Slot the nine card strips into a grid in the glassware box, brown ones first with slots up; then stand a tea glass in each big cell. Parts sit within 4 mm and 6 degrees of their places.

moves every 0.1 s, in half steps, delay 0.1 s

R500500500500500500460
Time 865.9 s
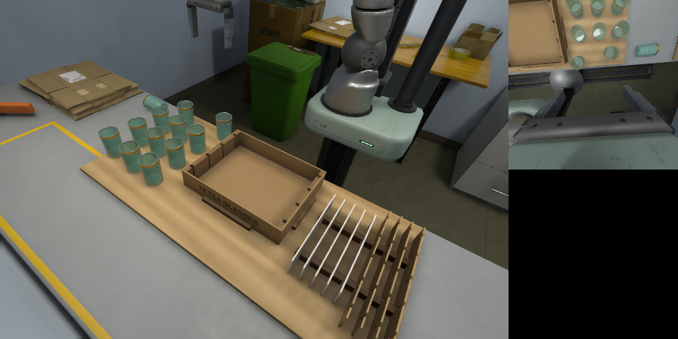C544 R472567446500600500418500558110e556473443

R505502493500500500460
R514506481500500500460
R530514460500500500460
R547520437500500500464
R556524423
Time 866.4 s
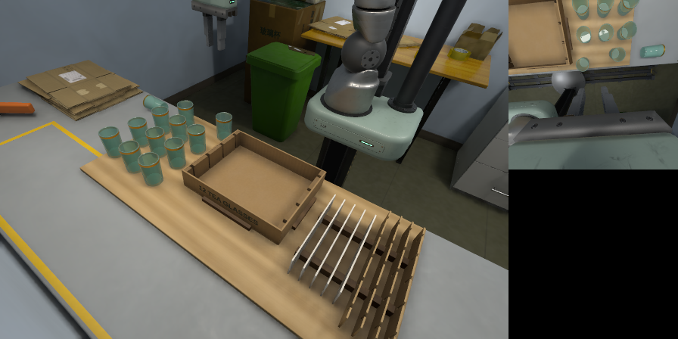C544 R477569440500600500418500558016e558472442

R560526419
R560526419
R560526419
R560528419
R560528419
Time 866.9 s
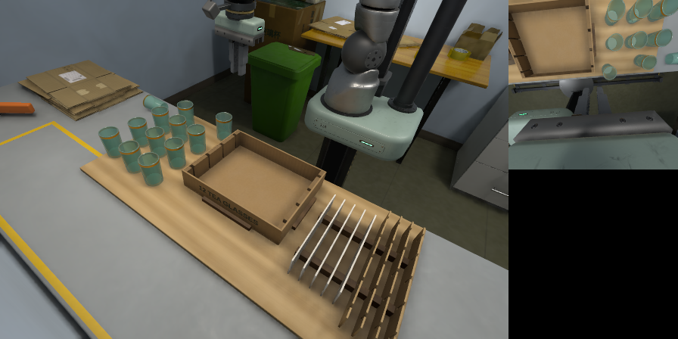C544 R494576417500600500418500558014e568471440

R560526419
R560526419
R560528419
R560530419
R560530419
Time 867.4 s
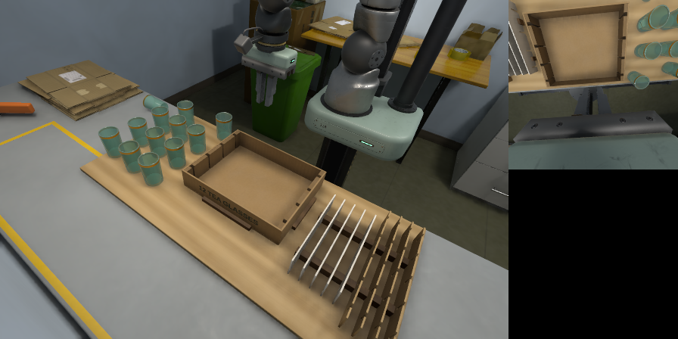C544 R511584394500600500418500558014e570471437

R560528419
R560528419
R560530419
R558530420
R558530420
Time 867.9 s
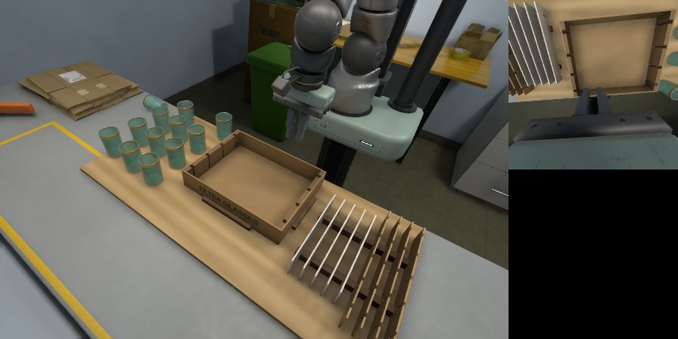C544 R528592372500600500418500558014e564472429

R560532419
R560532419
R558532420
R559534421e479528434
R559536421
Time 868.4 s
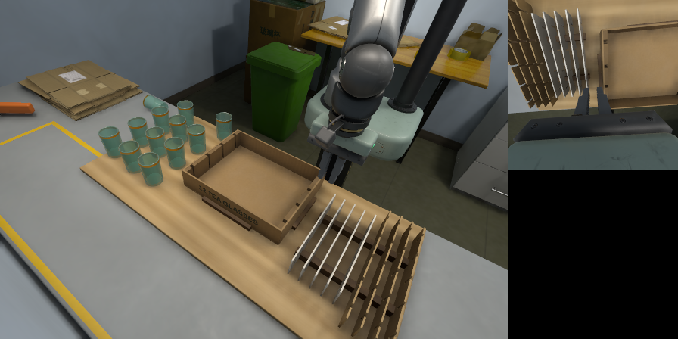C544 R544601349500600500418500558014e558477413

R557536421
R558538420
R556542423
R552542432
R541542443
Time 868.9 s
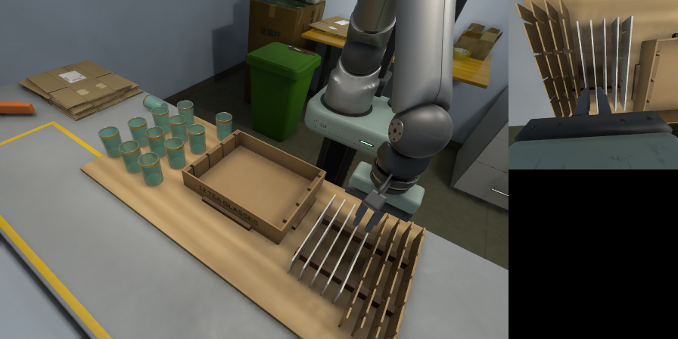C544 R561612327500600500418500558014e556488392

R529536461
R516526480
R505514493
hold
R500502500
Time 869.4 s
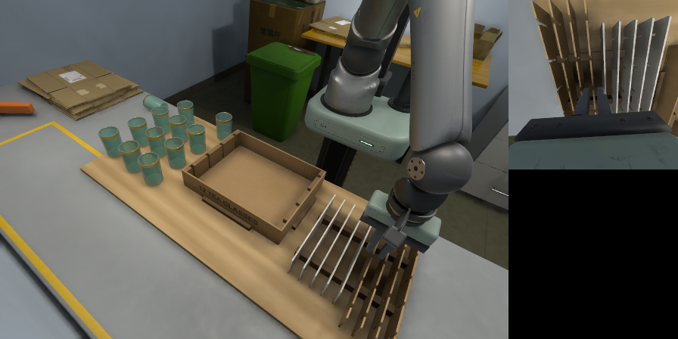C544 R566620320500600500418500558014e559495382

R500500500500502500500
hold
R500500500500500500500
R500506500
R500516500
R500526500
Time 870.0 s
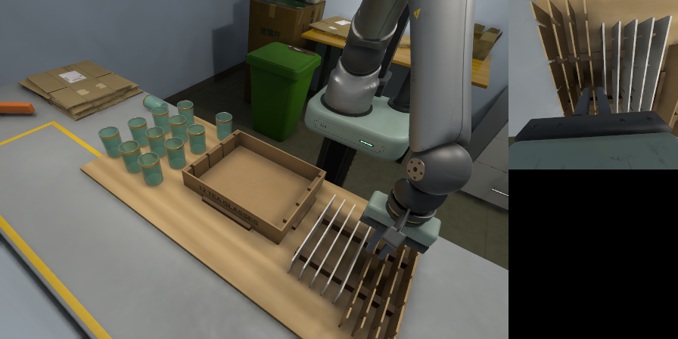C544 R566620320500600500419500558014e559496381

R500534500
R500534500
R500524500
R500512500
hold
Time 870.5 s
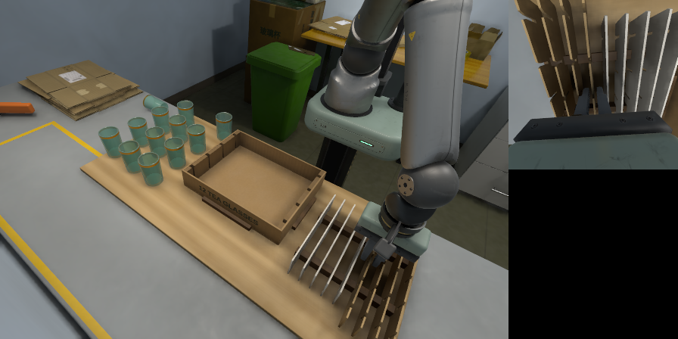C544 R566628320500600500419500558014e558500377

hold
R500500500500500500487
hold
hold
hold
hold
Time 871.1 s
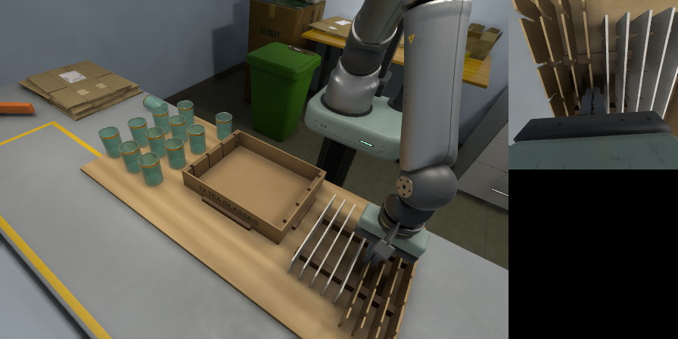C544 R566629320500600500419500558002e558500377

hold
R500482500
R500462500
R497436502500502500500
R491416505500506500500e496458550
R474420515500516500500
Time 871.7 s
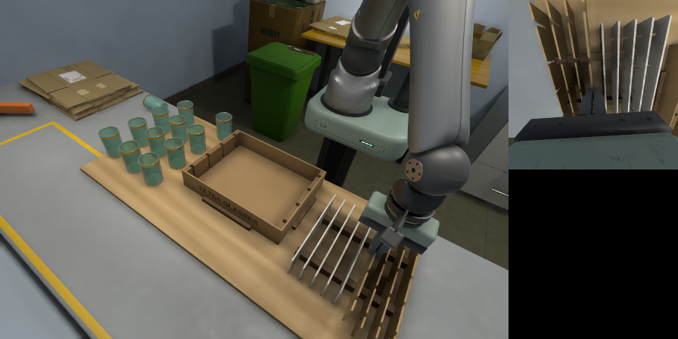C544 R565618320500600500419500559002e559496381

R455442525500528500500
R444464531502534499500
R442480532500536500500
R440492531500538500500
R440496531500538500500
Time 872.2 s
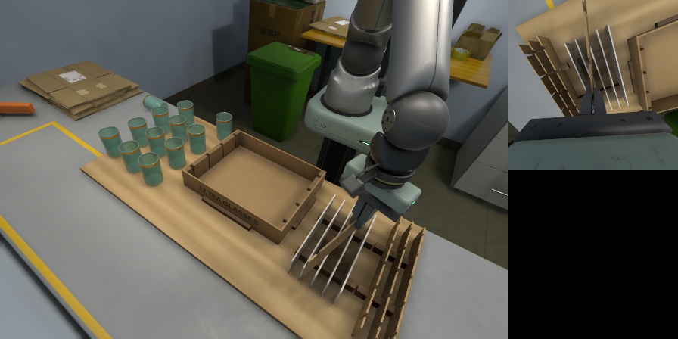C544 R552606327500600500440500580002e557487394

R441498533500538500500
R442500535500536500500
R441500533501536502500
R440500531501538502500
R442500532500536500500
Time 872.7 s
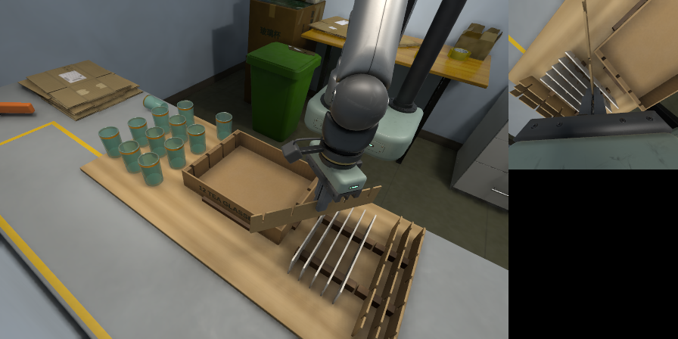C544 R535605337500600500472500596002e554484399

R441500533500536500500
R440500531500538500500
R440500531500536500500
R441500533500536500500
R441500533500536500500
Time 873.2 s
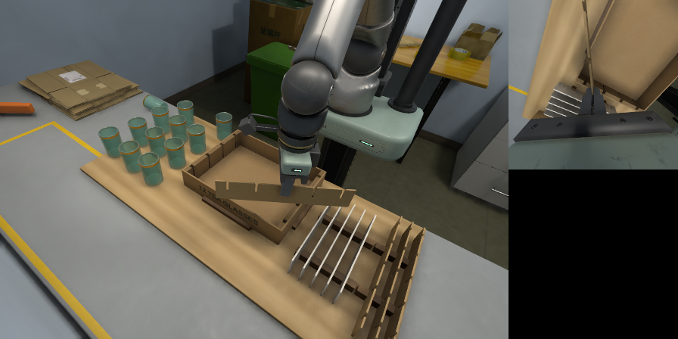C544 R519605346500600500507500600002e550484403

R441500533500538500500
R441502533500538500500
R441506533501536502500
R442508532501536502500
R449512528500532500500e472510504
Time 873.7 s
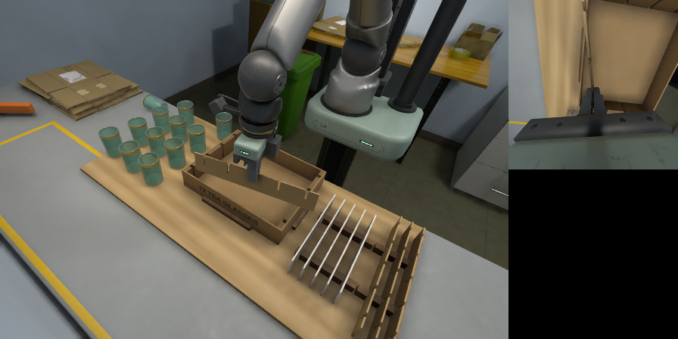C544 R502606355500600500542500591002e546485404

R456518524500526500500
R470522517500518500500
R485520506500510500500
R495510503
hold
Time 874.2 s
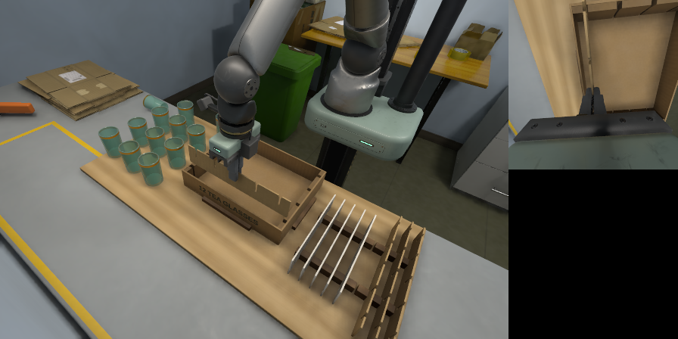C544 R494611359500600500558500581002e540488404

hold
hold
R501510497
R501520497
R499528498
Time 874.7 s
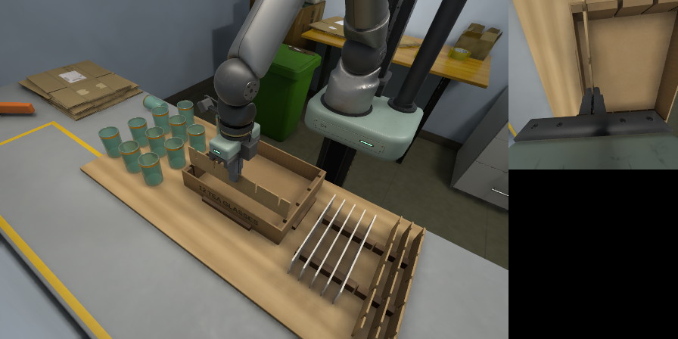C544 R494613359500600500558500581002e539488403

R500530500
R500532500
R500534500
R500534500
R500530500
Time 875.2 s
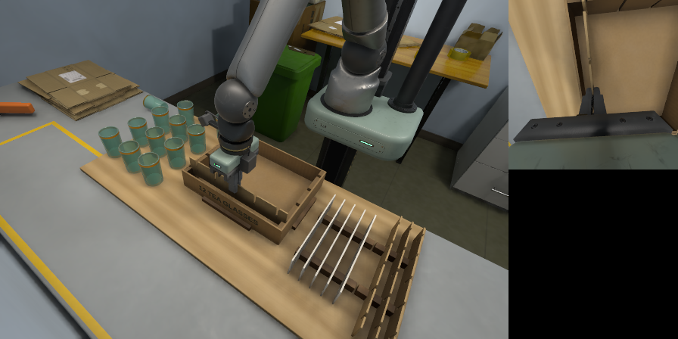C544 R493621359500600500558500581002e536493399

R500526500
R500520500
R500516500
R500510500
R500504500
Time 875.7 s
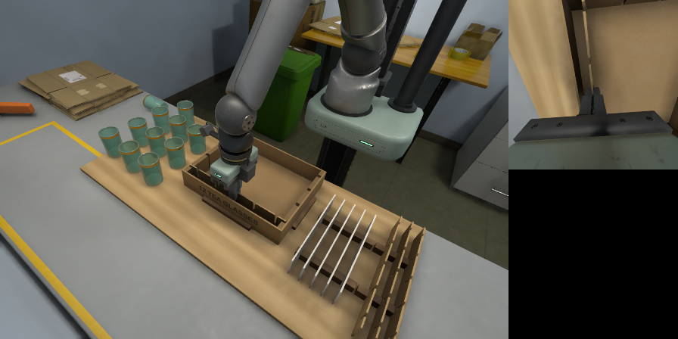C544 R493628359500600500558500581002e533496396

hold
hold
R500500500500500500511
hold
hold
hold
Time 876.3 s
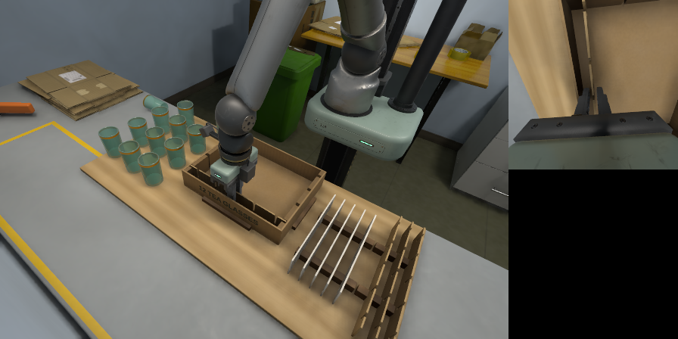C544 R493628359500600500558500581013e533496396

hold
hold
R500484500
R500462500
R502442499
R507434496500496500500
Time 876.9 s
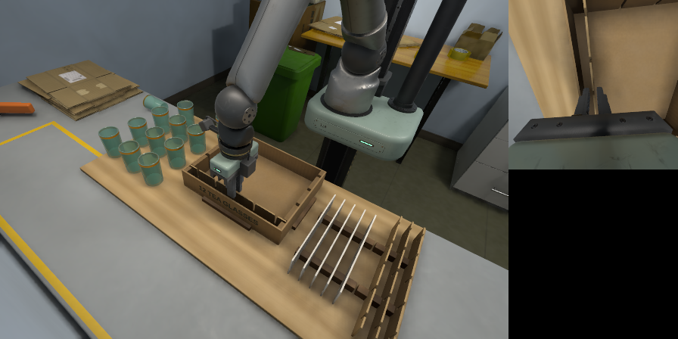C544 R494622359500600500558500581013e535494398

R526442485500484500500
R545460475500472500500
R559476467500466500500
R565488464500464500500
R565494464500462500500
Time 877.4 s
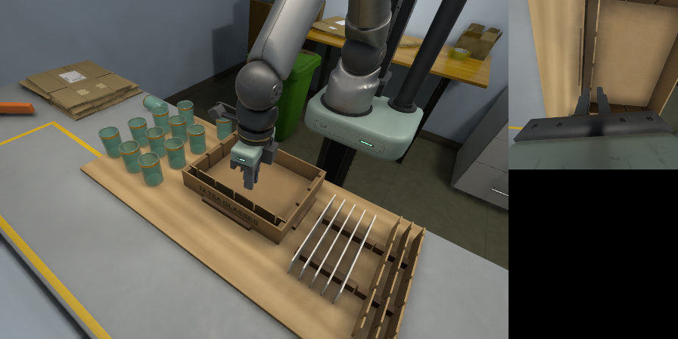C544 R504610353500600500539500592013e544487402

R565498464502462499500
R565500464502462499500
R564500462500462500500
R566500463500462500500
R565500464500462500500e511502491
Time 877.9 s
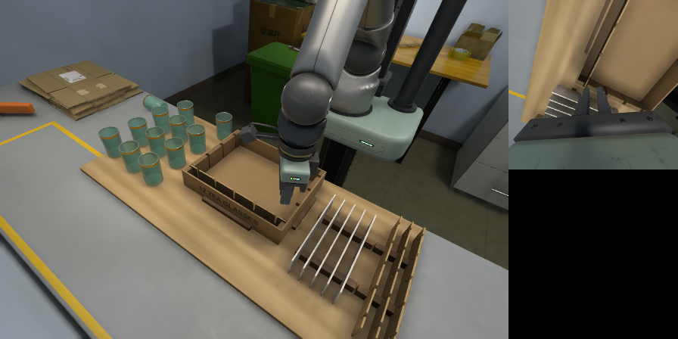C544 R523609343500600500503500600013e550486400

R565500464499464498500
R565500464499464498500
R565500461500462500500
R565500461500462500500
R565500464500462500500
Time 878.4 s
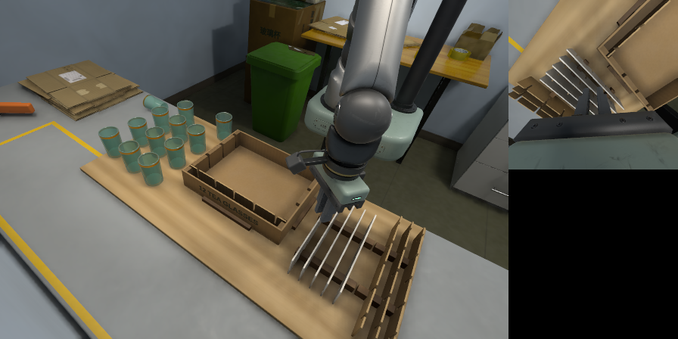C544 R541610333500600500467500594013e554487396

R565500464500462500500
R565502464500462500500
R565504464500462500500
R565510464500464500500
R565518464499464498500
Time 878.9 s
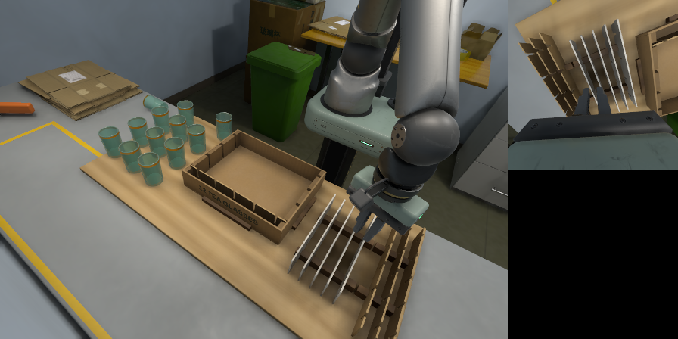C544 R559610323500600500435499576013e558489390

R556528469499468498500
R545538475500474500500
R528536484500484500500
R510528494500494500500
R500514500
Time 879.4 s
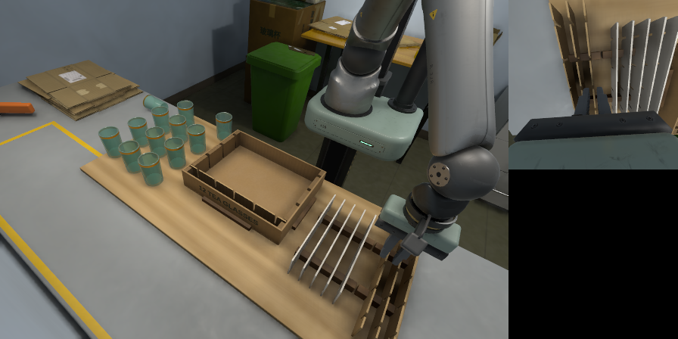C544 R571619316500600500419500559013e561496380

hold
R500500500
hold
R500502500
R500510500
R500522500500498500500
R500532500
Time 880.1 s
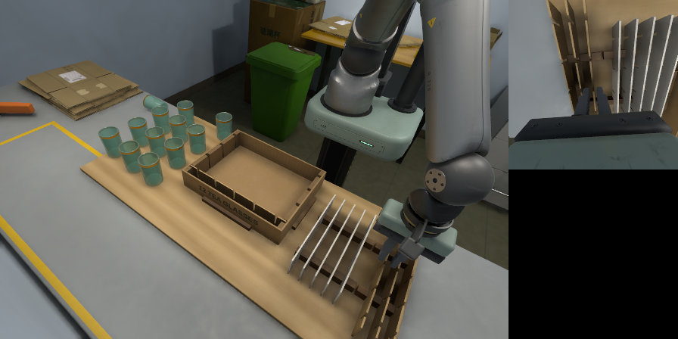C544 R571621316500600500419500558013e561498379

R500536500
R500530500
R500518500e493510492
R500508500
hold
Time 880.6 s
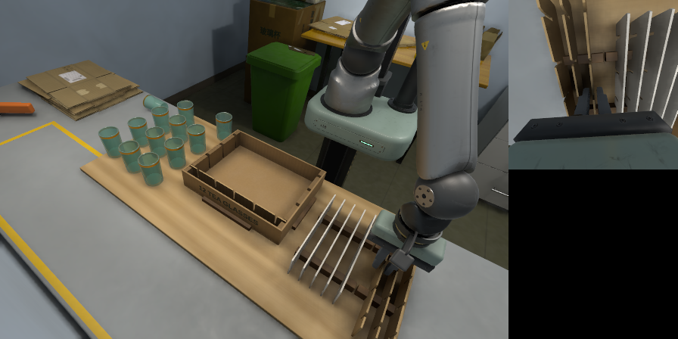C544 R571629316500600500418500558013e560502375

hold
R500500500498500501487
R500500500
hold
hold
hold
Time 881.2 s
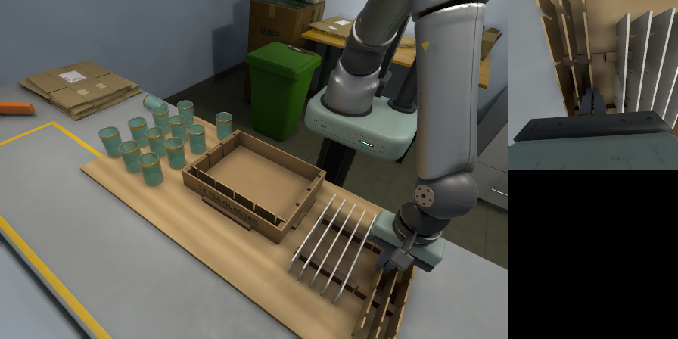C544 R571629316500600500419500558002e560502375

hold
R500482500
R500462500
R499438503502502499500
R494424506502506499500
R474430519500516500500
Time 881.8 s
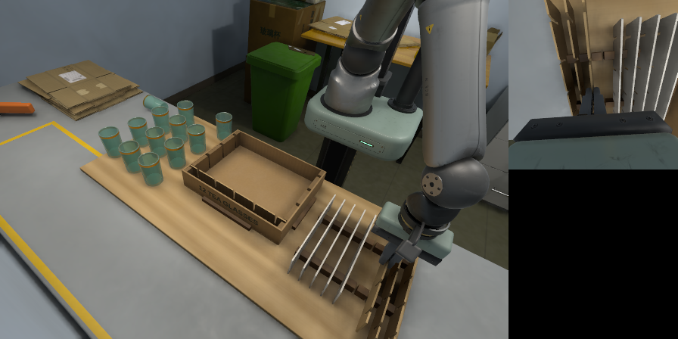C544 R571621316500600500419500558002e561498379

R458450535500526500500
R448470543500534500500
R445482544500538500500
R443490545500538500500
R441496546500536500500
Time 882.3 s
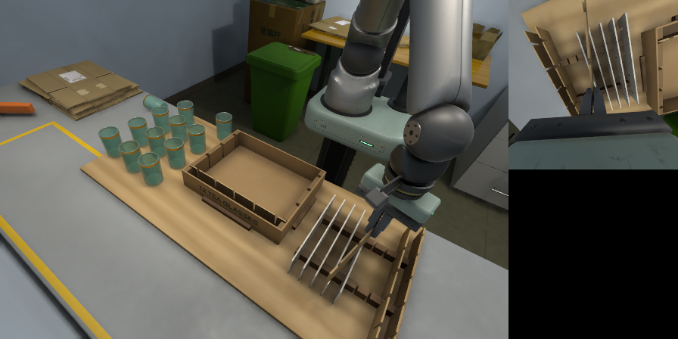C544 R560608325500600500437500577002e559488392

R443500545500536500500
R443500545502538499500
R443500545500538500500
R443500545501536502500
R443500545501536502500
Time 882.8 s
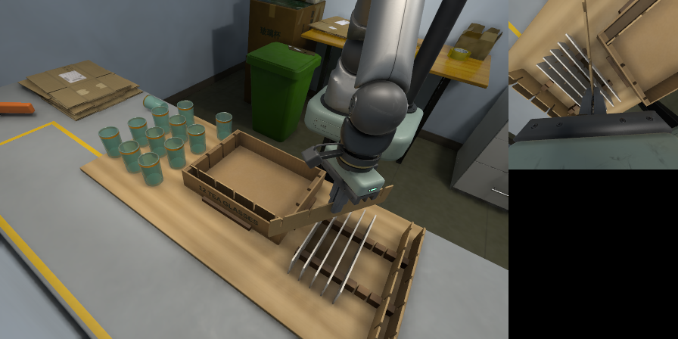C544 R544608338500600500468500595002e557484400

R443500545500536500500
R444500547500536500500e481492524
R443500545501538502500
R443500545500538500500
R445500544500536500500
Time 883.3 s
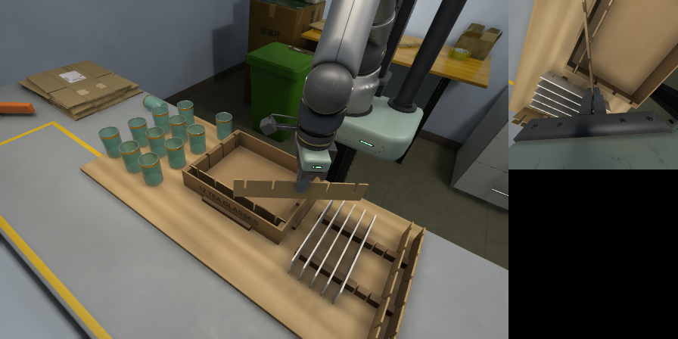C544 R528608351499600500504500600002e553481406

R443500545500536500500
R443502545501536502500
R443502545501538502500
R445504544500536500500
R450508542500532500500
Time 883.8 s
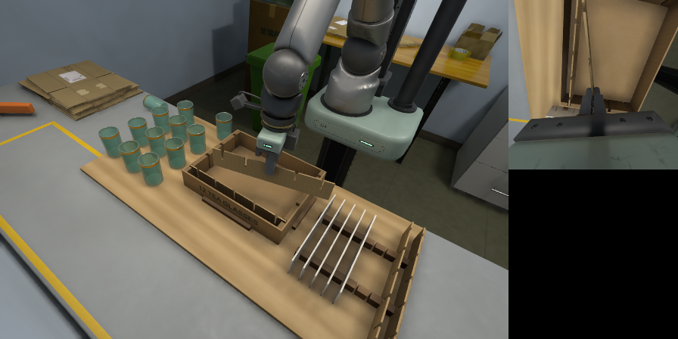C544 R512608363499600500539500592002e550481410

R459512534500526500500
R473514522500518500500
R483514511501510502500
R493508504501504502500
R498502501
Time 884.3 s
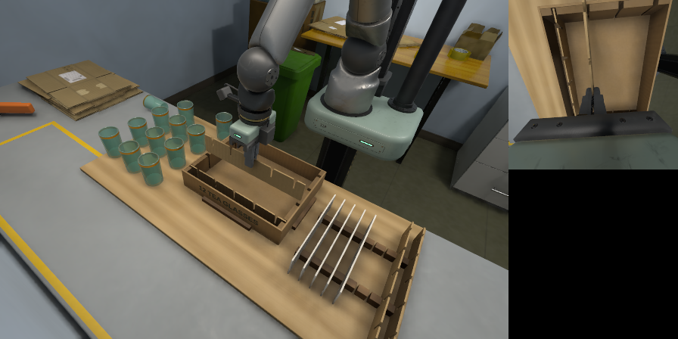C544 R502611371499600500558500582002e545483410

hold
hold
R500510500
R500520500499500498500
R500526500
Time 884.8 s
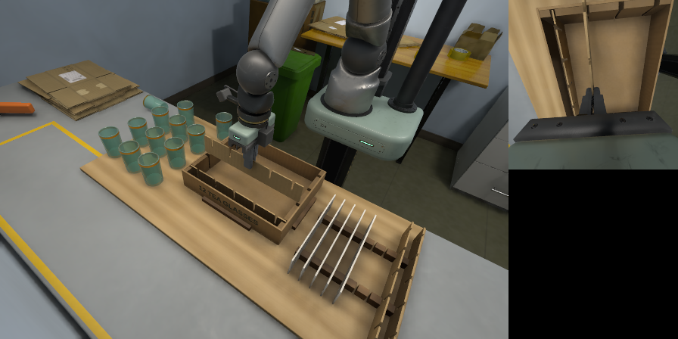C544 R502613372499600501558500581002e545483409

R501528502
R500532500
R500534500
R500532500
R500530500
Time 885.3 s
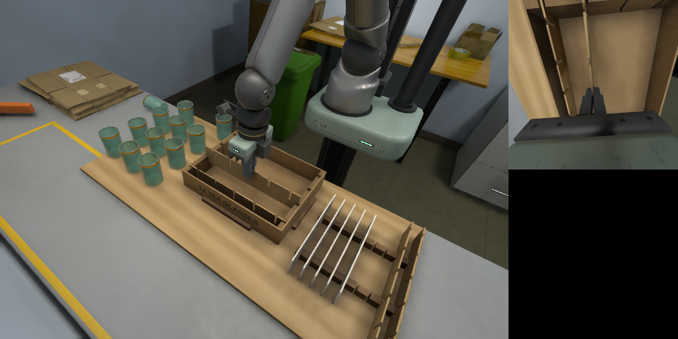C544 R502622372500600500558500581002e540487405

R500526500
R500522500
R500516500
R500510500
hold
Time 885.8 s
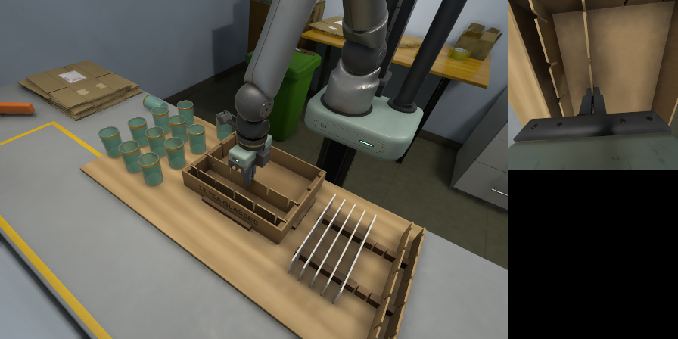C544 R502628372500600500558500581002e537491402

hold
hold
R500500500500500500511
hold
hold
hold
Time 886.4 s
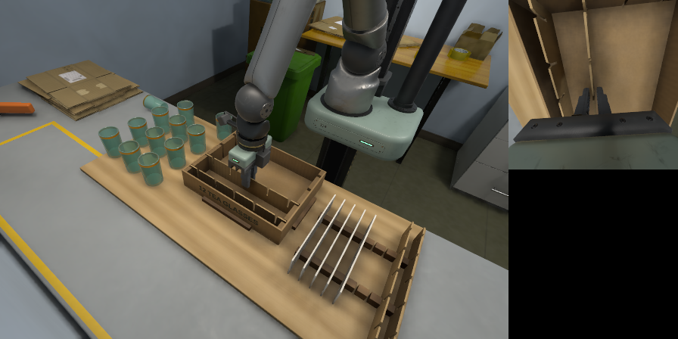C544 R502628372500600500558500581013e536491401

hold
hold
R500482500
R500462500
R502444499
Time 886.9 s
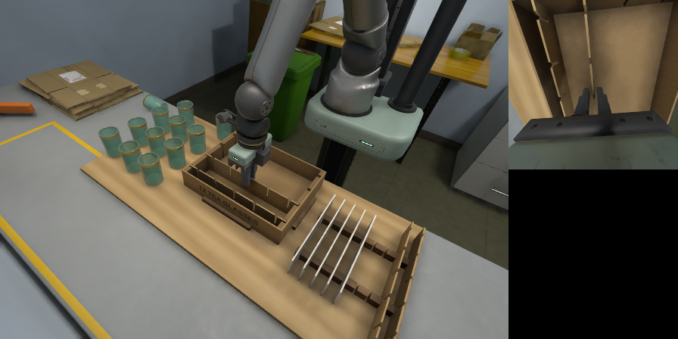C544 R502625372500600500558500581013e537490402

R506434494500498500500
R525442479500486500500
R547460465500472500500
R557476455500466500500
R561486453500462500500
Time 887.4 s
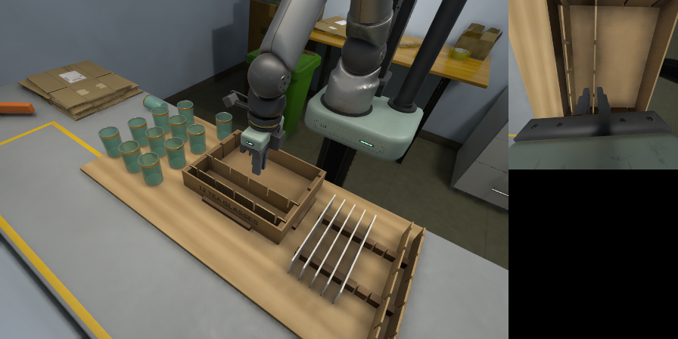C544 R509611366499600500546500589013e547482408

R561494450502462499500e514498492
R563498449502462499500
R561498450500462500500
R563500449499462498500
R563500449499462498500
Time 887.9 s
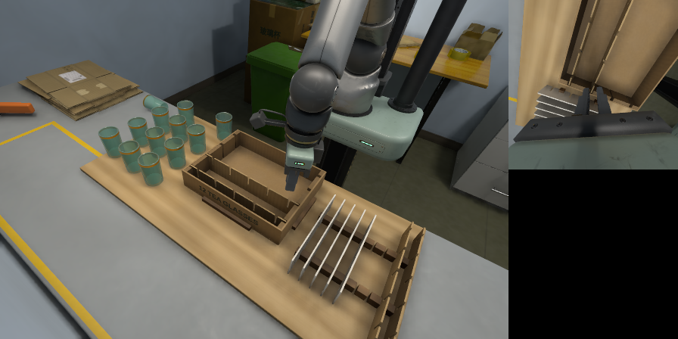C544 R526609352499600500510500599013e552482405

R561500450500462500500
R562500452500462500500
R562500452500464500500
R561500450500462500500
R563500449499462498500
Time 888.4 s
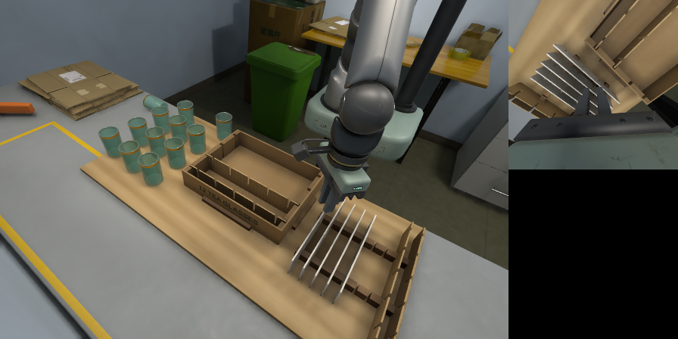C544 R544609338499600500474499597013e556484399

R561502450499462498500
R561500450500462500500
R563502449500464500500
R564504451500464500500
R562510452499462498500
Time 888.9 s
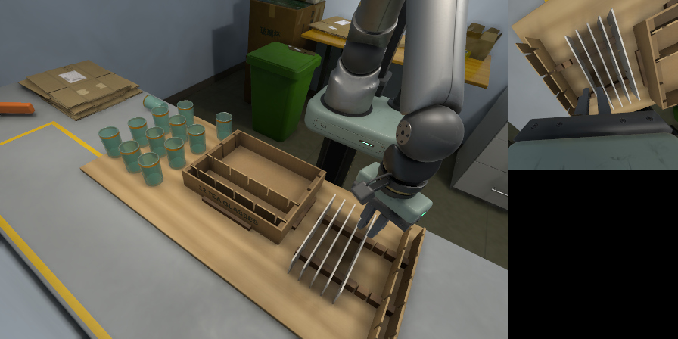C544 R561610324500600500441500581013e560488391

R561518453499462498500
R552530457500468500500e503534457
R544538464500474500500
R525536479500484500500
R511526491498494501500
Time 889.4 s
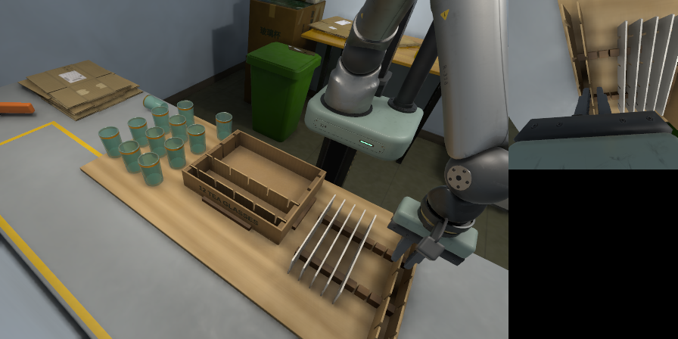C544 R576617313500600501420500560013e562497379

R503514498497498499500
hold
R498500501
hold
R500502500
R500510500
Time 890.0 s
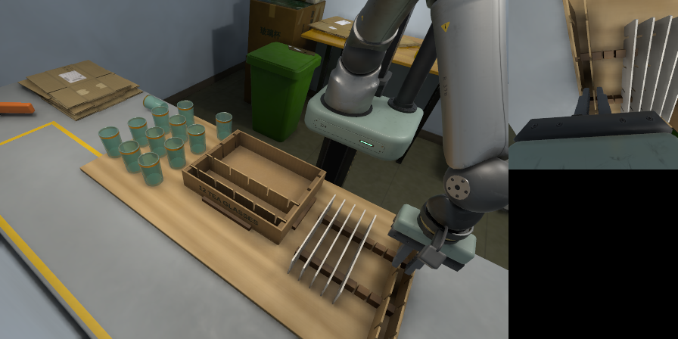C544 R577620312500600500419500558013e562499377

R500520500
R499530498
R499536498
R500530500
R500518500
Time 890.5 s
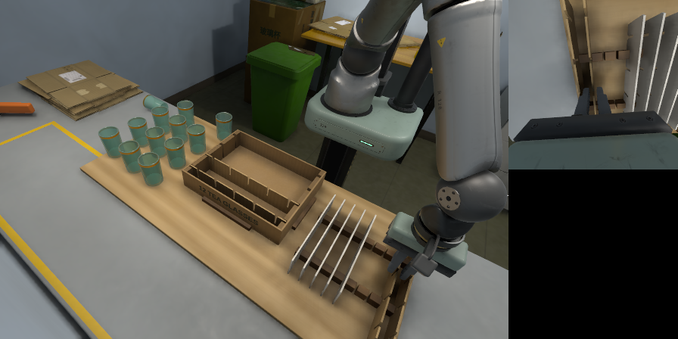C544 R576626312500600500419500558013e562502374

R501508502
R500504500
hold
R500500500500500500487
hold
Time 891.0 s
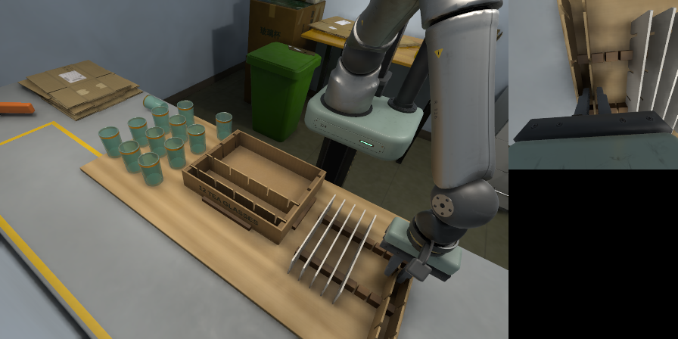C544 R576629312500600500419500558013e563504372

hold
hold
hold
hold
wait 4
R500482500
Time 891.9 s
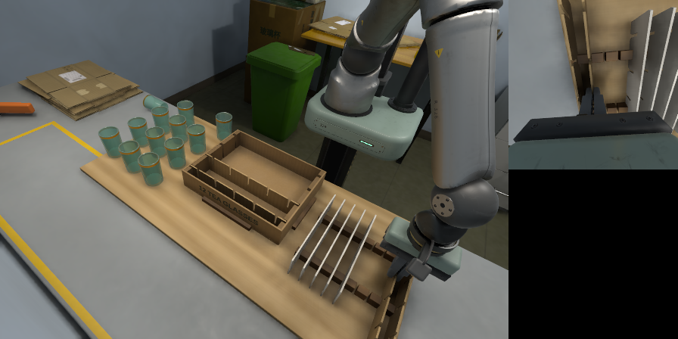C544 R576629312500600500419500558002e563504372

R500462500
R497440504501502502500
R492424507501504502500
R477430524500516500500
R461448545502528499500
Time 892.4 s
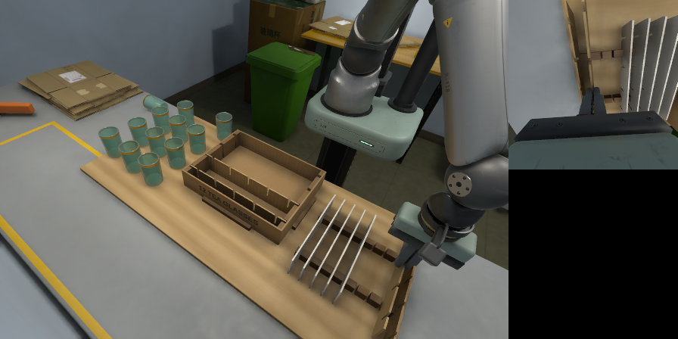C544 R576616313499600500420500560002e563497379

R450468555502534499500
R447482557500536500500
R445490558500538500500
R446496560500538500500
R446500560500536500500
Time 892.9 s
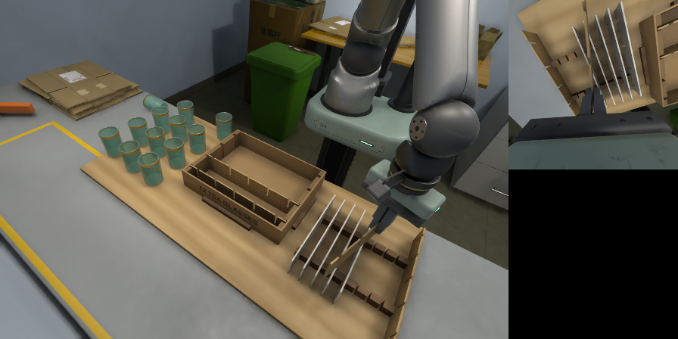C544 R563608327500600500443500582002e561486393

R446500560500536500500e486482537
R445500558500538500500
R445500558502536499500
R448500559502536499500
R446498560501538502500
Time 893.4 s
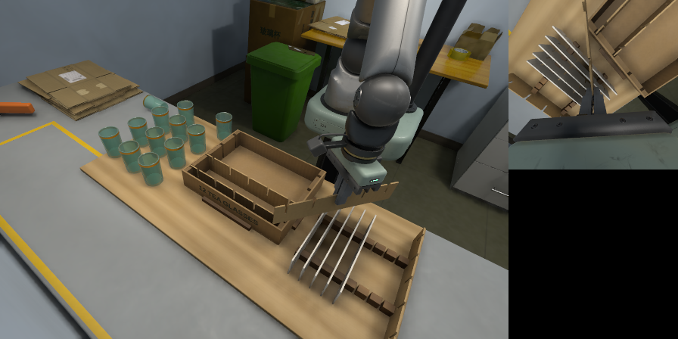C544 R547608344501600500475500597002e559481403

R445498558501538502500
R445500558500536500500
R446502560500536500500
R448500559500536500500
R447500557500536500500
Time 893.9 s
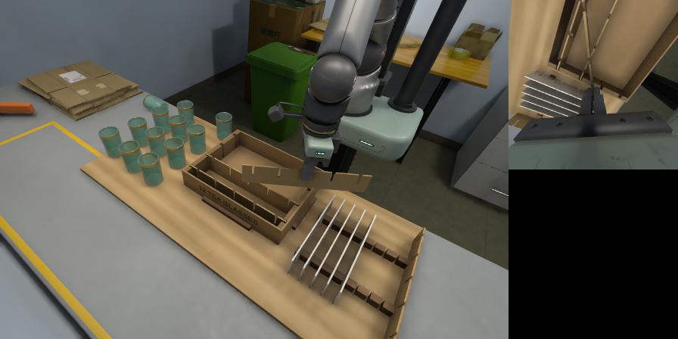C544 R532608360500600500511500599002e557478411

R446500560501538502500
R446502560501538502500
R447506557500536500500
R450508551500532500500
R460510543502526499500
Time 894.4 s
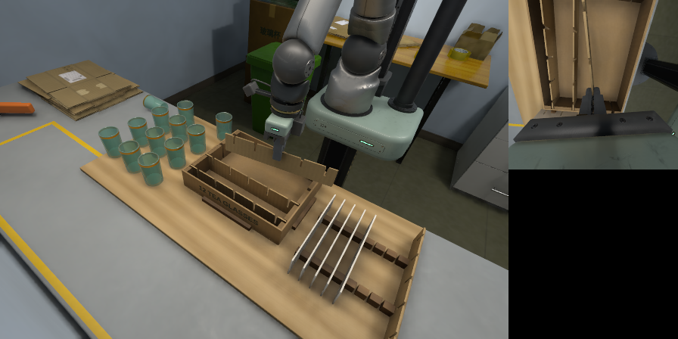C544 R517608377500600500545500589002e554477417

R475514530502518499500
R486514517500510500500
R494508506501504502500
R498502501
hold
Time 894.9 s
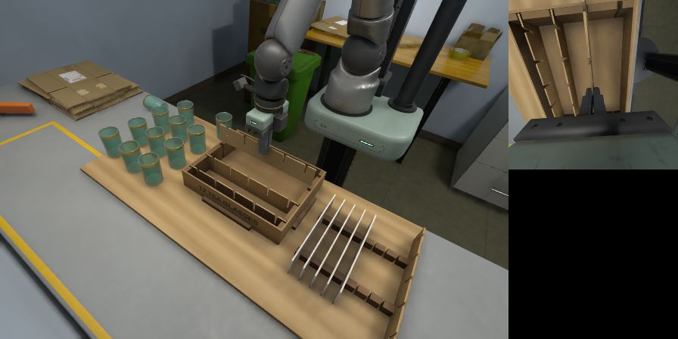C544 R511611384500600500558500581002e551478417

R500500500
R500502500
R500510500
R500518500
R500526500
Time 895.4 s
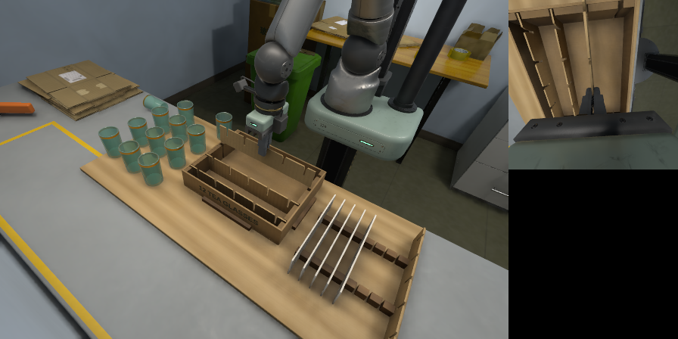C544 R511613384500600500558500581002e550479416

R500530500498500501500
R500532500
R500532500
R500532500
R500530500
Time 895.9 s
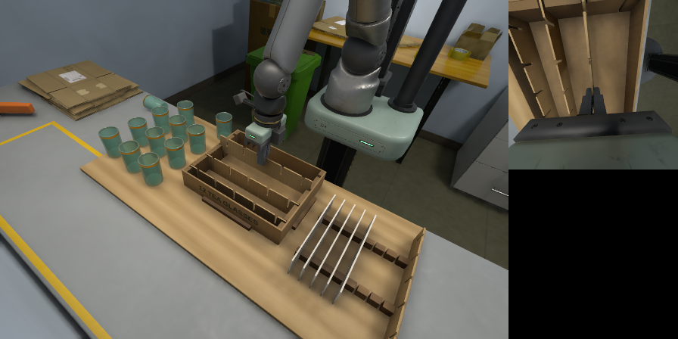C544 R511621384500600500558500581002e545482411

R500526500
R500520500
R500516500
R500510500
R500504500
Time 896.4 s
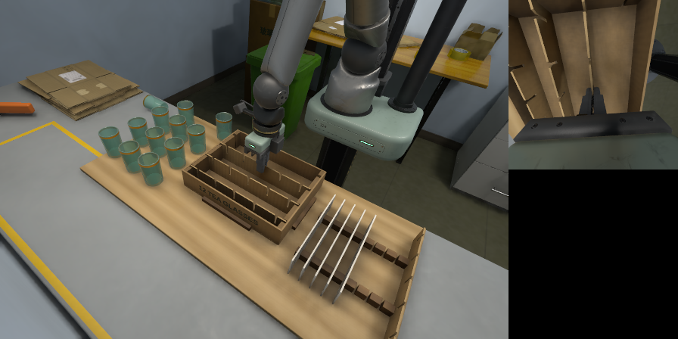C544 R511627384500600500558500581002e540486407

hold
hold
R500500500500500500511
hold
hold
hold
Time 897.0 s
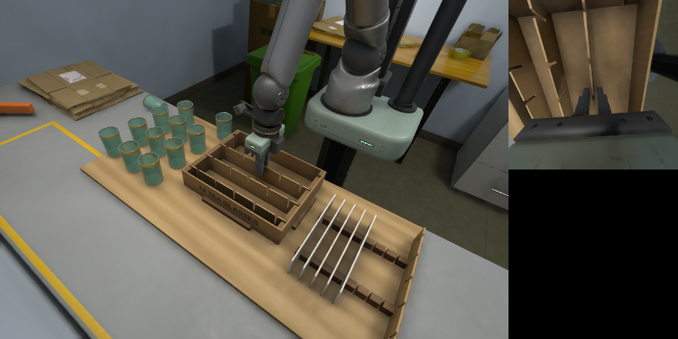C544 R511628384500600500558500581013e540486407

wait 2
R500486500
R500468500
R500448500
R504436495499498498500
R519442480499490498500
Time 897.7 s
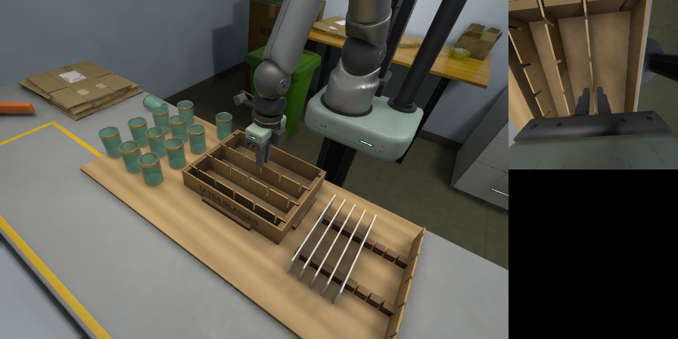C544 R511619384500600500558501581013e544482411

R533458465502480499500
R545474450503470501500e528490505
R553484443500466500500
R554492440500464500500
R556496439500464500500
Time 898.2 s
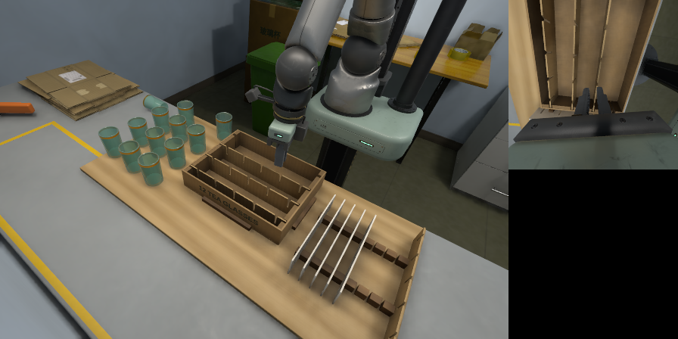C544 R522610372500600500537500593013e554478415

R557498441499464498500
R555498442499464498500
R556500439500466500500
R557502441500466500500
R557500441500464500500
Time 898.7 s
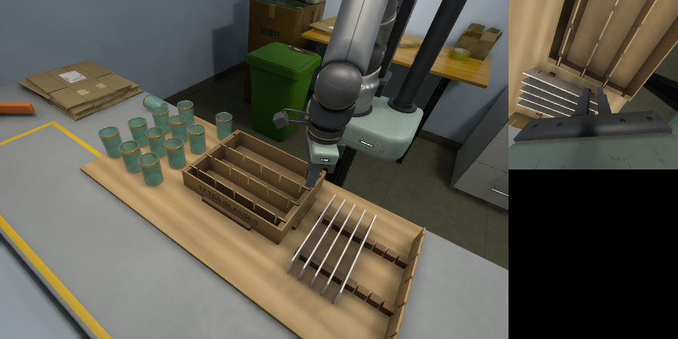C544 R538609355500600500503500600013e557479408

R554500440500464500500
R554500440499464498500
R555500442499466498500
R557500441498466501500
R557500441500464500500
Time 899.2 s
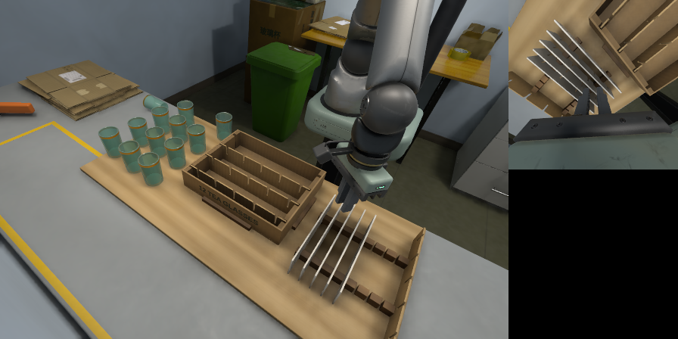C544 R553609339500600500469500595013e560483400

R554500440500464500500
R554502440500466500500
R557504441500464500500
R557506441499464498500
R554512440499466498500e501532456
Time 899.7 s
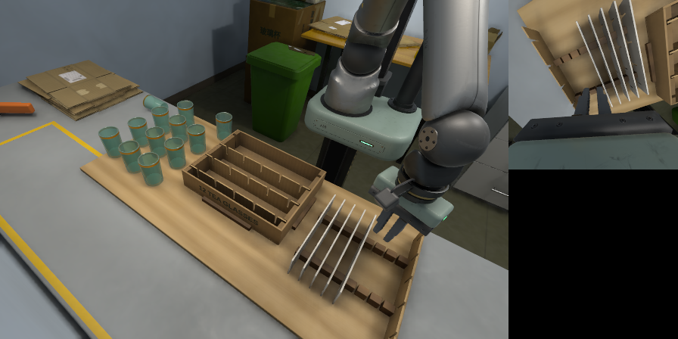C544 R569610322500600501438500579013e563489389

R553518443500466500500e503536452
R546530451498470501500e507538455
R538538461498478501500
R520534478500488500500
R507524492499494498500
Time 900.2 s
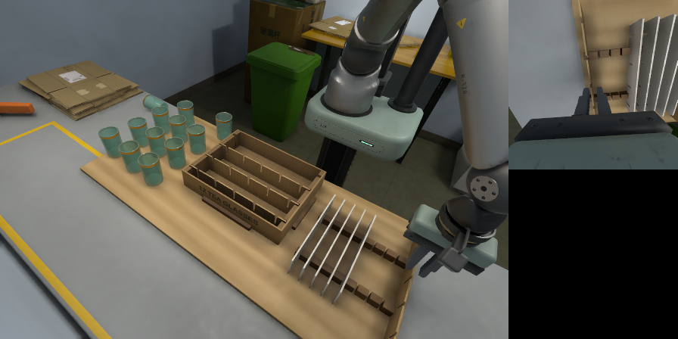C544 R581617309500600501420500559013e564499376

R499512498
hold
hold
hold
R501510502
R501522502
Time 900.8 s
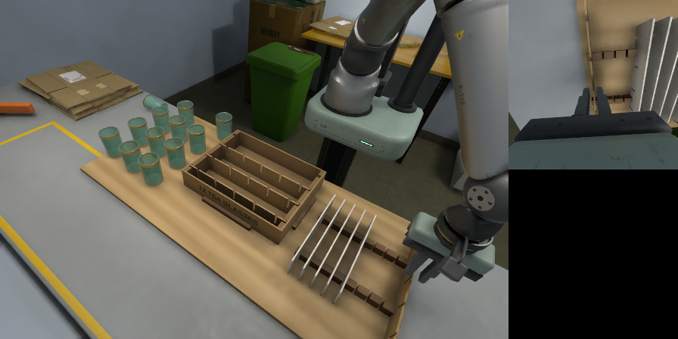C544 R582620308501600500419500558013e564501374

R500532500
R500536500
R500530500
R500518500
R500508500
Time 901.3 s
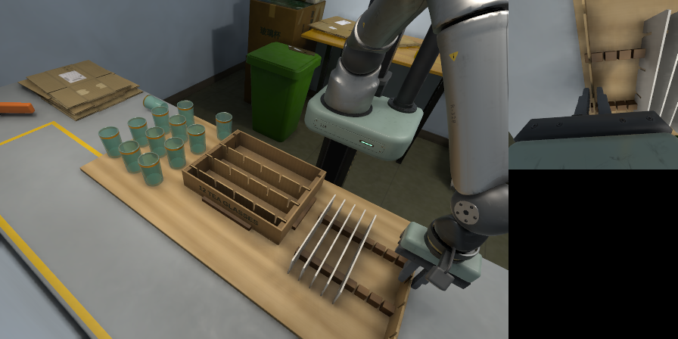C544 R582628309501600500419500558013e565505371

hold
hold
R500500500501500502487
hold
hold
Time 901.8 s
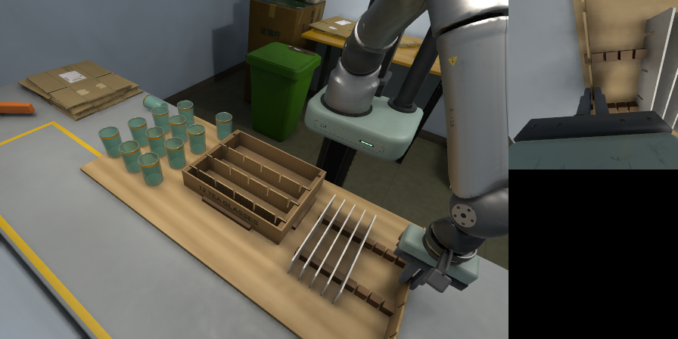C544 R582629309500600500419500558002e565506370

hold
hold
hold
R500482500
R500462500
R499440503500502500500
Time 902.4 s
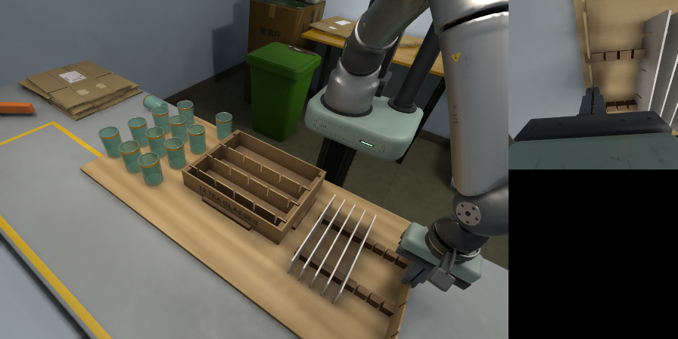C544 R582626309500600500419500558002e565505371

R493424508500506500500
R480428530500516500500
R464446554500526500500
R452468566500534500500
R450482571500536500500
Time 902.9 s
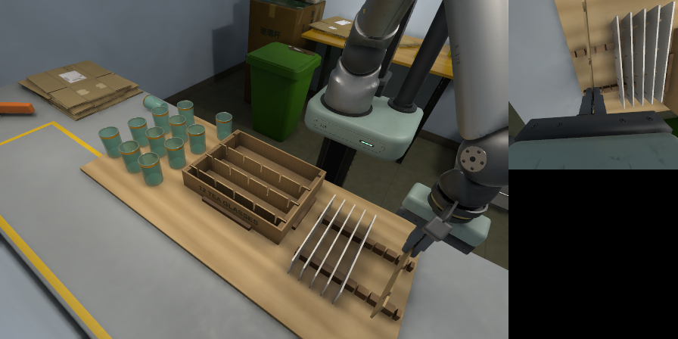C544 R576609317500600500428500570002e565493383

R449492572502538499500
R449494572502538499500
R449498572500536500500
R449500572500536500500
R449500572500538500500
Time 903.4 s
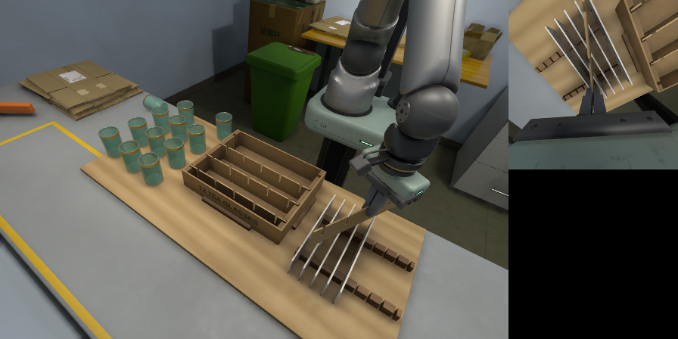C544 R561607337500600500458500591002e563483398

R450500571500538500500
R450500571502536499500
R449500572502536499500
R449500572501538502500
R449500572501538502500
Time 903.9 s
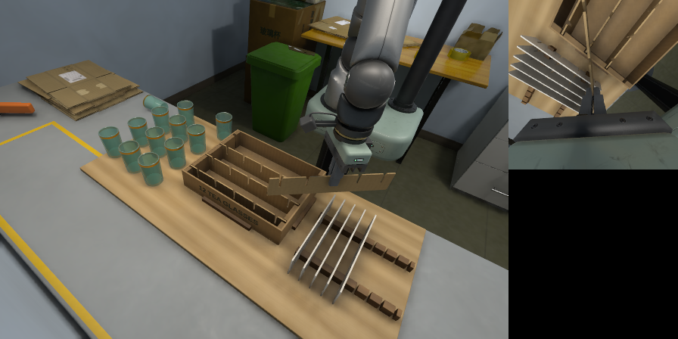C544 R547607357501600500493500600002e562478410

R449500572500536500500
R449500572500536500500
R449500572500536500500
R450502571502538499500
R450502571503538501500
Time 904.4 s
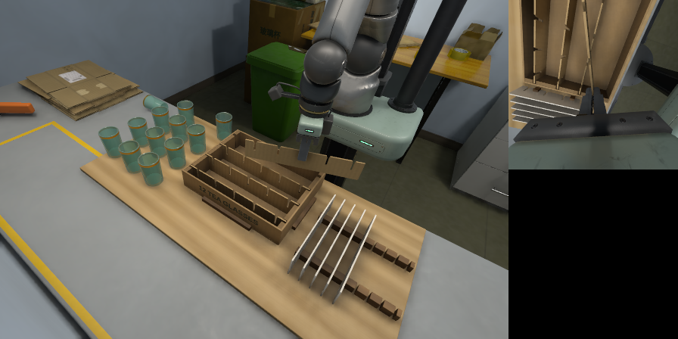C544 R533607377500600499528501596002e562475420

R450504571501536502500
R455508564500532500500
R462510551500526500500
R474514535501518502500
R487514521501510502500
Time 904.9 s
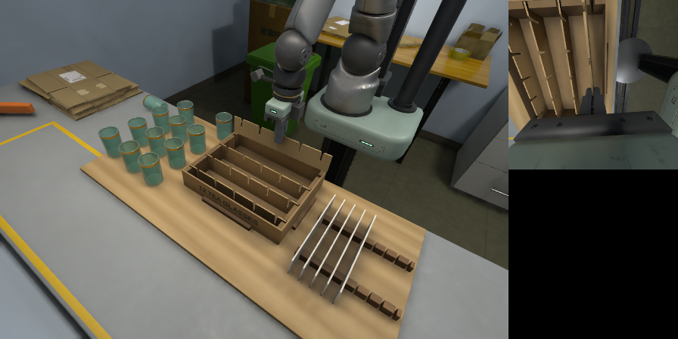C544 R521609394500600499556500583002e559474424

R495508507
R498502501
R500500500
hold
R500502500
R500510500
R500518500e477508492
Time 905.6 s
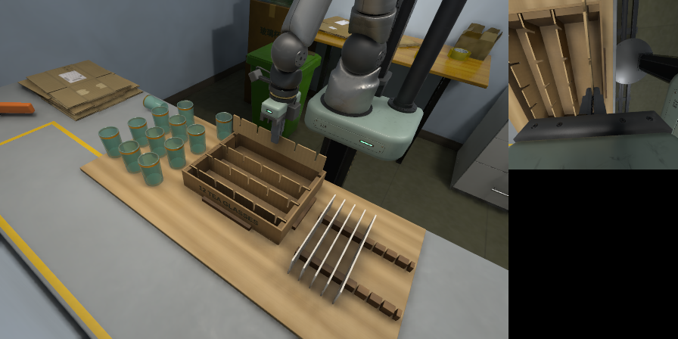C544 R519611396500600500558500581002e557475424

R499526498e473510488
R500530500499502498500
R502532499
R500532500500500500500
R500532500
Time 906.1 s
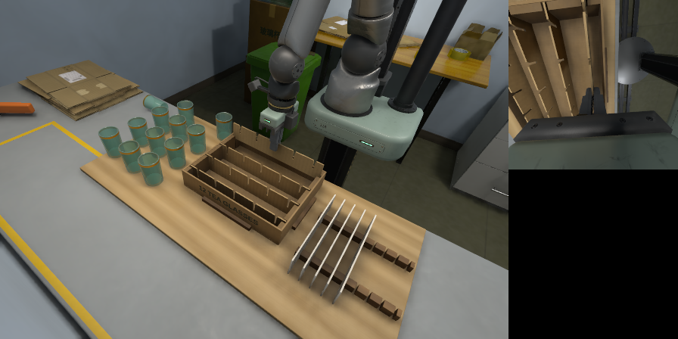C544 R519618396500600499559500581002e550478419

R500530500
R500526500
R500520500
R500514500
R500510500
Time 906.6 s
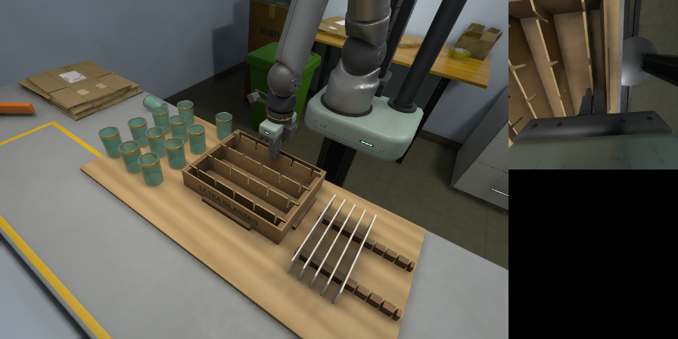C544 R520626396500600500559500581002e543482414

R500506500
hold
hold
R500500500500500500511
hold
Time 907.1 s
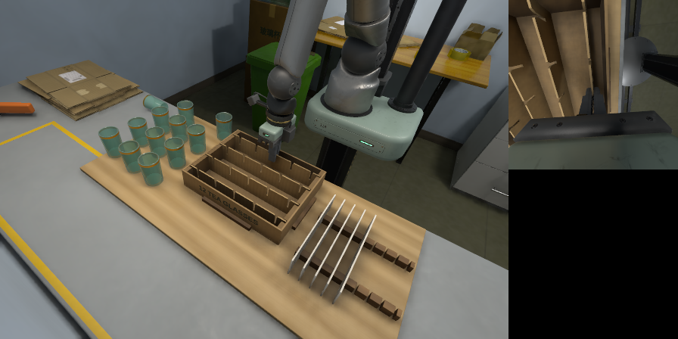C544 R519628396500600500559500581002e542483413

hold
hold
R500482500
R500464500
R501452497500498500500
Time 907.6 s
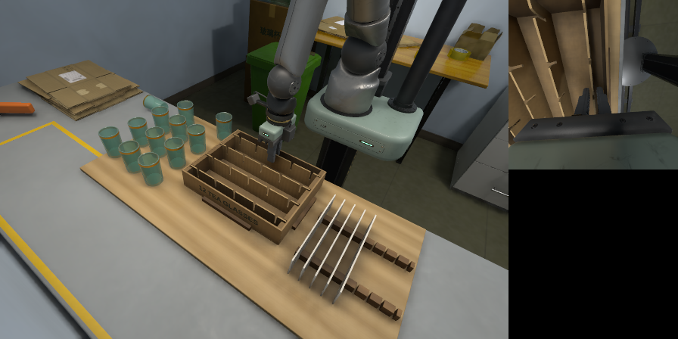C544 R519626396500600500559500581013e543482414

R502450492500494500500
R507460480500484500500
R513476465500472500500
R514488456500466500500
R517492452500464500500
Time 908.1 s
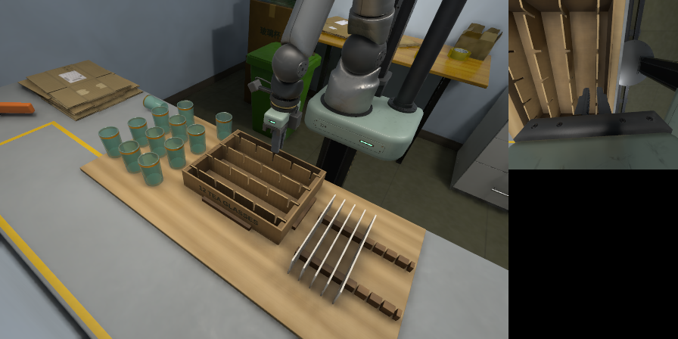C544 R521615391500600500548500588013e553477420

R517496452500462500500
R518498454500462500500
R518500454500464500500
R517500452500464500500
R517500452500462500500
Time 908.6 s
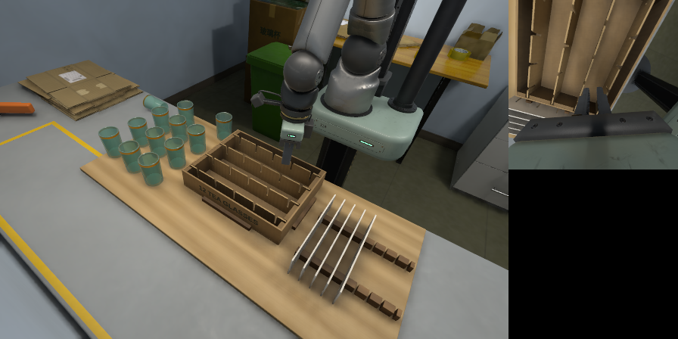C544 R526614378500600500514500599013e554478416

R518500454500462500500
R515500453500464500500
R515500453500464500500
R517500452500464500500
R518500454499464498500
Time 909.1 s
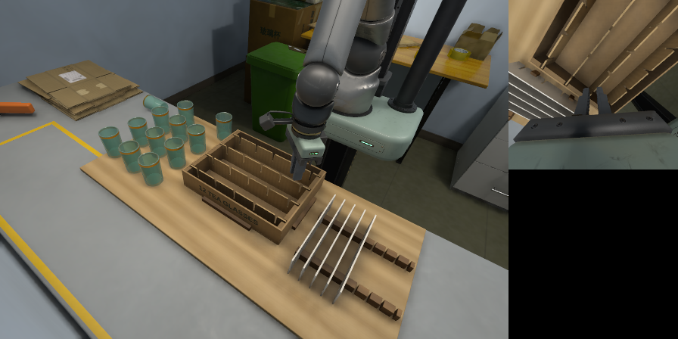C544 R530614365500600500478500598013e553480410

R517500452499462498500
R517500452500462500500
R518502454500464500500
R518502454500464500500
R515504453500464500500
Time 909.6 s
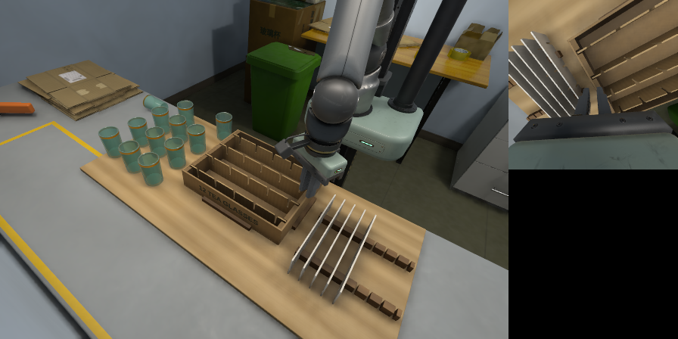C544 R535614352500600501445500584013e551483404

R515508453498464501500e485518476
R513514458498466501500
R513518465500472500500
R510520476500482500500
R506520490500492500500
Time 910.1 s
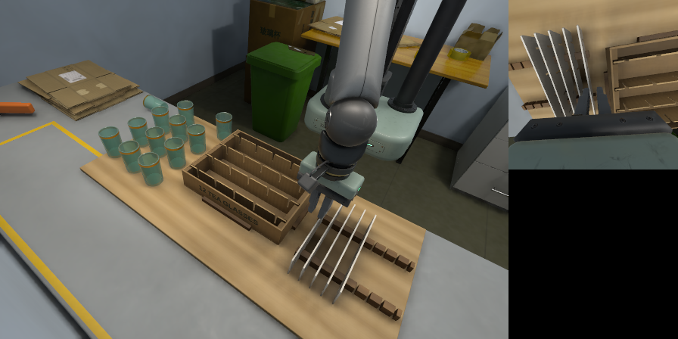C544 R539617340500600500421500562013e548488396

R501512497
hold
hold
R500510500
R500522500500498500500
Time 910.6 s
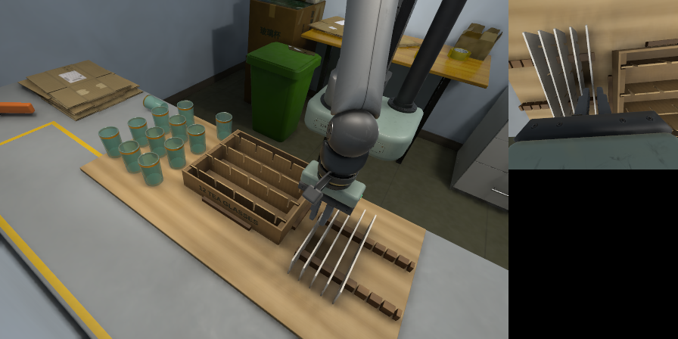C544 R540620338500600500419500559013e547490394

R500532500
R501536502
R500530500
R500520500
hold
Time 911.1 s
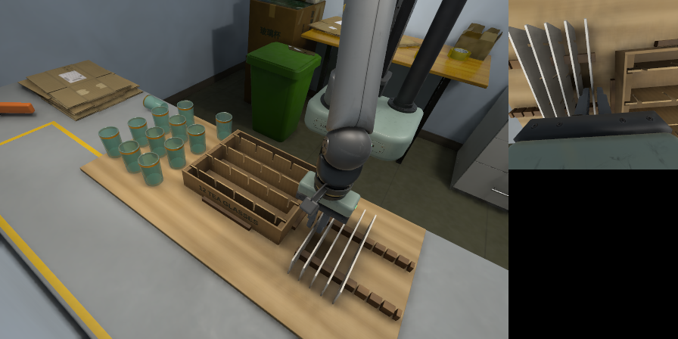C544 R540628338500600501419500558013e545494389

R500502500
R500500500500500500487
hold
hold
hold
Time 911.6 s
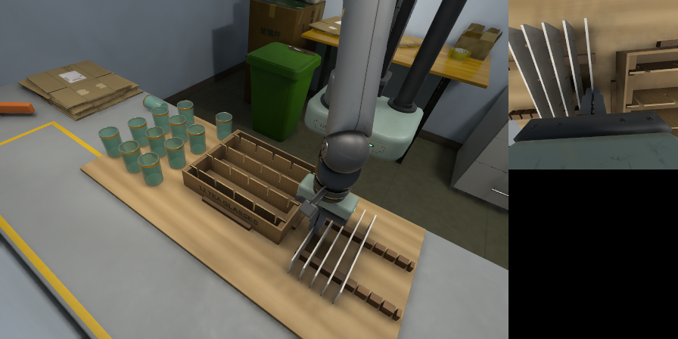C544 R540629338500600500419500558002e545495388

hold
hold
R500484500
R498464501
R496436505
R488416511
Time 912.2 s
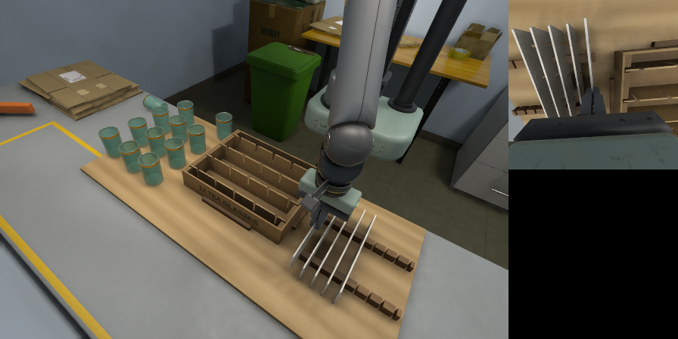C544 R540623338500600500419500558002e546493391

R469422531
R447442552
R432468567
R426488573
R424498574
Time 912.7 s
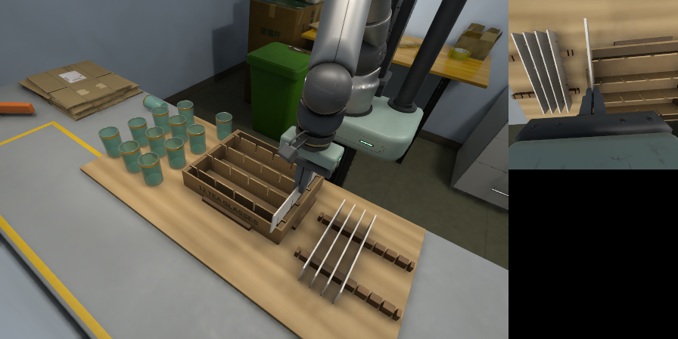C544 R527607351500600500419500558002e547483408

R423500575
R423500575
R423500575e473498542
R423500575
R424500577
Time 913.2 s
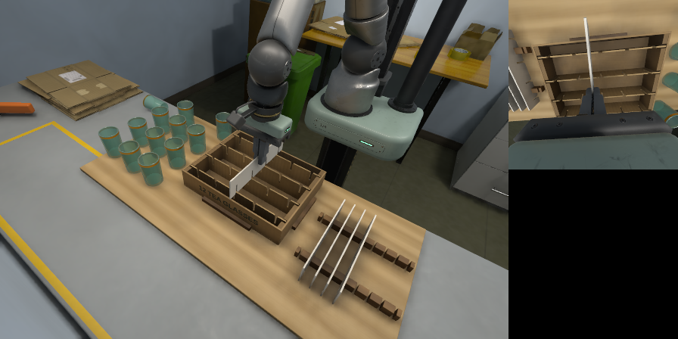C544 R505607372500600500419500558002e541481420

R424502574
R426502573
R433508565
R445512553500502500500
R464516534
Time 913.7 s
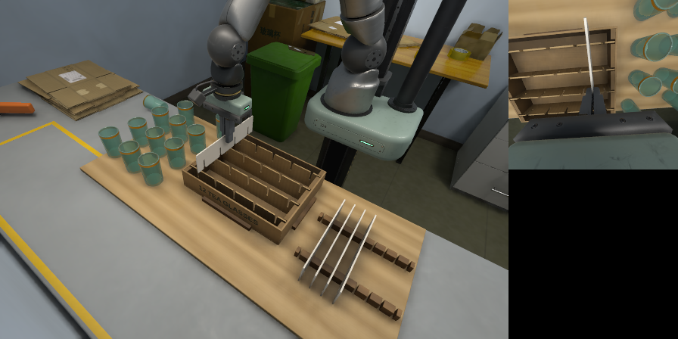C544 R486608392500600500419500558002e534482429

R482516517
R494510506
hold
hold
hold
R500510500
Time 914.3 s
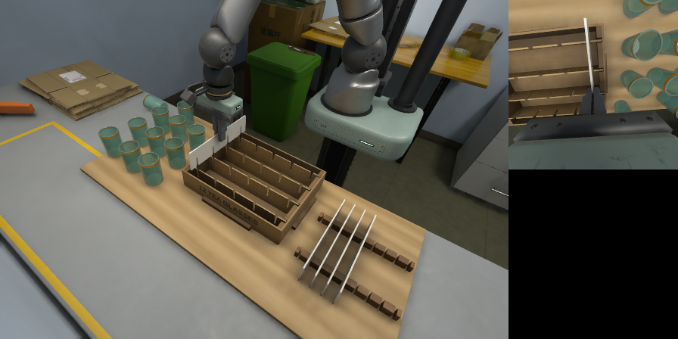C544 R482611395500600500419500559002e530484430

R500524500
R500534500
R500536500
R500532500
R500528500
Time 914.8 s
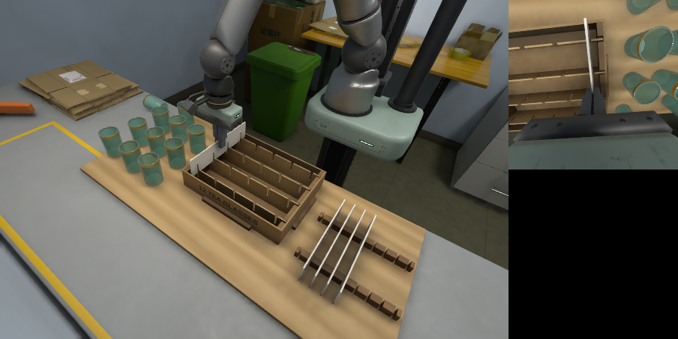C544 R482618395500600500419500559002e526487428

R500528500
R502528499
R500524500
R500520500
R500514500
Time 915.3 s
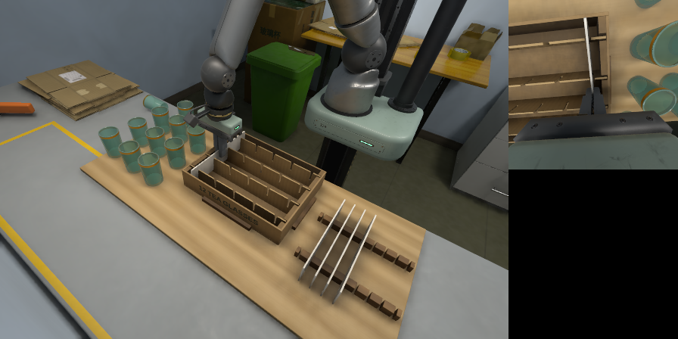C544 R482625395500600500419500559002e521491426

R500508500
hold
hold
hold
R500500500500498500510
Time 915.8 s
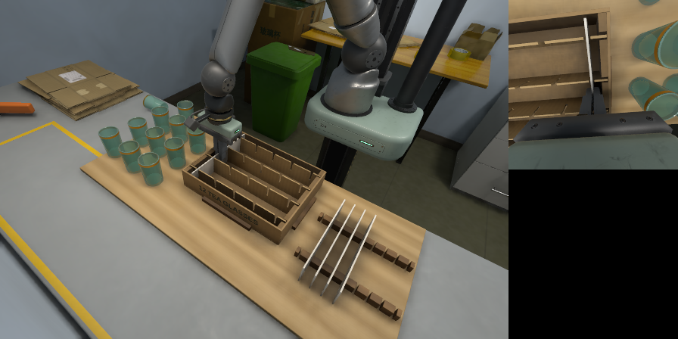C544 R482627395500600500419500559002e520492425

R500500500500498500508
R500500500500500500500
hold
hold
hold
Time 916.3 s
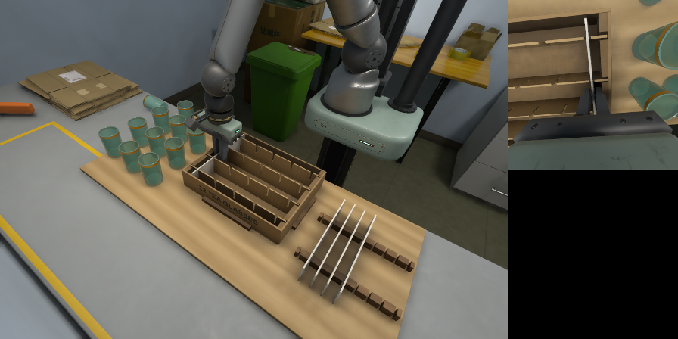C544 R482627395500600500419500558010e520492425

R500484500
R500468500
R502454499
R508448493500500500503
R528452473
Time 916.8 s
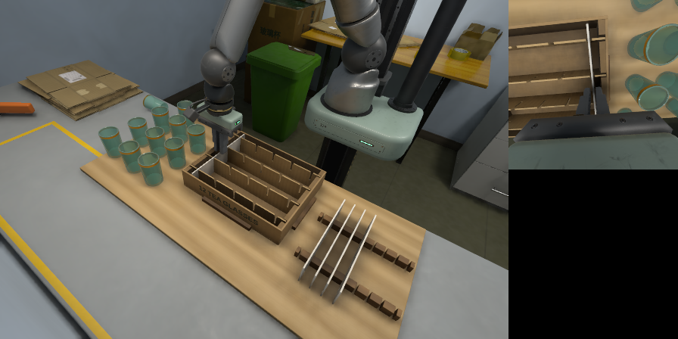C544 R482620395500600500419500558010e524489427

R551466451
R565478436
R573486430
R576494426e527494471
R574498427
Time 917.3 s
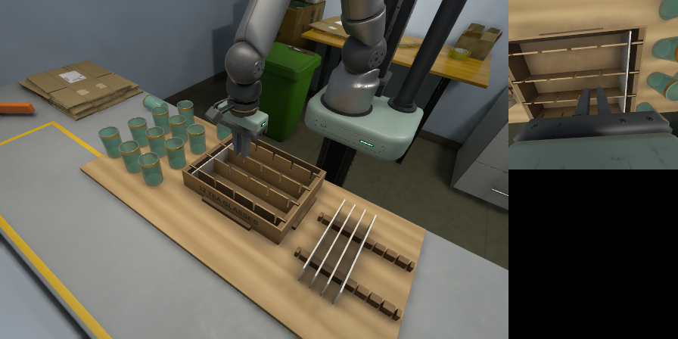C544 R498612379500600500419500558013e535483422

R573500430
R575500429
R575500429
R575500429
R574502427
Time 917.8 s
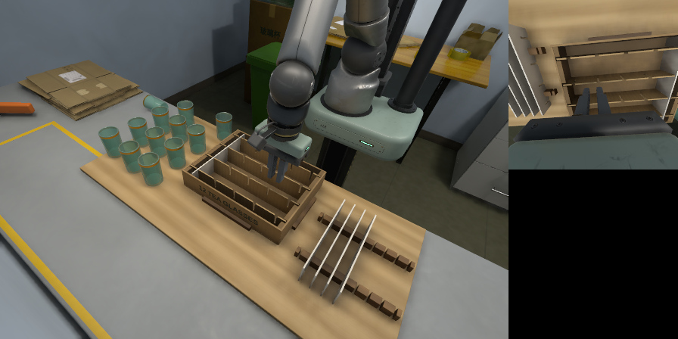C544 R519612359500600500419500558013e542483412

R574504427
R575508429
R573514430
R563520440
R548526455
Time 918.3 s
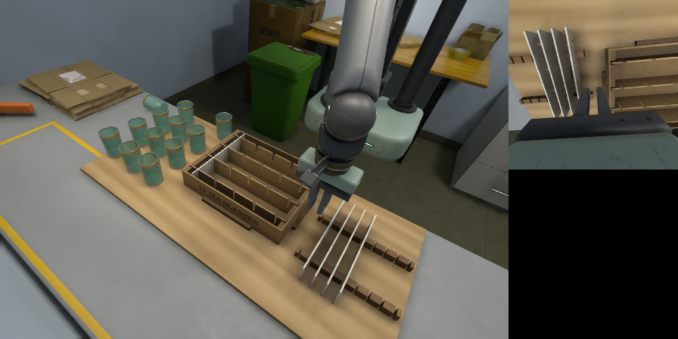C544 R540615340500600501419499558013e549486399

R528526473
R513522486
R503512496
hold
hold
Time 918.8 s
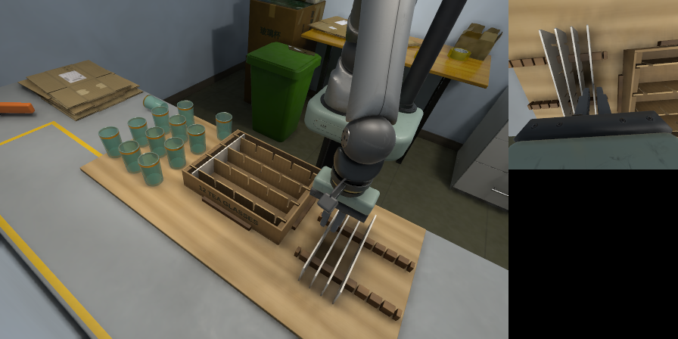C544 R545620334500600500419500558013e551491391

hold
R500510500
R500522500
R500532500
R500536500
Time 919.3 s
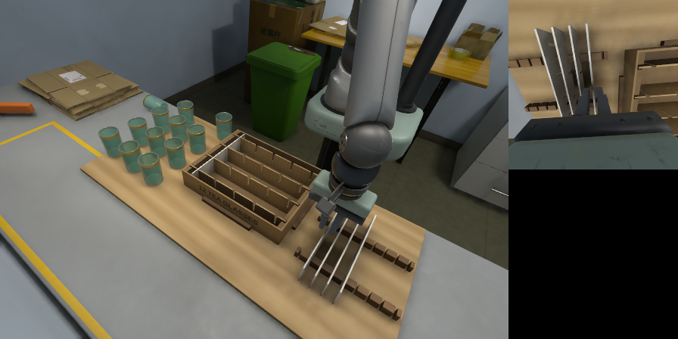C544 R545623335500600500419500558013e550492390

R500530500
R500518500
R502508499
hold
R500500500
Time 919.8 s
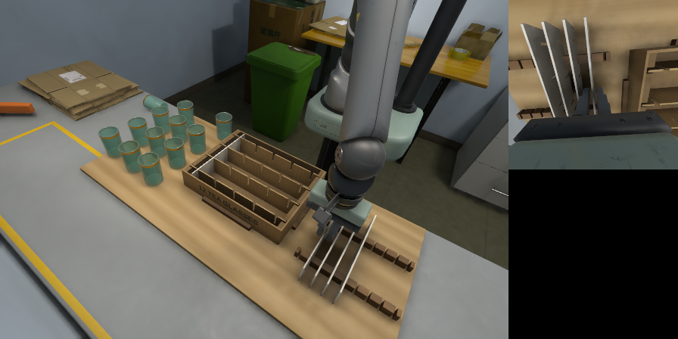C544 R545629334500600500419500558013e549495386

R498500501500500500487
hold
R500500500
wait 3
R500486500
R500468500
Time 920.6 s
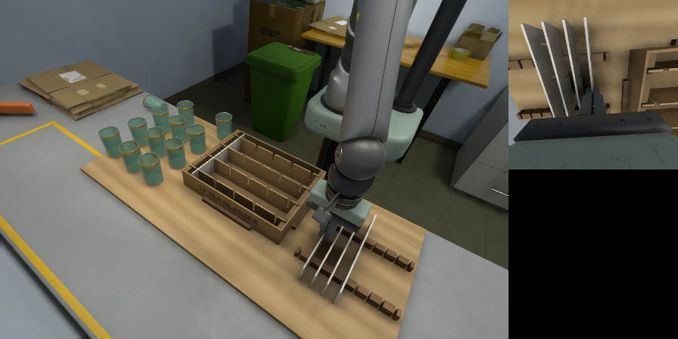C544 R545629335500600500419500558002e549496386

R499442503e502470540
R493422508e503460555
R475424525
R457440542
R442464560
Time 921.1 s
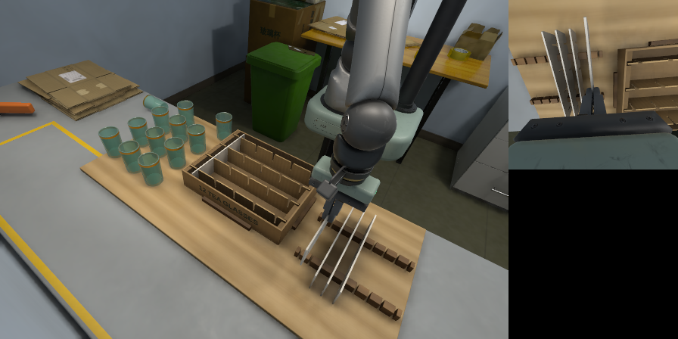C544 R543613337500600500419500558002e550487398

R433482569
R430494571
R431500570
R431500570
R430500571
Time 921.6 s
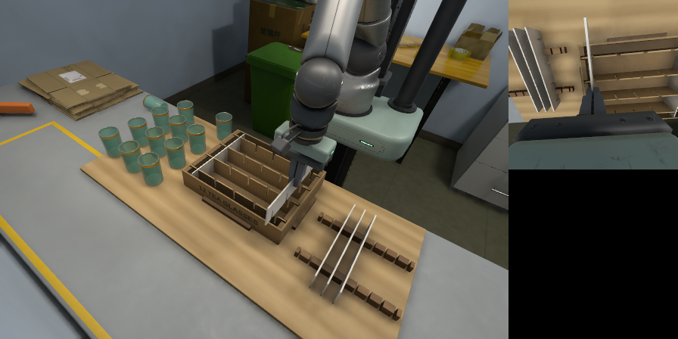C544 R525607355500600500419500558002e547481412

R430500571
R430500571
R431500570
R432504567
R441508558
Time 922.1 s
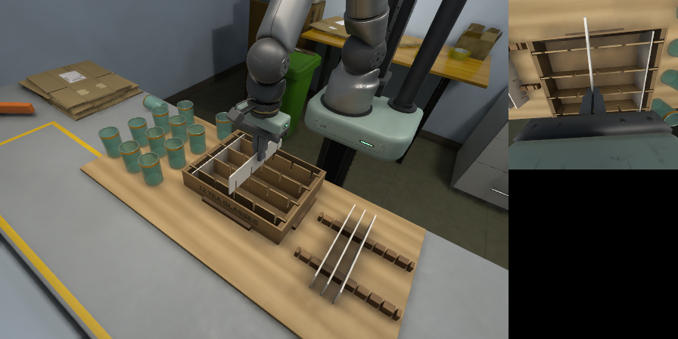C544 R505607375500600500419500558002e542480422

R453512547
R471514530
R485516515
R496510505
hold
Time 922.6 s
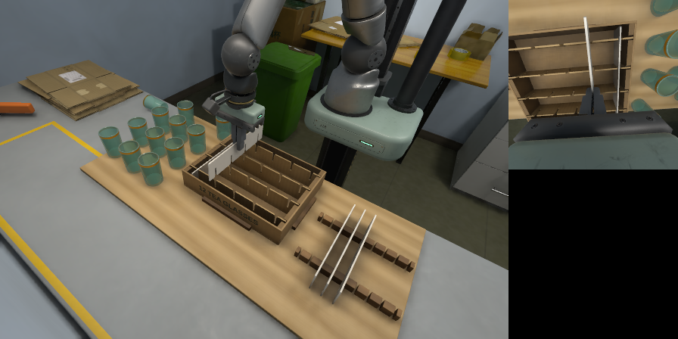C544 R494611386500600500419500558002e536482425

hold
R500512500
R501524502
R500534500
R502536499
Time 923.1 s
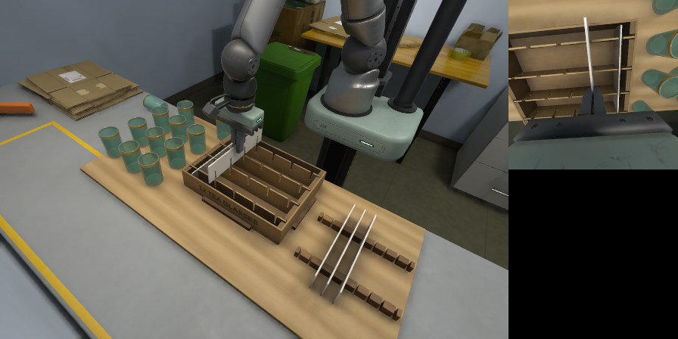C544 R494614387500600500419500558002e535483424

R500532500
R500528500
R500528500
R500528500
R500524500e480514497
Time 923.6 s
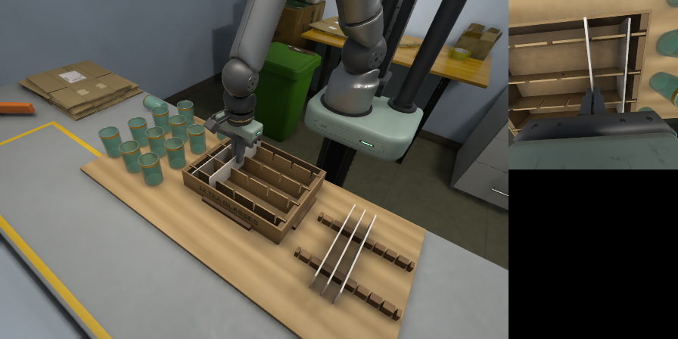C544 R494623386500600500419500558002e529488420

R500520500e483512498
R500514500e491508496
R500508500e495504496
hold
hold
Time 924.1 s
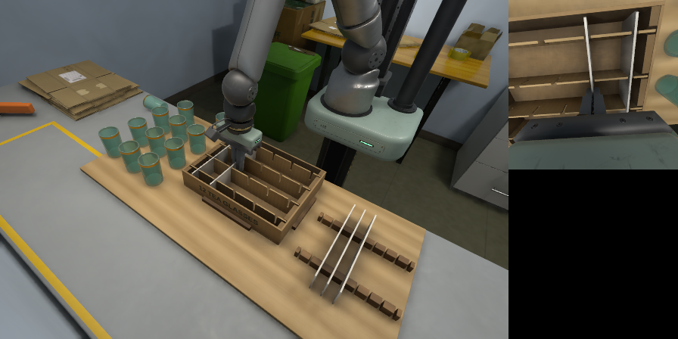C544 R494628387500600500419500558002e525490419

hold
R500500500500500500511
hold
hold
hold
hold
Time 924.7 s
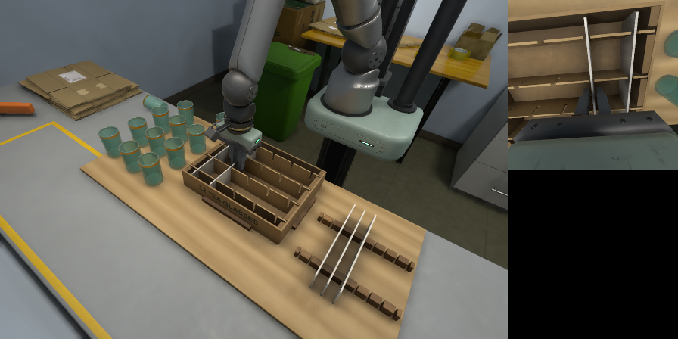C544 R494628387500600500419500558013e525490419

hold
R500484500
R502466499
R503452498
R509446491
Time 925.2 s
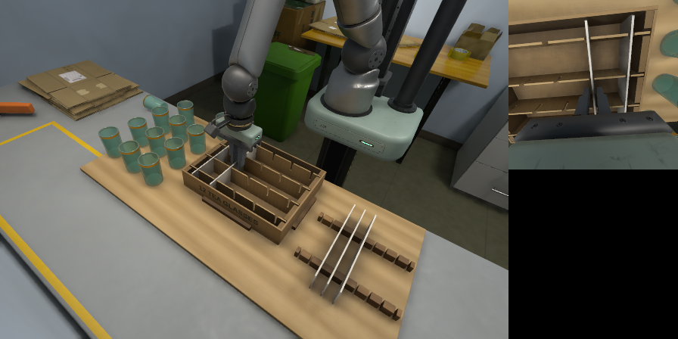C544 R494624386500600500419500558013e528488420

R531452469
R553466448
R568480433
R574488427
R576494426
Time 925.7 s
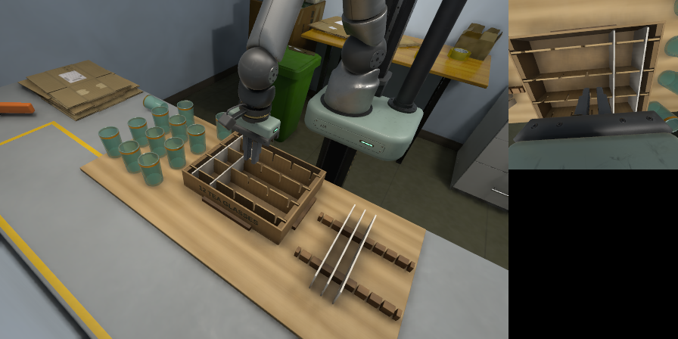C544 R505613376500600500419500558013e539482419

R575498424
R575500424
R576500423
R576502426
R576504426
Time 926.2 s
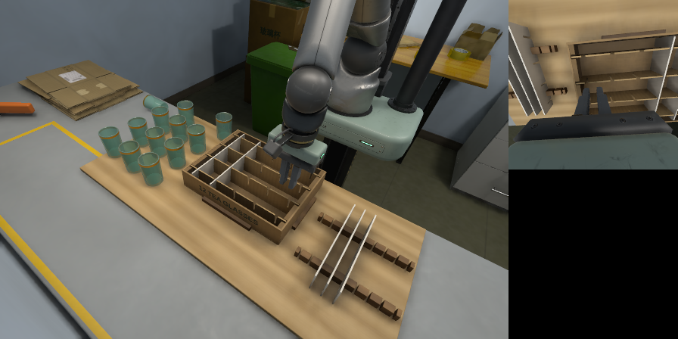C544 R526612355500600501419500558013e546483408

R575508424
R572512428
R564520437
R550526449
R531528469
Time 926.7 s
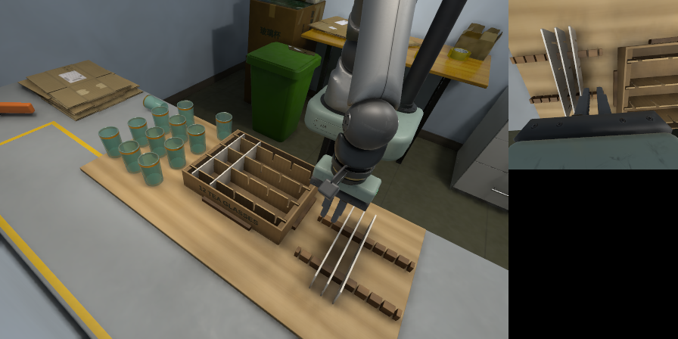C544 R546615335500600501419500558013e553488394

R514522488
R504512495
hold
hold
hold
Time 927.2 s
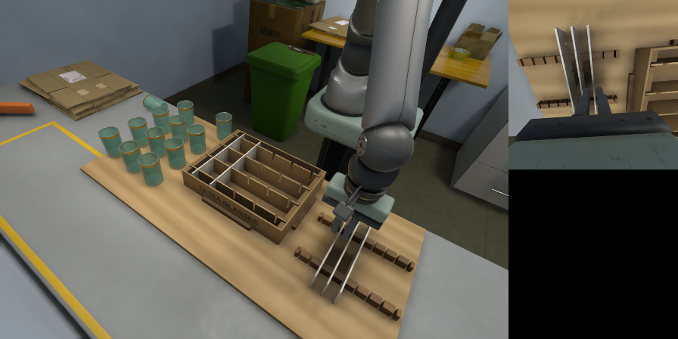C544 R551620331500600500419500558013e554492388

R498510501e490504499
R498522501
R498532501
R502536499
R500530500
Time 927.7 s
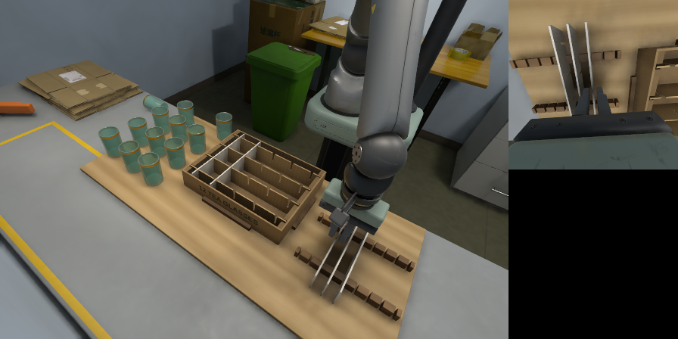C544 R550625331500600500419500558013e552494386

R500518500
R500508500
hold
hold
R500498500498500501487
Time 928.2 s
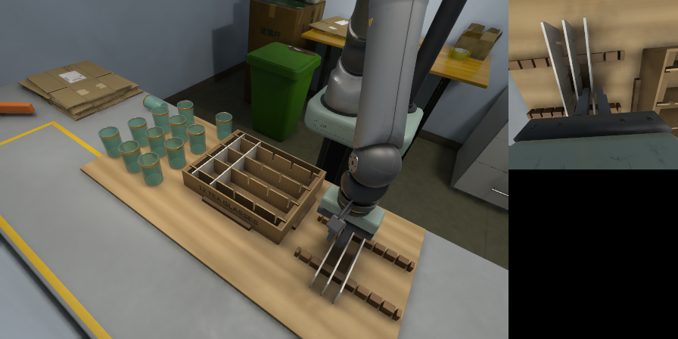C544 R550629331500600500419500558013e552496383

hold
R500500500
hold
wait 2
R500486500
R500466500
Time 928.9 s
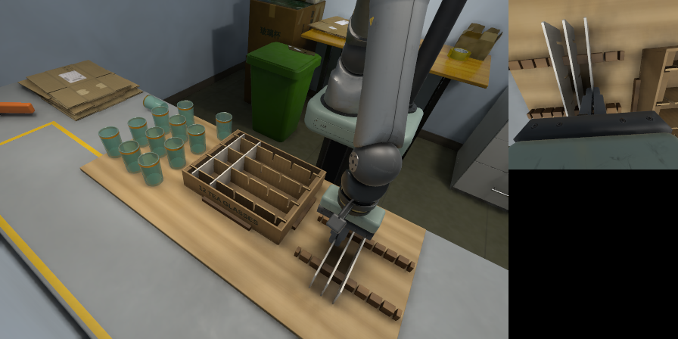C544 R550629331500600500419500558002e552496384

R497438504
R491420509
R473424529
R456442549
R442466564
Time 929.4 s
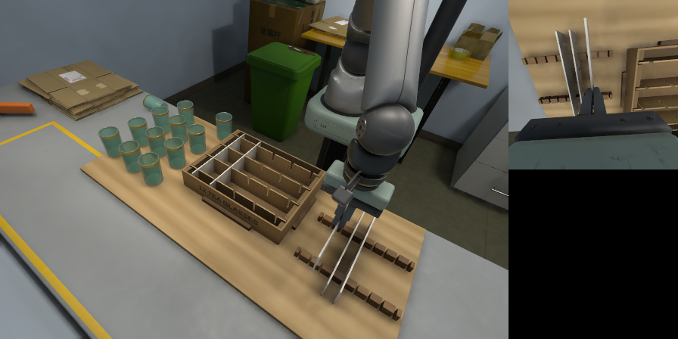C544 R548612334499600499419500558002e554487395

R434484571
R429496574
R429500574
R430500576
R432500575
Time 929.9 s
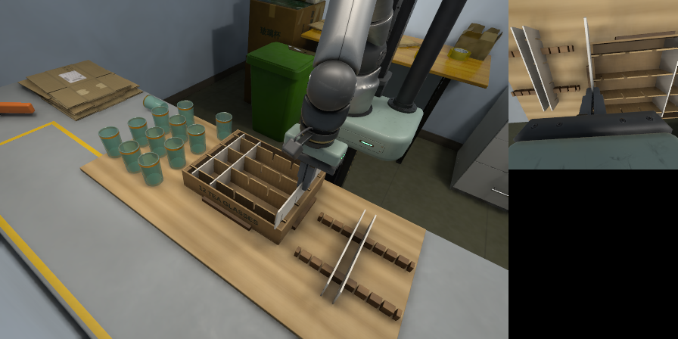C544 R529607353500600499419500558002e550481410

R431500573
R432504572
R439508564
R452512550
R470516533
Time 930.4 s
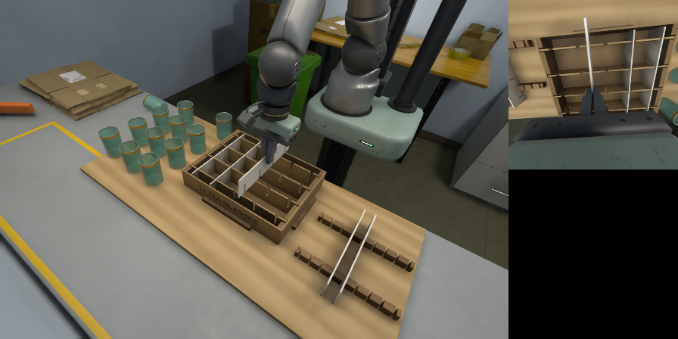C544 R511608373500600499419500558002e545479420

R485516518
hold
R498502501
hold
hold
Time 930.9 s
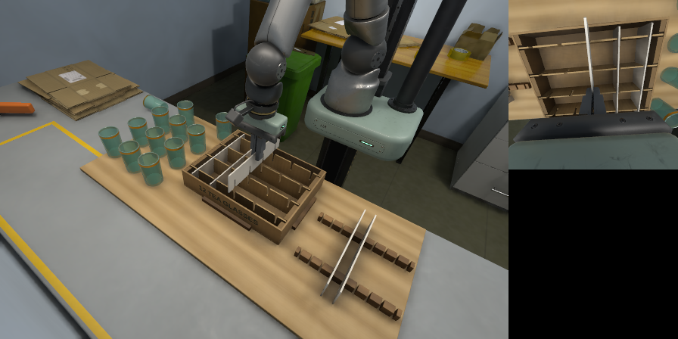C544 R506611378500600500419500558002e542481420

R502512499
R502524499e478510494
R500534500e474516490
R498538501
R502532499
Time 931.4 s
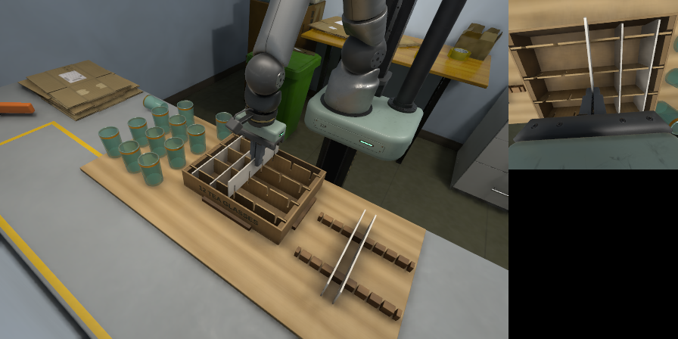C544 R506617378500600500419500558002e538483419

R500526500
R500526500
R499528498
R500526500
R500520500
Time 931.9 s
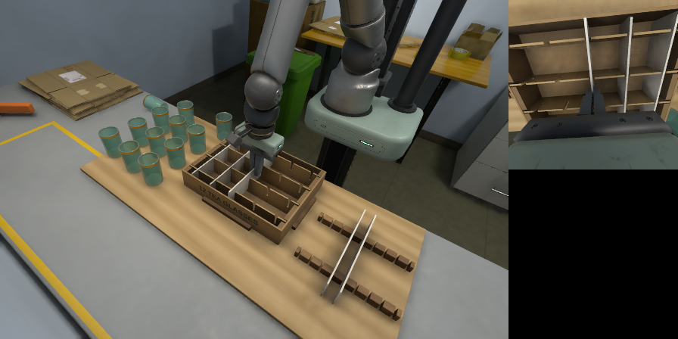C544 R506625378500600500419500558002e533487414

R500514500
R500508500
hold
hold
hold
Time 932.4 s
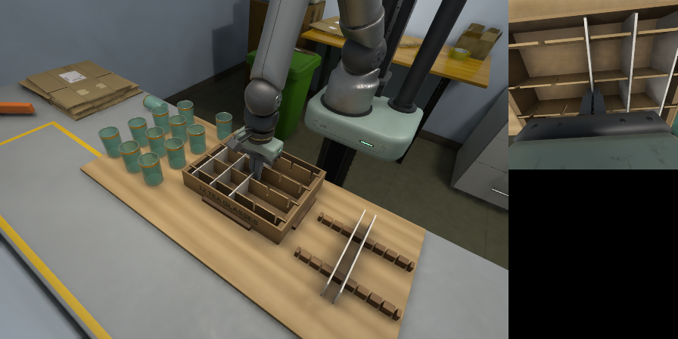C544 R506628378500600500419500558002e532489412

R500500500500502500511
hold
hold
hold
hold
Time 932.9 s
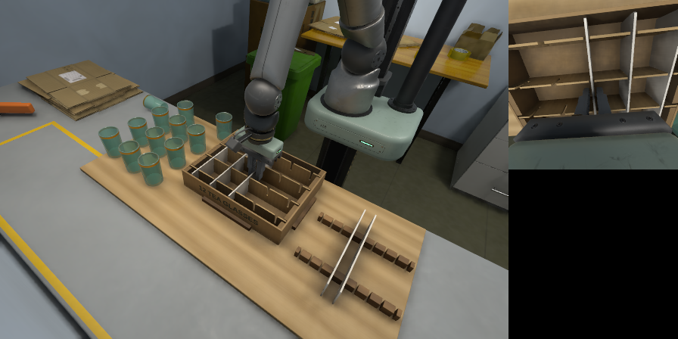C544 R506628378500600500419500559013e532489412

hold
R500486500
R500470500
R500458500
R504454495
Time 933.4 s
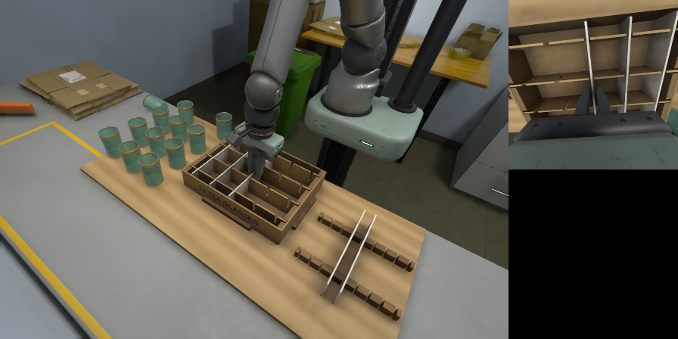C544 R506623378500600500419500559013e533487414

R519460480
R537472463
R553482443
R565490432
R570494429
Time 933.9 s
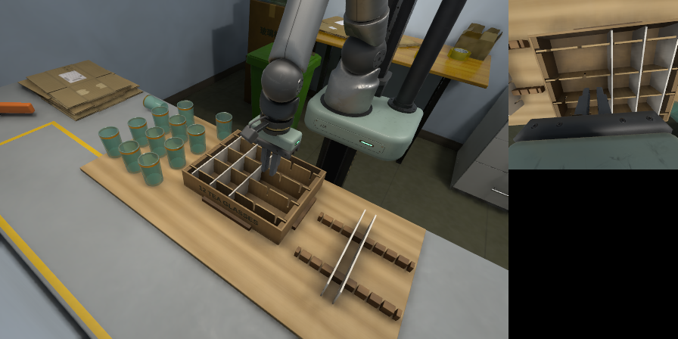C544 R516615368499600500419500559013e542482415

R570496429
R569498430
R569502430
R568502428
R568502428
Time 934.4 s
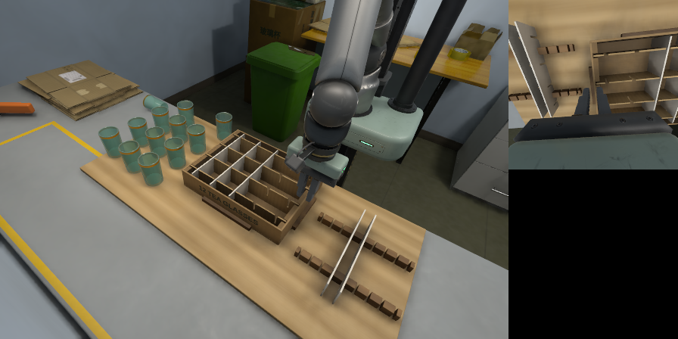C544 R535614348499600500419500559013e550484403

R569506430
R567510431
R557516441
R545518454
R528518473
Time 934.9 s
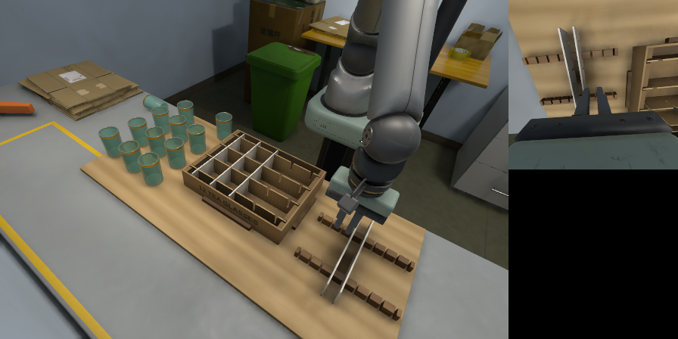C544 R553617330499600500419500559013e556489391

R513516486e493514483
R504510495e489508492
Re496502497
R500500500
hold
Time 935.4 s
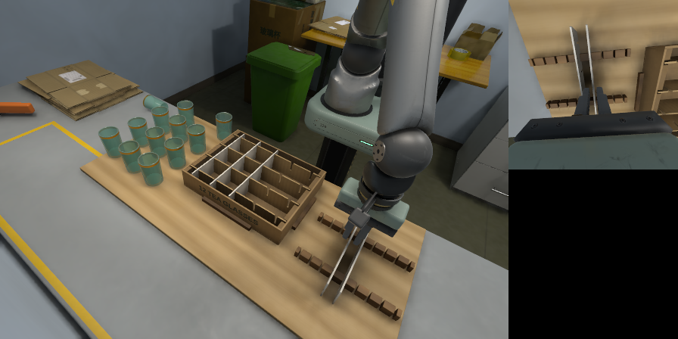C544 R556620327500600500419500559013e556492386

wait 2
R500510500502498499500
R500522500
R500532500
R501536502
R500530500
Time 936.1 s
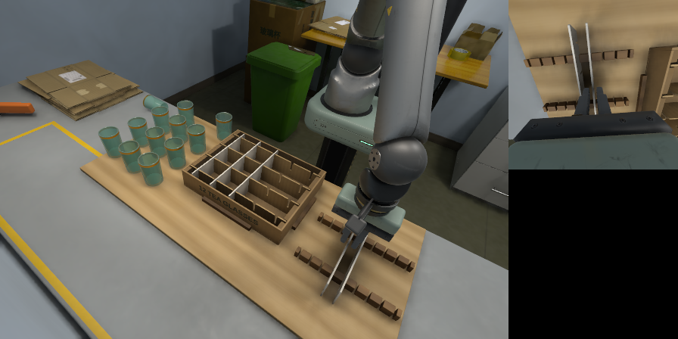C544 R556624327500600500419500558013e555495384

R500518500
R500508500
hold
hold
R500500500500500500487
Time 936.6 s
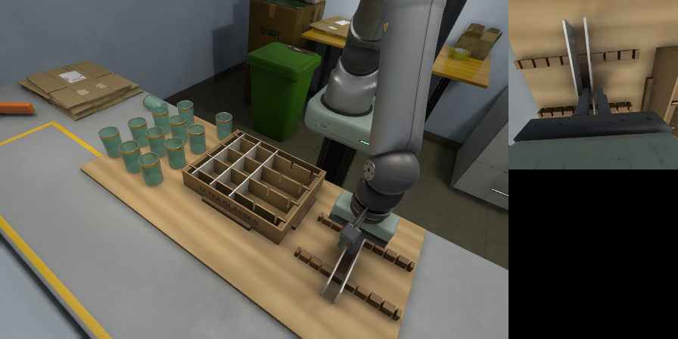C544 R556629327500600500419500558013e555497381

hold
hold
hold
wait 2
R500484500
R500464500
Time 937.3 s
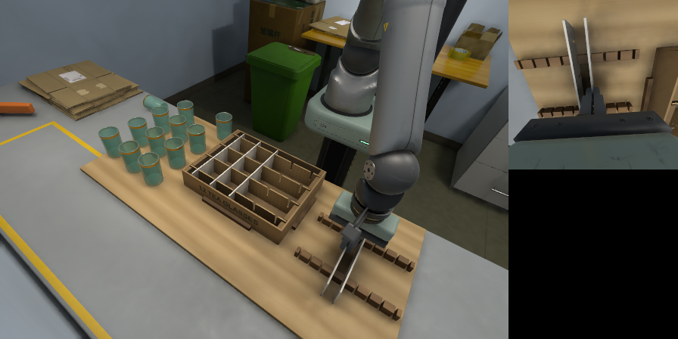C544 R556629327500600500419500558002e555497381

R497436504
R491418512
R471424534
R452442554
R439466568
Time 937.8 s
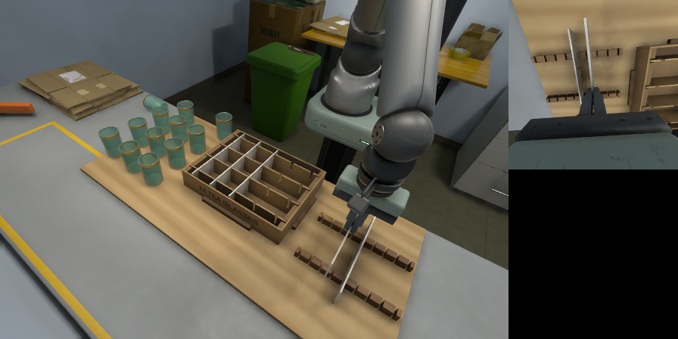C544 R553612331500600500419500558002e556488393

R433488576
R430498580
R430500580
R429500578
R433502576
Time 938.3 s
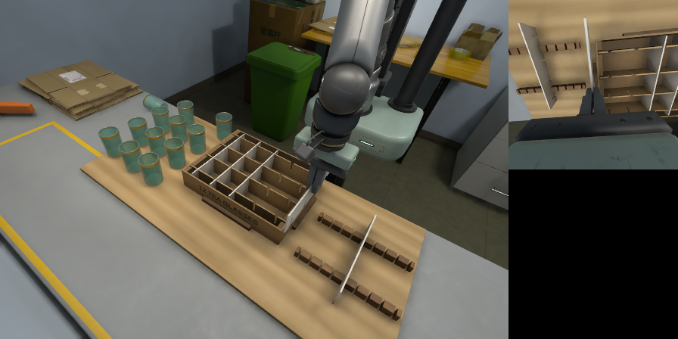C544 R534607352500600500419500558002e552481408

R441508567
R450512555
R467514535
R483516519
R495512507
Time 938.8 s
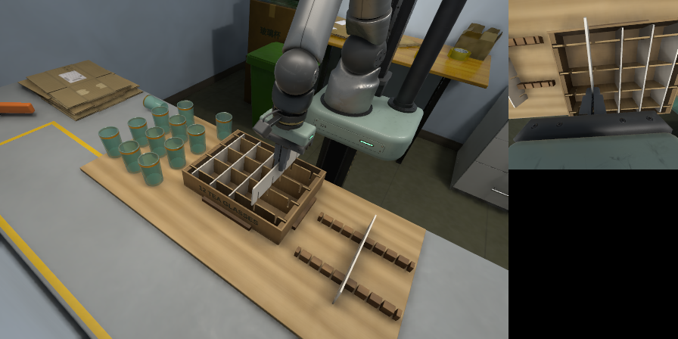C544 R519610368500600500419500558002e548479416

hold
hold
hold
R499510498
R500524500
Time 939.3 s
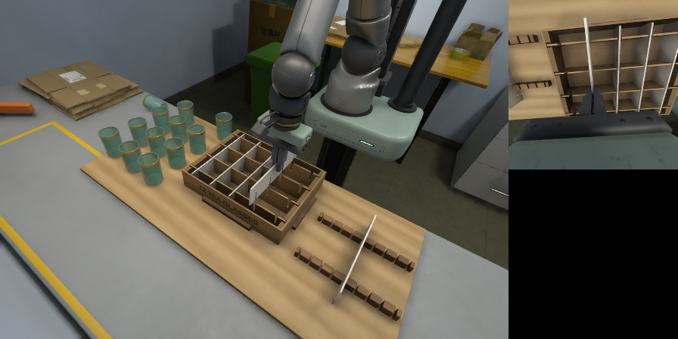C544 R519611369500600500419500558002e547480415

R500534500
R502536499
R500532500
R500528500
R500526500
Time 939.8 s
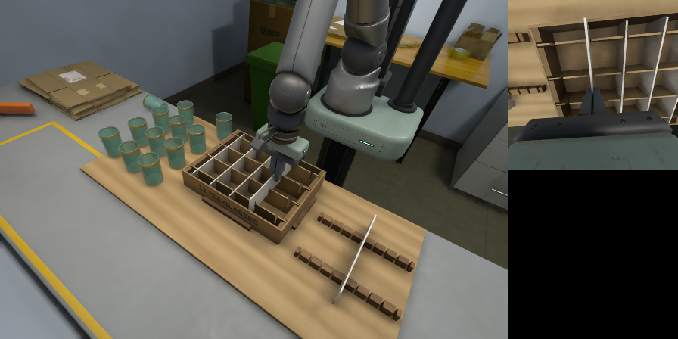C544 R519620369500600500419500558002e542484410

R500528500
R500524500
R500520500
R500514500
R500508500
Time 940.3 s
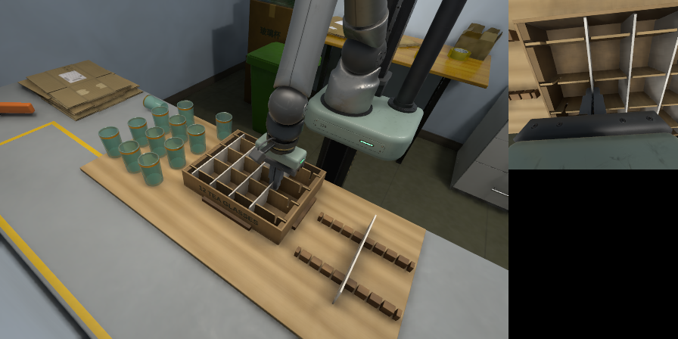C544 R519627369500600500419500558002e539487405

hold
hold
R500500500500500500511
hold
hold
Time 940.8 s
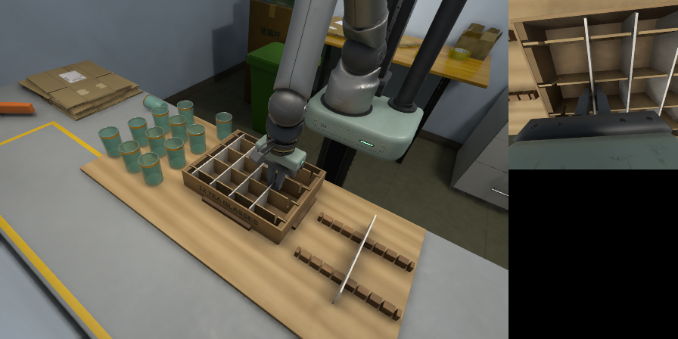C544 R519627369500600500419500558013e538488405

hold
R500486500
R500468500
R502454499
R508446493
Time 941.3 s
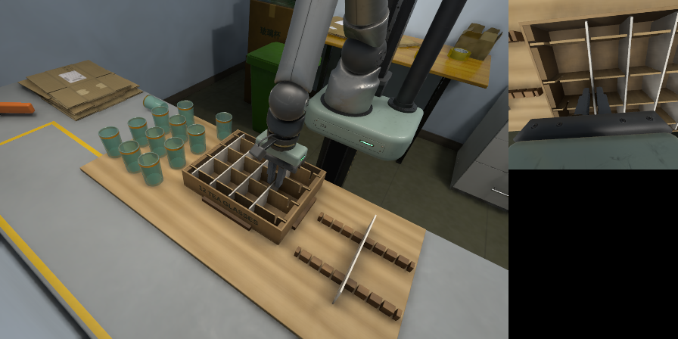C544 R519623369500600500419500558013e540486407

R524452473
R545464450
R560478435
R566486429
R568494425e516510466
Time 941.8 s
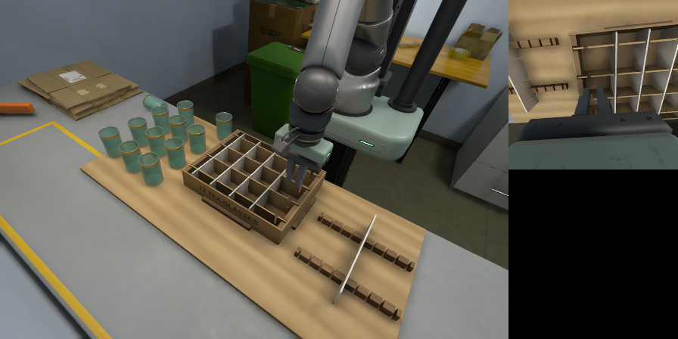C544 R530612357500600501419500558013e549482409

R568498425e514514463
R568502425
R570504424
R568508425
R564514430
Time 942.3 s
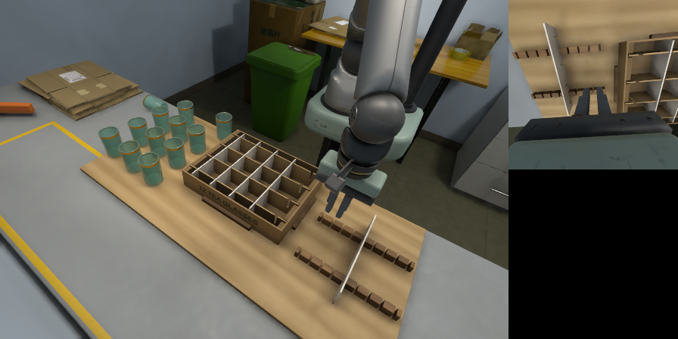C544 R549612336500600501419500558013e555486397

R556522439
R543526453
R526526472
R512522489
R503512498
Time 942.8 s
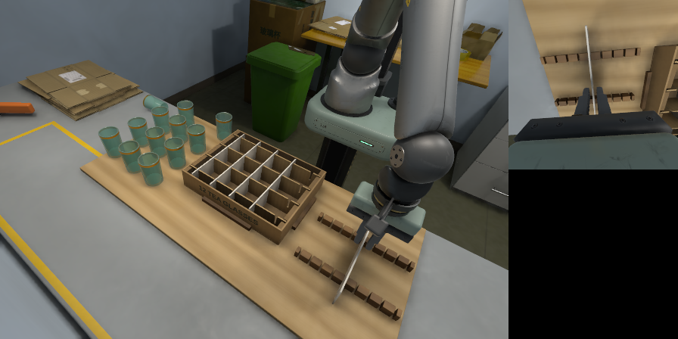C544 R561619323500600501419500558013e559493385

hold
hold
R500510500
R500522500
R498532501
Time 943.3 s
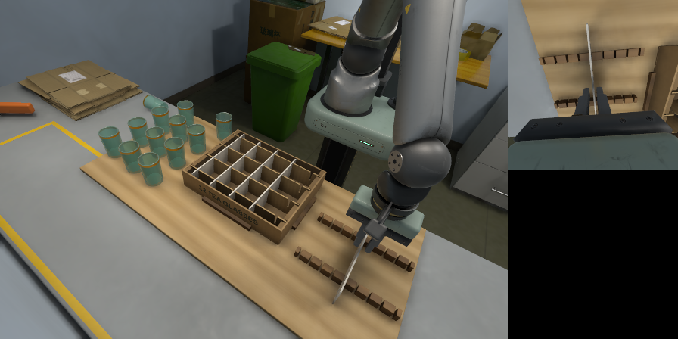C544 R561621323500600500419500558013e559494383

R498536501498500501500
R500530500
R502518499
R500508500
hold
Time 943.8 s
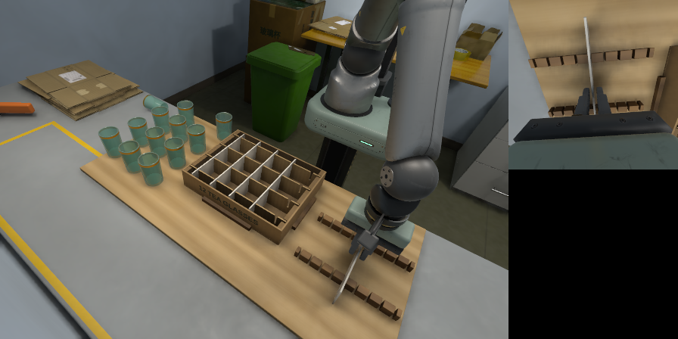C544 R561629323500600500419500558013e559498379

hold
R500500500499500498487
hold
hold
hold
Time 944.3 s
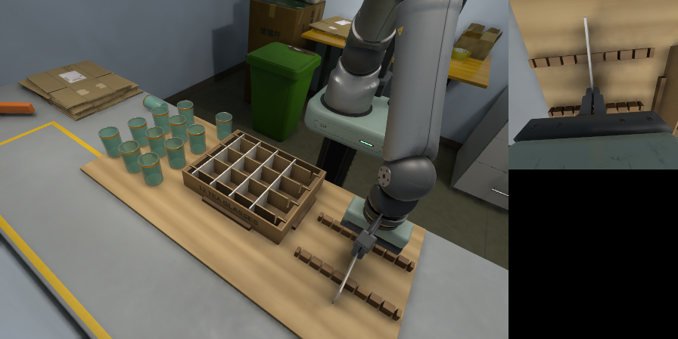C544 R561629324500600499419501558002e558498379

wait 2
R500486500
R500468500
R498444501
R494424506
R480422525
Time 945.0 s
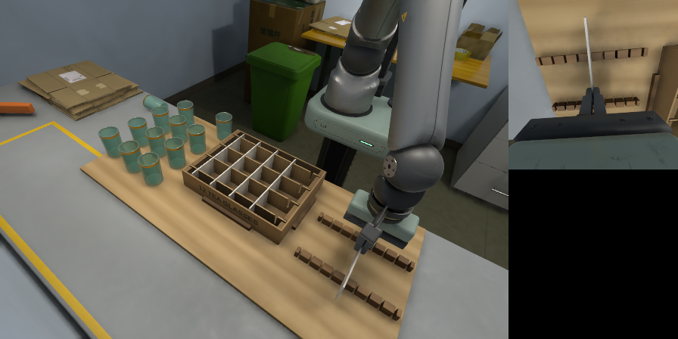C544 R561622323500600499419501558002e559494383

R465432544
R452454561
R443474571
R439488575
R439496575
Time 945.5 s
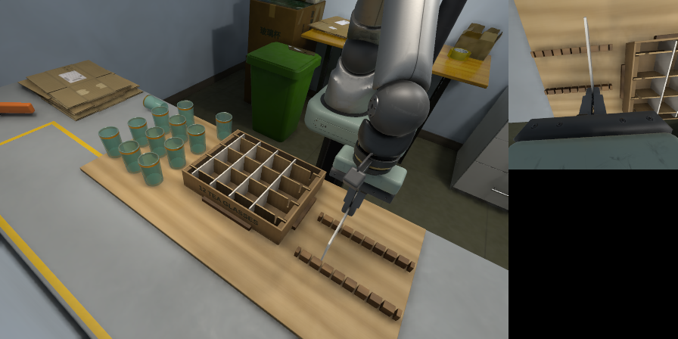C544 R550606337500600499419501558002e558483400

R441504574
R441508571
R449514560
R462520546501502502500
R477522529
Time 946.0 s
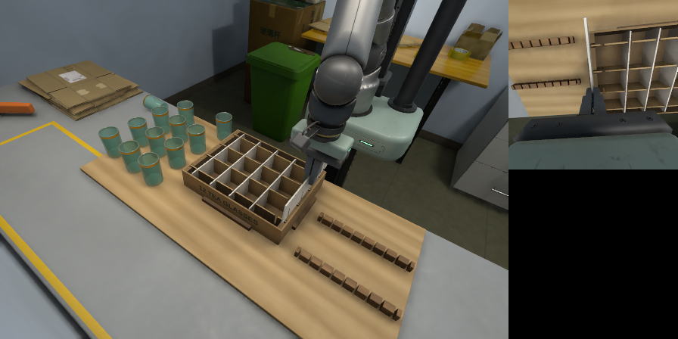C544 R534607356501600499419501558002e554479411

R491518512
R497510504
hold
R500500500
hold
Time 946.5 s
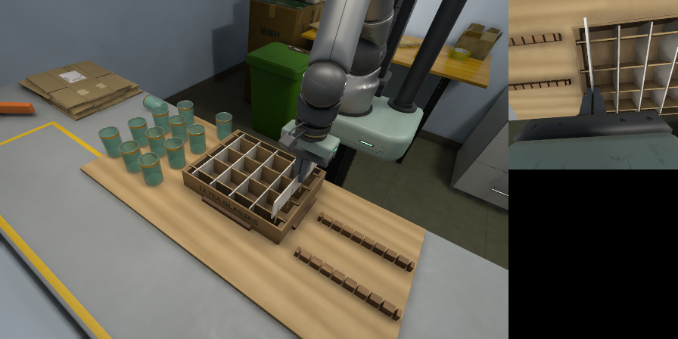C544 R531611360500600499419500559002e552480411

R500502500
R500512500
R500524500
R499532498
R500536500
R500534500
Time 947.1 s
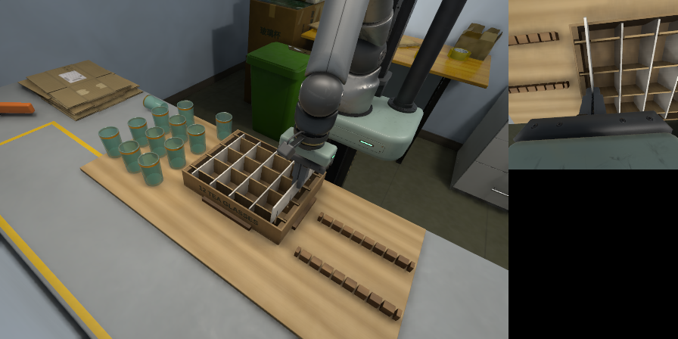C544 R531617360500600500419500559002e550482407

R500528500500498500500
R500526500
R500528500
R500524500
R500520500
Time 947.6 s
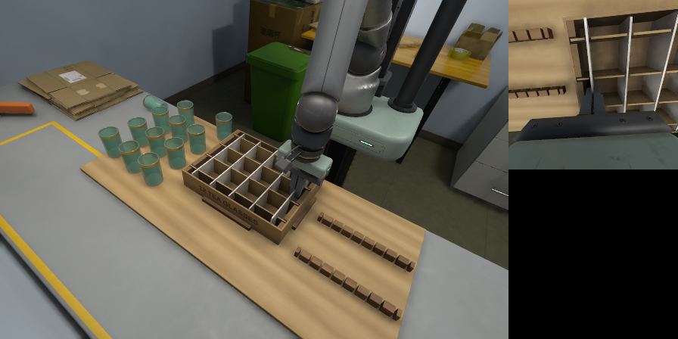C544 R531625360500600500419500558002e546486401

R500514500
R500508500
R500504500
hold
hold
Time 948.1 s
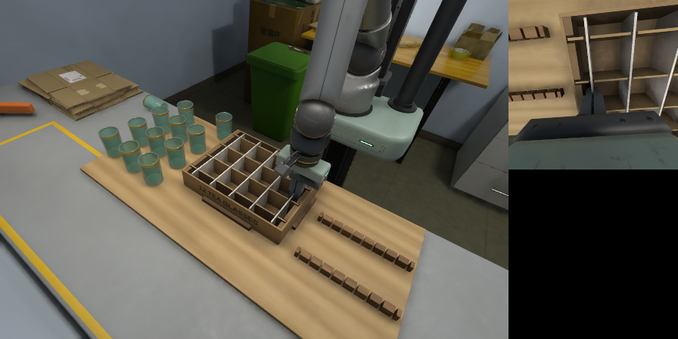C544 R531628360500600500419500558002e545488399

R500500500500500500510
R500500500500500500508
hold
hold
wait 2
R500484500
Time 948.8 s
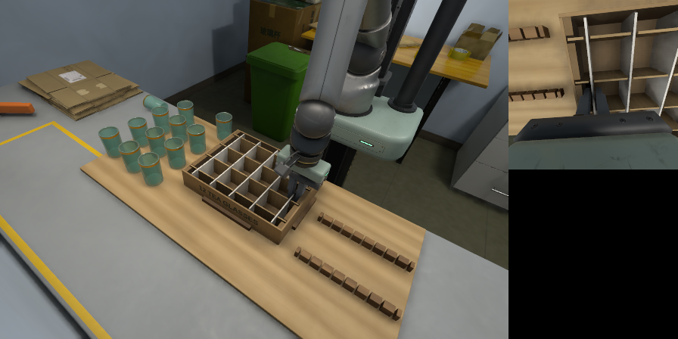C544 R531628360500600500419500558010e545488399

R500468500
R497450504500502500500
R490440508500504500540
R470444524500510500540
R445456542500518500540
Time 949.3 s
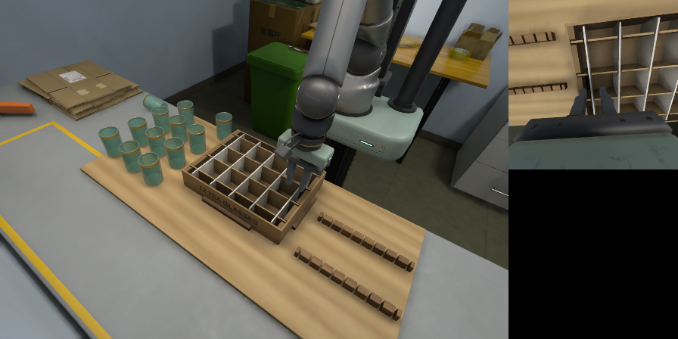C544 R529616361500600499420500560040e549483407

R432470554500522500518
R424482561500526500500e481494540
R420492563502526499500
R420496563500526500500
R422498562500526500500
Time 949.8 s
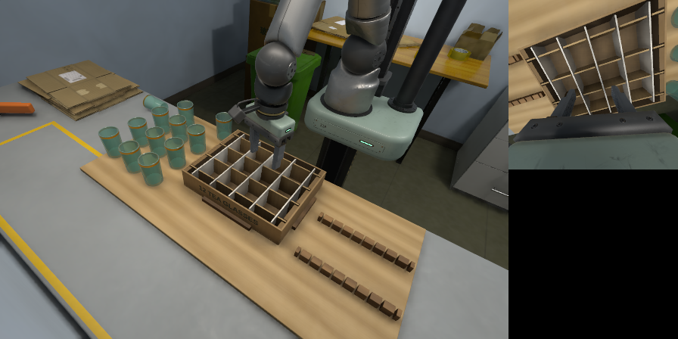C544 R509610377500600500436500577068e546479419

R420498563500526500500
R420500563500526500500
R422500562500526500500
R422500562501526502500
R420502563501526502500
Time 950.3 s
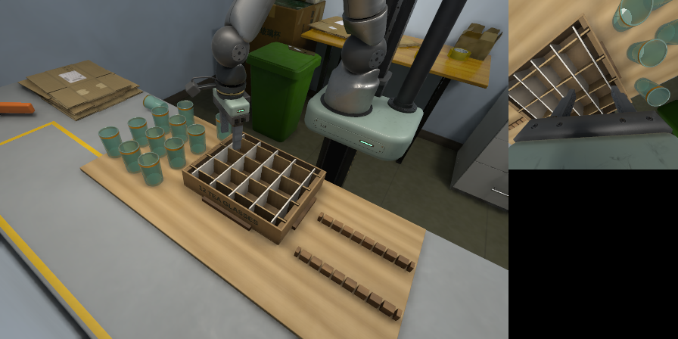C544 R487609395500600499457501590068e538481424

R422504562500526500500
R424506561500526500500
R433508553500522500500
R445512542500518500500
R465514528503512501500
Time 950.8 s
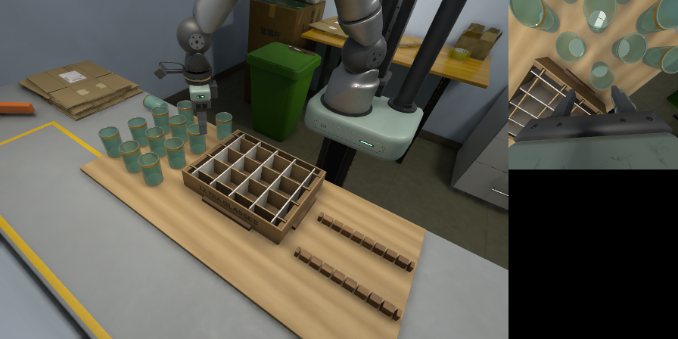C544 R467611411500600499479501598068e527486429

R483512514501506502500
R493508504
hold
R500500500
hold
hold
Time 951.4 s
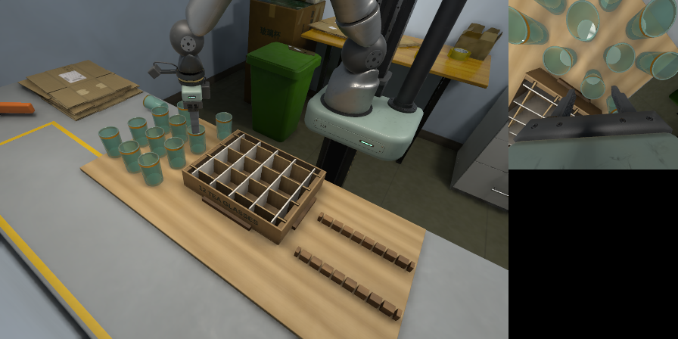C544 R463613414500600499484500599068e523489429

R499510498
R499520498
R499528498
R500532500
R500526500
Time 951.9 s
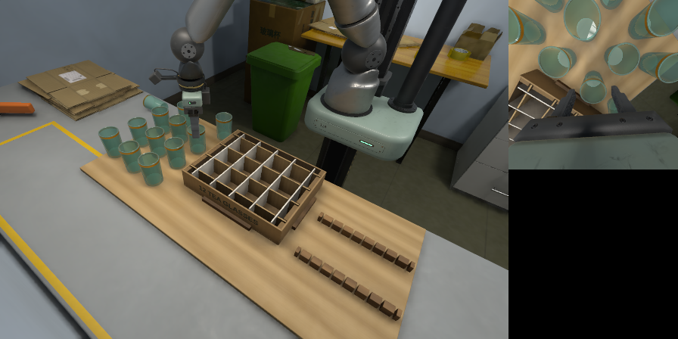C544 R463618413500600500483500599068e521491429

R500516500
R500508500
hold
hold
R500498500502500499477
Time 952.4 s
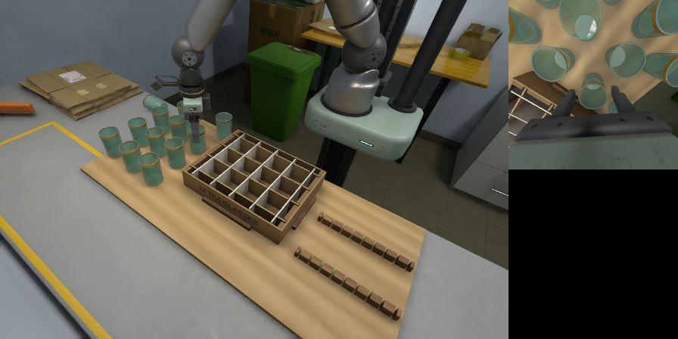C544 R463621413500600500484500599068e519493428

hold
hold
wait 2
R502502499500500500492
hold
hold
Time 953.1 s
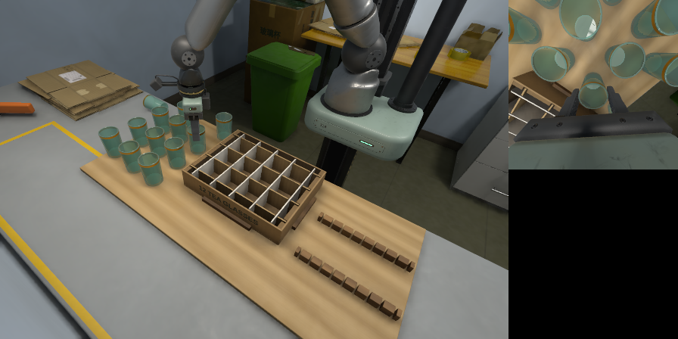C544 R463621413500600500484500599051e519493427

R502486499
R503466498
R510438492
R521418484
R538414470
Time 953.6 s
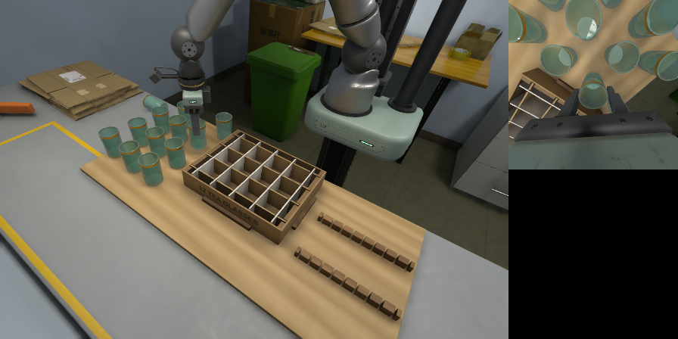C544 R464614413500600500484500599051e524489428

R553424459
R565444448
R573460441
R578476438
R581486436
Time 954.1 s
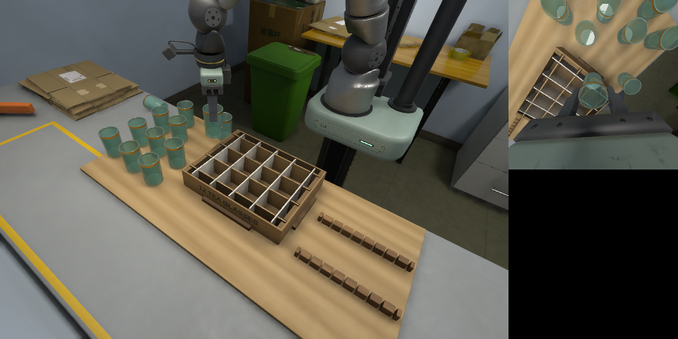C544 R479595400500600500483500599051e543478428

R580494435
R580498435
R581500436
R581502436
R581504436
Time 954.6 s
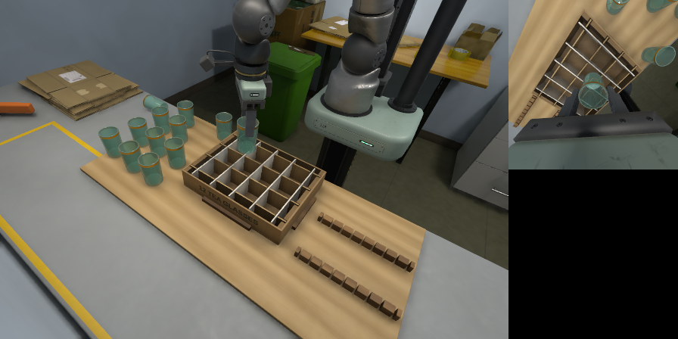C544 R502594383500600501483499599051e554475425

R579504436
R570508445e508500489
R557512455
R536512471
R521512484
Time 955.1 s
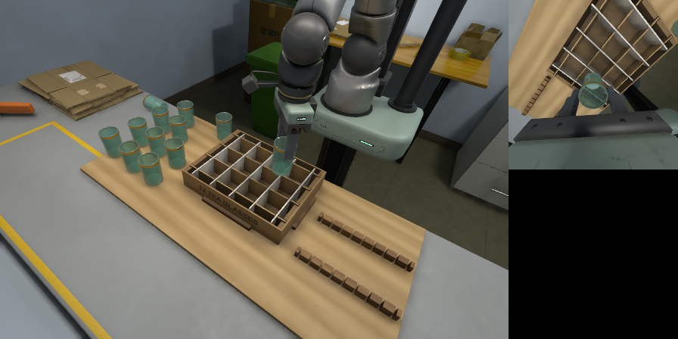C544 R522596367500600501484499599051e558475421

R508508493
hold
hold
hold
R500514500
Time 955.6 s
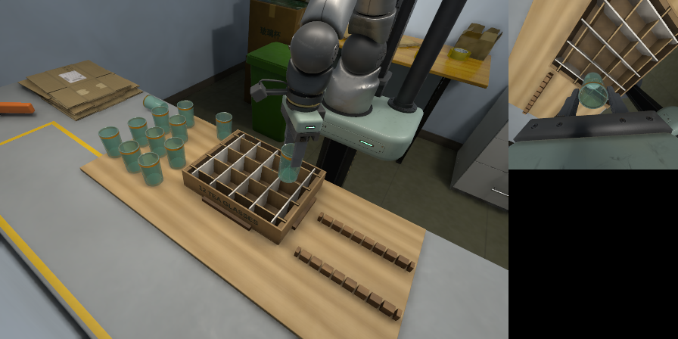C544 R525597365500600500483500599051e558475420

R500530500
R499550498
R500564500498500501500
R500568500
R500560500
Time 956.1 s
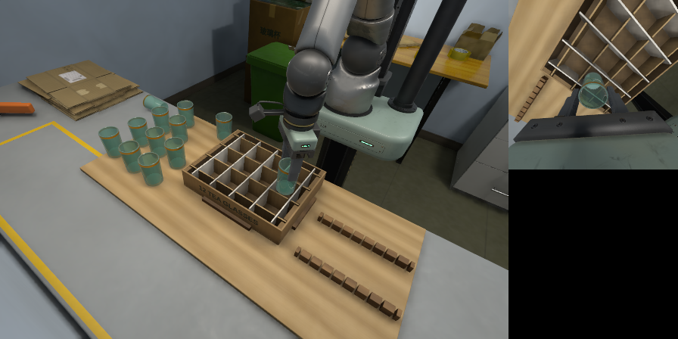C544 R525610364500600500484500599051e553479414

R500544500
R501530502
R501518502
R500510500500502500517
R500504500
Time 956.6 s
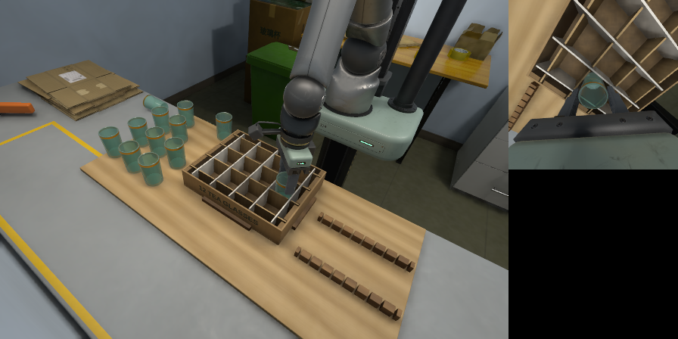C544 R525620364500600500484500599051e547483406

hold
hold
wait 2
R500482500
R498464501
R495450503
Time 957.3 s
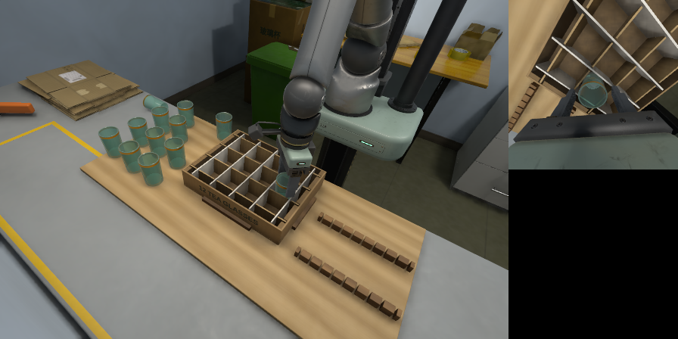C544 R525619364500600500484500599068e548483407

R485444506
R458452519
R426468532
R407486538
R402496543
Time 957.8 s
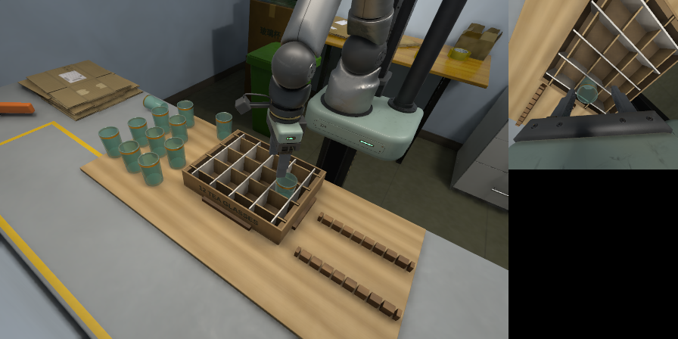C544 R515606369500600499484501599068e550478416

R401500544
R401500544
R400500542
R401500544
R401500544e446524518
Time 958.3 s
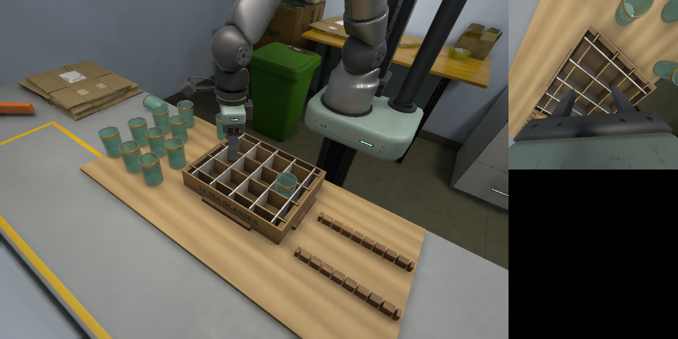C544 R488605380500600500484500599068e538482419

R401502544
R400504542
R403508540
R419520536
R438530528
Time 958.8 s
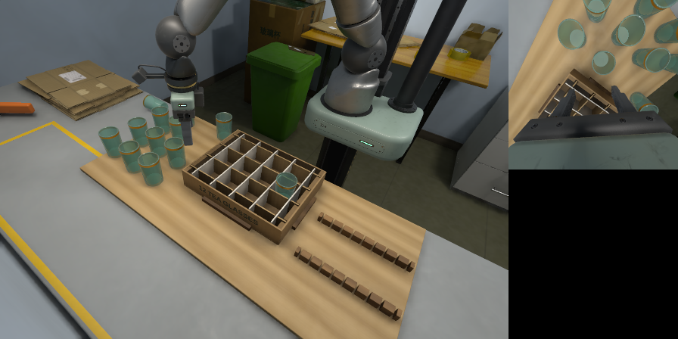C544 R460606392500600500484500599068e523491424

R463532516
R485526506
R497514502
hold
hold
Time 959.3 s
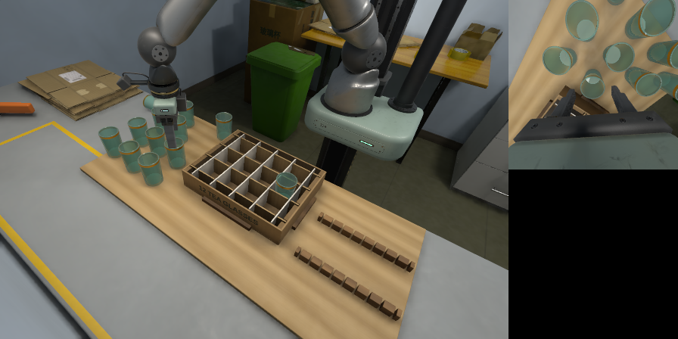C544 R450613396500600499484500599068e515497424

hold
R501510497
R500520496
R499528498
R500530500
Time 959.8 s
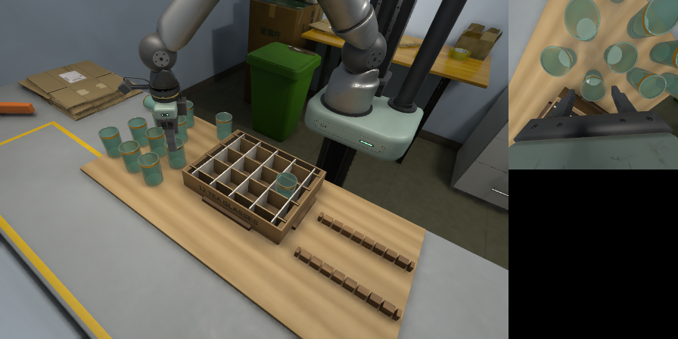C544 R450616396500600500484500599068e514498423

R500526500
R500518500
R500508500
hold
hold
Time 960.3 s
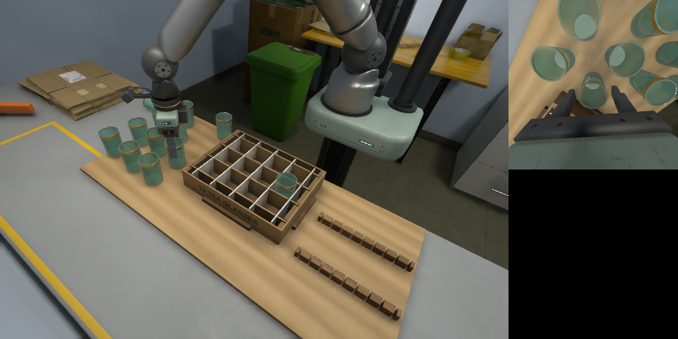C544 R450621396500600500484500599068e512501422

R500500500502498499477
hold
R500500500500500500500
R500500500
hold
R500500500500500500492
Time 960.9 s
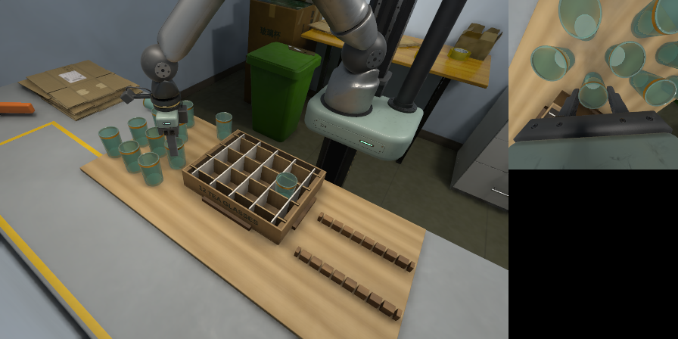C544 R450621396500600500484500599051e512501422

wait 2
R502482499
R503462498
R516432496
R530414492
R553412489
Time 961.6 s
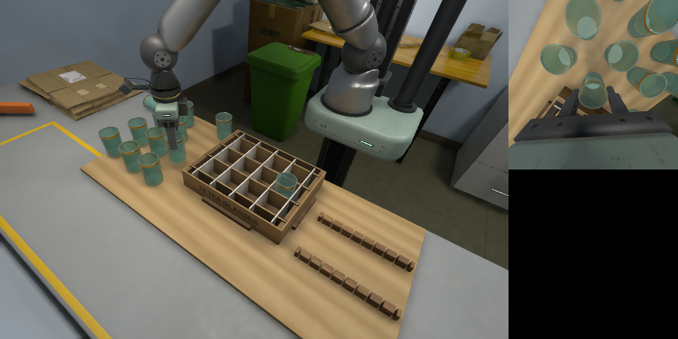C544 R452613396500600500484500599051e516496423

R573426483
R589446478
R599464477
R604480477
R605490476
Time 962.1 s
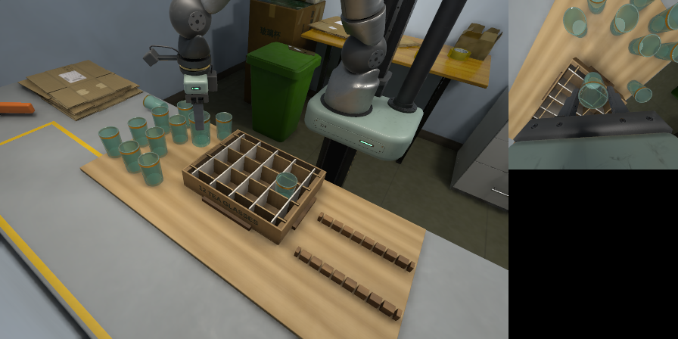C544 R473595391500600500484500599051e537482425

R606496473
R607498475
R607500475
R607502475
R607502475
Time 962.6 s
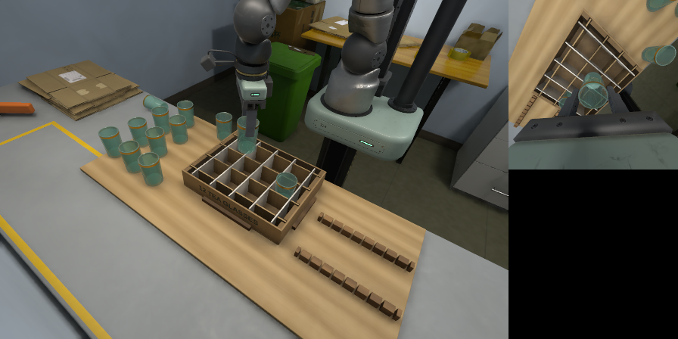C544 R503594384500600500484500599051e555475427

R604504477
R593508478
R579510481
R552512487
R528514493
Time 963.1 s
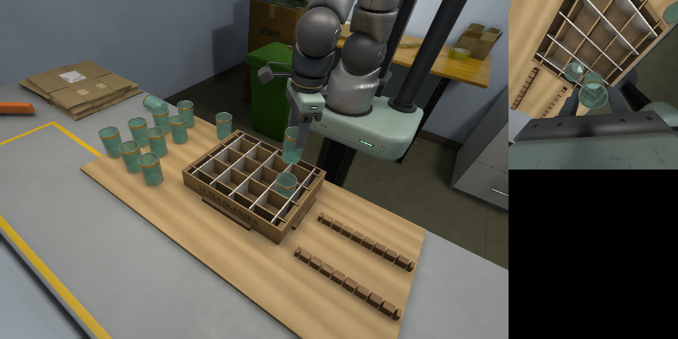C544 R530596378500600500484500599051e566472429

hold
R502502499
hold
hold
hold
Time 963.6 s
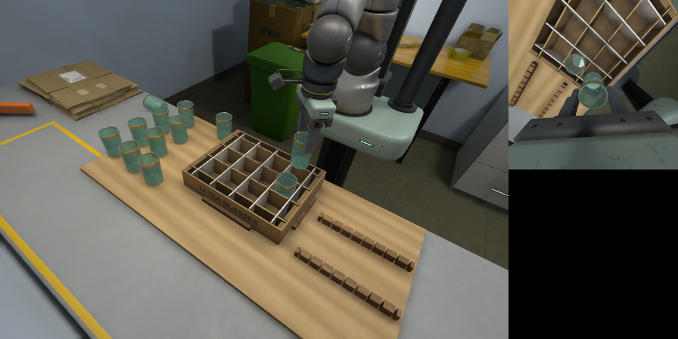C544 R533598377500600500484500599051e566472428

R500514500
R500532500
R500550500
R500564500e449520462
R500566500e447524458
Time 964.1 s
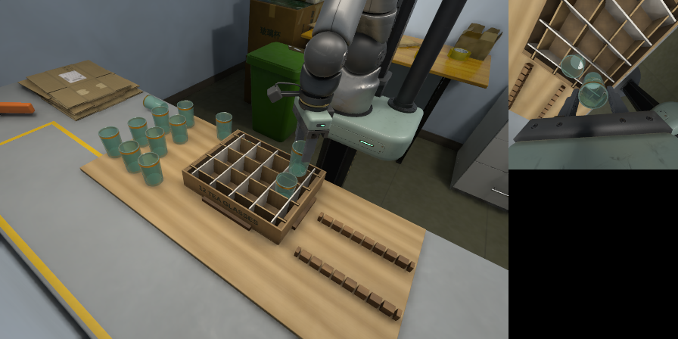C544 R533606377500600500484500599051e561474424

R500560500e458522457
R501544502e472518463
R500530500
R500518500
R500510500500500500517
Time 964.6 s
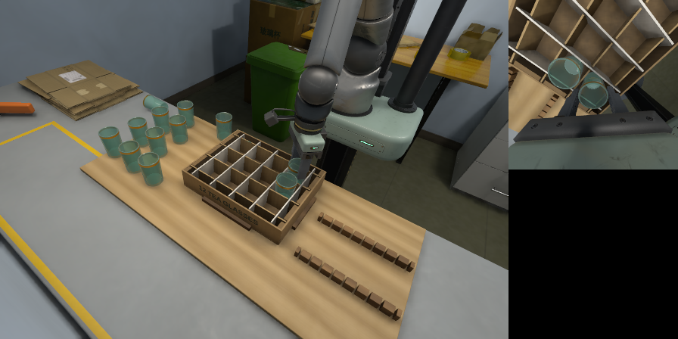C544 R533619377500600500484500599051e551479413

R500504500
hold
hold
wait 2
R500484500
R500468500
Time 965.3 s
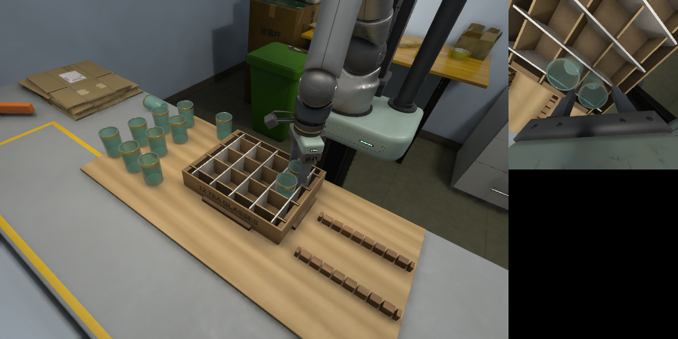C544 R533620377500600500484500599068e550480412

R499454503
R495450507
R474456528
R454468549
R439480564
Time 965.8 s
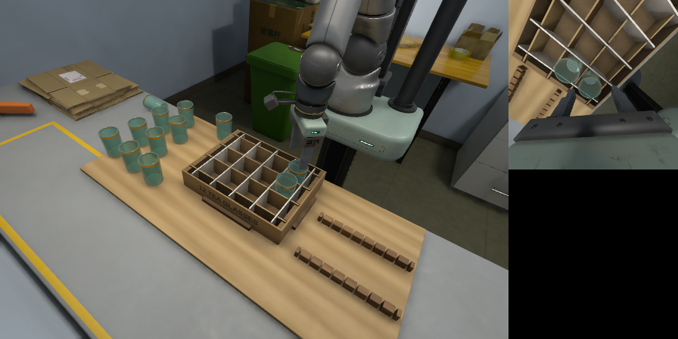C544 R531609380500600500484500599068e557475423

R432488572
R428494577
R428498577
R430500576
R430500576
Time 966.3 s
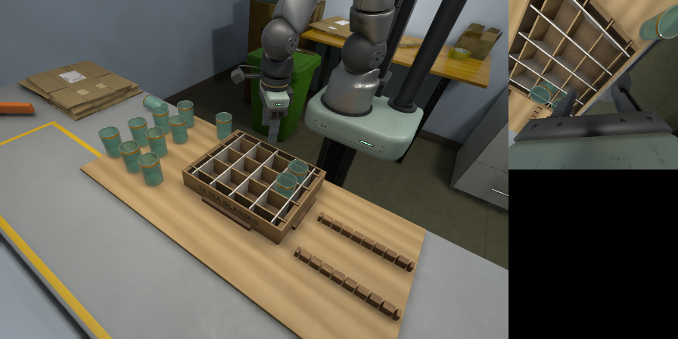C544 R512605399500600500484500599068e555474431

R428502577
R428504577
R430508576
R432514572
R441520563
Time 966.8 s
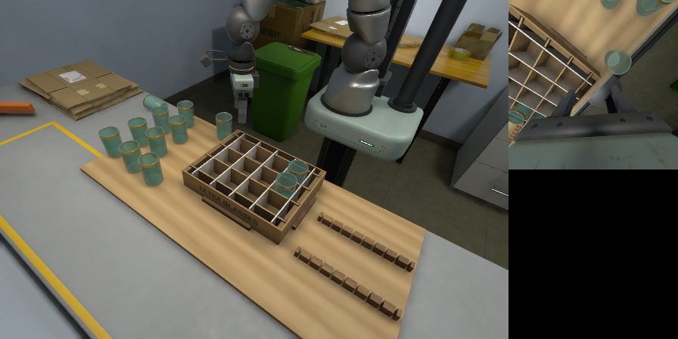C544 R493606420500600500484500599068e546476436

R454526549e455520523
R473526529
R489522513
R497512504
hold
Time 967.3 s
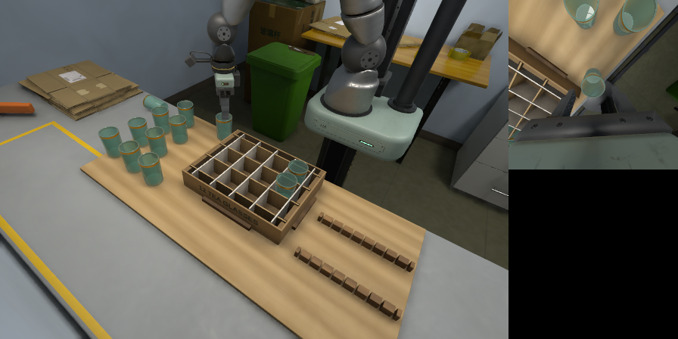C544 R482613432500600500484500599068e535481441

hold
hold
R499510498
R498520497
R499528498
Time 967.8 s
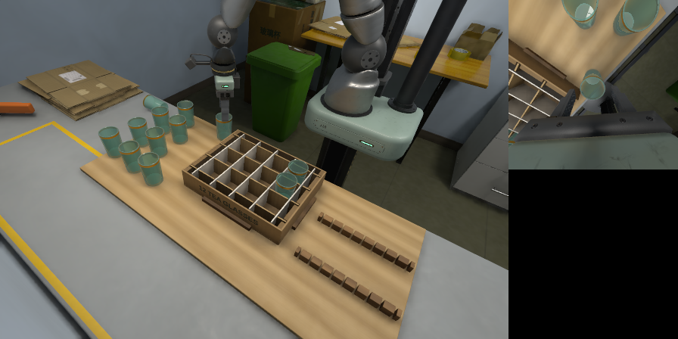C544 R482615432500600500484500599068e534482440

R500532500
R500526500
R500516500
R502508499
hold
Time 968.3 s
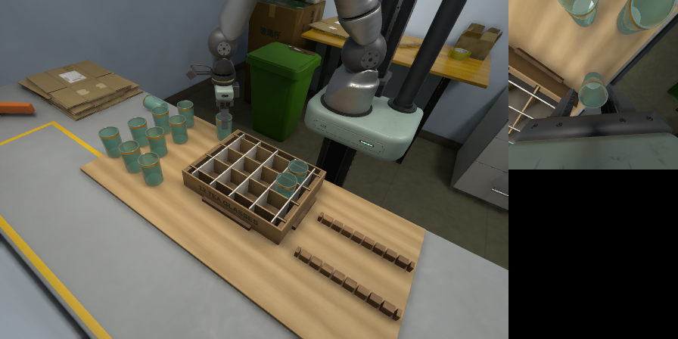C544 R482621432500600500484500599068e528485440

R500500500
R500500500500500500476
hold
R500500500
hold
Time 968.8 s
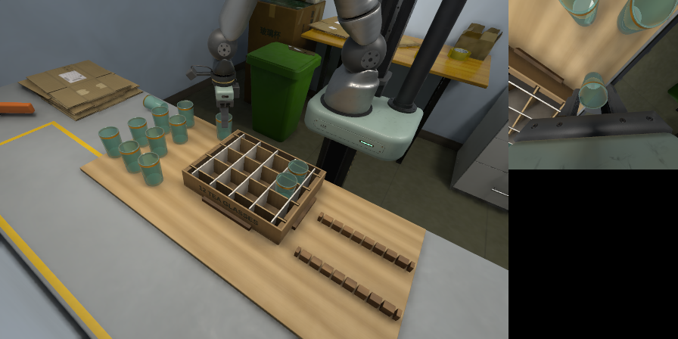C544 R482621431500600500484500599049e528485439

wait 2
R500484500
R501466497
R503442489
R506424478
R513420461
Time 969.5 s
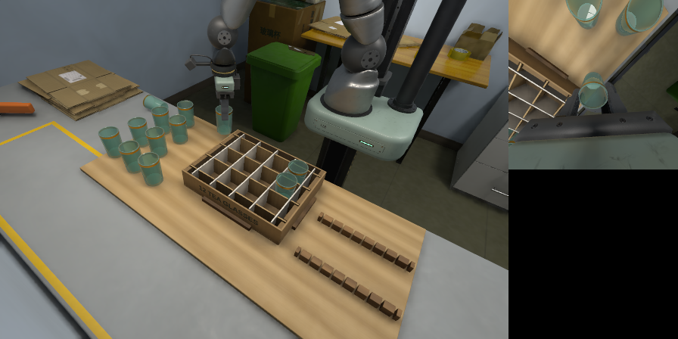C544 R482612430500600500484500599049e534482440

R518426442
R523442426
R524458416
R527472409
R529484408
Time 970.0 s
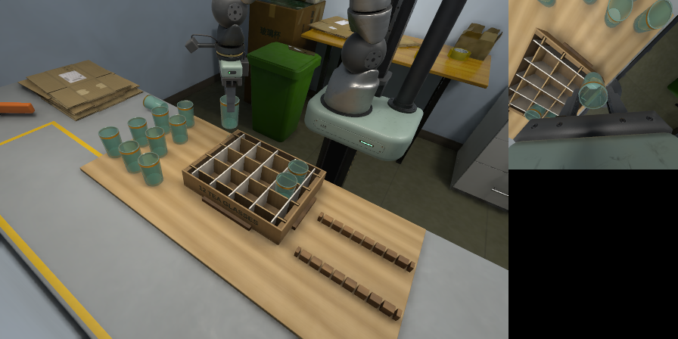C544 R488595411500600500484500599049e549475436

R530492406
R529498404
R529500404
R530502406
R530504406
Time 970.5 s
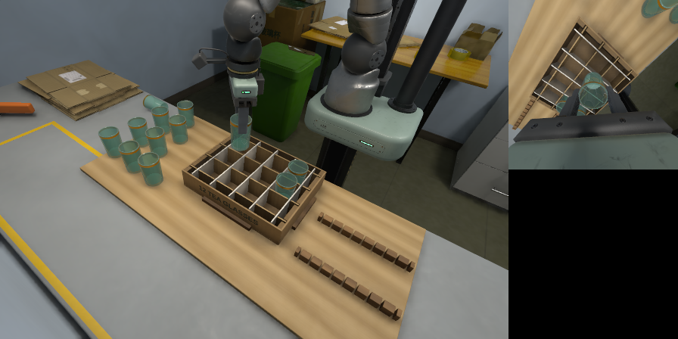C544 R496594384500600500484500599049e550476428

R529506408
R524508420
R520510436
R513512458
R506512478
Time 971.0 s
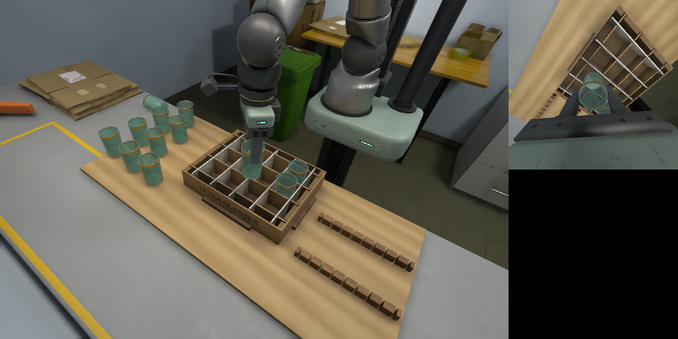C544 R503596363500600500484500599049e547479418

R502506492
R501502497
hold
hold
R500514500
R500532500e480510493
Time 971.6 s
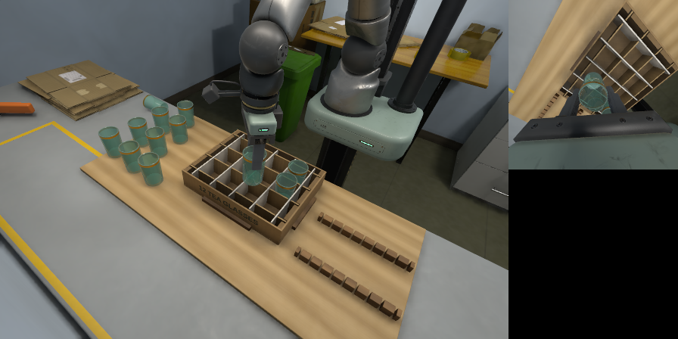C544 R504598361500600500484500599049e546480416

R500552500
R498564501
R500566500
R500560500
R500546500
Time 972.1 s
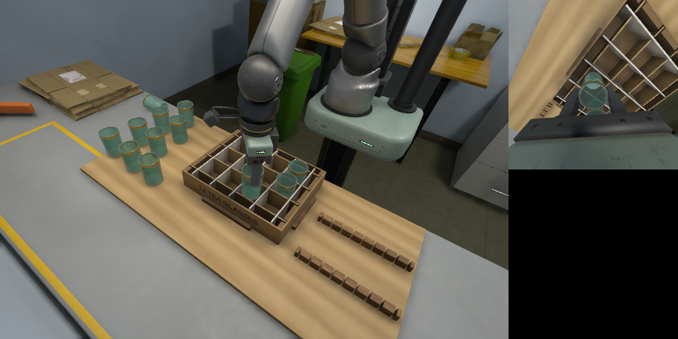C544 R504612361500600500484500599049e538486410

R500530500
R501518502
R500510500500500500520
R500504500
R500502500
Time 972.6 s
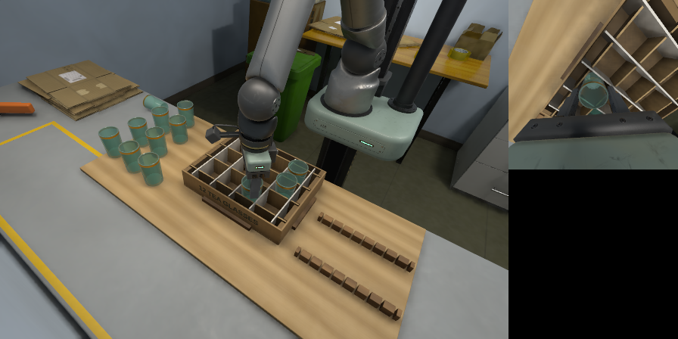C544 R504620361500600500484500599068e535490406

hold
hold
hold
R500482500
R500464500
R497452502
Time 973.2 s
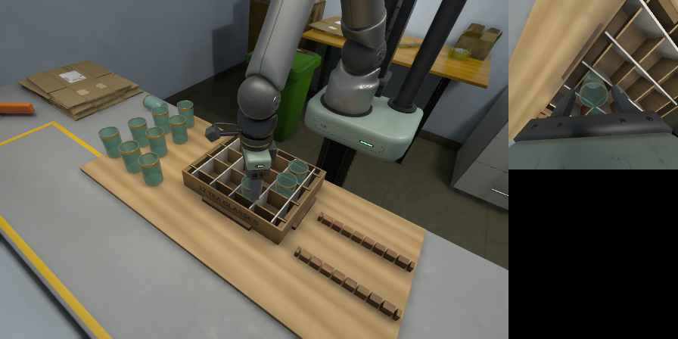C544 R504618361500600500484500599069e535489407

R486448503
R457454513
R427468520
R406482525
R399490529
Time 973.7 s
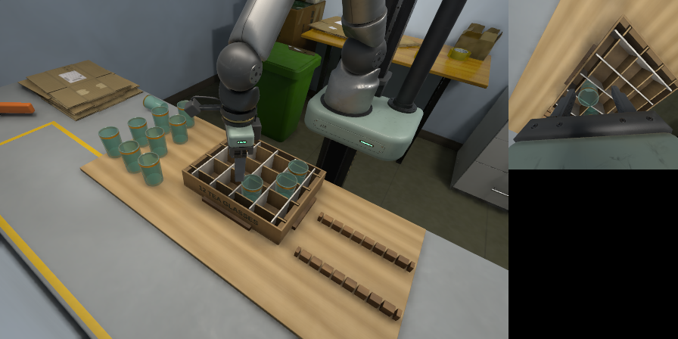C544 R492606364500600500484500599069e537485413

R396496530
R396498528e444530515
R396500528
R395504529
R396510528
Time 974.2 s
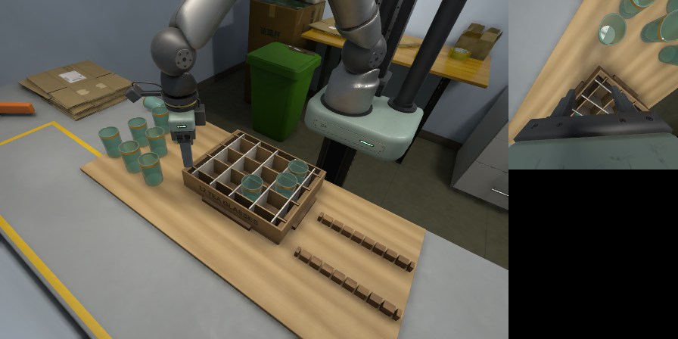C544 R463605372501600500484500599069e522493417

R399514529
R413520525
R430526518
R457526510
R480524504
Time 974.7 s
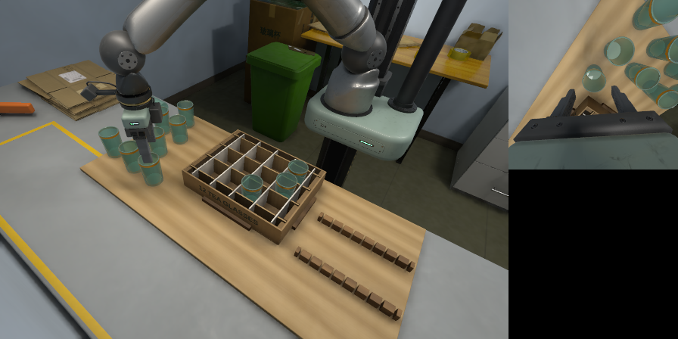C544 R439611379501600500484500599069e508506418

hold
R498504501
hold
hold
R502510499
R501520497
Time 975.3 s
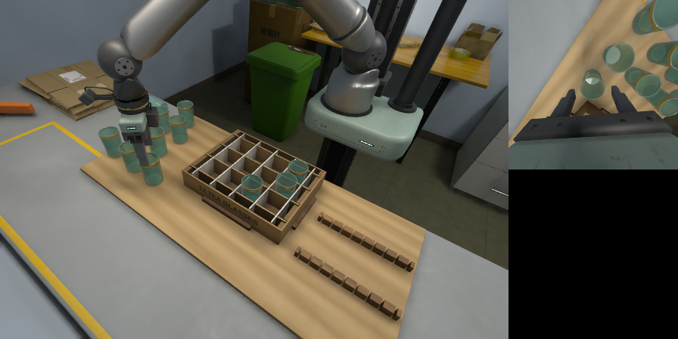C544 R438613379500600500484500599069e506509418

R499528498
R500532500
R500528500
R500516500
R500506500
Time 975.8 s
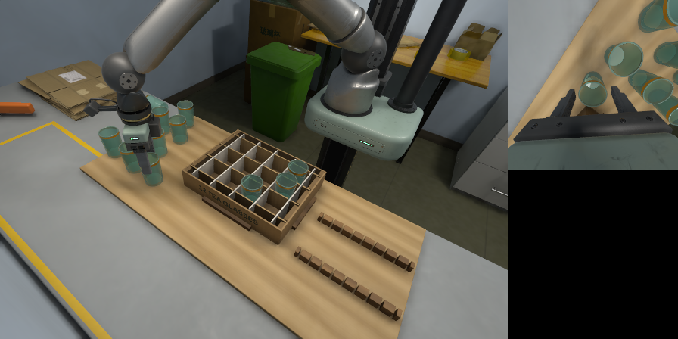C544 R438620379500600500484500599069e504513416

hold
R502502499500500500476
hold
R500500500
hold
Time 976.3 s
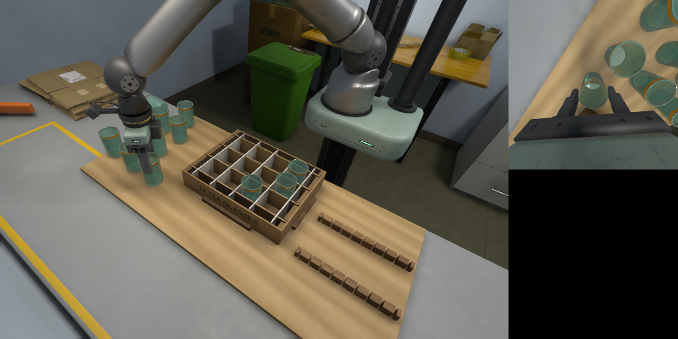C544 R438621379500600500484500599051e504513416

hold
R500498500500500500492
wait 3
R500486500
R502466499
R512440498
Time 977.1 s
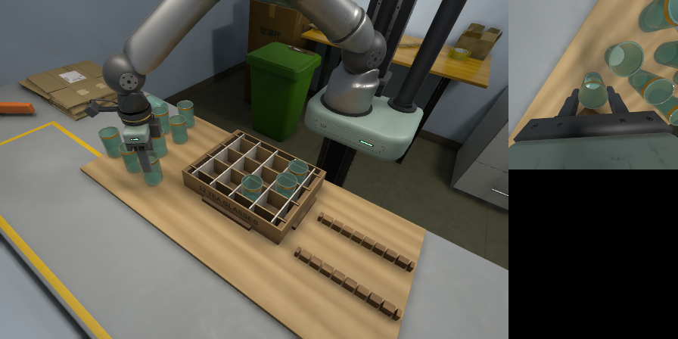C544 R438619379500600500484500599051e504512416

R524422498
R544418496
R562426496e555436520
R578442496
R588458494500500500500
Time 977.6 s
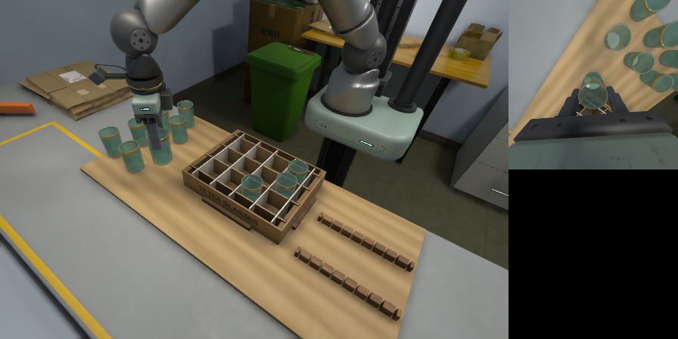C544 R450599378500600500484500599051e515498420

R595472490
R599484493
R599492493
R601496492
R601500492
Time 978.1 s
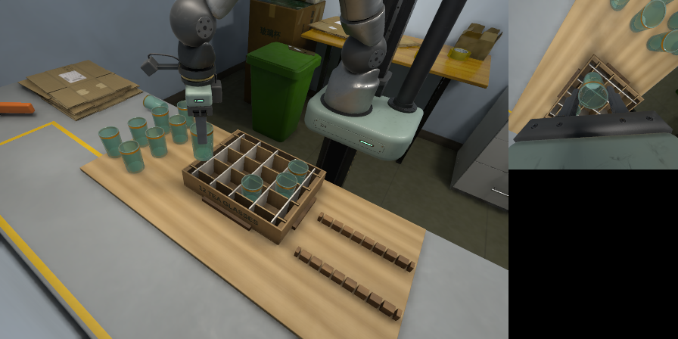C544 R477594376499600500484500599051e533484422

R599502493
R598504491
R596504492
R584508495
R568510494
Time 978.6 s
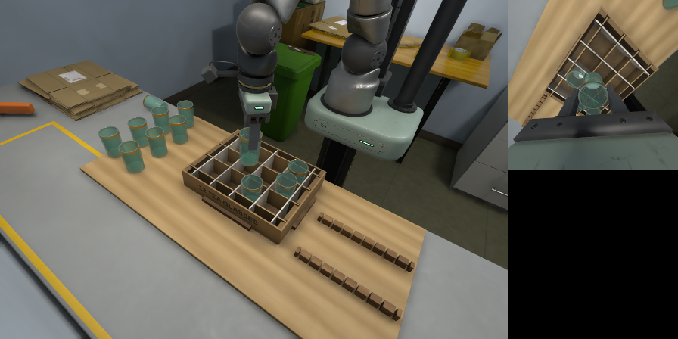C544 R504595374499600500484500599051e549477424

R544512496
R524512498
R509508500
hold
hold
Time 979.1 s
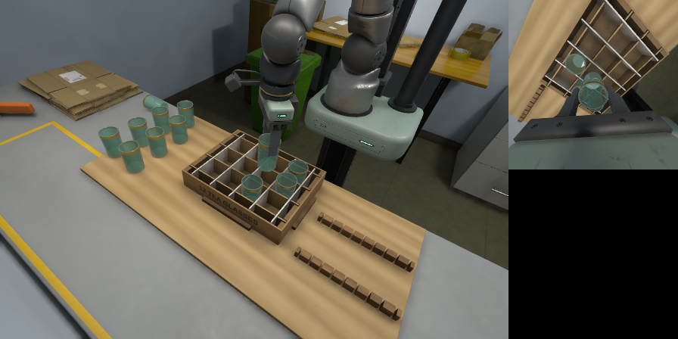C544 R513598373500600500484500599051e553476424

hold
R500514500
R500530500
R500550500
R500564500
R500568500
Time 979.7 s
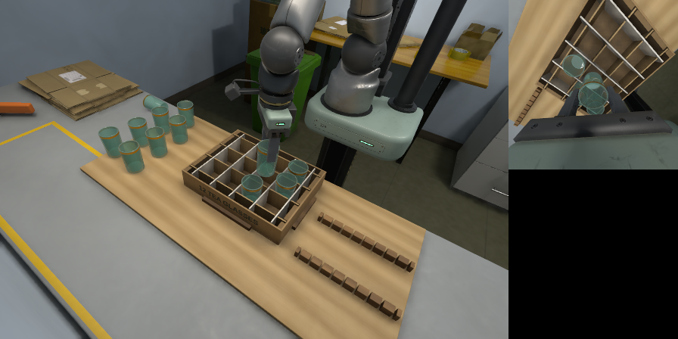C544 R513604373500600500484500599051e549478421

R500560500
R500544500
R500530500
R500518500
R500510500500500500517e488506502
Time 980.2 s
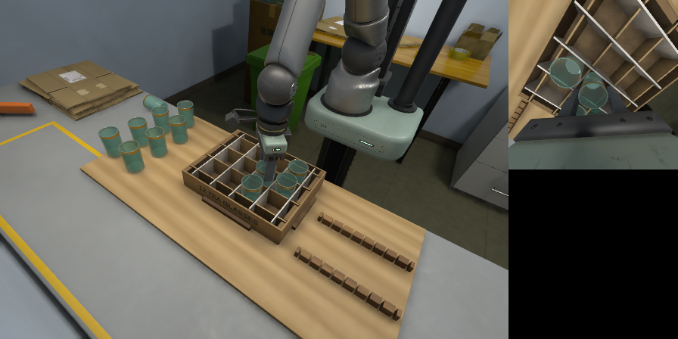C544 R513619373500600500484500599051e540484413

Re491504505
hold
hold
hold
hold
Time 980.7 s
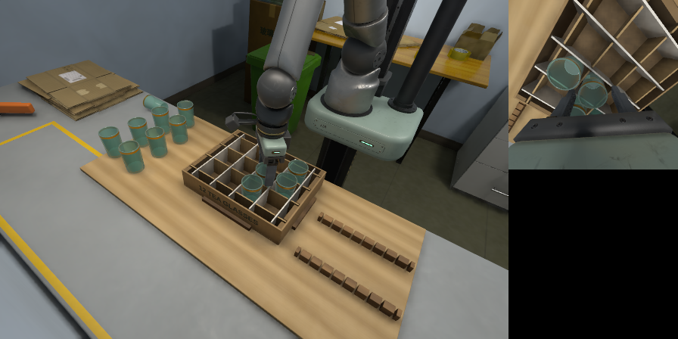C544 R513620373500600500484500599068e539484413

R500486500
R500470500
R499456503
R494450506
R475454521
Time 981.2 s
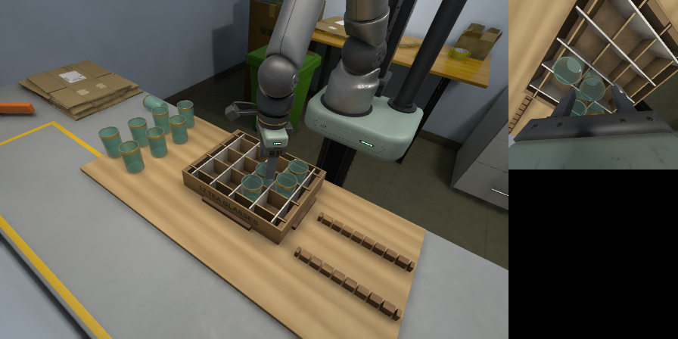C544 R512613374500600500484500599068e542482416

R452466538
R433480553
R424488561
R420494563
R420496563
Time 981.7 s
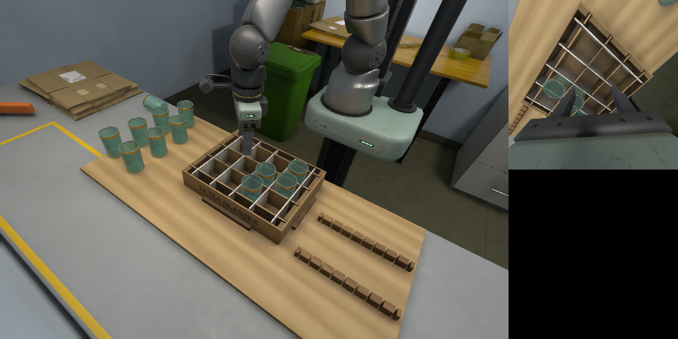C544 R496606386500600500484500599068e542479425

R420498563
R422500562
R422500562
R420502563
R420504563e456522531
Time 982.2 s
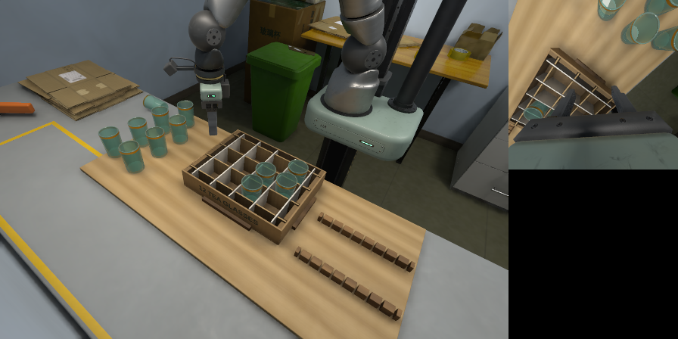C544 R474605404500600500484500599068e533483432

R422504562
R422508562
R425514558
R437522551
R451526539
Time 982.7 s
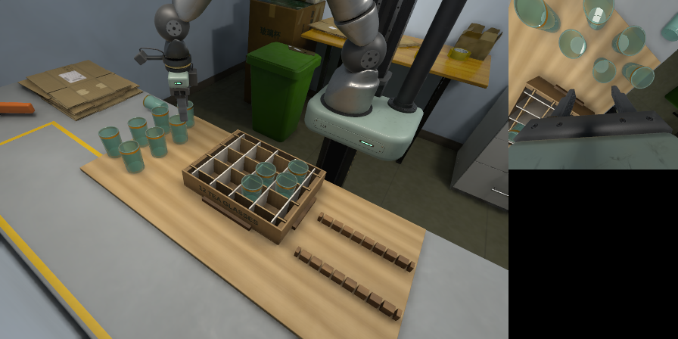C544 R453608421500600500484500599068e520490439

R470526524
R488520511
R497510502
hold
hold
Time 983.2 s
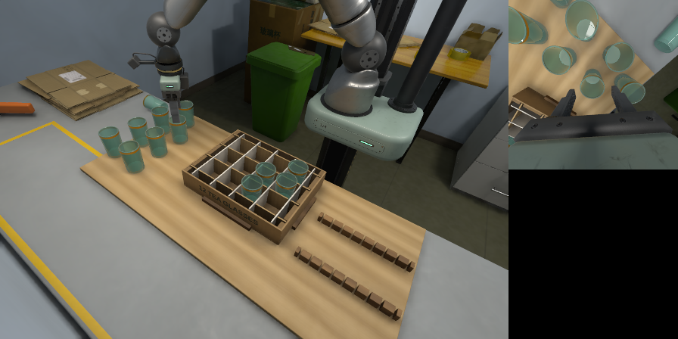C544 R447613425500600500484500599068e514495441

R500500500
R500502500
R500510500
R499518498
R499528498
R499532498
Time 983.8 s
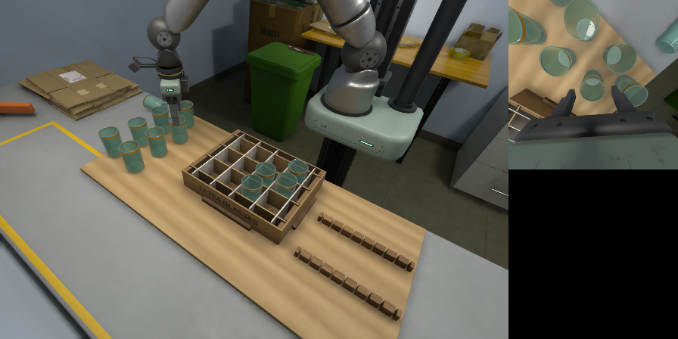C544 R447616425500600500484500599068e513497441

R502528499
R500516500
R500508500
hold
hold
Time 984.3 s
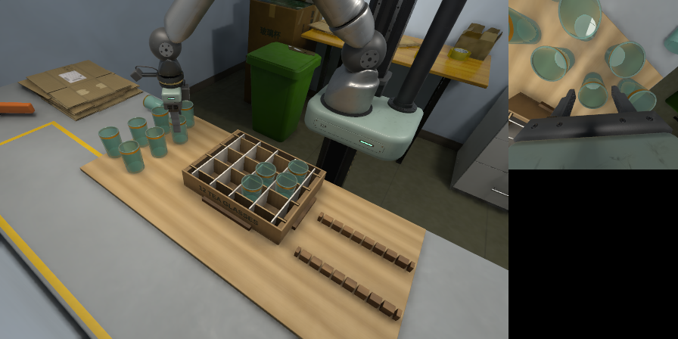C544 R447621425500600500484500599068e510499440

R500500500500500500477
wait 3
R500500500500500500492
hold
hold
R500482500
R503460498
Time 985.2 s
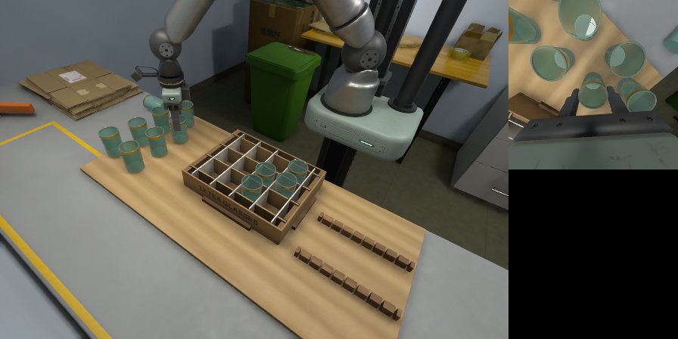C544 R447621425500600500484500599051e510499440

R515434494
R529414486
R547414474
R565426464
R580446458
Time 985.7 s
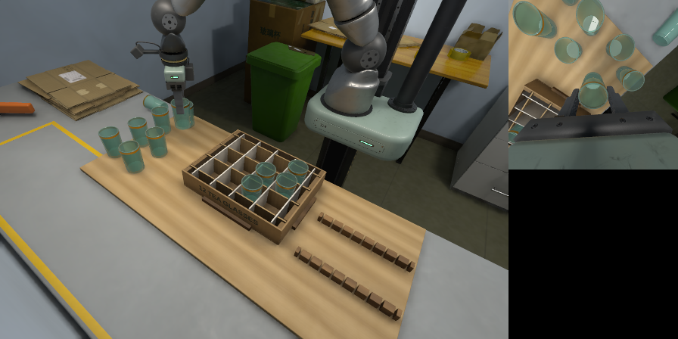C544 R453603421500600500484500599051e522489440

R588464453
R592480451
R595490449
R597496448
R595498449
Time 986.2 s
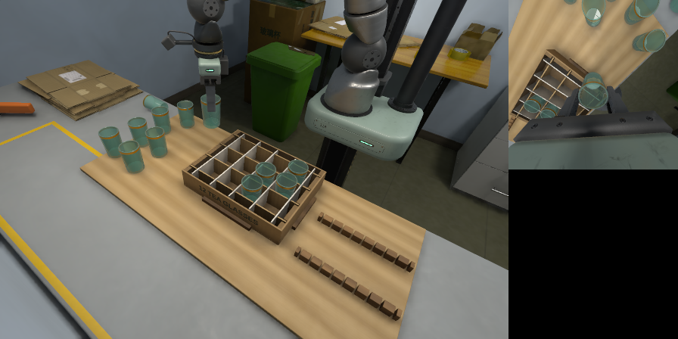C544 R478594409499600500484500599051e542478436

R595500449
R595500449
R595502449
R594506450
R582508454
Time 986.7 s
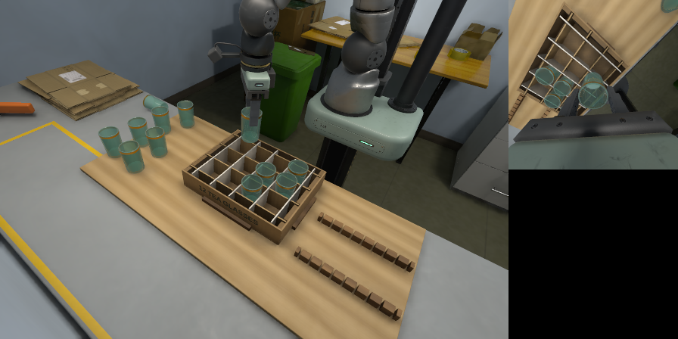C544 R505594394500600500484500599051e558473433

R569510464
R546512476
R526512485
R510508492
hold
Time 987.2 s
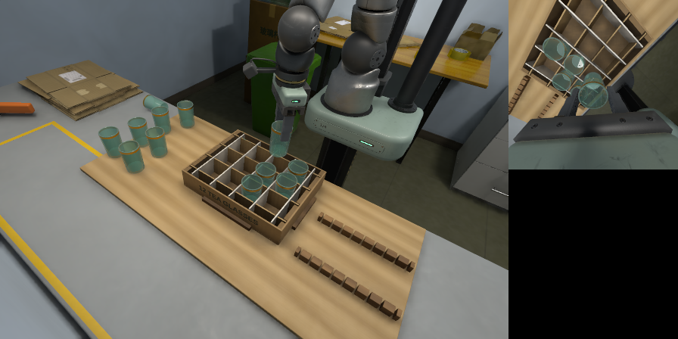C544 R521597386500600500484500599051e562472432

hold
hold
hold
R500514500
R500532500e468508492
R500552500
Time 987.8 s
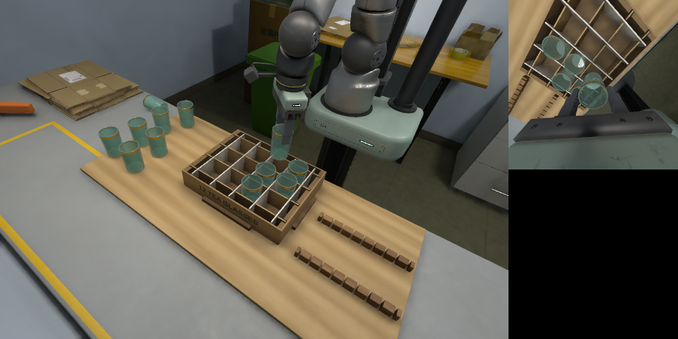C544 R521600385500600500484500599051e561473431

R500564500
R500566500
R500560500
R501546502
R500530500
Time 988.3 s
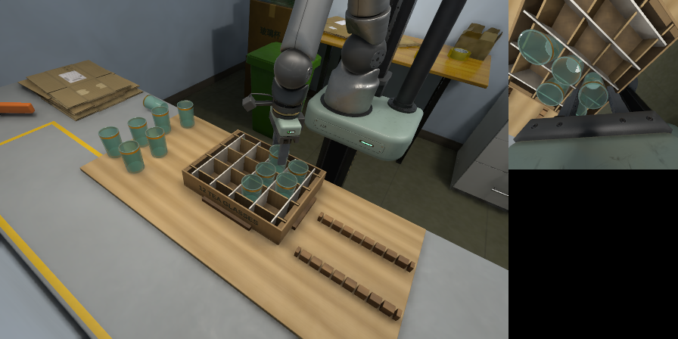C544 R521617386500600500484500599051e546478423

R500516500
R500510500500500500517
hold
hold
hold
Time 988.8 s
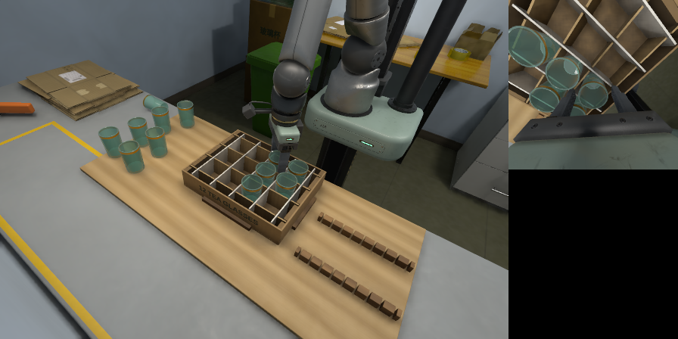C544 R521620386500600500484500599068e543480419

R500500500
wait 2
R500484500
R500466500
R498454501
R488448502
R460456511
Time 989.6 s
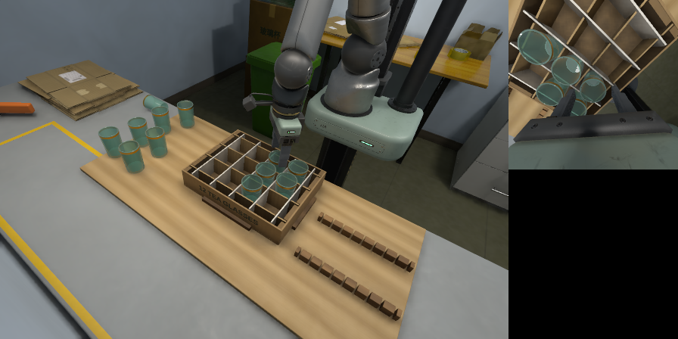C544 R521614386500600500484500599068e548478424

R433468519
R410482523
R400488526
R398494527
R398498527
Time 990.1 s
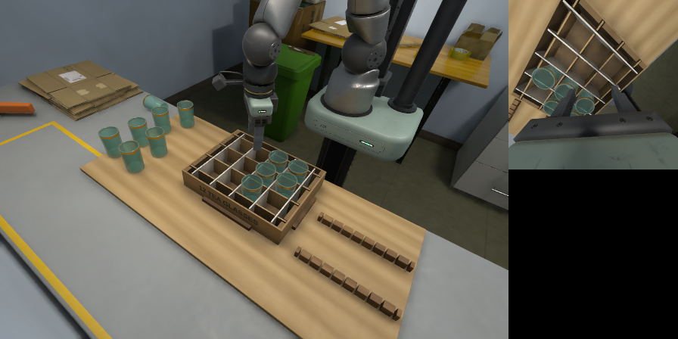C544 R502606391500600500484500599068e545478429

R398500527e442524516
R398500527
R396500528
R397502525
R398502527
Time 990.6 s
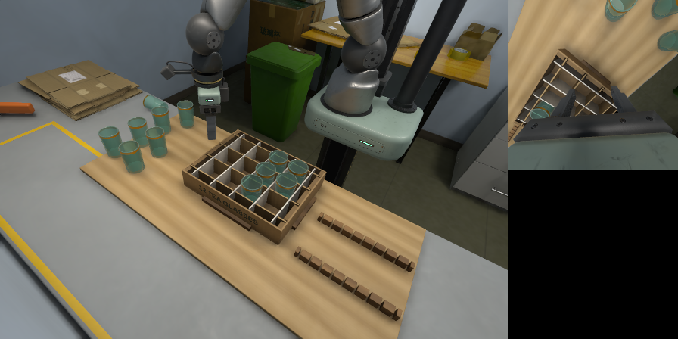C544 R473605398500600500484500599068e529485433

R398504527
R399508524
R402514525
R416520522
R432526517
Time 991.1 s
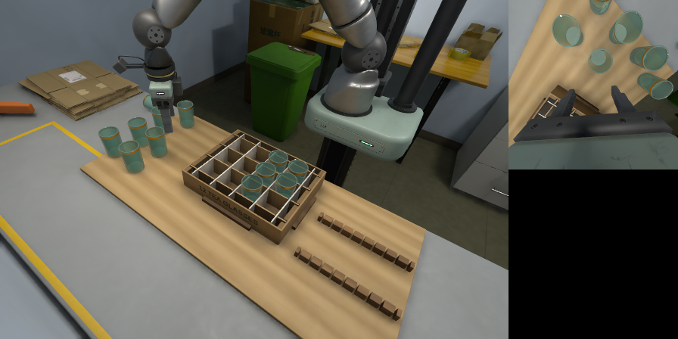C544 R445607405501600500484500599068e513497435

R458526512
R482522505
R496512500
hold
hold
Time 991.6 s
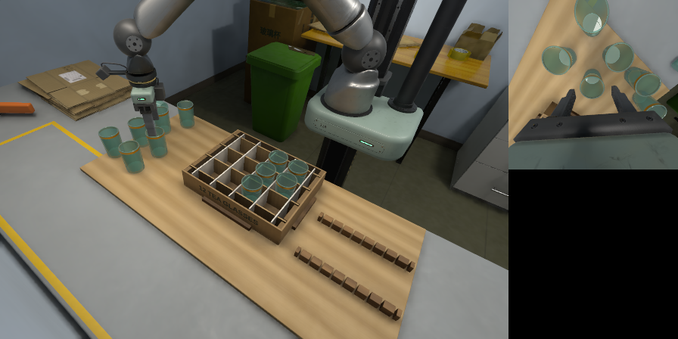C544 R435613408500600500484500599068e505505435

hold
R499510498
R499520498
R499528498
R502532499
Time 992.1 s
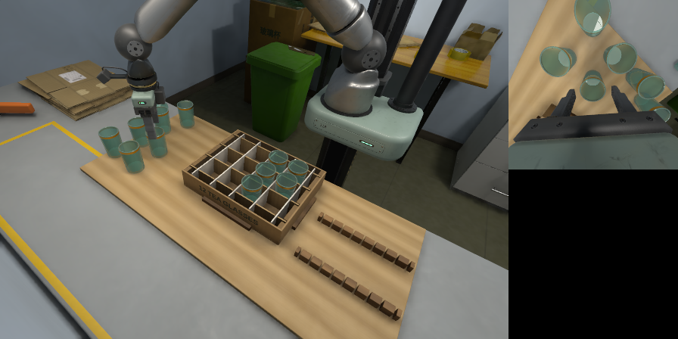C544 R434616408500600500484500599068e505506435

R500528500
R500518500e492510507
hold
hold
hold
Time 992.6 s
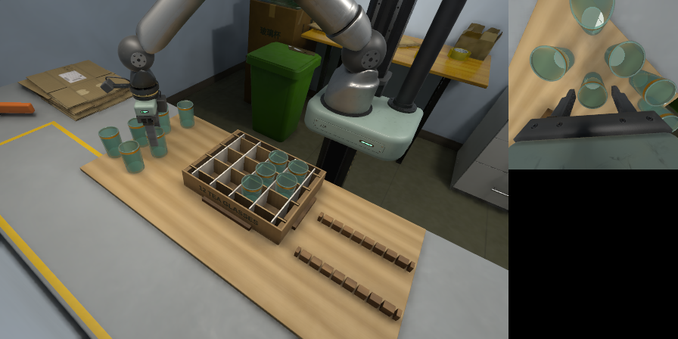C544 R435621408500600500484500599068e502509435

R500500500500500500477
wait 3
R500500500500500500492
hold
hold
R500484500
R503464498
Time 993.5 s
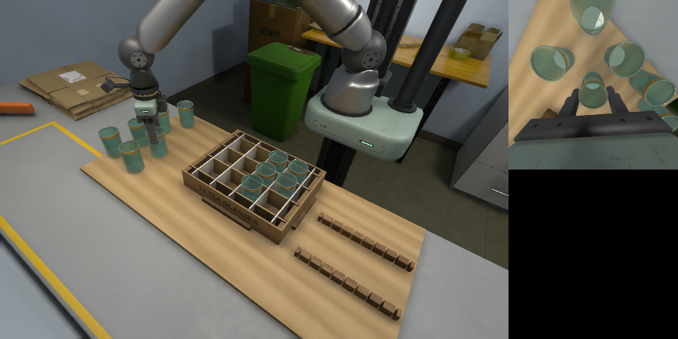C544 R435621408500600500484500599051e502509435

R511436491
R521418484
R540416473
R558426463
R572442453
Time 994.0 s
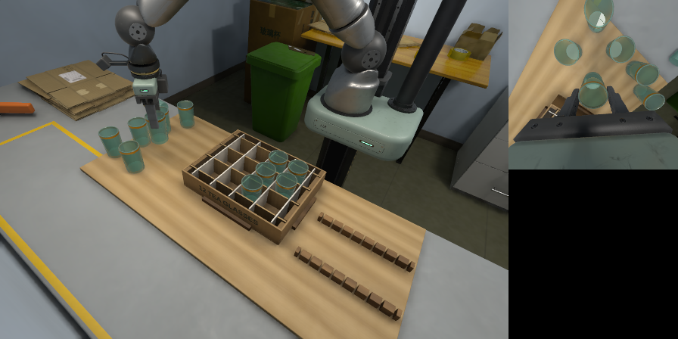C544 R440604404500600500484500599051e511499435

R580460446
R584478444
R587488443
R589494442e542474488
R589500442e539478488
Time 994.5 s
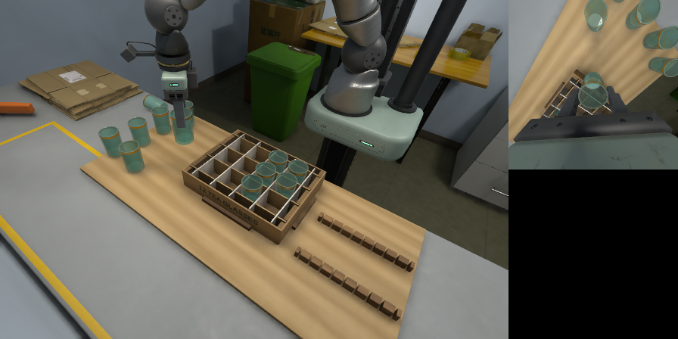C544 R462594390500600500484500599051e527487429

R585504443
R584504442
R575508449
R563512461
R540512473
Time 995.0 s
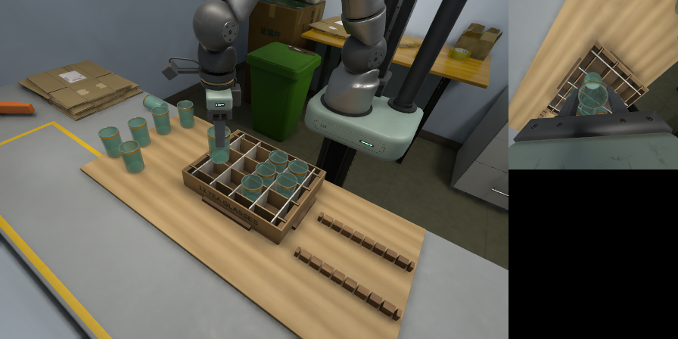C544 R485595374500600500484499599051e537482424

R522512486
R510508492
hold
hold
hold
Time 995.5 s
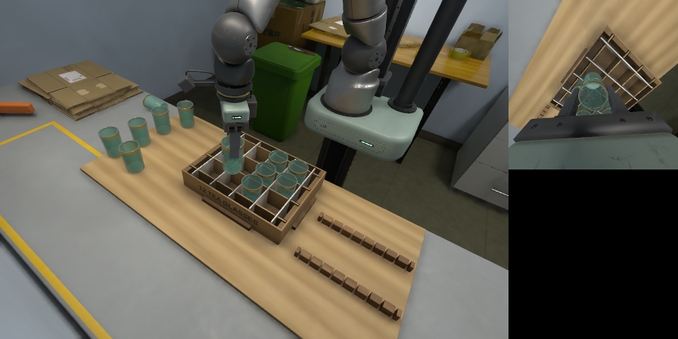C544 R492598370500600500484500599051e538482422

R498514501
R500532500
R500552500
R500564500
R500566500
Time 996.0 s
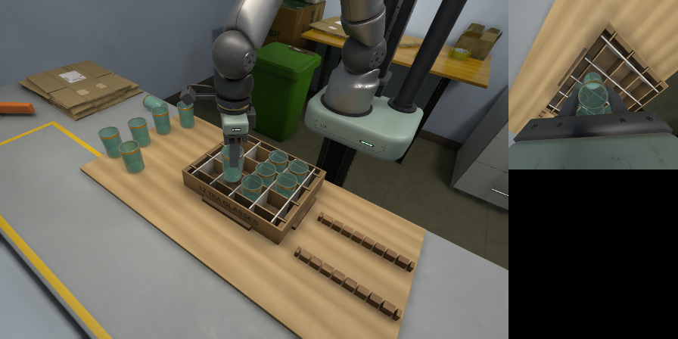C544 R492606370500600500484500599051e535484420

R500560500
R500544500
R500530500
R501518502
R500510500498500501517
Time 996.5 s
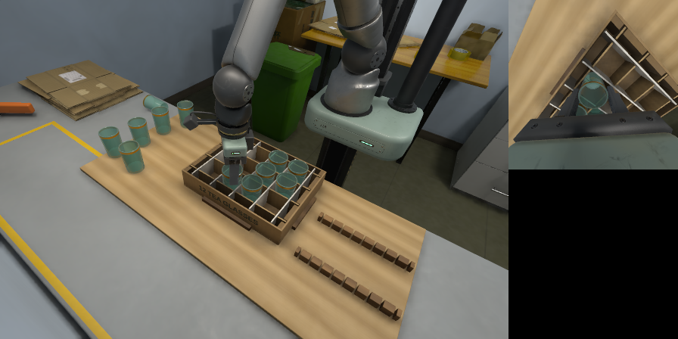C544 R492619370500600500484500599051e528490414

R500504500
hold
hold
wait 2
R500486500
R500470500
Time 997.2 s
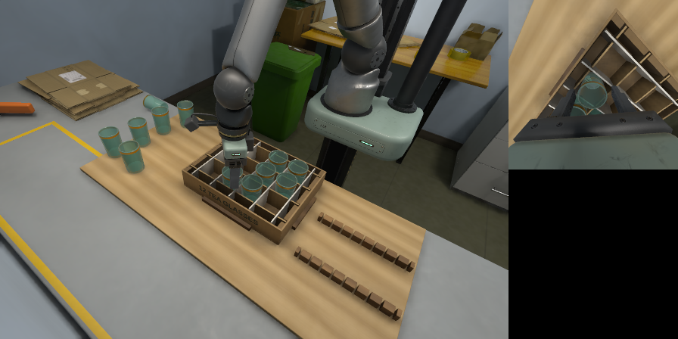C544 R492620370500600500484500599068e527491414

R497454499e515482524
R492450502
R467456511
R441468517
R419480522
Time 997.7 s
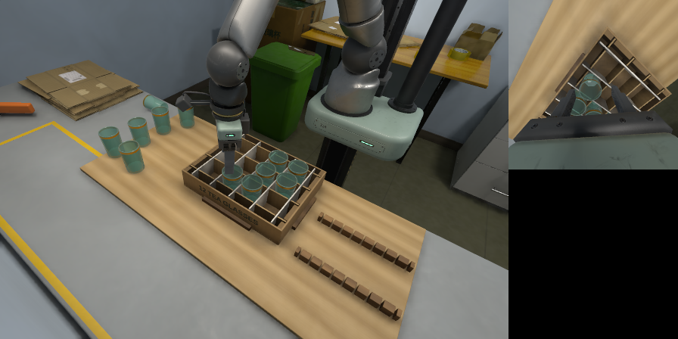C544 R487608371499600499484500599068e531486420

R408488528
R405494530
R402496529
R402498529
R402500529
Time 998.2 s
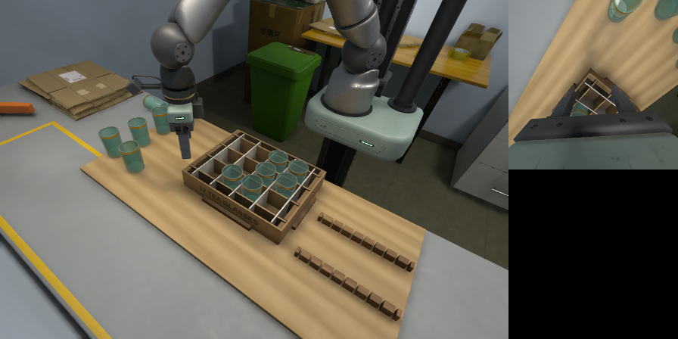C544 R461605379500600499484501599068e520493423

R404504528
R404506528e448550513
R404510528e445558512
R408514528
R423520522
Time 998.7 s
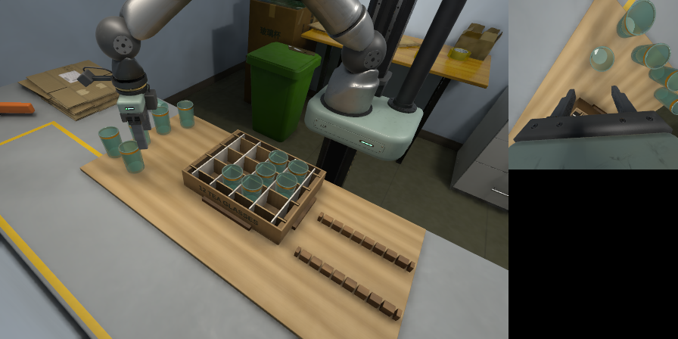C544 R434607387500600499484501599068e506506426

R439526518
R463526511
R484522504
hold
hold
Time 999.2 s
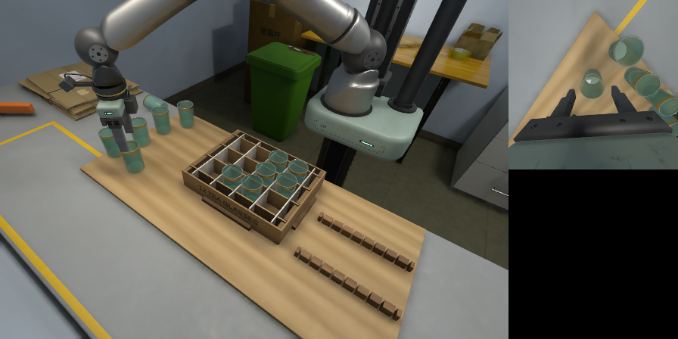C544 R422613391500600499484501599068e498518426

R500500500
hold
R500502500
R502510499
R501520497502500499500
R499528498
R499532498
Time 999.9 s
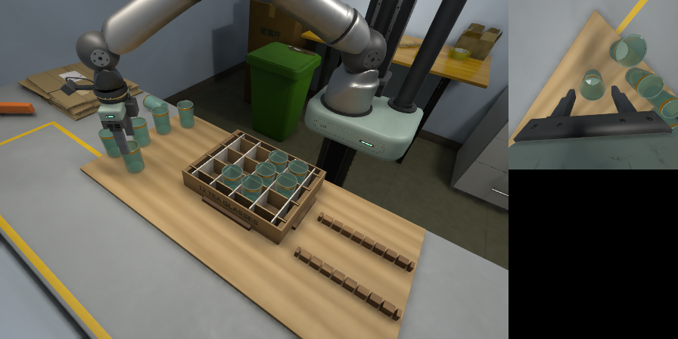C544 R422615390500600500484500599068e497520426

R500526500
R500518500
hold
R500502500
R500500500500500500477
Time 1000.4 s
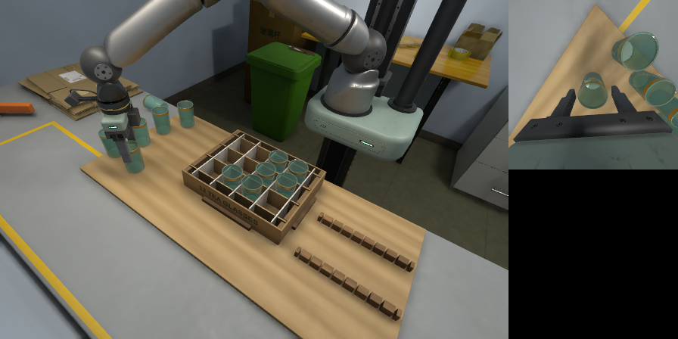C544 R422621390500600500484500599068e496523425

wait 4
R500500500500500500492
hold
hold
R500484500
R503464498
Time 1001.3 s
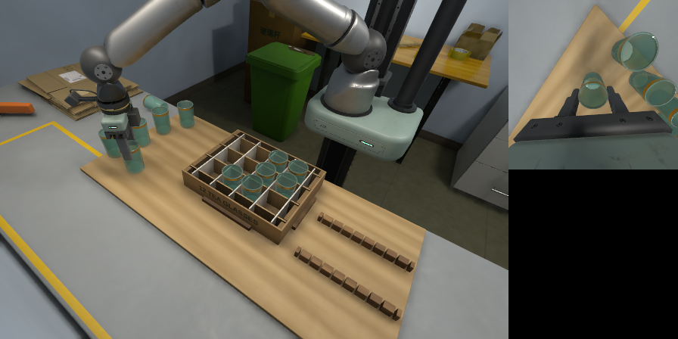C544 R422621390500600500484500599051e496523425

R512438498
R529420498
R548416496
R567424493e553424517
R582444491
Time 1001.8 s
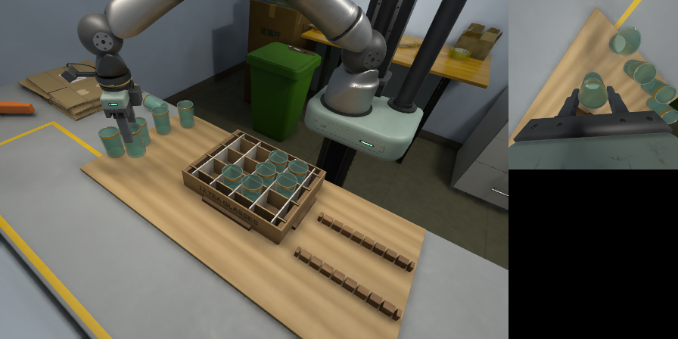C544 R428604390500600500484500599051e503510426

R594460491
R599476489
R602486489
R603494488
R603496488
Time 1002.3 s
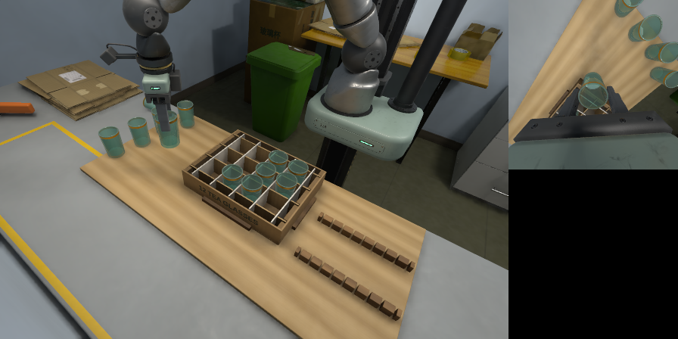C544 R454594387500600500484500599051e521491429

R603500488
R602502489
R602502489
R600504490
R589508492
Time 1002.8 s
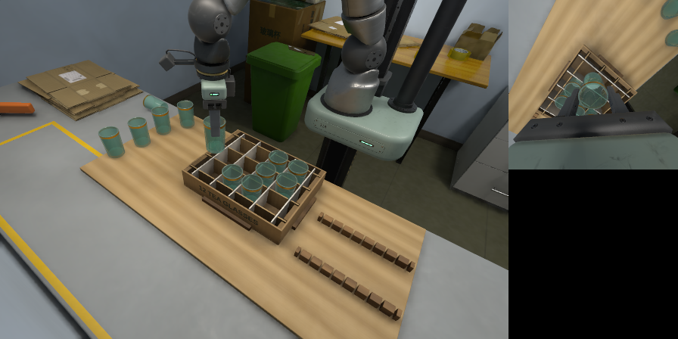C544 R483594384500600500484500599051e538480429

R571510492
R547512494
R526512497
R510508497
hold
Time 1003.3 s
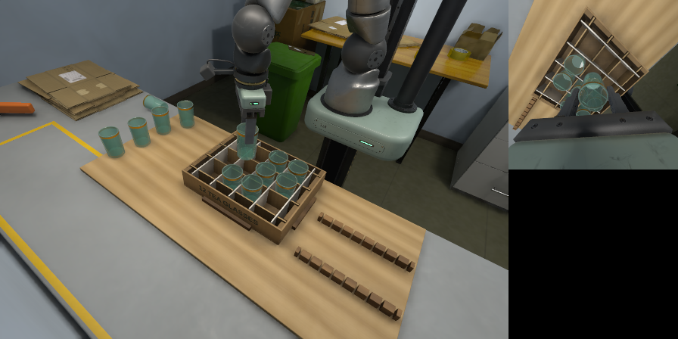C544 R500597382500600500484500599051e547477429

hold
hold
R498514501
R498530501e474510498
R500550500
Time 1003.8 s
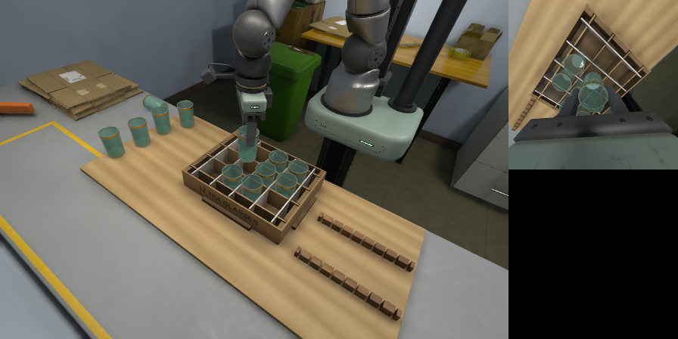C544 R500600382500600500484500599051e546477428

R501564502
R502566499
R500560500
R500546500
R500530500
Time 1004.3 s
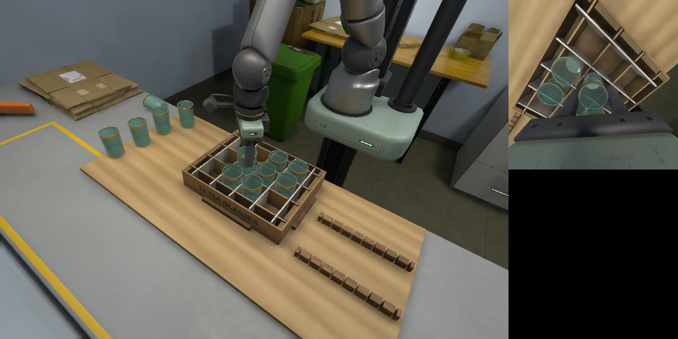C544 R500617382500600500484500599051e534483423

R500518500
R500510500500500500517
R500504500
hold
hold
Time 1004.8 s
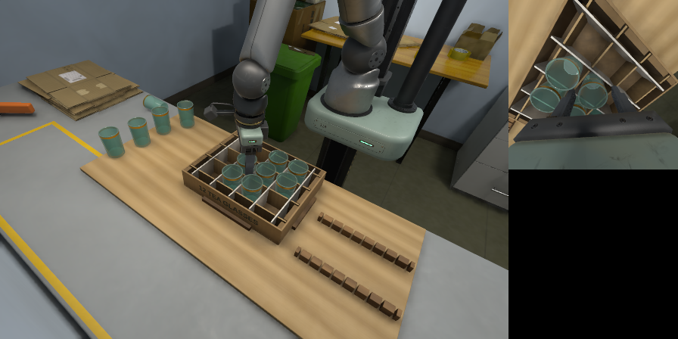C544 R500620382500600500484500599068e531486420

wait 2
R500486500
R500470500
R498456501
R496448505
R481454527
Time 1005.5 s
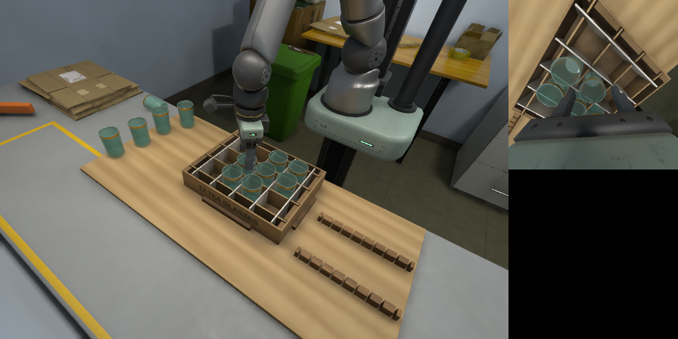C544 R500614382500600500484500599068e535483423

R464468550
R447480566
R441486574
R438492578
R438498578
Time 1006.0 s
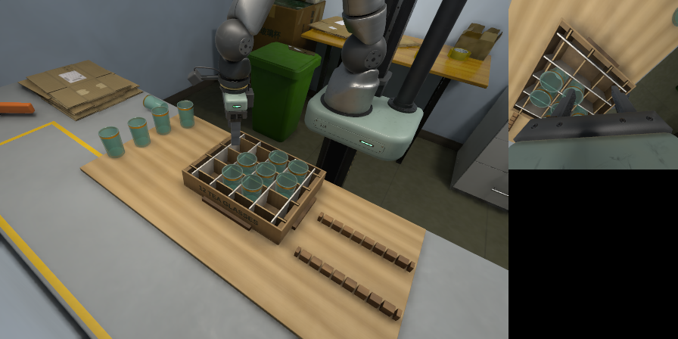C544 R489606396500600500484500599068e538480432

R438500578e474510540
R439500580
R437500581
R438500578
R438502578
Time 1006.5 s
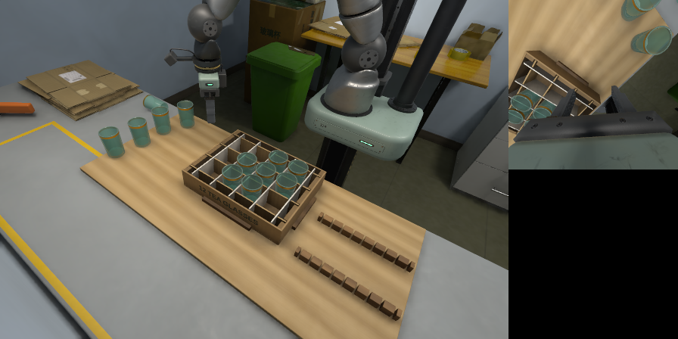C544 R472605418500600500484500599068e531483442

R438504578
R438510578
R441514574
R451522564
R461526549
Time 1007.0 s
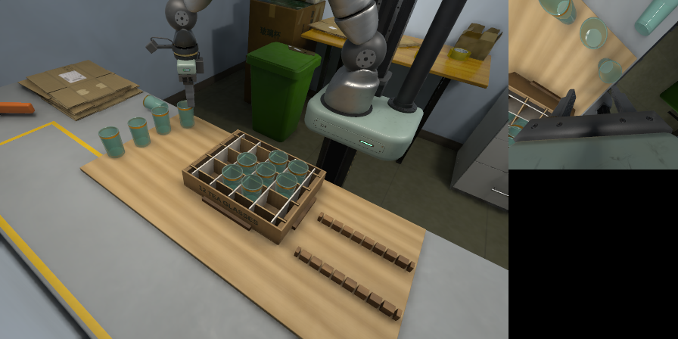C544 R455607440501600500484500599068e522489451

R477524529
R491520512
R497512504
hold
hold
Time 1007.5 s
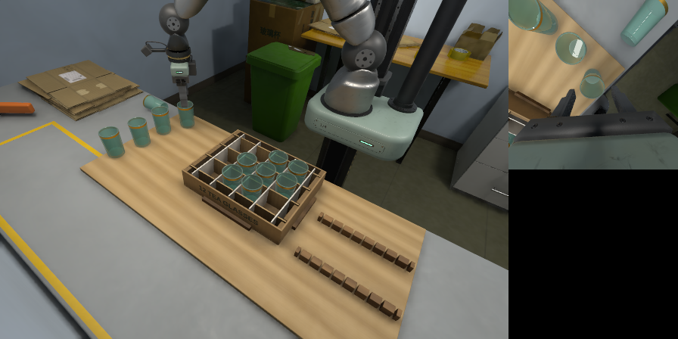C544 R449613447500600500484500599068e516494455

R501510497498500501500
R499520498
R499528498
R499532498e483516507
R500526500
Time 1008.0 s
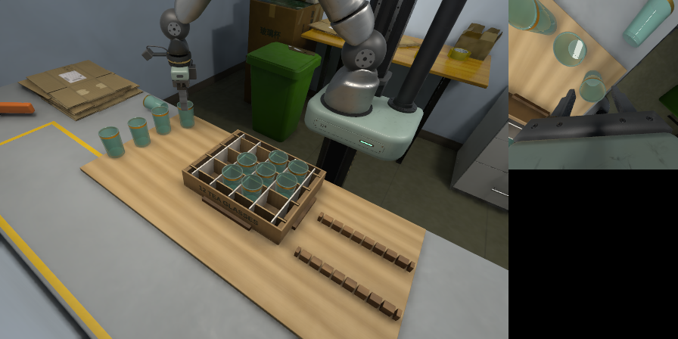C544 R449617447500600499484501599068e514496455

R501518502
hold
hold
R500500500500500500477
hold
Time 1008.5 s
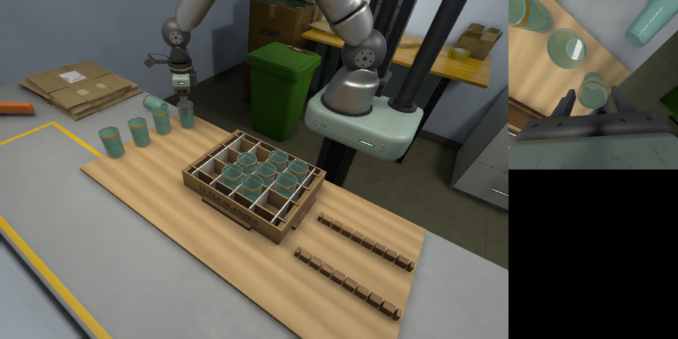C544 R449621447500600500484500599068e512498456

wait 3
R500500500500500500492
hold
hold
R499484498
R503464496
R511436491
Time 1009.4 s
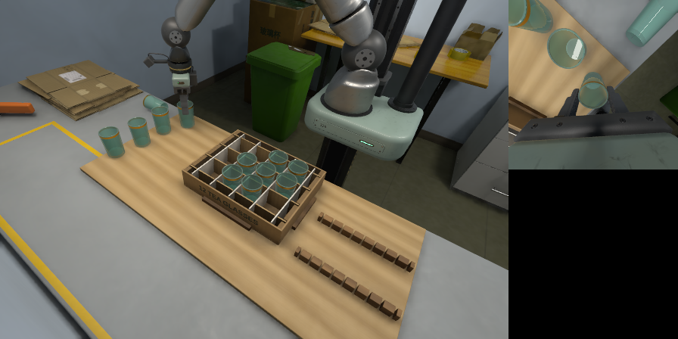C544 R449620447500600500484500599051e513498456

R520418482
R535416469
R553426455
R565442443
R572460437
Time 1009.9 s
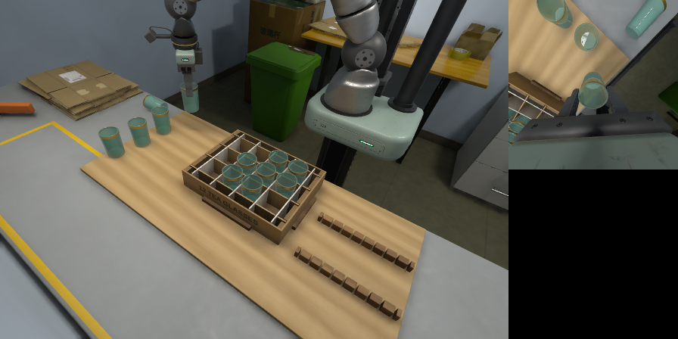C544 R457600440500600500484500599051e527485451

R575478433
R577488432
R578494431
R580498430
R578500431
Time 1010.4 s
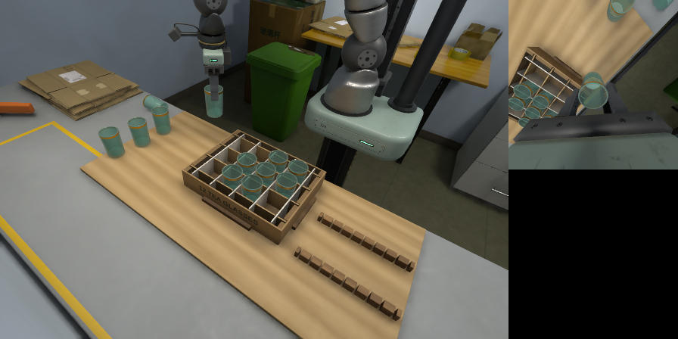C544 R478594421500600500484500599051e544477443

R578502431
R578502431
R577504432
R567508440
R555512451
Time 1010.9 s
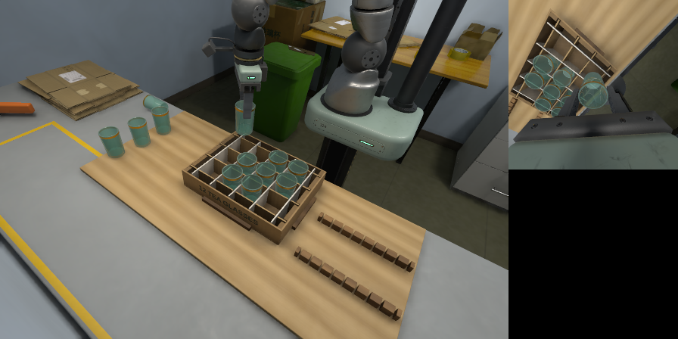C544 R500594402500600500484500599051e555473437

R537512468e501502497
R521512484
R508508493
hold
hold
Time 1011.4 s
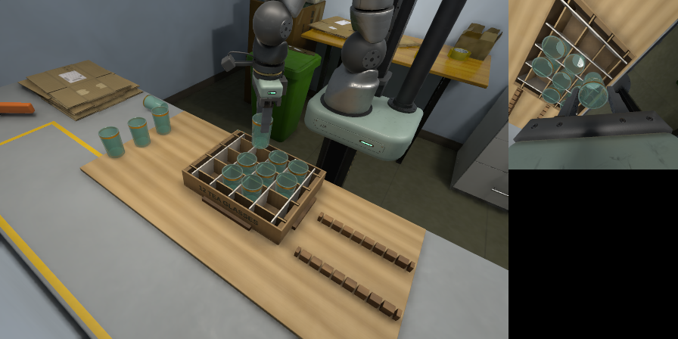C544 R509598394500600500484500599051e556473436

hold
R500514500
R500530500
R498552501
R500566500
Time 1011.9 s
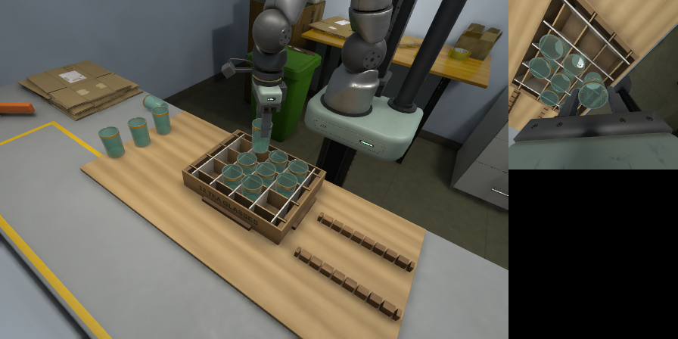C544 R509602394500600500484500599051e553474435

R500566500
R500558500
R501544502
R500530500
R500518500
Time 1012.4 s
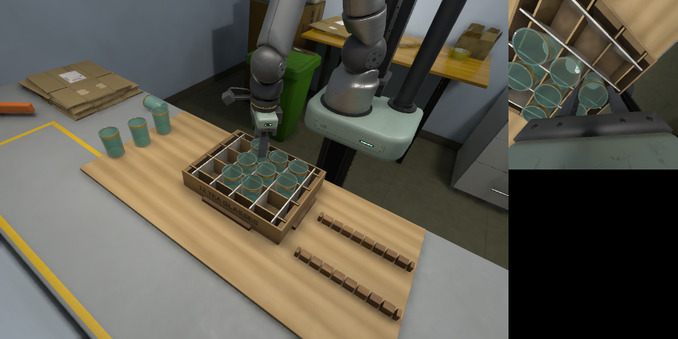C544 R509618394500600500484500599051e539480429

R500512500500500500517
hold
hold
hold
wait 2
R500484500
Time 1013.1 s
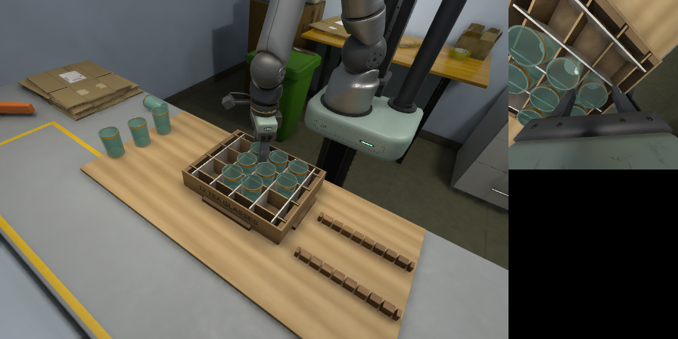C544 R509620394500600500484500599068e536482427

R500466500
R499454503
R490450506
R465456519
R438468532
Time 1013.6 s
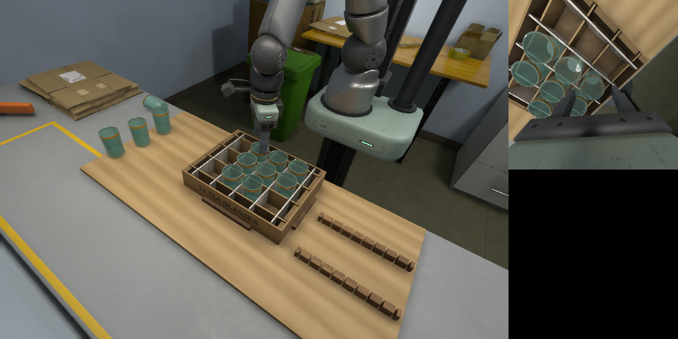C544 R508611395500600500484500599068e544478432

R419482543
R411490550e462514530
R407494551
R406496550
R408498549
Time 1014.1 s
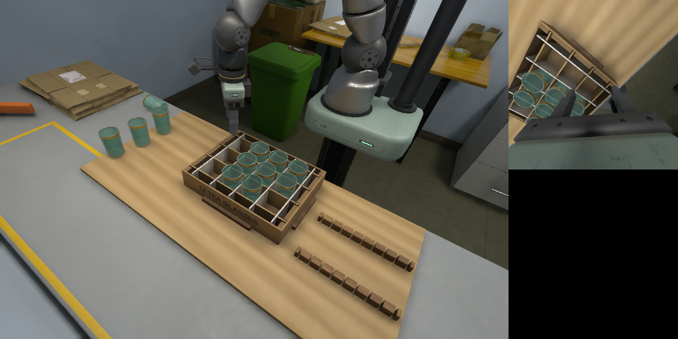C544 R487606407500600499484501599068e537480440

R409500551
R407500551
R406502550
R408502549e449536528
R409504551e449540528
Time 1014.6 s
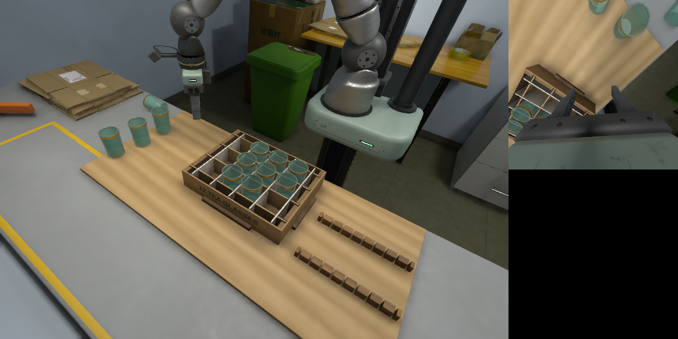C544 R461605420500600499484501599068e524487446

R409508551e447544525
R412514547e448550522
R423522543e452550517
R439526534e459546513
R462526519
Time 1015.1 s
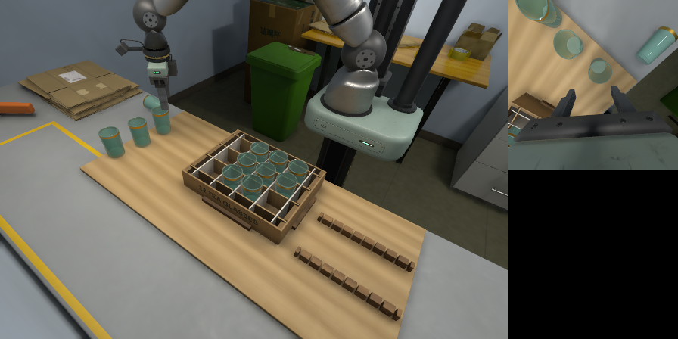C544 R436609434501600499484501599068e510500453

R483522507
R497512502
hold
hold
hold
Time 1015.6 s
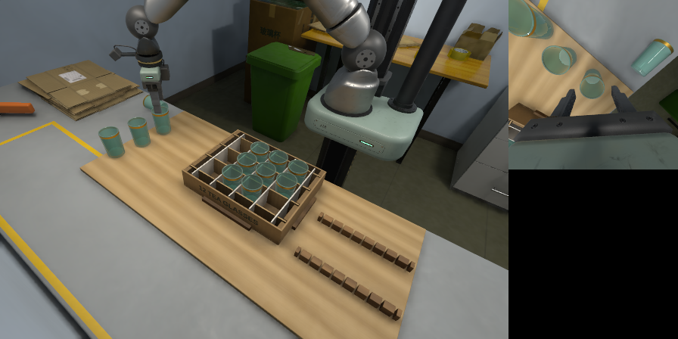C544 R431613437500600500484500599068e505505454

R498510497
R498520497
R499530498
R500532500
R500526500
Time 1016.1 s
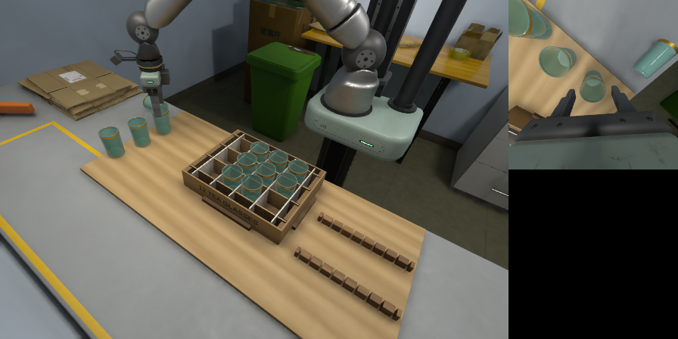C544 R431617436500600500484500599068e504507453

R501516497
R502508499
R500502500
hold
R500500500500500500476
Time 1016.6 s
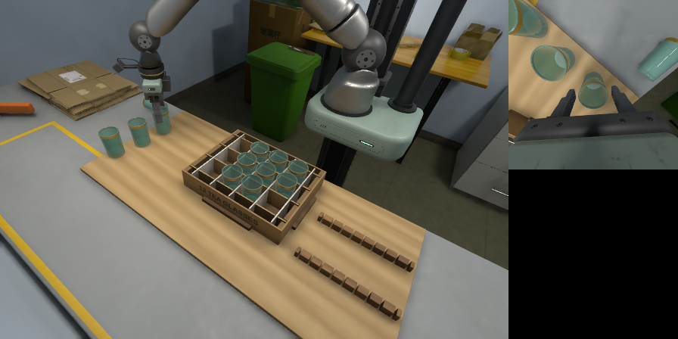C544 R431621436500600500484500599068e502509453

R500500500
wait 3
R500500500500500500492
hold
hold
R500484500
R502466499
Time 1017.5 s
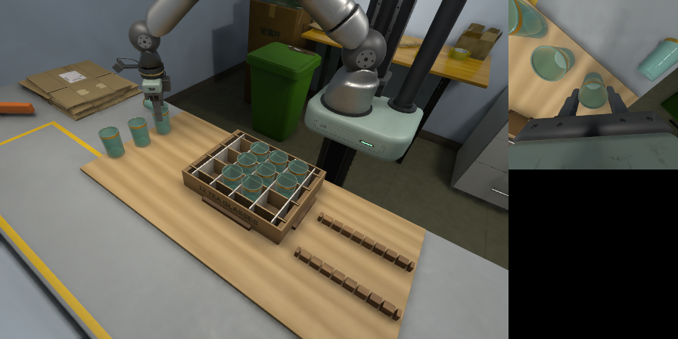C544 R431621436500600500484500599051e502509453

R509440491
R516422480
R529418466
R540426453
R549442441e546454479
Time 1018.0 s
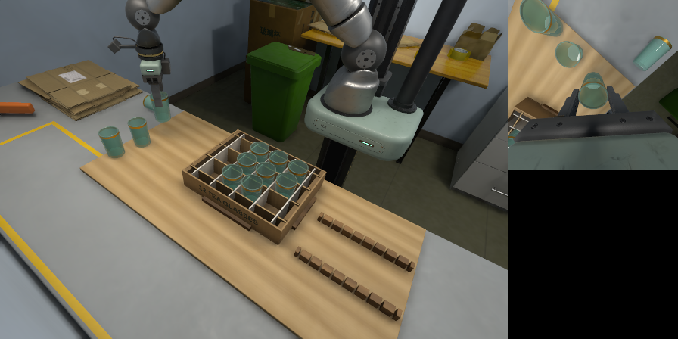C544 R435605432500600500484500599051e510500451

R558458431e542460477
R562474427e539466471
R563484424e535472469
R565492423e531476469
R565498423500500500500e529480470
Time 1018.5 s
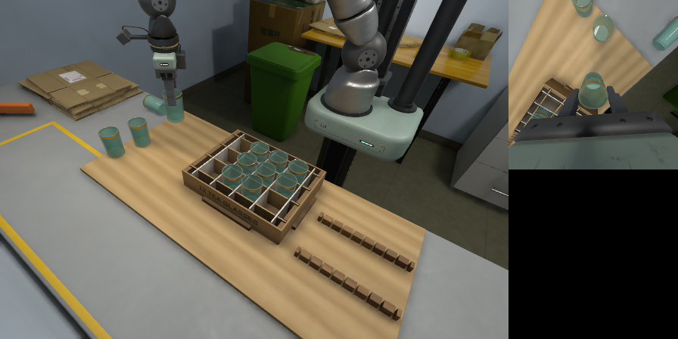C544 R451594413500600500484500599051e522489443

R565500423e526484469
R565502423e524488469
R565502423e521490468
R561504425e517492470
R553508434
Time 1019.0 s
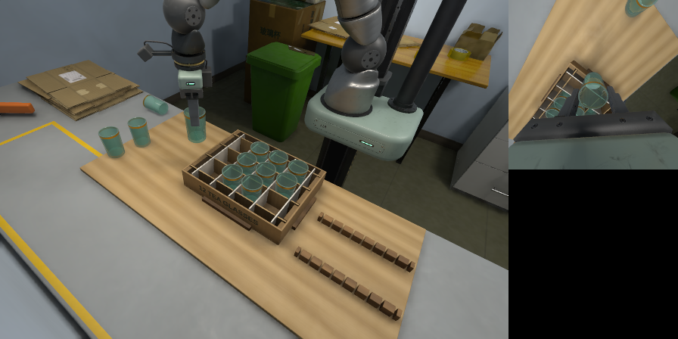C544 R469594391500600500484500599051e530484435

R544512448
R529512466
R515512482
R506508494
hold
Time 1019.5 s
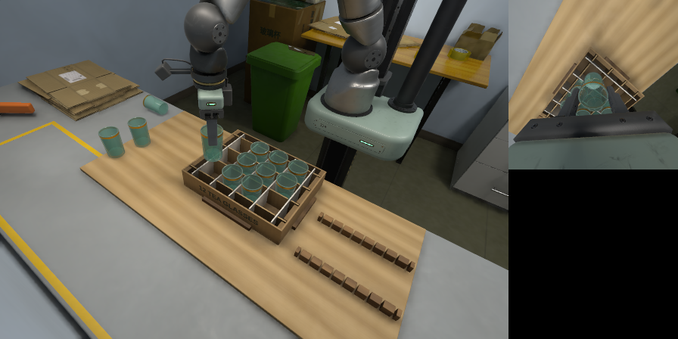C544 R479597379500600500484500599051e531484429

hold
R498514501
R499532498
R499552498
R500564500
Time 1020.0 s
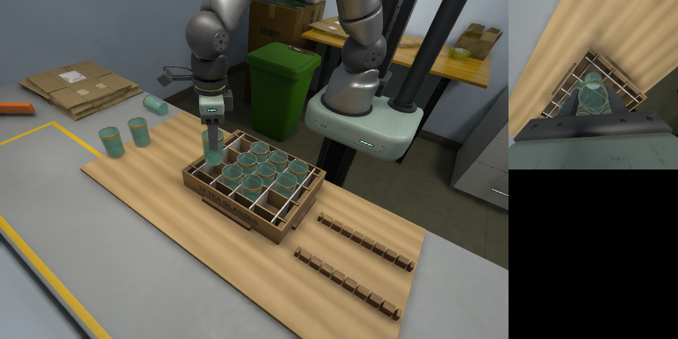C544 R479601379500600500484500599051e529485428

R500566500
R500560500
R500546500
R500530500
R500516500
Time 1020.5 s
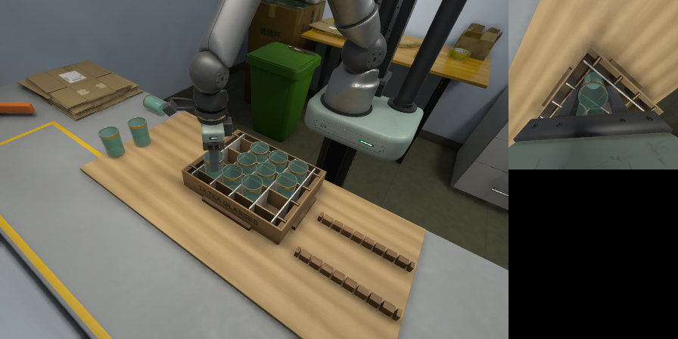C544 R479618379500600500484500599051e521492423

R500510500500500500517
R500506500
hold
hold
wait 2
R500484500
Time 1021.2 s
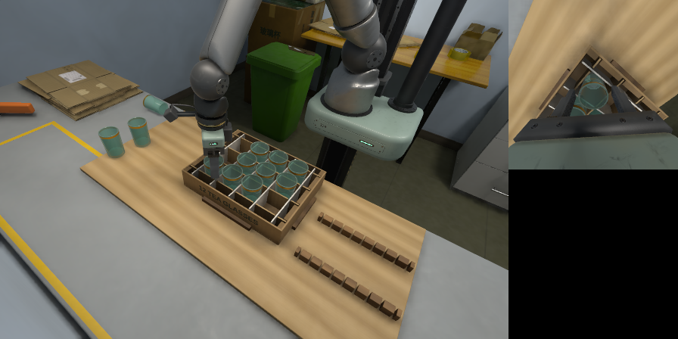C544 R479621379500600500484500599068e520493422

R500468500e513486516
R499454503e518482520
R492450507e521480521
R471456518
R447466536
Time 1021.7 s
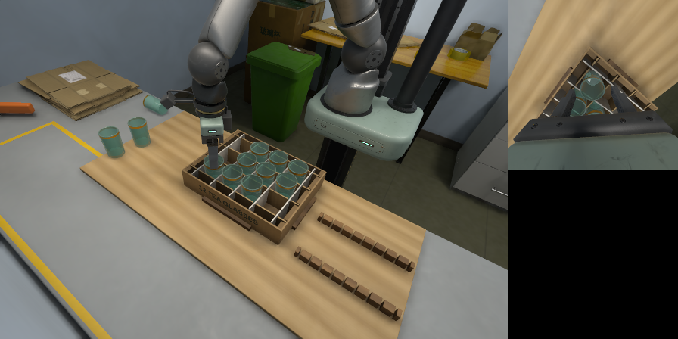C544 R479611379500600500484500599068e524489426

R429478549
R420488554
R416494556
R415498557
R415500557e459532530
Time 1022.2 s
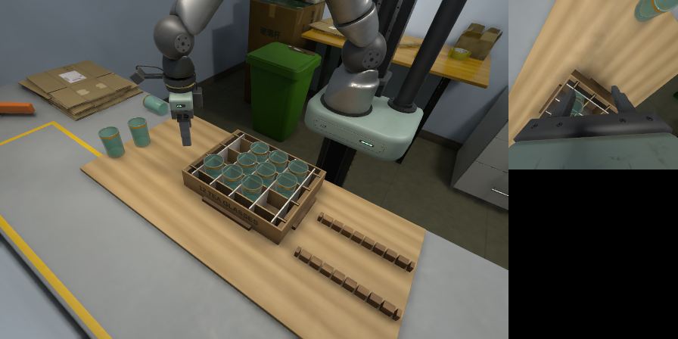C544 R459606392500600500484500599068e519492433

R416500556e459534530
R417502557e462538526
R417506557e460542522
R416510556e457548522
R420514554
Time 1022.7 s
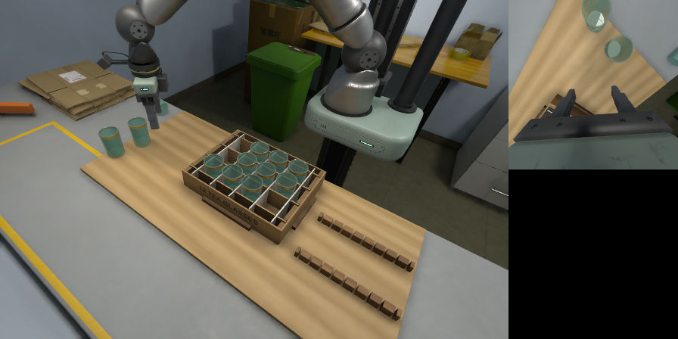C544 R436606408500600500484500599068e507502441

R431522545
R447526536
R469524522
R486520508
R496512500
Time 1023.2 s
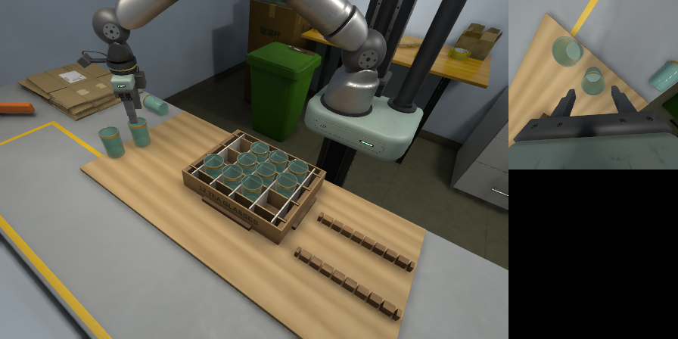C544 R419612419500600500484500599068e498515444

hold
hold
hold
R499510498
R499520498
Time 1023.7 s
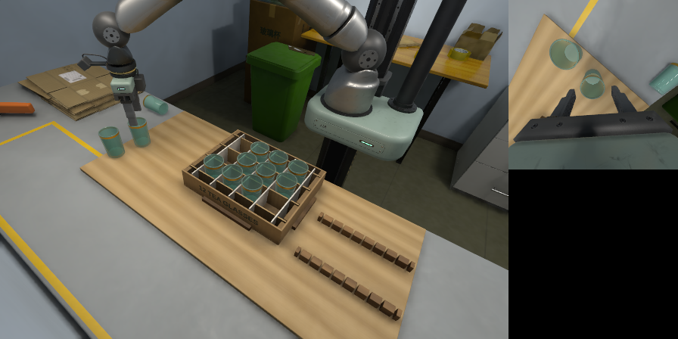C544 R419613419500600500484500599068e497516444

R499528498
R500530500
R500526500
R500518500
hold
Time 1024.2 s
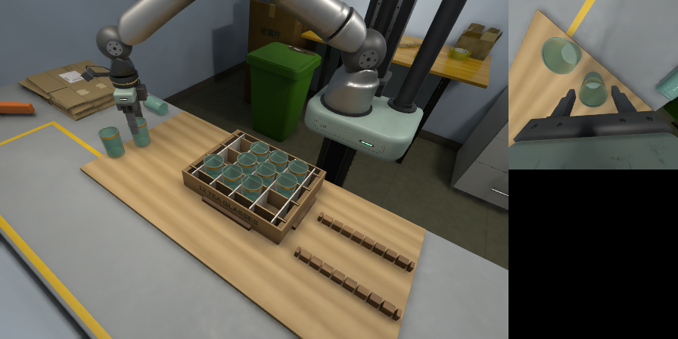C544 R419621419500600500484500599068e495520443

hold
R501500502500500500477
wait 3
R500500500500500500492
hold
hold
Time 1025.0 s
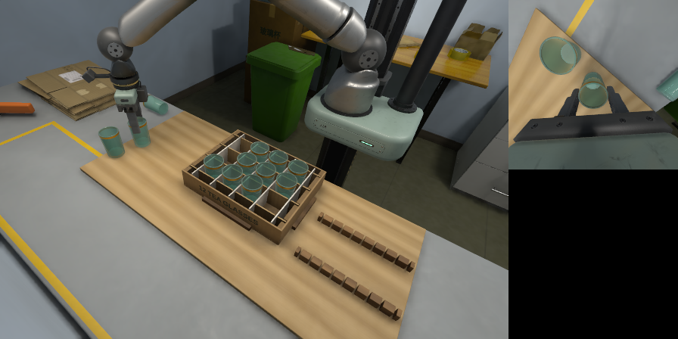C544 R419621419500600500484500599051e495520443

R500486500
R502466499
R510440494
R523422492
R541418484e541438504
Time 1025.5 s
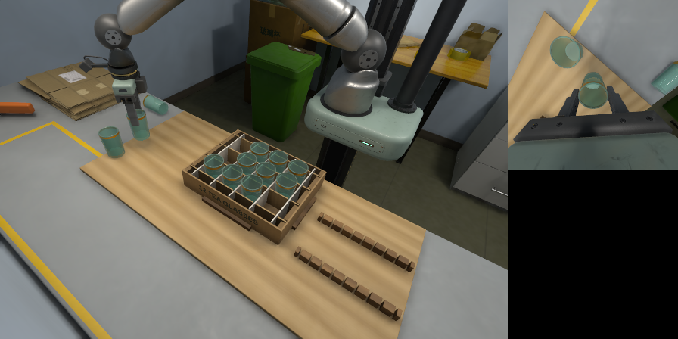C544 R420612418500600500484500599051e497516443

R558426477
R572442469
R583456463
R590472464
R591484463
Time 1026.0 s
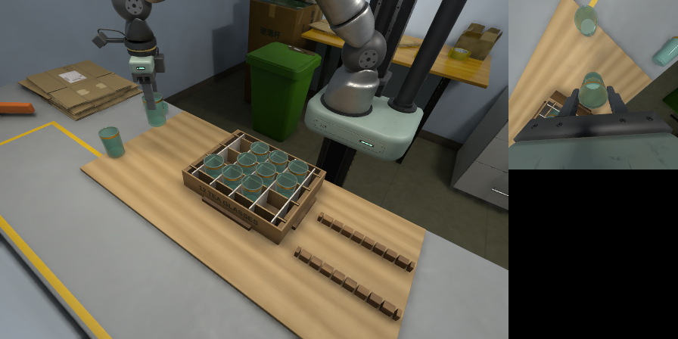C544 R439595411499600500484500599051e512497443

R591492463
R593498462e552462491
R593500462e550466491
R591500463e551468488
R593502462e550472486
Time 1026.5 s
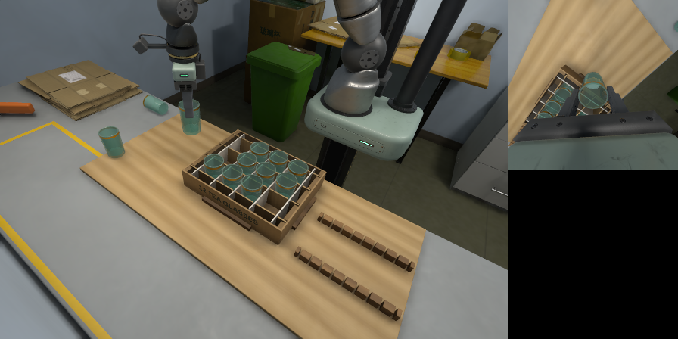C544 R465594400500600500484500599051e528485439

R590506464
R578508468
R563510474
R541512484
R520512491
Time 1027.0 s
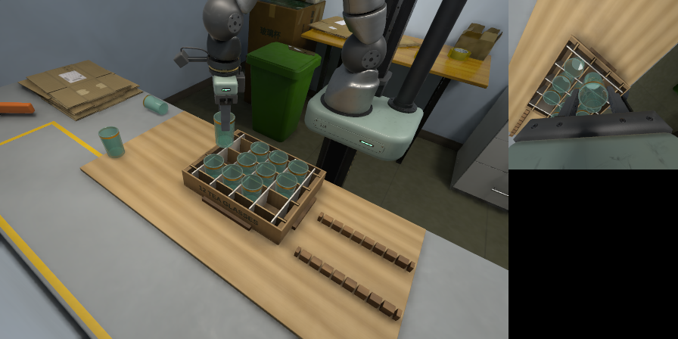C544 R486596392500600500484500599051e539479435

R507508496
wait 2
R500498500
R500500500
R500514500
R500530500
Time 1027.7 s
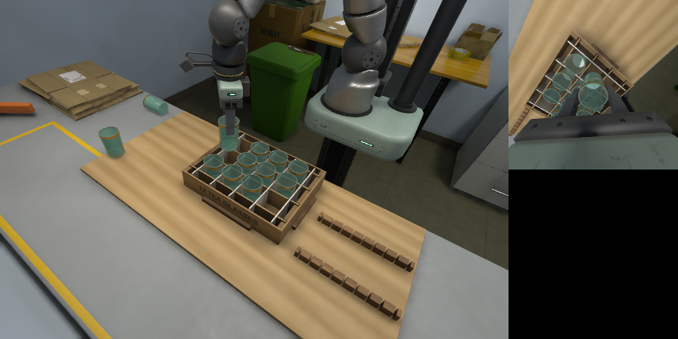C544 R488598391500600500484500599051e540479435

R500550500
R501566502
R500566500
R500558500
R502544499
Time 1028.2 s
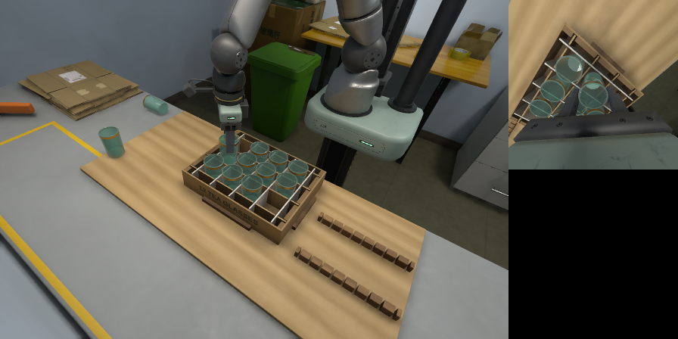C544 R488613391500600500484500599051e531484431

R500532500
R500518500e485510497
R500510500501500502517e491506500
Re497504499
R500500500500500500500
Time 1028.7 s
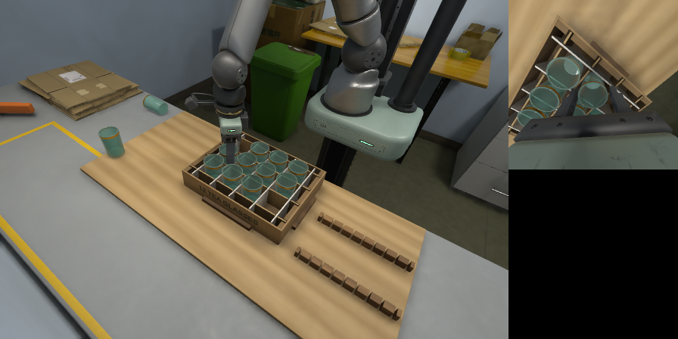C544 R488620391499600500484500599068e525488429

hold
R500500500
hold
hold
hold
R500484500
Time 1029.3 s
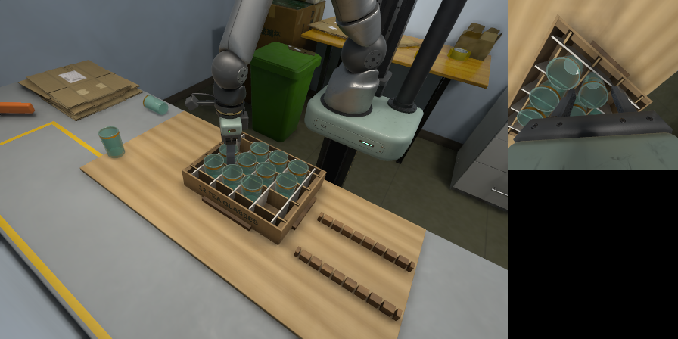C544 R488620391500600500484500599068e525488429

R500468500
R497452502
R488444502
R460450506
R431466511
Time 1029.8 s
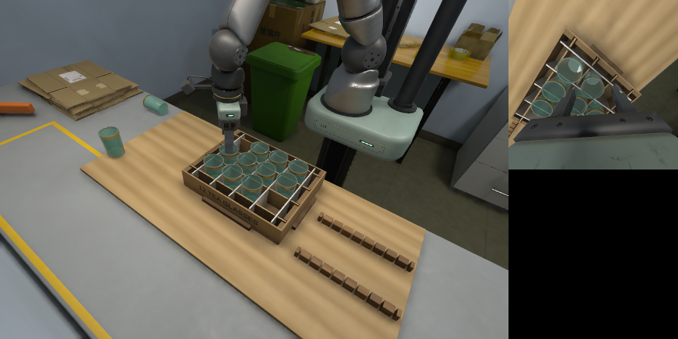C544 R486609391499600500484500599068e531484432

R410484516
R401494519
R398498518
R398500518
R398500518e442546511
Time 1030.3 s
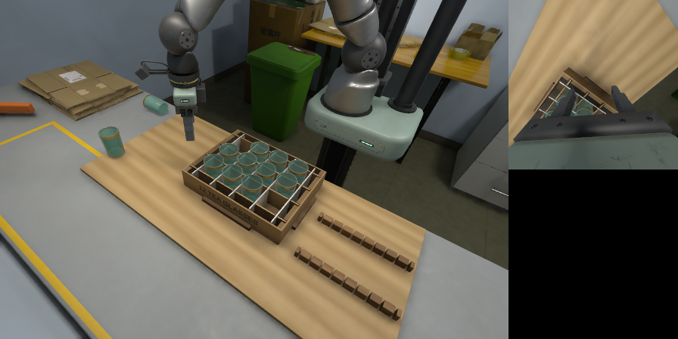C544 R460605396500600500484500599068e521490435

R398502518
R399502520
R400500517
R400500517
R400502517
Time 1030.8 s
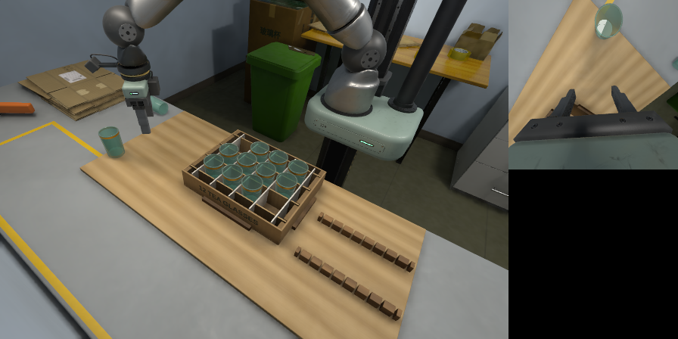C544 R432605401500600500484500599068e506504437

R399504515
R401510516
R417522516
R438530512
R463528504
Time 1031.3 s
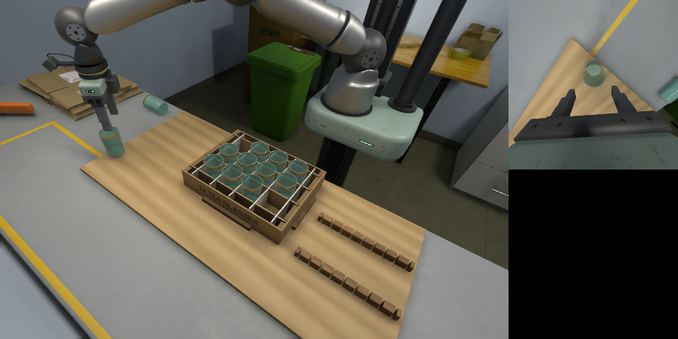C544 R407609405500600500484500599068e491528433

R485524502
R497512502
R498504501500500500500
R500500500
hold
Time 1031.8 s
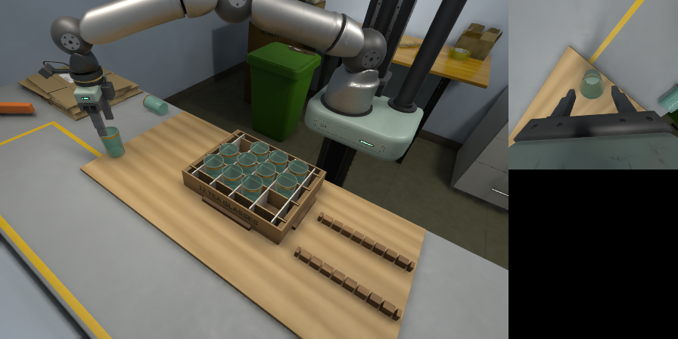C544 R403613406500600500484500599068e488537432

hold
R499510498
R501520497
R501528497
R499532498
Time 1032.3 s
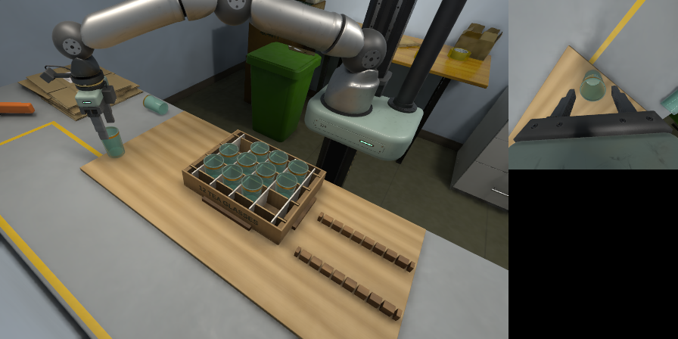C544 R404616405500600500484500599068e488538431

R498528501
R500518500
hold
hold
R500500500500500500476
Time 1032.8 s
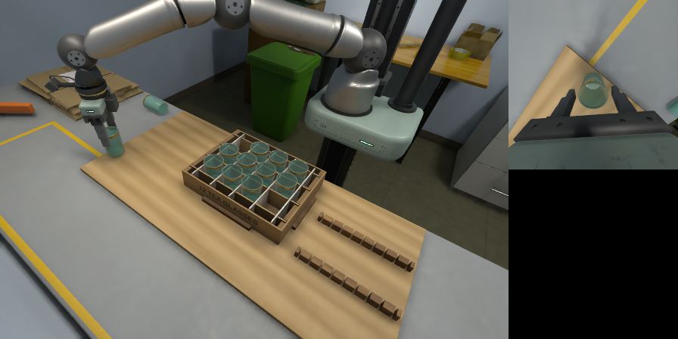C544 R403621405500600500484500599068e487541431

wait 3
R500500500500500500492
hold
hold
R500484500
R503462501
R513434499e514452513
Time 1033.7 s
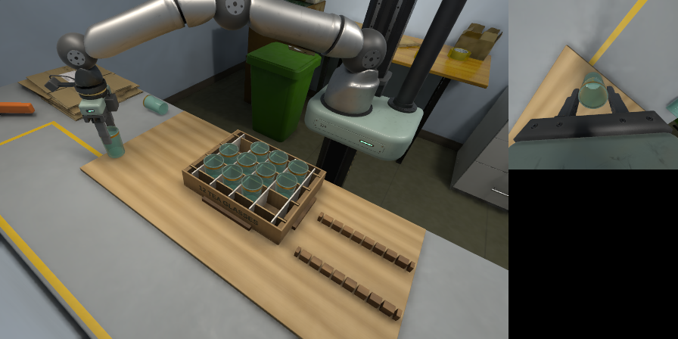C544 R403620405500600500484500599051e488540431

R530416500
R552414499
R570424498
R586442498
R598460498
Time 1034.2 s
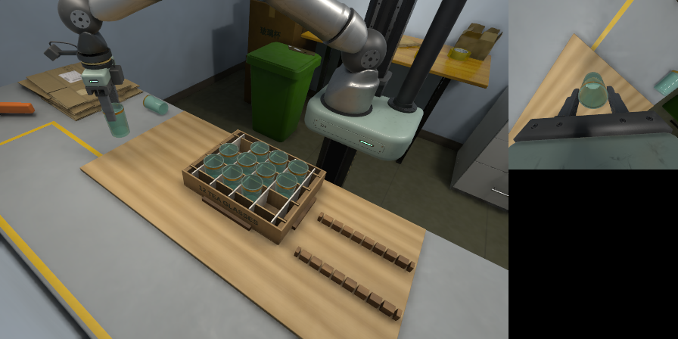C544 R414600405499600500484500599051e496518436

R604476497
R606488498
R608496497e565436514
R608498497e564444512
R606500498
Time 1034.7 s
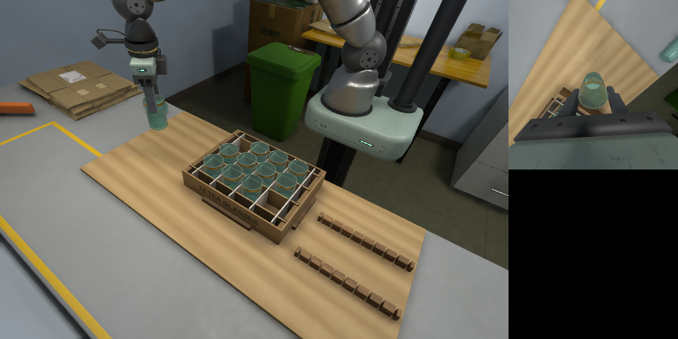C544 R443594404499600500484500599051e515494440

R605500496
R605500496
R606500498
R606502498
R604504497
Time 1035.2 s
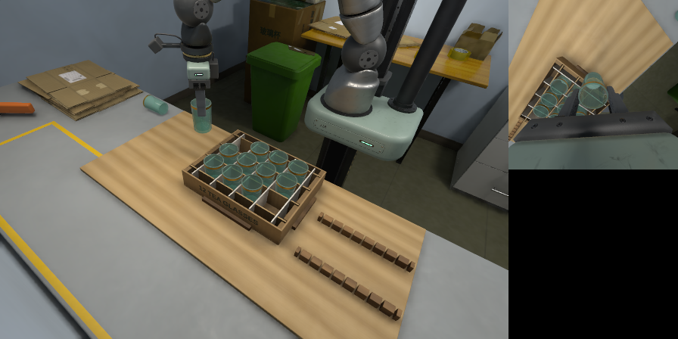C544 R473594404499600500484500599051e535481440

R592508497
R576510497
R551512497
R527512499
R510508501
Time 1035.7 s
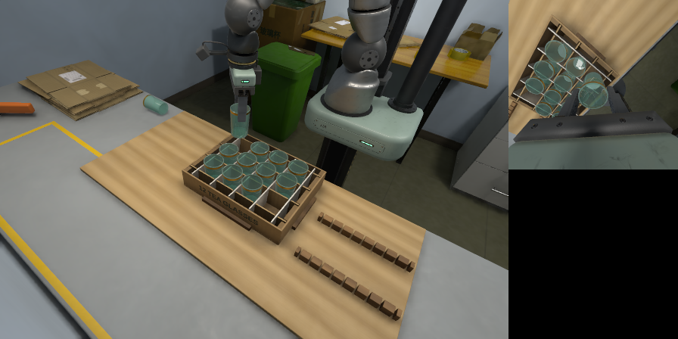C544 R496596403500600500484500599051e550475439

hold
hold
hold
R499514498
R500532500
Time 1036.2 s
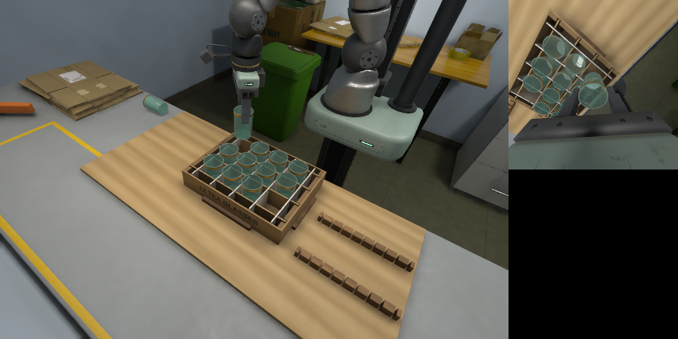C544 R497598403500600500484500599051e550475439

R500552500
R500564500e442524495
R500566500
R500560500
R502546499
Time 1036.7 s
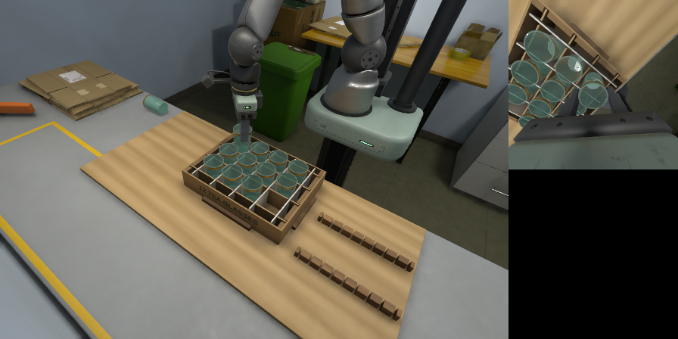C544 R497614403500600500484500599051e537480437

R500530500
R500516500
R500510500500500500517
R500506500
hold
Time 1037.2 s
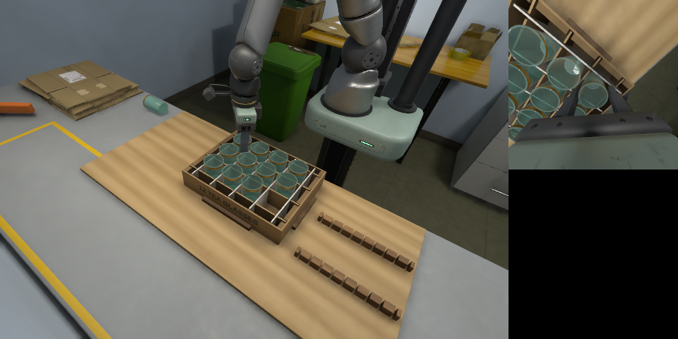C544 R497620403500600500484500599068e531484434

hold
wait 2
R500482500
R498464501
R497448502499502498500
R490442508498504497500
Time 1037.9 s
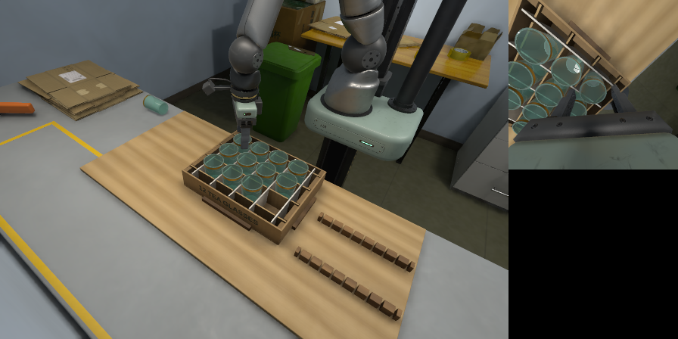C544 R497615403500600500484500599068e534482435

R472450527494512490500
R454466544489520481500
R442480553487524477500
R442488555487526477500e452526554
R440494556489526476500e445534553
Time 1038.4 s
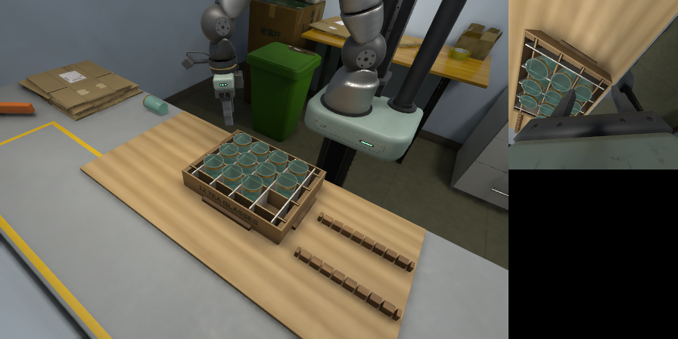C544 R486604413514599491500509600068e535481446

R438498557490524474500e442542548
R440498556492524473500e442546544
R440498556494524473500e443550541
R442498555494524473500
R440500556493524472500
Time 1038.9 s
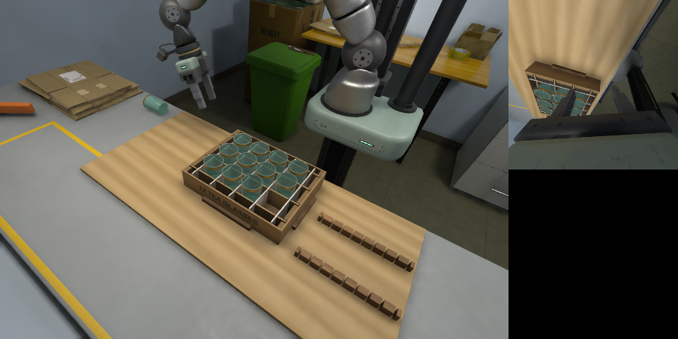C544 R469603429534591477527514595068e519492459

R440502556495522471500
R440506556498522471500
R439514555498520471500
R441526554498518471500
R453542542500516475500
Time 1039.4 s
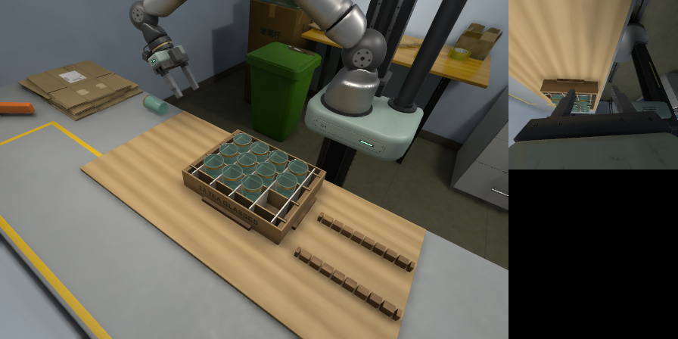C544 R452605445552577465549506587068e502513467

R466550530501512481500
R482542517500506491500
R492530507
R498514501500500500500
hold
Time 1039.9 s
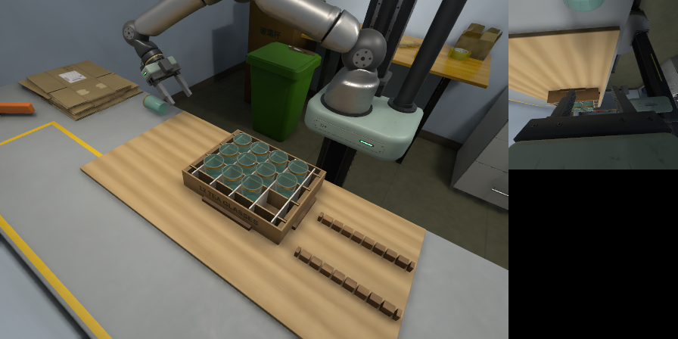C544 R446615451558571460556500583068e492534469

hold
hold
B500496500
B500485500
B500471500
B500457500
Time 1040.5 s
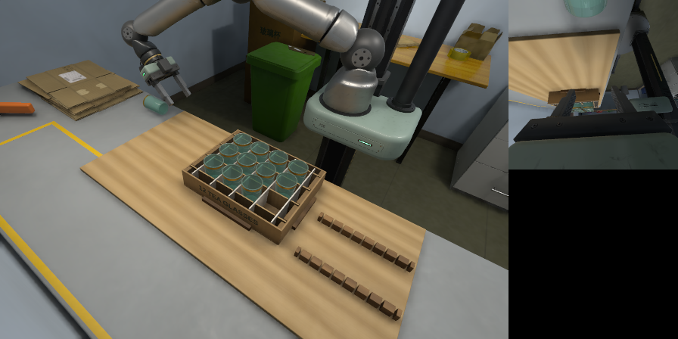C544 R444615452558571460556500583068e490534471

B499448500
B499444501
B500445501
B500450500
B500460500
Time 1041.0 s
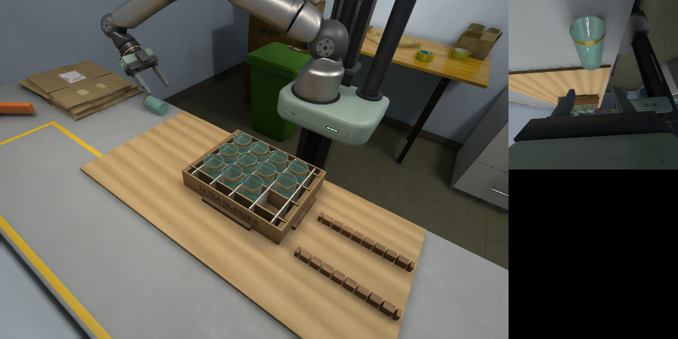C544 R421616468559571460556500583068e468534487

B500474500
B500490500
hold
hold
hold
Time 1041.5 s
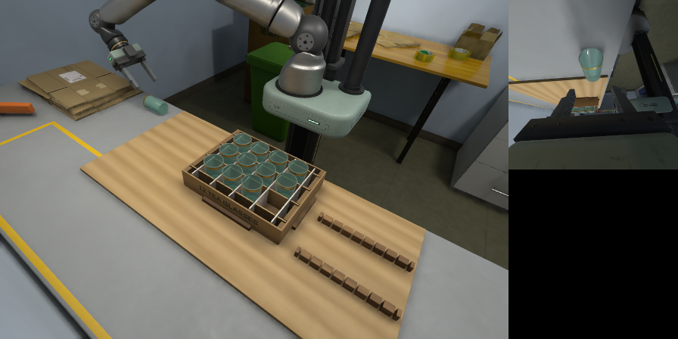C544 R411616475559571460556500583068e457534494

hold
hold
R498502501
R497508504500502500500
R499518503
R500528500
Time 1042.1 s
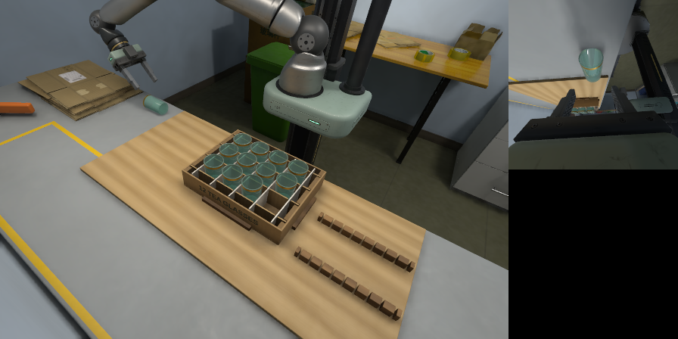C544 R411616475558571460556500583068e457535494

R499544498
R500556500
R501558502
R500550500
R500536500
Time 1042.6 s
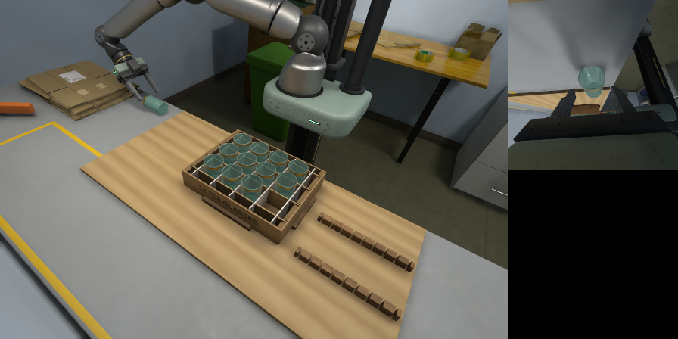C544 R411629475558571460556500583068e455543494

R500522500
R500510500
hold
hold
R500500500500500500477
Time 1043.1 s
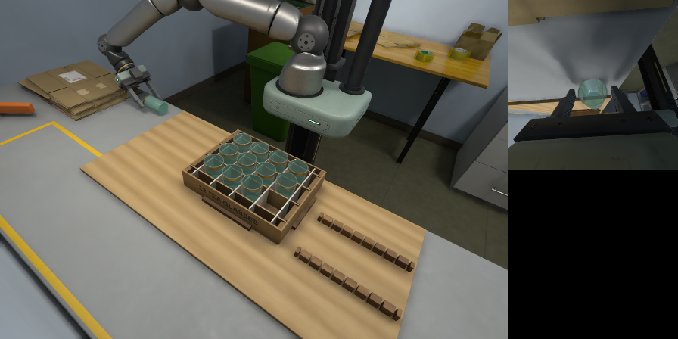C544 R411634475558571460557500582068e454547494

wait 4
R500500500500500500496
hold
hold
R500482500
R501460497
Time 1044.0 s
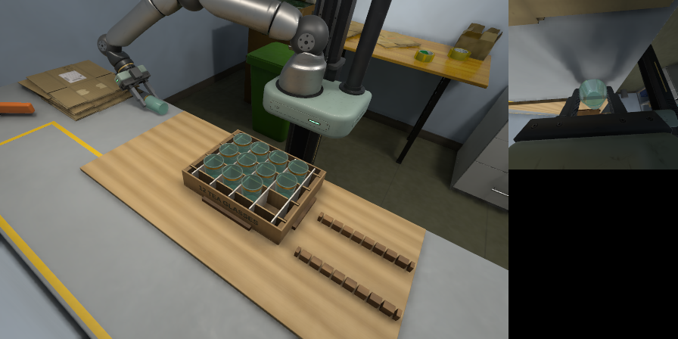C544 R411634475558571460556500583048e454547494

R504430495503500501500
R507408492
R514398483505502502500
R522400474508502502500e537406489
R532406464514504504500
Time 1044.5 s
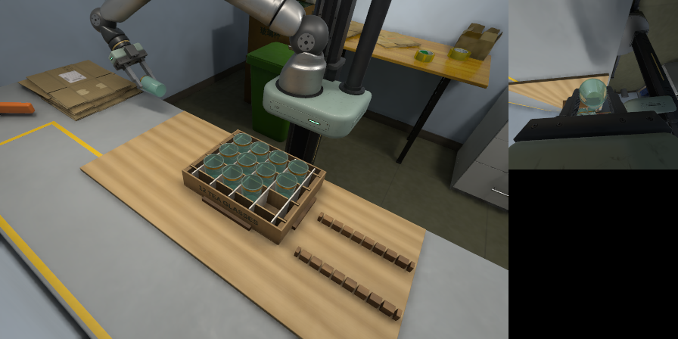C544 R413612472557573462557498582048e459530492

R541416454518504504500
R551434440522506506500
R558452431524508507500
R563470428525508509500
R566486425526508510500
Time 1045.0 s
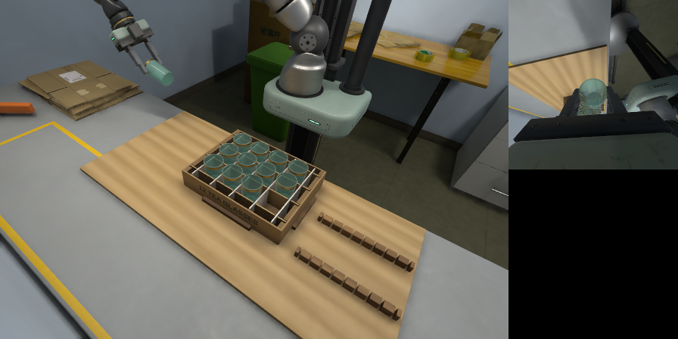C544 R426593457550583475563486577048e474502481

R569496423529508511500e559442446
R568500421529508511500
R566500422527510512500
R566500422526510513500
R567500424526510513500
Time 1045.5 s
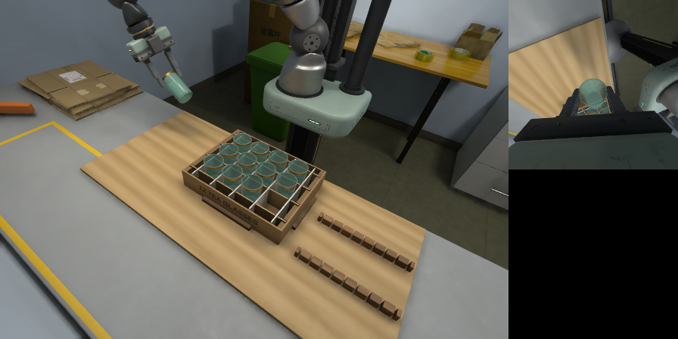C544 R446593435538592495571474565048e490487465

R566500422526510513500
R566500422526510513500
R566500422527510515500
R566500422525510516500
R568498421525512516500e525500454
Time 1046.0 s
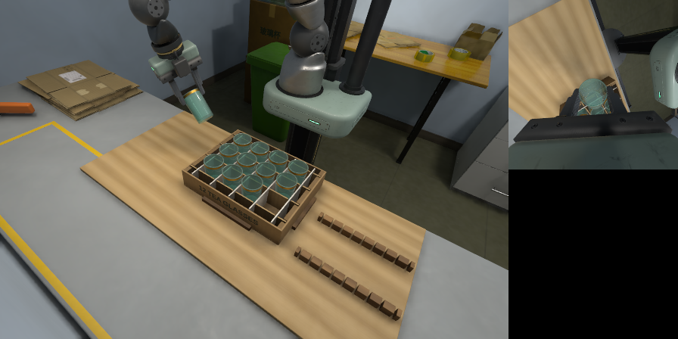C544 R464593413525595516581470551048e503481450

R567498424525512516500
R566498422523510517500
R568498421523510517500
R566498422522510520500
R566498422522510520500
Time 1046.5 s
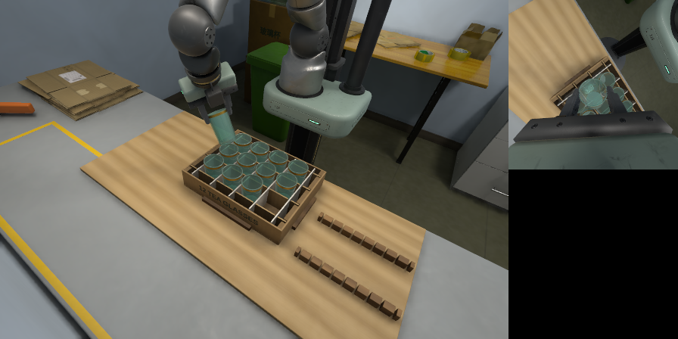C544 R483593392512592537590475536048e510483435

R566498422522510520500
R568500421522510520500e515540421
R568500421523510521500e519546419
R566500422522510522500e529552415
R565502423521508521500e544556414
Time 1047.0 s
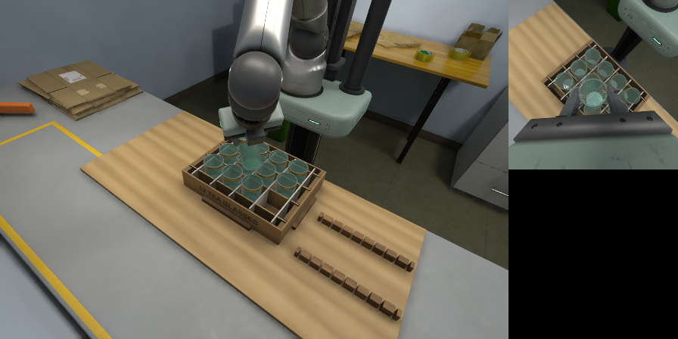C544 R502592370498583556597487522048e515492414

R558506431518506520500e558556420
R550508442514506517500e565554432
R534510463510504510500e550542454
R519512480506502506500e528526473
R505508493
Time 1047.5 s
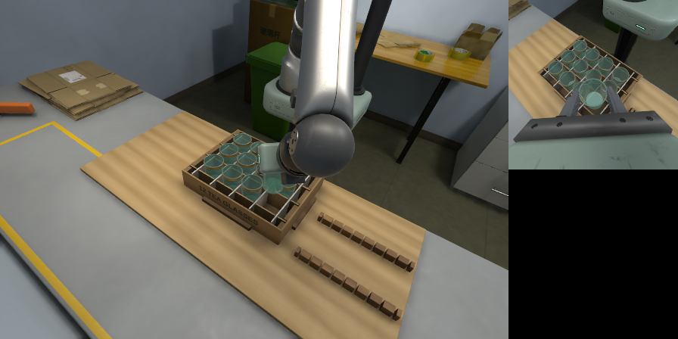C544 R515594354490573567599499516048e530507394

R501502497
hold
hold
R500516500e510506494
R500534500e522514486
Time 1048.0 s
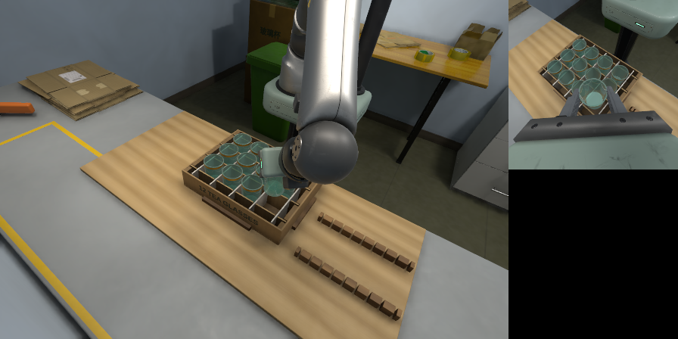C544 R516596354489573567599500516048e531508393

R503554501e529526477
R500566500e525532475
R500568500e524536473
R499562498e520534478
R500548500
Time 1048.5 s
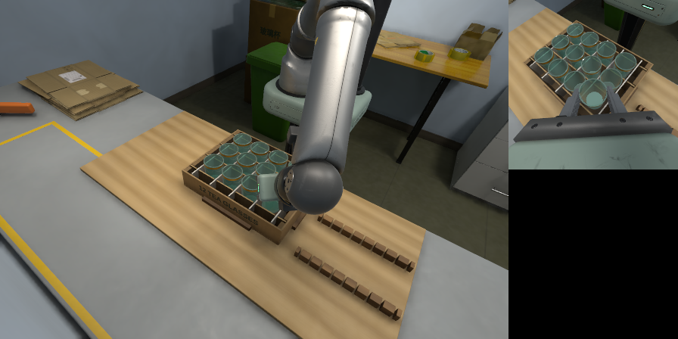C544 R516612354489573568599500516048e537516387

R500534500
R500522500
R500514500500500500514
R500506500
hold
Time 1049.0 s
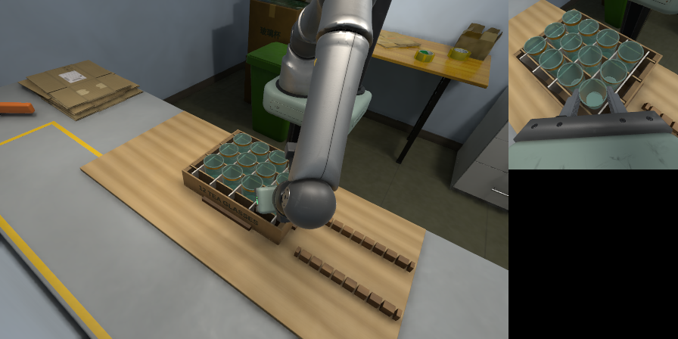C544 R516619354489573568599500516048e538521384

hold
hold
hold
hold
hold
hold
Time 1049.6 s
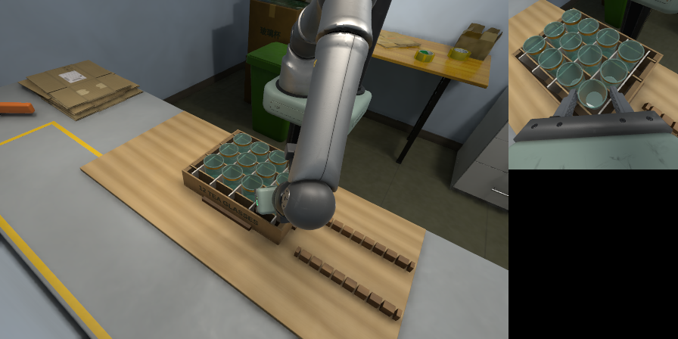C544 R516619354489573568599500516062e538521384

hold
R500486500
R500468500
R501442497
R501422493500500500540
R502410487500500500540
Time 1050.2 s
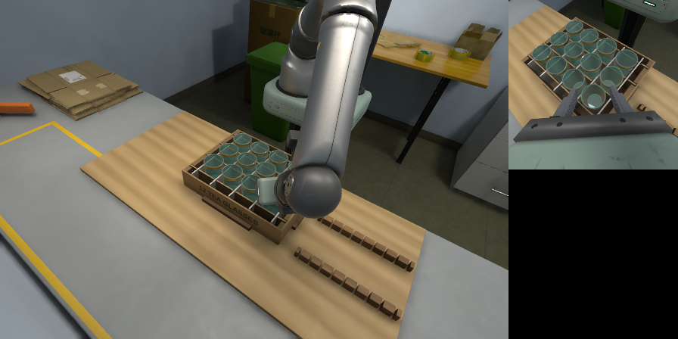C544 R516610353489573567599500516062e539517386

R502410483501500502540
R504422479501500502512
R503438477
R503460480502500499500
R502476487
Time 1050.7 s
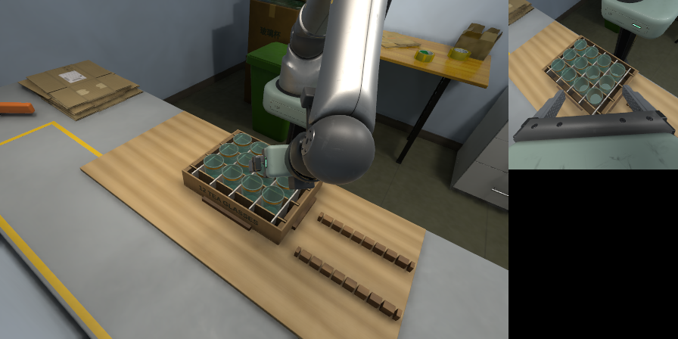C544 R517589348489573567599500516110e540510390

R502490495
hold
hold
hold
hold
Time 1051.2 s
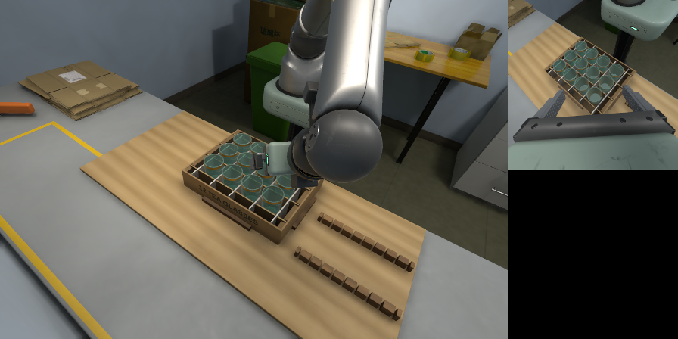C544 R517587347489573568599500516110e540511390

hold
hold
hold
hold
hold
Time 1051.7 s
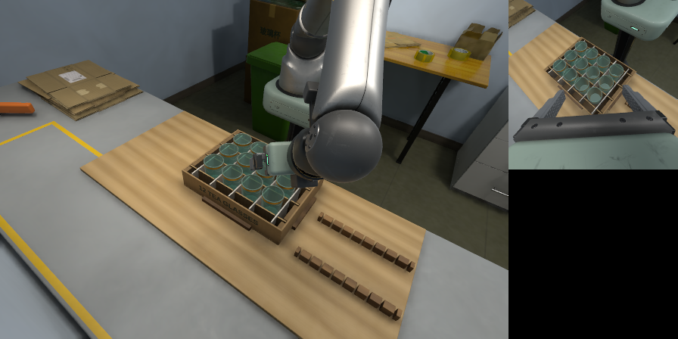C544 R517587347489573568599500516110e540511390

done
